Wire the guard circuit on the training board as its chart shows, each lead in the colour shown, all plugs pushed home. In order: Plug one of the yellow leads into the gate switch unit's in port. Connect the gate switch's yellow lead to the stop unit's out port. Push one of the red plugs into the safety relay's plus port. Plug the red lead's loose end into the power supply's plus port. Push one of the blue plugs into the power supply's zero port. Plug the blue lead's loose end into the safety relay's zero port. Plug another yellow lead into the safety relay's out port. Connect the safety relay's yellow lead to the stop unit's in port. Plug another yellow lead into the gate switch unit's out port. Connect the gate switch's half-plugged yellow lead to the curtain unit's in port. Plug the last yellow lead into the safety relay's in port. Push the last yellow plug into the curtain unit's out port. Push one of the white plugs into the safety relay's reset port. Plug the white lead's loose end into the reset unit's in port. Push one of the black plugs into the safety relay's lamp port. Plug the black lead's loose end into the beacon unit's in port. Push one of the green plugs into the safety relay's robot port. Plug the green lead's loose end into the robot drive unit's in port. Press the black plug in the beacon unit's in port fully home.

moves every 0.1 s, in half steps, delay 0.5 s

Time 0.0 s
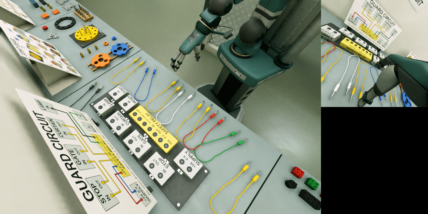C561 R529618371500600499411500455096t515488623i521606624m504606625e624529424

hold
Rm500498500
Ri498500500m500481499
Ri496500500m500456485
Ri495500500m501445462
Rm502459456
Ri498500500m502482469
Rm501496487
Rm500499494
Rm500500495
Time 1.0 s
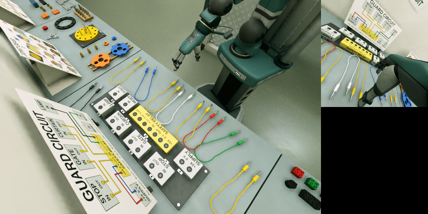C561 R529618371500600499411500455086t515488623i518605624m504572617e624529424

R500498500
R500490500e500490500
R500478500e500478500
R500468500e500466500
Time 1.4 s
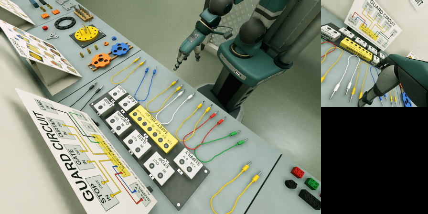C561 R529618371500600499411500455072t515488623i516605624m506544578e624529424

R500460500e500460500
R500450500e502456502
R500444500e504456501
R500450500e502456502
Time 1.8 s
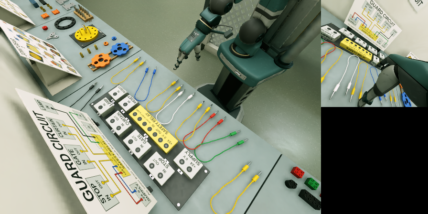C561 R529615371500600499411500455072t515488623i516605624m506544574e625527424

R500456500e500456500
R500458500e500456500
R500456500e500456500
R500454500e500456500
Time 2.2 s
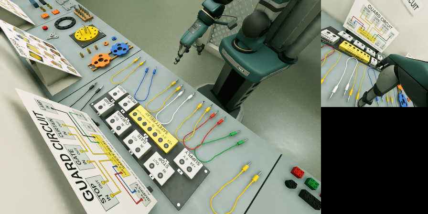C561 R529607371500600499411500455072t515488623i516605624m506544574e625521425

R500456500e500456500
R500456500e500456500
R500458500e500456500
R500456500e500456500
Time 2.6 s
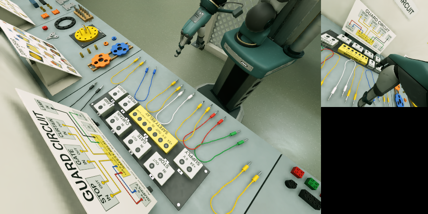C561 R529598371500600499411500455072t515488623i516605624m506544574e625512425

R500456500e500456500
R500454500e500456500
R500456500e500456500
R500456500e500456500
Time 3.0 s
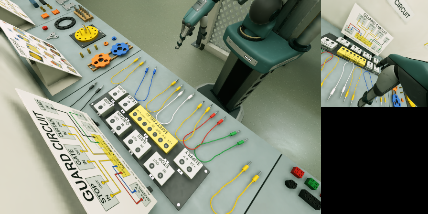C561 R529587371500600499411500455072t515488623i516605624m506544574e625501425

R500458500e498456498
R498456500e500456500
R500458500e500456500
R500458500e500456500
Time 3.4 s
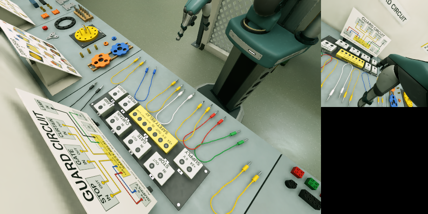C561 R529579371500600499411500455072t515488623i516605624m506544574e625494425

R500458500e500456500
R500464500e498456498
R500472500e495458497
R500484500e496474499
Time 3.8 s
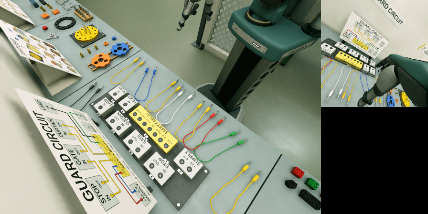C561 R529569371500600499411500455072t515488623i516605624m506544574e625483425

hold
hold
hold
hold
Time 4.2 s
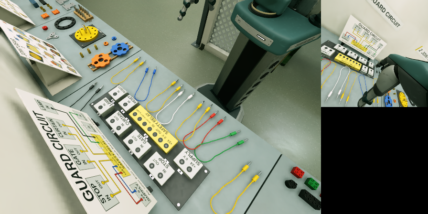C561 R529563371500600499411500455072t515488623i516605624m506544574e625476425

hold
B502500503
B511500516
B524501535
B536502550
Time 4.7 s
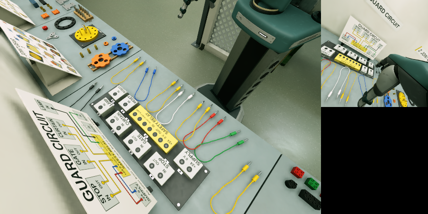C561 R529561371500600499411500455072t515488623i516605624m506544574e624473424

B539502554
R500500498 B535501547
B523501533
R505498503
R503498504
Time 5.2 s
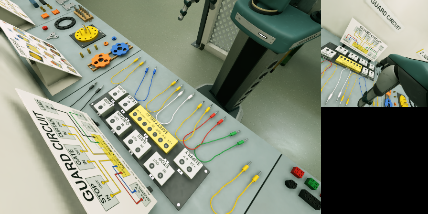C561 R527561362500600499414500449072t515488623i516605624m506544574e617473420

hold
hold
hold
hold
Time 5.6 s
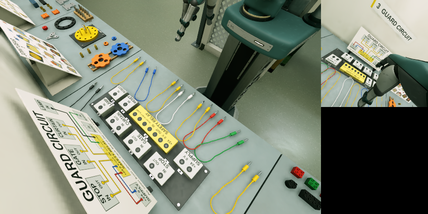C561 R524562344501600500420500440072t515488623i516605624m506544574e609473414

hold
R496538486498500498500t500509501i500491501
R494578471495502497500t500512501i500489501
R497610464493502497500t500513501i500487500
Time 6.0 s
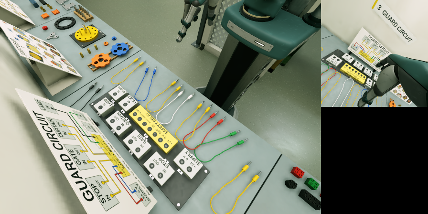C561 R524561345500600499420500440072t515488623i516605624m506544574e609473415

R505618467492502497500t500510497i499487491
R516624471491504495500t500511490i500486484
R518626473491504495500t501513483i501489484
R516628471491502495500i501490491
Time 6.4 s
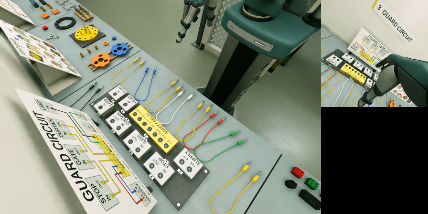C561 R524566343501600499420500440064t515493624i516599625m506544574e604472411

R516626471491502495500t500511491i501490497
R518626473491502495500t501511497i501495500
R521624475491504495500t500507499i500498500
R524610482493502495500t500502498i501494498m500500499
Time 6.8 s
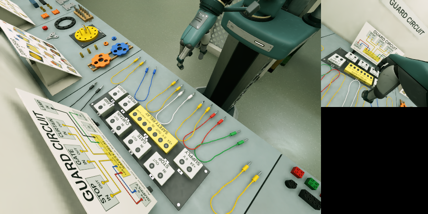C561 R526590336504600494419500442038t516509619i515580613m506544574e587473396

R525590492493502497500t500498500i500498500m500500501
R520554497t501500500i500499500m500500501
Rt500502500i500497500m500500501
R502502500t501510497i502490496m500500497
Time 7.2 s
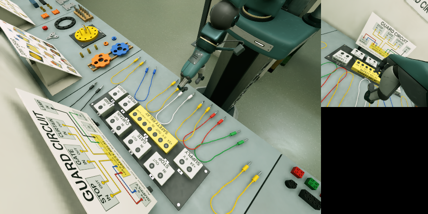C561 R528613331507599490418500443022t516521607i517571608m506544574e572480381

Rt500503499i500498499m500500499
Rt500499501i499504501m500500501
Rm500500502
Rt500498501
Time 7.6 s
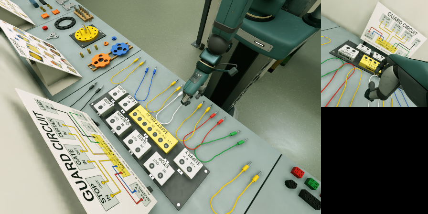C561 R533632329509599486417500445018t517523606i517568607m506543575e559493365

hold
hold
R511516492506476515500
R526534486515450530500
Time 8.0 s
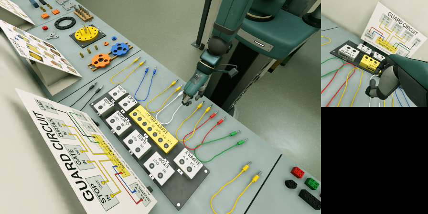C561 R533632329509598485417500445012t517527605i518565606m506543573e559493365

R540550482519432544500
R546554483519426550500
R551556487520424554500
R555558492518426556500
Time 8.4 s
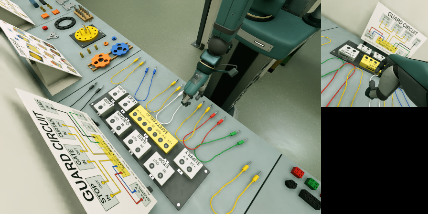C561 R534632329507599487420498440015t517525606i517568607m506543574e559494364

R562564497517426558500
R567566502516428556500
R563564505514434553500
R556554508511446545500
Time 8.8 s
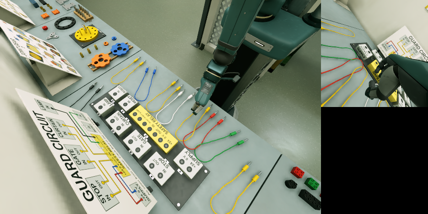C561 R541643326476597497462488408015t517525606i517568607m506543574e558506351

R535534505504468528500
R514512502502486512500
hold
hold
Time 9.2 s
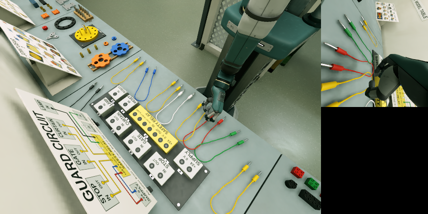C561 R551654326447584490509494401015t517525606i517568607m506543574e560522339

hold
hold
R500500500
hold
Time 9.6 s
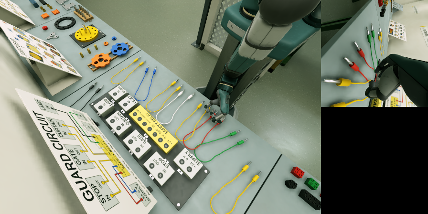C561 R556659326436574480529500404015t517525606i517568607m506543574e564536331

hold
R505510518500502500500
R507518535500504500500
R509524549500504500500
R510526551500506500500
R510530551500506500500
R506530544500506500500
R502528528
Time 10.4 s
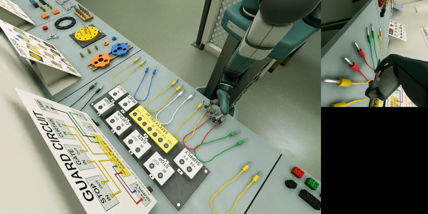C561 R557661328436574481529500404015t517525606i517568607m506543574e563540331

R498528512500504500500
R495526505
R494522501
R496516501
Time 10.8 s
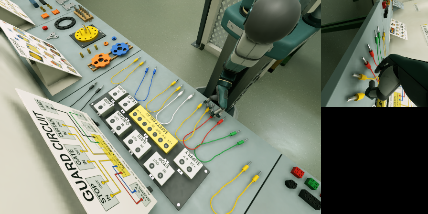C561 R558665337436575483526500403015t517525606i517568607m506543574e560549330

R498508500500500500500i500500501
R498508500
hold
Rt501504501i500496501
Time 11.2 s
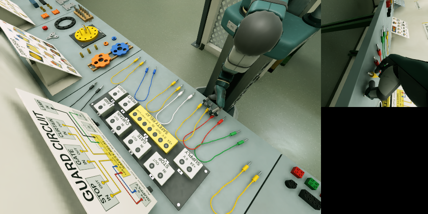C561 R558671341435575484523500403015t517525606i517568607m506543574e558558331

R498502500
R498496500
Rt501503500i500496500
Rt501502500i501495500
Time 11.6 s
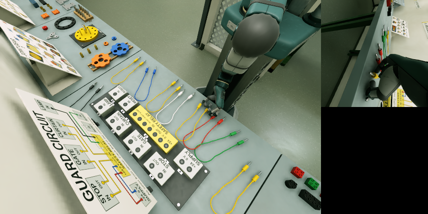C561 R558672341435574484523499403015t516526605i517568607m506543574e558558331

Rt501502500
Rt500497500i500495500
Rt500499500i500500499
R500500500500502498500t500500499i500499499m500500497
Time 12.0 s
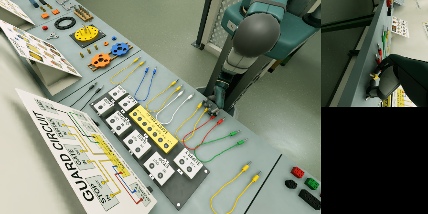C561 R558671341435575484523499403010t517529606i517565608m506543574e558557331

R495498497502510486500t500503499i500499499
R491498491506520473500m500500497
R486498488505530463500m500500497
R486498488504538459500i500498500m500500497
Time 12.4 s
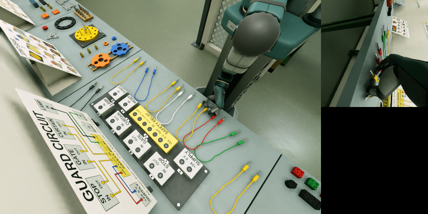C561 R558671341435574484523500403007t517530606i518560608m506543574e558557331

R484498488500544456500
R484500486498550456500t500501500
R484500484494554456500
R484500484490558457500
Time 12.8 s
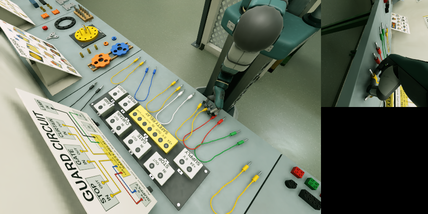C561 R557671341441580490516500401005t517532606i518560607m506543572e557552332

R484500486484562458500t500501500i500498499
R482500486478566461500
R482500486474566463500
R482502485471564466500
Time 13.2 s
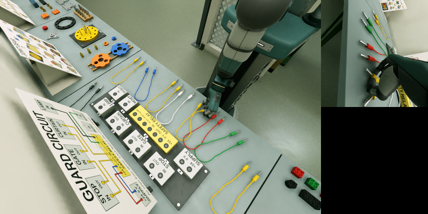C561 R555672339467594504486499401004t517532606i518559607m506543569e554540335

R484502486467560470500t500501499
R486502490464558473500
R493500495460552478500
R498502500459548480500
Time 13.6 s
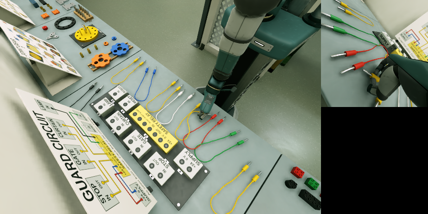C561 R553672335501600499440500420003t517533606i518559607m506543569e550536339

R501502504457540484500
R500504502458534488500
R500502502460528490500
R500502502465522493500
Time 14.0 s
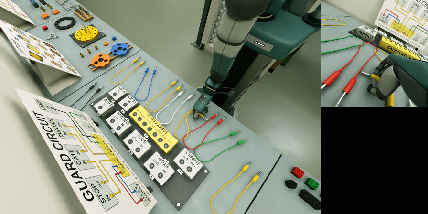C561 R550672331516594471412500452003t517533606i518559607m506543569e547541340

R500502502477514495500
hold
hold
hold
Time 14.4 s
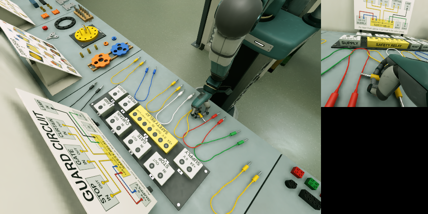C561 R550672330514580441403500477003t517533606i518559607m506543569e546554339

R500498500t501504499i501495499
R500492500t501508497i501492496m500500499
R500474498t502509496i502491495m500500497
R495454497502500500500t501506497i501495497
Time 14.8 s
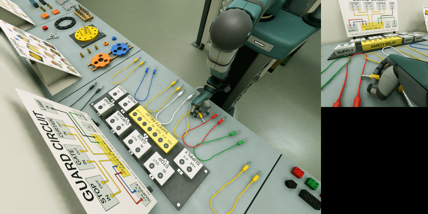C561 R550671330511570430401501485003t517533606i518559607m506544568e546559339

R484428486510498499500m500500497
R470404476519496495500m500501498
R459386466530490496500t500506497i501494497m500501498
R452378463536484499500t500507496i501493496
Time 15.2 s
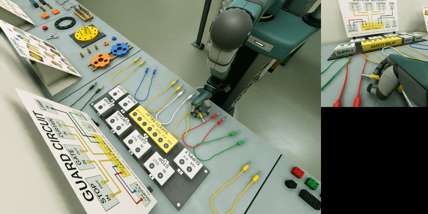C561 R550670330511571430401501485002t518534606i518558607m506543568e546557339

R450372463533478507500t500508496i502492496m500501499
R450370463527474516500t500510495i502491495
R450370465518474524500i502490494
R451368469510474529500t500511495i501489494
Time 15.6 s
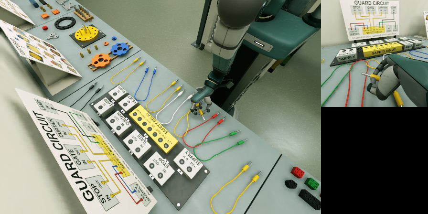C561 R546655327514576437401504484002t518534606i518558607m506544564e548527344

R453366485510478529500i502489494
R458368500514480526500
R461370524518482524500
R466374543521484521500
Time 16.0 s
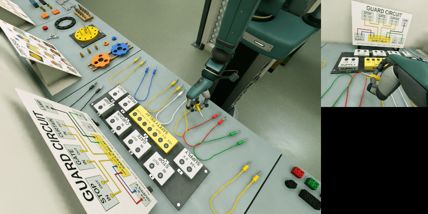C561 R536629320516589457405502469002t518534606i519558607m506545563e562493363

R468380559521488521500
R465390564519490521500
R452424547516488528500
R436468521511486537500
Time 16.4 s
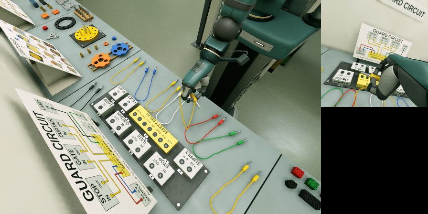C561 R527603318504594466412487455002t518534606i520557608m506545563e577478384

R425526483512482539500
R424572450513476534500
R429598432518474530500
R435604427522472525500
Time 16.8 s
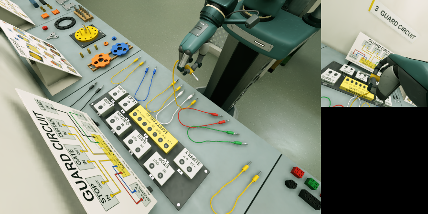C561 R520579330491597479419481445002t518534606i520557608m506545563e593472402

R437606426524472523500
R436606424524472523500
R436608424524472523500
R438606424524474523500
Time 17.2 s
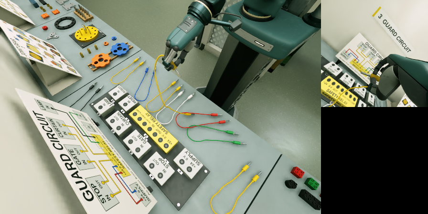C561 R504586325470594485434468432002t518534606i520557608m506545563e576477388

R440608424522474525500t502511494
R443608426522474525500
R445606431522476523500
R450600437519478521500
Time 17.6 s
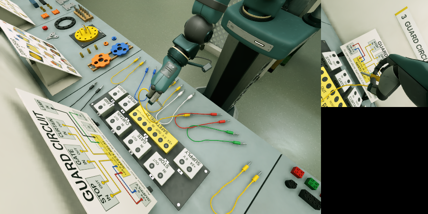C561 R492604312459591494451472417002t518534606i520557608m506545563e560489373

R464588451514484516500
R477576465507490509500
R489558479503496504500
R496542488500498502500
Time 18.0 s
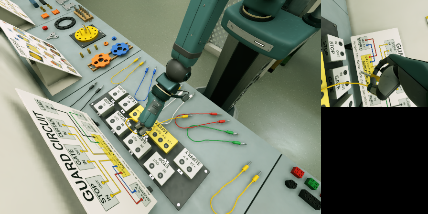C561 R479625298445583500472481406002t518534606i520557608m506545563e547510358

R501524494
hold
hold
hold
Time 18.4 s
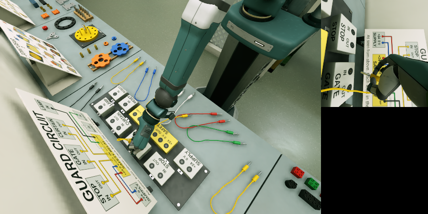C561 R469644288436577502485490402002t518534606i520557608m506545563e539532350

hold
hold
hold
R498508502502498500500
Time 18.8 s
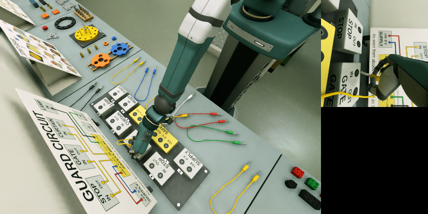C561 R469648287435576501486489402002t518534606i520557608m506545563e539535349

R496516503506498501500
R496520503
R502516502502498500500
R510510501
R516504500500498500500
R520504499
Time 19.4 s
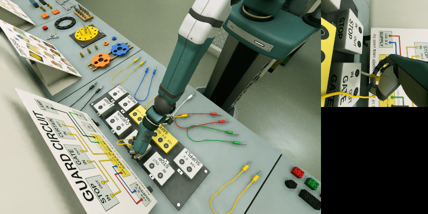C561 R469649287435576502486490401002t518534606i520557608m506545563e539536349

R520506499502498500500
R514506500502498500500
R508506501
hold
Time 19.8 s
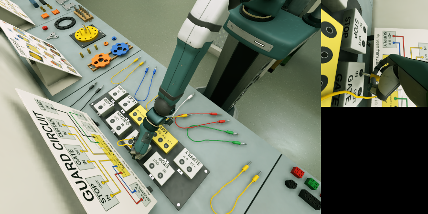C561 R470652287435576502488492401002t518534606i520558608m506545563e539537348

hold
R502502500
R502496500
R500490500
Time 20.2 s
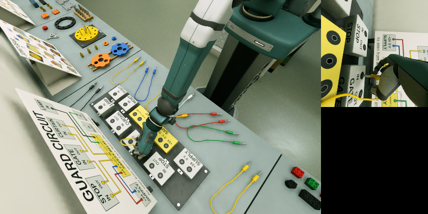C561 R472652287435576501489492401002t517534606i520558608m506545563e540537348

R498486500498502500500t503511495
R496484501
R496486501496502501500
hold
hold
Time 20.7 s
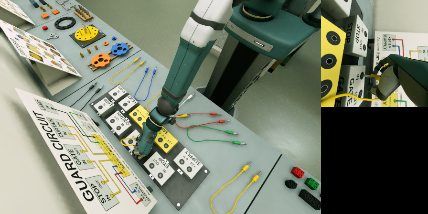C561 R473651287435576501489492401002t518534606i520558608m506545563e540536348

hold
hold
hold
hold
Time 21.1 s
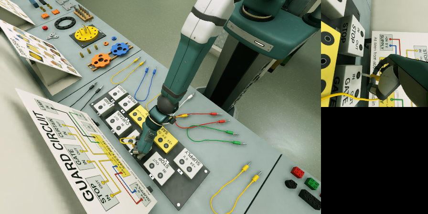C561 R472648287435576501488490401002t519534606i520558608m506545563e540534349

R496506501502500498500
R492510501504500497500
R490514503
R494514503502500500500
R500514500
R506512499
R510508499500498500500
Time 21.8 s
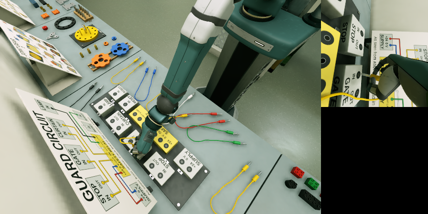C561 R471649287436576502488492401002t519534606i520558608m506545563e540535349

R512504500
R510502501
hold
hold
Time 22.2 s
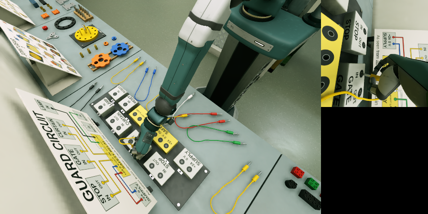C561 R471652287436577502488493401002t519534606i520558608m506545563e539537348

hold
R502500498t503515492i502485490
R504500497t503516491i502484489
R504504497t503517491i503483489
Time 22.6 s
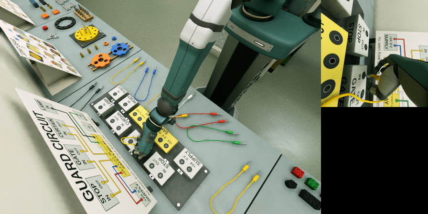C561 R472653287436576502488493401002t519534607i520558608m506545563e539537348

R502508498i504484489
R502514498
R502518500
R502516500
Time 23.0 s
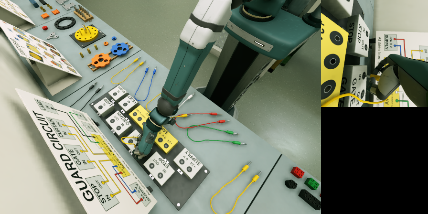C561 R473653287436577502489493401002t519534607i518557608m506545563e540537348

R502512500
hold
hold
hold
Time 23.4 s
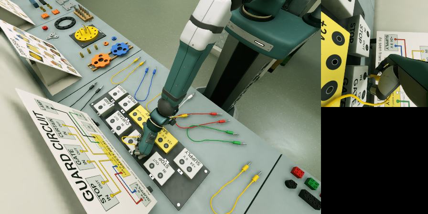C561 R473654287435576502489492401003t519534607i518557608m506545563e539538348

Rt502514492i503486491
Rt501506498i501494497
Rt500499500i500501500
Rt500496501i499503500
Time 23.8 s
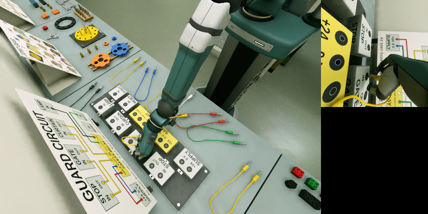C561 R473655287436576502489493401003t519534607i518557608m506545563e539539347

Rt500495501i499505500
Rt500496500
Rt500500499i500503499m500499502
hold
R500498500i500501500m500499504
R498484500503500495500
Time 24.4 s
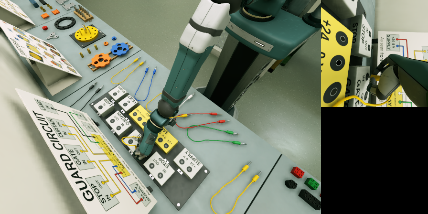C561 R473656287436577502489493401006t519532607i518560608m506545563e539540347

R494470503507500493500
R492464503509500491500
R494466503509500491500t499500500m500500503
R496476501m500500506
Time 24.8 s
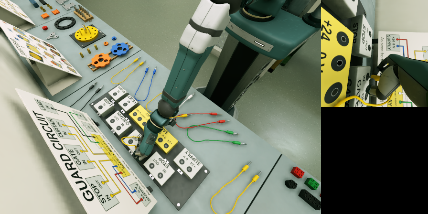C561 R473656287436577502489493401008t519530607i518563608m506545564e539540347

R498490500504500497500m500500506
Rm500500504
hold
Rm500500502
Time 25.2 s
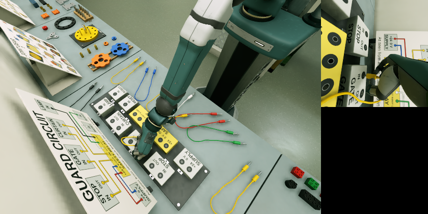C561 R472651287439579506488498401008t519531606i518564608m506544567e540534349

Rt500505500i501495500
Rm500500501
R500502502i501494499
hold
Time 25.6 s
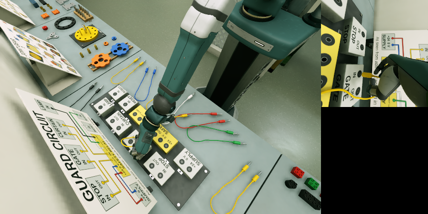C561 R472648287441580507488500401008t518531606i518564608m506544573e540532349

R500502500i500498500
R498508500t500501500i499500500
R498518500t500499499i500498499
R498524500t500504497i501493497m500500498
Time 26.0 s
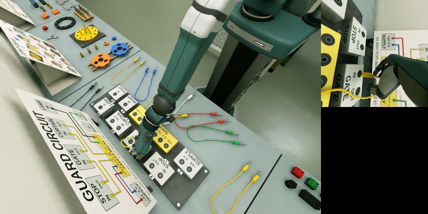C561 R472648287441580507488500401002t518535606i519559608m506544574e540532349

R500528502500502498500t501508495i502490495m500500497
R501532504m500500497
R503538506m500500497
R503532504m500500497
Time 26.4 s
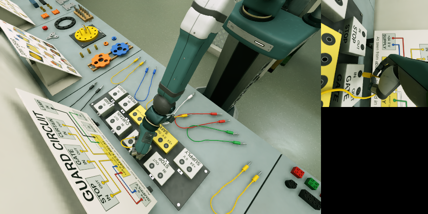C561 R472649287441580507488500401000t518536606i519557607m507544574e540534349

Rt501506498i501493498m500500497
Rt501505498i501494498m500500497
R503520506m500500497
Ri501495499m500500497
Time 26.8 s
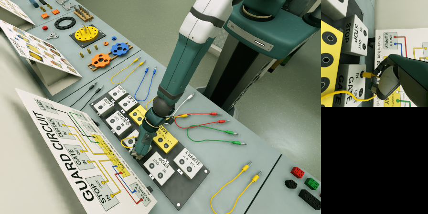C561 R471653287441581507487499401000t518538604i519554606m507544570e539537348

Rt501504499m500500497
Rm500501498
hold
Rm500501499
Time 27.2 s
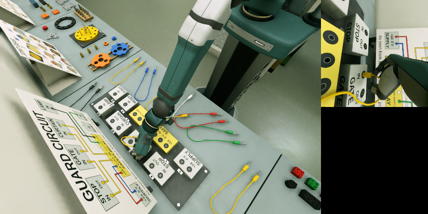C561 R471653287441581507487499401000t517538604i519554605m507544566e539537348

Rt501503499i500496499
R503518506
R503512506t501498502i500502501m500500502
R503506506t500493501i498509502m500498507
R503496506t500491502i498513502m500499507
R501478504t500489503i498513502
R498450502t500494501m499500508
R501424504500498502500i500502500m499500506
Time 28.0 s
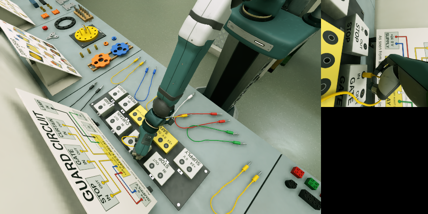C561 R471653287441581507487499401000t517537605i519554606m507545563e539537348

R509404509500498502500t500500499i500499500m500500503
R523398519501498504500
R545408534501496504500
R568434551501494506500
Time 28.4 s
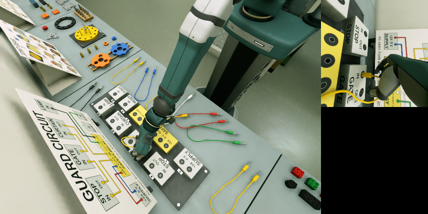C561 R472648287441581507487500401014t517527607i517568608m506544571e540532349

R588468564501490510500
R600500572500490512500
R602530574500488512500
R598552573502488512500
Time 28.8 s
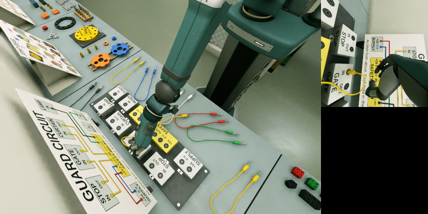C561 R477629291439579506489499401014t517527606i517567608m506544574e546515354

R593572569502488512500
R591582568501488510500
R588584566499490510500
R589582568499488510500
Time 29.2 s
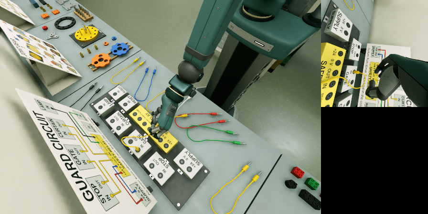C561 R493626303434575502496498400014t517527606i517567608m506544574e552505358

R591580568499488510500
R586574564501488508500
R577566555501490506500
R559552542499492506500
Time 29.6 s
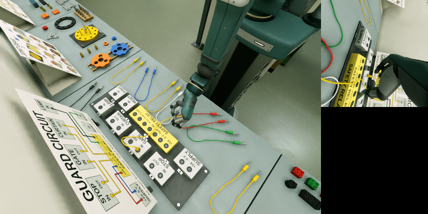C561 R514642318427569496505499400014t517527606i517567608m506544574e550515351

R532528524
R511510508500498502500
hold
hold
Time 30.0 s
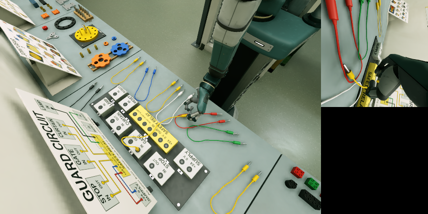C561 R530655329424565491512500401014t517527606i517567608m506544574e547530343

hold
hold
hold
R485510496500502500500
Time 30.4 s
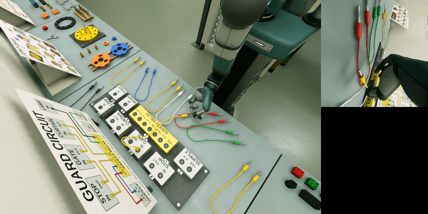C561 R536660333423563488515500401014t517527606i517567608m506544574e547543339

R473520492500506500500
R462528489500506500500
R464530491502506500500
R471530494502506500500
R479526497
R488522498
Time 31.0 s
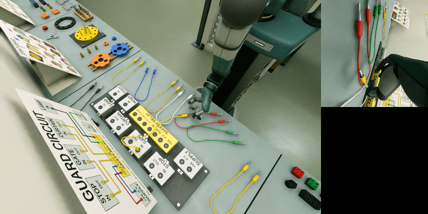C561 R533662333423563489513500401014t517527606i517567608m506544574e546544340

R494518499500502500500
R498512500
hold
hold
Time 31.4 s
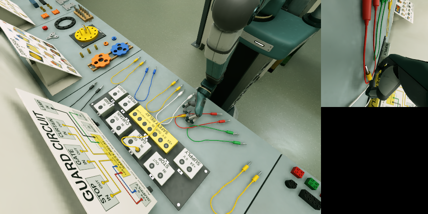C561 R527668331423563493510500400014t517527606i517567608m506544574e543548342

hold
Rt501505500i501495500
hold
Rt500504500i500495500
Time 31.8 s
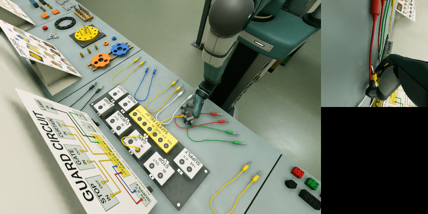C561 R526670331423563493509500400014t517527606i517567608m506544574e543550342

Ri500495500
Rt500501500i501495500
Rt500502500i501495500
Rt500503500i501495500
Rt500501499i500498499
Rt500502499i500497498m500500497
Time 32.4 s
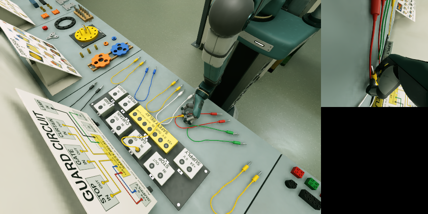C561 R526670331423563493509500400007t518531606i518563608m506544574e543550342

hold
Rm500500497
Rt500502499m500500497
hold
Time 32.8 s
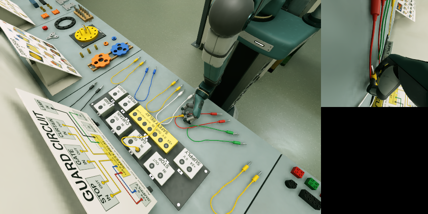C561 R526670331423563493509500400004t518532607i519558609m507544574e543550342

hold
R498500500501504492500
R498500500501512478500
R498500500501520465500
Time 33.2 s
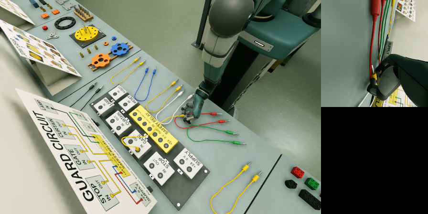C561 R526670331423563493509500400003t518533606i518558608m507544571e543550342

R498498500500526460500
R498500500498530456500
R498500500495536454500
R498500500491542453500
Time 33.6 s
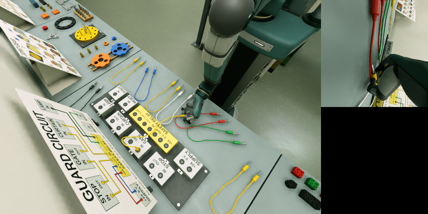C561 R526671331425566495507500400003t518533606i518558608m507544569e543547342

R498500500487548453500
R498502500483552456500
R498502500480556458500
R498502502476560461500
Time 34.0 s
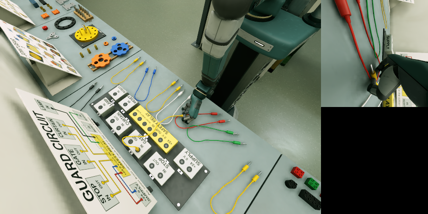C561 R526671332447584506488500401003t517533606i518558608m507544569e543537345

R498502502472562464500
R500502502469562468500
R501502504466560473500
R501502504464558475500
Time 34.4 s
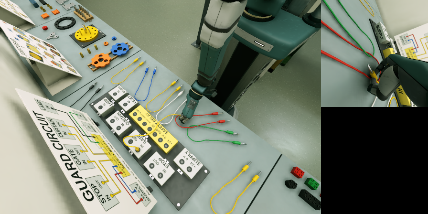C561 R527672332475596510459499409003t517534606i518558608m507544569e542533347

R499502504461556479500
R498502502459552484500
R500502502458546486500
R500504502456540490500
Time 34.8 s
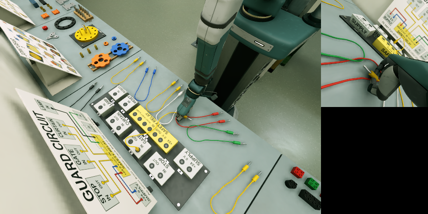C561 R528672332502600497425500434002t517534606i518558608m507544569e540532349

R501504504457536494500
R500504502459530496500
R500504502461524498500
R500502502470516500500
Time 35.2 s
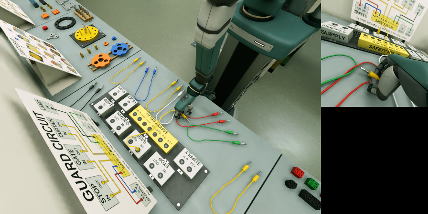C561 R528672331511592463404500472002t517534606i518558608m507544569e537539350

R500502502
hold
R500502500498500500500
hold
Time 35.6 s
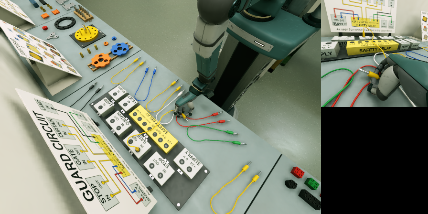C561 R528672330503577437400500496002t517534605i518558608m507544569e536550349

R500500500500500500500
hold
hold
hold
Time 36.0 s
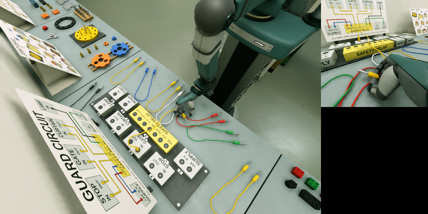C561 R528672330499571429400500501002t517534606i518558608m507544569e535554349

R498496500t501502499i501495498m500500499
R498490500t501506498i502492497
R498474498t501510496i502489494m500500497
R495454493500498502500t501511495i502488493m500500497
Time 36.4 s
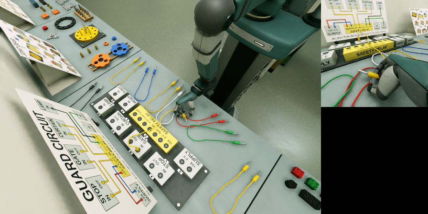C561 R528672330499571429400500501002t517534606i518558608m507544569e535554349

R485430478507492507500m500500497
R470412462516484514500m500500497
R460404447528470526500m500501498
R454404436538458539500m500501498
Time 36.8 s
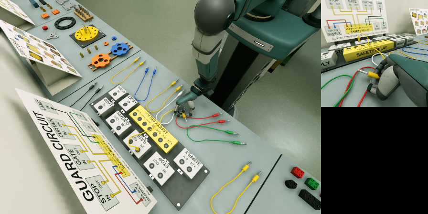C561 R528671330499571429400500501002t518534606i519557608m507544568e535553349

R449416425545450546500
R443432417547448548500
R439450412547448548500
R434466407547448548500
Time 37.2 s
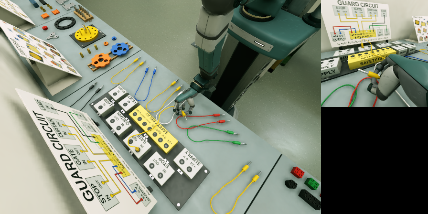C561 R524656325499576435400493493001t517535606i519556608m507544564e539531351

R431480403546448550500
R431488403546448552500
R433494405546448552500
R434500407544450552500
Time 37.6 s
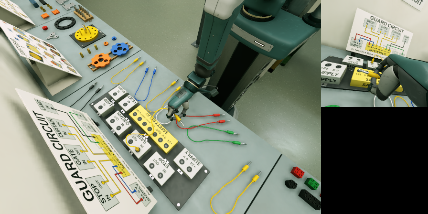C561 R513641311490591460416471455001t517535606i519557608m507545563e547513354

R434510411542452550500
R441524418539456547500
R456540436530466536500
R471550456518478524500
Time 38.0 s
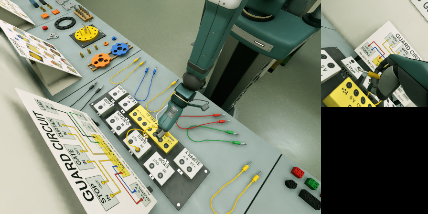C561 R498637292468593484451469419001t517535605i519557608m507545563e549516351

R484550476
R495540491501496504500
R500524498
hold
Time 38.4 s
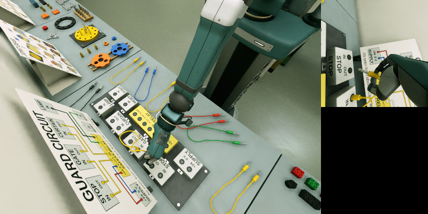C561 R485638276444583494485483403001t517535605i519557608m507545563e547525346

R500502500500500500500
hold
hold
hold
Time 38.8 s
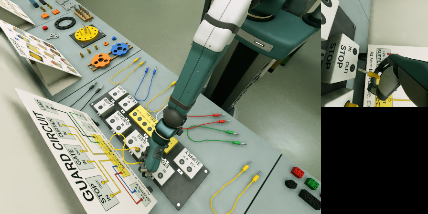C561 R480648270436576495497490401001t517535605i519557608m507545563e545537343

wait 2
R500506500496502501500
R498514498494502501500
R498518498494502501500
R498518500496502501500
R500512500
R506508501
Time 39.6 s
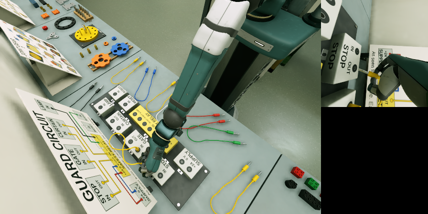C561 R480648270436576494497490401001t517535605i519557608m507545563e545538342

R514502500500498500500
R520496501
R522494501500496500500
R524496500
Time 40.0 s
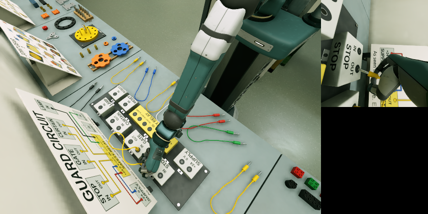C561 R480652270435576493495486401001t517535605i519557608m507545563e545541342

R522498501
R518500501500498500500
R512500500t502509496i502490495
Rt502510495i502489494
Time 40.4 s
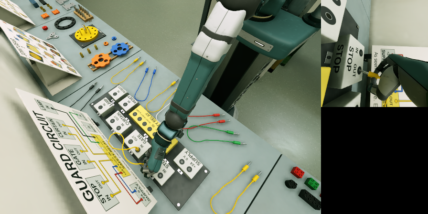C561 R482651270435576492496486401001t517535605i519557608m507545563e546540342

Rt502511494i502488493
hold
Rt503513493i502486491
R503502504t503516491i498485490
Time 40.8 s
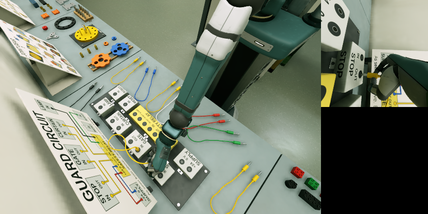C561 R486651270435576490498486401001t517535606i519556608m507545562e547538341

R503502506t504516491i499485490
R503504504t503512494i501488493
R502510500t503508497i502492496m500500501
R502514500i502491495
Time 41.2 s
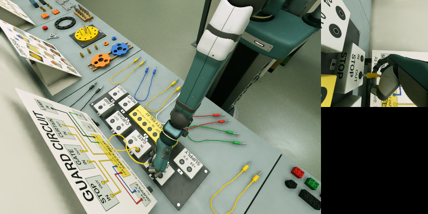C561 R487651270435576490498486401000t516535606i525555608m507545562e547538341

R502518502t503511495i501489493
R505520503t504513494i500487492
R505518503t504514492i500486491
Rt505515491i502485490
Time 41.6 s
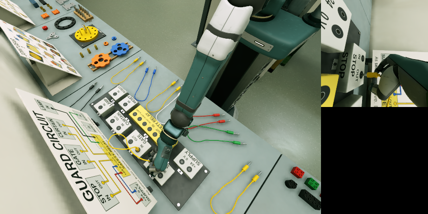C561 R487652271435576490498486401000t516537605i520554608m507545561e547539341

Rt505516491i503484490
hold
R503512504t506515492i503485490
R503506504t505509495i501491493m500499505
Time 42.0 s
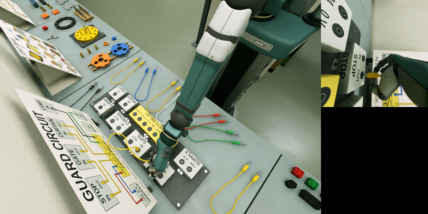C561 R487652270435575490498485401000t514537605i519554608m507545561e547540341

R503502504t504498499i499503498m499500508
R503502504t503492501i497511500m499499509
R505500505t503491501i494512500
R504490501t502490502i496510500m500500509
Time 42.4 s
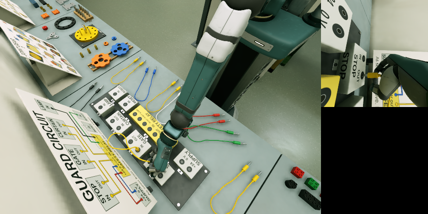C561 R487652270435576490498485401000t514538605i519553607m507545560e547540341

R502482500t500495501i498504500m500500510
R502474500506498499500t500499500i500501500m500500510
R502468500510496499500i500498500
R502474500518494495500
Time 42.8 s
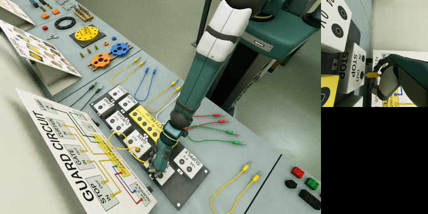C561 R487652270435576490498486401005t517533605i519562608m506544567e547538341

R500482498521494495500m500500499
R498490498518494495500
Rm500499498
Rm500499498
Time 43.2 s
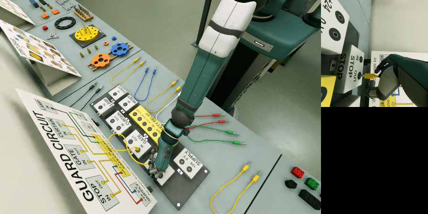C561 R488648271436576491499488401014t517527607i517568608m506543578e548534342

Rm500499498
Rm500500498
hold
hold
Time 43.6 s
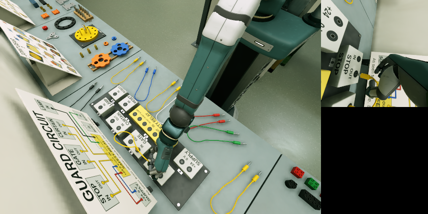C561 R488645271438579498503500400013t517527606i517567608m506544578e549530342

Rm500501499
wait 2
Rt500502499i500498499
Rt500505498i501495498m500500498
R496504501t500502499i500498499m500500499
R494510503500502500500t501505499i501495498m500500498
R492512503t500499501i500501501m500500501
R492512503
hold
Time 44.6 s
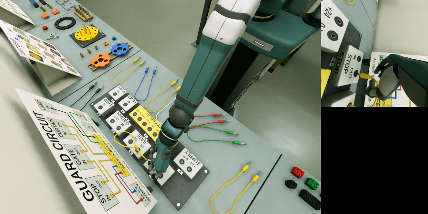C561 R488645271438579498503500400011t517528606i517566608m506544574e549531342

hold
hold
Rt500504500i500495500
R498500500
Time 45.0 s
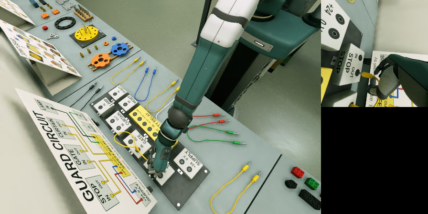C561 R487647271438579499502500400007t518531605i518563607m506543573e548532342

Ri500495500
Rt500502500i500496500
Rt500502500
Rt500502500i500498500
R506502499t500503500
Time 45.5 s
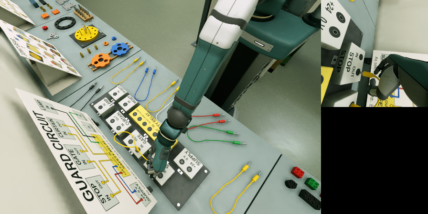C561 R486647271438579499502500400005t517532606i518561608m506544574e548533342

R510504499t501502499i501496498m500500499
R508508499t501507496i502491495m500500497
R504510499t501509495i502489494
R500512500500500500500t501507496i501492496m500500497
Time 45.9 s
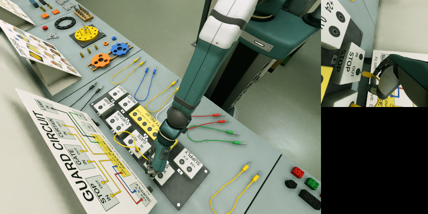C561 R486647271438579499502500400000t517535606i518557608m506544574e548533342

R502514502t501505498i501494498m500500497
R503522504t501502499i501496499m500500497
R503532504t501501500i500498500m500500497
R503542506t501500501i500499501m500500497
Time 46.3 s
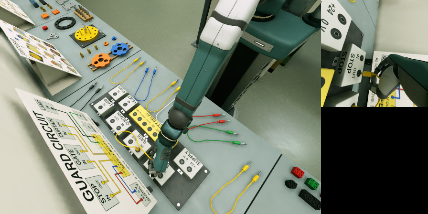C561 R487648271438579498502500400000t517540604i519552605m506544571e548534342

R503550506t501499502i500500502m500500497
R503548508i500500502m500501498
R503528506t504499501m500500501
Rt503501500m500499505
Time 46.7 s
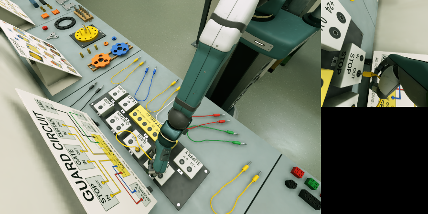C561 R487648270438579498502499400000t517540604i520551605m506544568e548534342

Ri500499500m500499506
Rm500500506
Rm501500507
R503516510t503501500i500500499
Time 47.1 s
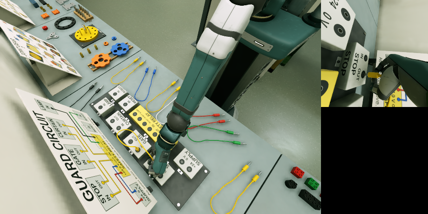C561 R487653270439579498502499400000t515537606i519553607m506545563e547538341

R503508510t502498500i499504500
R501502508t502493501i498510500m500500503
R501500508t502492500i498512499m500500502
R501498508t502493500m500500503
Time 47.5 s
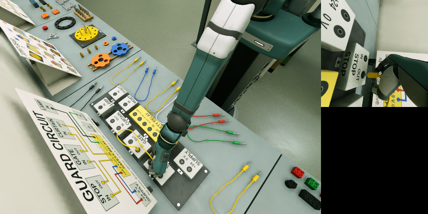C561 R487653270439579498502499400000t515537607i519553608m505544565e547538341

R501490506t501496499i500504500m500500503
R501480504t501499499m500500504
R500472502t500500499m500500503
R500470502m500499503
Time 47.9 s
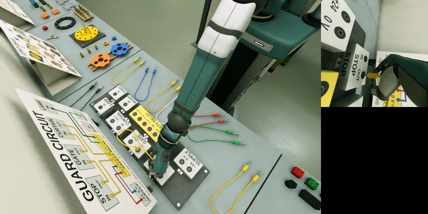C561 R487652270439579499502500400008t517530608i518562608m506544570e548537341

R500474500m500499500
R500482500m500500499
hold
R500498500
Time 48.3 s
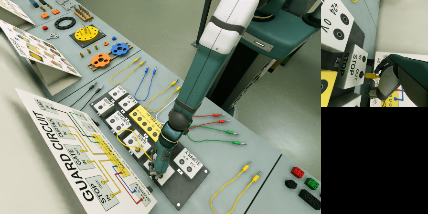C561 R488649271439579498503500400014t518527607i518566608m506544575e548534342

hold
hold
hold
hold
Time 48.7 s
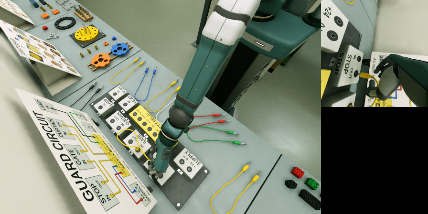C561 R488645271438579498503500400013t517527606i518566608m506543575e549531342

hold
hold
hold
Rt500502499i500498499m500500499
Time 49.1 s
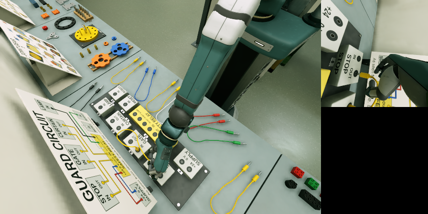C561 R488645271439579498502500400013t517527606i518566608m506544575e549531342

Rt500506498i500494498m500500497
R498508502t500503499i500497499m500500499
R497514505t501506498i501494498m500500498
R497512505t500499501i500502501m500500502
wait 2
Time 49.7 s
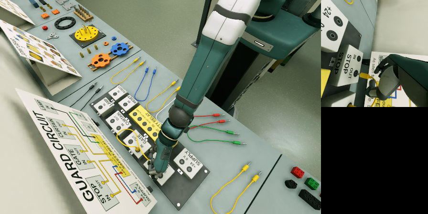C561 R488645271439579498502500400010t517529606i518564607m506544573e549531342

Rt500498501
R498500500t500504501i500495501
Ri500495500
R498502500500502498500t500504500i500495500
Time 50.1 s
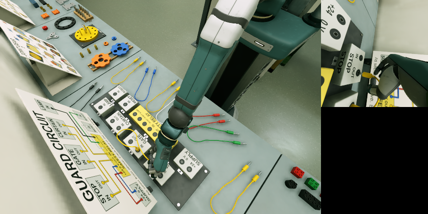C561 R487647271438579499502500400006t518532605i518562607m506543573e548532342

Rt500503500i500496500
hold
Ri500498500
Rt500502500
R502502500t501501498i501496498m500500499
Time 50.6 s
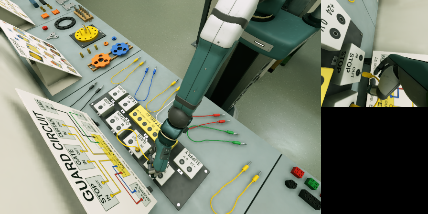C561 R487647271438579499502500400004t518533607i518560608m506544574e548532342

R504504497500498500500t501505496i502491496m500500497
R504508497t501506496i502491496
R502512500t500504498i501494497m500500497
R500516502500500500500t500502500i500497500m500500497
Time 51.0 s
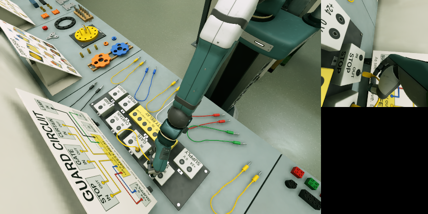C561 R487647271439579499501500400000t517536607i518557608m506544574e548532342

R500520502t500501500i500498500m500500497
R500526502m500500497
R501534504m500500497
R499540504t500501500m500500497
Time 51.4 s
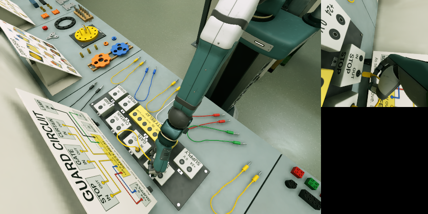C561 R487647271439579498502500400000t518538605i520553606m506544572e548533342

R501542506i499499501
R503540508t500500501m500500501
Ri500500501m500500502
Rm500500503
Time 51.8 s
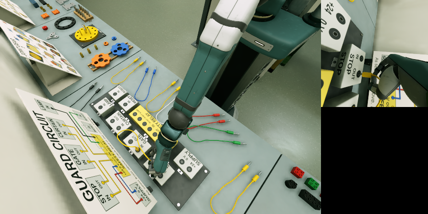C561 R487649270439579498502499400000t518537605i519553606m506544568e548535341

Rt501499501m500500503
Ri500500502
R503514506t501497501i500503502m500500502
R503508506t501493502i499509502m500500502
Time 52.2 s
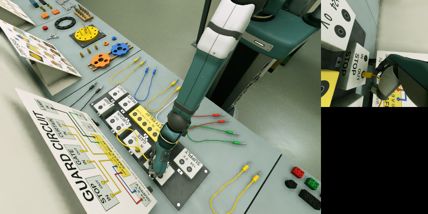C561 R487653270439579498502499400000t517537605i519553606m506544566e547538341

R503500506t500491501i498513502m500500502
R501488504t500492501i498513502m500500502
R498464500i498509501m500500503
R498438502t500498500i500503500m500500503
R507414507i500499500
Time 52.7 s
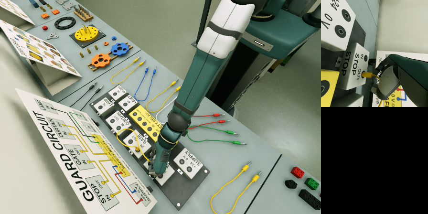C561 R487653270439579498502499400000t517537605i519554606m506543570e547538341

R516402512500500498500i500499500
R536406523499502494500
R556424538501502490500
R581456553500504488500
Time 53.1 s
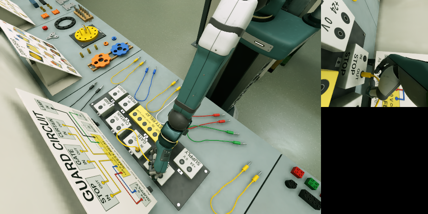C561 R487648271439579498502500400014t518527607i517568608m506543573e548532342

R596486563500504486500
R603514568500504484500
R603532568500504484500
R601548566500504484500
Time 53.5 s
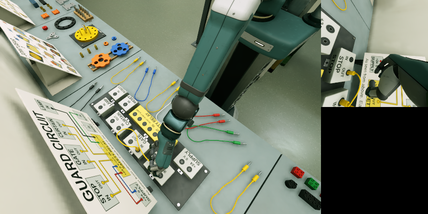C561 R493630274441580498501499400014t517527606i517567608m506543574e554514348

R600556564500504484500
R600558562500502486500
R600558562500500486500
R600560562502498488500
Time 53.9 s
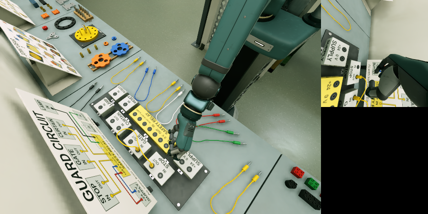C561 R512628287448586499499498400014t517526606i517567608m506543574e561504351

R600560562502496488500
R598560562502496488500
R598558560501494490500
R589552554501494490500
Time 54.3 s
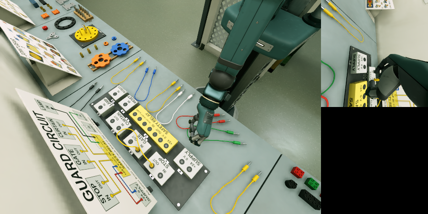C561 R530637298456590499497498400014t517526606i517567608m506543574e563505349

R573542546501494492500
R545526528
R518510510502498498500
R504502499
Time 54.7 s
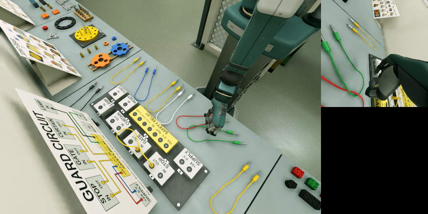C561 R553651313465594499499499400014t517526606i517567608m506543574e568514340

hold
hold
hold
hold
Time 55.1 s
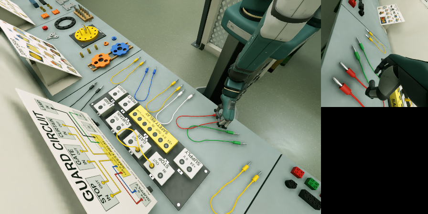C561 R565658320469595498502499400014t517526606i517567608m506543574e571520335

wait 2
R504510516
R509520531
R512528543
R513530545
R510530543
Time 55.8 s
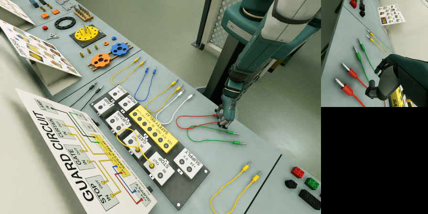C561 R565658320469595499503500400014t517526606i517567608m506543574e571520334

R507530537500502500500
R504530526
R502528514
R499524504
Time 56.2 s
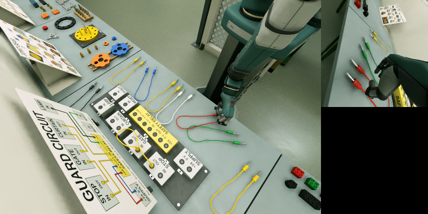C561 R567663327469595499503500400014t517526606i517567608m506543574e570525332

R498520502
R498512500500500500500
hold
hold
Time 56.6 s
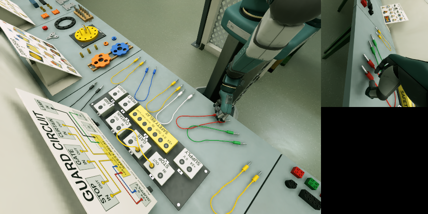C561 R569669333469595500501500400014t517526606i517567608m506543574e568537329

hold
hold
hold
R498500502
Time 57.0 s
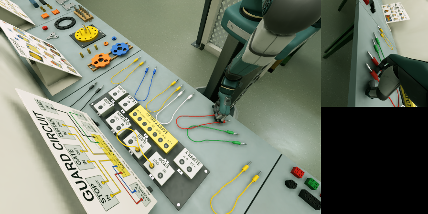C561 R568672333469595500501500400014t517526606i517567608m506543574e567540329

hold
hold
R500500500
hold
hold
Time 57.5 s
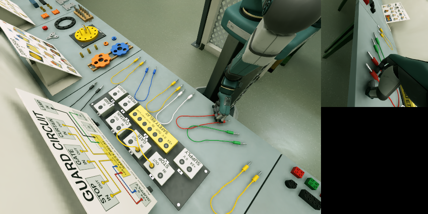C561 R568672333469595500501500400014t517526606i517567608m506543574e567540329

Rt500505500i500495500
hold
Ri500495500
Rt500502500i500495500
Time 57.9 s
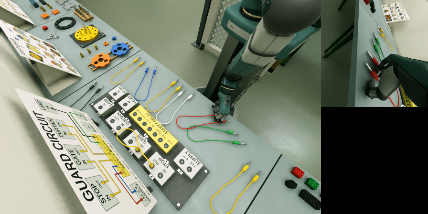C561 R568672334469595500501500400014t517526606i517567608m506543574e567540329

Ri501495500
Rt500502500i501495500
Rt500503500i500495500
Rt500500499i500499499
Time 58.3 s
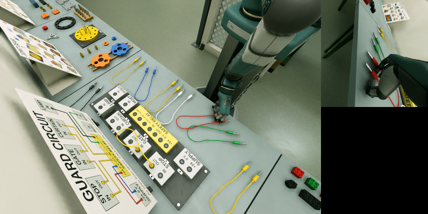C561 R568672334469595500501500400008t517530607i518563608m506543574e567540329

Rt500501499i500499499m500500498
Rm500500497
Rt501503499i501497499m500500497
Rm500500497
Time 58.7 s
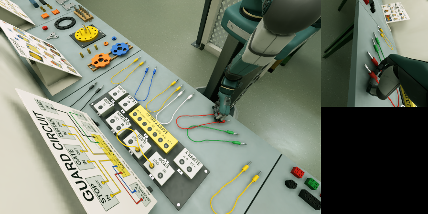C561 R568672334469595500501500400004t517532607i519559608m506543574e567540329

R498500500500504498500i500497499m500500497
R496500501498516488500
R492500499499530478500m500500498
R490500499496542472500
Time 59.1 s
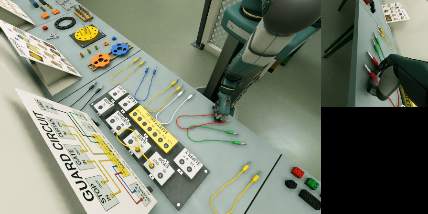C561 R568672334469595500501500400003t517533606i518558608m507543572e567540329

R490500501493548469500
R488500502489554465500
R488500502485558466500
R486502502481560466500
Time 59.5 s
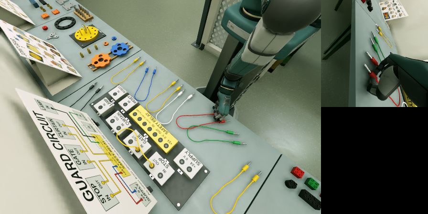C561 R568672334476597502491500400003t518533606i518558608m507543569e566539330

R486502502477560467500
R488502502473560468500
R488502504467558468500
R490504503464554473500
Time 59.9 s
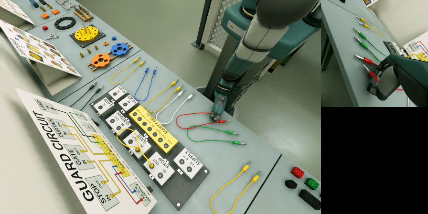C561 R567672334500600499455499411003t518533606i518558608m507543568e562538332

R492504503460548476500
R498504502461540479500
R500502502459534482500
R500502502461528485500
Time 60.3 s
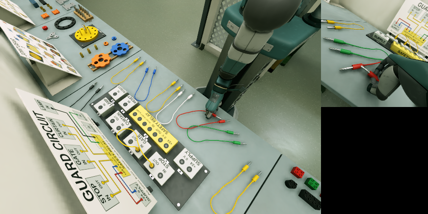C561 R565672333517597480426500433002t518533606i518558608m507543568e558541333

R500502502466520489500
R500502500479512495500
R500502500
hold
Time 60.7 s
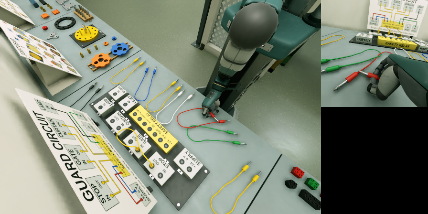C561 R565672332521581446407500463002t518533606i518558608m507543568e555557333

hold
hold
hold
hold
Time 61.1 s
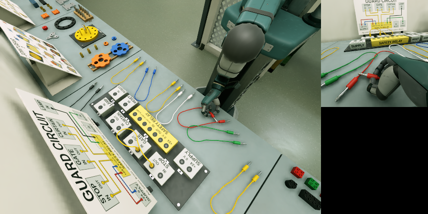C561 R564672332519571432404500472002t518533606i518558608m507543568e555565333

Rt499501500
R500498500t499503499i501496498
R500494500t499504498i501495497m500501498
R500482500502500500500m500500497
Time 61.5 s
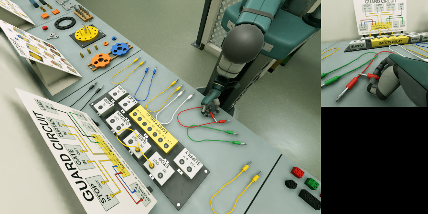C561 R564672332519571432404499472002t518533606i518557608m507543568e555565334

R498464498t500505497i501494497m500500497
R487442484511500494500m500500497
R470422464524500486500m500501498
R461408455538498482500
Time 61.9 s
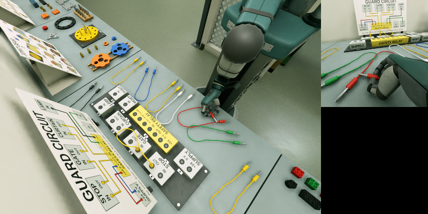C561 R564672332519571432404499472002t517533607i519557608m507543568e555565333

R460406463546496481500t501507497i502492497m500501499
R464404473550492483500t501508496i502491496
R471392496554488480500t501510495i502490495
R479378519554484480500t501511494i501489494
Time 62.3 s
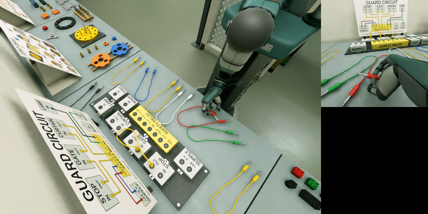C561 R562661329522575438404506473002t517534606i518557607m507544564e554545334

R480366529545480487500t501512494
R477360526530478496500
R474358518515478504500i502489494
R474358514505476509500
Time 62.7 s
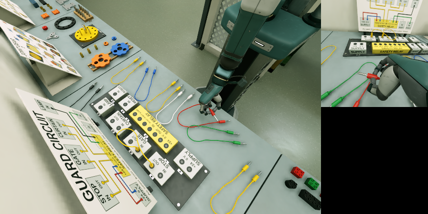C561 R555642324535587466407527474002t517534607i520557608m507545563e563502352

R473358508498476516500
R470356504491476524500
R470358502488476526500
R470358500492476525500
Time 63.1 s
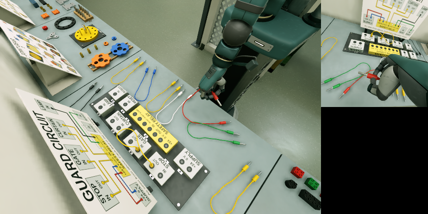C561 R551614330541591491412537469002t517534607i519556608m507545563e578479380

R467360497503478518500
R465362495513478508500
R471362494520474501500
R483366494524472499500
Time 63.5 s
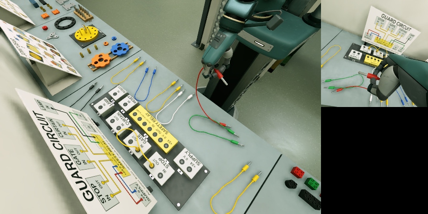C561 R545586332528596492414522453002t517534607i519556608m507545563e596472404

R515394492524464497500
R544436485522456499500
R545504473513452506500
R522564460500456516500
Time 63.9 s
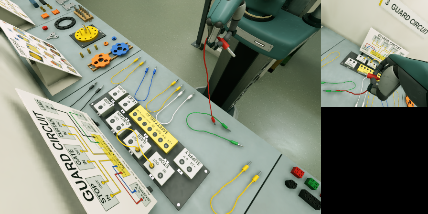C561 R539561332521598500420517442002t517534607i519556608m507545563e604472413

R491606453487464524500
R464618451480472531500
R453622452477476536500
R447624453477476538500
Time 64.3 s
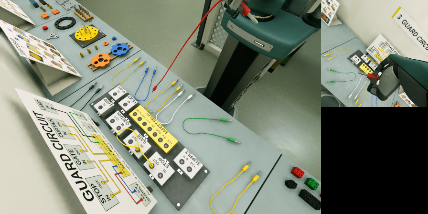C561 R544544330516596521441526424002t517534607i519556608m507545563e603472413

R445626454478478542500
R443626454480480541500
R443624454482480541500
R443626454486482542500
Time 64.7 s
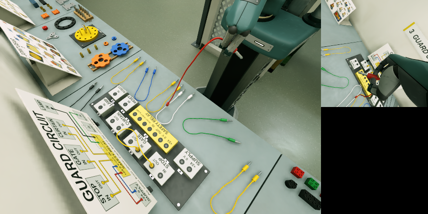C561 R538566321493599512456507411002t517534607i519556608m507545563e598472406

R443626454493482537500
R442626452502484530500
R442626452510484525500
R442626452513484522500
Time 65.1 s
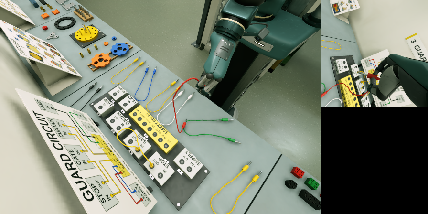C561 R525590310465594496471485405002t517534607i519556608m507545563e582476386

R445620456515484522500
R450612459513486518500
R461598469510490513500
R472582478505494509500
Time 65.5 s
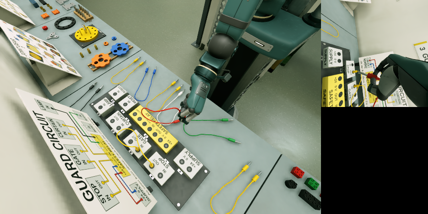C561 R512615301446584492486482403002t517534607i519556608m507545563e563493362

R484560486
R493544493
R499524496t502511494i502491494
Rt502507496i501494496
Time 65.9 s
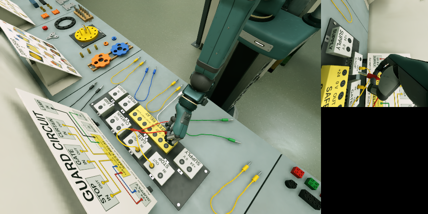C561 R502634293438578494497490401002t517534607i519556608m507545563e554509351

Rt502505497i501495497
hold
Rt500505498
hold
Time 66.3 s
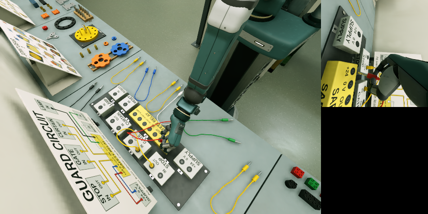C561 R499646291436576494499491400002t517534607i519556608m507545563e549522346

hold
hold
hold
hold
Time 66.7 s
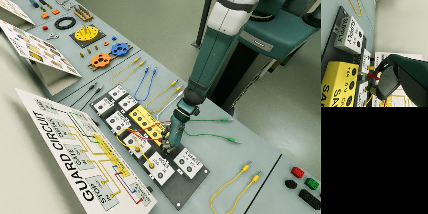C561 R499646290436576494499491400002t519534606i519557608m507545563e549523346

R498508502
R498516502
R498520502
R502516500
R510512501500498500500
R518508501
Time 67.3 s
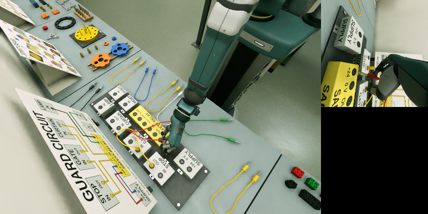C561 R499646290436576494499491400003t518533607i519557608m507545563e549523346

R520504499500496500500
R518500499
R512500500
hold
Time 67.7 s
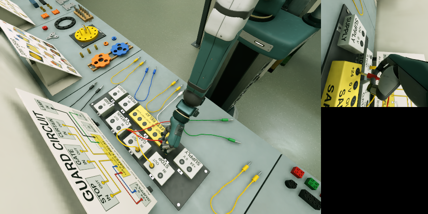C561 R499649291435576494499491400003t518534607i519557608m507545563e548526345

hold
hold
R502500502t500507496i501493496
Rt501508496
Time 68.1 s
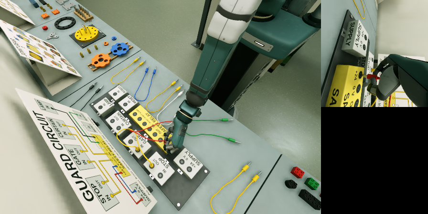C561 R503650291435576493501491400003t518533607i519557608m507545563e549526344

R502504502i502492496
R502510500
R502514500
R500516500t501509495i501490495
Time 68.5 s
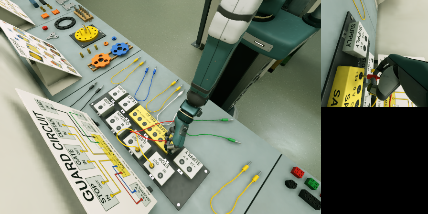C561 R503651291436576493501491400003t518533607i519557608m507545563e550526344

R500514502t501511494i501489494
Rt502513494i502487493
Rt502514492i503486491
Rt502516491i503484490
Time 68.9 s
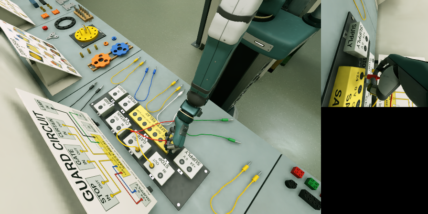C561 R503651291436576493501491400003t518534607i519557608m507545563e549527343

R500502500
Rt502512494i503488493m500499502
Rt501503498i500498497m500498507
Rt500497501i496505499m500500508
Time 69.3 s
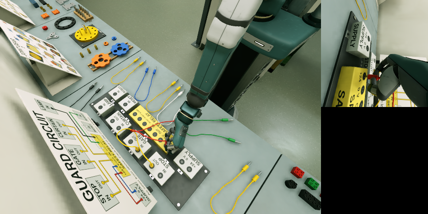C561 R504653291436576493501491400002t517534606i518557608m507545563e549529343

Rt501496501i493507499m499501508
Ri496506499m499500508
Rt500498500i498503500m500500505
Rt500500499i499500500m500500505
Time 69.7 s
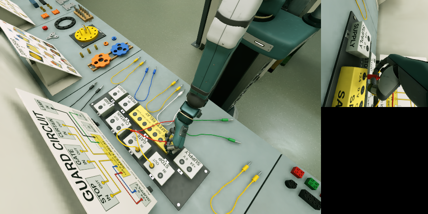C561 R503653291436576492501491400002t517534606i525557609m507544564e549529343

R498500498502500500500m500501505
R496490499505500495500i500499500
R492482499511502492500
R490476499513502490500
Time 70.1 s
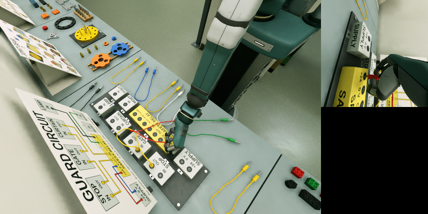C561 R504653291436576493501491400008t518531607i518564607m506543573e549529343

R492474499513502490500
R496482499
R498492500
Rm499500500
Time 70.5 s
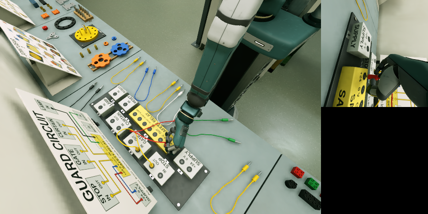C561 R504652291437577494501493400008t518531606i518564608m506543577e549526344

Rm500500499
hold
Rt500505500i501495500m500500497
hold
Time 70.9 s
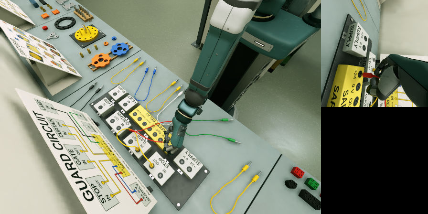C561 R503649291441581500500500400008t518531606i518563608m506544578e550522345

R500500498i501495500
Ri500497500
R500502500
R500510500t500501500
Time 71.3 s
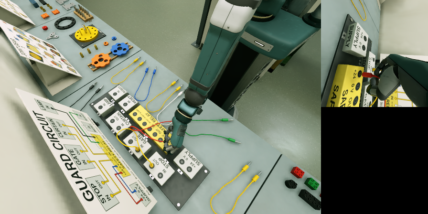C561 R503649291441581500500500400008t518531606i518563608m506544577e550522346

R498518500t500499499i500497499
R500524500t500505497i501492496m500500498
R500528502502500498500t501507496i502491496m500500497
R501532504t501504498i501496499m500500497
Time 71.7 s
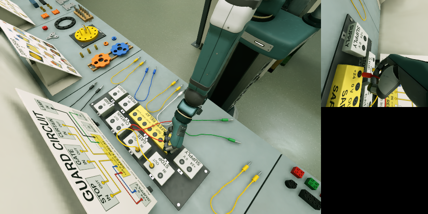C561 R503649291441581500500500400000t518536606i519558608m506544574e550522345

R501534504i500496500m500500497
R501526506t501504498i500495499m500500497
Rt501505498m500500497
Rt502506498i501495499m500500497
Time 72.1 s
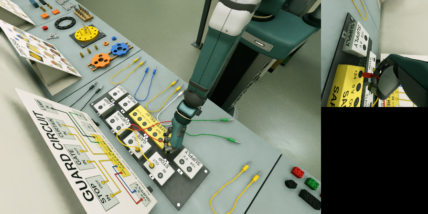C561 R502650291441581500500499400000t517537605i519554605m506543572e550524345

Rm500500497
hold
Rm500501498
Rt501505498m500501498
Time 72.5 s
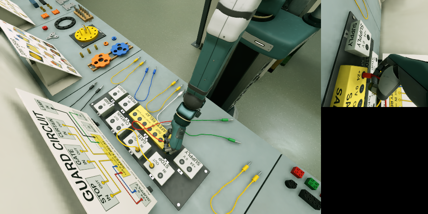C561 R502653290441581500499499400000t517537604i519554605m506544569e549526344

Ri500496499
Rt501505499
hold
hold
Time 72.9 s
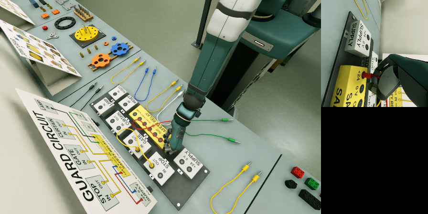C561 R502653290441581500499499400000t517537604i519554605m506544565e549526344

hold
R501514506t501503499i500497500
R501508506t501498502i499504501m500499504
R501498506t501493501i499511502m500497506
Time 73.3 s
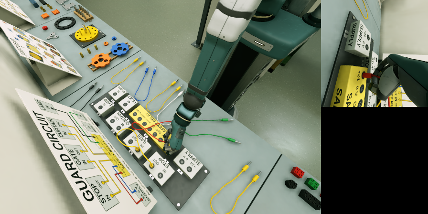C561 R502653290441581500499499400000t517537604i519554605m506545563e549526344

R501486506t501491502i498513502m500499506
R499460504t500490503i498511502m500500505
R499436504t500495501i499504501m500501506
R505414509500498502500
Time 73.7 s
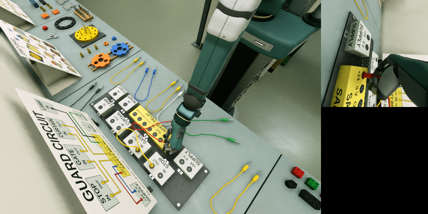C561 R502653291442581500499500400000t517537605i519554605m506544564e549526344

R513406520499498504500t500500499
R529414544499494510500
R544438568498492516500
R557476587499490520500
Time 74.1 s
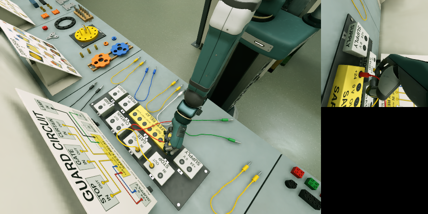C561 R503646291442581501500500400014t517527607i517568608m506543572e551519346

R562512592499490520500
R555554585501492518500
R545586570500494514500
R537610559500494512500
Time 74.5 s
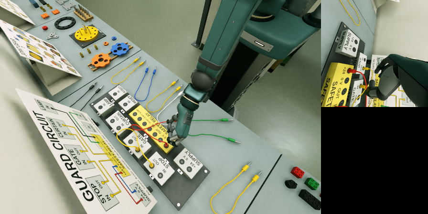C561 R508629299436577497503499400014t517527606i517567608m506543574e557504354

R534614554499496510500
R531604546501496508500
R526586539501496508500
R516552524
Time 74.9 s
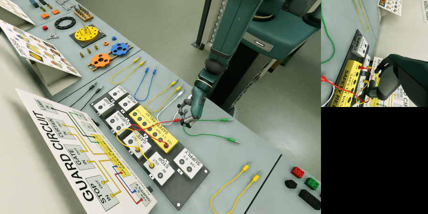C561 R519637315428569493510499400014t517527606i517567608m506543574e554510351

R505520509
hold
hold
hold
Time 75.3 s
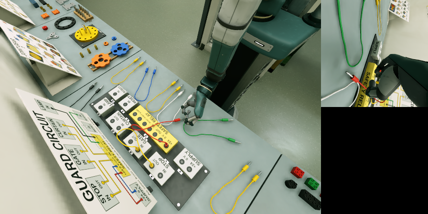C561 R525655324424564491512500401014t517527606i517567608m506543574e548529344

hold
hold
R486508498498504500500
R471516494498506500500
R463522493500506500500
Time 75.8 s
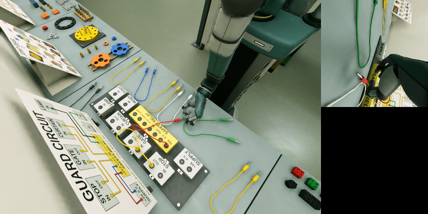C561 R526660326423563491513501401014t517527606i517567608m506543574e546538342

R463524493500506500500
R471524496500506500500
R479524497
R488522498500502500500
R494518499
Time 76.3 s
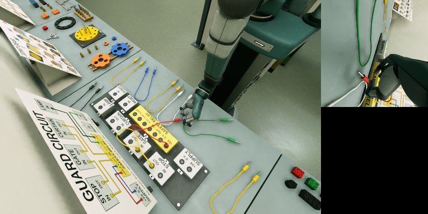C561 R522662325423563492510500401014t517527606i517567608m506543574e545539342

R498510500
hold
R500500500
hold
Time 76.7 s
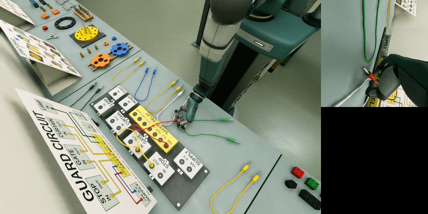C561 R517667324422563495507500400014t517527606i517567608m506543574e542543344

Rt500505500i501495500
hold
Ri500495500
Ri500495500
Rt500501500i500495500
Rt500502500i501494500
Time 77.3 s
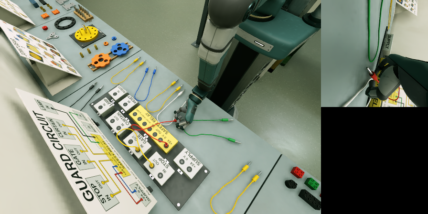C561 R516669324422563495507500400014t517527606i517567608m506543574e542546344

Rt500498499i500499499
Rt500500499i500498498m500500498
Rm500500497
Rt500503499i500498499m500500497
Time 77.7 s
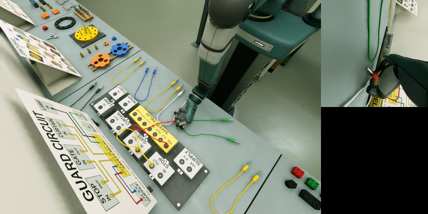C561 R516669324422563495507500400005t517532607i518561608m506543574e542546344

Rm500500497
Rm500500497
R500500500500502498500
R498500500500508486500i500497499
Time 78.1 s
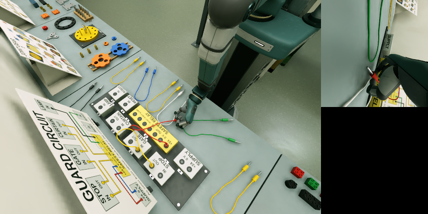C561 R516669324422563495507500400005t517531606i518559608m506543573e542546344

R498502500500516472500
R496502501498522462500
R498502500498528458500
R498500500495534454500
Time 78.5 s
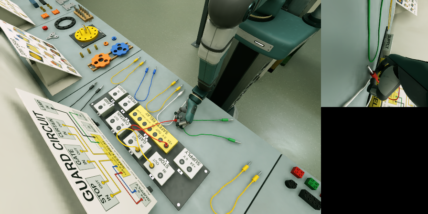C561 R516669324422563495507500400003t517533606i518559608m506544570e542546344

R498502500493538453500
R496502501489544453500
R496502501485550456500
R498502502482554458500
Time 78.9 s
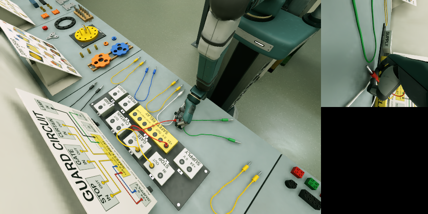C561 R516670325437577503495499400003t517533606i518559608m506543569e541538346

R498502500478558461500
R498504502472560464500
R498504502471562466500
R500504502467560470500
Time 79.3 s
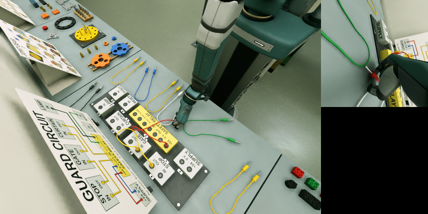C561 R517671325467594511466499406003t517533606i518559608m506543569e541532349

R498502502464560475500
R501502504461556479500
R501502504459554482500
R501502504458548486500
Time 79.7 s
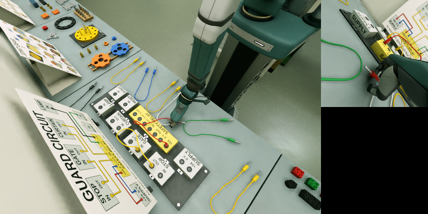C561 R518672325497600502431499428003t517533606i518559608m506543569e539532351

R498502502458544488500
R500502502458538492500
R502502502459532494500
R502504502459526498500
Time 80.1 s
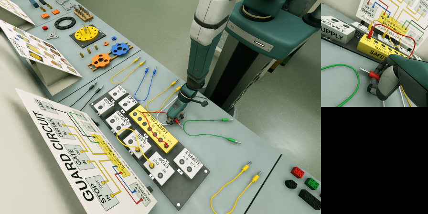C561 R518672324510596474408499462003t517533606i518558608m506543569e537535351

R500504502464520499500
R500502502478512501500
hold
hold
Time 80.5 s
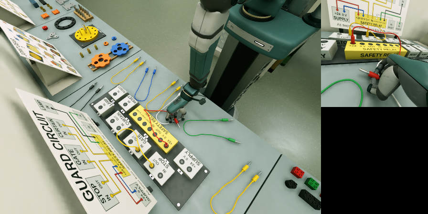C561 R518672324505583445400500491003t517533606i518558608m506543569e535544350

R500502500500500500500
R500500500t501502500i501496499
R500496500t501506498i501493497m500500499
R500490500t501510496i502489494m500501498
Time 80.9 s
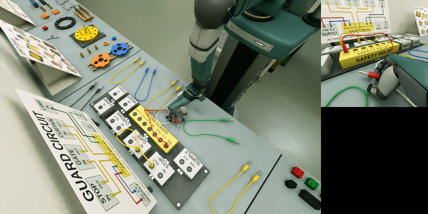C561 R518672323498571429400500503003t517533605i518558608m506543568e535551350

R500474498m500500497
R503456493500498502500t500506498i501494497m500500497
R509434478507488507500t501504499i501495498m500500497
R516416459516476516500m500501498
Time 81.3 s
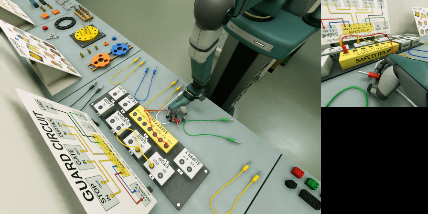C561 R518672323498571429400500503002t518534606i519557608m506543568e535550350

R520410444528460528500t501505498i501494497
R523414438538448539500t500506497i501493496m500501499
R520424432543442546500t501508496i502492495
R517434425544438550500t500506497i501493496
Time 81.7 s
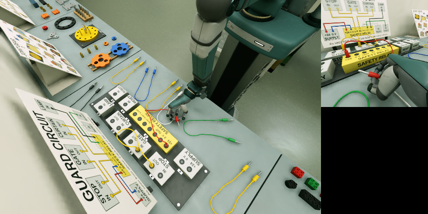C561 R519663322499572430400498500001t517534606i518556608m506544564e536542350

R512446417542438552500t500505498i501494497
R507458412540438555500t500506497i501493496
R503470407538440555500t501507497i502492496
R500482405538440555500t501508496i502491495
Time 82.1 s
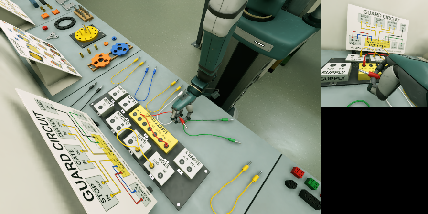C561 R522647311499586449409478465001t518534606i519556608m506545563e547521349

R498492405536442555500t501509496i502490494
R497500408535444558500t501510495i501489493
R495510410533446558500
R496522418530450554500t501511495i502489494
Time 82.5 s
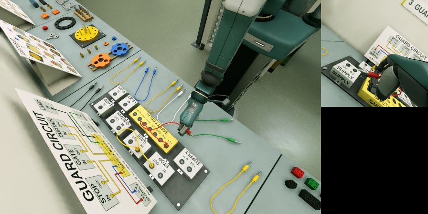C561 R523638294480594472445466423001t517535606i519556608m506545563e556512348

R497536436522462541500
R497546454514476526500
R500544474506488513500
R503536490
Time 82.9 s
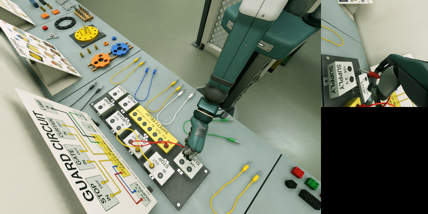C561 R521637278456588482487474404000t518535605i519556607m506545563e560514344

R504520497t501509497i501490495
Rt501505498i500493497
R500502500500500500500t501504499i501494498
Ri501494497
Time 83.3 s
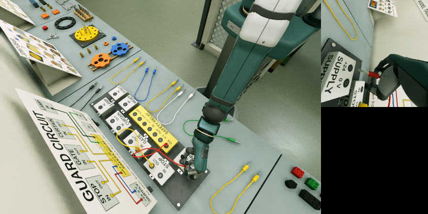C561 R519645266438576481516489402000t517535605i520556608m506545563e561526336

hold
hold
hold
hold
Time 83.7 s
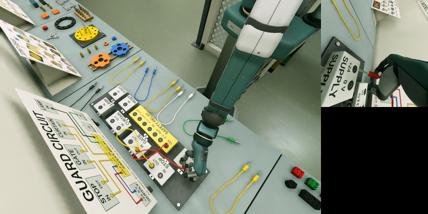C561 R519648265438576481517489402001t518535606i519556608m506545563e561528335

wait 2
R500506498502498500500
R498514498506498501500
R498518498
R500514498
R506508501500498500500
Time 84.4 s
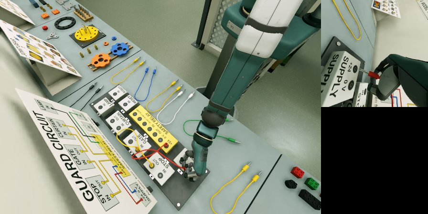C561 R519648265438576481517489402001t518534606i518556608m506545563e561528335

R512504502
R517500504500498500500
R523500507500496500500t500506497
R523502507t501507497i502493496
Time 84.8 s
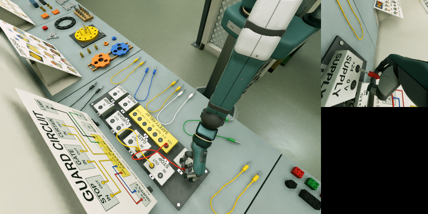C561 R519651265438576482518492402001t518534606i518556608m506545563e560530335

R521504505t502509496i502491495
R513506504502498500500t503510495i502490494
Rt503511494i502489493
R505508503t503513494i502488493
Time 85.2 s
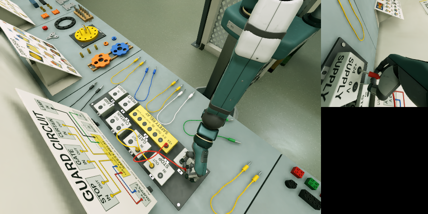C561 R521651265438576481519491402001t517534606i519556608m506545563e562530334

hold
hold
Rt504513493
hold
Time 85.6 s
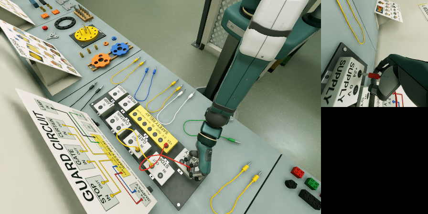C561 R524650266438576480521491403001t516534607i519555608m506546561e562529334

hold
R502504502
R502498502
R502494502
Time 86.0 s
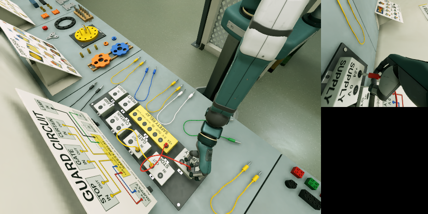C561 R524650266438576480521492403001t515535607i519555608m506546561e563529334

R500488500
R496486499t502509496i502492496
R494488499498502498500
R496492499
Rt502511495i502491495
hold
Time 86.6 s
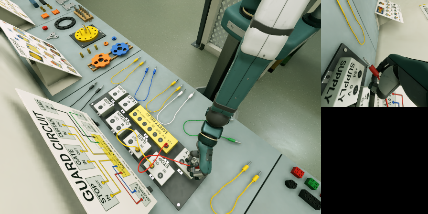C561 R525650266438576480521492403000t517539604i520550606m506545562e563528335

Rt502511494
Rt502511494i502490494
hold
hold
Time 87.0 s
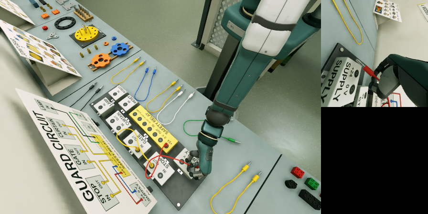C561 R524648265439576480520491402000t517539605i520550606m506545562e563527335

Rt502512493i502490493
hold
hold
hold
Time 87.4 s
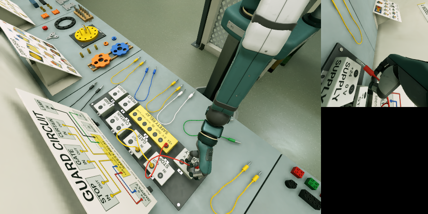C561 R524648265439576480520491402000t517540606i520550607m506545563e563527335

hold
R502500500
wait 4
R505476505
R514456510500500498500
R531452520501502492500
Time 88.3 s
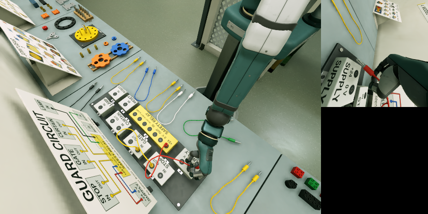C561 R524648265439576480520491402000t517540606i520550607m506545563e563527335

R547464532504502487500
R556480538506504483500
R563490541507504481500
R565502543507504481500
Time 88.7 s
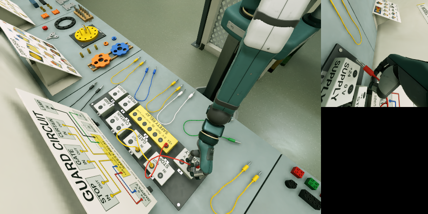C561 R525643266439577480520491403000t517540606i520550607m506545563e564522337

R565510543507504481500
R560524540507506481500
R556536536507506481500
R549550531510506482500
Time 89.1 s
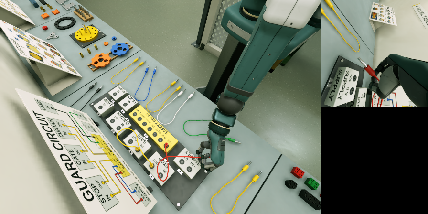C561 R536639273447583484517492402000t517540606i520550607m506545563e569513340

R542560524510508482500
R533566521508508485500
R527568518506506489500
R513562516503506493500
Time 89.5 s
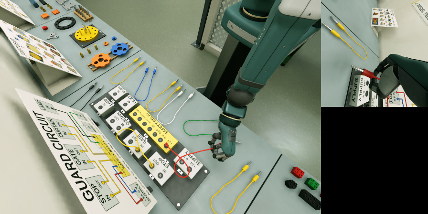C561 R549643282458590490513495401000t517540606i520550607m506545563e573511339

R496554517501506496500
R480544515500508498500
R474536514500506500500
R473530512500506500500
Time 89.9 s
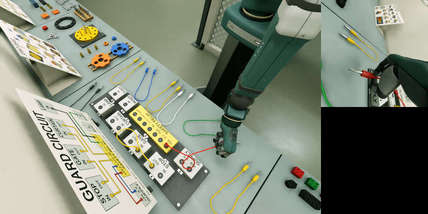C561 R556656287467595497508499400000t517540606i520550607m506545563e573519334

R477526509500506500500
R481522509
R485516506500504500500
R490510503
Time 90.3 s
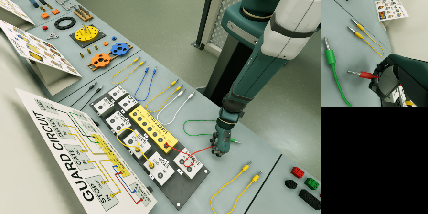C561 R554665290469595499503500400000t517540606i520550607m506545563e571526332

hold
hold
hold
Rt502509494i502492494m500500501
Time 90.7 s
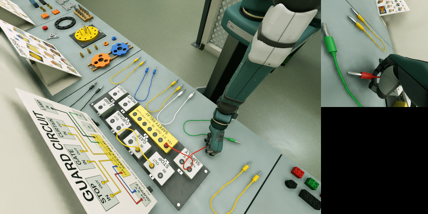C561 R550670292469595500500500400000t517540606i520550607m506545563e568531331

Rt501500498i500503498m500500502
Rt500489500i498515500m500500506
Rt499486501i497519501m500499506
Rt500486502m500499505
Rm500500506
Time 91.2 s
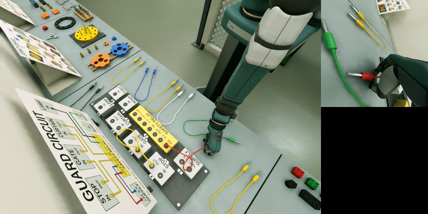C561 R549671292469595500499500400000t517540606i519550607m506545563e567532331

Rt500497500i500502500m500499505
hold
hold
hold
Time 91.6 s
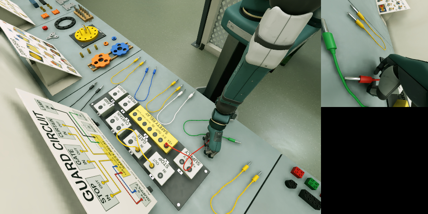C561 R549671292469595500499500400013t517528606i517567608m506544569e567532331

hold
hold
R504490499500498500500
R510476499
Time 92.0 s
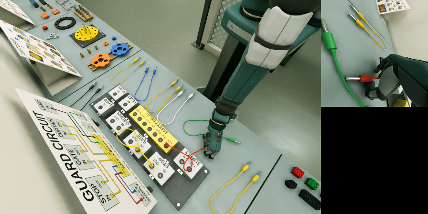C561 R549671292469595500499500400017t517525606i517569608m506543574e567532331

R514462498500496500500
R516454498500496500500
R516454498500496500500
R516458498
R512470498500498500500
hold
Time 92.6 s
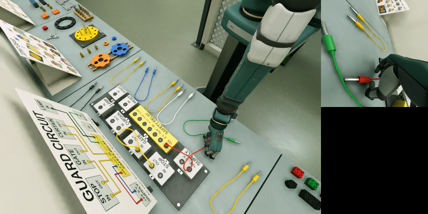C561 R551668292469595500500500400017t517525606i517569608m506543574e568528332

hold
hold
hold
hold
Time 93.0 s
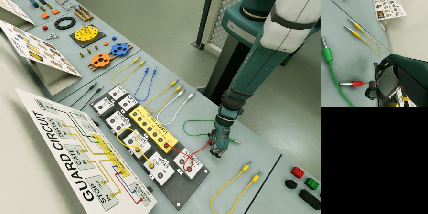C561 R554659291469595499502500400017t517525606i517569608m506543574e571520334

hold
R512490514495480519500t500502500i500498500
R525484531487462538500t501506498i501494498m500500498
R533492544483450553500t500503499i500497499m500501500
R533508548482450559500t501507498i501494498m500500498
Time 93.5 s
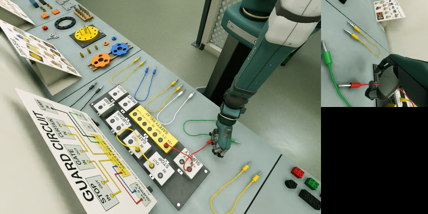C561 R554658291469595499503500400017t517525606i517569608m506543574e571520335

R531524544484454557500t500498501i500502501m500500501
R526530537487464550500
R516522524490478532500
hold
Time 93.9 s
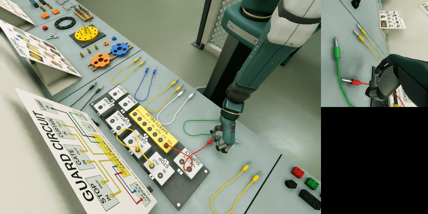C561 R557656294455588487520496402012t517528606i518566607m506543573e573520334

hold
R500500500
hold
hold
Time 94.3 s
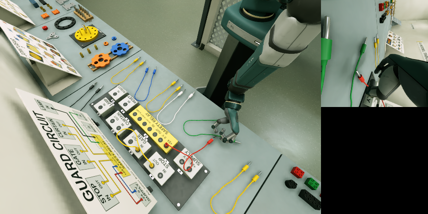C561 R562659302433565463548500413012t517528606i518566607m506543574e575534328

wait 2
R489510492500502500500
R477522483500504500500
R471530478500506500500
R471530480500506500500
R478528485
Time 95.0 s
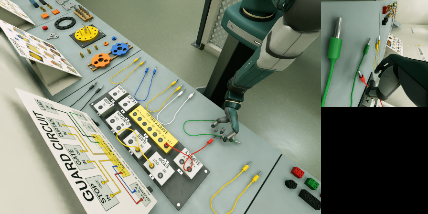C561 R562660302433563461550500413013t517527606i518567607m506543574e575537327

R484528490
R489524494500502500500
R493518497
R496510499
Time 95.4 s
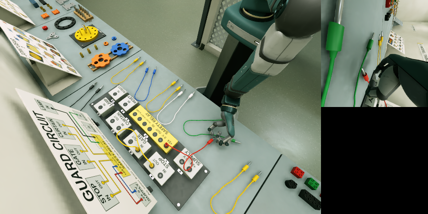C561 R557665298431563464547500412013t517527606i518567607m506543574e572542327

hold
hold
hold
Rt500505500i500496500
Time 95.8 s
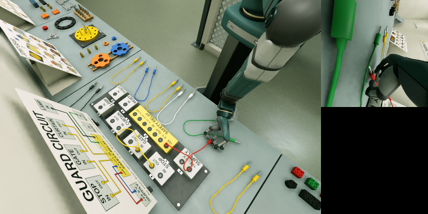C561 R554670297431563465545500411013t517527606i518567607m506543574e571546326

hold
Ri500495500
Ri500495500
Rt500501500
Rt500498500i500495500
Rt500496500i501495500
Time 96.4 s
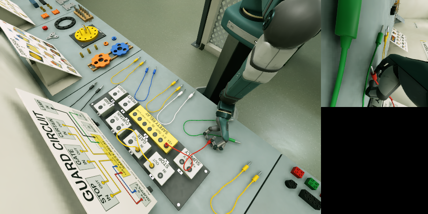C561 R554670296430563465545500411010t517529606i518565607m506543574e570547326

Rt500497500i501495500
Rt500502499i500500499
Ri500500499m500500498
Rt501504499m500500497
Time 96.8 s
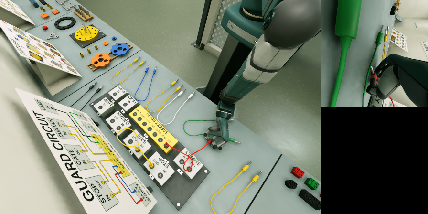C561 R554670296431563465545500411005t517532606i518560608m506543574e570547326

Rt500502500i500498499m500500497
Rm500500497
hold
R500500500503504493500m500500498
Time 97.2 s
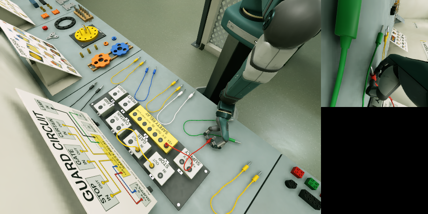C561 R554670296431563465545500411005t517530606i519557608m506543574e570547326

R500500500509512480500
R498500500513520468500
R498498498515526461500
R498498498514530458500
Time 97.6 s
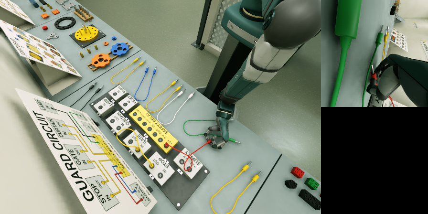C561 R554670296431563465545500411004t518532606i518558608m507543570e570547326

R498500498514536456500
R498500500509542454500
R498500500505548453500
R498500500501552453500
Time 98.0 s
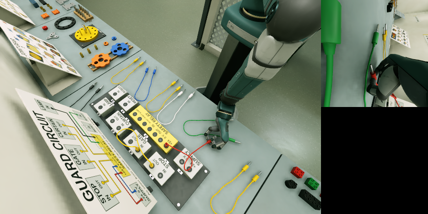C561 R554671297439575475537500407004t518532606i518558608m507543569e570540328

R498500500499556454500
R498500500494558456500
R498500502488560457500
R498502502484562460500
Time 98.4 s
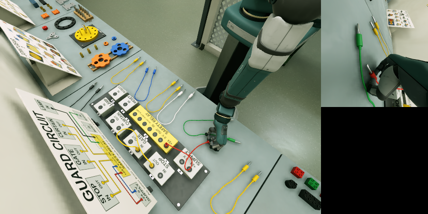C561 R554672298461592495510499401004t518532606i518558608m507543569e568533330

R498502502480560460500
R498502502474558463500
R499502504471556466500
R499502504469550468500
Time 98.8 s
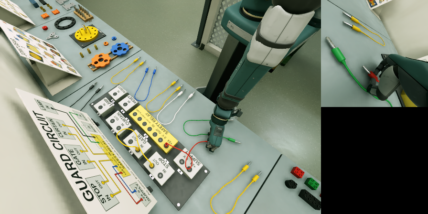C561 R555672298489599503476500403003t517532606i518558608m507543569e567531331

R501502504466546473500
R501502504464540475500
R500502502462534477500
R500502500465530481500
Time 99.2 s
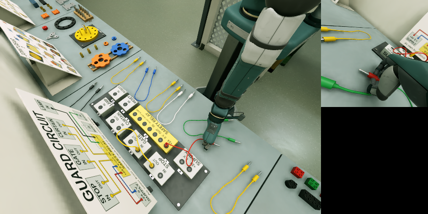C561 R556672297517597484434500425003t517532606i518557607m507543569e564535332

R500502502465524483500
R500502502474516488500
R500502502485508494500
Rt500502499
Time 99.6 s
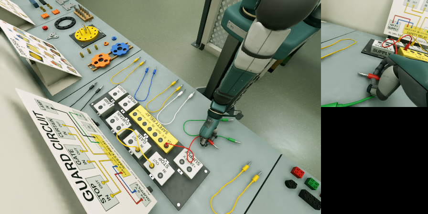C561 R557672297526586455414500449003t517532606i518557607m507543569e563542330

hold
hold
R500496500t501504498i501495498
R500490500t501508496i502491496m500501499
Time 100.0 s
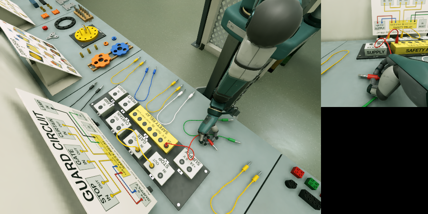C561 R557672296526571435407500463003t517532606i518557607m507543569e562550329

R498474498t501511494i502489494m500500497
R495456497500498502500
R486432486505494509500t501511494i502489494m500500497
R476418477509488521500
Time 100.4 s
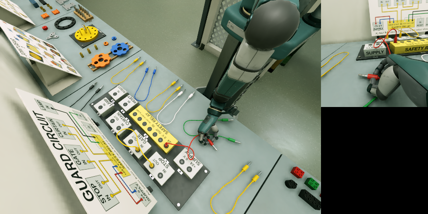C561 R557672296526571434407500463003t518533606i518558607m507543568e562550329

R471412470517476536500m500501498
R473418468523464549500
R472426464528458556500
R470436464529456560500
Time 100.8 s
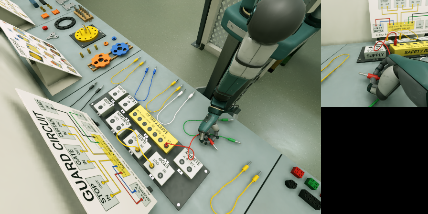C561 R556667296526571434407499463002t518534606i518557608m507544566e562545330

R466442459529454560500
R463450455529454560500
R459462451529454560500
R457474452529456560500
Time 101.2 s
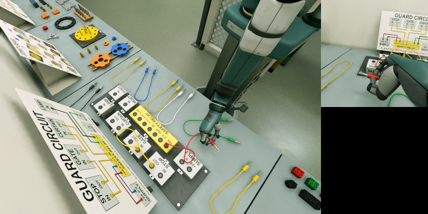C561 R550649290515585449419481444002t519534606i518557608m507545564e564521337

R452486450529454560500
R450496449529456560500
R452510450529456558500
R457522456526460555500
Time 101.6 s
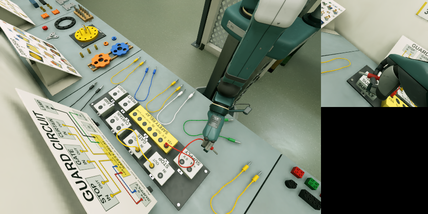C561 R543639284493594467448468421002t519534606i519557608m507545563e566513341

R467536464521468543500
R474546475512480529500
R484546486506490513500
R493536493
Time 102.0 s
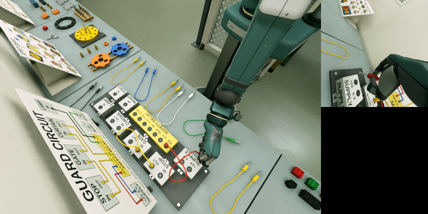C561 R531636273458588480495475403002t519534606i518557608m507545563e565514341

R500520498
hold
hold
hold
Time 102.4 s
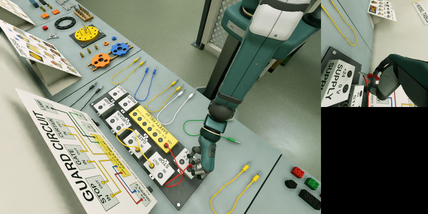C561 R524642266440577480518489402002t519534606i518557608m507545563e564521337

hold
hold
hold
R498506502504498501500
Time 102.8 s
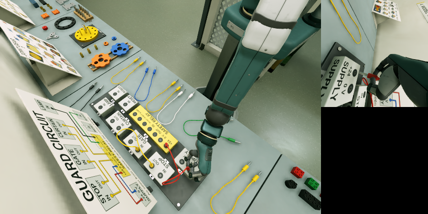C561 R523647265439577480519490402002t519534606i518557608m507545563e563526335

R498512502508496503500
R500516502507496503500
R502514502
R506510501502498502500
R512506502
R517504504500498500500
R517502504
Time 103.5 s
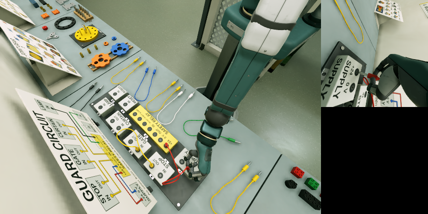C561 R523649266438576482521494402002t519534606i518557608m507545563e562527335

R510500503500498500500
hold
hold
R500500502
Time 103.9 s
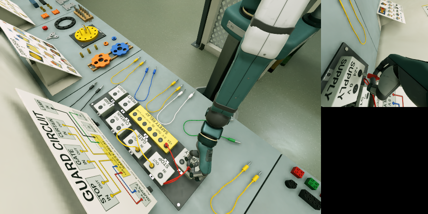C561 R525650266438576481523495403002t519534606i518557608m507545563e563528334

hold
hold
hold
hold
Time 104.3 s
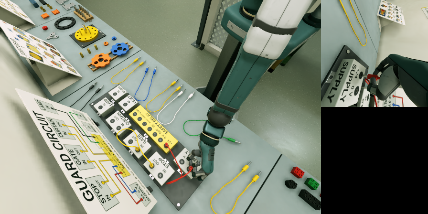C561 R526650266438576481524495403002t518534606i518557608m507545563e564528334

R502502502
R505504503t501516491i503484490
R505508503t501517491m500500499
R502510502t501517490i503483489
R500514502
R500518502
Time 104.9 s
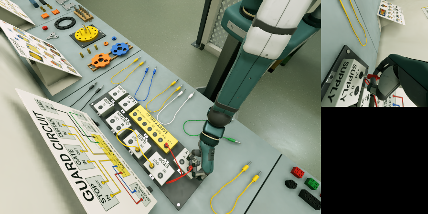C561 R526651266438576481524495403002t518534606i518557608m507545563e564528334

hold
hold
hold
hold
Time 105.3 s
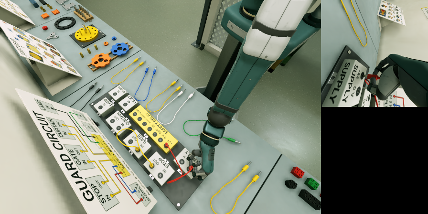C561 R527652267438576481524495403002t518534607i519557608m507545563e563529334

Rt502517490
Rt502513493i502488492m500500503
Rt501504498i500498497m500499506
Rt500497501i499505499m500501508
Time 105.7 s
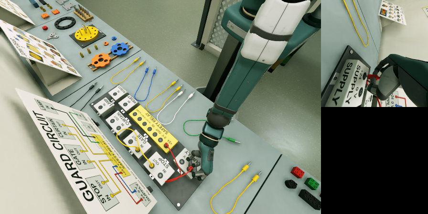C561 R527653266438576481524495403002t518534606i519557608m507545563e563530333

Rt500496501i499506499m499500510
Rt500495501i499505500m499500508
Rt500498500
Rt500500499i500500501m500500504
R498500498i500499500m500500504
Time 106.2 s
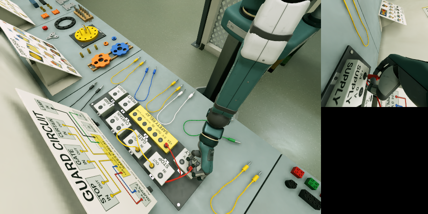C561 R527654267438576481524495403002t518534606i518558608m507544566e563530333

R496490499504500497500
R492478497508502497500m500501503
R490472497507502495500
R492472499507502495500m500501501
R494480499
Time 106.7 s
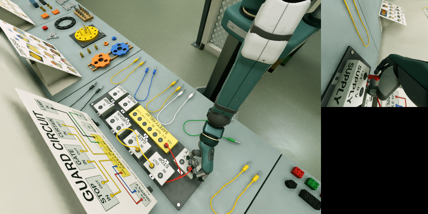C561 R527654267438576481524495403008t517531607i518564608m506543574e563530333

Rm500501500
Rm500500499
hold
Rm500500499
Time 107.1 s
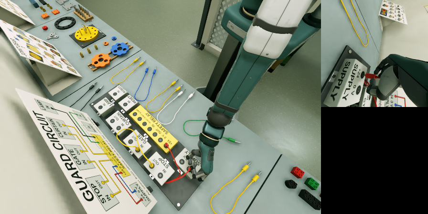C561 R526650267440578485523499403008t518531606i518563608m506543576e564526335

Rt500504500i500496500m500500499
R502500498t500505500i500495500m500500499
hold
Ri500496500
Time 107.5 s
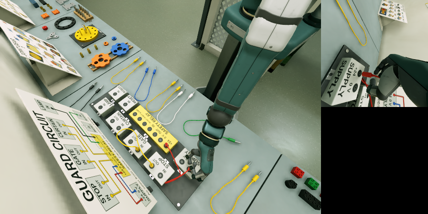C561 R525648267440579486523500403008t517531606i518563608m506544576e564525336

R500502500
R500508500t500501500
R500516500t500499499i500498499
R500522500t501504497i501494497m500500498
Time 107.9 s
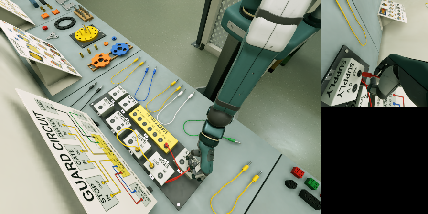C561 R525648267440579486523500403001t518535606i518559608m506544575e564525336

R500526500t501508495i502490495m500500497
R498532502m500500497
R499536504m500500497
R499526504i501493497m500500497
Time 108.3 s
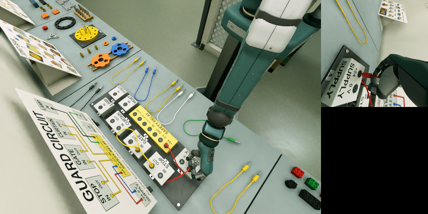C561 R525649267440579486523500403000t517536606i519556607m506544574e564526335

Rt501507497i501494498m500500497
Rt501507498m500500497
Rt501506498m500500497
Ri501495499m500500497
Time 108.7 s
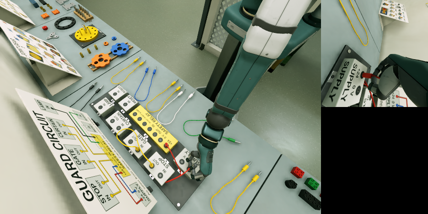C561 R525653266440579485523499403000t517537605i519554606m506544570e563529334

R499518504m500500497
Rt501505498
Rm500501498
hold
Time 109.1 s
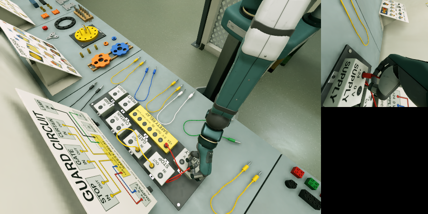C561 R525653266440579485522499403000t517537605i519554606m507544566e563529334

R499516504t501504499i500497499m500501500
R499512504t500499502i499503501m500499504
R499504504t500494501i498510502m500499505
R499496504t500491502i498513502m500499509
R498478502t500490502i498513502m500500508
R498452502t500494501i499505501m499500508
R497426505t500498500i500501500
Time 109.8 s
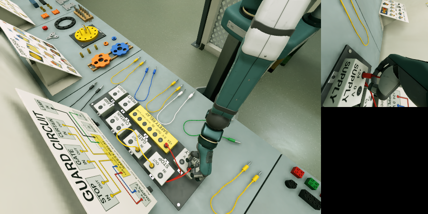C561 R525653266441579486522499403000t517537605i519554606m507545564e563529334

R497406508500502498500m500500501
R494392515499504496500
R492386527499508494500m500500499
R485400549499514492500m500500499
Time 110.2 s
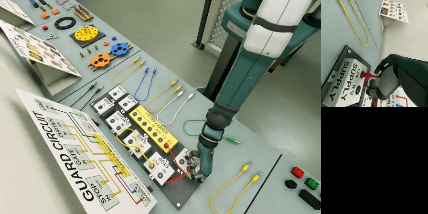C561 R526650267441579486523500403013t517528607i517568608m507543573e563527335

R479434578498522486500
R472466601497530482500
R467486618495534481500
R464498625495538481500
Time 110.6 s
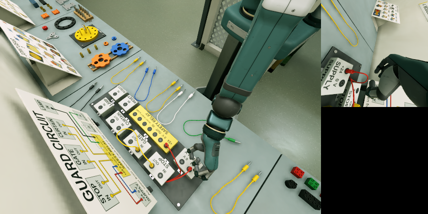C561 R525628270442580487520499402014t517527606i517568608m506543575e567508344

R464506627495540481500
R466520624493542481500
R465542620493542481500
R466560614493542481500
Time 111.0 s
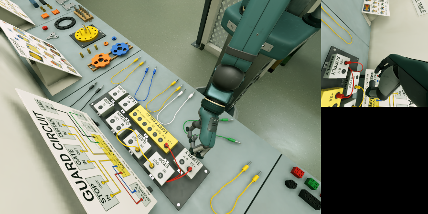C561 R521618288449586495501495400014t517527606i517567608m506543574e567496357

R468570610491544483500
R468576610489544483500
R468576610489546483500
R468576610489546483500
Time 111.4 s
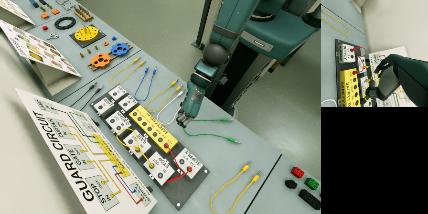C561 R516621310460591503475492403014t517527606i517567608m506543574e564492363

R470574612490548485500
R470566616490548487500
R467550622490552487500
R466536628488552490500
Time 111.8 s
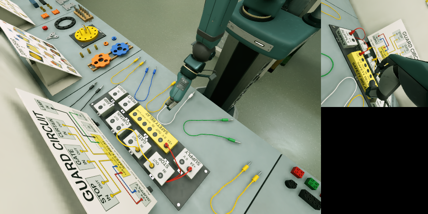C561 R510637335475597507443491419014t517527606i517567608m506543574e548501366

R467526632488554490500
R467522634489556492500
R467518636489556492500
R467518636489556494500
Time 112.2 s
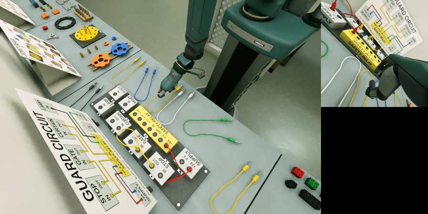C561 R505649354486599506421492440014t517527606i517567608m506543574e537510371

R468518638487556494500
R471518632487554496500
R473514617490546497500
R481512588493534497500
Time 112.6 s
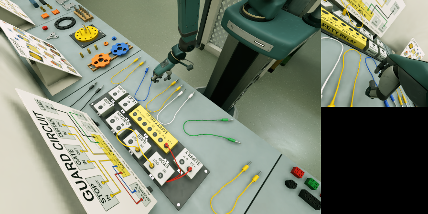C561 R499655379495600500403495475014t517527606i517567608m506543574e527515387

R491506550
hold
R499498506
hold
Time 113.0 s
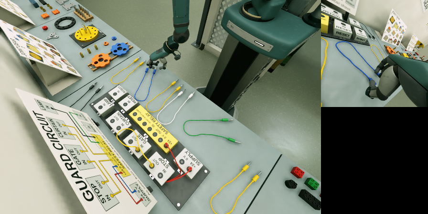C561 R493659407497600491401499517014t517527606i517567608m506543574e522519410

hold
hold
hold
hold
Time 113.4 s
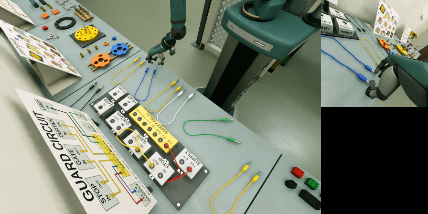C561 R492659412498599490403500524014t517527606i517567608m506543574e522519415

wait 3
R497516490500498500500
R493530481498496500500
R490540475498496500500
R491540477500496500500
R496538484500496500500
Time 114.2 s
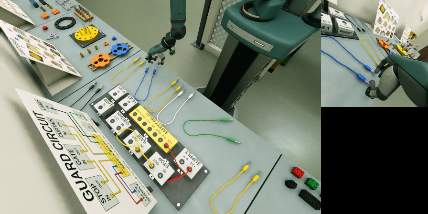C561 R492659413498600490403500524014t517527606i517567608m506543574e522519415

R499532490
R497526494
R500520498
R500512500
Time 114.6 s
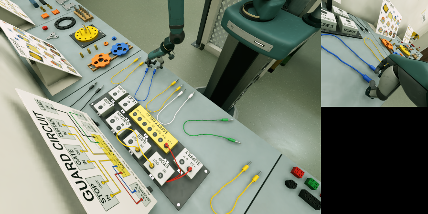C561 R490665409498599489402500521014t517527606i517567608m506543574e520524413

hold
hold
hold
Rt500501500i500499500
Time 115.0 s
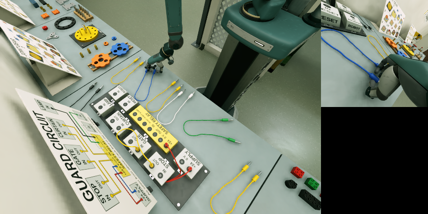C561 R490672407498599489402500520014t517527606i517567608m506543574e517532411

Rt500505500i500495500
hold
Ri501495500
Ri501495500
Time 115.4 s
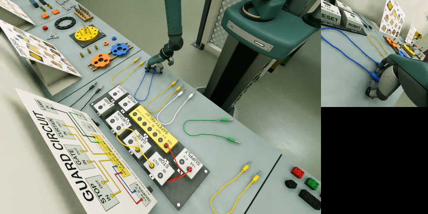C561 R490673408498599489402500520014t517527606i517567608m506543574e517533411

Rt501501500i501495500
Rt500497500i500495500
Ri500495500
Rt500501499i500499499
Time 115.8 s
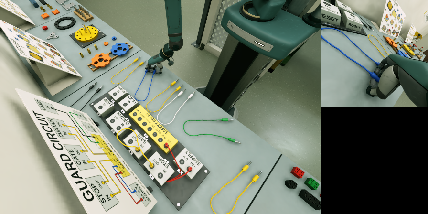C561 R490673408498599489402500520007t517531607i518563608m506543574e517533411

Ri500500499m500500497
Rt500504499i500499499
Rm500500497
Rm500500497
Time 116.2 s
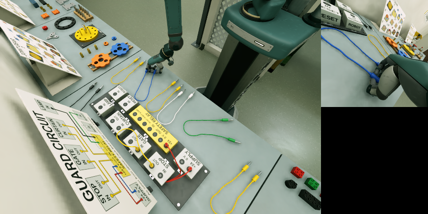C561 R490673408498599489402500520005t517530607i518558608m506543574e517533411

hold
Rm500500498
R500498498506490499500
R499496494516478498500
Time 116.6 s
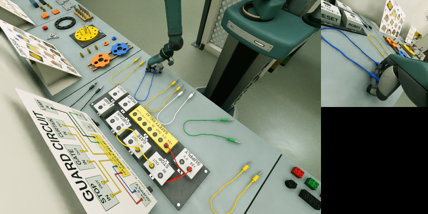C561 R490673408498599489402500520003t517532606i518558608m506543571e517533411

R497496492524464499500
R497498490528458500500
R497500490533452501500
R497500490535448505500
R496498488540446510500
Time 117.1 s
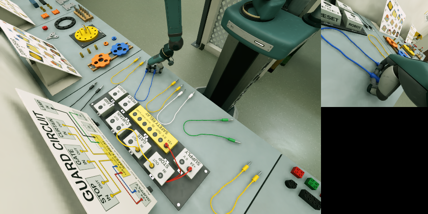C561 R490673408498600491402500518003t517533606i518558608m506544569e517532411

R498500488540444514500
R500500488541448518500
R500500488539450521500
R501500492538456525500
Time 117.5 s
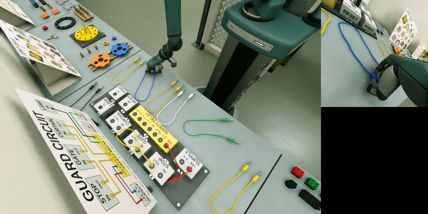C561 R489672407498599513401500485003t517533606i518558608m506543569e517531408

R499500496536462527500
R502502498532470528500
R502502500528476528500
R502500500519484521500
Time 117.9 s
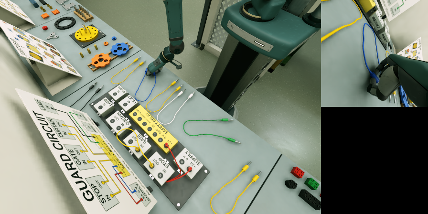C561 R488672405478591536414499449003t517533606i518558608m506543569e516535404

hold
hold
hold
hold
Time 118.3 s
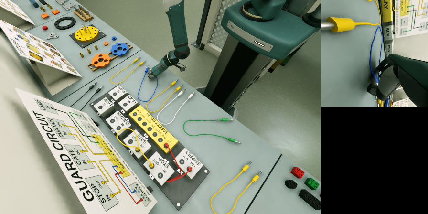C561 R487671405452574548430500429003t517533606i518558608m506543569e514544401

hold
hold
hold
R500496500t500503499i501494497
R500488500t501507497i502491495m500500499
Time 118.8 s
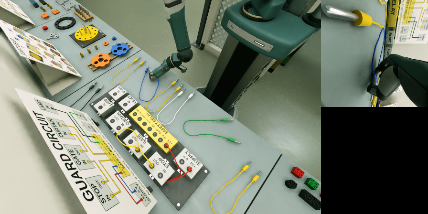C561 R487671405445567549433500426003t517533606i518558608m506543569e514546401

R500472498t501510495i502489493m500500497
R499452496
R499422490498500500500t501511495i503488493m500500497
R497394482494500499500m500501498
R496372474487504496500m500501498
R494362471480508491500
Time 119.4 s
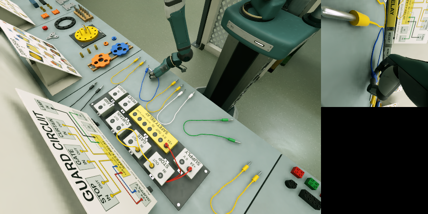C561 R487669405445567549433500426002t518533606i519557608m506543568e514545401

R491358469479510481500
R491356469478512473500
R491354469478514475500
R493354469477514483500
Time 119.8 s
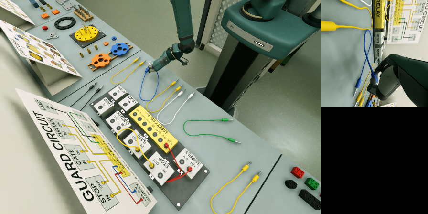C561 R486648401446570546433497426002t518534606i519557608m506544564e521522399

R493354467477514493500
R495356468476514501500
R495358468475514508500
R497358468473514508500
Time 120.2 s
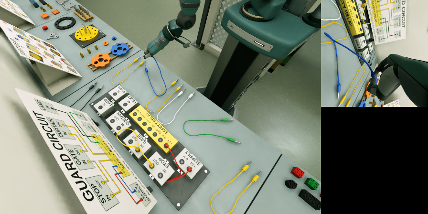C561 R485624395459582539428497431002t518534606i519557608m506545564e539496399

R499360466475514498500
R505362463479512481500
R523380452485508466500
R550400442488506457500
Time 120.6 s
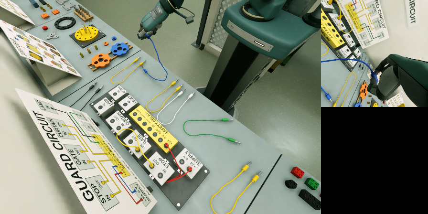C561 R485591388464589527421486441002t518534606i519557608m506545564e576475402

R579438432491502455500
R602470426495498454500
R614496423500496456500
R620510420502496455500
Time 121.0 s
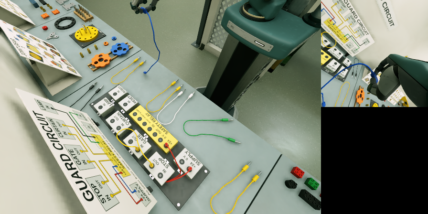C561 R487564380476596517414487450002t518534606i519557608m506545564e597472406

R621518416502494461500
R617524412504492469500
R603540404497490482500
R584558397489492494500
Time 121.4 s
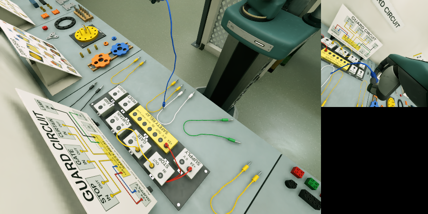C561 R507555366505599513414511450002t518534606i519557608m506545564e605472409

R553578391477498505500
R525592391468504513500
R505604394462508516500
R493608398458512514500
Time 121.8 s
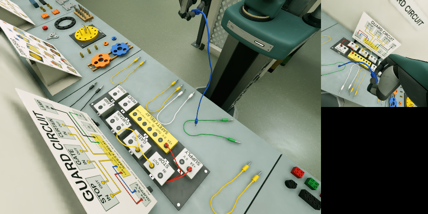C561 R529560351525596515421529446002t518534606i519557608m506545564e605472411

R487610399455514513500
R484608403453512511500
R484610403455512509500
R482610406454512507500
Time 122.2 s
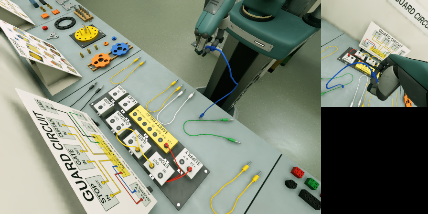C561 R535577330518598496419513443002t518534606i519557608m506544563e596472404

R480610406462512500500
R480610406469510492500
R478610404476510487500
R478612404481510483500
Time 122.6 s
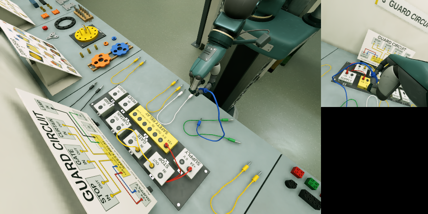C561 R531598309510594466414491450002t518534606i519557608m506544563e578478381

R477608412485512482500
R481604424487510484500
R484592444490508487500
R488578461493504493500
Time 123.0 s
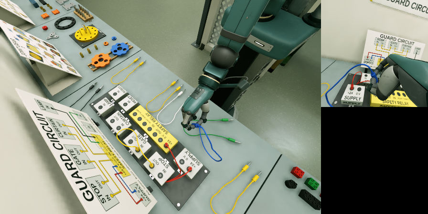C561 R527619288510584446410485460002t518534606i519557608m506544563e563498356

R493558481
R497544494
R498524500
Ri502489494m500501499
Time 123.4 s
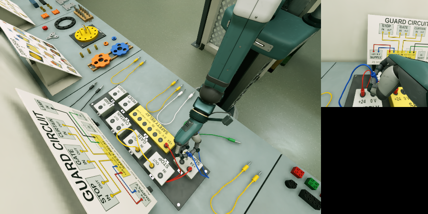C561 R523639272516577439406494467002t518534606i519557608m506544563e557519342

R498502502
hold
hold
hold
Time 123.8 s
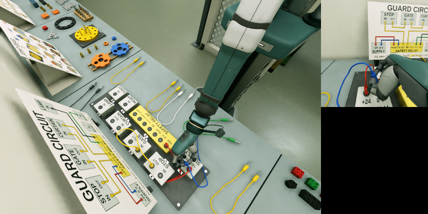C561 R522648269517576437406494468002t518534606i519557608m506544563e555529338

hold
hold
hold
R502508498
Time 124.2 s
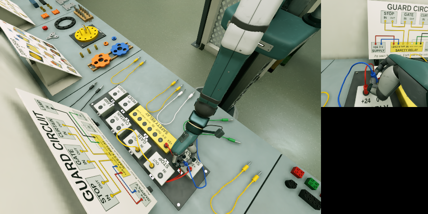C561 R522648269516576437406494468003t518534606i518557608m506545563e555529338

R501516496
R502518498
R498516502
R497510510502502500500
R494504517t501512494
R493500521500504500500
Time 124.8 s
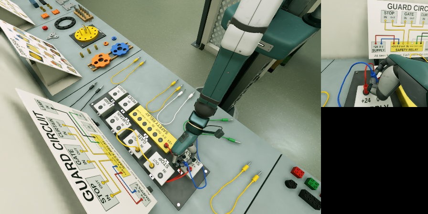C561 R523649269517576437406494468003t518534606i519557608m506545563e555529338

R493502521
R496500515
hold
hold
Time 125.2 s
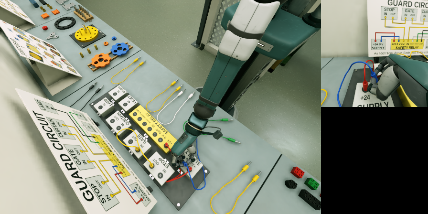C561 R522652270516577438405494468003t518534606i519557608m506545563e555532338

hold
hold
hold
R498500502
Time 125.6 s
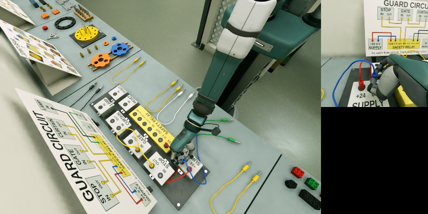C561 R521652273515576437405494469003t517534607i519557609m506545563e554531338

Rt502517491i503484490
R498504502t502518490i503483489
R498508500
R498514500i503483489
R498514500
R498512502
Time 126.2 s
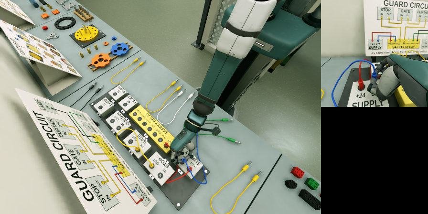C561 R521652273515576437405494470003t517534607i519557608m506545563e553531339

hold
hold
hold
Rt502517491i503484490m500499501
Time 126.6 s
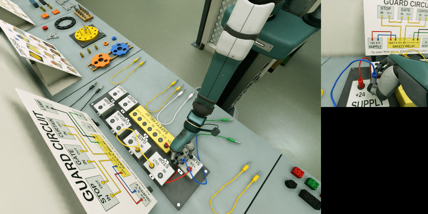C561 R521654273515576437405494470003t518534607i519557609m506545563e553533338

Rt501509495i502493494m500499505
Rt500500499i500502498m500498508
Rt500497501i499506499m500500506
Ri498506500m500500508
Rt499497500i498505500m500500507
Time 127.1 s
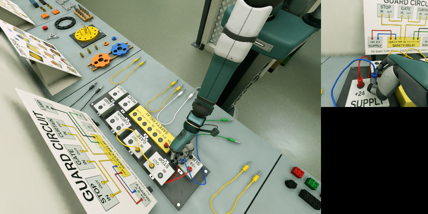C561 R521655273515576437405494470003t518533607i519557609m506545563e553534338

Ri499502500m500500507
Rt500500499i500499500
R500494500502500498500
R502482500505500495500i500499500m499500501
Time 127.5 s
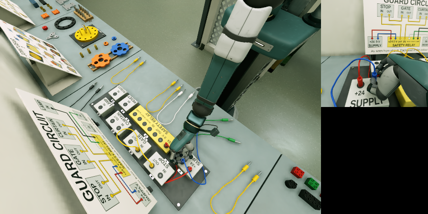C561 R521655273515577437405494470006t518532607i518561608m506544570e553534338

R504474499507500495500m499500500
R504472499509500495500m499500499
R502480502507500495500m500500497
R502488500
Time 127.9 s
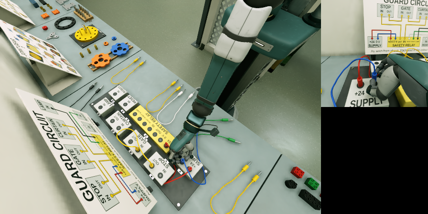C561 R521655273515577438405494470009t517530607i518564608m506544578e553533338

hold
Rm500500499
hold
R498500500t500505500i501495500
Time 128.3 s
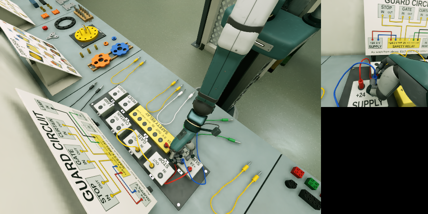C561 R522650273518579442405499469008t518531606i518563608m506544577e554527340

hold
R498500500502498502500i501495500
Ri500497500
R498504500500500500500t500501500
R500514502t500497500
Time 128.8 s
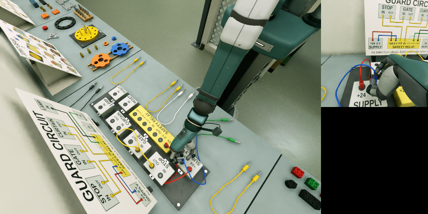C561 R522649273519579442405500469008t518531606i518563608m506544575e555527340

R500520502t500502498i501495498m500500498
R500524502t500499500i500499500m501500500
R500528502t500504498i500497499m500500499
R503534504t500505497m500500498
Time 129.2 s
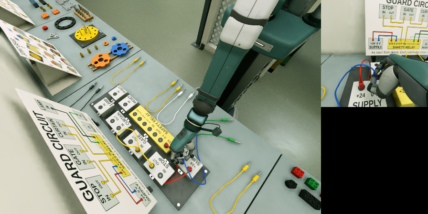C561 R522649273519580443405500469000t518536607i519558608m506544575e554527340

R505534505t500506497i500498501m500500497
R505526505t499507497i500497501m500500497
Rm500500497
Rt499508496i500496500m500500497
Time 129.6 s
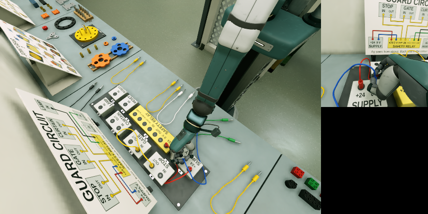C561 R521652273518579442405499469001t518534607i519555605m506543574e554529339

hold
R505512505t499507496i500497500
R505506505t499501498i499503502m500500502
R503498506t498495500i498510503m500500505
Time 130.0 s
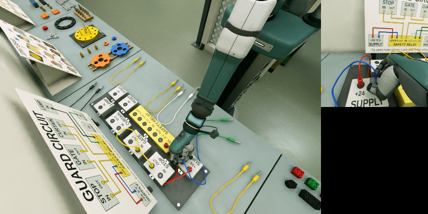C561 R521654273518580442405499469000t519534607i519555605m506544571e553532338

R503486504t498493499i498512503m500500505
R502464502t499493500i498512502
R502436500i499506501m500500502
R505416507i500501500
R509404521498502500500
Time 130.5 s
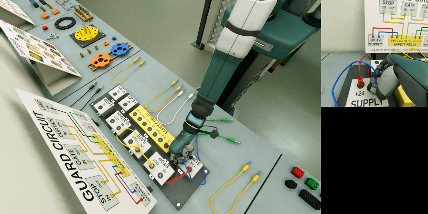C561 R521654273518580443405500469001t519534606i519555605m506543569e554531339

R518412542498504498500
R530434568496506499500
R541468589494508499500
R547504600493508497500
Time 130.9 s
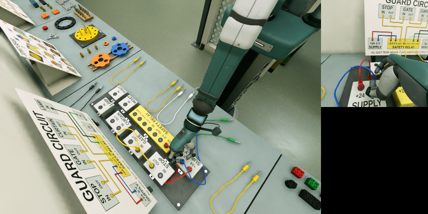C561 R521647274519580443405500469014t517527606i517568608m506543574e555525341

R547536600493508497500
R544564597493510497500
R542582591494510499500
R539592587494508499500
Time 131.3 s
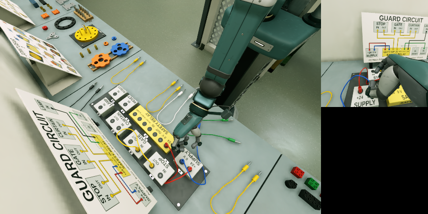C561 R526629284517578440404500472014t517527606i517567608m506543574e559506350

R538594583494508499500
R538594583494510499500
R536588578496508499500
R530576568496508499500
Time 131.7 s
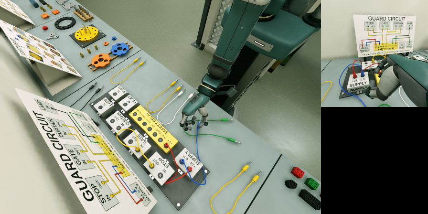C561 R535637304514575435402500478014t517527606i517567608m506543574e554514347

R521554549
R510528525498504500500
hold
R500500500
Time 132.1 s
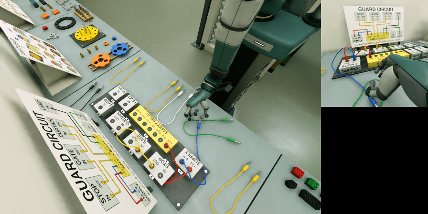C561 R542656321511572432401500484014t517527606i517567608m506543574e546540341

hold
hold
hold
hold
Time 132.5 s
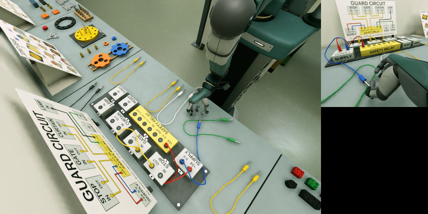C561 R546665329508571430401500488014t517527606i517567608m506543574e544551341

hold
R499504482500496500500
R501508464500492500500
R501510449500490500500
R501512451500492500500
R500516462500494500500
R502520475502496500500
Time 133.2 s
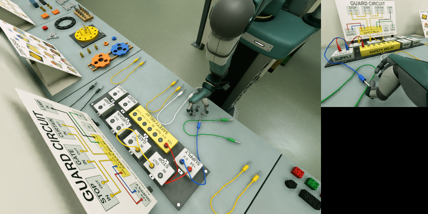C561 R546665329509571430401500488014t517527606i517567608m506543574e544551341

R502522486502496500500
R503520492
R501512496
hold
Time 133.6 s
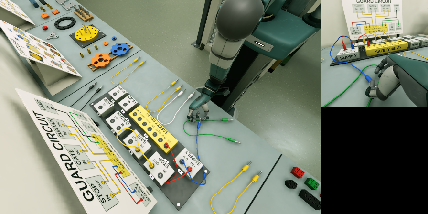C561 R546667319513571430402500482014t517527606i517567608m506543574e548551338

hold
hold
Rt500505500i500495500
hold
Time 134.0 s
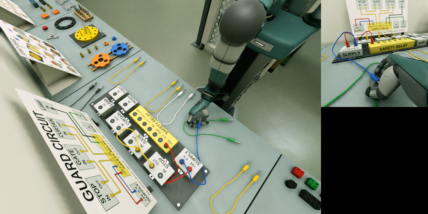C561 R547672317515571431402500479014t517527606i517567608m506543574e549553337

Ri501495500
Ri501495500
Rt500498500i500499499
Rt500499499i500499498m500500497
Rt500501499i500498499
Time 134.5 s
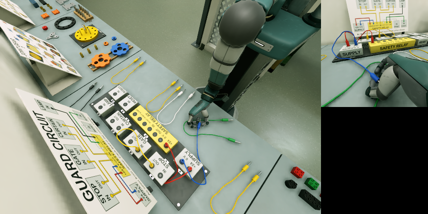C561 R547672317515571431402500479013t517527606i517566608m506543574e549553337

Rm500500497
Rm500500497
Rt500501500
R500500500502500500500i500498500m500500498
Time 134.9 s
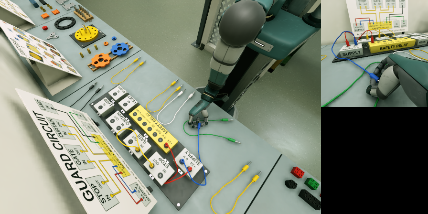C561 R546672317515571431402500479008t517530606i518561608m506543574e549553337

R500500500513492504500t500501500
R500500500527484508500
R500498500536476511500t500502500
R500498498540470512500i500498499
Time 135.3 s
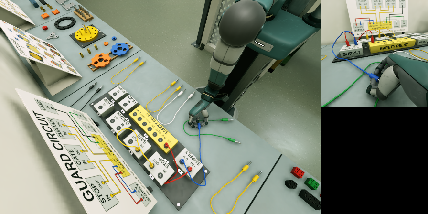C561 R546672317515571431402500479006t517531605i518560607m507544570e549553337

R500498498543462516500
R500498498541456520500
R500498498540450524500
R500498498538446527500
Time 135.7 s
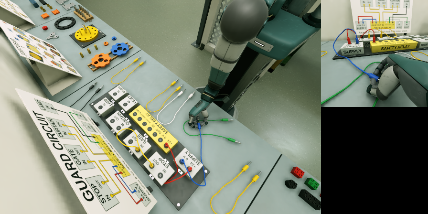C561 R546672317517579442404500472005t517532606i518559608m507543569e550547337

R499498496535442529500
R501498496531438534500
R502500498526436537500
R502500498522438539500
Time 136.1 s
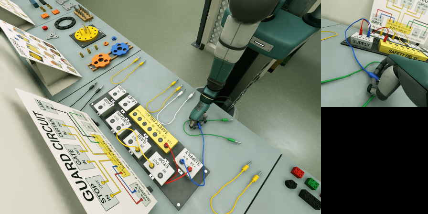C561 R546672318518593468413500451003t517533606i518559607m507543569e551538338

R502500498516438542500
R504500497512440543500
R504500499509446545500
R502500500505450546500
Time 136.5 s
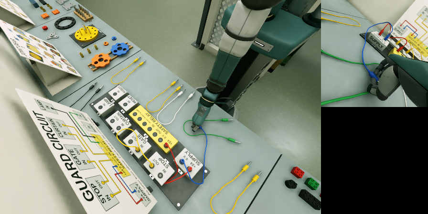C561 R546672318504600497440500420003t517533606i518559607m507543569e553532338

R502502502500456544500
R502500500498462543500
R502502502496468539500
R502500502495474535500
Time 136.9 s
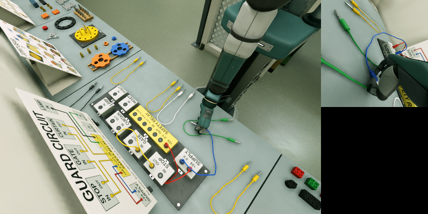C561 R545672318470595504484499401003t517533606i518559607m507543569e556534336

R500500502495486523500
R500500500
hold
R500500500500500500500
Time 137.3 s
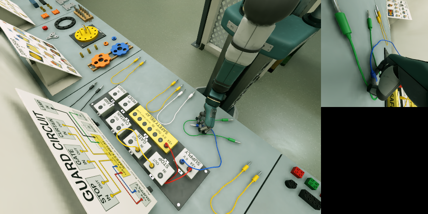C561 R544671318443581491514500401003t517533606i518559607m507543569e558541333

R500500500
Rt500503499i500497500
R500496500t501504498i501496499m500501498
R500490500t501505497i501495498m500500497
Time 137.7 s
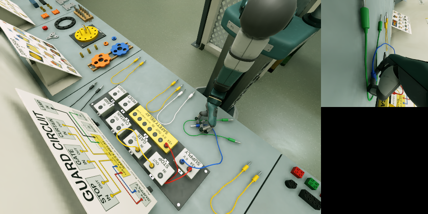C561 R544671318433573484523500403003t517533606i518559607m507543569e558545332

R498474498t501505497i501495498m500500497
R493458497500502498500m500500497
R478438487495512491500
R461424479489524481500i501494498m500501498
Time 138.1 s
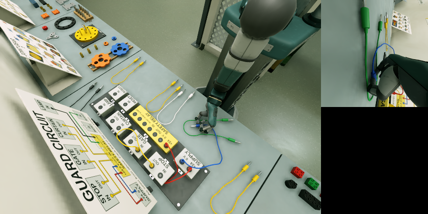C561 R544671318433573484523500403003t517533606i518558608m507543568e558545332

R448422473479538467500
R443428472471550456500
R441434472466558448500
R439440472462560447500
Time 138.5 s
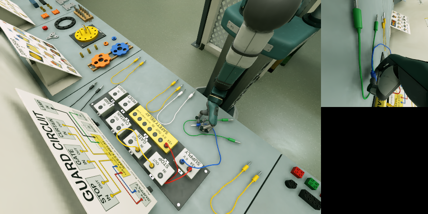C561 R543665317434574484522499402003t518533606i519558608m507544565e558536334

R437448473460560447500
R435456473460560447500t500506497i501494497
R433464473458558448500t500507496i501493496
R429474472458558450500t500508496i501492496
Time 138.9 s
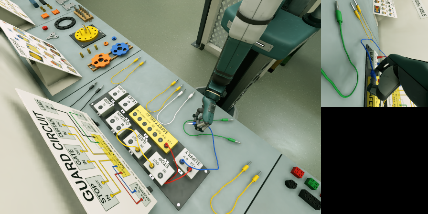C561 R534650312451586489491482402003t518533606i519558608m507545563e556518344

R427486470457556452500t501509495i502491495
R427494470457556452500t501510494i502490494
R431508474457554454500t501512494i502489494
R436522475457550458500
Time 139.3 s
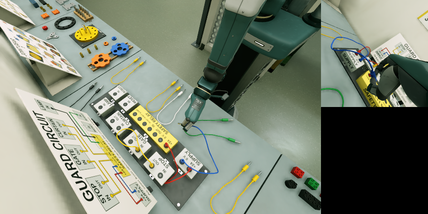C561 R522640305479595478443470424003t518533606i519558608m507545563e553511351

R449538481467538468500
R462548487479524479500
R477546493490512489500
R490536497495506497500
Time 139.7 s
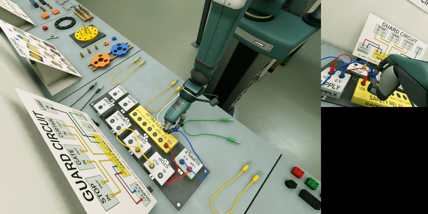C561 R509638298498589454410478462003t517534606i519558608m507545563e548514353

R496520501t502510495i501490494
Rt502506496i500493496m500500499
Rt502505497i500495497
hold
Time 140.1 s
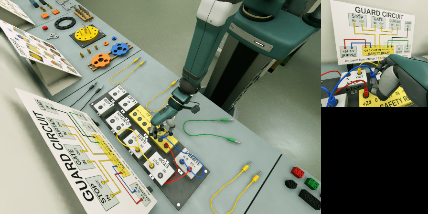C561 R500644294503578437401492486003t516534606i519558608m507545563e544523351

hold
hold
hold
hold
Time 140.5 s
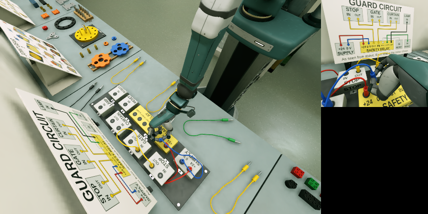C561 R499649293502576436401494489003t517534607i518558608m507545563e542528350

R500506502
R500512502
R500516502
R501514504
R501510508
R500506512
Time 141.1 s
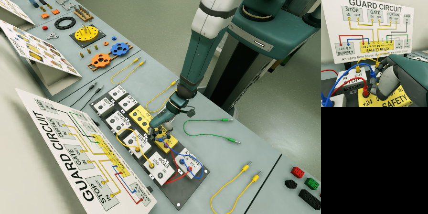C561 R499649293502576436401494489003t517534606i518558608m507545562e542528350

R498504514500502500500
R498502516500502500500
hold
R499500504
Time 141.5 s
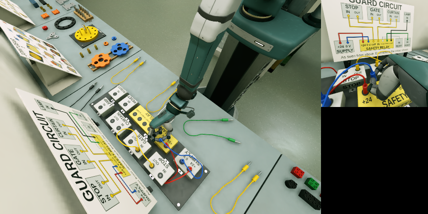C561 R499652294502577436401493489003t517534606i518558608m507545562e541530349

hold
hold
R500500502t500506497i501494497
R500502502t500507496i501492496
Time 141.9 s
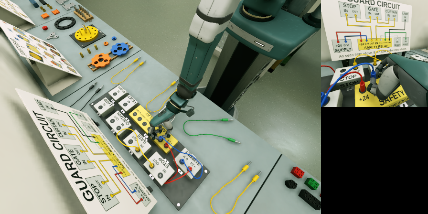C561 R499652297501577436401493490003t518533606i518558608m507545562e540530350

R498506502t500508496
R498510500
R500514500i502492496
R500514500t501509495i502491495
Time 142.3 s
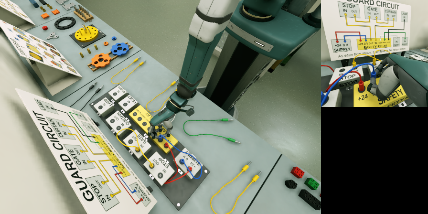C561 R498653297501577436401493490003t518534606i518558608m507545562e540530350

R500512502t501511494i502489494
Rt501513493i502488493
R500504500t501514492i503486492
Rt501516491i503485491
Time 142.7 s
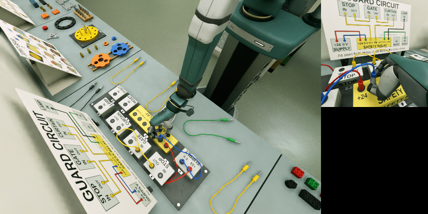C561 R498654297501577436401493490003t518534606i518558608m507545562e540532350

Rt501517490i503483490
Rt501514493i503487493
Rt500505498i500495498
Rt500499500i500501500
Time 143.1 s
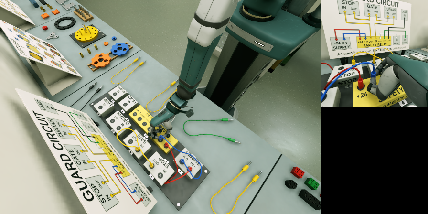C561 R498655297501577436401493490003t518534606i519558608m507545562e540533349

Rt500497500i499504500
Rt500496501
hold
Rt500500499i500503499m500499504
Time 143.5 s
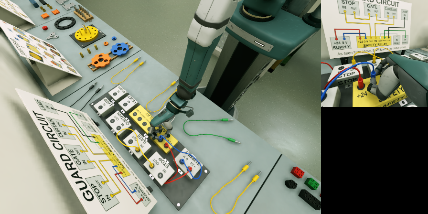C561 R498655297501577436401493490003t518534607i518558608m507545562e540533349

Rt500501499m500498507
R500498500i500501500m500499509
R502486500503500495500
R502474498507500493500m500501505
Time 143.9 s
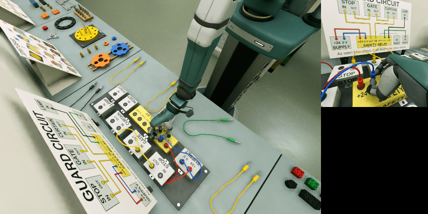C561 R498656297501577436401493490008t518530607i518561608m507545562e539533349

R503468495509500491500
R504472497509498493500
R502482498505500495500
R500492500502500498500
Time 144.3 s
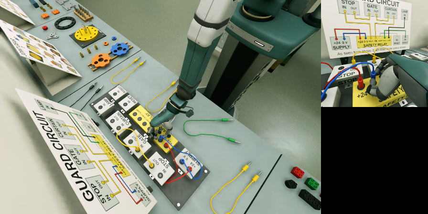C561 R498655297501577436401493490008t518531606i518563608m507543570e540533349

hold
hold
Rt500505500i501495500
R500502500
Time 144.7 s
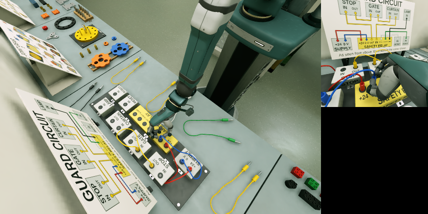C561 R499649296506580440401500489008t518531606i518563608m507544574e542525351

Ri500495500
Rt500502500
R500508500
R500516500t500497500
R500522500t500501498i501495498m500500499
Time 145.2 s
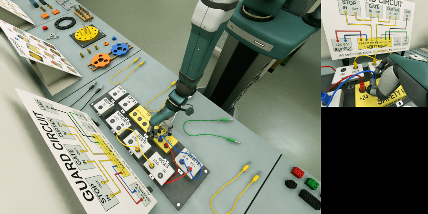C561 R499649296506580440401500489004t518533606i518561608m507544574e542525351

R500528502t501506496i502491496m500500497
R502534502t501512494i503488494
R505536503i502488494m500500497
R504528501m500500497
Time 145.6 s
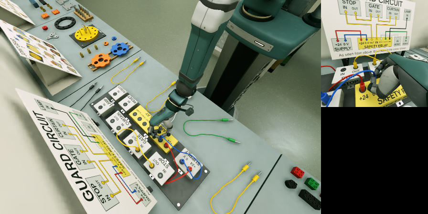C561 R499650296506580440401500489000t518536606i518557608m507544574e542525351

Rt499511495i502489495m500500497
Rt499510496i502490496m500500497
Rt499509496m500500497
Ri500491496
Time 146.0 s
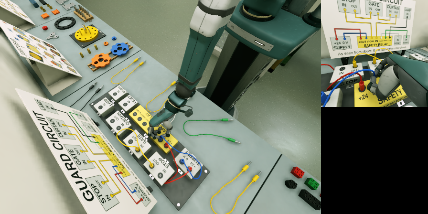C561 R499654296506580440401500490000t520536605i519555606m507544571e541529350

R502510500t497504498i498495498m500500501
R502504500t497497501i497503500m500499505
R504494501t498493500i498511501m499500506
R505480503t498490502i498512502m499500506
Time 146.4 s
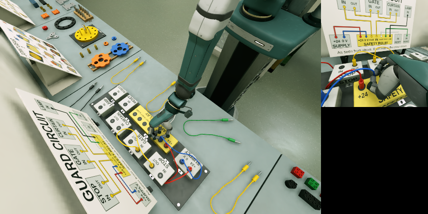C561 R499654297506580440401500490000t521536605i521555606m507544567e540530350

R502450500t499491502i498511501m500500502
R502424500500498502500t499496501i499504500m500500502
R508400497503494504500i499500500
R517388493507490505500i500499500
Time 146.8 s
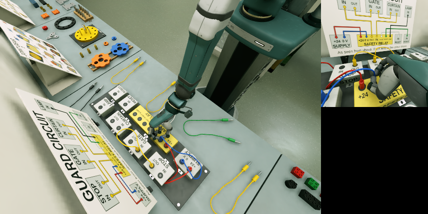C561 R499654296506580440401500490000t519536604i519556606m507544568e541529350

R531386489509482509500
R548396485514472516500
R579428474522456525500
R606462464529442534500
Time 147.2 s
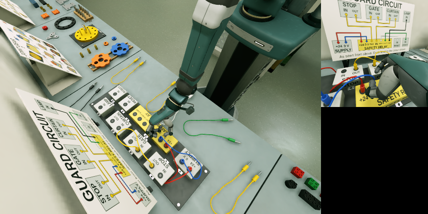C561 R500643297506580441401499489015t517526606i517568607m506543573e545516354

R625488459532432540500
R633498456531426544500
R631514459529426546500
R624532462525428547500
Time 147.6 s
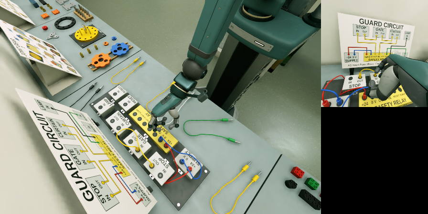C561 R507621295507586449404492474014t517526606i517568608m506543574e557499360

R610564468522434543500
R597590472520438542500
R595602474516440542500
R599598473514440540500
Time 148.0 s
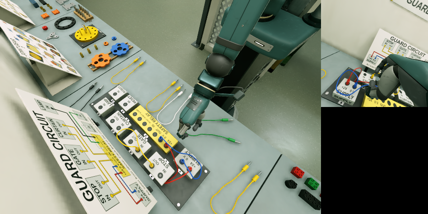C561 R531618288499596471432478430014t517526606i517568608m506543574e568495356

R611584472512438541500
R621572472510436541500
R625566472506436542500
R623564472504436542500
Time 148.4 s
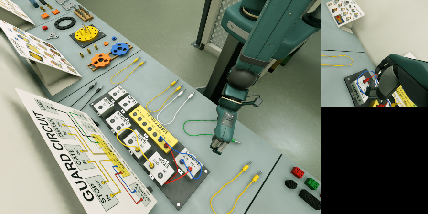C561 R548630284482597481473476407014t517526606i517568608m506543574e573501347

R614558475504442538500
R594548480501452532500
R559530489501470518500
R526512496
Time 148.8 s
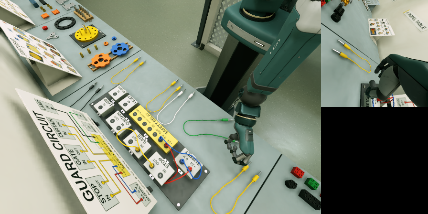C561 R571648278461589476527486405014t517526606i517568608m506543574e585518332

R508502501500498500500
hold
hold
hold
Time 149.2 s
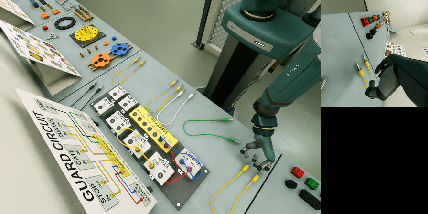C561 R591658272451578461562499421014t517526606i517568608m506543574e597528326

R500500500
hold
hold
hold
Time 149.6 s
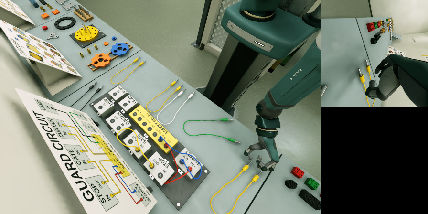C561 R592659272451577460563500423014t517526606i517568608m506543574e597528326

hold
R493514493500502500500
R486528486500504500500
R481538481500504500500
R481538483500504500500
R486534488
R489528492500502500500
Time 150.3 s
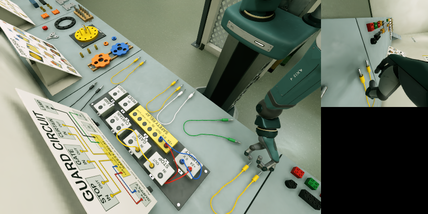C561 R592660272451578460563500422014t517526606i517568608m506543574e597529326

R493524495
R495518497
R498510500
hold
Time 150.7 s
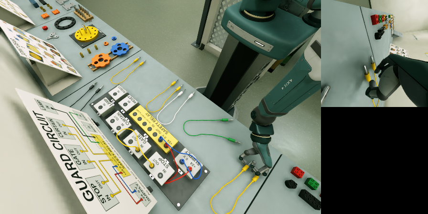C561 R588667268450578462561500421014t517526606i517568608m506543574e595537324

R500500500
hold
Rt501505500i501495500
R500500500
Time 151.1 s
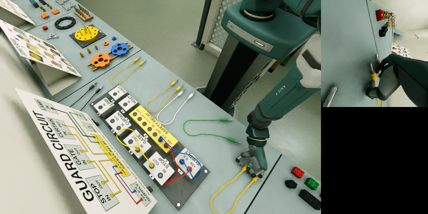C561 R587671268450578462561500420014t517526606i517568607m506543574e594541323

Ri501495500
Ri500495500
Rt500501500i500495500
Rt500502500i500495500
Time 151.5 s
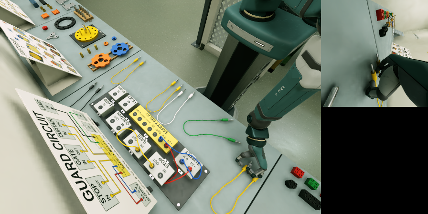C561 R587671267450578462561500420013t517527606i517567608m506543574e594541323

Rt500503500i501495500
Rt499500500i500499500
Rt500500499i500499499m500500499
Rm500500497
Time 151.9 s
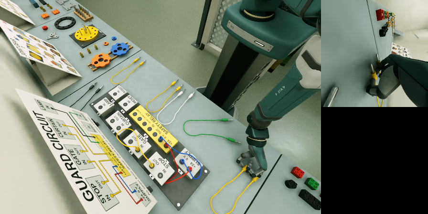C561 R587671267450578462561500420005t518532606i518560608m506543574e594541323

Rt501503499i501497499
Rm500500497
Rm500500497
Ri500498499
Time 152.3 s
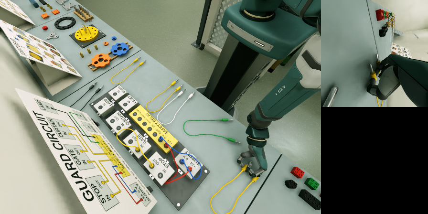C561 R587671267450578462561500420004t517532606i518558608m506543574e594541323

hold
Rt500501499
R498500500500502498500
R495500497506510489500
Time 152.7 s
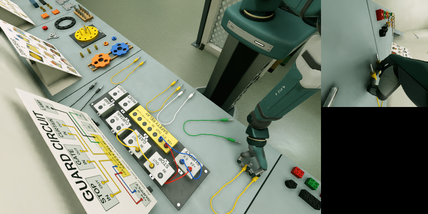C561 R587671267450578462561500420003t518533606i519558608m506544570e594541323

R493500493515522478500
R491500491520530469500
R489500494519536465500
R487500492517542463500
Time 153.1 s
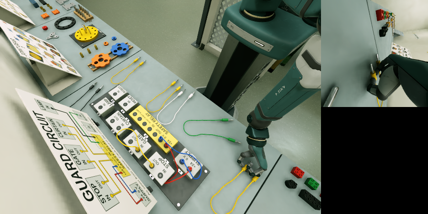C561 R587671268450578462560500420003t518533606i518558608m506544569e594541323

R487500492515548461500
R486500490510552460500
R487500492508556458500
R485500492504560457500
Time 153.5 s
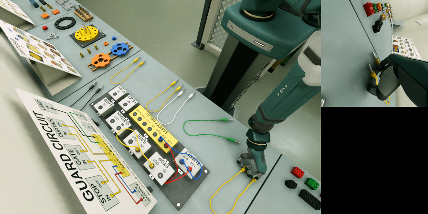C561 R586672267461590480544500410003t518533606i518558608m506544569e592538324

R482500490498562458500
R484500490492562459500
R485500492488562457500
R487502494484558460500
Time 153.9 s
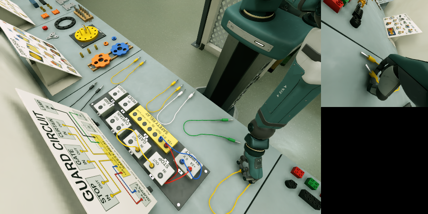C561 R584672266485599498509500400003t518533606i518558608m506544569e589537324

R489502496480556460500
R494502499476550463500
R496502503472544464500
R498502502471538468500
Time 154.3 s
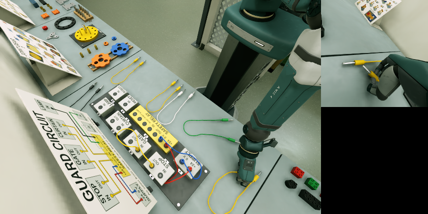C561 R583672264510599496471500404003t518533606i518558608m506544569e586537324

R498502502471532470500
R500502500470528472500
R500504502472522478500
R500502502482512486500
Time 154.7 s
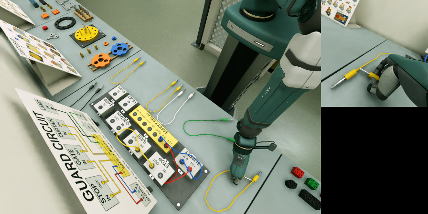C561 R582672262532591474438500422003t518533606i518558608m506544569e584540324

hold
hold
hold
hold
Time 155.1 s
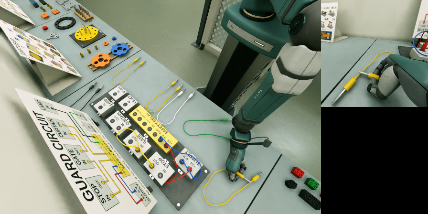C561 R582672262541575449422500437003t518533606i518558608m506544569e584546323

hold
R500496500
R500488500t500503499i501495498m500500499
R498472500t500504499m500500497
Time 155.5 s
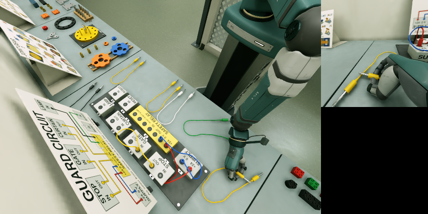C561 R582672262542571444420500440003t518533606i518558608m506544569e583550323

R498454502i501494497
R496422503500500502500t500505498m500500497
R494396503501496506500m500501498
R493374505502492514500i501494497m500501498
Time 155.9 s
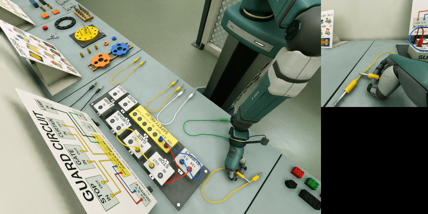C561 R582671262542571444420500440003t518533606i518558608m506544569e583549323

R491362505505488518500t501507497i501493497m500501498
R491356507505486521500t501508496i502492496
R491356507505486523500t501509496i502491495
R491356507503486524500t501510495i502490494
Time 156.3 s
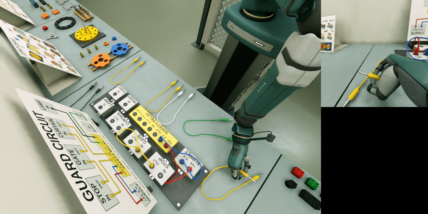C561 R581657262541572444420499440002t518533606i518557608m506544565e583535326

R491356505505486523500t501511495i501489494
R491356505505484523500
R491354507505484523500
R491356507505484523500
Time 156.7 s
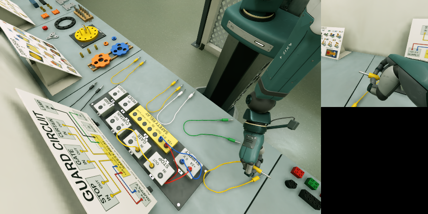C561 R579628264535579449427489433002t518534606i519557608m506545563e585508338

R491358507505484523500
R490360512505486523500
R485364522505486523500t501510495i502491495
R477382550511490523500t501506497i501494497
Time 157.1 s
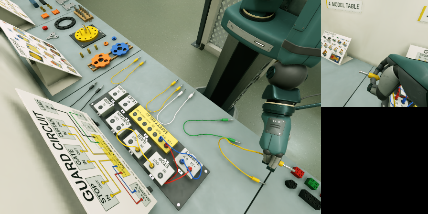C561 R576599265526586455437480425002t518534606i518557607m506545563e588487359

R469408575517492520500t501508496i501493496
R460446601527496516500t501509496i502491496
R454478616536498513500t501510495i502490495
R451500624542498508500t501511494i502489494
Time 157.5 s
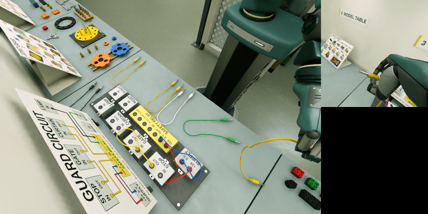C561 R573571269515591461449473419002t518534606i519557607m506545563e592476381

R450512627545498505500
R448516629547500501500
R446518629544502500500
R439526622540504498500
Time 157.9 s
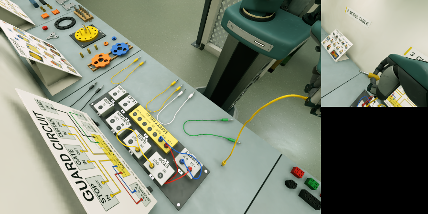C561 R566558288505597477455481413002t518534606i519557608m506545563e597472401

R429538611532504499500
R417560583515504508500
R410580550499500520500
R407598512488494530500
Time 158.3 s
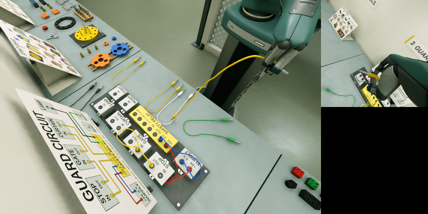C561 R557561315503600506455507411002t518534606i518557608m506545563e601472412

R409604483483488537500
R410608467482486541500
R414610462482484543500
R415612460484484545500
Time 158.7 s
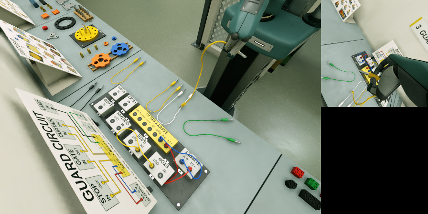C561 R545569331500598518453516413002t518534606i518557608m506545563e602472412

R417612458488486542500
R419612455495486537500
R419612455503486532500
R418610453508486525500
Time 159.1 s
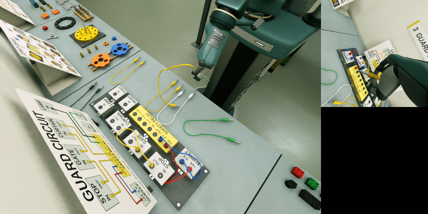C561 R524592325472596505460493408002t518534606i518557608m506545563e585474392

R418610453513488520500
R425608456515488518500
R436602463513488516500
R451590471508492513500
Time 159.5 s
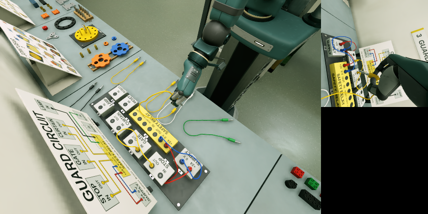C561 R509611317451587498472482406002t518534606i519557608m506545563e567485374

R467576481505496507500
R482558488
R493542495
R500522498t501509496i502491495
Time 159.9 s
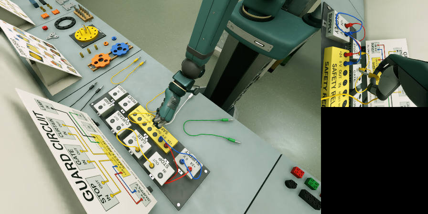C561 R490634307438578502483489402002t518534606i519557608m506545563e547511357

R502510498t500505498i501494497
Rt501504498i501495497
hold
hold
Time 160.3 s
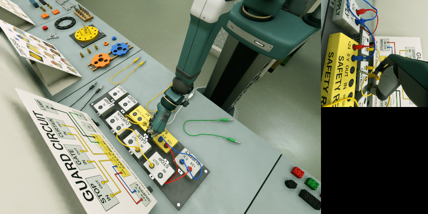C561 R485646305436576503485491401002t518534606i519557608m506545563e542521353

Rt500505498
hold
hold
hold
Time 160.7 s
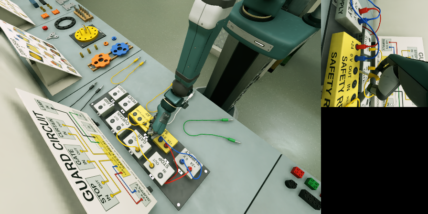C561 R485648304436576502486491401002t519534606i519557608m506545563e541524352

hold
hold
R498506500502498500500
R498512500504498499500
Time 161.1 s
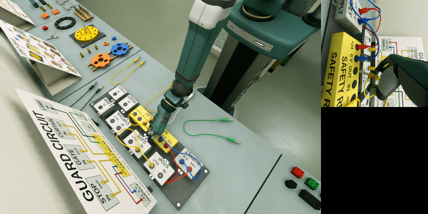C561 R485648304436576502486491401003t519534607i519557608m506545563e541524352

R498516500
R500514500
R504512501500498500500
R510506501
R516502498500498500500
R520498497500496500500
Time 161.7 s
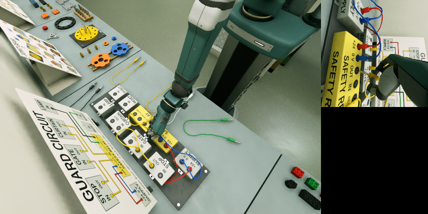C561 R485650304436576503486492401003t519534607i519557608m506545563e541526352

R520498499
R516500500500498500500
R510500499500498500500
hold
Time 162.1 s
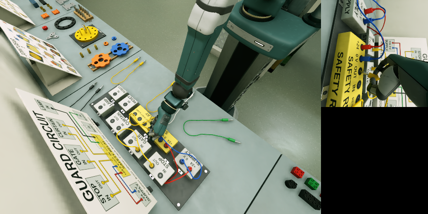C561 R486651304435576503487493401003t518533607i519557608m506545563e541527351

hold
hold
hold
R504502499
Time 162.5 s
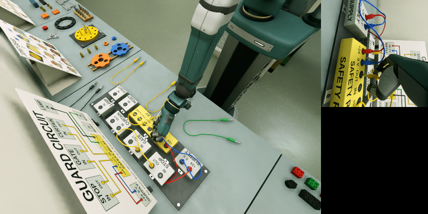C561 R490651304435576502489493401003t518533607i519557608m506545563e542526350

R504506501t500507496i501493496
R504510501t500508496i501492496
R502512502
R502514500
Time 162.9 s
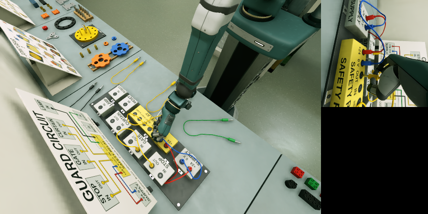C561 R490651304435576501489493401003t518533607i519557608m506545563e542526350

R500516500t501510495i502490495
R500516502t502512494i503488494
R500510502t502513493i503487493
Rt502515492i500485491
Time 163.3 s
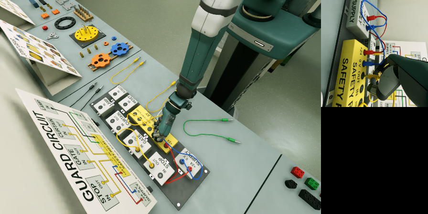C561 R491652304435576501489492401002t517534606i518557608m506545563e542527350

Rt503516491i498484490
Rt503517491i503482488
hold
Rt504517491
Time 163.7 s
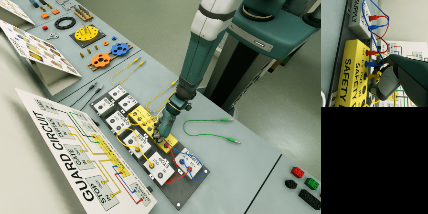C561 R491654304435576501489492401002t516534606i524557609m506545563e542529349

Rt503516491i503483488m500500501
Rt503509495i502491493m500499504
Rt502500500i500501497m500500506
Rt501496502i499505499m500498508
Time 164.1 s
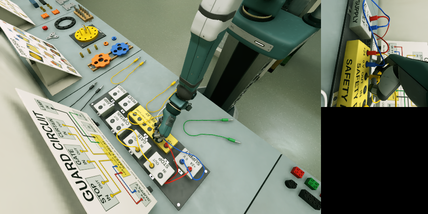C561 R491655304435576501489493401002t516535606i519558609m506545563e542529349

Rt501495502i498505499m500498506
Rt501496501i498505500m500499506
Rt500499499m500500506
hold
R496496499502500498500m500501506
R494484499505500493500i500499500m499502506
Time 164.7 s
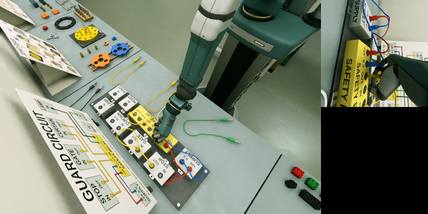C561 R491654304435576501489493401004t517533607i519561608m506543569e542529349

R492474499509502491500m499502506
R494470501509502491500m499503505
R496472501507500493500i500499500m500502503
R498482500505500495500
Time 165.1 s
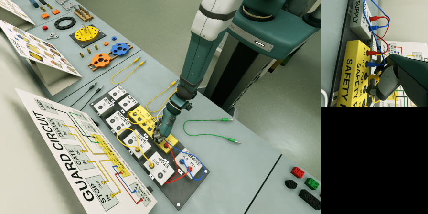C561 R491654304435576501490493401008t517531606i518565608m507542572e542528349

R498494500m500501501
Ri500499500
hold
Rm500501500
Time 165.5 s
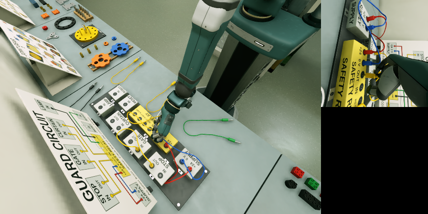C561 R491650305439579506489498401009t517531606i518564608m506544577e543522351

Rt500504500i500495500m500499496
R500502498
R500502498498502498500t500504500i500495500
Ri500496500
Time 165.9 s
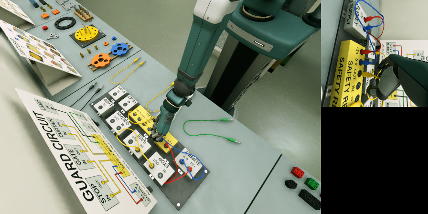C561 R490648305440580507489500401009t517531606i518564608m506545578e543521352

R500504500500500500500t500502500
R500514500t500498500i500499499
R498520500t501502498i501495497m500500499
R500524500t501508495i502491495m500500497
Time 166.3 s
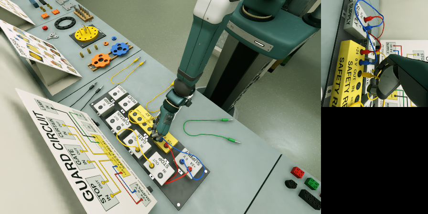C561 R490649304441580507488500401003t517534606i518559608m506544575e543521352

R500530502t502514492i503487493m500500497
R501534504t502515492i502487494m500500497
R501532504t502514492i502488495m500500497
Ri502489495m500500497
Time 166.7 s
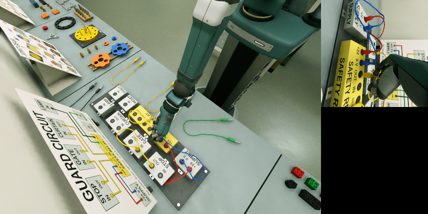C561 R490650304441580507488500401000t517535606i519557607m506544574e543522351

Rt503512493i501491497m500500497
Rt504510494i501493499m500500497
Rt504507496i500495501m500500497
Rt503506496i499496501m500500497
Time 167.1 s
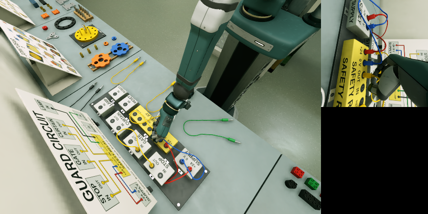C561 R490653304440580506488499401000t516535607i520553604m506544569e542526350

Rt503505497i498497502
Rt504504498i500498502m500501498
Rt504503498i500499503
Rt504502499i500500503m500501500
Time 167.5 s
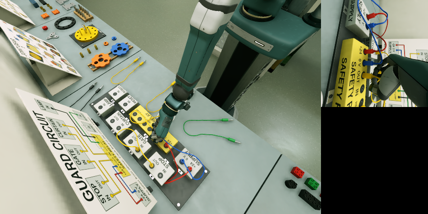C561 R489653303440580506488499401000t515536606i521552604m506544566e542526350

Rm500499502
Rt503501499i499501503m500499504
Rm500499504
R503518508i499501503m500500504
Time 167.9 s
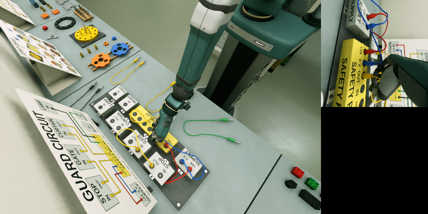C561 R489653303441580506488499401000t514536606i520552604m506545563e542526350

Rm500500503
hold
Ri500500503
hold
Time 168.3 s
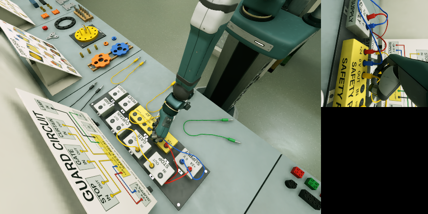C561 R490653303441580506488499401000t515535607i520552604m506544566e542526350

R503512508t502500499i499504503m500500502
R503506508t502494501i498511504
R503496506t501493498i498516503m500500502
R501480504t500491500i498515502m500500503
R498452502500502500500m500500503
R499424506498504498500i499503500m500500504
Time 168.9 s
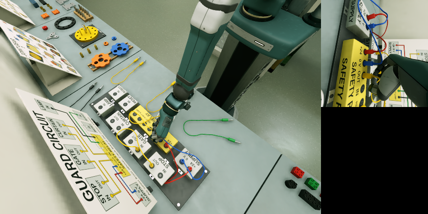C561 R490653303441580506488499401000t516535607i520553604m506544568e542526350

R504404516489514492500
R510398527479526483500i500499500
R518416542468542472500
R524444553458554464500
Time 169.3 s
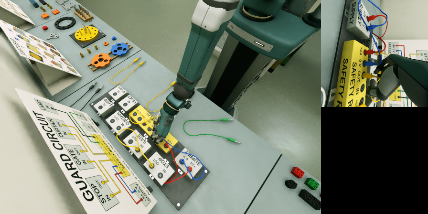C561 R490650304441580507488500401015t517526606i517569607m506543571e544521352

R527474563450562459500
R528490567447564457500
R530500568445564457500
R531506570444564460500
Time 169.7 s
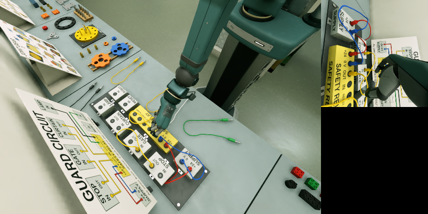C561 R492631308449586505475491403017t517524607i517570608m506543575e550505360

R530524568444562464500
R530546568446558465500
R530578564453552468500
R531606562455548472500
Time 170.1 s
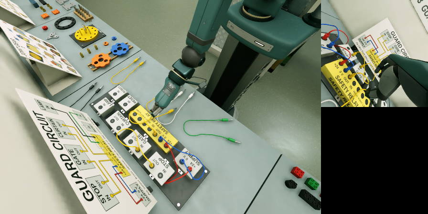C561 R498627318472596492438475425017t517524607i517569607m506543575e551500365

R531622562458544474500
R531624560458544476500
R528610554463538479500
R525590545469532484500
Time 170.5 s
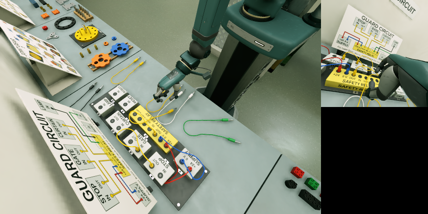C561 R506632332488591459406477475017t517524607i517569607m506543575e542507367

R514554528480520491500
R506522513
hold
hold
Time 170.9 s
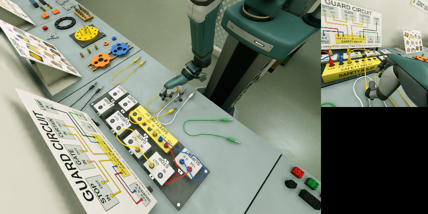C561 R513656343488577438401493511017t517524607i517569607m506543575e527537363

hold
hold
hold
hold
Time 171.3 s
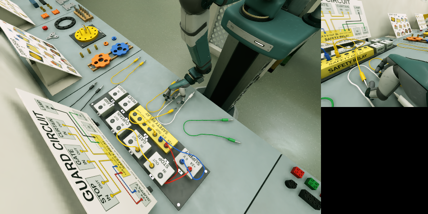C561 R516665347484570431403501523017t517524607i517569607m506543575e525548364

hold
R491500483500496500500t500499500i500501500
R485502466500494500500
R481504454500492500500
R483506454500492500500
R487512466500494500500
R493518477500496500500
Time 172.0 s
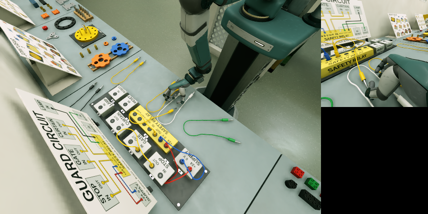C561 R516665348484571431403500523017t517524607i517569607m506543575e525548364

R496522488
R497520492500498500500
R499512496
hold
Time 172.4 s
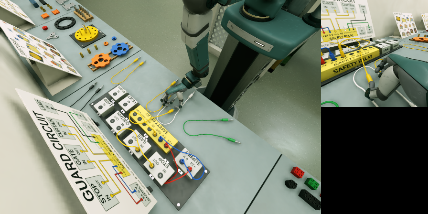C561 R512666338488570430401500517018t517524607i517570608m506543575e528546360

hold
hold
Rt501505500i501495500
hold
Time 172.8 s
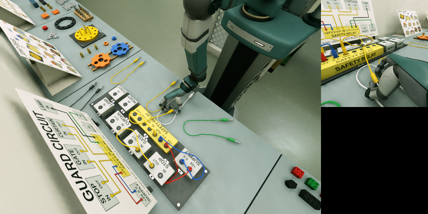C561 R511670336489571430401500516018t517524607i517570608m506543575e528550359

Ri500495500
Ri500495500
Ri500495500
Rt500502500i501495500
Rt500503500i501495500
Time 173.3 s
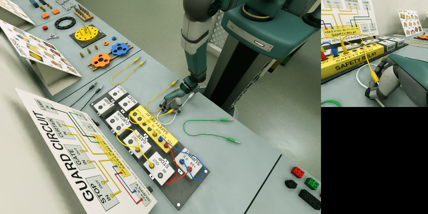C561 R511670336489571430401500516013t518527607i518567608m506543575e528550359

Rt499500499i500499499m500500499
Rt500501499i500499499m500500497
Ri500500499
Rt500503499i500498499m500500497
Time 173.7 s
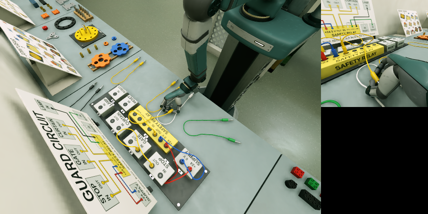C561 R511670336489571430401500516009t518529607i518562608m506543575e528550359

Ri500498500m500500497
Rm500500497
Rt500501500i500497500
hold
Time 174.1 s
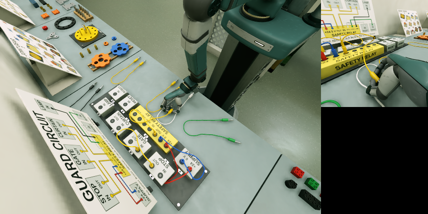C561 R511670336489571430401500516007t518530606i518560607m506544572e528550359

hold
R500500500508496499500
R500500500522488499500
R498500498534478497500
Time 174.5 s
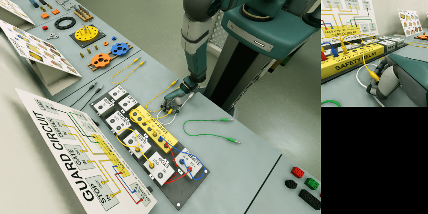C561 R511670336489571430401500516005t518532606i518560608m506544569e528550359

R498500498542472498500
R498500498544466500500t501502499i501496498
R500500498545460504500
R497500496545454505500
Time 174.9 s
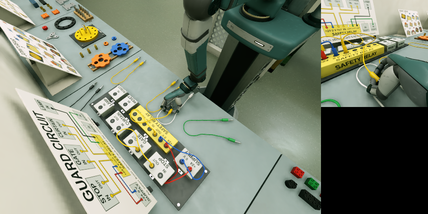C561 R511670336491573432401500514005t518532606i518559608m506544569e528549359

R497500496546448509500
R500500498544444514500
R500500498543440518500
R500502498540438522500
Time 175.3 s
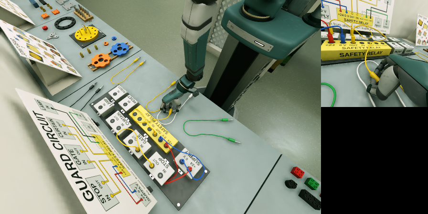C561 R511671337504591459401499489004t518532606i518559608m506544569e530537359

R499500496536438527500
R501500496533438530500
R501500496529440534500
R502500500528442536500
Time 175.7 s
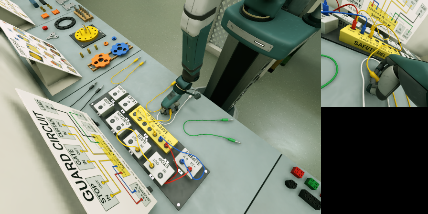C561 R511672338505599488410499457004t519532606i518559608m506544569e532533359

R502500500524446539500
R502500498518454542500
R502500500514460542500
R502500500512466541500
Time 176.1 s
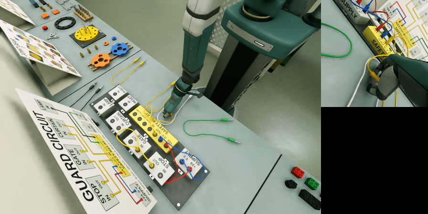C561 R510672338482597513441499419004t519532606i519558608m506544569e534532357

R502500500509472537500
R502500500506480529500
R502500500502490516500
hold
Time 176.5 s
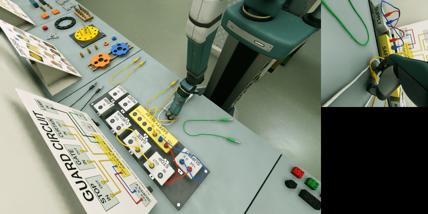C561 R509672338454587515469500405003t519533606i519558608m506544569e534535355

hold
hold
hold
hold
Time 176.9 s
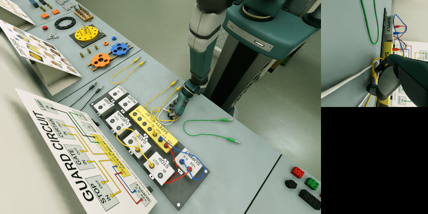C561 R509671337433573509487500401003t519533606i519558608m506544569e534542352

R500496500t499503499i500497499
R500490500t499506497i501493497m500500499
R500474498t500510495i502490494m500501498
R503458492500500498500t501511495i502489494m500500497
R514436472493498495500i502489494m500500497
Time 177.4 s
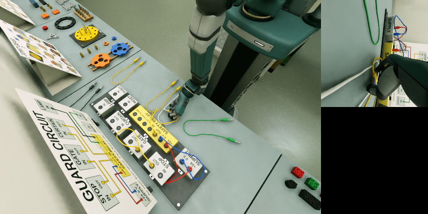C561 R509671337432573509487500401003t519533606i519558608m506544569e534543352

R525422448486500488500m500500497
R531410425474510475500
R533408410464520463500m500501498
R527410397457528456500
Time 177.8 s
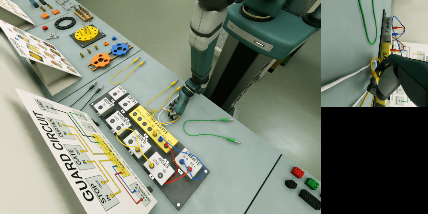C561 R509667337432573509487500401002t518534605i519557607m506544567e534540352

R514420387457532452500
R494436378456536450500
R478452374458538448500
R463468372458540448500
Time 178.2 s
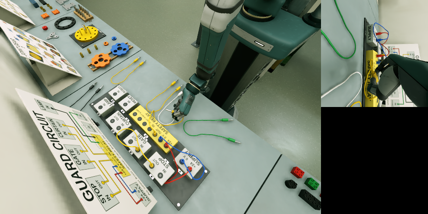C561 R514651325442582501482489402002t518534606i519557607m506544564e542524351

R453476369458542448500
R447488370458544448500
R445498375458544448500
R449522388461542451500
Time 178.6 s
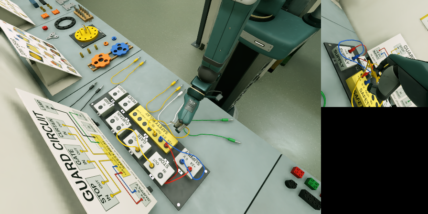C561 R516636298475595482450471419002t518534606i519557607m506545563e554509351

R456546409465538455500
R469564438473530466500
R481568466483518480500
R490560487491508491500
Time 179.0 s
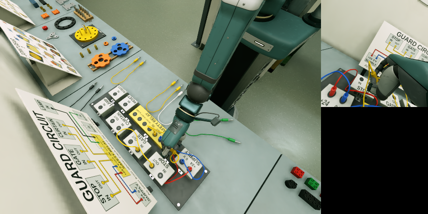C561 R508633274498592462422475443002t518534606i519557607m506545563e554513348

R495544497
R498524500
R498508502
hold
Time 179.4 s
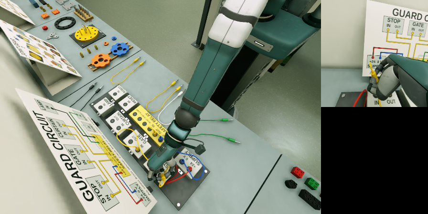C561 R501642256512581442406491468002t518534606i519557607m506545563e551530341

hold
hold
hold
hold
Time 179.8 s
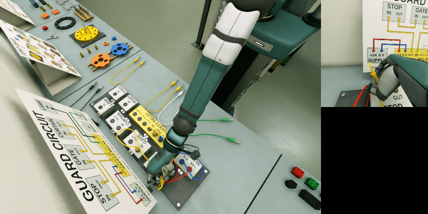C561 R500649255512579440405492470002t518534606i519557607m506545563e549540339

hold
hold
R500508498498500500500
R500514498
R500518498
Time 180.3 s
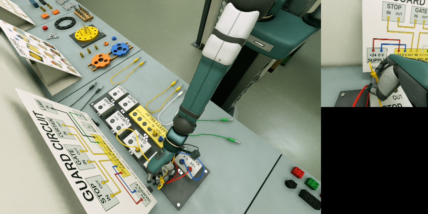C561 R500649255512579440405492470002t518534606i519557607m506545563e549540339

R498516500
R499512504
R497506508500502500500
R496502515
R495500521500502500500
R493498521500502500500
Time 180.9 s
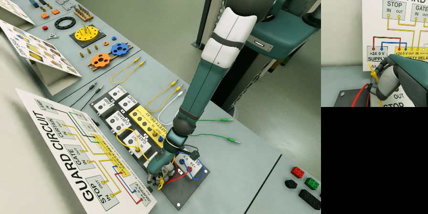C561 R500652255512578439405492471002t518534606i519557607m506545563e549543338

R495500519500502500500
R496500511500502500500
hold
hold
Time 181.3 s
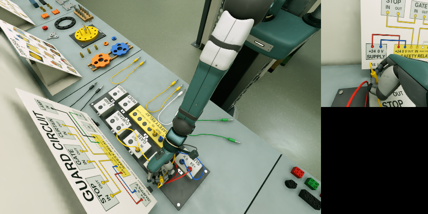C561 R499653257511578439405491471002t518534606i519557607m506545563e548542339

R500500502t501510495i502490495
Rt501513493i502488493
R501500504t502516491i503485491
R501500504t501512493i501488493
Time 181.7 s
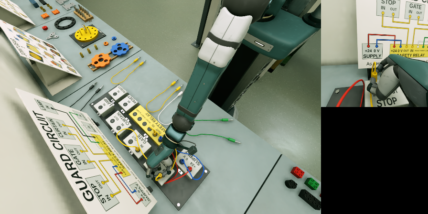C561 R498653260510578438404491473002t519534606i519557608m506545563e548542339

R500504502t501513493i500488493
R502510502t501512494i502489494
R502514502t501513493i503488493
R502516502t501515492i503486492
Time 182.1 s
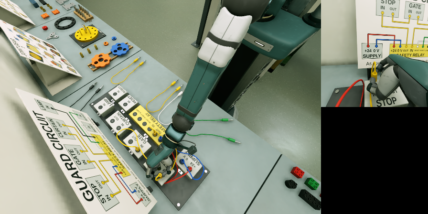C561 R499653260510578439404491473002t519534606i522556608m506545563e548542340

Rt501517491i503485491
R502510502t501516491
Ri503484490
Rt500517491i503483489
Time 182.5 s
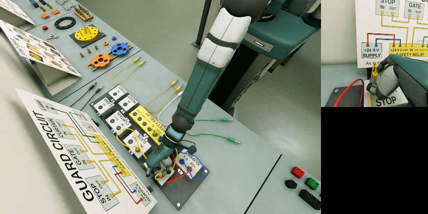C561 R498654260510578438404491473002t520534606i518557608m506545563e547543339

hold
Rt499512494i502488493m500500502
Rt498503498i500498497m500499506
Rt498497500i499505499m500497509
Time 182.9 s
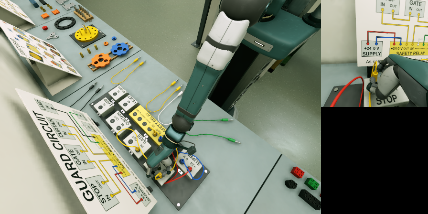C561 R498656260510578439404491473001t520535606i519557608m506545563e547544339

Rt498496501i499506500m500499506
Rt499496501i499506500
R500496500i500503500m500500502
R500486500505500495500i500501500m500500502
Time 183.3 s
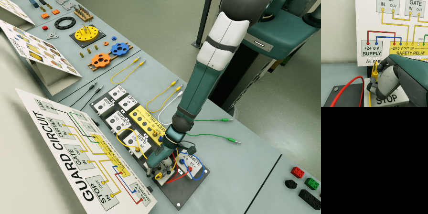C561 R499656260510578438404491473002t519534606i518557608m506545563e547544339

R500474500509500493500t500501500i500499500m500501503
R500468500511500490500t500501500
R502470502511500492500
R502480500507500495500
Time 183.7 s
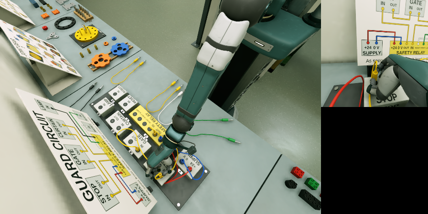C561 R499656260510578439404491473008t517530607i518564608m506543571e547544339

hold
hold
hold
R500500502502500500500t500504500i500495500
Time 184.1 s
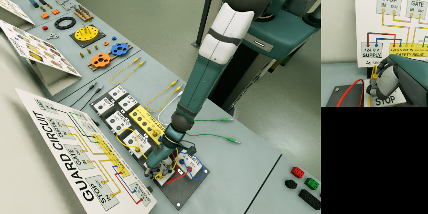C561 R499651260514581443404498473008t517531607i518564608m506544574e548537340

hold
Ri500495500
Rt500502500i500497500
R500508500t500502500
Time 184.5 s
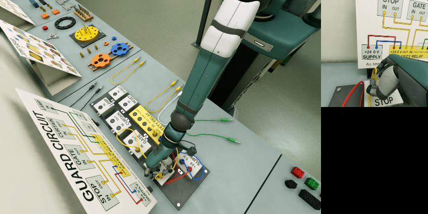C561 R499650260515582445404500473008t517531607i518563608m506544574e548536340

R500516500t500498500
R500522502t501502498i501495498m500500499
R500526502t501508494i502491495m500500497
R503534504502500500500t502515491i503488494
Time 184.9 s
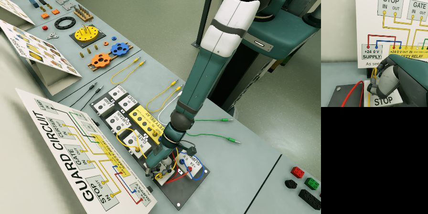C561 R499650261516583446404500472001t517535607i518558608m507544574e548536341

R503538504i502489496m500500497
R505534505m500500497
Rm500500497
Rt498513492m500500497
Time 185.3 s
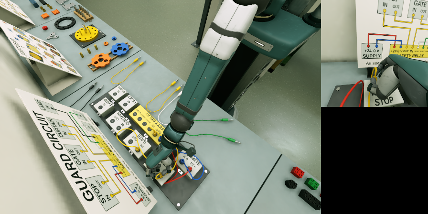C561 R499651260515582445404499472001t518534607i519555605m507544574e548538340

hold
Rt497509494i501492498m500500498
R507512507t497505496i501497500m499500500
R507506507t496496500i499506503m500499503
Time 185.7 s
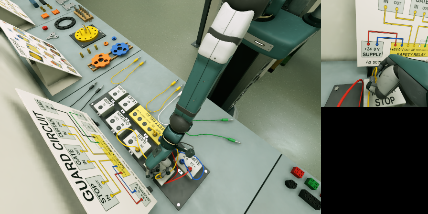C561 R498654260515582445404499472000t522536606i519553603m507544570e548540340

R507504507t495490501i498513504m500500505
R505502507t495489501i498514504m500500506
R503494504502500500500t496492502i497513504
R500484498502496502500t498497500i498507502
R500476498511488508500i499500501m500500501
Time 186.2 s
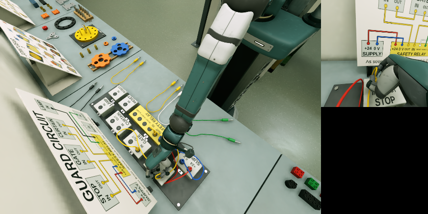C561 R498654260515583446404500472000t523538605i520554604m506544568e548540340

R500480498522478513500t500500499i500498499
R499484496531468518500
R499488496535460521500i500499499
R500490498538454523500i500499500
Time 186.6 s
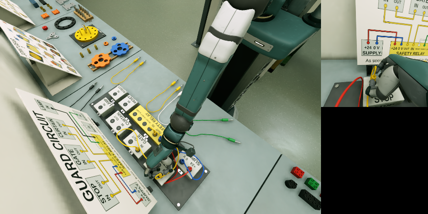C561 R499653261516583447404500471014t517527607i517569608m506544574e548538340

R500492498536454523500
R499494496531458520500i500499500
R500494498526464514500i500499500
R500496498515478508500
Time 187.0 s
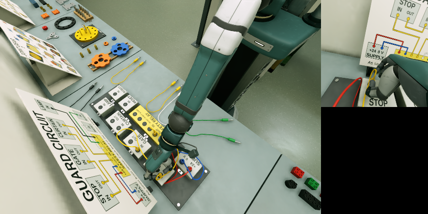C561 R499650261515592464411497455014t517527606i517567607m506544574e549536341

R500498500507492503500i500499500
hold
R500500500500500500500
hold
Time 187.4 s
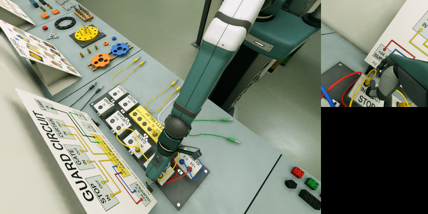C561 R498649262507600493431499428013t517527606i517567608m506544574e549535340

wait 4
Rt500502500i500498499
Rt501508497i502491496m500500498
R500506502t501503500i501497499m499500500
R502514502t501509497i501491497m500500498
R502518502t500499501i500499501m500500501
R502518502t500505498i501493498m500500498
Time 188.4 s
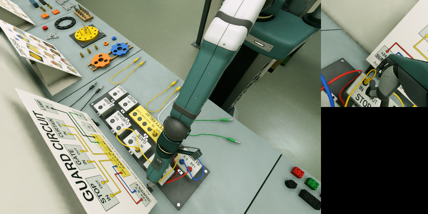C561 R498649262505600496434500425012t517527606i517566608m506544574e549535340

R500510502t500496502i499506502m500500502
Ri499507503
Ri499508503
R500500500i499505502
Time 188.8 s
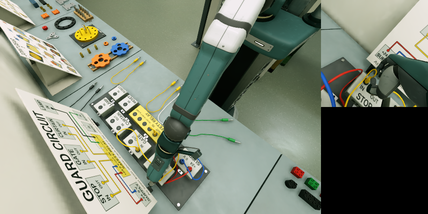C561 R499650262505600496434500425002t518534604i519559605m506543572e549536340

hold
Rt500504500i500496500
Ri501494499
R498502498498500502500i501494499
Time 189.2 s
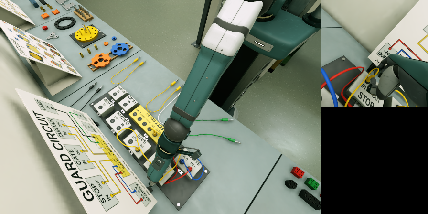C561 R499652262505600496434500425006t518532606i518563608m506543574e549538339

Ri501494499
R500502500500500500500
R500504500t500501500
R500510500t500501500
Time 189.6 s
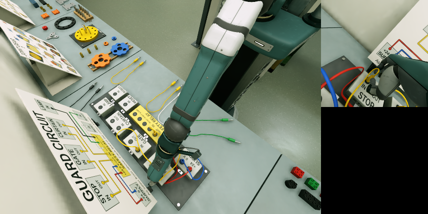C561 R499652262505600496434500425004t518534606i518563609m506543574e549538339

R500514502t500498500i500498500
R500514502t500502498i500495498m500500498
R500520502t500501499i500496499m500500497
R500522502
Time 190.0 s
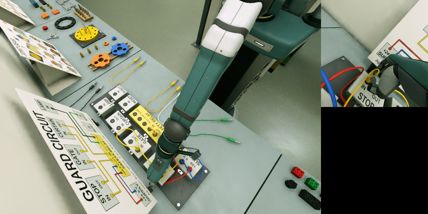C561 R498652262505600495434499425000t518535606i519558608m506543574e549538339

R502518502m500500498
Rt500502500m500500498
R503516504t500503500i500497500
Ri501496499m500500498
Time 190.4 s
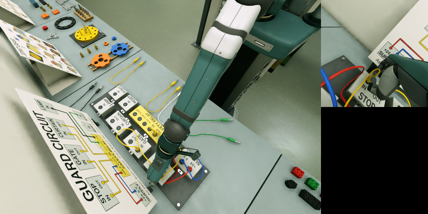C561 R498654262505600495434499425000t518535605i519556607m506543573e549540339

Rt501503500
R503510504t500500501i500500501m500501500
R503504504t500495502i499507501m500500502
R503492504t500493501i498511501
R502476502t500492502i498512502m500500502
R500448500t499494501i498509501m500500502
R500424502m500500503
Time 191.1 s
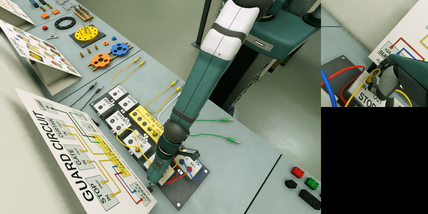C561 R498654262504600494434499425000t518536604i519555606m506543569e549540339

R501398508498502500500
R500382516496504499500
R505384534495508497500i500499500
R507398549495512497500i500498500
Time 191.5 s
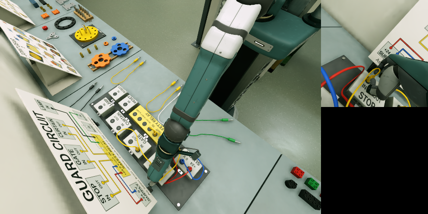C561 R498653262505600495434499425009t518530605i518565607m506544571e549538339

R514432579491518495500
R518464607487526494500
R521488628485532492500
R522498634485534492500
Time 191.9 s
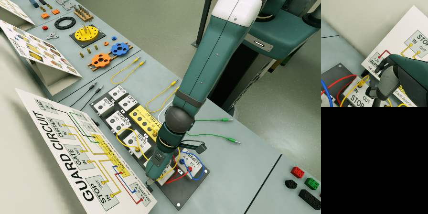C561 R499631264505600493432498426015t517527606i517569608m506544574e553518346

R522504638483536492500
R522508634483536492500
R521524626483534492500
R519546616483532494500
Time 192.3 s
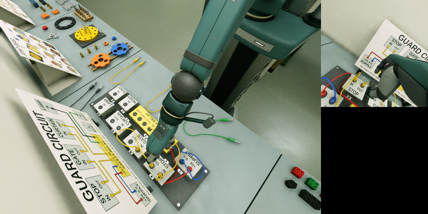C561 R502618281506599484422495437014t517526606i517567608m506544574e556501357

R516576599485530494500
R513598587485528494500
R512610579485528496500
R512612579485528496500
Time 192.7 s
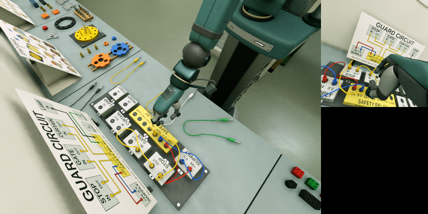C561 R507619308506595470409492459014t517526606i517567608m506544574e557494368

R514604585486528498500
R516590595484530498500
R520566610482536499500
R522546622482542499500
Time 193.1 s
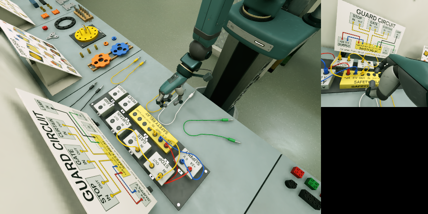C561 R510634327502591458402493480014t517526606i517567608m506544574e544506365

R523532630482544499500
R525528632482548501500
R528528633482550503500
R527528629482552503500
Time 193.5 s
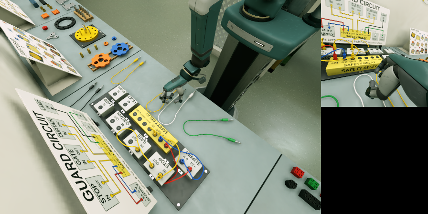C561 R512652341495586450400493498014t517526606i517567608m506544574e532523364

R523526616482550505500
R518520596486544504500
R511512559492526503500
R504506526
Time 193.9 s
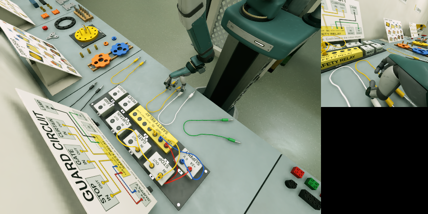C561 R518660369476578442406496534014t517526606i517567608m506544574e517547382

hold
hold
hold
hold
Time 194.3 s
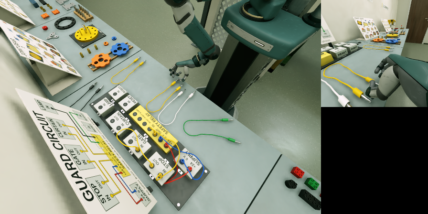C561 R521664389458572444420500559014t517526606i517567608m506544574e513559397

hold
R490504487500496500500
R480508475500492500500
R475512467500490498500
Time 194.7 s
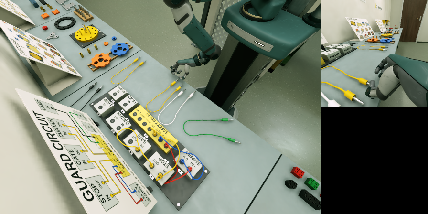C561 R522665392455571445422499563014t517526606i517567608m506544574e513562401

R477514467500490498500
R484518474500492500500
R489522483
R495522493500498500500
R497518494
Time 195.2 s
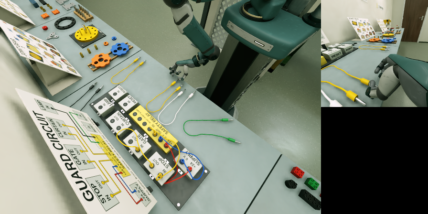C561 R520666390456571444421499561014t517526606i517567608m506544574e513561398

hold
R500504498
hold
hold
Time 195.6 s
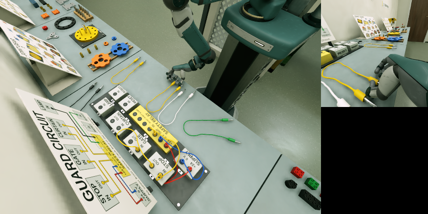C561 R516670384460571441417500556014t517526606i517567608m506544574e514562393

Rt501500500
hold
R500500500500500500500
hold
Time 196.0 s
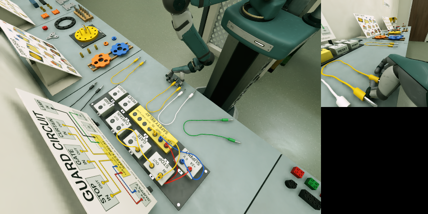C561 R516672384460570441417500556014t517526606i517567608m506544574e514563393

hold
Rt500505500i501495500
hold
Ri501495500
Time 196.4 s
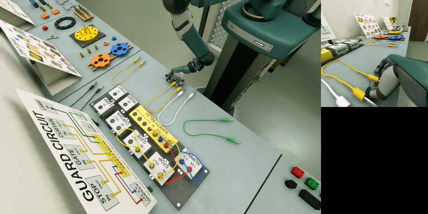C561 R516672384460571441417500556014t518526606i517567608m506544574e514563393

Rt499498500i500495500
Ri500495500
Ri500495500
Ri501495500
Ri501495500
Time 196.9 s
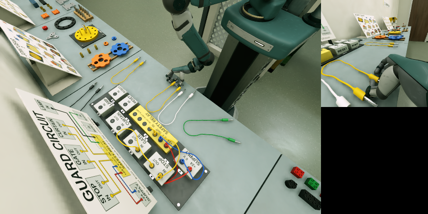C561 R516672384460571441417500556009t518530607i518563608m506544574e514563393

Ri501495500
Rt500501499i500499499
Rt501503499i500499498m500500498
Rm500500497
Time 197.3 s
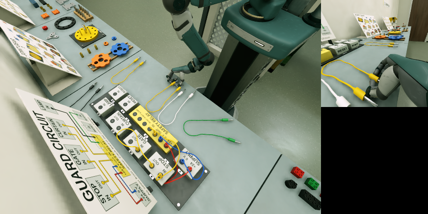C561 R516672384460571441417500556008t517528607i518558608m506544574e514563393

Rt500503500i500498499m500500497
Rm500500497
Rm500500497
hold
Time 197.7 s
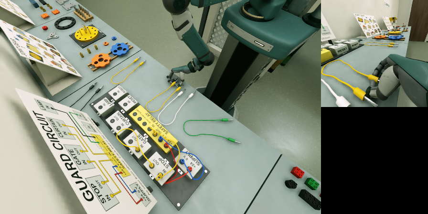C561 R516672384460571441417500556007t517527606i519555608m506544574e514563393

R498500498507496495500
R495498495519488489500
R491496493528478484500
R491496491534472483500
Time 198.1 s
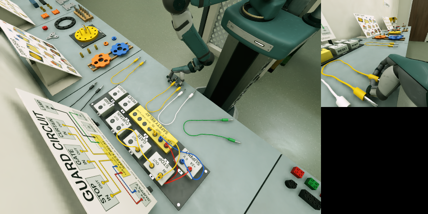C561 R516672384460571441417500556005t517530607i519556608m506544570e514563393

R490496489536466483500
R488498490540462484500
R488498490540456486500
R488498488543450490500
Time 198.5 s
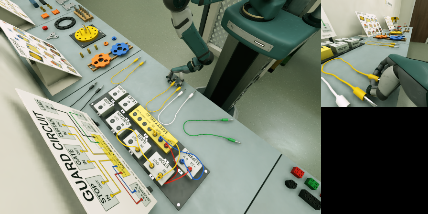C561 R515672383467577445414500551005t517530607i519556608m507544568e514556392

R488498486544446494500
R486498486542442498500
R486498486543438504500
R486498486542436508500
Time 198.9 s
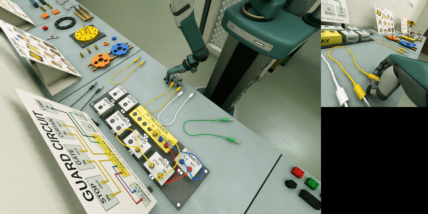C561 R514672382488592462404499529004t517530607i519555608m507544568e516542390

R487498484540436512500
R487500484539438517500
R490500485538440523500
R492500489536442527500
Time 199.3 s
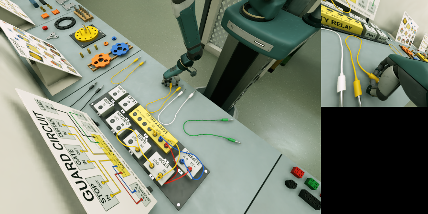C561 R512672381501599490401500490004t517530607i519555608m507544568e518534387

R497500492535448529500
R499500496531454532500
R502502498527460534500
R502502500525464535500
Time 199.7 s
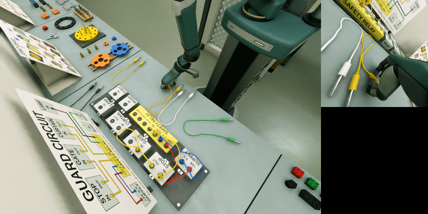C561 R509672379489598517415499447004t517530607i519555608m507544568e520534382

R502502500521470535500
R502502500519476534500
R502502500512484527500
R502500500506492513500
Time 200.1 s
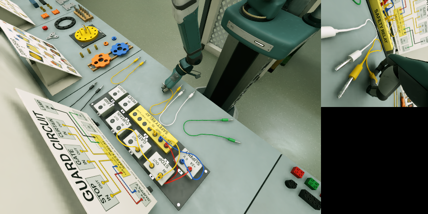C561 R507671378460587530439500421004t517530607i519555608m507544568e519540379

hold
hold
hold
R500496502t500502498i501496498m500500499
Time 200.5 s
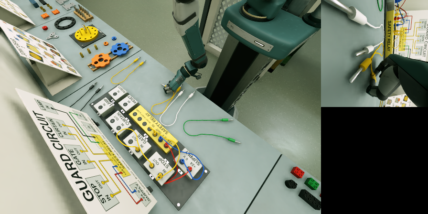C561 R506671378436570531456500410004t517530607i519555608m507544568e519550377

R500488502t500504498i501495498m500500497
R498470500i501494497
R494452501500502500500t500504498i501493497m500500497
R480422503496506499500m500501498
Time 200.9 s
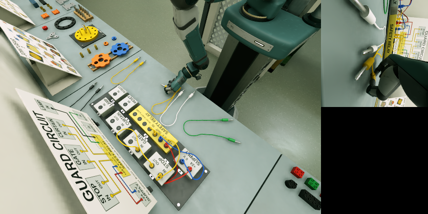C561 R506671378433567531458500409004t517530607i519555608m507544568e519551376

R465394507489514494500m500501498
R451372509481524483500m500501498
R445364512474534474500t500504496
R443360512470538472500t500505496i502491495
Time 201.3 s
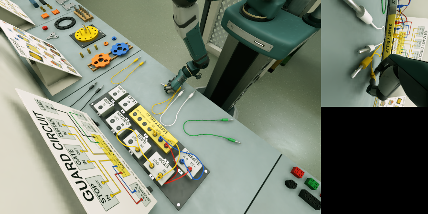C561 R506667378433567531458500409003t517531607i519556608m507544566e519545377

R443358514468540476500t500506495i502490494
R443358514464540487500t500507495i502489493
R443360514462540500500t500503496i502492495
R445364508458538506500t500503497i502492496
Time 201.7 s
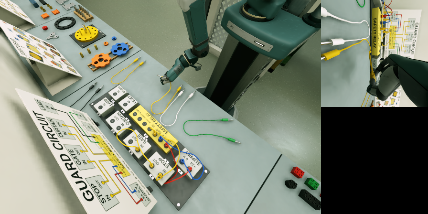C561 R500648379440573532449496414004t517531607i518556609m507545563e524522382

R443374496458532506500
R446408461460524500500
R449450427461516496500
R460500395462508489500
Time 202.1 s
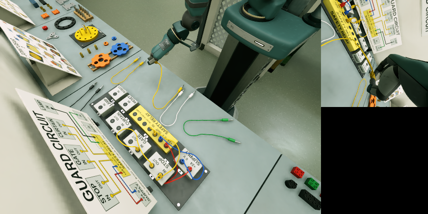C561 R488617381461589525425485436003t518532607i518556609m507545563e553486396

R470536379462504487500t500504496i501491494
R479558372462504487500t500506496i501490494
R483566367461504485500t500507495i501489493
R485568367463506483500t501508495i501487492
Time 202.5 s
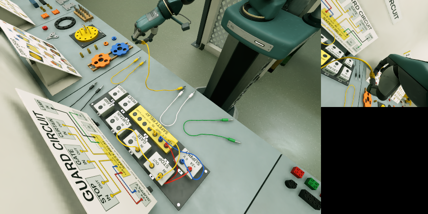C561 R478595376463593506414469460003t518532607i520556609m507545563e565479398

R485568367463506483500t501509494i500486491
R485568367463508483500
R485570367465508481500i503487491
R485572371467510479500
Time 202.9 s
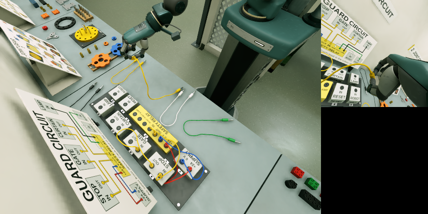C561 R472602352472594483409468472003t518532607i521556609m507545563e552488387

R486576375467510479500
R488586391469512480500
R491596408471514480500
R493594436478512485500
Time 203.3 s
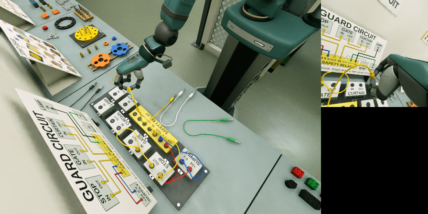C561 R468615325482590461405475485003t517532608i519556609m507545563e542502373

R496584462485508492500
R500564484493504497500
R501546494
R500524498t501507494i503488492
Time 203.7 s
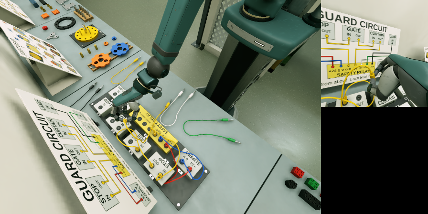C561 R465628303491583445401486495003t517532608i518556609m507545563e537516363

Rt500503496i502491495
R500502502t501505496i502490495
hold
R500500502500500500500
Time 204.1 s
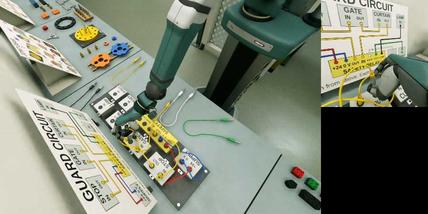C561 R464645292494577436400494502003t517532608i518556609m507545563e533535356

R500500500
hold
hold
hold
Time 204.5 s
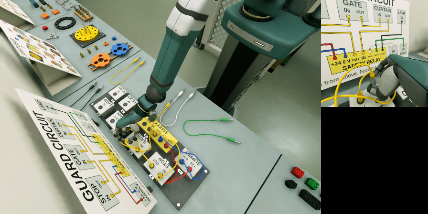C561 R465647292494576436400494502003t518532607i518556609m507545563e533536356

hold
hold
R499504506500502498500
R499510510499502496500
R499514510499504496500
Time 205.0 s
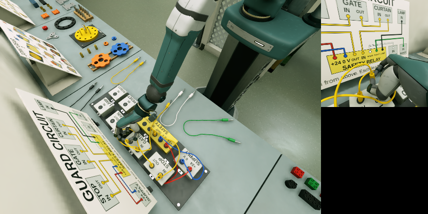C561 R465647292494576436400494502003t518532608i518556610m507545563e533536356

R499514506
R499512506
R499510506
R501508508
R501508510500502500500
hold
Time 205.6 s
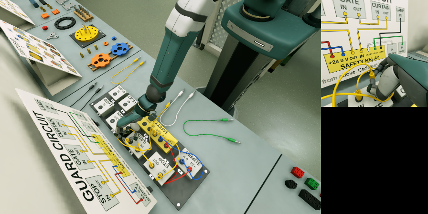C561 R464649294494576436400496504003t518532608i518556610m507545563e532537356

hold
hold
R500502500t499508495i502489494
R500504502
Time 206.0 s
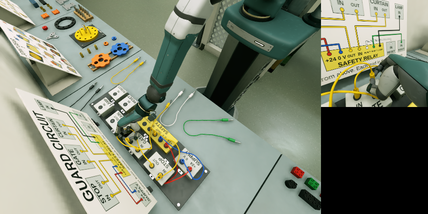C561 R465651295494576436400496505003t518532608i518555609m507545563e531538357

R500506502
R500510502t500508495i502488493
R500514500
R500516500t500509494i501488492
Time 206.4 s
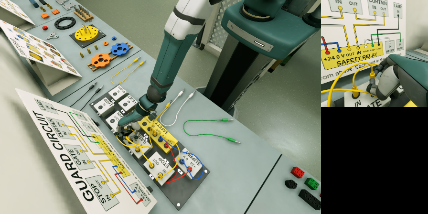C561 R465652296494576436400496505003t519532608i518555609m507545563e531539357

Rt500511493i497487491
R498510500t501513493i498485490
Rt502515491i502483489
Rt501517489i503481487
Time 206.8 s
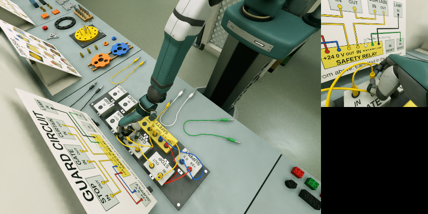C561 R465653296494576436400496505003t518532608i520555610m507545563e531539357

Rt501518490
Rt501513493i502487491m500499503
R500502500t500505497i500499496m500499506
Rt500499499i499507498m500498508
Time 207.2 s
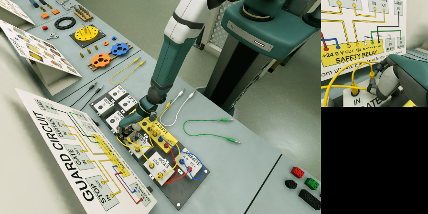C561 R465655296494576436400496505003t518532608i519555610m507545563e531541356

Rt500498500i499508499m500499508
Rt500497500i499508500m500500506
Rt499499499i499503500
hold
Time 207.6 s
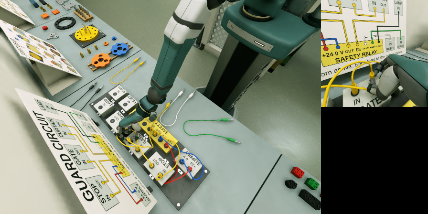C561 R465655296494576436400496505003t518532608i519555610m507544564e531541356

R502498500t500501499
R504488497502500498500
R505476493503498495500
R505470493503498495500
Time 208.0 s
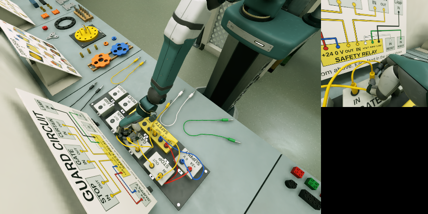C561 R465655296494576436400496505007t518531608i518563608m507543573e531541356

R505472495503498495500
R504482497
hold
hold
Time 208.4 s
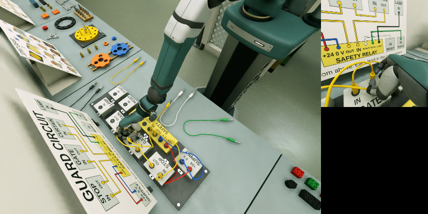C561 R465653295495577436400498505008t517531606i518564608m507543574e532539356

hold
R498500498t500504500i500495500
R497500496500500498500
Ri501495500
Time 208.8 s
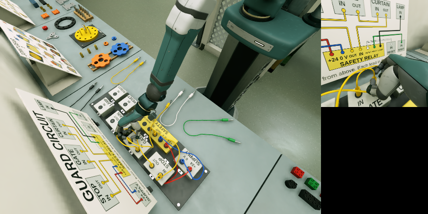C561 R466649295497578438400500504008t517531606i518564608m507543574e533535357

R500502500t500502500i500496500
R500508502
R500516502t500497500i500499500
R500522500t501502498i501495498m500500499
R500528502m500500497
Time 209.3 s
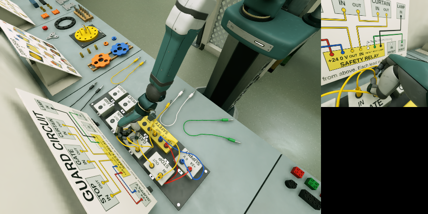C561 R466649294498578438400500504002t518534606i518559608m507543574e533535357

R503532504t500505498
R505536503502500498500t500506498i500498501m500500497
R507534503t499506497i500497501m500500497
Rt499507497
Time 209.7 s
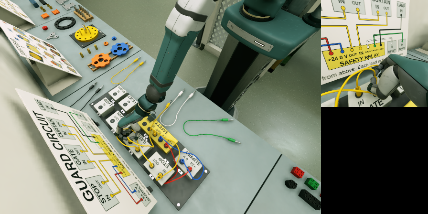C561 R465651294497578437400500504000t518534606i519555606m507543574e532537356

Rt499507496i500496500m500500497
R507514505t499508496i500495500
Ri501495499m500500498
R507510505t499505497i500499500m500500501
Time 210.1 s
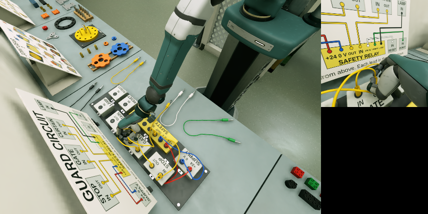C561 R465654294497578438400500504000t519535606i520553605m507543570e532540356

R507502505t499498499i499508502m499501503
R505488503t498493500i498513503m499500506
R503470504t498492501i498513503m500500502
R502440500t499493502i498509502m500500502
R504414501t499497500i499503500m500500503
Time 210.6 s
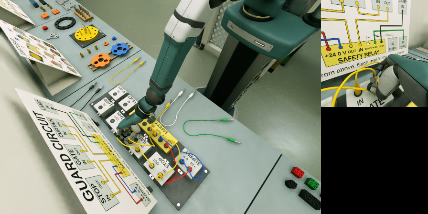C561 R465654294497578438400500504000t519535607i520553605m507543567e532540356

R507392509
R513382518500502500500t500500499
R525390533498502500500
R539410549498504500500
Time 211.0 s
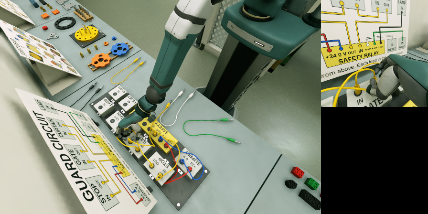C561 R466650295498578438400500504011t517529607i518566608m506544571e533534357

R559444572496508499500
R574476592494510499500
R584496605494512501500
R585504609494512501500
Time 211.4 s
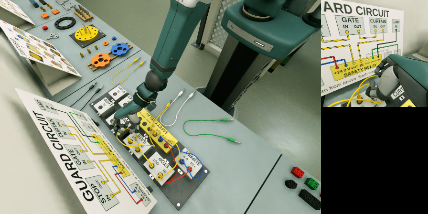C561 R467628297497578437400500505014t517527606i517568608m506543574e539514362

R582516603496512501500
R575532596496512499500
R565566583496512499500
R555594571496510501500
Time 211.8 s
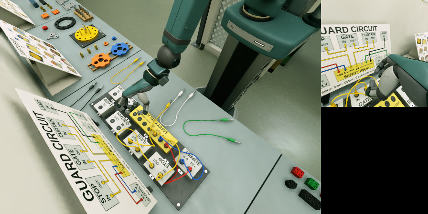C561 R480618313493576435401500511014t517527606i517568608m506543574e545501370

R549614561498508500500
R545618560498508500500
R545616560498510500500
R545614560498510500500
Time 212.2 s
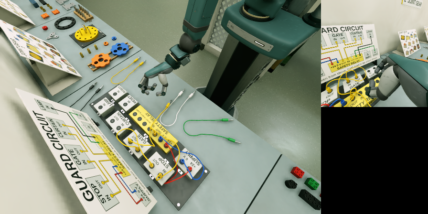C561 R495622334487573433402500519014t517527606i517568608m506543574e543501374

R540604553498510500500
R533586544498508500500
R520550527498506500500
R508520513
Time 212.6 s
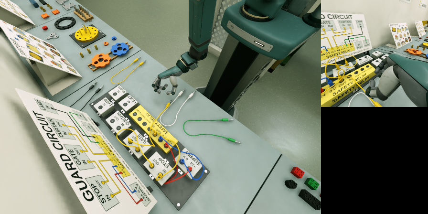C561 R504642345483572433403500525014t517527606i517568608m506543574e531518370

hold
hold
hold
hold
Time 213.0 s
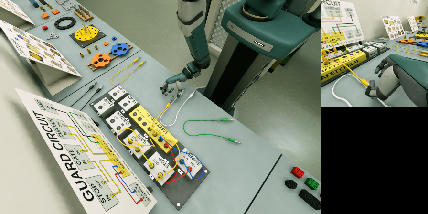C561 R512663356479571433405500531014t517527606i517568608m506543574e522545370

hold
R493502483500496500500
R485506466500492500500
R481510454500490500500
R481512452500490500500
R485516464500492500500
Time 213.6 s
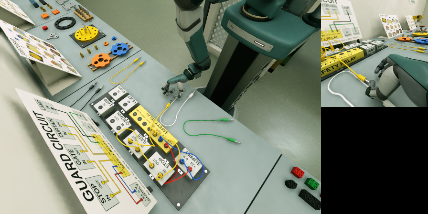C561 R513665357478571433405500532014t517527606i517568608m506543574e521549371

R490520475
R496522486500498500500
R499520492500498500500
hold
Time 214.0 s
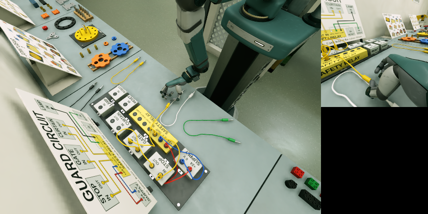C561 R510667350481571432404500527014t517527606i517568608m506543574e523548367

hold
R500500500
hold
hold
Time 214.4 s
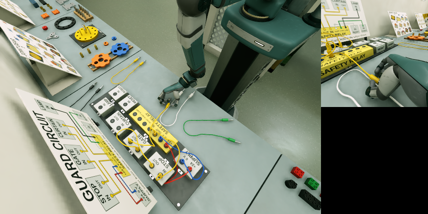C561 R508671345483571431403500524014t517527606i517568608m506543574e524551365

Rt501505500i501495500
hold
Ri500495500
Rt500501500i500495500
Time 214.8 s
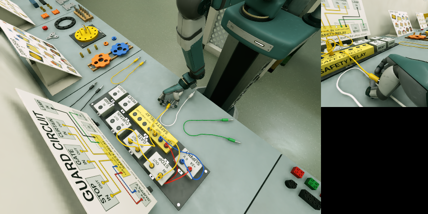C561 R508671345483571431403500524014t517527606i517568608m506543574e524552365

Rt499496500i500495500
Ri500495500
Ri501495500
Rt500499500i501495500
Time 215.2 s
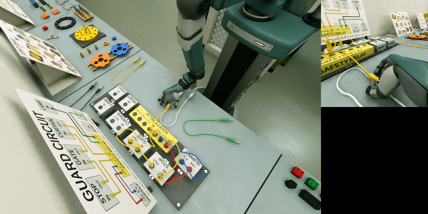C561 R508671345483571431403500524009t518530606i518564608m506543574e524552365

Ri501495500
hold
Rt500503499i500499498m500500499
Rm500500497
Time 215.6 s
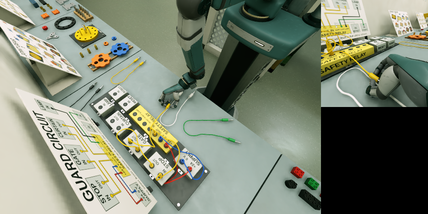C561 R508671345483571431403500524008t517528606i518558608m506543574e524552365

Rt500504499i500498498
Rm500500497
Rt500501500m500500497
Rm500500497
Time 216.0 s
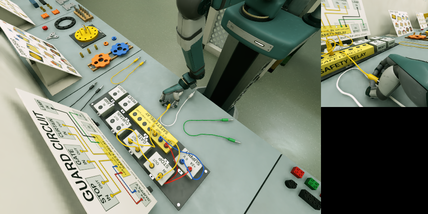C561 R508671345483571431403500524007t517527607i519554609m506543574e524552365

R500500500502498500500
R500500500514492498500
R498500500527484494500
R498498498538476494500
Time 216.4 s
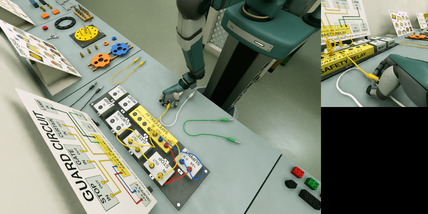C561 R508671345483571431403500524005t517530606i519556608m506544571e524552365

R500498500544470496500
R500498498546462497500
R500498498546458499500
R498498498547452503500
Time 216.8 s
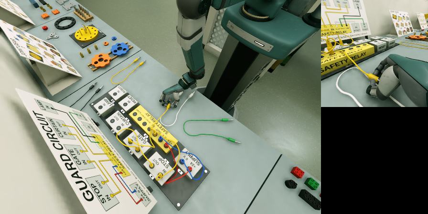C561 R508672345486575435402500520005t517530606i519555608m506544569e524548365

R500498498546446507500
R500498498544442514500
R500498498543438516500
R499498496539438521500
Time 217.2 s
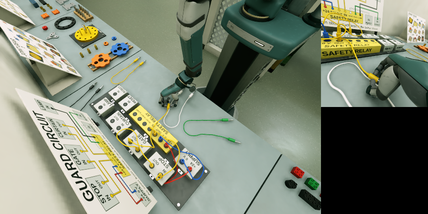C561 R508672346499590456400499501005t517530607i519555608m506544569e526540365

R499498496538436525500
R502500498535438529500
R502500498531440534500
R502502498526446537500
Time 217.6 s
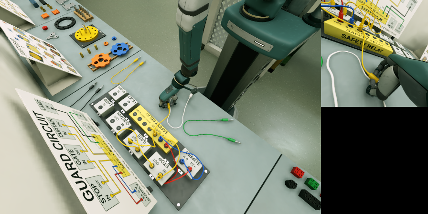C561 R508672347504599487406499465005t518529607i519555608m506544568e528533365

R502502498524450539500
R502502500520456540500
R504502499518462540500
R502502500514468538500
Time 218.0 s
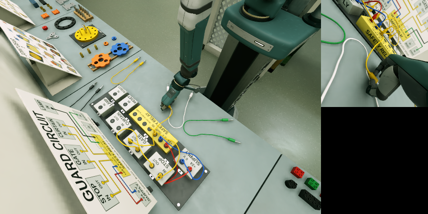C561 R508672348483597515435500424005t518530606i519555608m506544568e530532362

R502502500509474535500
R502502500505484523500
hold
hold
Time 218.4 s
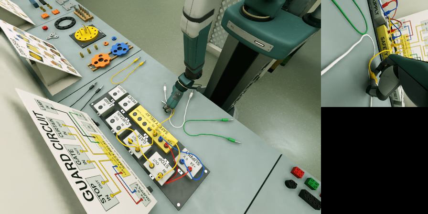C561 R507671347452586518464500407005t518530606i519555608m506544568e530537359

hold
hold
hold
hold
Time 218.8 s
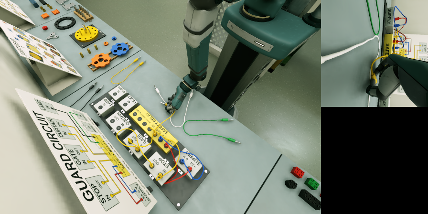C561 R506671347433573515479501402005t518530606i519555608m506544568e530543358

R498496500
R498490500t500504498i501494497
R498474498t501508497i502491496m500500499
R495454497498502498500t500506498i501493497m500500497
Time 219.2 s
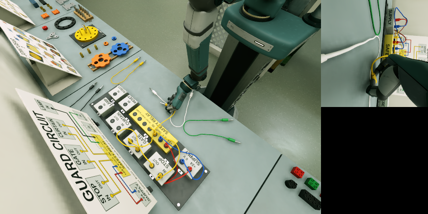C561 R506671347433573515479500402005t517530606i519555608m506544568e530543358

R484428488491508495500t500505497
R469406478482516488500m500500497
R451396471469530478500i502492495m500501498
R440396464457542470500
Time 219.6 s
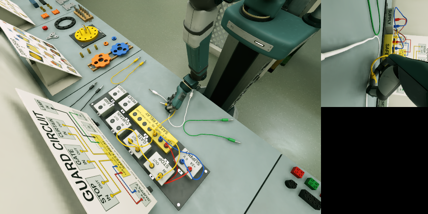C561 R506669347433573515479500402004t518530607i519555608m506544568e530540358

R427408458448550465500
R418424451444552464500m500501498
R409444445444554464500t500504496i501491495
R402460440444552464500t500505495i501490494m500500499
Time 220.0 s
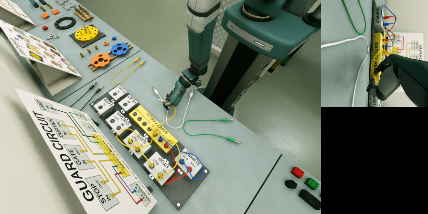C561 R503657345437576514473495404003t518532608i518556609m506544565e533527360

R400474438442552466500t500507495i501489493
R398482438442552466500t500508494i502488492
R400492440443550468500t500509494i503487492
R400502440443550468500
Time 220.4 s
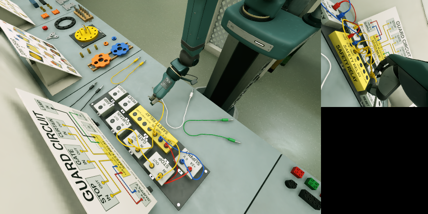C561 R488637334462593499436474428003t518532607i519556609m506545563e539508369

R411524446445548468500
R423546455447544471500
R447564469458534478500
R467572483474522486500
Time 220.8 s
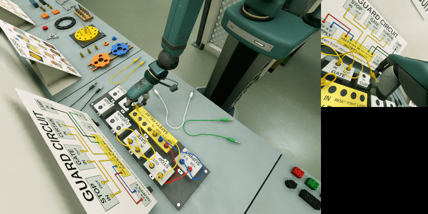C561 R468632320482594472409472468003t518533607i521556609m506545563e535514368

R485560494487510494500
R494544499
R498524502
hold
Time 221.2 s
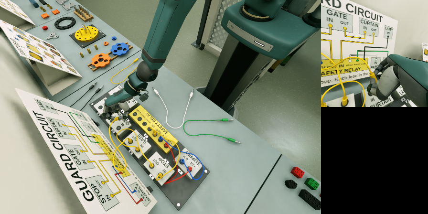C561 R451637308487581443401489506003t518532607i518556609m506545563e529530365

hold
hold
hold
R500500500
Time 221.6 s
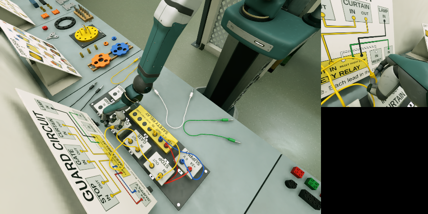C561 R448647306487577437401495514003t518532607i518556609m506545563e527538364

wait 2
R500508500498500500500
R502516500
R502518502
R503514506500500500500
R502508514500502500500
R503502520
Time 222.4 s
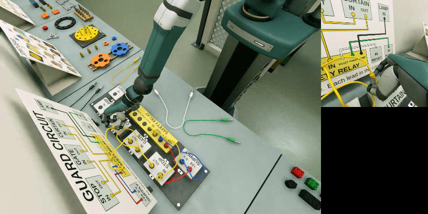C561 R448649307487577437401494514003t518532607i518556609m506545563e526540364

R503500522500504500500
R503502522
R502502516
hold
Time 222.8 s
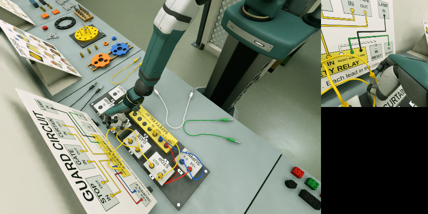C561 R448651307486576437401494514003t518532607i518556609m506545563e526542364

hold
Rt498507494i503488492
Rt497503496i502491494
R500500502t497504496i502490494
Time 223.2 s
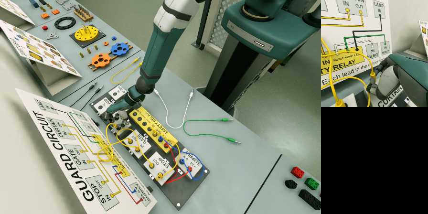C561 R449652311485576437401494516003t519532608i518556609m506545563e525541365

R502500502
R502504502t498505496
R500510502
R500514502
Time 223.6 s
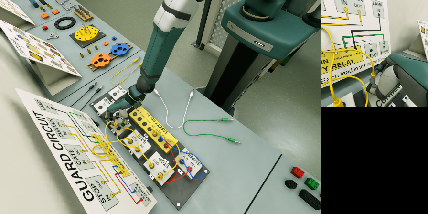C561 R449652311485576437402494516003t519532608i518556609m506545563e525540365

R500516502
R500514502t499507495i503488492
Rt499509494i503486491
Rt499510493i503485490
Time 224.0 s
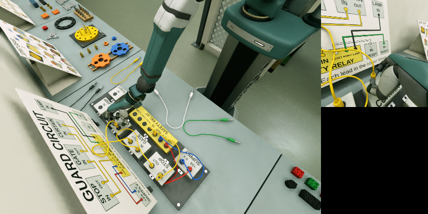C561 R449652312485576437402494516004t518532607i518556609m506545563e525541365

Rt499512492i503484489
Rt500514491i504482487
Rt499509494i501488492
Rt500503499i501495498
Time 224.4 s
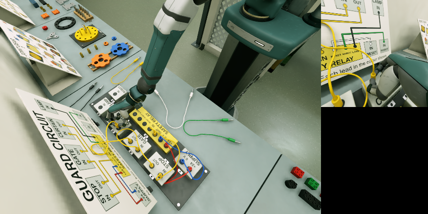C561 R449654312485576437402494516003t518532607i518556609m506545563e525543365

Rt500499500i499501500
Rt500496501i496503500
Rt500494500i498505499
hold
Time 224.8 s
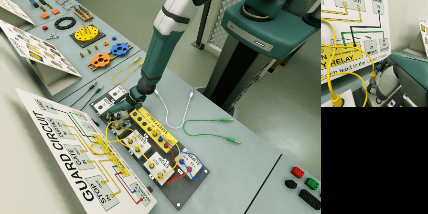C561 R449655312485576437402494516003t518532607i519556609m506545563e525543365

Rt500500499i499505499m500499503
Rt500503499i499503499m500499507
R500498500m500498507
R502488498501500496500t500502500m500500506
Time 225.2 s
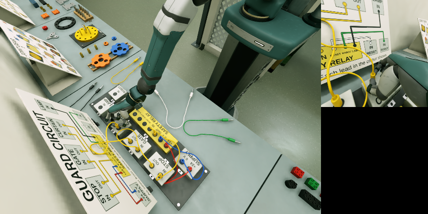C561 R449655312485576437402494516007t518530608i520558610m506545563e525543365

R503476495503500492500m500500505
R503472493505498491500
R503476495505498491500
R504484497m500500501
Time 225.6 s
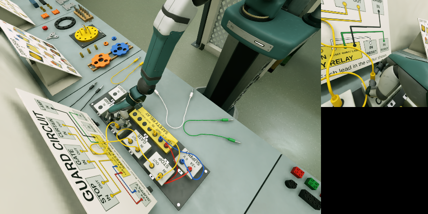C561 R449655312485576437402494516009t518529607i518563608m506544567e525543365

R502492498502500498500
hold
hold
R498502502t500505500i500495500
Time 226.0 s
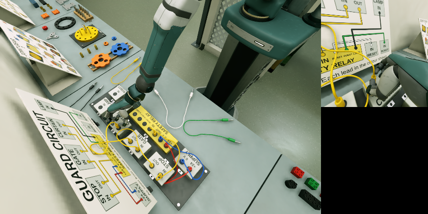C561 R450651311489578439401498516008t518530607i518564608m506543573e526538365

R498502502502500500500
Ri500495500
R500502500i500497500
R500508500
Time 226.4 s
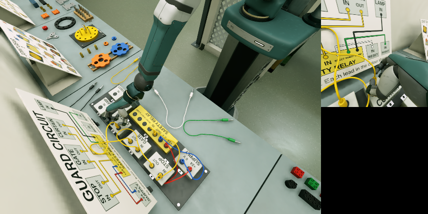C561 R450649311491579440401500516008t518530607i518564608m506543574e527536365

R500516500t499501500
R500522500t500499499i501498499
R500528502t500501498i501496498m500500499
R502534502t500502498m500500498
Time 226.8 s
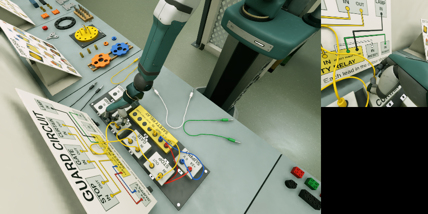C561 R450650311491580440401500515001t518535607i518559608m506543574e526537365

R504536501t500504498i500497501m500500497
Rt500505497m500500497
R504518501
Rt500506496i500496500m500500498
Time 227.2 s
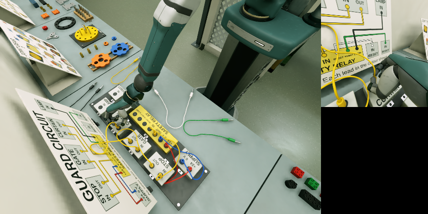C561 R450651311490579440401500515001t518534607i519556606m506543574e526539365

hold
Rt500506497
R506510501t500502499i500499500
R506504501t500499500i500501500m500500501
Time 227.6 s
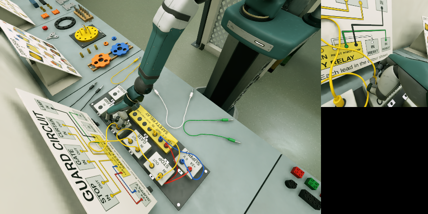C561 R449654311490579440401499515001t519533607i520555605m506543571e525541365

R504492501t500496500i500503500
R504476501t500494500i500505500
R502446502t499494500i498510501m500500502
R503424504i498508502m500500503
R502404514i499506502m500500503
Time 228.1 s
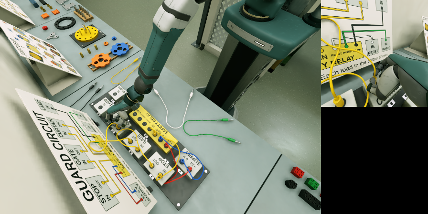C561 R450654311491580440401500515001t519534607i519555605m506543569e526541365

R506400527502502500500m500500502
R512414555504504499500i500501501
R518440578506506499500m500500501
R521472602508508499500
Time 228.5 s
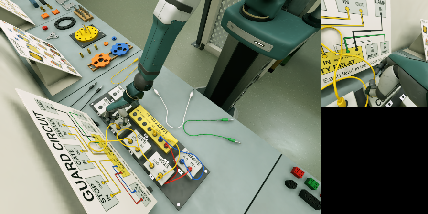C561 R450645312491580440401500516012t518527607i518565606m506543572e527532366

R523496616510510499500
R526516624510512497500
R526526624510512497500
R524532624510512497500
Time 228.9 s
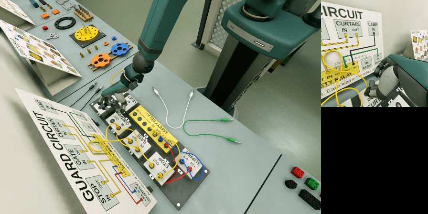C561 R452628322489581442402499519014t518526607i518567608m506543574e532515373

R524534624510512497500
R524536624510514497500
R524536624510514497500
R524538624510516497500
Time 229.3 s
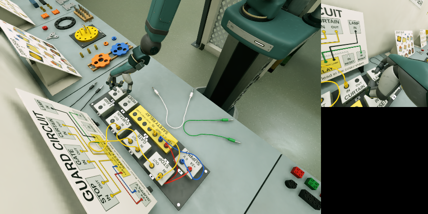C561 R457629343486584448403499525014t518526607i518567608m506543574e533510380

R524540624510516497500
R524544622507518495500
R522548620507520495500
R524552620506520497500
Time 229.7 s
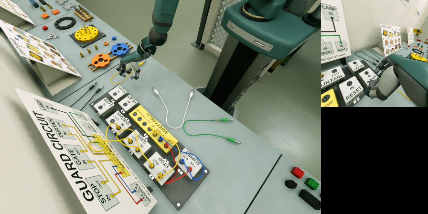C561 R462636368483588455406499534014t518526607i518567608m506543574e530509390

R524552620506520497500
R524552620506520497500
R523550618505520495500
R522546608505518495500
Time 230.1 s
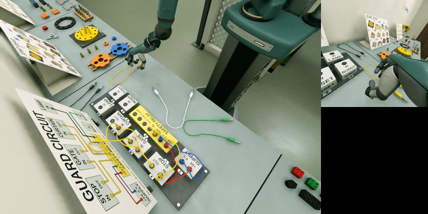C561 R467645395480591463412500547014t518526607i518567608m506543574e525514405

R519538590505516495500
R512522557
R505508523502504500500
R501500506
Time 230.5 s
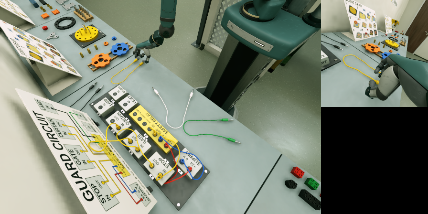C561 R472656418477592469419500559014t518526607i518567608m506543574e522522419

hold
hold
hold
R500500502
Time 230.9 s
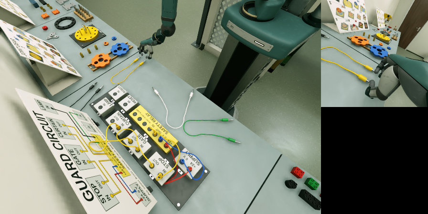C561 R474661431477593472423500564014t518526607i518567608m506543574e521526426

hold
hold
hold
hold
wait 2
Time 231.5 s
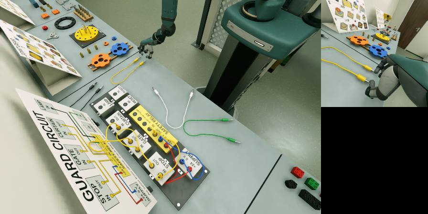C561 R474661431477593473424500564014t518526607i518567608m506543574e521526427

R488510490500496500500
R478522477500494500500
R474530472500492500500
R476530471500494500500
R481530479500496500500
R490530485500496500500
R495526493
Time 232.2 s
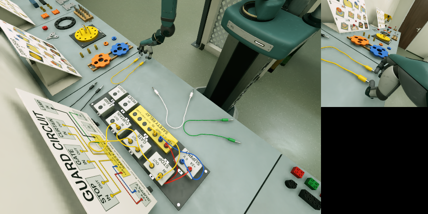C561 R473663430478593472423500563014t518526607i518567608m506543574e521527426

R497520496
R500512500
R500504500
hold
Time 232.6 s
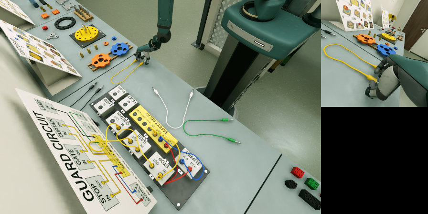C561 R468670425479594471420500560014t518526607i518567608m506543574e518535423

hold
Rt500502500i500499500
Rt500505500i500495500
hold
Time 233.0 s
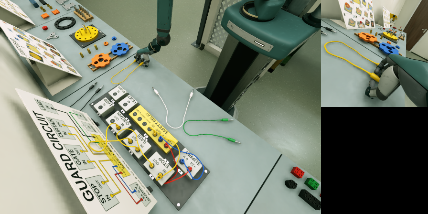C561 R468672424479594471420500559014t518526607i518567608m506543573e517537423

Rt500504500i501495500
Ri501495500
Ri501495500
Rt500502500i500497500
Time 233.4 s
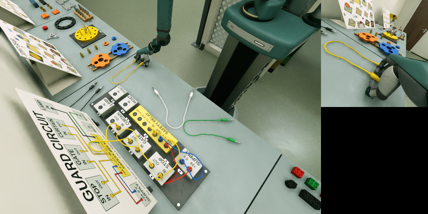C561 R468672424479594471419500559011t518528607i518565608m506543573e517537422

Ri500501500
Rt500500498i500498498m500501500
Rm500500498
Rt500501499i500496499m500500497
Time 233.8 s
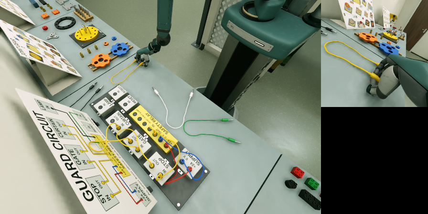C561 R468672424479594471419500559004t518532607i519559608m507543573e517537422

Rm500500497
Rm500500497
R498498498506492497500
R495496497513482492500
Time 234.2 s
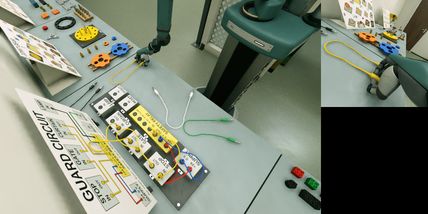C561 R468672424479594471420500559004t518532606i518559607m507544572e517537423

R493496495520470487500
R493498493526462486500
R493500491531456487500
R490498489533452489500
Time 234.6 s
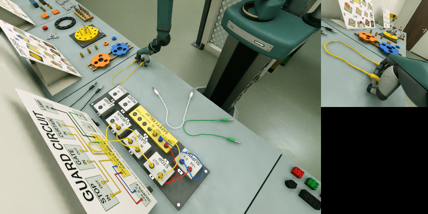C561 R468672424480594472419500558003t518533606i518558608m507544569e517537422

R490498489535450491500
R490498489535446493500
R490500489538444496500
R492500487540444500500
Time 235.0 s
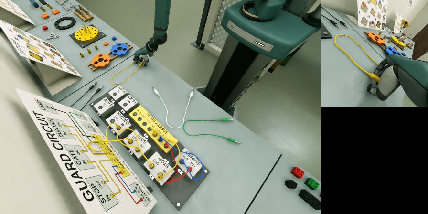C561 R467672423494599486407499536003t518533606i518558608m507543569e517535421

R494500489541444506500
R494500487542444510500
R494500489542450514500
R497502494541454518500
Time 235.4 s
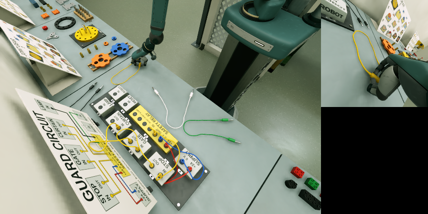C561 R465672422500599511400500499003t518533606i518558608m507543569e517534418

R500502498539460521500
R502502498538466523500
R500500498534472523500
R502502498529478522500
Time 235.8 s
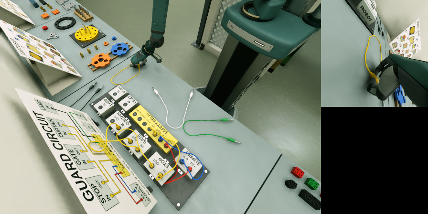C561 R463671421484592537408500462003t518533606i518558608m507543569e516536414

R502500500521486517500
hold
hold
R500502500500500500500
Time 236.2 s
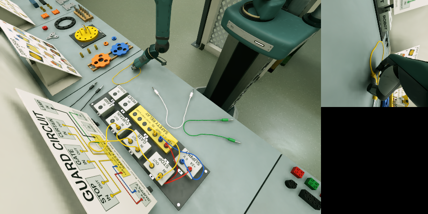C561 R462671421460575553420500440003t518533606i518558608m507543569e515541413

hold
R500500500t500502499i501496498m500500499
R500496500t500503498i501495497m500501498
R500488500t500504498m500500497
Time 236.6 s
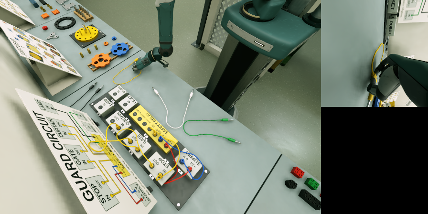C561 R462670421451567556424500435003t518533606i518558608m507543569e514544412

R500470500t500505498i501494497m500500497
R502448498m500500497
R504416489496500501500
R507390481490502499500m500501498
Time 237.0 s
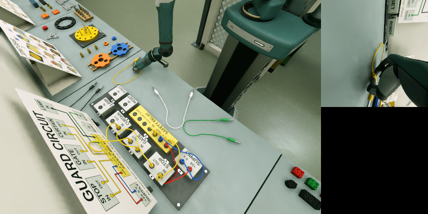C561 R462670421452567556424500435003t518533606i518558608m507544568e514544412

R508370475482508501500t500506497i501493497
R510362472474512500500t500507496i501492496
R510356470472514500500t501508496i502491495
R512356470469514498500t501509495i502490494
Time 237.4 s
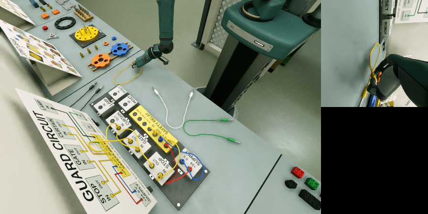C561 R463660420451567556424499435003t518533607i518558608m507544564e516534411

R513356468469516498500t501510495i502489494
R519358465469514498500t501512494i503488493
R532366459469514494500
R548376453470512488500
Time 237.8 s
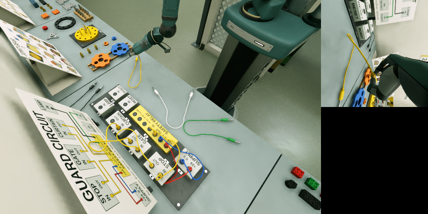C561 R465633414455576547420489441003t518533607i518557608m507545563e529508408

R569394443471510478500
R583410435473508470500
R597424429474508463500
R602434426478508461500t505510495
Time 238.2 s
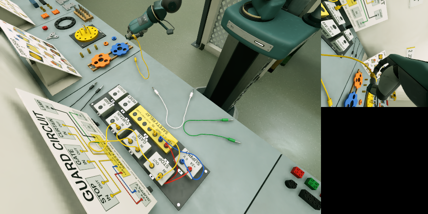C561 R468608408459584536415480451002t517534606i524556608m507545563e546490406

R606440424480506458500
R606442420483504456500
R603446416487504455500i494489493
R596458409490502461500
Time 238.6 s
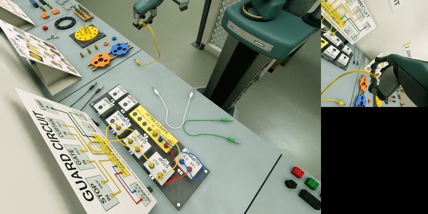C561 R483588396475594521409485460000t516535606i527555608m507545563e574475405

R574486398488500475500
R546520388483500492500
R510558387475506506500t503511494i501489493
R478584394468512515500
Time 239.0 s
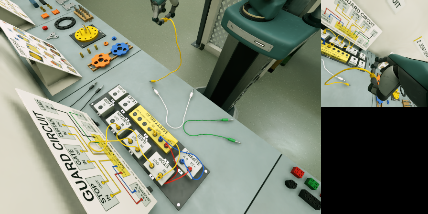C561 R508575379506599509407509465001t517535606i525556608m507545563e602472407

R459600403464516517500
R452604408462518518500
R451608412460518516500
R449608414458518516500
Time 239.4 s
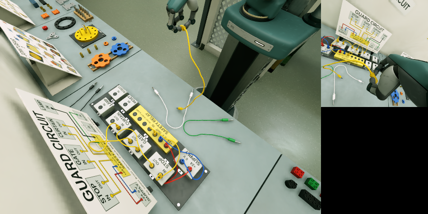C561 R518578359514599497407512465002t520533607i518556608m507545563e600472407

R447608417458518514500
R445608417459516508500
R445608417464516499500
R443610417470516490500
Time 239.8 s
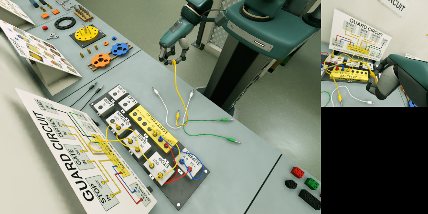C561 R508598340502596472403495475002t521533607i519556608m507545563e575477391

R446606423476516485500t499512493i502490494
R452600434478514487500
R464588451484510490500
R475574467491506493500
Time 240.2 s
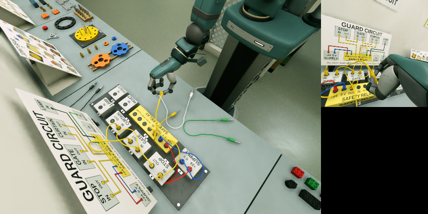C561 R497619322493585449402485490002t521533607i519556608m507545563e550496371

R485556482
R493540493
hold
R498508502t499508496i501493497
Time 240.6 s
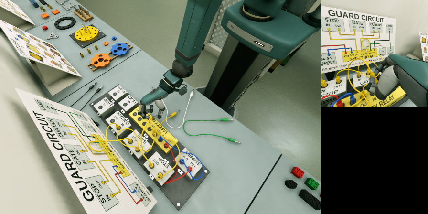C561 R488639308495578437400494500002t521533607i519556608m507545563e539517360

Rt499505497i501496498
Rt498506497i501494497
R500500500
hold
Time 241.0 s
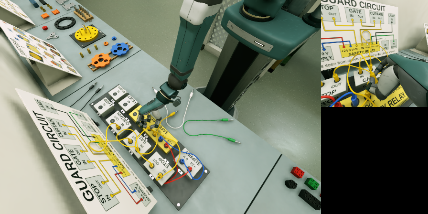C561 R486647306496577436400496501002t521533607i519556608m507545563e536526357

hold
hold
hold
hold
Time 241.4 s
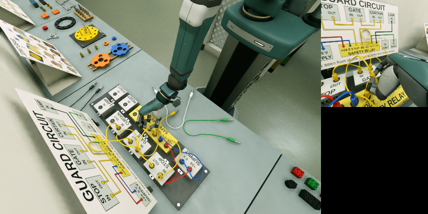C561 R486647306496577436400495501003t519533607i518557608m507545563e536526357

R500504500488504504500
R498510500479508507500
R496516501477508507500t500507497i502493497
R496516501481506507500t500508496i502491496
R498516502488504504500t500509496i502490495
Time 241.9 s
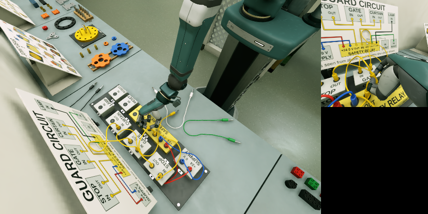C561 R486647306496577436400495501003t519533607i518557608m507545563e536526357

R501512504t500510495i501489494
R501508510508498499500t500509496i501490495
R500504516516496500500t500508496i501492495
R501500518520494499500t500506497i502493496
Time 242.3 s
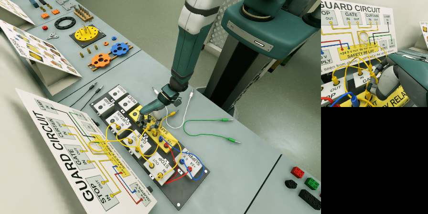C561 R485649305490568427401492507002t519534607i519557609m507545563e534533356

R500500516522492499500i501493496
R499498510
hold
hold
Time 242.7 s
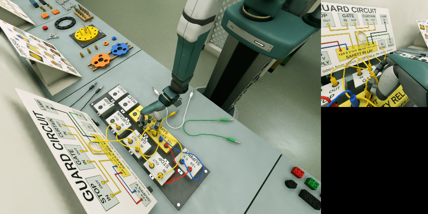C561 R485651306488567426401491508003t518533607i518557609m507545563e533535356

hold
hold
R498500502t500509495i502491495
R499502504t500510495
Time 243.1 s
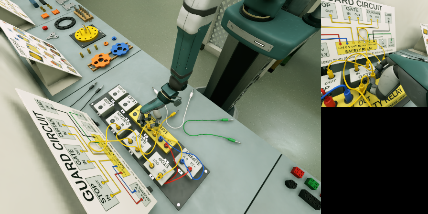C561 R486651309492576435400491502003t519533607i518557609m507545563e534530357

R499506504
R498510502t500511494i502490494
R498514502t499510495i501491495
R500516502t499512494i501489494
R500514500t499513493i501487492
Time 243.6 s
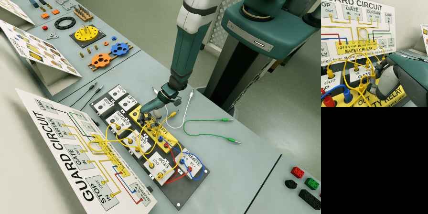C561 R486651310492576435400491502003t519533607i519557609m507545563e534530358

Rt500515492i503486492
Rt500517491i502484490
Rt500518490i500483489
Rt501519489i502482488
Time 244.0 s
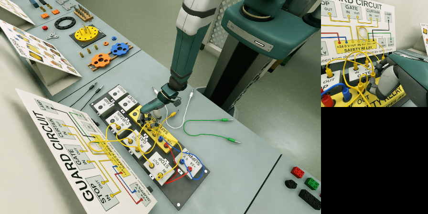C561 R485653310492576435400491502003t520533607i519557609m507545563e533532357

Rt501515492i502486491
Rt500505498i500495498
Rt500499500i500501500
Rt500496501i501503500
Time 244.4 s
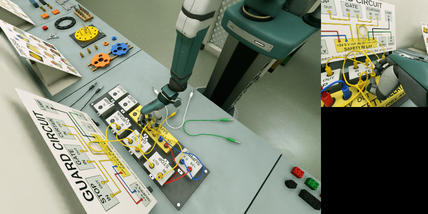C561 R486654310492576435400491502003t519533607i520557609m507545563e533533357

Rt500495501i501505500
hold
Rt500500499i500505500m500499503
Rt499502498i499503499m500499506
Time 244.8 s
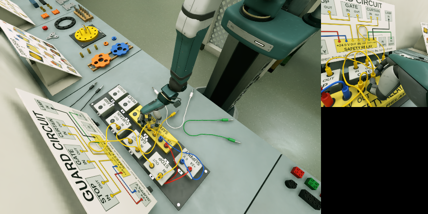C561 R486654310492576435400491502003t519533608i518557609m507545563e533533357

R500498500502500500500t499503498i499501499
R502488498505500495500i499500499m500500506
R504478497509498491500m500500506
R503472495510498488500
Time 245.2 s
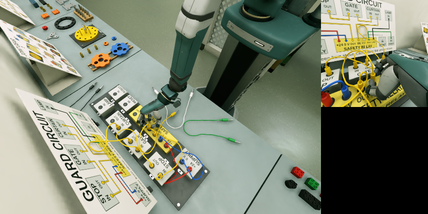C561 R485655310492576435400491502011t519528608i519561609m507545563e533533357

R503476495508500489500
R504484497505500491500
hold
hold
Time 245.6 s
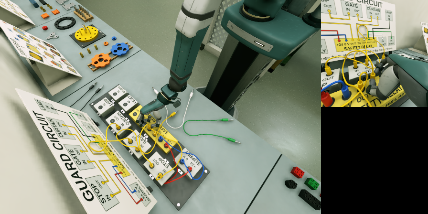C561 R486653310494577437400493502008t518530606i518563608m507544570e534530358

hold
R498500498t500504500i500495500
hold
Rt500504500i500495500
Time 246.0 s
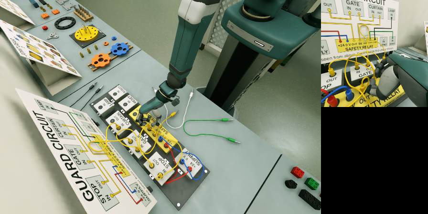C561 R487649309499580441400499501008t518531606i518563608m507544574e536525358

R500502500i501497500
R500510500i500498500
R500518502502500500500t500502500
R500522502t500500499i500498499
R500526502t500501499i501496499m500500499
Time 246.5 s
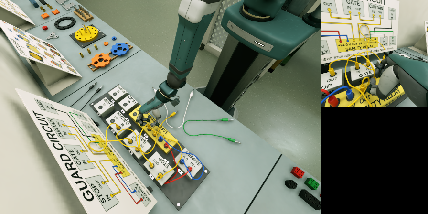C561 R487649309499581441400500501004t518533606i518560608m507544574e536525358

R500532502m500500498
R502534502i500498500m500500497
R502524502t498503499i500498500
Rt498504499i500497500m500500498
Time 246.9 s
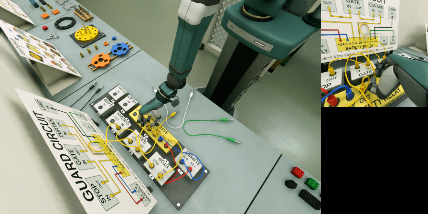C561 R486651309499581441400500501000t519536606i519557607m507544574e535526358

hold
Rt498505498i500496499m500500498
Ri500495499m500500498
Rt499504498i501496499
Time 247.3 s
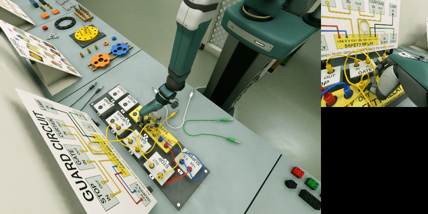C561 R486654309499581441400499501000t520534606i519556606m507544571e534529357

R504512501t499501500i500499500m500500501
R504506501t500499500i500501500
R504498501t500496501i500503500
R504486501t500494502i500506501
R502462502t498491500i498513501m500500502
R502440502t497493500i498511501m500500503
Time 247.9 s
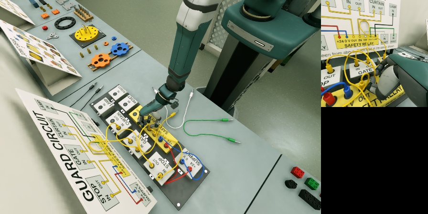C561 R486654309499581441400499501000t520535605i519555606m507544568e534529357

R505418505m499500503
R512408514498502500500i499502501m499500503
R529412530494504501500
R545428548492506501500m500500501
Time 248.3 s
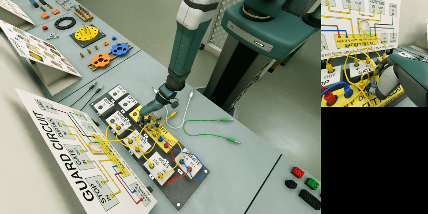C561 R487652309500581441400500501007t520530607i519560606m507544570e535526358

R564460567490510499500
R574490580490512499500
R574526578490510499500
R564552567490510501500
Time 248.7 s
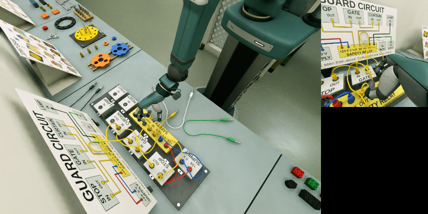C561 R488636312499580441400500502017t517524606i517569607m506544574e541510364

R553584555492508501500
R545604546494506501500
R541612543496506499500
R538610541496506499500
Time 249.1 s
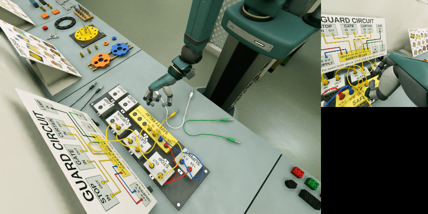C561 R501628326494576436400500509017t517524606i517569608m506544574e543505368

R534598538496506501500
R529582532496506501500
R517550520
hold
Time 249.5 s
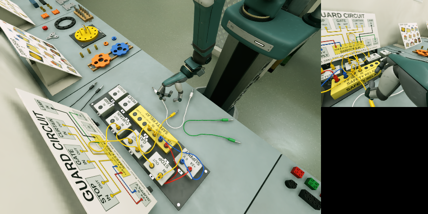C561 R511646336490573432401499514017t517524606i517569608m506544574e532526362

R500502502
hold
hold
hold
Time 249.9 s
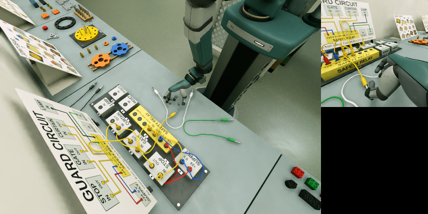C561 R517663343488571431402500517017t517524606i517569608m506544574e527544361

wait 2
R493502483500496500500t500499500i500501500
R487504464500494500500
R483508452500492500500t499499500
R485510454500492500500
R491514463500494500500
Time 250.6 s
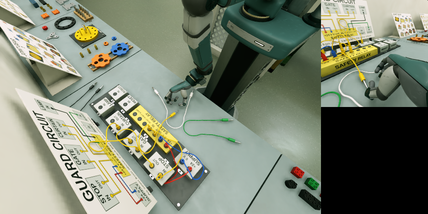C561 R518665344487571431402500518017t517524606i517569608m506544574e527547361

R494520475500496500500
R496522486
R499518492500498500500
R499512496
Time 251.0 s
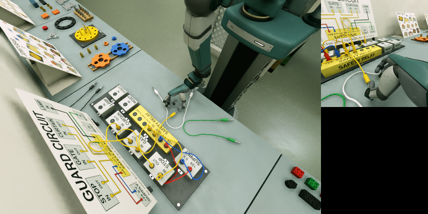C561 R516666338490571430401500515018t517524606i517570608m506544574e529546358

hold
hold
hold
Rt501505500i501495500
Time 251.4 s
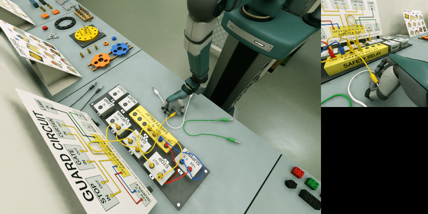C561 R514670332492571430401500511019t517523606i517570608m506544574e530550355

hold
Ri501495500
Ri500495500
Rt500501500i500495500
Rt500502500i500495500
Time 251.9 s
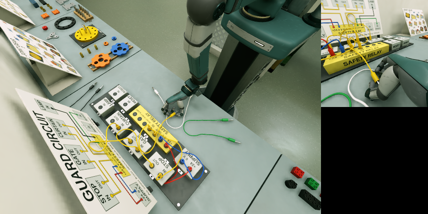C561 R514671332493571430401500511017t517524606i517569608m506544574e530550355

Rt500503500i501495500
Rt500504500i501495500
Rt500500499i500499499
Rt500501499i500499498m500500498
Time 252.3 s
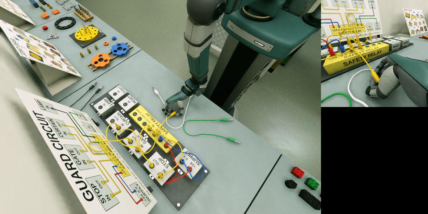C561 R514671332493571430401500511010t518528606i518563608m506544574e530550355

Rt500503499i500497498m500500497
Rm500500497
Rm500500497
Rm500500497
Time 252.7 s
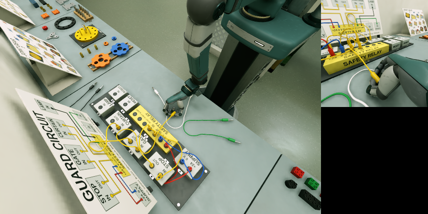C561 R514671332492571430401500511006t517530607i518559609m506544574e530550355

hold
hold
R500498500508496501500
R500498500522488499500
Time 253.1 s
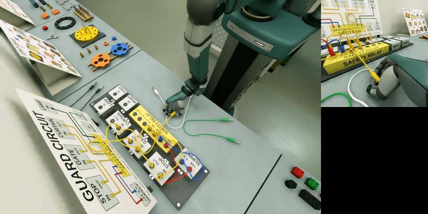C561 R514671332492571430401500511005t518531607i518558607m506544571e530550355

R500500500534480499500
R500500500540472500500
R500500498545466502500
R498498498545460504500
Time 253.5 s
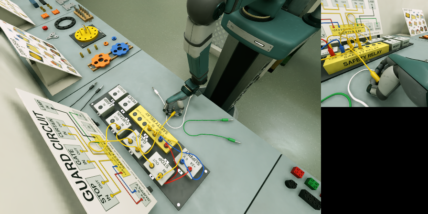C561 R514671332493572431400500510005t518532607i518558607m506544569e530550355

R498498498546454507500t500502499i500498500
R500498498544448512500
R500500498543444516500
R499500496541440520500t500502500i500498500
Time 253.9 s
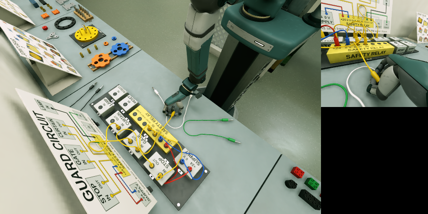C561 R514672332503588452400499491004t518532606i518558607m506544569e532540356

R499498496538438525500
R499498496535436529500i500497499
R502498498533438532500
R502500498529440534500
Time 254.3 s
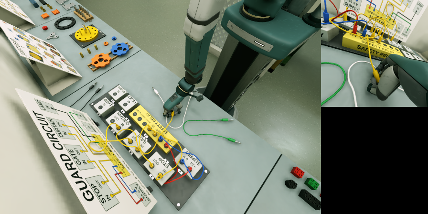C561 R514672333507598480407499462002t518534606i519557608m506544568e533534356

R502500498524444539500t500502499
R504500497520448542500
R504500499516452542500
R502500500514458540500i501497499
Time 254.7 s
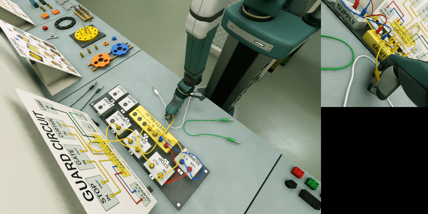C561 R513672334491599507433499426000t518535606i519555608m506544568e535531355

R502500500510466541500
R502500500508470539500
R502500500504480530500i500498499
hold
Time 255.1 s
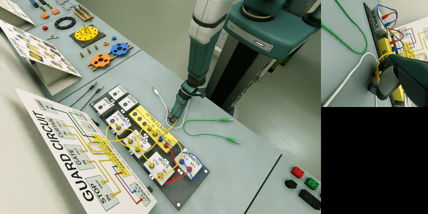C561 R513672334457589513470499405000t518535606i519555608m506544568e537535352

hold
hold
R500500500500500500500
hold
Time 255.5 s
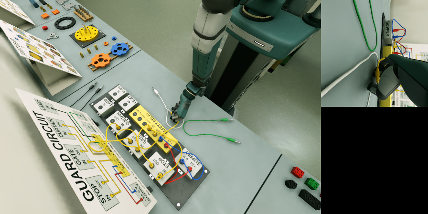C561 R512671333433574507491500400000t518535606i519554608m506544568e537542349

hold
Ri500499499
Rt499497501i499505500m500500502
Rt499492501i499511500m500499504
Rt499491501i499513500m500499504
Rt499491500i499511499m500499504
Rt500496500m500500503
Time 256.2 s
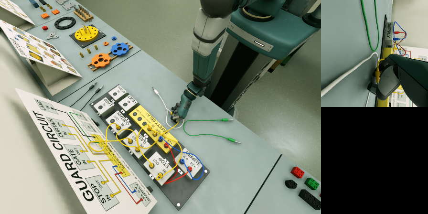C561 R512671333432573506491500400000t518536606i519554608m506544568e537542349

Ri500501500m500501502
Ri500499500
hold
hold
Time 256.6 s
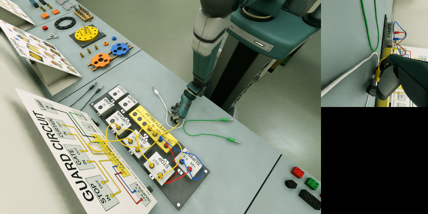C561 R512671333432573506491500400010t518529607i518564608m506543571e537542349

hold
hold
R500496500
R500484500
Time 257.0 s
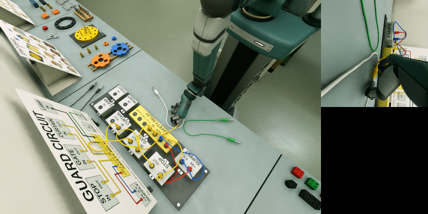C561 R512671333432573506491500400016t517525607i517569607m506544574e537542349

R502472502499504496500
R502464502496510486500
R502462502492520473500
R504460499490530461500
R506462501490536457500
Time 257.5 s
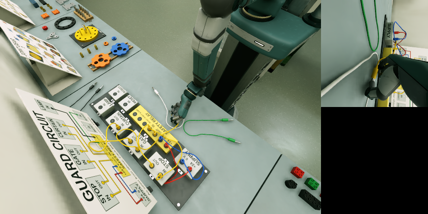C561 R512670333432573506491500400016t518525607i517569607m506544574e537541349

R504466501490536459500
R504474501493528469500
R502486500498516484500
hold
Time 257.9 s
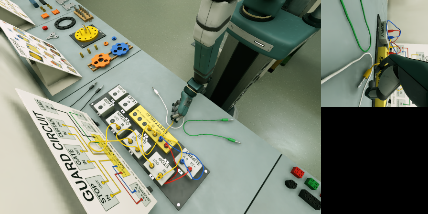C561 R513664333440580508484498401016t518525607i517569607m506544574e538533351

R500500500500500500500
hold
hold
hold
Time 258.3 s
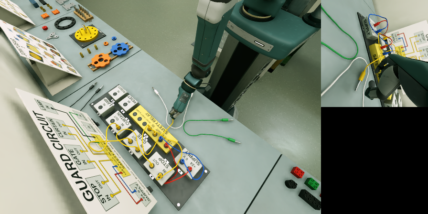C561 R515658334468594514460500408016t518525607i517569607m506544574e541519356

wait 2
R499498506485522492500t500502500i500499500
R498496512469544482500t500505498i501495498m500500498
R499494518458558478500t500502499i500498499m500500499
R499494520454562474500t500506498i501495498m500500497
R501496522452562475500t500499501i500502502m500500501
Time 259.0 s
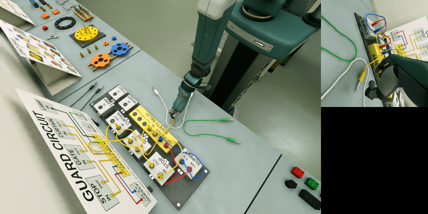C561 R515658334468594514460500408016t518525607i517569607m506544574e541519356

R501502522450562475500
R501512522448562475500
R501524524446560474500i499501500
R501530524446558474500
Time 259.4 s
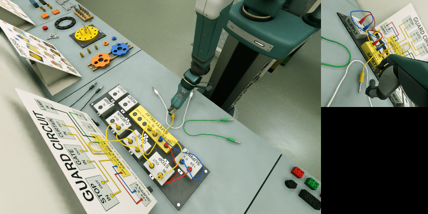C561 R515657336483598500433488426011t518528605i518566606m506544573e539520358

R501532524446556476500
R503530522448548479500
R505526518457538482500
R502516512474524490500
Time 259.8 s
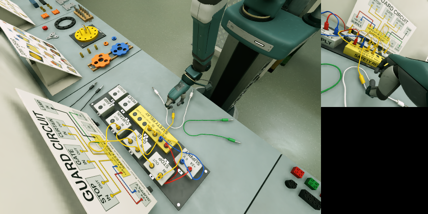C561 R516657338494596473409483462013t518528606i518567608m506544574e535525360

hold
hold
R500500500500500500500
hold
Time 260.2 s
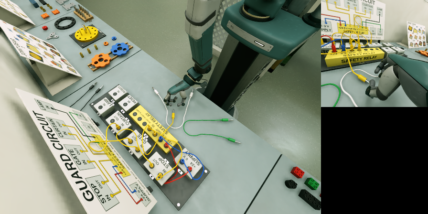C561 R517663342492579439400496508013t518527606i517567608m506544574e528542360

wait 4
R495504482500496500500
R493508463500492500500
R491512451500490500500
R493514451500490500500
R494518460500492500500
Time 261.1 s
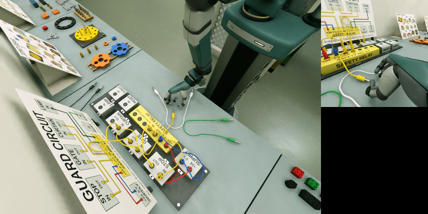C561 R517665343490574434401500515013t518527606i517567608m506544574e528544360

R496522474
R498522486500498500500
R499518492500498500500
R499512496
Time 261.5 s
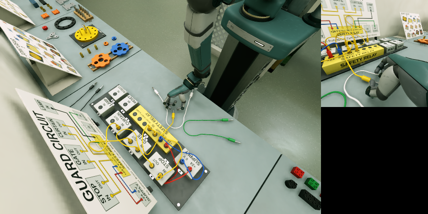C561 R516666336493574433401500511013t518527606i517567608m506544574e530544358

hold
hold
hold
hold
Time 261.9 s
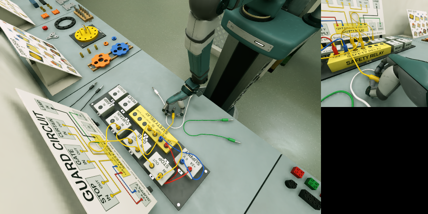C561 R515670330495574433400500507013t518527606i517567608m506544574e531547355

Rt500505500i501495500
hold
Ri501495500
Ri500495500
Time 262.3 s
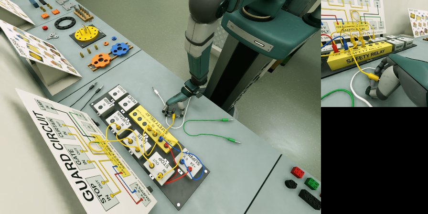C561 R515672330496574433400500506013t518527606i517567608m506544574e531549354

Ri500495500
Rt500502500i500495500
Rt500498500i500499500
Rt500501499i500497499m500500499
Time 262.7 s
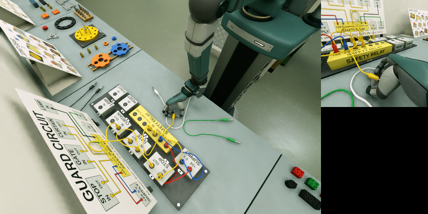C561 R515672330496574433400500506008t518531606i518564608m506544574e531549354

Rt500502499m500500497
hold
Rm500500497
Rt500502499i500497499m500500497
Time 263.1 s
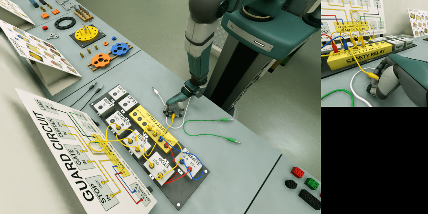C561 R515672330496574433400500506004t518532607i518559608m506544574e531549354

R500500500506496499500
R500500500520488499500t500502499
R500498498532480499500
R500498498538472500500
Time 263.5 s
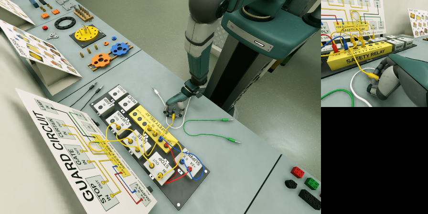C561 R515672330496574433400500506003t518533606i518558608m506544571e531549354

R500498498541466504500
R498498498543460506500
R498498498544456510500
R500498498542450512500
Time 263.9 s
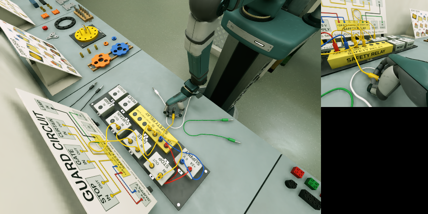C561 R515672330499580440400500501003t518533606i518558608m506544569e532544355

R500498498541446516500
R500498498539442521500
R500498498536440525500
R499498496533438530500
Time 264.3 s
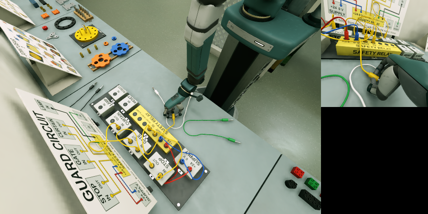C561 R515672331508594467403500476003t518533606i518558609m506544569e534535355

R501500496529440532500
R502500498527440534500
R502500500524444537500
R502500500520448540500
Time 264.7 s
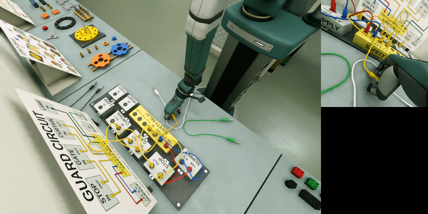C561 R515672332502600497420500441003t518533606i518558608m506544569e536531354

R504500499514454540500
R504500499512460541500
R502502500508466541500
R502502500506472540500
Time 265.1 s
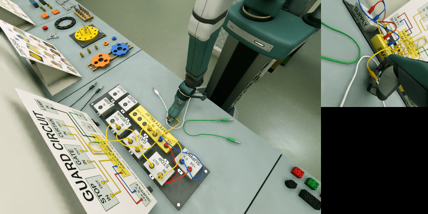C561 R514672332477596513451500413003t518533606i518558608m506544569e537532352

R502502500504480530500
R502500500502490516500
hold
hold
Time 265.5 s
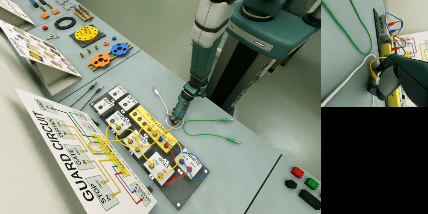C561 R513671332447584511481500402003t518533606i518558608m506544569e538538349

hold
hold
hold
R500502500
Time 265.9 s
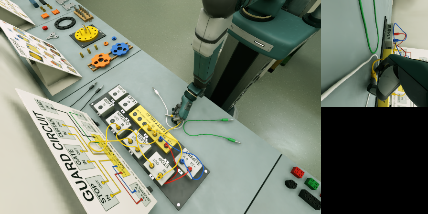C561 R513671331432573505493500400003t518533606i518558609m506544569e538542348

hold
hold
hold
R500496500t500503499i501495498
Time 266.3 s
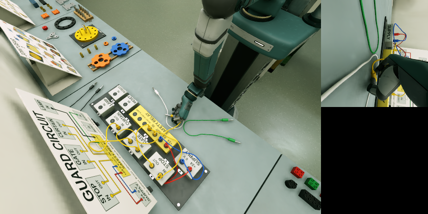C561 R513671331432573505493500400003t518533606i518558609m506544569e538542348

R500490500t501507497i502492496m500500499
R500474500t501511495i502489494m500500498
R500454498t501512494i502488493m500500497
R497424494495504497500m500500497
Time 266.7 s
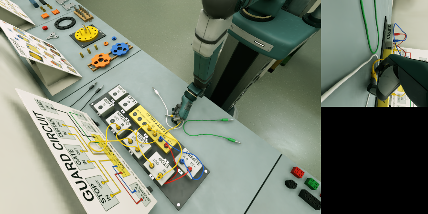C561 R513671331432573505493500400003t518533606i518558609m506544569e538542348

R495398491491510491500m500500497
R492374487479522481500t501513493m500501498
R487364484470532472500m500501498
R481360481465538467500
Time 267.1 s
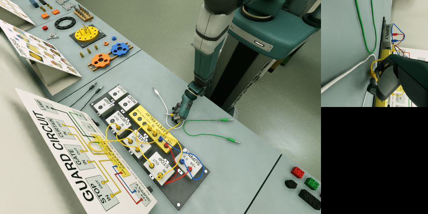C561 R513668331432573505493500400002t518533607i518557608m506544567e538540349

R472366476463540467500
R450380463463542465500
R426402450461544465500
R400432440461546465500
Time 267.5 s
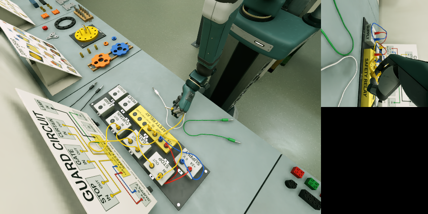C561 R512643329442582503479489403002t518533607i518557608m506545564e546512356

R386462440461546467500
R373488450459548468500
R368512467459550470500
R365534491457552472500
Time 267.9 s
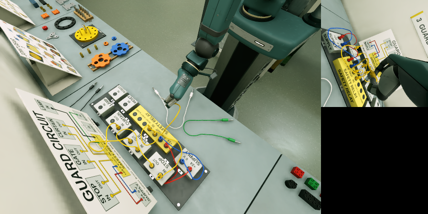C561 R503618321463593493447473419002t518534606i518557608m506545563e556493369

R367550513455554472500
R373564529454556474500
R382576535454554474500
R398588535456548478500
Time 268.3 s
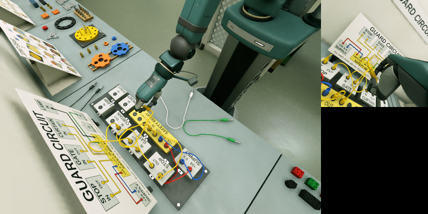C561 R480615310481595476418471450002t518534606i518557608m506545563e549499369

R416594531461542481500
R443590525472530486500
R464582517481520493500
R482564513
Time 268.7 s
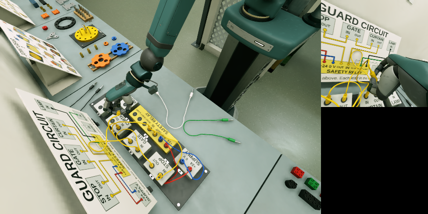C561 R454626312486587453402481493002t518534606i518557608m506545563e534516368

R493546509496504501500
R497522505
hold
hold
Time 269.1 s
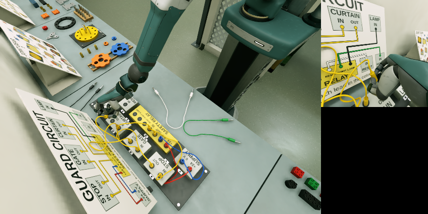C561 R442641315484578440402493517002t518534606i518557608m506545563e526531369

R500502502
hold
hold
hold
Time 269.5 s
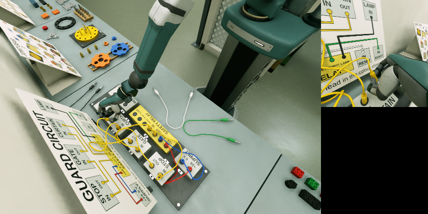C561 R440649316482576438402494521002t518534606i518557608m506545563e524541369

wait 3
R498506498500500498500
R495512497499502496500
R497518496499502496500
R498516500499502496500
R499512504
R501508508
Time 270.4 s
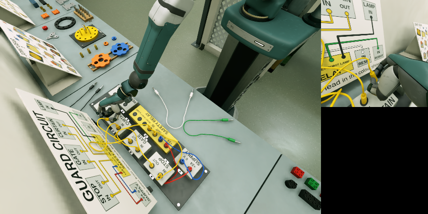C561 R440649316482576438402494521002t518534606i518557608m506545563e523541369

R504504514
R505500518500502500500
R505500519
R503502518500502500500
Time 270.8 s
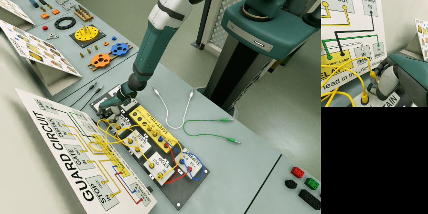C561 R440652316483576438402497522002t518534606i518557608m506545563e523544368

R502502514
hold
R500498502
Rt501511495
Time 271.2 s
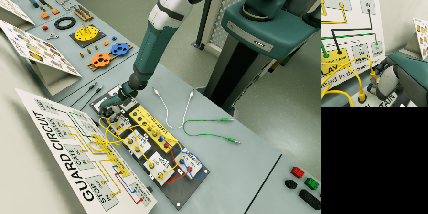C561 R440653318483576438403496523003t518534607i519557608m506545563e523543369

Rt501512494
Rt501514493i503486491
R500498500t501512494i502488492
Rt501508496i502491495
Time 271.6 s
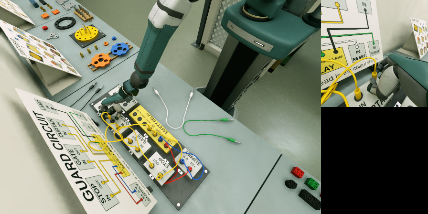C561 R441653320482577438403496524003t518533607i519557609m506545563e523543370

R500502500
R498506498t501510495i499490493
R500512500
R502514500t501508496i501491495
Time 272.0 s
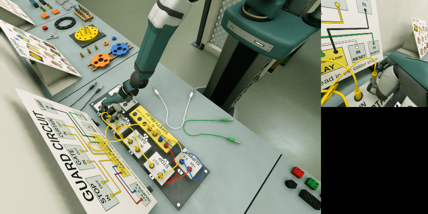C561 R441653320482577438403496524003t518533607i518557609m506545563e523543370

R502512502t500509496i500491495
Rt501511495i501489494
Rt501513494i502488492
Rt501514493i502486491
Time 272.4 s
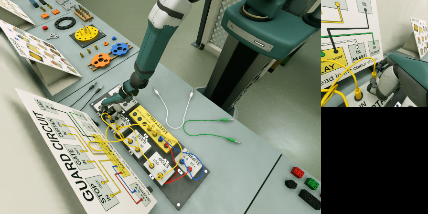C561 R441654320482577438403496523003t519533607i520557608m506545563e522544370

Rt501516492i502485490
Rt502518490i504483489
Rt501518490
hold
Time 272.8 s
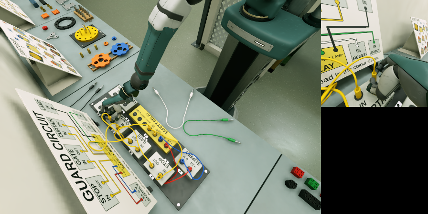C561 R441655320482576438403496523003t519533607i521557608m506545563e522544370

R502504502
R505504503
R504504499
R504504497
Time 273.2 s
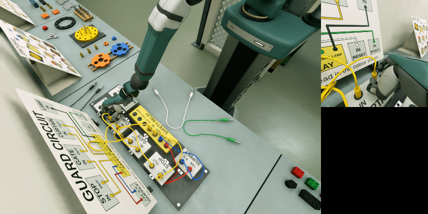C561 R441655320482576438403496523003t519533607i518557608m506545563e522545370

R501504496
R497504496
R496504501
R497504505
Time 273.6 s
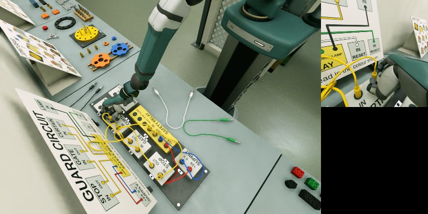C561 R441655320482576438403496523003t519533607i518557608m506545563e522545370

R499504506
R501504506
R505504503
R506504501
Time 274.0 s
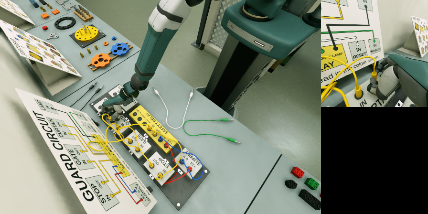C561 R441656320482576438403496523003t518533607i518557608m506545563e522545369

hold
R502504500
R500504500
hold
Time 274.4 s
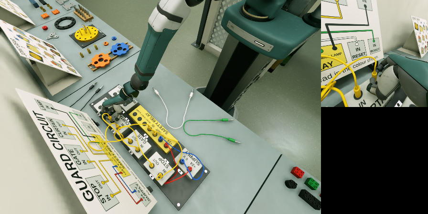C561 R441656320482577438403496523003t519533607i518557608m506545563e522545370

hold
Rt500511495i502489494
Rt500502499i500498499
Rt500498500i500502500
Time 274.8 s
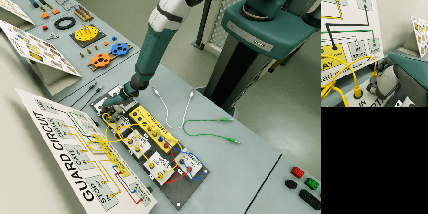C561 R441656320482576438403496523003t519533607i518557608m506545563e522545370

Rt500496500i499504500
Rt500495501i500504500
Rt500497500
Rt500501500i500503500m500499505
Rt499502499m500500506
R500494498m500500506
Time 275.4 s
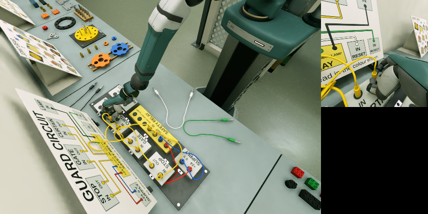C561 R441656320482577438403496523005t519532607i518559608m506545563e522546370

R502480500502500498500m500500506
R504468499503500493500m500499505
R504466499503500493500
R502472498503500495500i500499499m500500502
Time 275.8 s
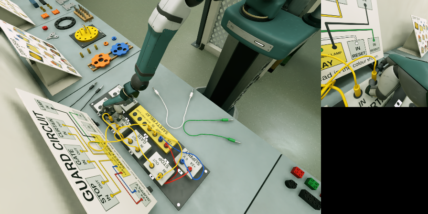C561 R441656320482577438403496523009t519529607i518563608m506544566e522546370

R502486500
hold
hold
R500500500500500500500
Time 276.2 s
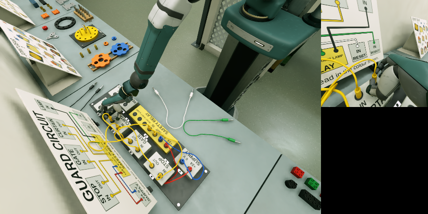C561 R441652320484578439403499523008t518530606i518564608m506544573e523540370

R500500498t499505500i500495500
hold
R498500498i501495500
Rt500502500
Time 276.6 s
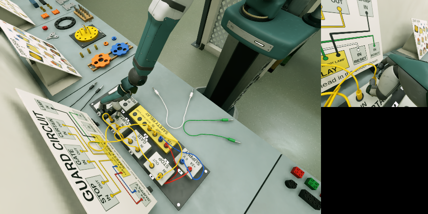C561 R442649320486579440403500523008t518530606i518563608m506544574e523538370

R500504500i500498500
R502512502
R500518502t500501498i500497498
R500522502t501506496i502492496m500500497
R500528502t501510495i502489495
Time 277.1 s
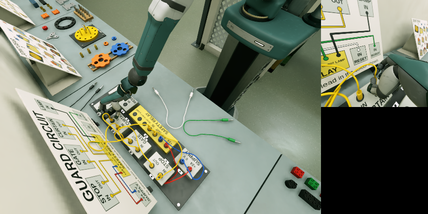C561 R441649320486579440403500523001t517535606i518558608m506544574e523538370

R502534502t500512495i502489495m500500497
R504536501t499510496m500500497
Rt499509496i501491496m500500497
Rt499507497i500492496m500500497
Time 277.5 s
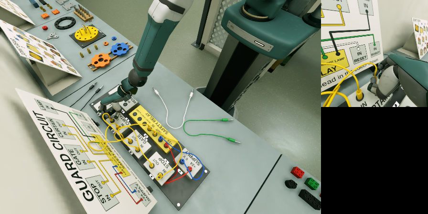C561 R441651320485578440403500523000t518535606i519557607m506544574e523540370

Rt499506498i500493497m500500497
Rt499505498m500500497
Rt500504499i501494498
R505510503t499499501i500501500m500500502
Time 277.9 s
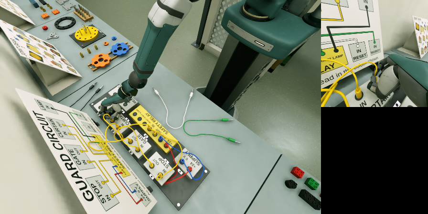C561 R441654320485578440403499523000t520538604i521554606m507544570e523543370

R507504503t499493501i499509501m500498504
R505494503t498491502i498512501m500500507
R502478502t498489503i498512501
R500452498t499493501i499508501m500501504
R504430499t500497500i500502500
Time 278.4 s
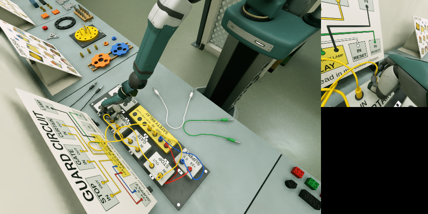C561 R441654319485578440403499523000t519538604i519554606m507544566e523543370

R510410503
R522402509t500501500i500499500
R539406519498502498500
R563426531
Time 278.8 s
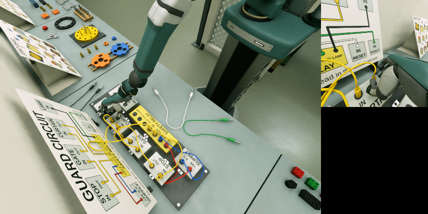C561 R441651320486579440403500523012t517528607i517567607m507543572e523539370

R587458542498502500500
R602490550496502501500
R607520551496502501500
R604542549496502501500
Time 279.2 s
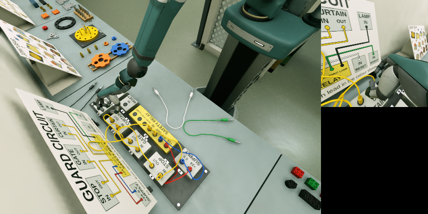C561 R444633322485578440403500523014t517526606i517567607m507544574e529521373

R600562546496502501500
R595574545
R593580545496502499500
R593578545496502501500
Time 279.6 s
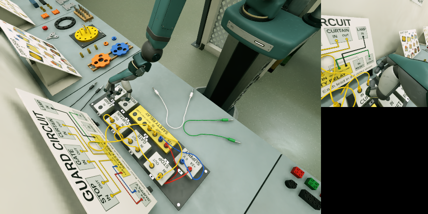C561 R459625329484577438403500525013t517527606i517567607m507544574e534510376

R593576545496502501500
R596572547496502501500
R600560550496502501500
R607548553496502501500
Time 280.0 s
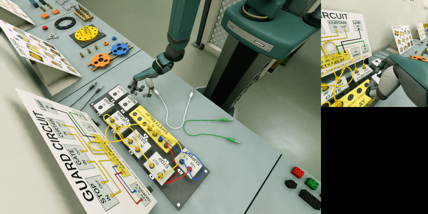C561 R482638341482575437404500527013t517527606i517567607m507544574e531515374

R609536555496504501500
R611532554
R611530556496504501500
R607530553
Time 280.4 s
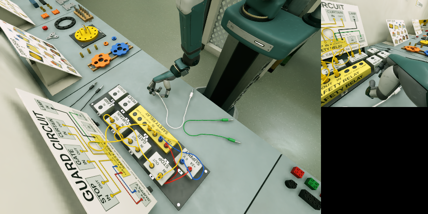C561 R501653350481574435404500529013t517527606i517567607m507544574e525532372

R596526547496504501500
R572520534
R539512519
hold
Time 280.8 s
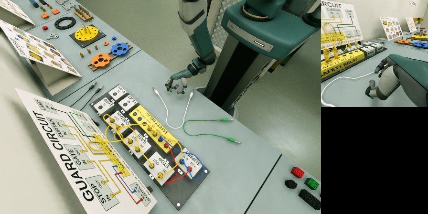C561 R520659360479572434405500530013t517527606i517567607m507544574e522546371

hold
hold
R500500500
hold
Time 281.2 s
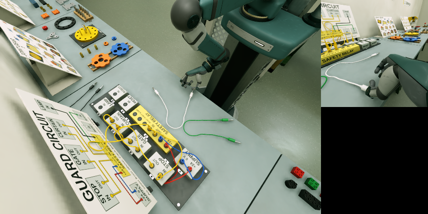C561 R540665370477571433405500532013t517527606i517567607m507544574e521569372

hold
R501508482500492500500
R503516463500486500500
R502524459500484500500
R501526467500488500500
R501526480500492500500
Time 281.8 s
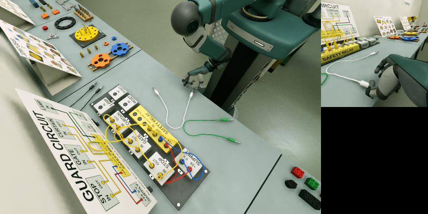C561 R541665370477571433405500533013t517527606i517567607m507544574e521570372

R500522488
R499514494500498500500
R500504498
hold
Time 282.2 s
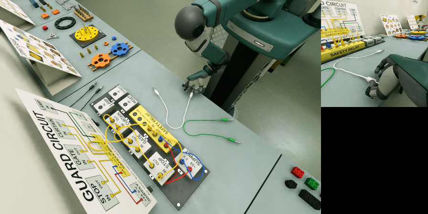C561 R541669363483571431403500524013t517527606i517567607m507544574e525570365

hold
hold
Rt500504500i500495500
hold
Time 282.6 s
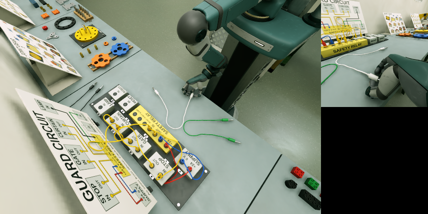C561 R541672362485571431402500522013t517527606i517567607m507544574e526572363

hold
Rt500502500i501495500
Rt500497500
Ri501495500
Ri500495500
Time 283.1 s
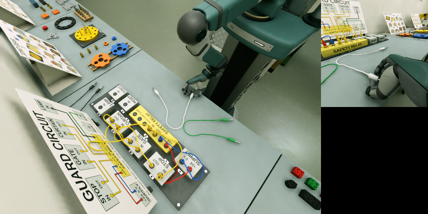C561 R541672362485571431402500521009t518530607i518564608m507543574e526572363

Ri500495500
Ri500495500
Rt500501500i500500499
Rt500503499i500499499m500500499
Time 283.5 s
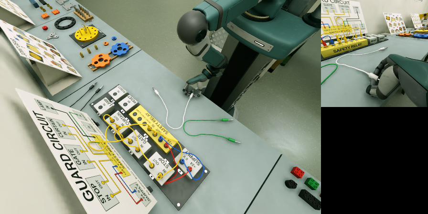C561 R541672362485571431402500522008t518529606i519559608m507544574e526572363

Rm500500497
hold
Ri501497499m500500497
Rm500500497
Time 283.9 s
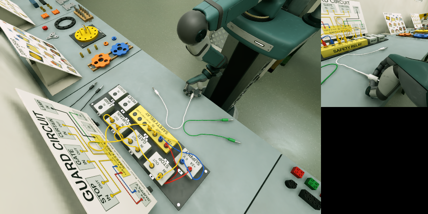C561 R541672362485571431402500522007t518527607i519555608m507544574e526572363

hold
R500500498508496499500
R497498494520486497500
R495496491532478495500
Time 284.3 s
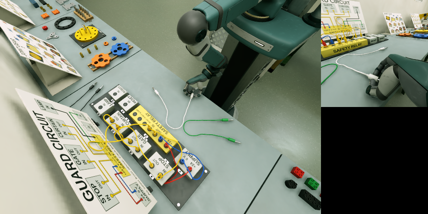C561 R541672362485571431402500522005t518529606i519555608m507544571e526572363

R494496489538472494500
R494496487542466496500
R494498487542460500500
R494498485543454504500
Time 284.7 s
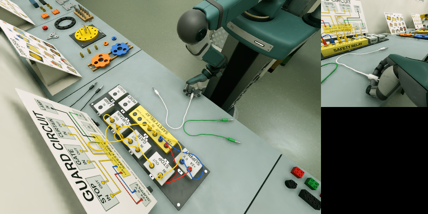C561 R541672361488575435402500518005t518529606i519555608m507544569e526569363

R494498485543450506500
R493496483542444510500
R493498483540440514500
R493498481539438519500
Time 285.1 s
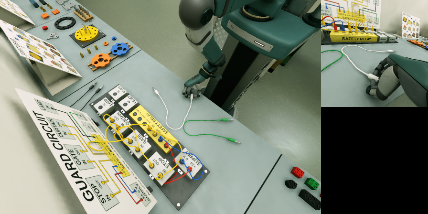C561 R541672360502590457400499495005t518529606i519555608m507544569e526553361

R493500481536436523500
R493498481532434528500
R493500483531436532500
R496500484527438534500
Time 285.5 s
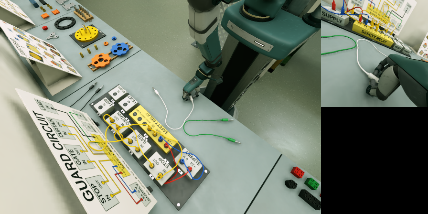C561 R539672358505599487409499457005t518530606i519555608m507544569e530541358

R498500486524442537500
R501500490518446540500
R501500496514452542500
R502500500512458543500
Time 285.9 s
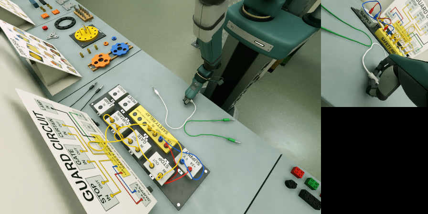C561 R537672356490599508433499425005t518530606i519555608m507544569e533538355

R502500500508464541500
R502502500506470540500
R502502500504476538500
R500502502502482530500
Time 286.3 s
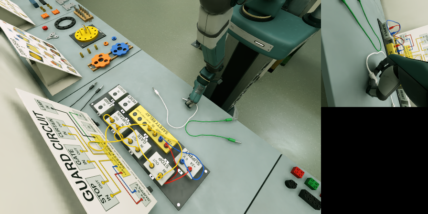C561 R536672353455589513472500404005t518530606i519555608m507544569e536543350

R500500502
R500500500
hold
hold
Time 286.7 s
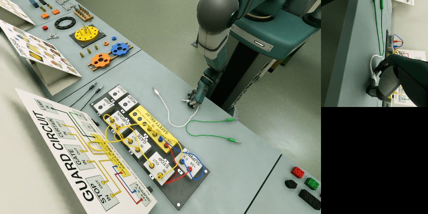C561 R535671353433574505492500400005t518529606i519555608m507544569e536552348

R500496500t501503499i500496498m500500499
R500488500t501504499i500496497m500500497
R498474498i501495497
R493458493503500495500t500504498i501495497m500500497
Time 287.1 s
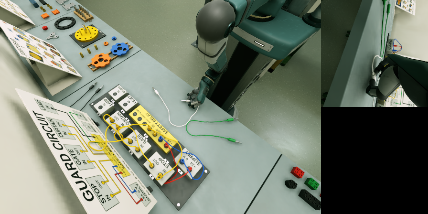C561 R535671353426567502498500400005t518529606i519555608m507544569e537558347

R480436477510502482500m500501497
R468418462515508467500
R465406457511522452500t499503497i501493496
R467400456504538445500t499504497i501492496
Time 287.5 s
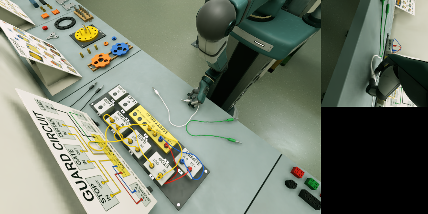C561 R535668353426567502498500400004t519531607i519555608m507544566e537555347

R467392454488550447500t499505496i502491495
R465386453474560457500t500507495i502490494
R460388449459564468500t500505496i502491495m500500499
R452398448450564477500t499506496i502490494
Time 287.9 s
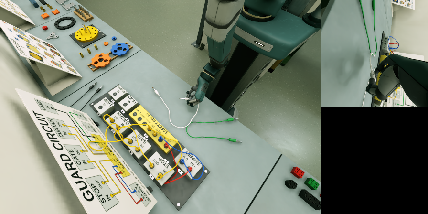C561 R531656348437577510495508400004t519532607i519556608m507545563e540533349

R438420446443562482500t499507495i502489493
R422448449439562485500t499508494i502488492
R408488453439560485500
R399524460439560481500
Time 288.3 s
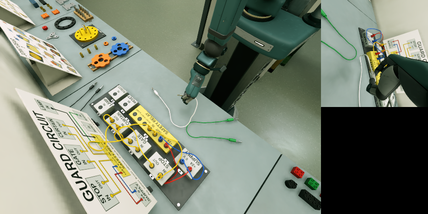C561 R524632337474596513457500410003t519532607i519556608m507545563e557494367

R394552465440560474500t501507495
R394566469443558468500
R399574474449554467500
R410578479453548468500
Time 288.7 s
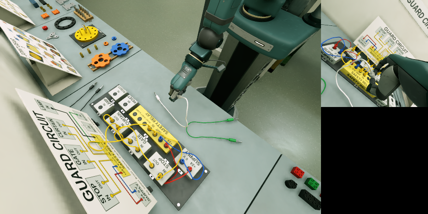C561 R513621327485598485425479437003t518533607i521556608m507545562e559490372

R433574486466536477500
R454568493480522485500
R473554498491510493500
R488542502496504499500
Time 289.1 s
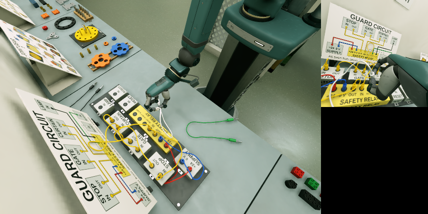C561 R489632317491586449402483488002t518533607i523556608m507545562e541509365

R496524503t501506496i498489493
Rt501502497i497492495
R498500502t501501498i497493496
hold
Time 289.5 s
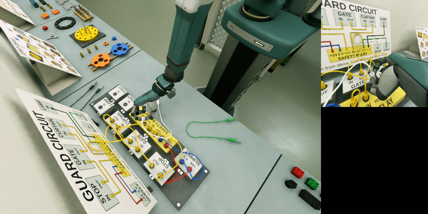C561 R480644314491577437400495507002t518533607i523556608m507545562e535521362

Ri501494497
R500500500500500500500
hold
hold
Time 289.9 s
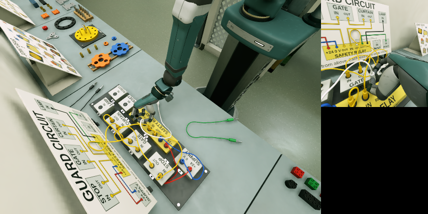C561 R479648314491576436400495508003t519532607i520556608m507545562e532527361

hold
hold
R500508502500502498500
R499516504499502496500
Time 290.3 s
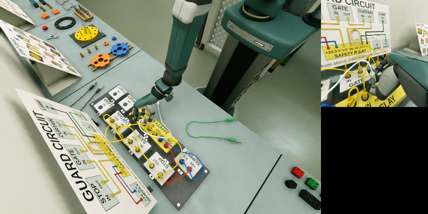C561 R479648314491576436400495508004t519532607i519556608m507545562e532527361

R499520506499502496500
R501518508500502498500
R501514510500502498500
R500508512
R499504510500502500500
hold
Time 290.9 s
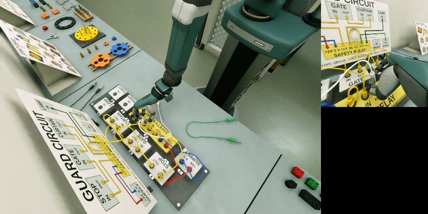C561 R479650314491576436400496509004t519532607i519556608m507545562e532529361

hold
hold
hold
R502500502t499504497i501492495
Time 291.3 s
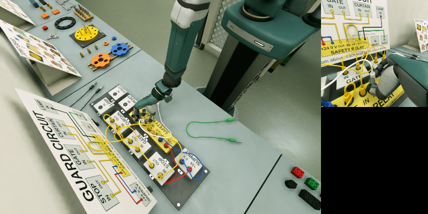C561 R479653316491577436401497511004t520532607i519556608m507545562e531530362

R502502502t499505497
R502506502i502491495
R502512502
R500516502
R500516500t499505496i501490494
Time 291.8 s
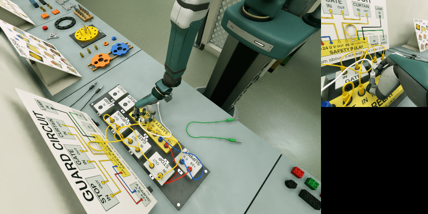C561 R479653317491576436401497511004t520532607i519556608m507545562e531530362

R500514500t499507495i501489493
Rt499509494i502487492
Rt499511493i503486491
Rt499512492i503484490
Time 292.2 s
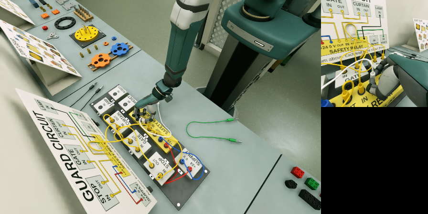C561 R479654317491576436401497511003t520532607i520556608m507545562e530532362

Rt500510494i502487492
Rt500504498i501495498
Rt500499500i500501500
Rt500496501i499503500
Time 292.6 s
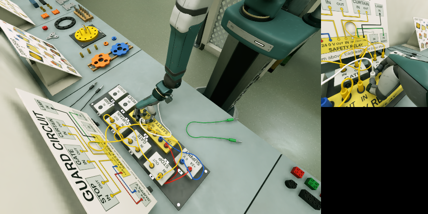C561 R479656317491576436401497511003t520532607i519556608m507545562e530533361

Rt500495501i499505500
Rt500496500
Rt499501499i499504500m500499504
Rm500498507
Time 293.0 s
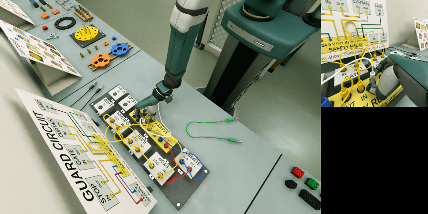C561 R479656317491576436401497511003t520532607i519556609m507545562e530533361

R500498500t499503499i500502499m499499509
R502486498502500498500t499502499
R503472495503498495500m500501505
R505464493503498495500
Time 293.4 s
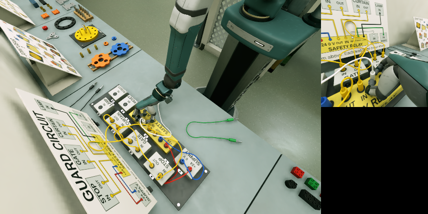C561 R479656317491576436401497511010t520527608i518561609m507545562e530533361

R505468495m500500502
R503480495502500498500
hold
hold
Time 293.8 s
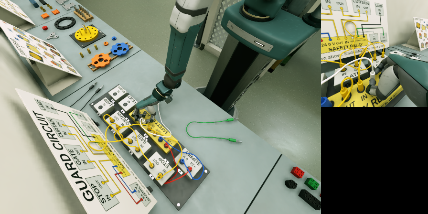C561 R479655317492577437401498511008t518531606i518563608m506543572e531530362

R500502500500500500500
Rt499504500i500495500
hold
Rt500504500i500495500
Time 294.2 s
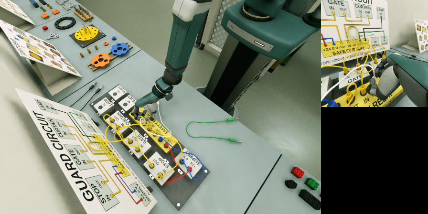C561 R480649316494578438400500510007t518531606i518563608m506543574e533526362

Ri500497500
R500502500
R500510500t500502500
R500518502t500499499i500498499
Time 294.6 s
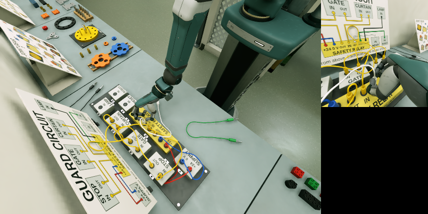C561 R480649316494578438400500510006t518532606i518563608m506543574e533526362

R500522502t500504497i501493496m500500498
R502526502t500503498i501494498m500500497
R502532502t499502500i500497500m500500497
R502534502t499502500i500497500m500500497
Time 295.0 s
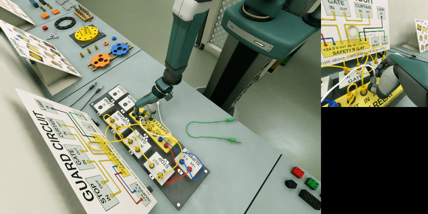C561 R480650316494578438400500510000t518536606i518558608m506543574e532526362

R504526501t499503500i500496500
Rt499503499
Rt499504499i501495499m500500499
Rm500501498
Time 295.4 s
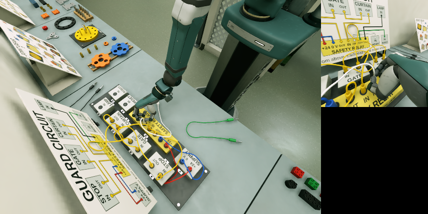C561 R480653316493578438400499510000t519536605i519556606m506543571e531529361

R504516501t499505499
R504512501t499501500i500499500m500500501
R504504501t498495501i499506501m500499504
R504494501t498492503i498511502m500500506
R502478500t498492501i498512502m500500502
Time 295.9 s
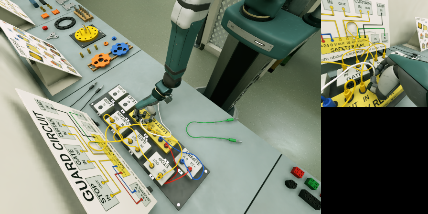C561 R480654316493578437400499510000t520536604i519555606m506544569e531531361

R500448500t499493501m500500502
R503422504502498500500t499497500i499503500m500500502
R506400513506496501500i499500500m500500502
R510394527512494502500i500499500
R518412552523488503500
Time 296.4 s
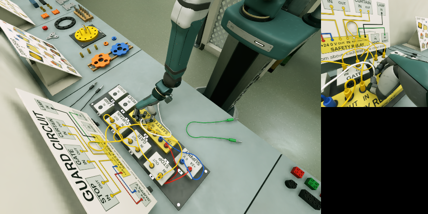C561 R480654316494578438400500510004t518533605i519560606m506543572e531530361

R527438577533484503500
R534476596541478502500
R535508604543476502500
R532552592536480501500
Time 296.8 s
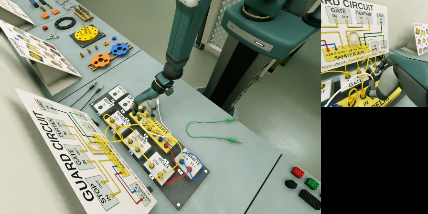C561 R481637318494580440400499508014t517527606i517568608m506543574e538511367

R527588577528486500500
R522612566522490497500
R519614562518492497500
R518604556516494500500
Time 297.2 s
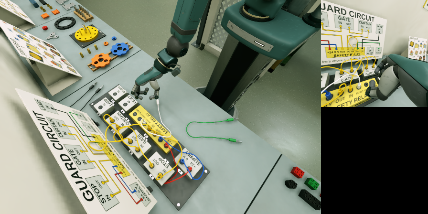C561 R487627335498592460400496496014t517527606i517567608m506543574e544499377

R515586546512494500500
R508552527
R502520512
hold
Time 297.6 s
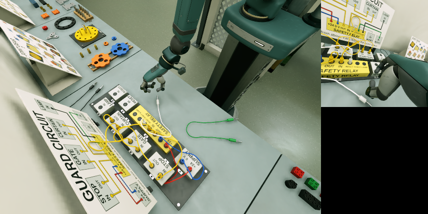C561 R492645351502597478401498485014t517527606i517567608m506543574e533511377

hold
hold
hold
hold
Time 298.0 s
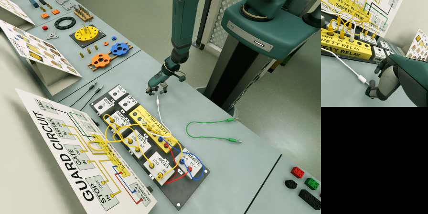C561 R495660358503599484402500482014t517527606i517567608m506543574e527520378

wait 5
R501512490500498500500
R501526478500494500500
R502536469502492498500
R502538471500494498500
R501534482500496500500
R501530490
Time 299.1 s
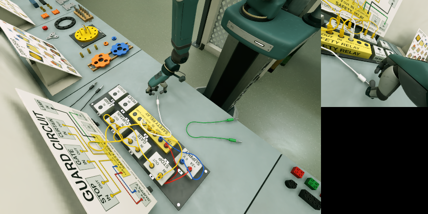C561 R495660359502599485402500482014t517527606i517567608m506543574e527521378

R501524496
R502520498
R502512500500500500500
hold
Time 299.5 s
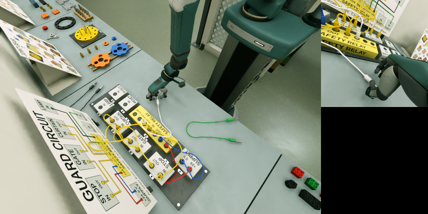C561 R495667353504599485402501478014t517527606i517567608m506543574e525528373

hold
Rt501505500i501495500
hold
Ri500495500
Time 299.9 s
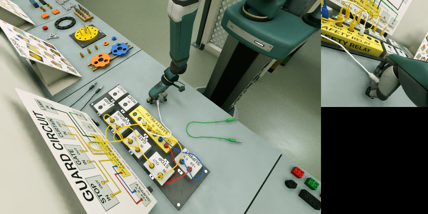C561 R495672352504599485403501477014t517527606i517567608m506543574e524532372

Rt500502500i500495500
Ri501495500
Rt500502500i501495500
Rt500503500i501495500
Rt500500499i500499499
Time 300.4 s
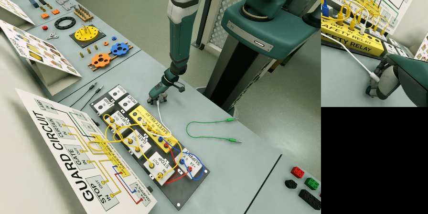C561 R495672352504599485403500477008t518531606i518563608m506543574e524532372

Rt500500499i500499499m500500497
Rt500502498i500497498
Ri500497499m500500497
Rm500500497
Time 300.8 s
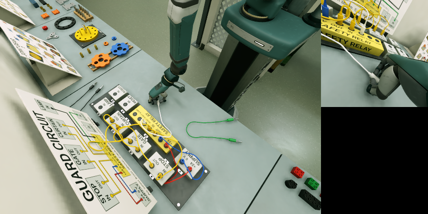C561 R495672352504599485403500477003t518532607i519558608m506543574e524532372

R500500500502498500500t500501500m500500497
R498500498508486503500
R498500498517474506500
R500500498524464509500
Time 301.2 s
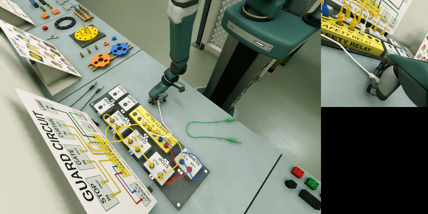C561 R495672352504599485403500477003t518533606i519558608m506544572e524532372

R500500498528458512500
R500500498531452516500
R502500498531448520500
R502500500530448524500
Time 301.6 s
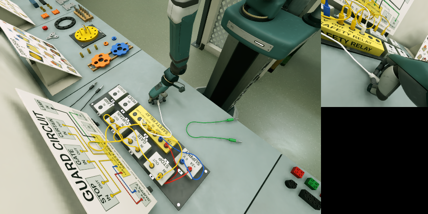C561 R495672352503599489404500471002t518533606i518557608m506544569e524532372

R502502500528448528500
R502502500527450532500
R502502498527452534500
R502502498524458537500
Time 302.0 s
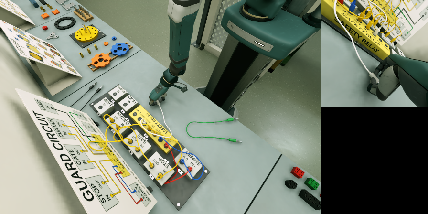C561 R495672353494599509418500443002t518533607i518558608m506544569e526531370

R502502500520464538500
R502502500515470536500
R502502500513476532500
R502500500507486521500
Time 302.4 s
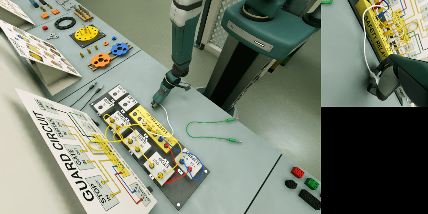C561 R494671353468592522443500418002t518533607i518558608m506544569e526534368

R500500500
hold
hold
R500496500t500503498i501496498m500500499
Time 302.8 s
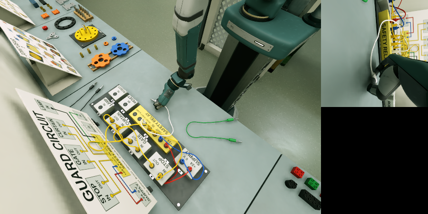C561 R493671353441577522465500406003t518533607i518558608m506544569e525540365

R500490500t500504497i501494497m500501498
R500474500t500505497m500500497
R500456498m500500497
R500426488495502497500m500500497
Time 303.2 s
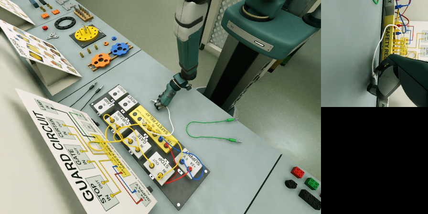C561 R493671353435573522469500405003t518533607i518558608m506544569e525542365

R501400478487508492500
R502378469471518484500m500501498
R501368465460530476500t500507497i501492496
R496366460453536470500t501508496i502491495
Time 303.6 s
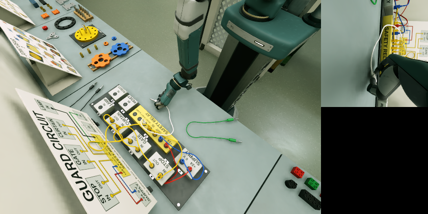C561 R493667353435573521469500405003t518533607i518558608m507544566e526537366

R487370453451538469500t501509495i502490495
R469382442449540469500t501510494i502490494
R450400433449540469500t501512494i502489494
R426432422449542469500
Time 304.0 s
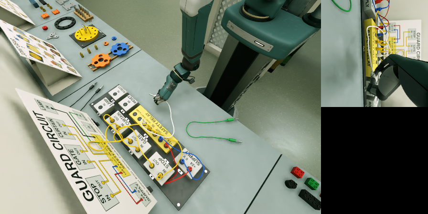C561 R494646348443580516460490409003t518533607i518558608m507545563e536513369

R408464423449542469500
R395504447449548469500i502489493
R392534479447554469500
R405566526447558471500
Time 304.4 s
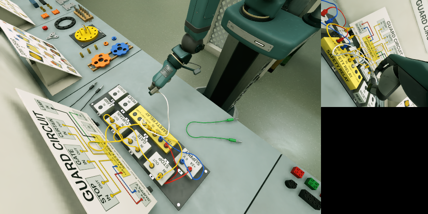C561 R492624339462592501437475427003t518533607i518557608m507545563e547497374

R420584562448560473500
R437594580448558477500
R451594578453552481500
R467586563466538487500
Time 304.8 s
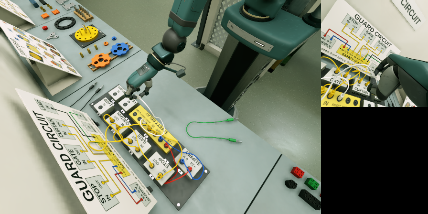C561 R472617323481594473410472466003t518533607i518557608m507545563e543501373

R476574546481524493500
R486556528492512497500
R494540515
R499522508
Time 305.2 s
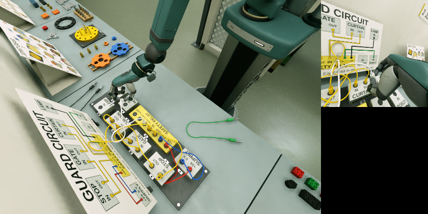C561 R457632332481583447402486513003t518533607i518557608m507545563e529517376

hold
hold
hold
hold
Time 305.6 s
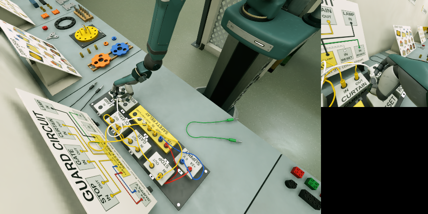C561 R453645339477577440405495530003t518533607i518557608m507545563e524528377

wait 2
R498508500497504496500
R498516500495506493500
R498520500497504492500
R500516502499502494500
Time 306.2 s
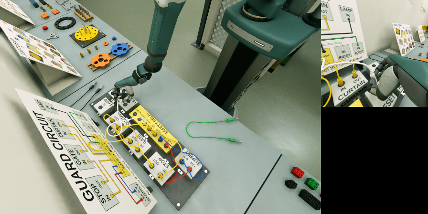C561 R453647340477577440405494530003t518533607i518557608m507545563e523529377

R503510508500502498500
R504506516
R507504519500504500500
R507502517
R504502512
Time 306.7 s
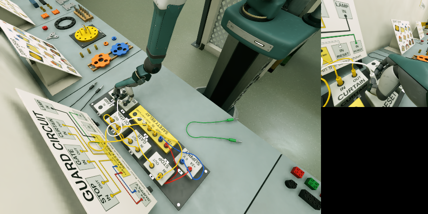C561 R452650340478576439405499532003t518533607i518557608m507545563e523531377

hold
Rt501510494i502491495
Rt500507496i501494497
R500498500t500506496
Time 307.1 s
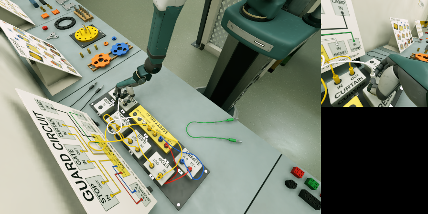C561 R453651343478576439406499534003t518533607i519557608m507545563e522531378

R502498500t500508496i501493496
Ri501492496
R502504500
R500508500
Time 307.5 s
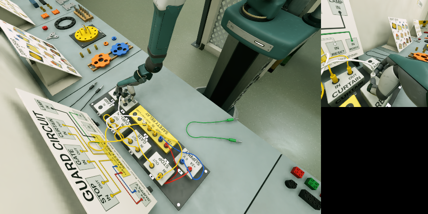C561 R453652344477576440406499535003t518533607i519557608m507545563e522531378

R500514500
R500514500
R502512500t501509495
Rt501510494i502490494
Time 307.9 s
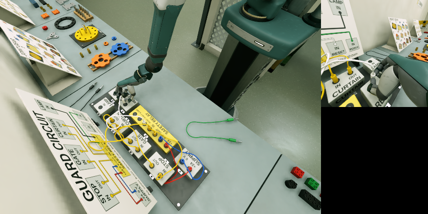C561 R454652344477576440406499535003t517533607i519557608m507545563e522531378

Rt501512493i502488493
Rt501514492i503487492
Rt501511494i502489494
Rt500504498i501496498
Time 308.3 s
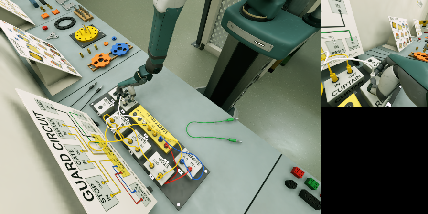C561 R454654344477576440406499535003t518533607i518557608m507545563e521533378

Rt500499500i500501500
Rt500496501i500503500
Rt500495500i499504500
hold
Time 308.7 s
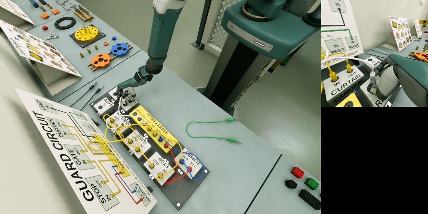C561 R454654344477576440406499534003t518533607i518557608m507545563e521533378

Rt500500499i500503500m500499504
Rt500502500i500502500m500499506
R500498500m500500506
R500488498m500500506
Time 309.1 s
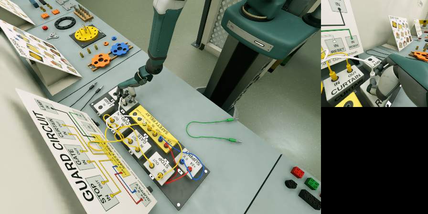C561 R454654344478577440406500534006t518531607i518559608m507545563e521533378

R501478496m500500505
R501474494m500499504
R501476496500498498500
R501486496
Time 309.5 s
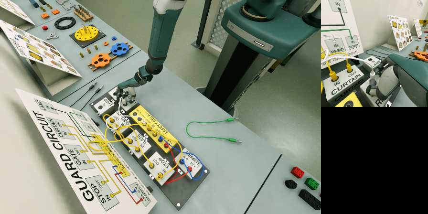C561 R454654344477576440406499534008t518530607i518563608m507544568e521533378

R500494498500500500500
hold
hold
Rt500505500i501495500
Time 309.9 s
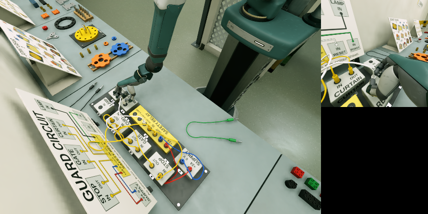C561 R454650343478577440406500534007t518531607i518563608m507543574e523529378

hold
Ri500495500
R500502500
R500508502t500501500
R500518502t499497499
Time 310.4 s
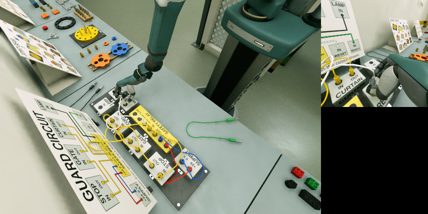C561 R454649343478577439406500534006t518532607i518562608m507543574e523529378

R500524502t500501498i501496498
R500526500m500500498
R502532500502500498500
R504536501m500500498
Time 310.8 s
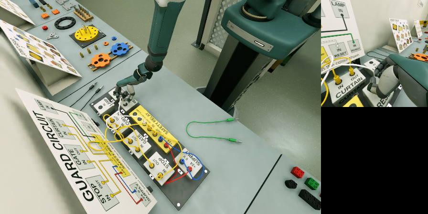C561 R454650343478576439406500534000t518536607i518557608m507543574e523529378

R502526500m500500498
hold
hold
R502512500t499501500i500499500
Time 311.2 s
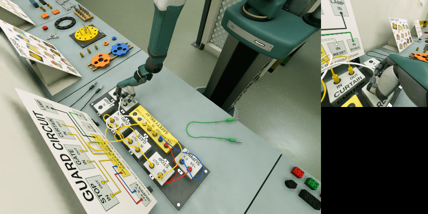C561 R454653343478576440406499534000t520534605i519556606m507543572e522533378

R502506500t499500500i500499500m500500501
R502494500t500497500i500502500
R502480500t500495501i499504500
R502450500t500493502i499510500m500500501
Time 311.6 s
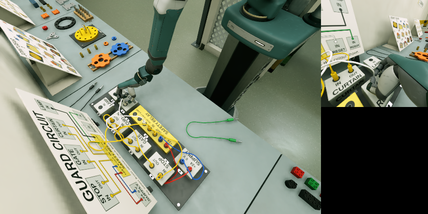C561 R454654343478577440406499534000t520535605i519556606m507543570e521534378

R500426502t499495501i499509501m500500502
R491404507t498497500i499506501
R480398517502502500500m500500502
R461408536504506499500i499501501
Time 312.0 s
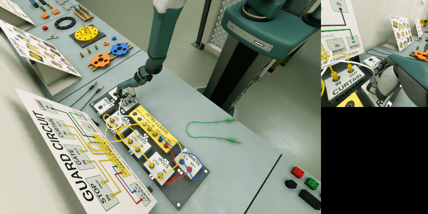C561 R454653343478577440406500534002t520533605i519557606m507543571e522533378

R443432555506510497500t499500500
R424464572506512497500
R415494583508512497500
R414528587508512497500
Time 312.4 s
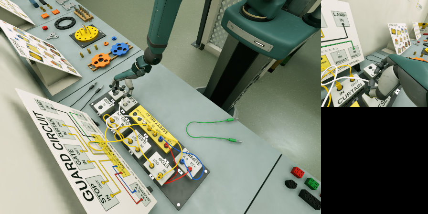C561 R452635345478577441406500535013t518527606i518566607m507543573e527517381

R415550585508512497500
R422570578508510497500
R432584571506508497500
R446602558504508497500
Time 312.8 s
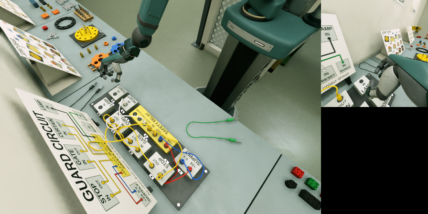C561 R438626358475580446409500542013t517527606i517567608m507543574e527514389

R458614547502506500500
R469608535502504502500
R478594528
R488556518500502502500
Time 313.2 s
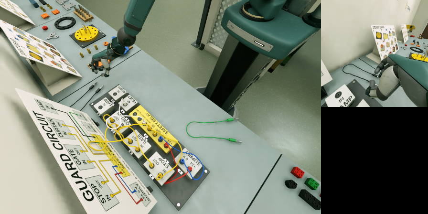C561 R424637371474583451412500547013t517527606i517567608m507543574e521524394

R497524508
hold
R502502502
hold
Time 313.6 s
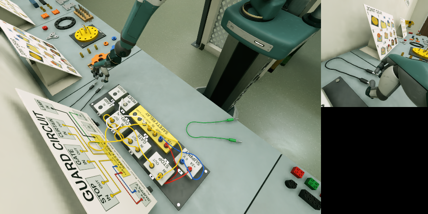C561 R415660380473584453414500550013t517527606i517567608m507543574e513551398

hold
hold
R502502500
hold
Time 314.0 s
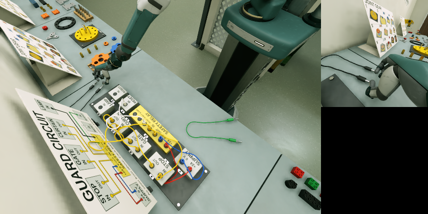C561 R415663381472584453414500551013t517527606i517567608m507543574e513554399

hold
hold
hold
hold
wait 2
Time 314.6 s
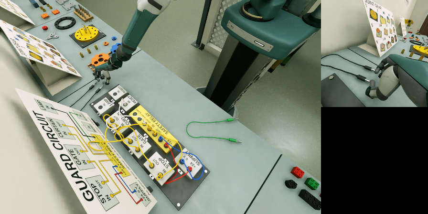C561 R415663381472584453414500551013t517527606i517567608m507543574e513554399

hold
R500498500
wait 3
R490508485502496498500
R480514471504492497500
R472522462506490497500
R472522464506490497500
R482524472504492497500
R489526483
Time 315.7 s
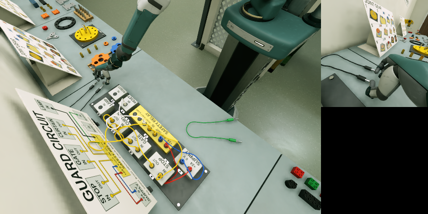C561 R415663381472584453414500551013t517527606i517567608m507543574e513555398

R495526491500498500500
R497520494
R500512498
hold
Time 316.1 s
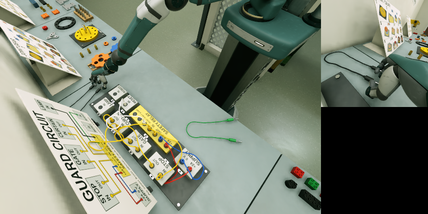C561 R410668374478586455411500545013t517527606i517567608m507543574e514566396

Rm499501501
hold
hold
Rt501504500i501495500
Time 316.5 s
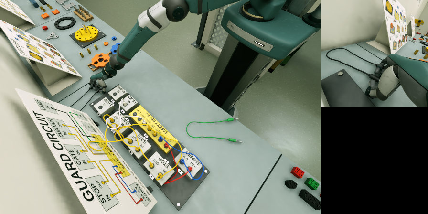C561 R409672372479587455410500544013t517527606i517567608m507543574e515573395

hold
Rt500504500i500495500
R498500502i500495500
Ri501495500
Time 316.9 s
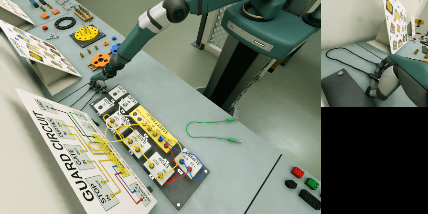C561 R409672372479587455410501544013t517528606i517567608m506544575e515573395

Rt500502500i501495500
Rt500498500i500495500
Rt500500499i500499499m500500499
Rt500501499i500499498m501500497
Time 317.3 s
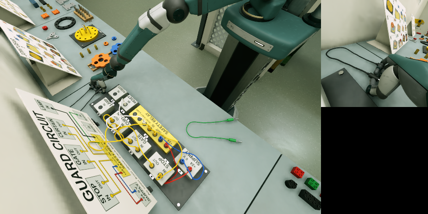C561 R409672372478587455410500544007t518531606i518562608m506544575e515573395

Rt500504499i500498499
Rm500500497
Rm500500497
R502500500504498499500m500500497
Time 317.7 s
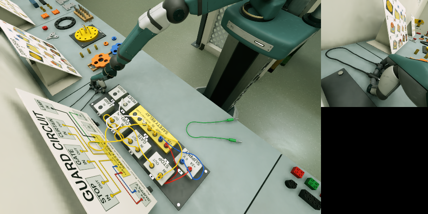C561 R409672372478587455410500544005t517531606i518558609m506544575e515573395

R504498501513488494500
R507496505523478491500
R509496507531470489500
R511498508535464489500
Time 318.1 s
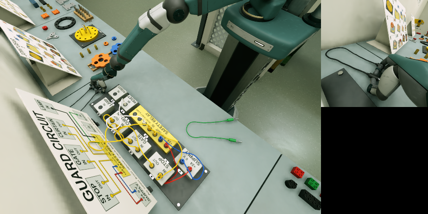C561 R409672372478587455410500544003t517533606i518558608m506544571e515573395

R513498508537458491500
R516498510540454494500
R516498510540450498500
R518500510540446500500
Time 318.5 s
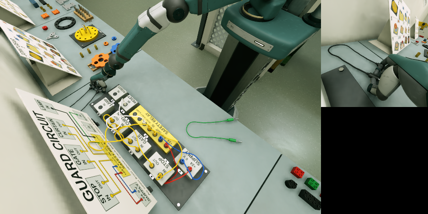C561 R410672373486592463406500534003t517533606i518558609m507544569e515572395

R517500508543444504500
R517498508542442510500
R520500509540444514500
R518498510541446518500
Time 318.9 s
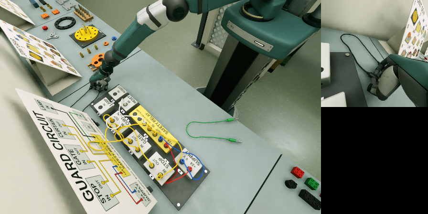C561 R413672376499599486400500504003t517533606i518558609m507544569e515570395

R511500506539450521500
R507502503538454523500
R504502499534460527500
R504502499530464528500
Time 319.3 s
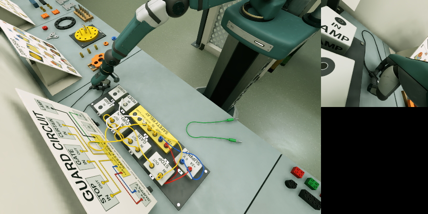C561 R417672379494599515406499465003t518534606i518558609m507544569e514564394

R502502500528470528500
R502502500522478525500
R502502498513488516500
hold
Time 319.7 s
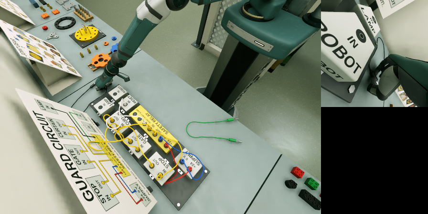C561 R418671381470589535424500435003t518533606i518559609m507544569e514560393

R500502500
Rt500501499i501496497
hold
R500498500t500502499i501495497
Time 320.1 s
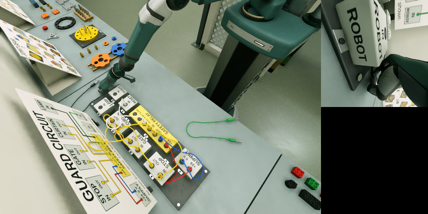C561 R417671381448574542437500422003t518533606i518559609m507544569e514560392

R500494500t500506498i502492496m500500499
R500488500t500510495i502488493m500500497
R502470502
R507450505t501512494i503489494m500500497
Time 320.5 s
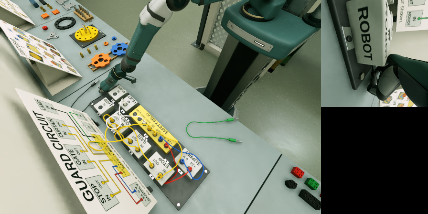C561 R417671381446573542438500422003t518533606i518559608m507544569e514560392

R517420518496506499500m500500497
R529400532492512497500i502489494m500501498
R541382545483520496500m500501498
R546374554477526497500
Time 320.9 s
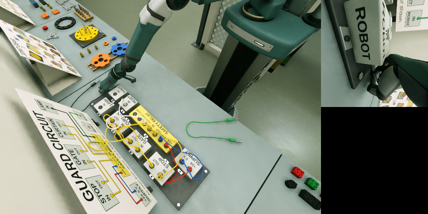C561 R417669381447573542438500422002t518533606i518557608m507544567e514557392

R549370560473530496500
R549370560473530496500
R549370561473530496500
R549372561471532498500t504510495i498488493
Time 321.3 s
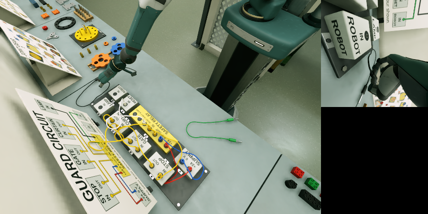C561 R422653385449575542434497425001t516535605i523556608m507545564e516536395

R551372559471532498500
R553372559471532498500
R562376554471532498500
R576384548472532500500
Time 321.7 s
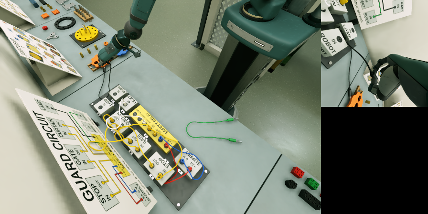C561 R432627395458583536421486441001t516535605i522557608m507545563e527510401

R592394535472530500500t505510495i494489492
R605404525472528500500
R617414513471526498500
R621432498471522494500i499488493
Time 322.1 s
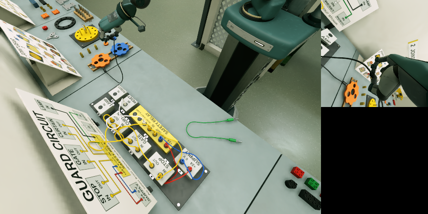C561 R441605405465589528411477460000t516535605i527555608m507545563e540494406

R609458474472518488500
R587490447473512482500
R545532419473504482500
R510564400472500490500
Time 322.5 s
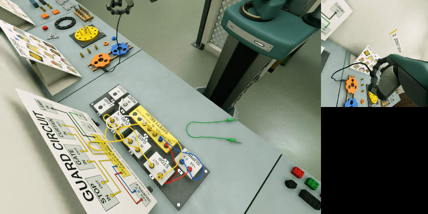C561 R459583411468593516406471484001t517535606i522557608m507545563e565479408

R486588391472498502500
R478592388471498512500
R475594386469498513500t503511495i498488492
R475596386469498509500
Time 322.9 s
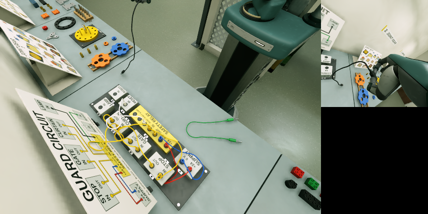C561 R482574406476597501403476502002t519534606i523557608m507545563e589472407

R473596387468498501500
R471596387469500496500
R471596387471500494500
R473596387471500492500
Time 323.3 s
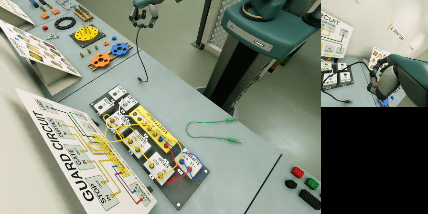C561 R480591383475595481403476506002t519534606i523557608m507545563e568478401

R471596387470502490500
R472596391472502490500
R475596401475504492500
R479592412476504491500
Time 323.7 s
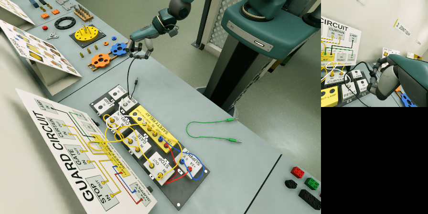C561 R475610360475589462403478510002t519534606i523556608m507545563e546492389

R484584434483502494500
R487572455489500496500
R493554477
R497538490
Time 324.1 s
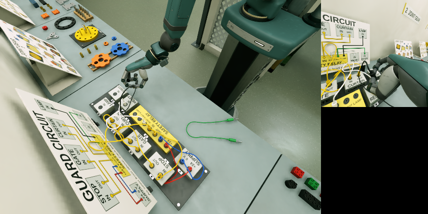C561 R469629338481582446402487515002t519534606i523556608m507545563e533511376

R500520498
hold
hold
hold
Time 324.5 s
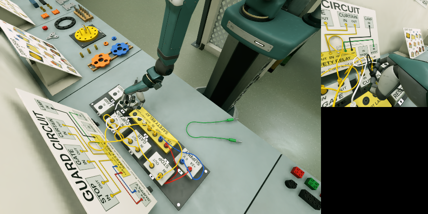C561 R467645325483577438402493517002t519534606i523556608m507545563e528526369

hold
hold
hold
hold
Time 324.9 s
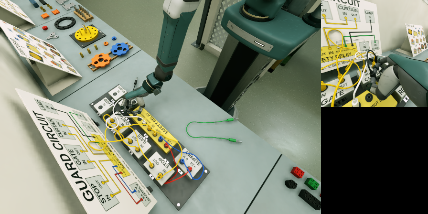C561 R466649324483577438402493517002t519534606i523556608m507545563e528529368

R500508502499504494500
R501516506496506488500
R501518506496506488500
R501516506499504492500
R501512510
R502508516500502500500
R501504520500504500500
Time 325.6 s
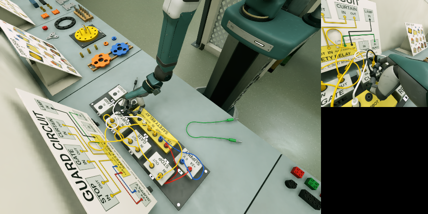C561 R467650325485576437402497519002t519534606i523556608m507545563e527530368

R501502520
R502502512
R501500506
Rt502512493
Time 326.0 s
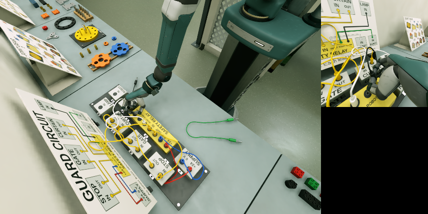C561 R467653327486577437402500522002t520534606i523556608m507545563e526531369

hold
Rt502515492i498487492
R501500504t502518490i499484490
R503502504t502518489
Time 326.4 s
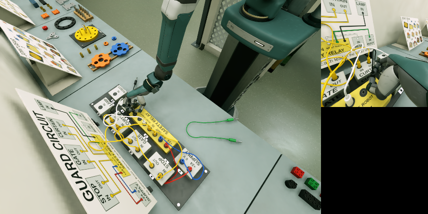C561 R467653329485577437403500523002t521533607i523556608m507545563e526531370

R505506503i502485491
R504512501
R504516501
R502516500
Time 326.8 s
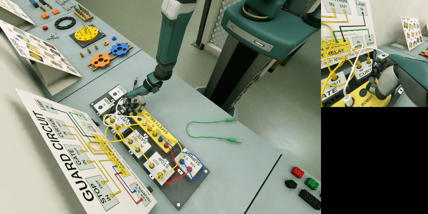C561 R467653330485577437403500523003t521533607i519557608m507545563e526531370

R504514499500500498500
hold
Rt498517491
hold
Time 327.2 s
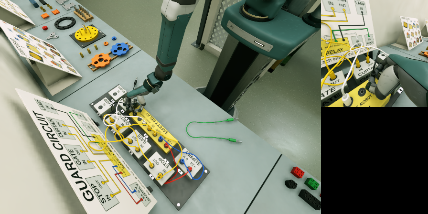C561 R467654330484577438403499523002t523534607i519557608m507545563e526531370

hold
hold
hold
R506510501t497516490i503484490
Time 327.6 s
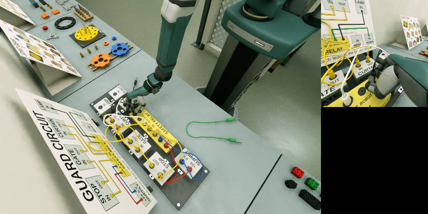C561 R467655330484576437403499524002t524534606i519557608m507545563e525533370

R508510503
R508510499
R505512495
R503512495
R499510496
R500510498t496516490
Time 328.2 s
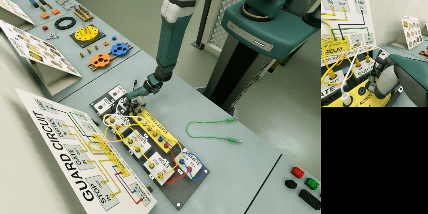C561 R467655330484576437403499524002t524534606i518557608m507545563e525533370

R498510502
R501510506
R505510505
R507512503
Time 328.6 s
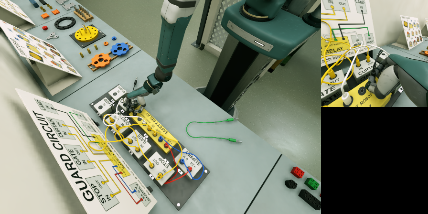C561 R467656330484576437403499523002t524534606i518557608m507545563e525533369

R508512501
hold
R504512499
Rt495517490
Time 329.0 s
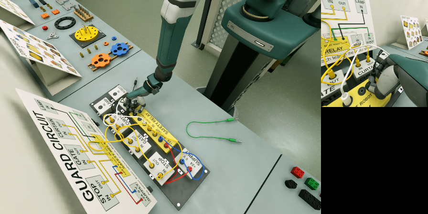C561 R467656330484576438403499524002t524534606i518557608m507545563e525533370

hold
hold
R504508499t497509496i502491496
R504502499t501500500i500499500
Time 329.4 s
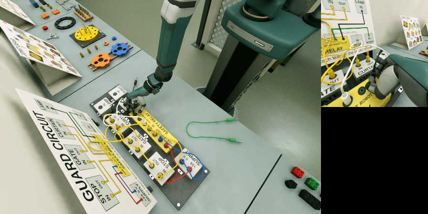C561 R467656330484576437403499524002t524534606i518557608m507545563e525533370

R504490497t501498500i500502500
R503476493t501495501i499504500
R503466492
R503466492500498500500t500498500
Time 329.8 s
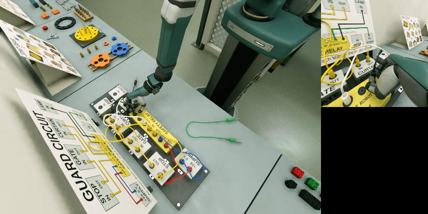C561 R467656330484576437403499524002t523534606i518557608m507545563e525533370

R501478494t497501499i500502499m500499505
Rt495502499m500498507
Rt495501500m500498508
Ri500501500m500500506
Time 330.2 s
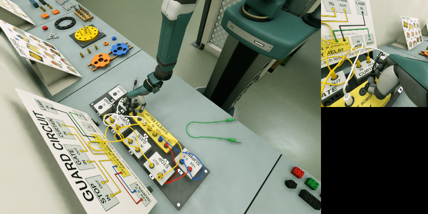C561 R467653329485577437403500523007t524530607i518560608m507545563e526531370

R500500500t498505500i501496500m500501505
hold
Ri500495501
Rt500502500i500497500
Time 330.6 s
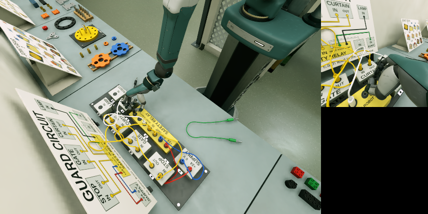C561 R468649328486577437403500523007t520531606i518563607m507543569e527527370

Ri500498500
R500508502t500500498i501497498
R500518502t500505496i501492496m500500497
R500526502t500506496i501491495
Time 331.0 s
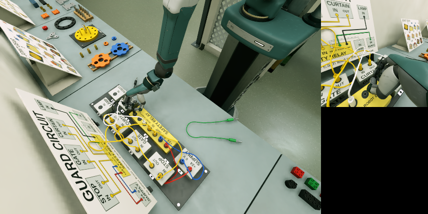C561 R468649328486577437403500523002t518535606i519559608m507544574e527527370

R502530502t500507497m500500497
R502536502t500507498i502491496m500500497
R503540504t499507499i502491496m500500497
R505536503t498508498i502490495m500500497
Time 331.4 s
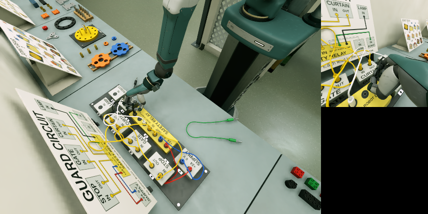C561 R467650329485577437403500523000t519535605i519557607m507544574e527527370

R507522505m500500497
Rt497506497i500496498m500500497
Rt497504498i499498499m500500497
Rt498502499i500499500
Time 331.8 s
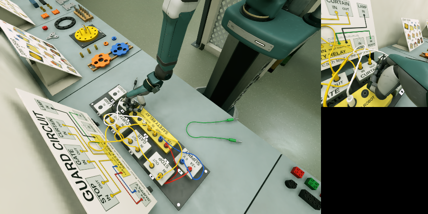C561 R467653328485577437403499522000t521537604i520553605m507544569e526531369

R509508507t499501500i500499500m500500501
R509502505t500500499i501500500m500500502
R508500503t499498501i500502499
R507498503t499496501i501504499
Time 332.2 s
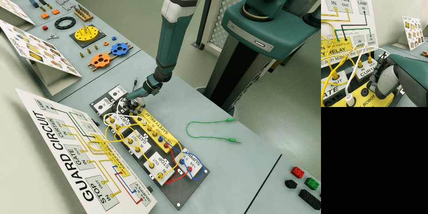C561 R467654328485577438403499522000t522537605i520552605m507544565e526532369

R507490503t496493499i499511500m500500504
R504478499t495490500i498512501m500499505
R501470496t495493500i497510501m500500506
R499466496t498499501i498503501
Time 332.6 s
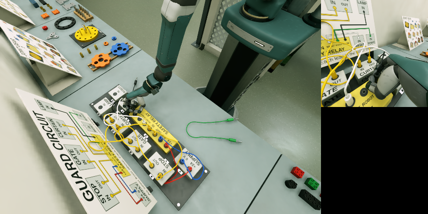C561 R467654329485577438403500523000t523535606i520555606m507544566e526532369

R500470498504498499500i499499501
R500476500506496499500m499500501
R500488500t499501500
R498494500502498500500m500500501
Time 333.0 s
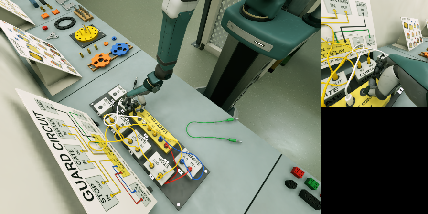C561 R467651329485577438403500523014t519526606i519566607m507543571e526530370

hold
hold
hold
hold
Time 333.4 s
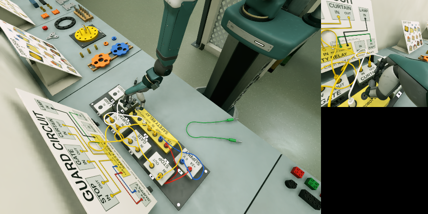C561 R467646329487578439402500521014t518527607i518567608m506544574e529523371

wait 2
Rt500502499i500498499
R502502500t501506498i501494498m500500498
R504510497t500503499i500497499m500499500
R505516495t501506498i501494498m500500498
R505514495t500498501i499502501m500500501
hold
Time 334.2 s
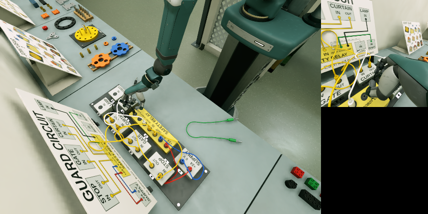C561 R467646329487579440402500521013t517527607i518566608m506544574e529523371

hold
Rt500499501
R498500500502500500500t500504500i500496500
hold
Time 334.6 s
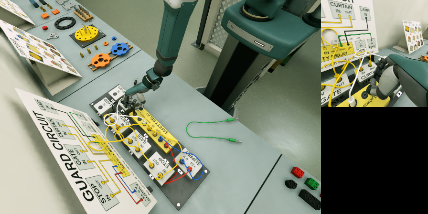C561 R468647328487579439402500520006t518532605i518562606m506543573e528525370

Rt500504500i501495500
Rt500503500i501495500
hold
Rt500502500i500498500
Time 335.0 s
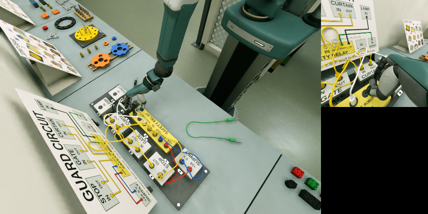C561 R468648328488579440402500520009t518530606i518564608m507544574e528525370

R498500500t500502500
R496502503t500499500
R497504505t500501498i500496498m500500499
R499508504t501506496i502492496m500500497
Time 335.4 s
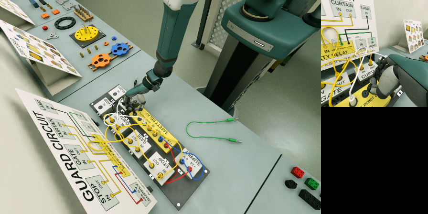C561 R468648328488579440402500520001t518535606i519557608m507544574e528525370

R500510502t500502501i500500501m500500501
R500512502t500501500i500500501m500500501
R500516502t500502500i500498499m500500498
R502524502t500504499i501496498
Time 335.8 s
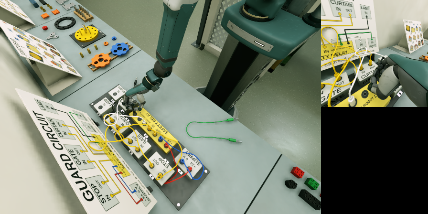C561 R468648328488579440402500520000t518536606i519556607m507544574e528525370

R502532502i500496499m500500497
R502534502t499503499m500500497
R505538503i500497500m500500497
R507538505i500497500m500500497
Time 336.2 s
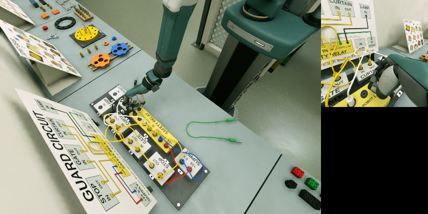C561 R467649329487579440402499520000t519538605i519555607m507544574e528526370

R509536505t498504500i500497500m500500497
Rt498506499i500496499m500500497
Rm500500497
R511532504
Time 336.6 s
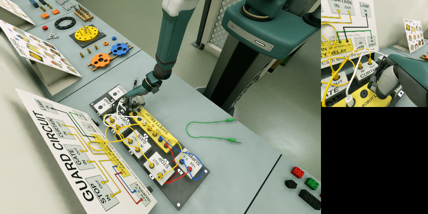C561 R467651328486579440402498520000t520538604i519554605m507544569e527529370

R511518504t498503501i500499501m500500501
R511506504503498495500t497498502i499505502m500500505
R508500503518488495500t497493504i498509503m500498506
R506498501532474497500t497493504i498510503m499500508
R501496496544462500500t497493503i499508502
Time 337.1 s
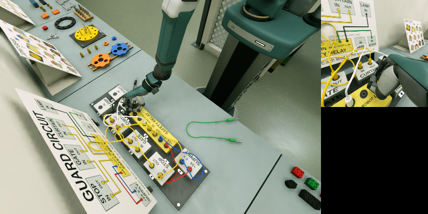C561 R466652328486579440402498520000t520537603i519553604m507544564e526530369

R501496494548456499500t497494501i500503500
R501496494544456500500t498496501
R501494496536462499500t500500499i500499500
R502496498522476499500t501502499
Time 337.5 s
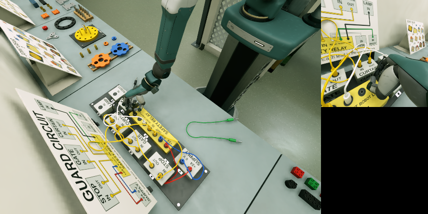C561 R467651330492586449401498512003t519534606i518561608m506542571e527526370

hold
hold
R498500500
Rt500504500i501495500
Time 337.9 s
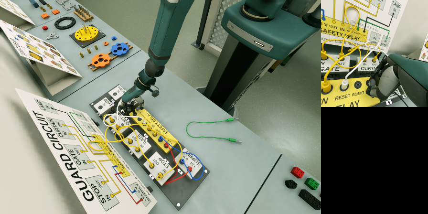C561 R468651330503596474401498485010t517529607i518564608m506543574e529523370

hold
R498500500498502500500i500495500
Rt500502500i500496500
R500502500t500502500
R500508500t500502500
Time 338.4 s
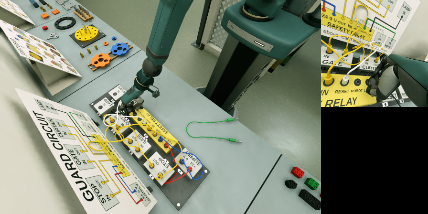C561 R468651330505598480403500478007t518531606i518563608m506543574e529522370

R500514500t500499500i500498499
R502520502t500501499i501496498m500500499
R502526502t500502499i501495498m500500497
R502530502
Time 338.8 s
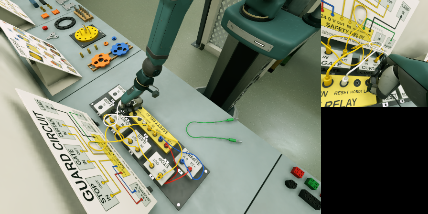C561 R468651330504598479402500479000t518535606i519557608m506543574e529523370

R502530500t500503500i500496499m501500497
R502522500t500504499i500495498m501500497
hold
Rt501505499i501494498m500500497
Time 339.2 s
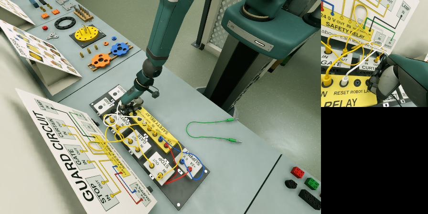C561 R467652330504598479402499479000t518536604i519555606m506543573e529524370

Rt501506499i501493498m500500497
hold
R502512502t500502500i500498499m500500501
R504506501t500496502i499506501
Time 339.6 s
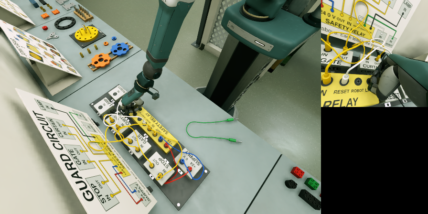C561 R467654330504598479402499479000t518536604i519555606m507544569e528526369

R504496501t499492502i498511501m499500507
R502480502i498512502
R500452500t500493502i499509501m500500505
R500428502t500497500i499505500m500500502
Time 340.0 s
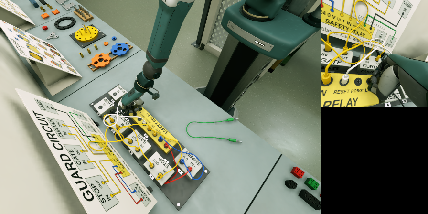C561 R467654330504598479402499479000t518536604i519555607m507544566e528526369

R499406508i500502500
R498394516502502500500i500499500
R497394533502504500500
R498408553502506500500
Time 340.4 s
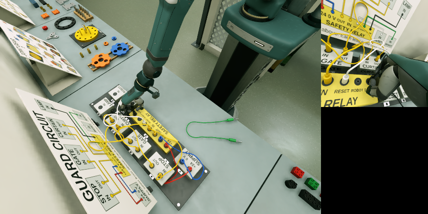C561 R468652330504598479402500479011t517529606i517566608m506543573e529524370

R494440584504510499500
R491472606506512499500
R492496623508514499500
R490508625508514501500
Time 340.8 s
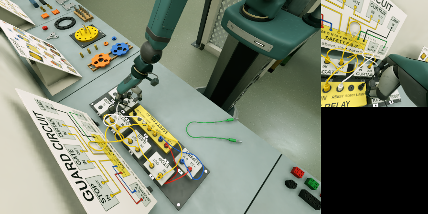C561 R467630334504598480402499480014t517527606i517568608m506543574e537506376

R490532615506514501500
R491558602506514501500
R493586590504514499500
R494602582504512499500
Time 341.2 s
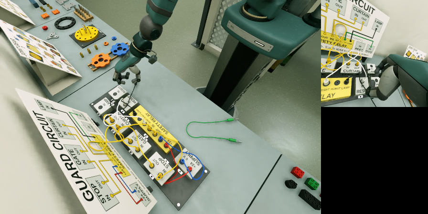C561 R466622350502598482401500487014t517527606i517568608m506543574e540499383

R493608578504512499500
R493606576504510501500
R496596567502510502500
R496580557502508502500
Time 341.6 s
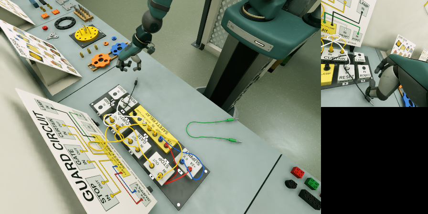C561 R464632374500599486400500498014t517527606i517568608m506543574e534503393

R497546535
R500518516
R501500504500500500500
hold
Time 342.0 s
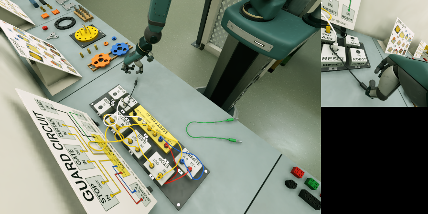C561 R463654388500599489400500506014t517527606i517568608m506543574e522519399

hold
hold
R500500500
hold
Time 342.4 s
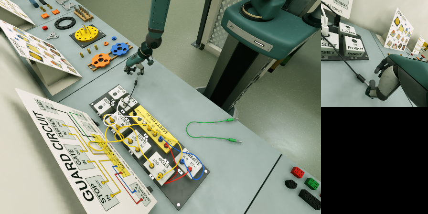C561 R463660393499599489400500508014t517527606i517568608m506543574e520524401

hold
R498514488500498500500
R499528478500496500500
R498538472500494500500
R496538472500494500500
R497534480
R499530490500498500500
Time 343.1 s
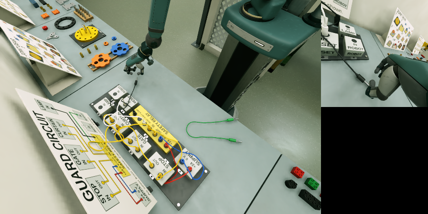C561 R463660392499599489400500507014t517527606i517568608m506543574e520525401

R501526496
R500520498
R500512498
R500504500
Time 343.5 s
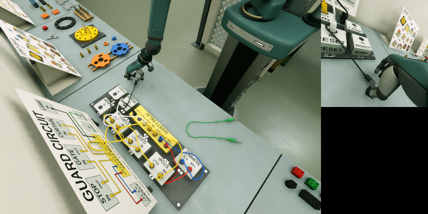C561 R462668387500599489400500504014t517527606i517568608m506543574e517532398

hold
hold
Rt501505501i501495500
hold
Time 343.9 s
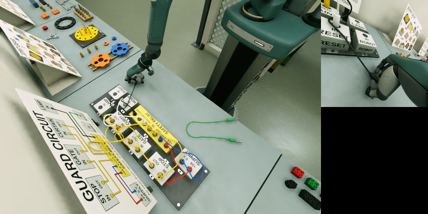C561 R462672386500599489400500503014t517527606i517568608m506543574e516535398

Rt500504500i501495500
Ri501495500
Ri500495500
Rt500501500i500495500
Rt500503500i500495500
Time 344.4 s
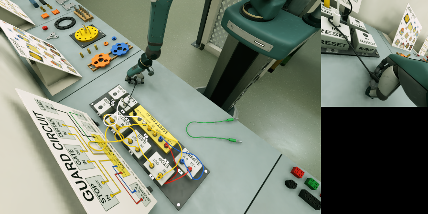C561 R462672386500599489400500503010t518529607i518565608m506543574e516536398

Rt500500499i500499499
Rt500501499i500498498m500500498
Rt501502499i501497498m500500497
Rt500503499m500500497
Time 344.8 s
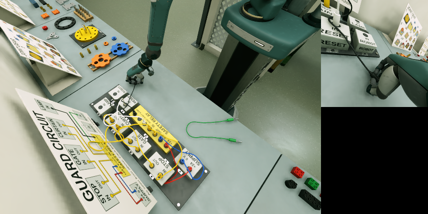C561 R462672386500599489400500503005t518532606i519560608m506543574e516536398

Rm500500497
R500500500502498502500m500500497
R500500500508488501500
R500500498518476501500
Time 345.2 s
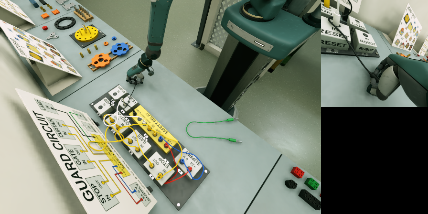C561 R462672386500599489400500503004t517532606i518558608m506543574e516536398

R500500498525466502500
R500500498529460504500
R500500498531456506500
R498498498532454510500
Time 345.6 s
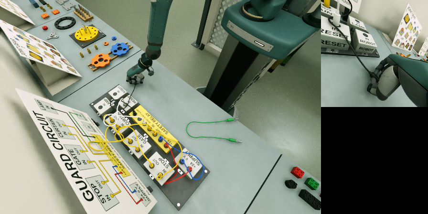C561 R462672387500599490400500503003t518533606i519558608m506543570e516536398

R500498498535452515500
R502500498535452517500
R502500498535454521500
R502500498534458523500
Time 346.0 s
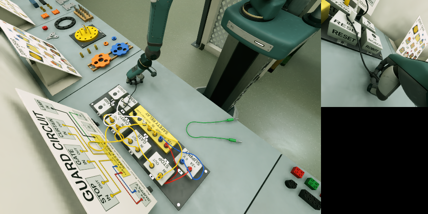C561 R462672387498600508403500477002t518533606i519558608m506543568e516535396

R502500498532462526500
R502502498530466528500
R502502500526472526500
R502502500520478523500
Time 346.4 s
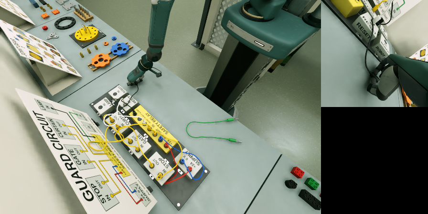C561 R462672387484595526414499450002t518533606i519558608m506543568e516536395

R502500500512488514500
hold
R500500500500500502500
hold
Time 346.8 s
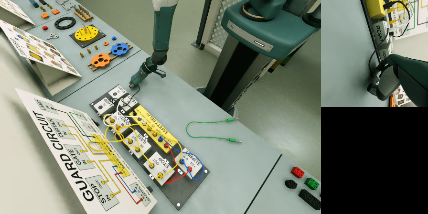C561 R461671387459582539431500428002t518533606i519558608m506543568e516539393

hold
hold
hold
R500496500t501504498i501494497
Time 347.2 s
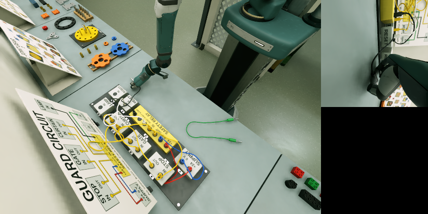C561 R461671387446573542439500421002t518533606i519558608m506543568e515542392

R500490500t501508496i501491495m500501499
R500474500t501511495i502488494m500500497
R501456496
R503430481494502499500t501511495m500500497
R505406467485504496500
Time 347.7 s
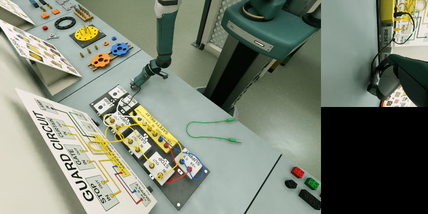C561 R461671387446573542438500421002t518533606i519558608m506543568e516542392

R507386454471514494500m500501498
R508376446456524490500
R507374440446532488500
R501378435443534484500
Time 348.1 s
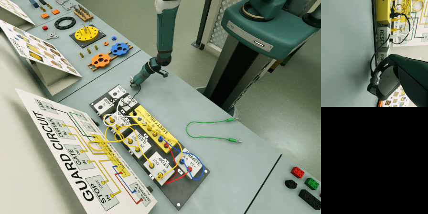C561 R461664387446573541439499421001t518534606i520557608m506543566e518534391

R485390427443534484500
R467406416443532484500
R444434405443532482500
R425462402443534480500
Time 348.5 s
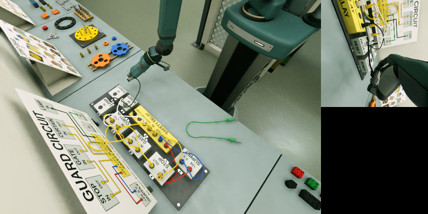C561 R463642377454584528429485431002t517534606i520557608m506544564e528512389

R407492406443536480500
R399516416443538480500
R396544436443540482500
R396568455443544482500
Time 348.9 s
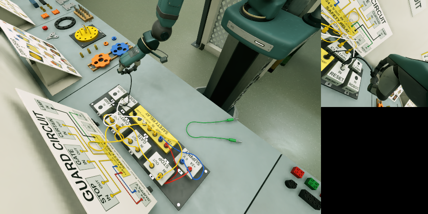C561 R459621360468595501414471459002t517534606i520557608m506545563e538500387

R411590475447542482500
R427600486451540485500
R451596495464530489500
R470582500477518495500
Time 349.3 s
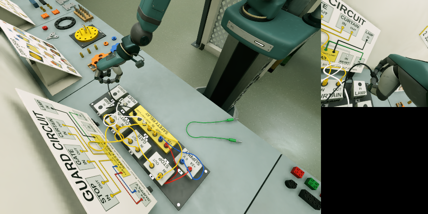C561 R441620341478593469403475494002t517534606i520557608m506545563e530513381

R484562504490508499500
R493544505496504501500
R497524505
hold
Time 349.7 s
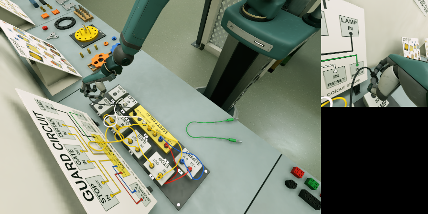C561 R424637334477580445404492528002t517534606i520557608m506545563e520537378

Rt503511494i501489493m500501499
hold
hold
hold
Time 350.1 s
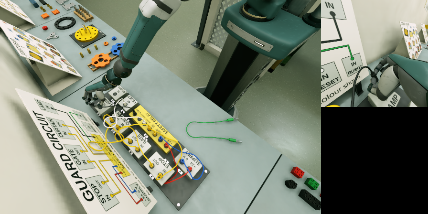C561 R421648334475577441406496534002t517534606i520557608m506545563e518546378

hold
hold
hold
hold
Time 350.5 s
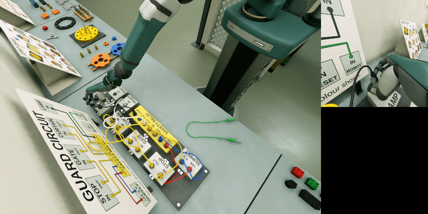C561 R421649334475576441406496534002t518534606i520557608m506545563e518548378

R500506500499502496500
R500514500497504492500
R500516502
R502516502499502496500
R503510506500502498500
R503506510
R504502516500502500500
R507500519500502500500
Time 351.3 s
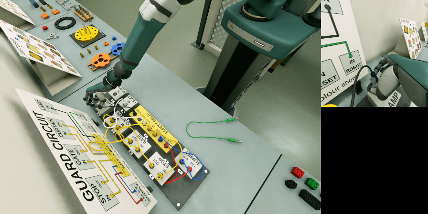C561 R421651334476577440407499535002t518534606i520557608m506546563e518549378

R507500519500502500500
R507502517
R506504511
hold
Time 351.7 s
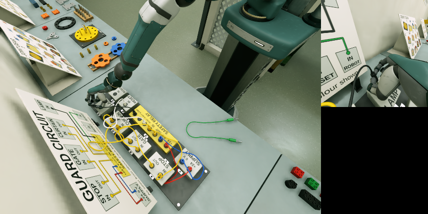C561 R421652335477577440407500536002t518534606i520557608m506546563e518550378

hold
R500500500500500500500
hold
Rt502513494i501486492
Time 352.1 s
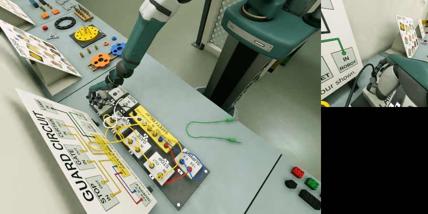C561 R422652339475576440407500538002t520534606i520557608m506546563e518548380

R502500502i501486491
Rt501512494i501487492
R504504499t502514493i503485491
R502510500t501516491i502484489
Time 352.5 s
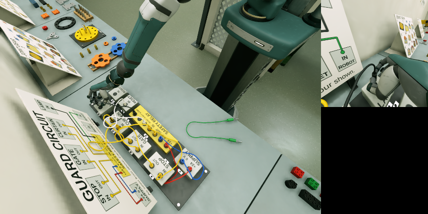C561 R422652339475576440407500538002t519534606i520557608m506546563e518548380

R502514500t501512494i501487492
R504518501t502513493
Rt502514492i503486491
R504512499t502516491i504484490
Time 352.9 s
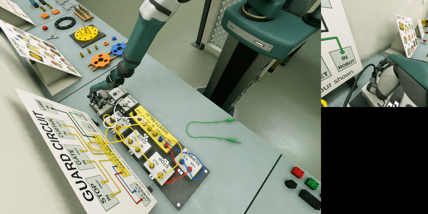C561 R423653339475576440407500538003t519534606i520557608m506546563e518548380

Rt501517491i504483489
R504508499
hold
Rt500512494i503487492
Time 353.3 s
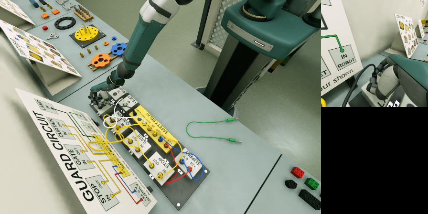C561 R422654339475576440407499538003t520534606i518557608m506545563e517550380

Rt500504498i501495498
Rt500499500i500501500
Rt500496501i499503500
R502502500t500495501i499504500
Ri500503500
Rt500500499i500503499m500499502
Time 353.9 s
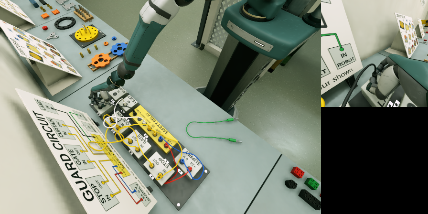C561 R422655339475576440407499538003t520534606i518557608m506545563e517550380

Rt499502499m500499505
R500498500t498502500m500500506
R500488500t498501500m500500506
R502476498m500500506
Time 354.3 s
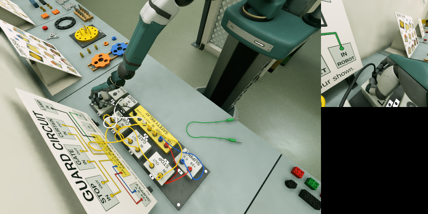C561 R423655339476577440407500538009t520530607i518561609m506545563e517550380

R502470498t499500500m500499505
R502472498m500500502
R502484500m500500502
Rm500500501
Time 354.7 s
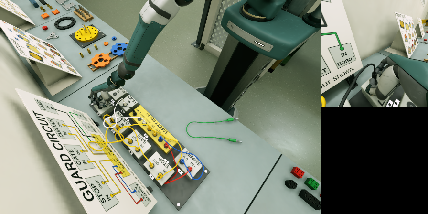C561 R423655339476577440407500538008t519531606i518563608m506545568e517550380

hold
hold
hold
Rt500505500i500495500
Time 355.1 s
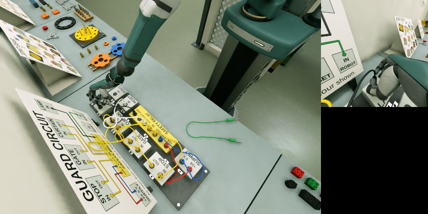C561 R423649339476576440407500538008t518531606i518563608m506544573e518545380

R500500498
Ri501495500
R500502500i501497500
R500510500t500501500i500498500
R500516502t500501500
R500522502t500500499i500497499
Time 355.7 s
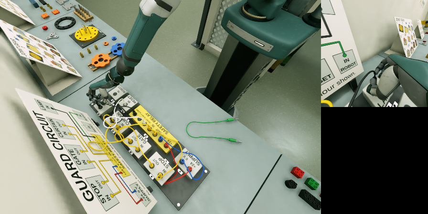C561 R423649339476576440407500538003t518534606i518560608m506544574e518545380

R500526502t500501498i500497499m500500498
R504534501t500503497i500496499m500500497
R506538501t500505497i500497500m500500497
R508536501501500496500i500497501m500500497
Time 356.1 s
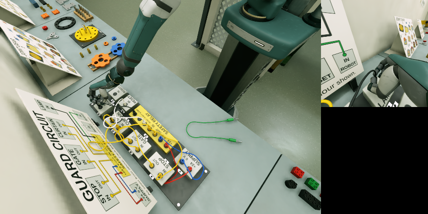C561 R423650339475576440407500538000t518536607i519557607m506544574e518546380

Rt499506497m500500497
R508528503t499507497i500496501
R508520503m500500498
Rt499508496i500495500m500500498
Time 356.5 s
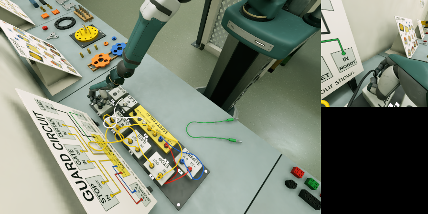C561 R422652338474576440407498538000t519535606i519554604m506544571e518549380

Rt499506497i500496500
R508514503t500502499i500499500m500500501
R508506503t500499500i500501500
R508498503t500496500i500503500
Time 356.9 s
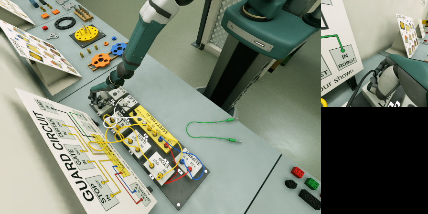C561 R422654338475576440407499537000t519535606i519554604m506544568e517550380

R507484503t500494500i499505500
R504458501t499493500i498510501m500500502
R502430498t498495500i498510502m500499503
R506408497500498500500i499507502m500499504
R514392496502496500500m500500504
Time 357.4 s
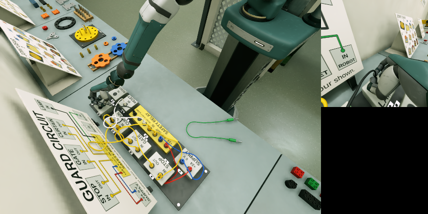C561 R423654339476577441407500537001t519534606i519556605m507544568e518549380

R527386492504494499500
R543392488506492499500
R570420480510486499500
R595454472516480500500
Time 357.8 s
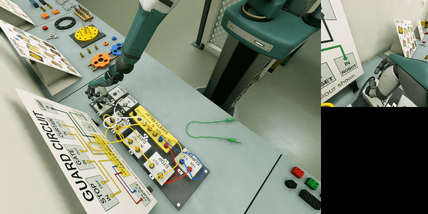C561 R424641339476577441407500537013t518527606i517566607m507543571e520537380

R616482467518474499500
R626496463518472499500
R632500462518470499500
R630500463518468499500
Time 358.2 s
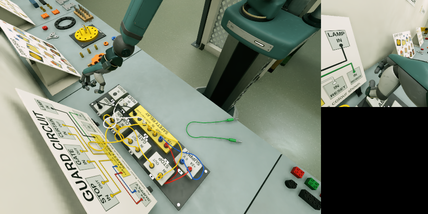C561 R430622338478578442406498534014t517527606i517567607m507544574e525522381

R632500461518466501500
R632502461518466501500
R634502460518464501500
R632502461518462501500
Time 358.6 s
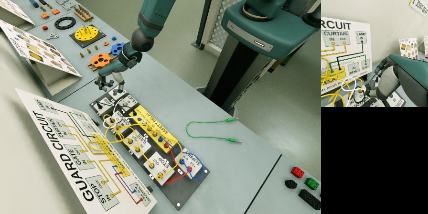C561 R457618331488586450401495513014t517527606i517567607m507544574e538504378

R630506461516462502500
R624518462516462502500
R606550466515464504500
R585580471515468504500
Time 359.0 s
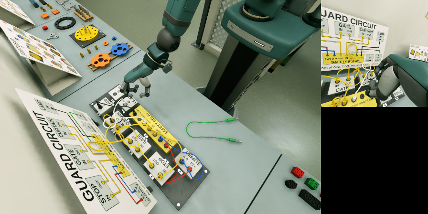C561 R483618325497591460401492489014t517527606i517567607m507544574e548496375

R575598475513470504500
R579594474513470504500
R597576472513466504500
R613556469513460504500
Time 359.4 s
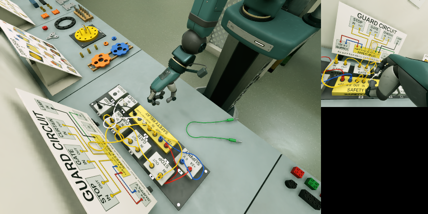C561 R507622319503596471407492463014t517527606i517567607m507544574e555494370

R625544468511456506500
R628540465511454506500
R630538465509454507500
R630538465509452507500
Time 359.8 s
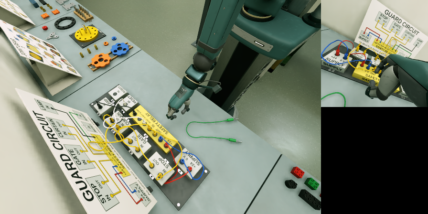C561 R523641315506598481418494443014t517527606i517567607m507544574e553505357

R632538464509452507500
R629538467509452507500
R617532469507456507500
R599526475505462505500
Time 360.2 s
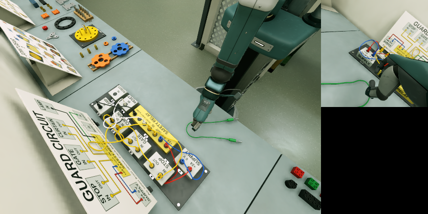C561 R548649309505599491440496420014t517527606i517567607m507544574e562511345

R564516485502478502500
R527506492502492500500
hold
hold
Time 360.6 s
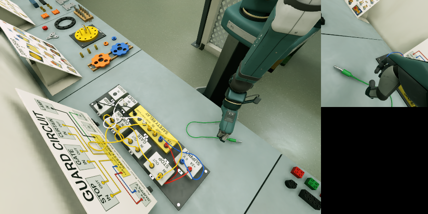C561 R572657303501600499470499405014t517527606i517567607m507544574e577517335

hold
R502500500
R502500500
R502500500
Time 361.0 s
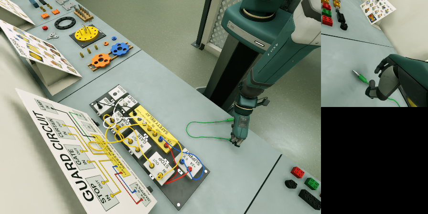C561 R579659301500600500479500402014t517527606i517567607m507544574e582518332

hold
hold
hold
hold
hold
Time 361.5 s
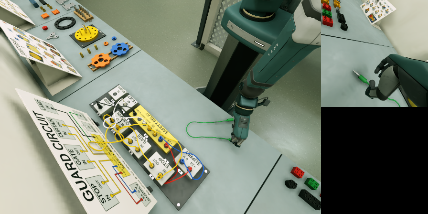C561 R580659301500600500479500402014t517527606i517567607m507544574e583518332

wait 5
R502516500500498500500
R506532497
R508542497498498500500
R508542497498498500500
R506536497
R504530499500498500500
R502524500
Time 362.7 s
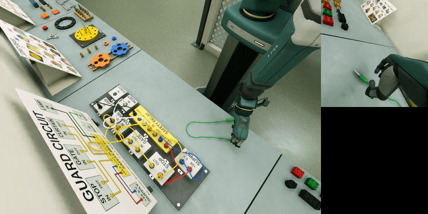C561 R580662301500600500480500402014t517527606i517567607m507544574e583521331

R500520502
hold
R498504500
hold
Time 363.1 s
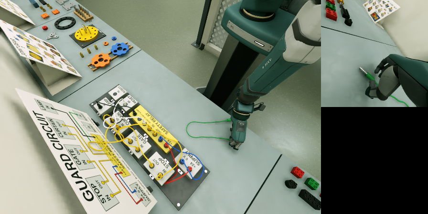C561 R582670300500600500481500402014t517527606i517567607m507544574e583529327

R500500500
Rt500505500i500496501
hold
Ri500495500
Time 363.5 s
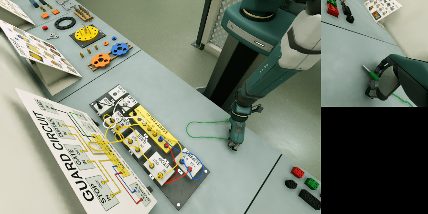C561 R582673300500600500481500402014t517527606i517567607m507544574e583532326

Rt500502500i501495500
Ri501495500
Rt500502500i501495500
Rt500503500i500495500
Rt500499499i500499499
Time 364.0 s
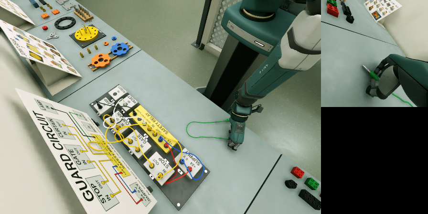C561 R582673300500600500481500402007t517531606i518563608m507544574e583532326

Rt500500498i500498498m500500498
Rm500500497
Rt501503499m500500497
Ri500498500m500500497
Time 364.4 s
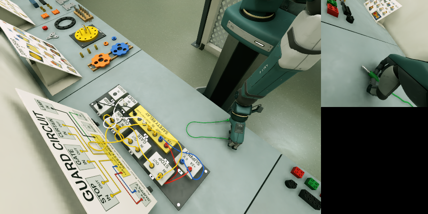C561 R582673300500600500481500402004t517532607i519558608m507544574e583532326

R500500500500502498500m500500497
R498500500499514490500t500501500
R494498501495528482500i501497499
R492500503490538475500
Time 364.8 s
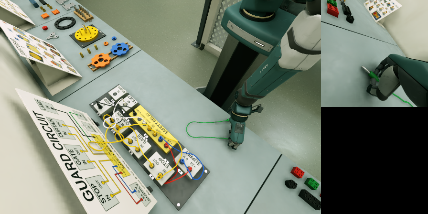C561 R582673300500600500481500402004t517532605i518558607m507544572e583532326

R492500503488544471500
R492502503483548468500
R491502505481550466500
R491502505475548465500
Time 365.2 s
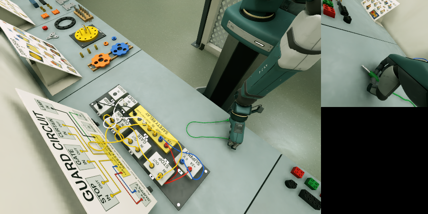C561 R582672300506600498472500404003t518533606i518558608m507544568e582532327

R493502505471546466500
R495502505469540468500
R496502503468534472500
R498504502468526476500
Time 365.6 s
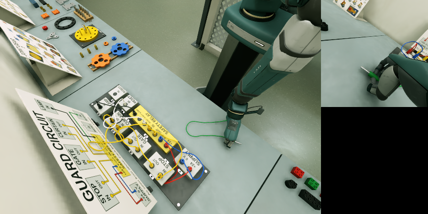C561 R581672300525595482442500418003t518533606i519558608m507544568e579536326

R500504502471520480500
R500502502482512486500
hold
hold
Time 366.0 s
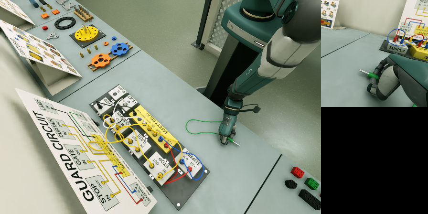C561 R580672300536582455421500438003t518533606i519558609m507544568e577545325

hold
hold
hold
R500496500t499502499i500496497
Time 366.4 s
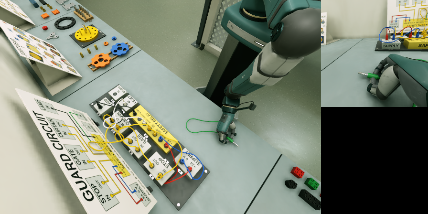C561 R580672299538571441416500446003t518533606i519558609m507544568e577552324

R500488500t500505498i501492496
R496472501500500500500t501509495i502489493m500500498
R491454505502502502500t501510495i502489494m500500497
R472430516511504504500t501511495i502489494m500500497
R451412527521504507500m500500497
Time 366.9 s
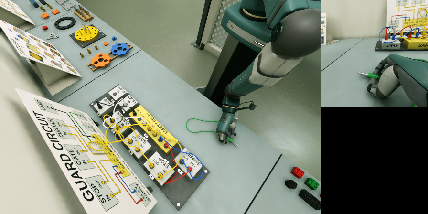C561 R580672299538571441416500446003t518533606i519558608m507544568e577552324

R433398536535500515500m500501498
R421392542543492520500m500501498
R418388544544486524500
R416388547542482524500
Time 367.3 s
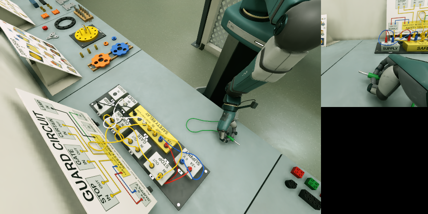C561 R579667300537572441415500447002t518534606i519557607m507544567e576546325

R414390547538478525500
R412390549534478523500
R406396548528478526500
R400408547521478531500
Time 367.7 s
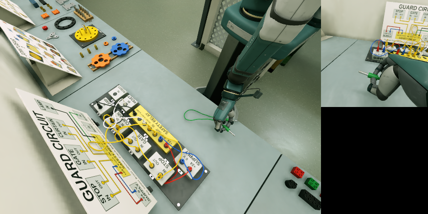C561 R565645308529588461416504446002t517534606i519557608m507545563e569508343

R387436541512478541500
R375468532505480548500
R367506519502480554500
R368536509504480558500
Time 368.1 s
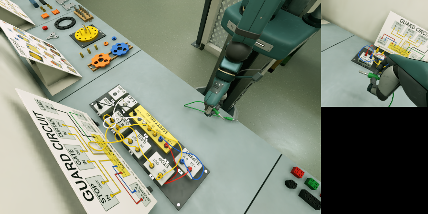C561 R548623318517598487424505436002t517534606i519557608m507545563e572485369

R367554503511480559500
R368562499516480554500
R368566497525480547500
R372568496532480540500
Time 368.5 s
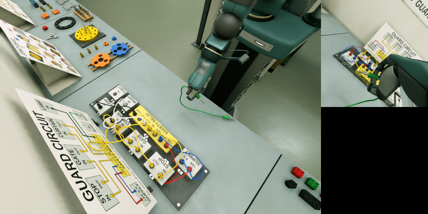C561 R524613325489599494435489425002t517534606i519557608m507545563e568483376

R378570496535480533500
R393574498534482527500
R419572498525486521500
R447566498516492514500
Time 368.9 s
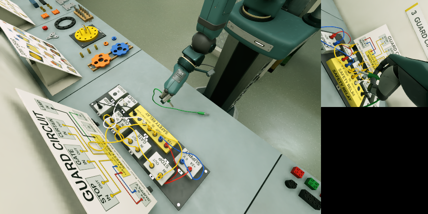C561 R497623325454589498453474415002t517534606i519557608m507545563e549500368

R471554498
R488540500
R496522499t501512494i502488494
hold
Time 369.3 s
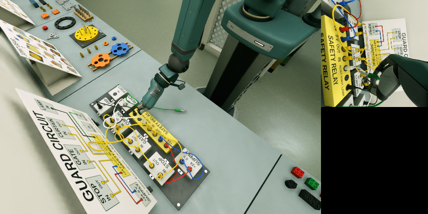C561 R473637325436576511469488406002t517534606i519557608m507545563e536516364

hold
hold
hold
hold
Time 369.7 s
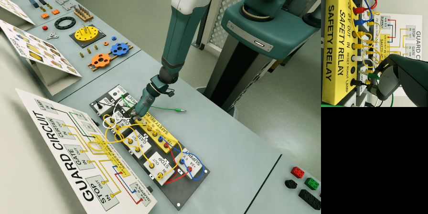C561 R468646325433573513472491405002t517534606i519557608m507545563e533524363

hold
hold
hold
hold
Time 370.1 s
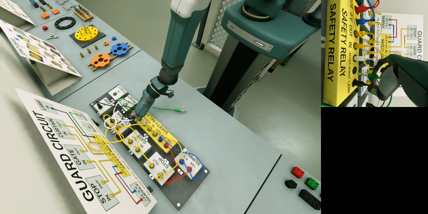C561 R467647325432573513472491405002t516534607i522556608m507545563e532525363

R498506498495502497500
R497512494491506495500
R497516494491506495500
R497514494493504495500
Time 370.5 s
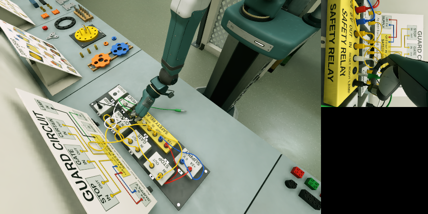C561 R467647325432573513472491405001t516534607i522556608m507545563e532525363

R500512498
R506510499
R514506500
R520504501500498500500
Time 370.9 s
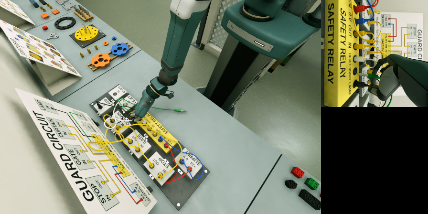C561 R467648324434574512470488405001t516534607i522556608m507545563e532526362

R522504501
R520506501502498500500
R514508500
R508508501
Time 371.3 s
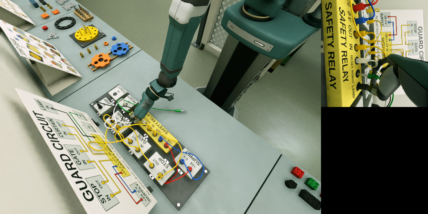C561 R467650323436576511468486406001t515534607i522556608m507545563e532528362

hold
hold
hold
R504500501
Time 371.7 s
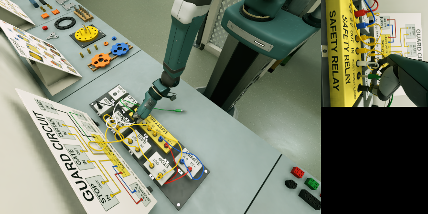C561 R470650323435576510469486406001t514534606i522556608m507545563e532528361

R502492500
R498484498500500500500
R497482496
R500488498
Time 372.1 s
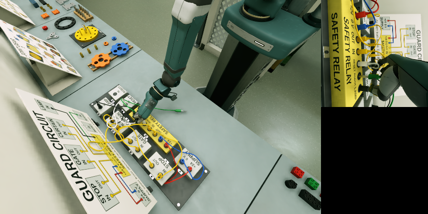C561 R471650323435576510469486406001t514534606i522556608m507545563e532527361

hold
hold
R500500500
hold
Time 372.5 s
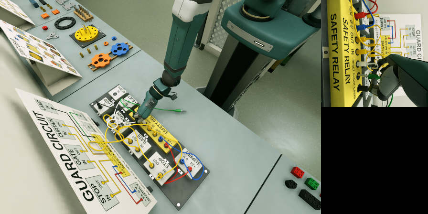C561 R471648323436576510469486406001t515534607i522556608m507545563e533525362

hold
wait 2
R494504499
R488508500
R486510500500502500500
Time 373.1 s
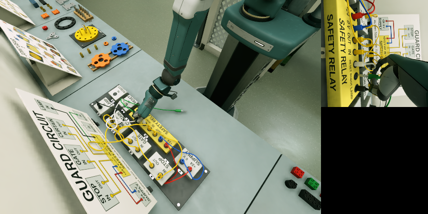C561 R471647323436576510469486406001t515534606i522556608m507545563e533525362

R488512500
R492512501
R498512500
R508508501
R516506502500498500500
R519504503
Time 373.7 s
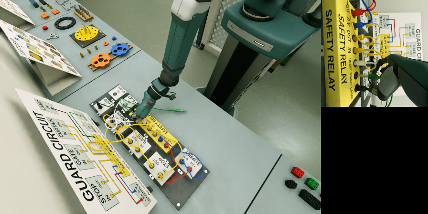C561 R469649323436576511468486406001t515534606i522556608m507545563e532526362

R517504504
hold
R506500501
hold
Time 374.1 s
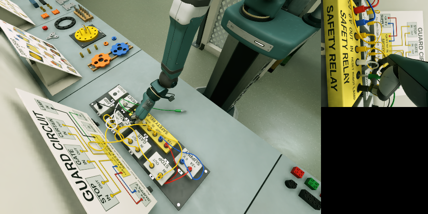C561 R469651323436576511468486406001t515534606i522556608m507545563e532528361

hold
hold
hold
hold
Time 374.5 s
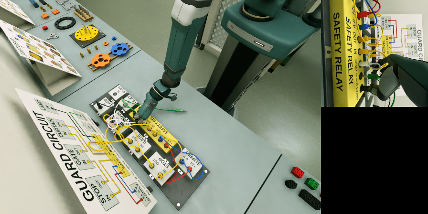C561 R471651323435576510469486406002t515534607i522557609m507545563e532528361

R504500501t504517490i499484489
R507502503t505518489i500483488
R506506501
R504510499i502482488
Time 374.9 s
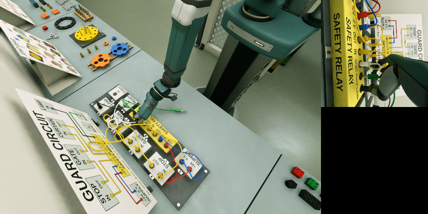C561 R471651323435576510469486406002t515534607i522557609m507545563e532528361

R502514500
R502516500
R502514500
hold
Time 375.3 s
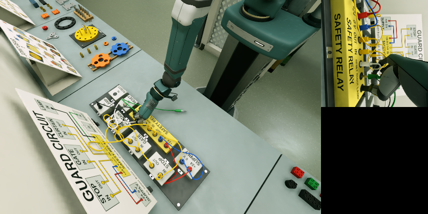C561 R472651324436576510469486406001t515534607i519557609m507545563e532529361

hold
hold
hold
hold
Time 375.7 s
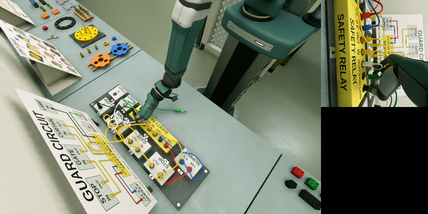C561 R472654324435576510469486406002t515534606i519557609m507545563e532530360

Rt504518490
Rt503513493i502488492m500500502
Rt502504498i500498496m500499506
Rt502497501i498505499m500497509
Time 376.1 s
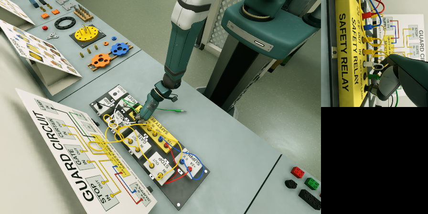C561 R472654324436576510469486406002t515534606i519557609m507545563e532531360

Rt502496501i497506499m499499509
Rt502496501i498505499
Rt501498500i499504500m499501505
Rt500500499m500501506
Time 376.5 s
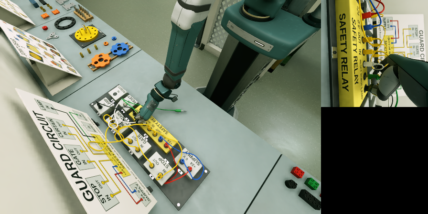C561 R472654324435576510469486406002t515534606i520557609m507545564e531531360

R496502499502500498500m500501506
R494492499507500491500m500502507
R492480499512500484500i500499500
R490472501513500480500m500502506
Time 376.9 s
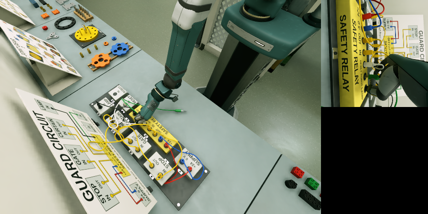C561 R473654324435576510469486406007t517531607i518563608m506543571e532530360

R492472501513502480500i500498499m500502503
R496478501m500501502
Ri500498500
Rm500501501
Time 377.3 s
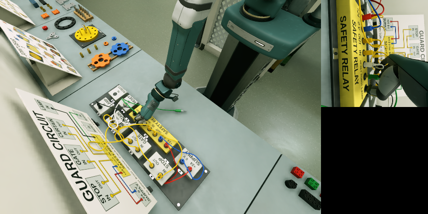C561 R473653324437577511469488406008t517531606i517565608m506543574e532529361

R498500498
Rm500501500
Rt500504500i500495500m500499497
Rm500499496
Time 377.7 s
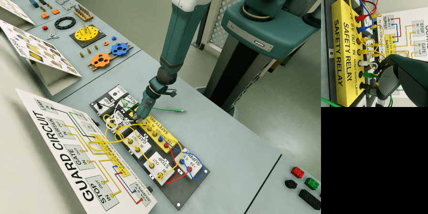C561 R472649325447583518468500405008t517531606i518564607m506544578e534522363

R500500498t500504500i501495500
hold
R500502498t500502500
R498508500
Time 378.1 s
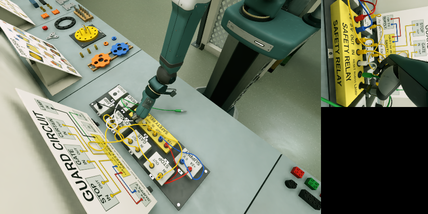C561 R472649325447583518467500405008t517531606i518563608m506545578e534522363

R498516500t500499499i500498499
R500522500t501504497i501492496m500500498
R502528502502500498500t502509495i502489495m500500497
R502532502t502510495i502490495m500500497
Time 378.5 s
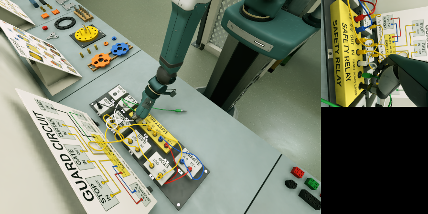C561 R472649324447583518468500405000t517535606i519557608m506544574e534522363

R501536504t501509496i501491496m500500497
R501526504t501508496i500491497m500500497
Ri501493498m500500497
Rt502507497m500500497
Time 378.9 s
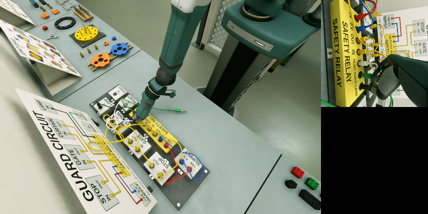C561 R471650324446583518467499405000t517536605i519555606m506544573e534523362

Rt502506498i501494499m500500497
Ri501495499
R503514506t502502499i500499500m500500501
R501508506t501496501i499507502m500499505
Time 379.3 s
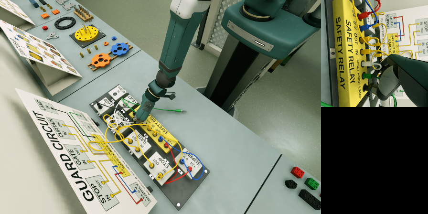C561 R471653324447583518467499405000t516536605i519554605m506544569e533526361

R501500506t501493500i498513502m500500506
R501486504t500491502i497514503m500500507
R500464502i498512502m500500506
R500438502m499500505
R509416505t500499500i500500499m500500502
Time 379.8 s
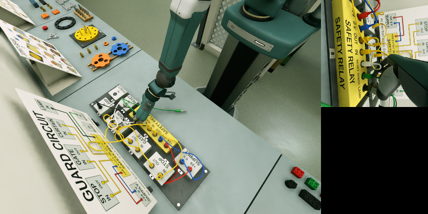C561 R471653324447583518467500405000t517536605i520554605m506544566e533526362

R519402507500498502500i500498500m500500499
R542408514501494506500i500497500
R568426520503488508500
R595460527504484512500
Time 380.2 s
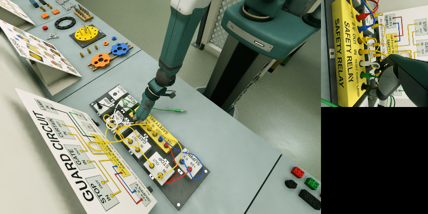C561 R471648324447583518468500405014t517527606i517569608m506543575e535520363

R610494532504482514500
R606536533502482514500
R593566529502484512500
R586588524503484510500
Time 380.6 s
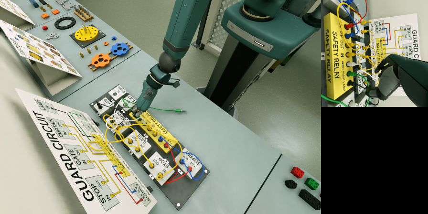C561 R478630326444581517470500404014t517527606i517568608m506543575e544503368

R586596524503484510500
R591596527501484510500
R593590527501482510500
R587578526501482510500
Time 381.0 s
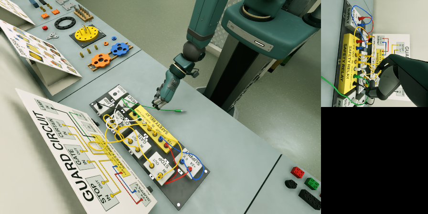C561 R498630332435575511482499402014t517527606i517567608m506543574e547503364

R572564522501486508500
R542538512499492504500
R517514504
hold
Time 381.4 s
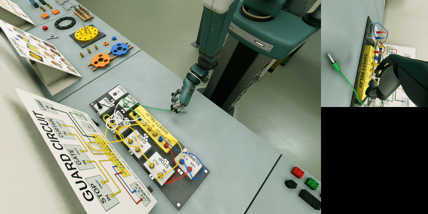C561 R516649337429571505493500400014t517527606i517567608m506543574e541525352

hold
hold
hold
hold
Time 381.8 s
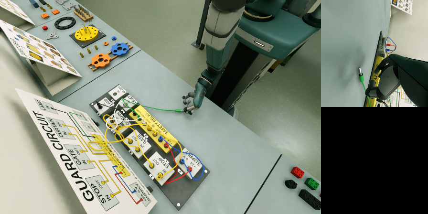C561 R527659340426567499502500400014t517527606i517567608m506543574e541538346

R488512498500502500500
R475524498500504502500
R465532497502506502500
R465532497500506500500
R475530498
R484528498500504500500
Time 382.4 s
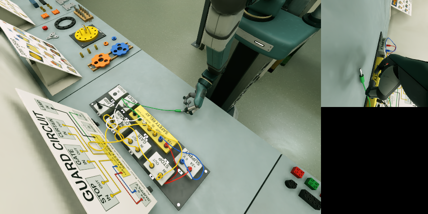C561 R527660340426567499502500400014t517527606i517567608m506543574e541539346

R490524499
R492518501
R496510501
R500504500
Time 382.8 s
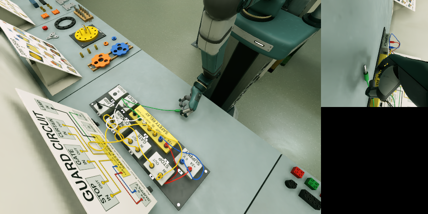C561 R521666339426567502498500400014t517527606i517567608m506543574e537544348

hold
hold
Rt501504500i501495500
hold
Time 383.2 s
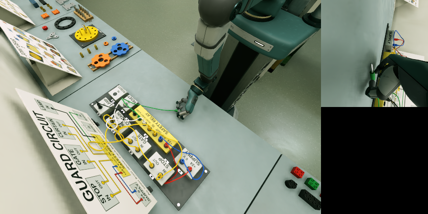C561 R519670339426567503497500400014t517527606i517567608m506543574e536548348

Rt500504500i501495500
Ri501495500
Rt499502500i500495500
Rt500502500i500495500
Rt500503500i500495500
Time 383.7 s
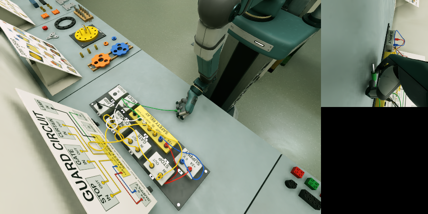C561 R519671339426567503497500400012t517527606i517566608m506543574e536548348

Rt500500499i500499499
Rt500501499i500498498m500500498
Rt501502499i501497498m500500497
Rt501503499m500500497
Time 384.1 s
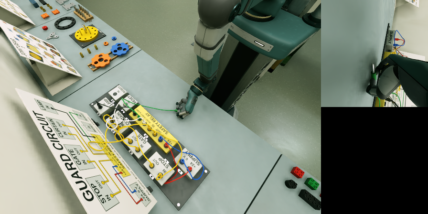C561 R519671339426567503497500400004t517532607i518559608m506543574e536548348

Rm500500497
R500500500500502498500t500502499m500500497
R498500500498508486500
R498500500498516472500
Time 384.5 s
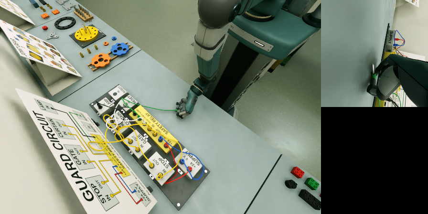C561 R519671339426567503497500400004t517532606i518558608m506543574e536548348

R498500500497524464500
R498500500494528460500
R498500500492534459500
R498500500488540457500
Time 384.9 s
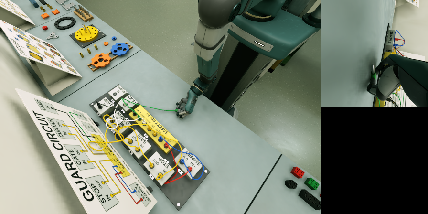C561 R519671339427568503496500400003t518533607i519558608m506543569e536547349

R498502500484546458500
R498502502482550458500
R498502502478554461500
R498502502475558465500
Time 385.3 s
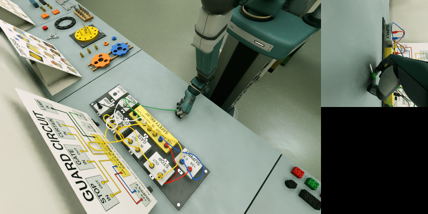C561 R519671340447584511479500402002t518533606i519558608m506543569e537537351

R498500502471560468500
R498500502468560472500
R500500502464560475500
R501502504463558479500
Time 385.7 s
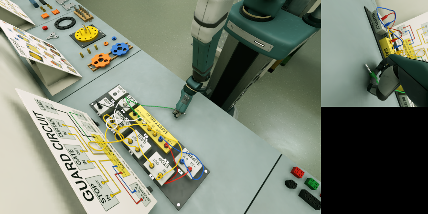C561 R520672340479597513448500415002t518534606i519557608m506543569e536532354

R501502504461556483500
R501504504460552486500
R500502502456548490500
R500504502457542494500
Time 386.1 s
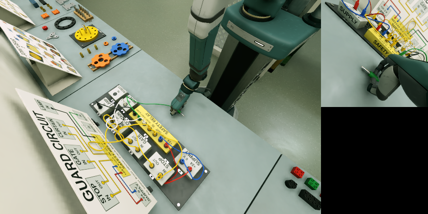C561 R521672340502600495417499443002t518534606i519557608m506543569e534533356

R500504502457536496500
R502504502459530498500
R502502502462526502500
R500502502466520503500
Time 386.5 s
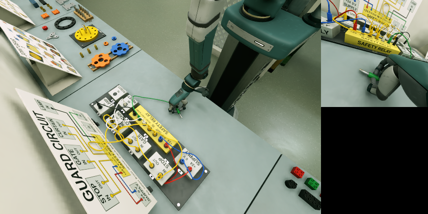C561 R521672339507594466402500479002t518533606i519558608m506543569e532539356

R500502500478512503500
hold
hold
hold
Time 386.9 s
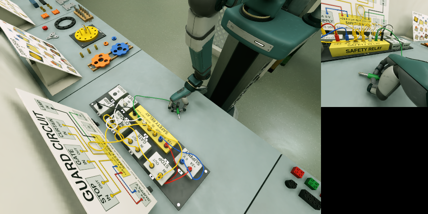C561 R521672338498580439400500504002t518533606i519557608m506543569e530549356

R500496500t500504498i501494497
R500490500t500508496i501490495m500501499
R498476500t501510495i502489494m500500497
R494458501t500506497i501493497
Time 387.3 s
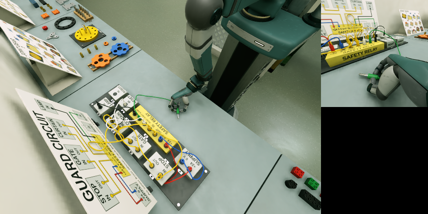C561 R521672338492571430401500511002t518533606i519558608m506543569e530554356

R480430501505500503500t500505497i501494497m500500497
R466408501509498509500m500501497
R450388503523490517500
R440380503534482523500m500501498
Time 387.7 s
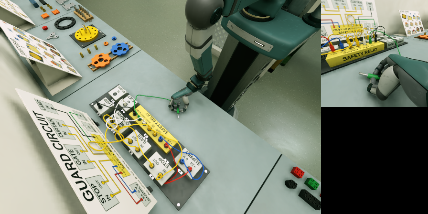C561 R521671338492571430401499511002t518533606i518557608m506544568e530552356

R434374502542476526500
R430380502545472528500t500505498
R419390502546472528500
R406404504546474528500
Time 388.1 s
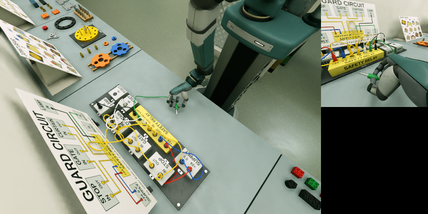C561 R517658338490573432401496511002t518534606i518557608m506544564e530538358

R389428504546474528500
R376454506548474525500t501506497i502493496
R367478505548474525500t501507496i502492495
R364492510548474525500t501508496i502491495
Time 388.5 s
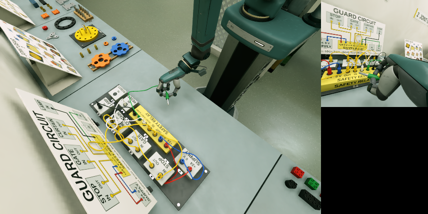C561 R504634339485587452403479492002t518534606i518557608m506545563e539508370

R367508519550474523500t501510495i501490494
R373524531550476521500t501511494i501489493
R387546545550476521500i502488493
R405568558550476521500
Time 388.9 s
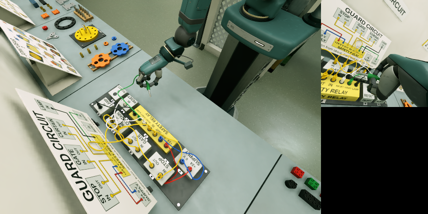C561 R479619341473595483413468461002t518534607i519557608m506545563e544497380

R424582564547478519500
R442588561541480516500
R461584548530486512500
R477572534517492508500
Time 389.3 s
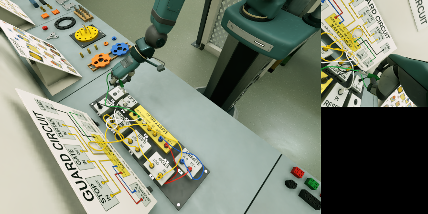C561 R452621346459591509427474436002t518534606i518557608m506545563e534507381

R489556520509498505500
R495540509t500509495i502490494
R498522502t500506497i501493497
Rt500505497i501494497
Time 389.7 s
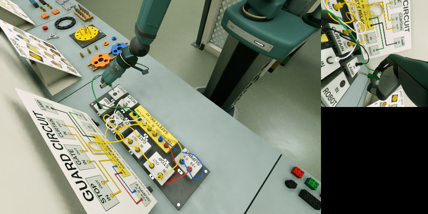C561 R436636359446579529441489420002t518534606i518556608m506545563e524523383

hold
hold
hold
hold
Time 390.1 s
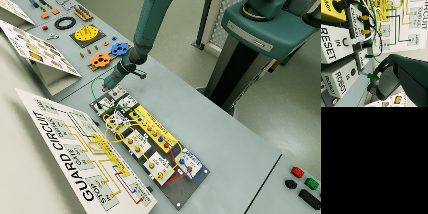C561 R434647363444576532443492418002t518534606i518557608m506545563e520530384

hold
R500506500504498497500
R500514498507496495500
R500518498505496495500
R502516498503498495500
R505510495
R511506492500498500500
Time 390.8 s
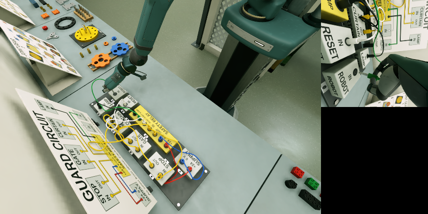C561 R434647363444576532443492418002t518534606i518557608m506545563e520531384

R513504490
R513504492500498500500
R509502495
R504500497
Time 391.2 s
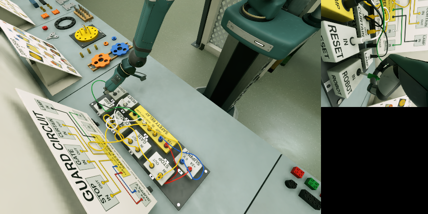C561 R434650362446577534444497417002t518534606i518557608m506545563e520533383

hold
hold
hold
hold
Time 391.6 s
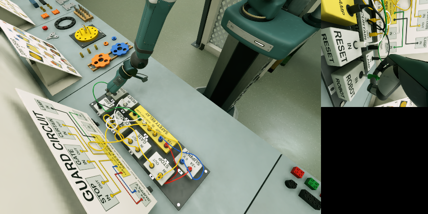C561 R436651361445577533445497416002t518534606i518557608m506545563e520533382

hold
R504498499t501507497i502491496
R506500501t501508496i502491495
R504504501
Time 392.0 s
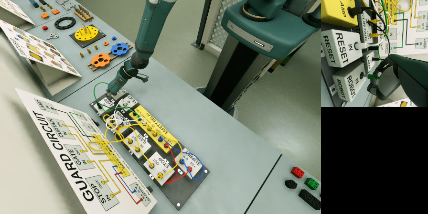C561 R437651361445577533445497416002t518534606i518557608m506545563e520533382

R502510502i501490495
R502514500t501509495
R502516500t501511494i503488493
R502514500t501513493i503487492
Rt501514492i503485491
Rt502516491i504484490
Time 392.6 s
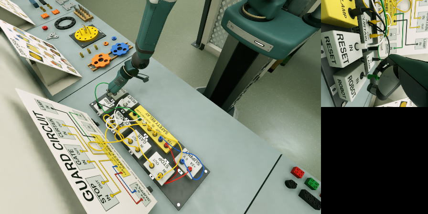C561 R437652361445577533445497416002t518534607i519557609m506545562e520533382

Rt502517490i504482488
hold
Rt502513493i503488492m500499503
Rt501504498i501498497m500498507
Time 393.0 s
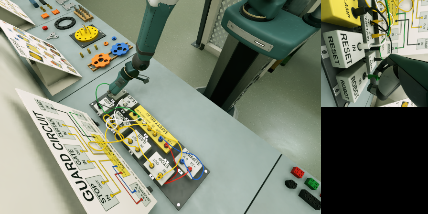C561 R437654361445577533445497416002t518534606i518557609m506545562e520534382

Rt500498501i500505499m500500508
Rt500496501i500506499m500500509
Ri499506500
R498500500t500498499i499503500m499500506
Rt500500499m499501505
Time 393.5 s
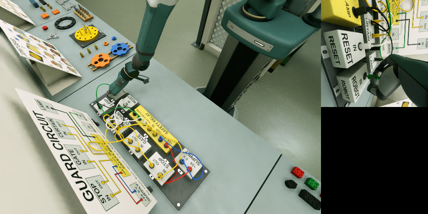C561 R437654361445577533445497416002t518534606i518557608m507544565e520535382

R496500501i500499500m499501506
R494490503502500498500
R494480503501500496500
R493474505501502494500
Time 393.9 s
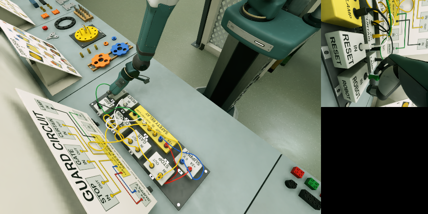C561 R438654361445577533445497416008t518530607i518564608m507543572e520534382

R494472503501502494500m500501502
R496478503
hold
Rm501501499
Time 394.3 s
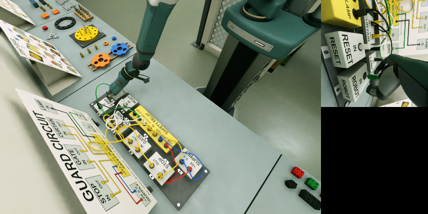C561 R438652361446577534446498416008t518531606i518564608m506543577e520533382

Rm501501498
Rm501500499
Rt500504500i501495500m500499498
R498500498t500505500
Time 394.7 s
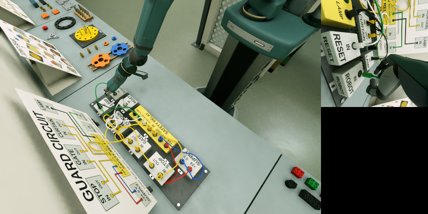C561 R437648362448578534445500417008t518531606i518564608m506544578e521529383

Ri501495500
Ri500497500
R500502498m500500499
R500508500t500501500
R498516500t500499499i500498499
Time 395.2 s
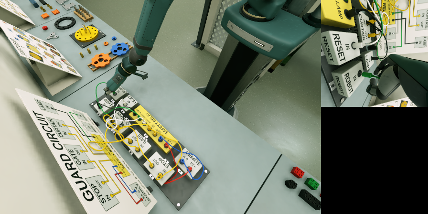C561 R437648362448578534445500417003t518534606i518560608m507544575e521529383

R498522500t500503497i501494497m500500498
R500528500t501503498i501495498m500500497
R502534502t500502500i500498500m500500497
R503536504t501502500i500498501m500500497
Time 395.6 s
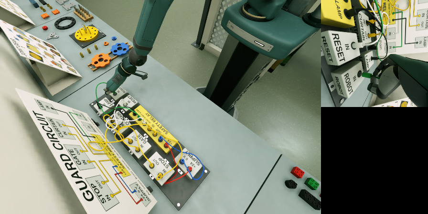C561 R437649361448578534445500417000t518536606i519557608m507544574e521530383

R501526504t501503499i500497500
R503518504m500500498
Rt501504499i500496500m500500498
Rt501505499m500500497
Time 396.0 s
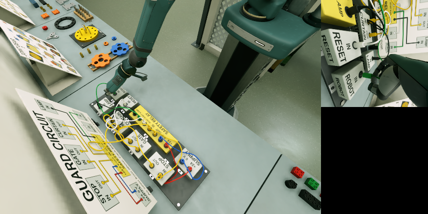C561 R436652361448578534445500417000t517536605i519554605m507544571e520533382

Ri501495499
Rt502506498m500500497
Rm500500497
R503516504t501505498i500496499m500500499
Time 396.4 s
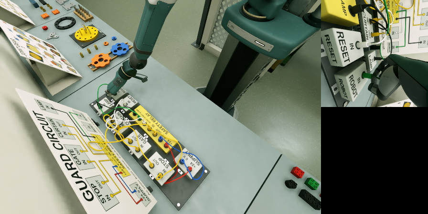C561 R436653361448578534445499417000t517536605i519554605m507544568e520534382

R503508504t501502500i500501501m500500503
R503500504t501497502i499507502
R501492504t501494503i499509502m499499508
R500474502t500493503i498509502
R498446502t500496500i499504501m499500508
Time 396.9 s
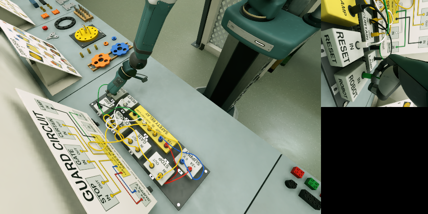C561 R436653361448578534445499417000t517536605i519554605m507544564e520534382

R495422497495504497500t500499499
R490404489486512490500m500501502
R483404478477522483500m500500499
R473422468466534475500
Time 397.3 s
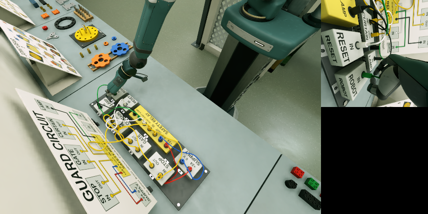C561 R436651361448579534445500417006t518531607i518562608m506543572e520532383

R466448459459542470500m500500499
R461474455457546468500
R463498455459548470500
R467522456463546471500
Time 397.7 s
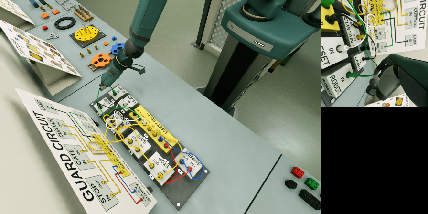C561 R435633359456584531438497421008t518530607i518564608m506543575e526519384

R470548460470540476500
R472580464477532481500
R480594471484522488500
R489586481489514494500
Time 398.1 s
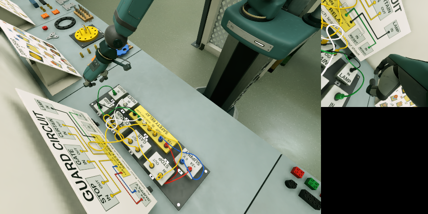C561 R429627351480597517418493443008t518530606i518564608m506543574e526519383

R495564491
R498546498498502500500
R500532500
hold
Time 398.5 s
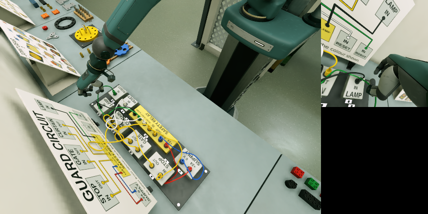C561 R424641342500600499405500468008t518530606i518564608m506543574e519539379

hold
hold
Rt500505500i501494500
hold
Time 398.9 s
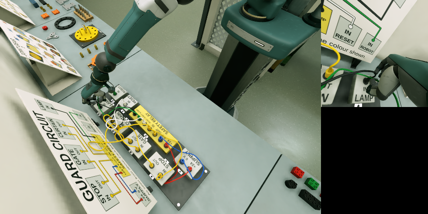C561 R423651341501600497404500472008t518530606i518564608m506543574e518548378

Ri501494500
R500502500
R500506500
R500510500t500502500
R500514500t500499499i500498499
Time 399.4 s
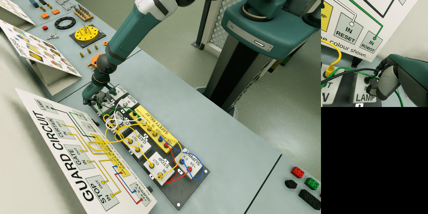C561 R423652341501600497404500471005t518533607i518561608m506543574e518550378

R500516500t501503498i501494497m500500498
R500518502t501508495i502490495m500500497
R502520502t501512494i502489494m500500497
R504520501m500500497
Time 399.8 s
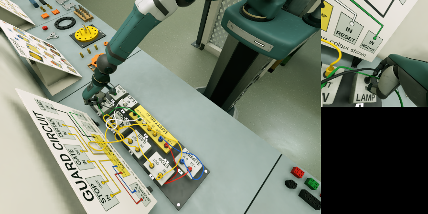C561 R423653341501600497404500471000t518535607i519557608m506543574e518550378

Rt501510496i501489495m500500497
Rt501510496m500500497
Rm500500497
Rm500500497
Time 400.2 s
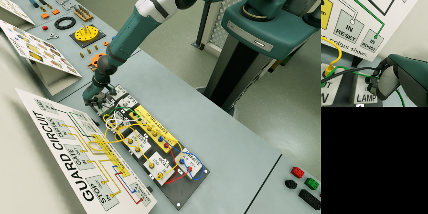C561 R423654341500600496404499471000t518534605i520556607m506543573e518552378

Rt501509497m500500497
Rt501507498i502490495m500500497
Rm500500497
Rt501507499m500500497
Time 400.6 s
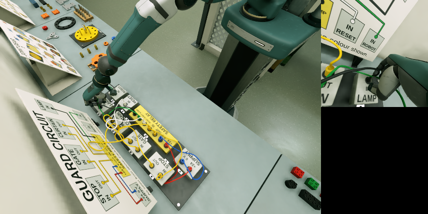C561 R423654340500600496404499471000t517536604i519556607m506544569e518552378

Ri501491496
Rt500506498m500501498
Rt500506498
R504516501
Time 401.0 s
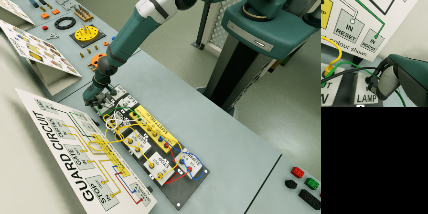C561 R423654340500600496404499472000t518537603i520555607m506544566e518552378

R504514501t500504499i500493497m500500501
R504506501t499496502i499502500m500499504
R504502501t498486503i497515501m500498508
Rt498482503i497520501m500500506
Rt498486502i497522501m500500506
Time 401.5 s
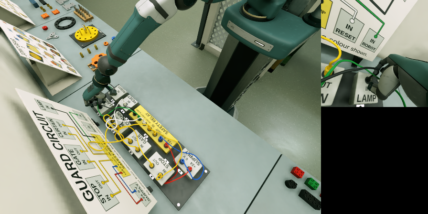C561 R423654341500600496404499472000t518537604i520555607m506545563e518553378

Rt498492500i498510500m500500505
Ri499503500
Rt500498499
R500496500t501499500i500499500
R500486500t501500500
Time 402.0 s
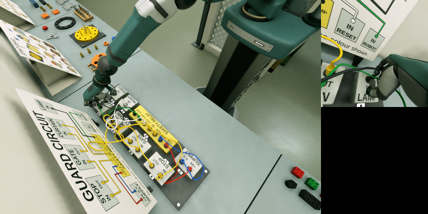C561 R423655341501600497404500471016t517525607i518568607m506543569e518552378

R500466500
R500440502
R507418507
R517404518502500502500
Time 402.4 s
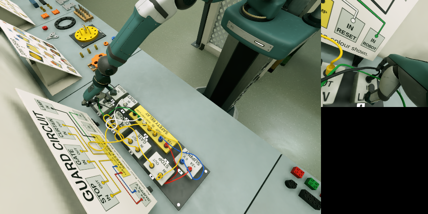C561 R423655341501600497404500471029t515517607i516577608m506543574e518552378

R526408541504498501500
R536424567511494504500
R540450591515492506500
R540476607517492506500
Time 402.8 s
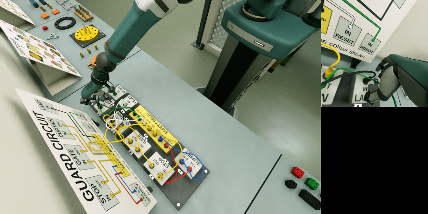C561 R423648341501600497404500471028t516517607i516577607m506543574e518546379

R537496618519492505500
R536512622519492505500
R537528616519492505500
R542546605519492503500
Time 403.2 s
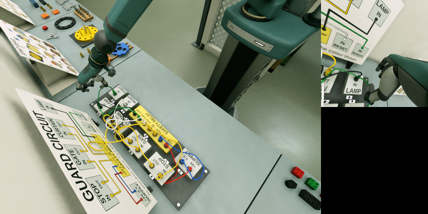C561 R429629351498600501405498469028t516517607i516577607m506543574e524521385

R543562589517492504500
R540570565512494502500
R530560542508496501500
R515532520
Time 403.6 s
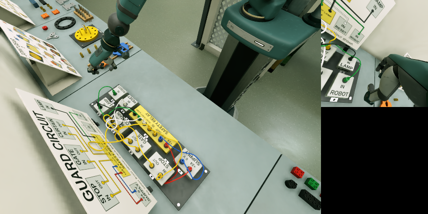C561 R437629374492599513407498463028t516517607i516577607m506543574e526513394

R505510507
hold
hold
hold
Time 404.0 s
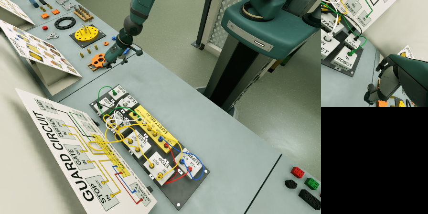C561 R445641390489597523409500459028t516517607i516577607m506543574e524516399

hold
hold
hold
hold
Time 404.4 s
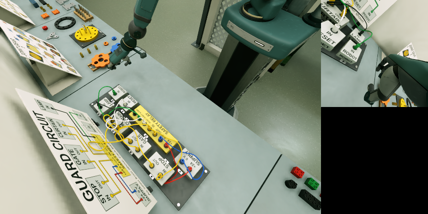C561 R446643392489597524409500459028t516517607i516577607m506543574e523517399

hold
hold
hold
hold
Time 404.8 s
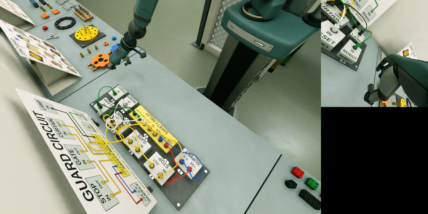C561 R446643392489597524409500459028t516517607i516577607m506543574e523517399

hold
hold
hold
hold
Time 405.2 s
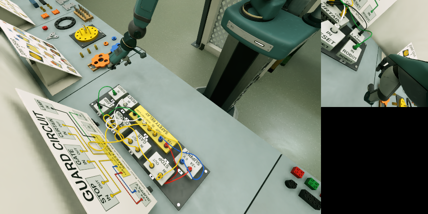C561 R446643392489597524409500459028t516517607i516577607m506543574e523517399

done
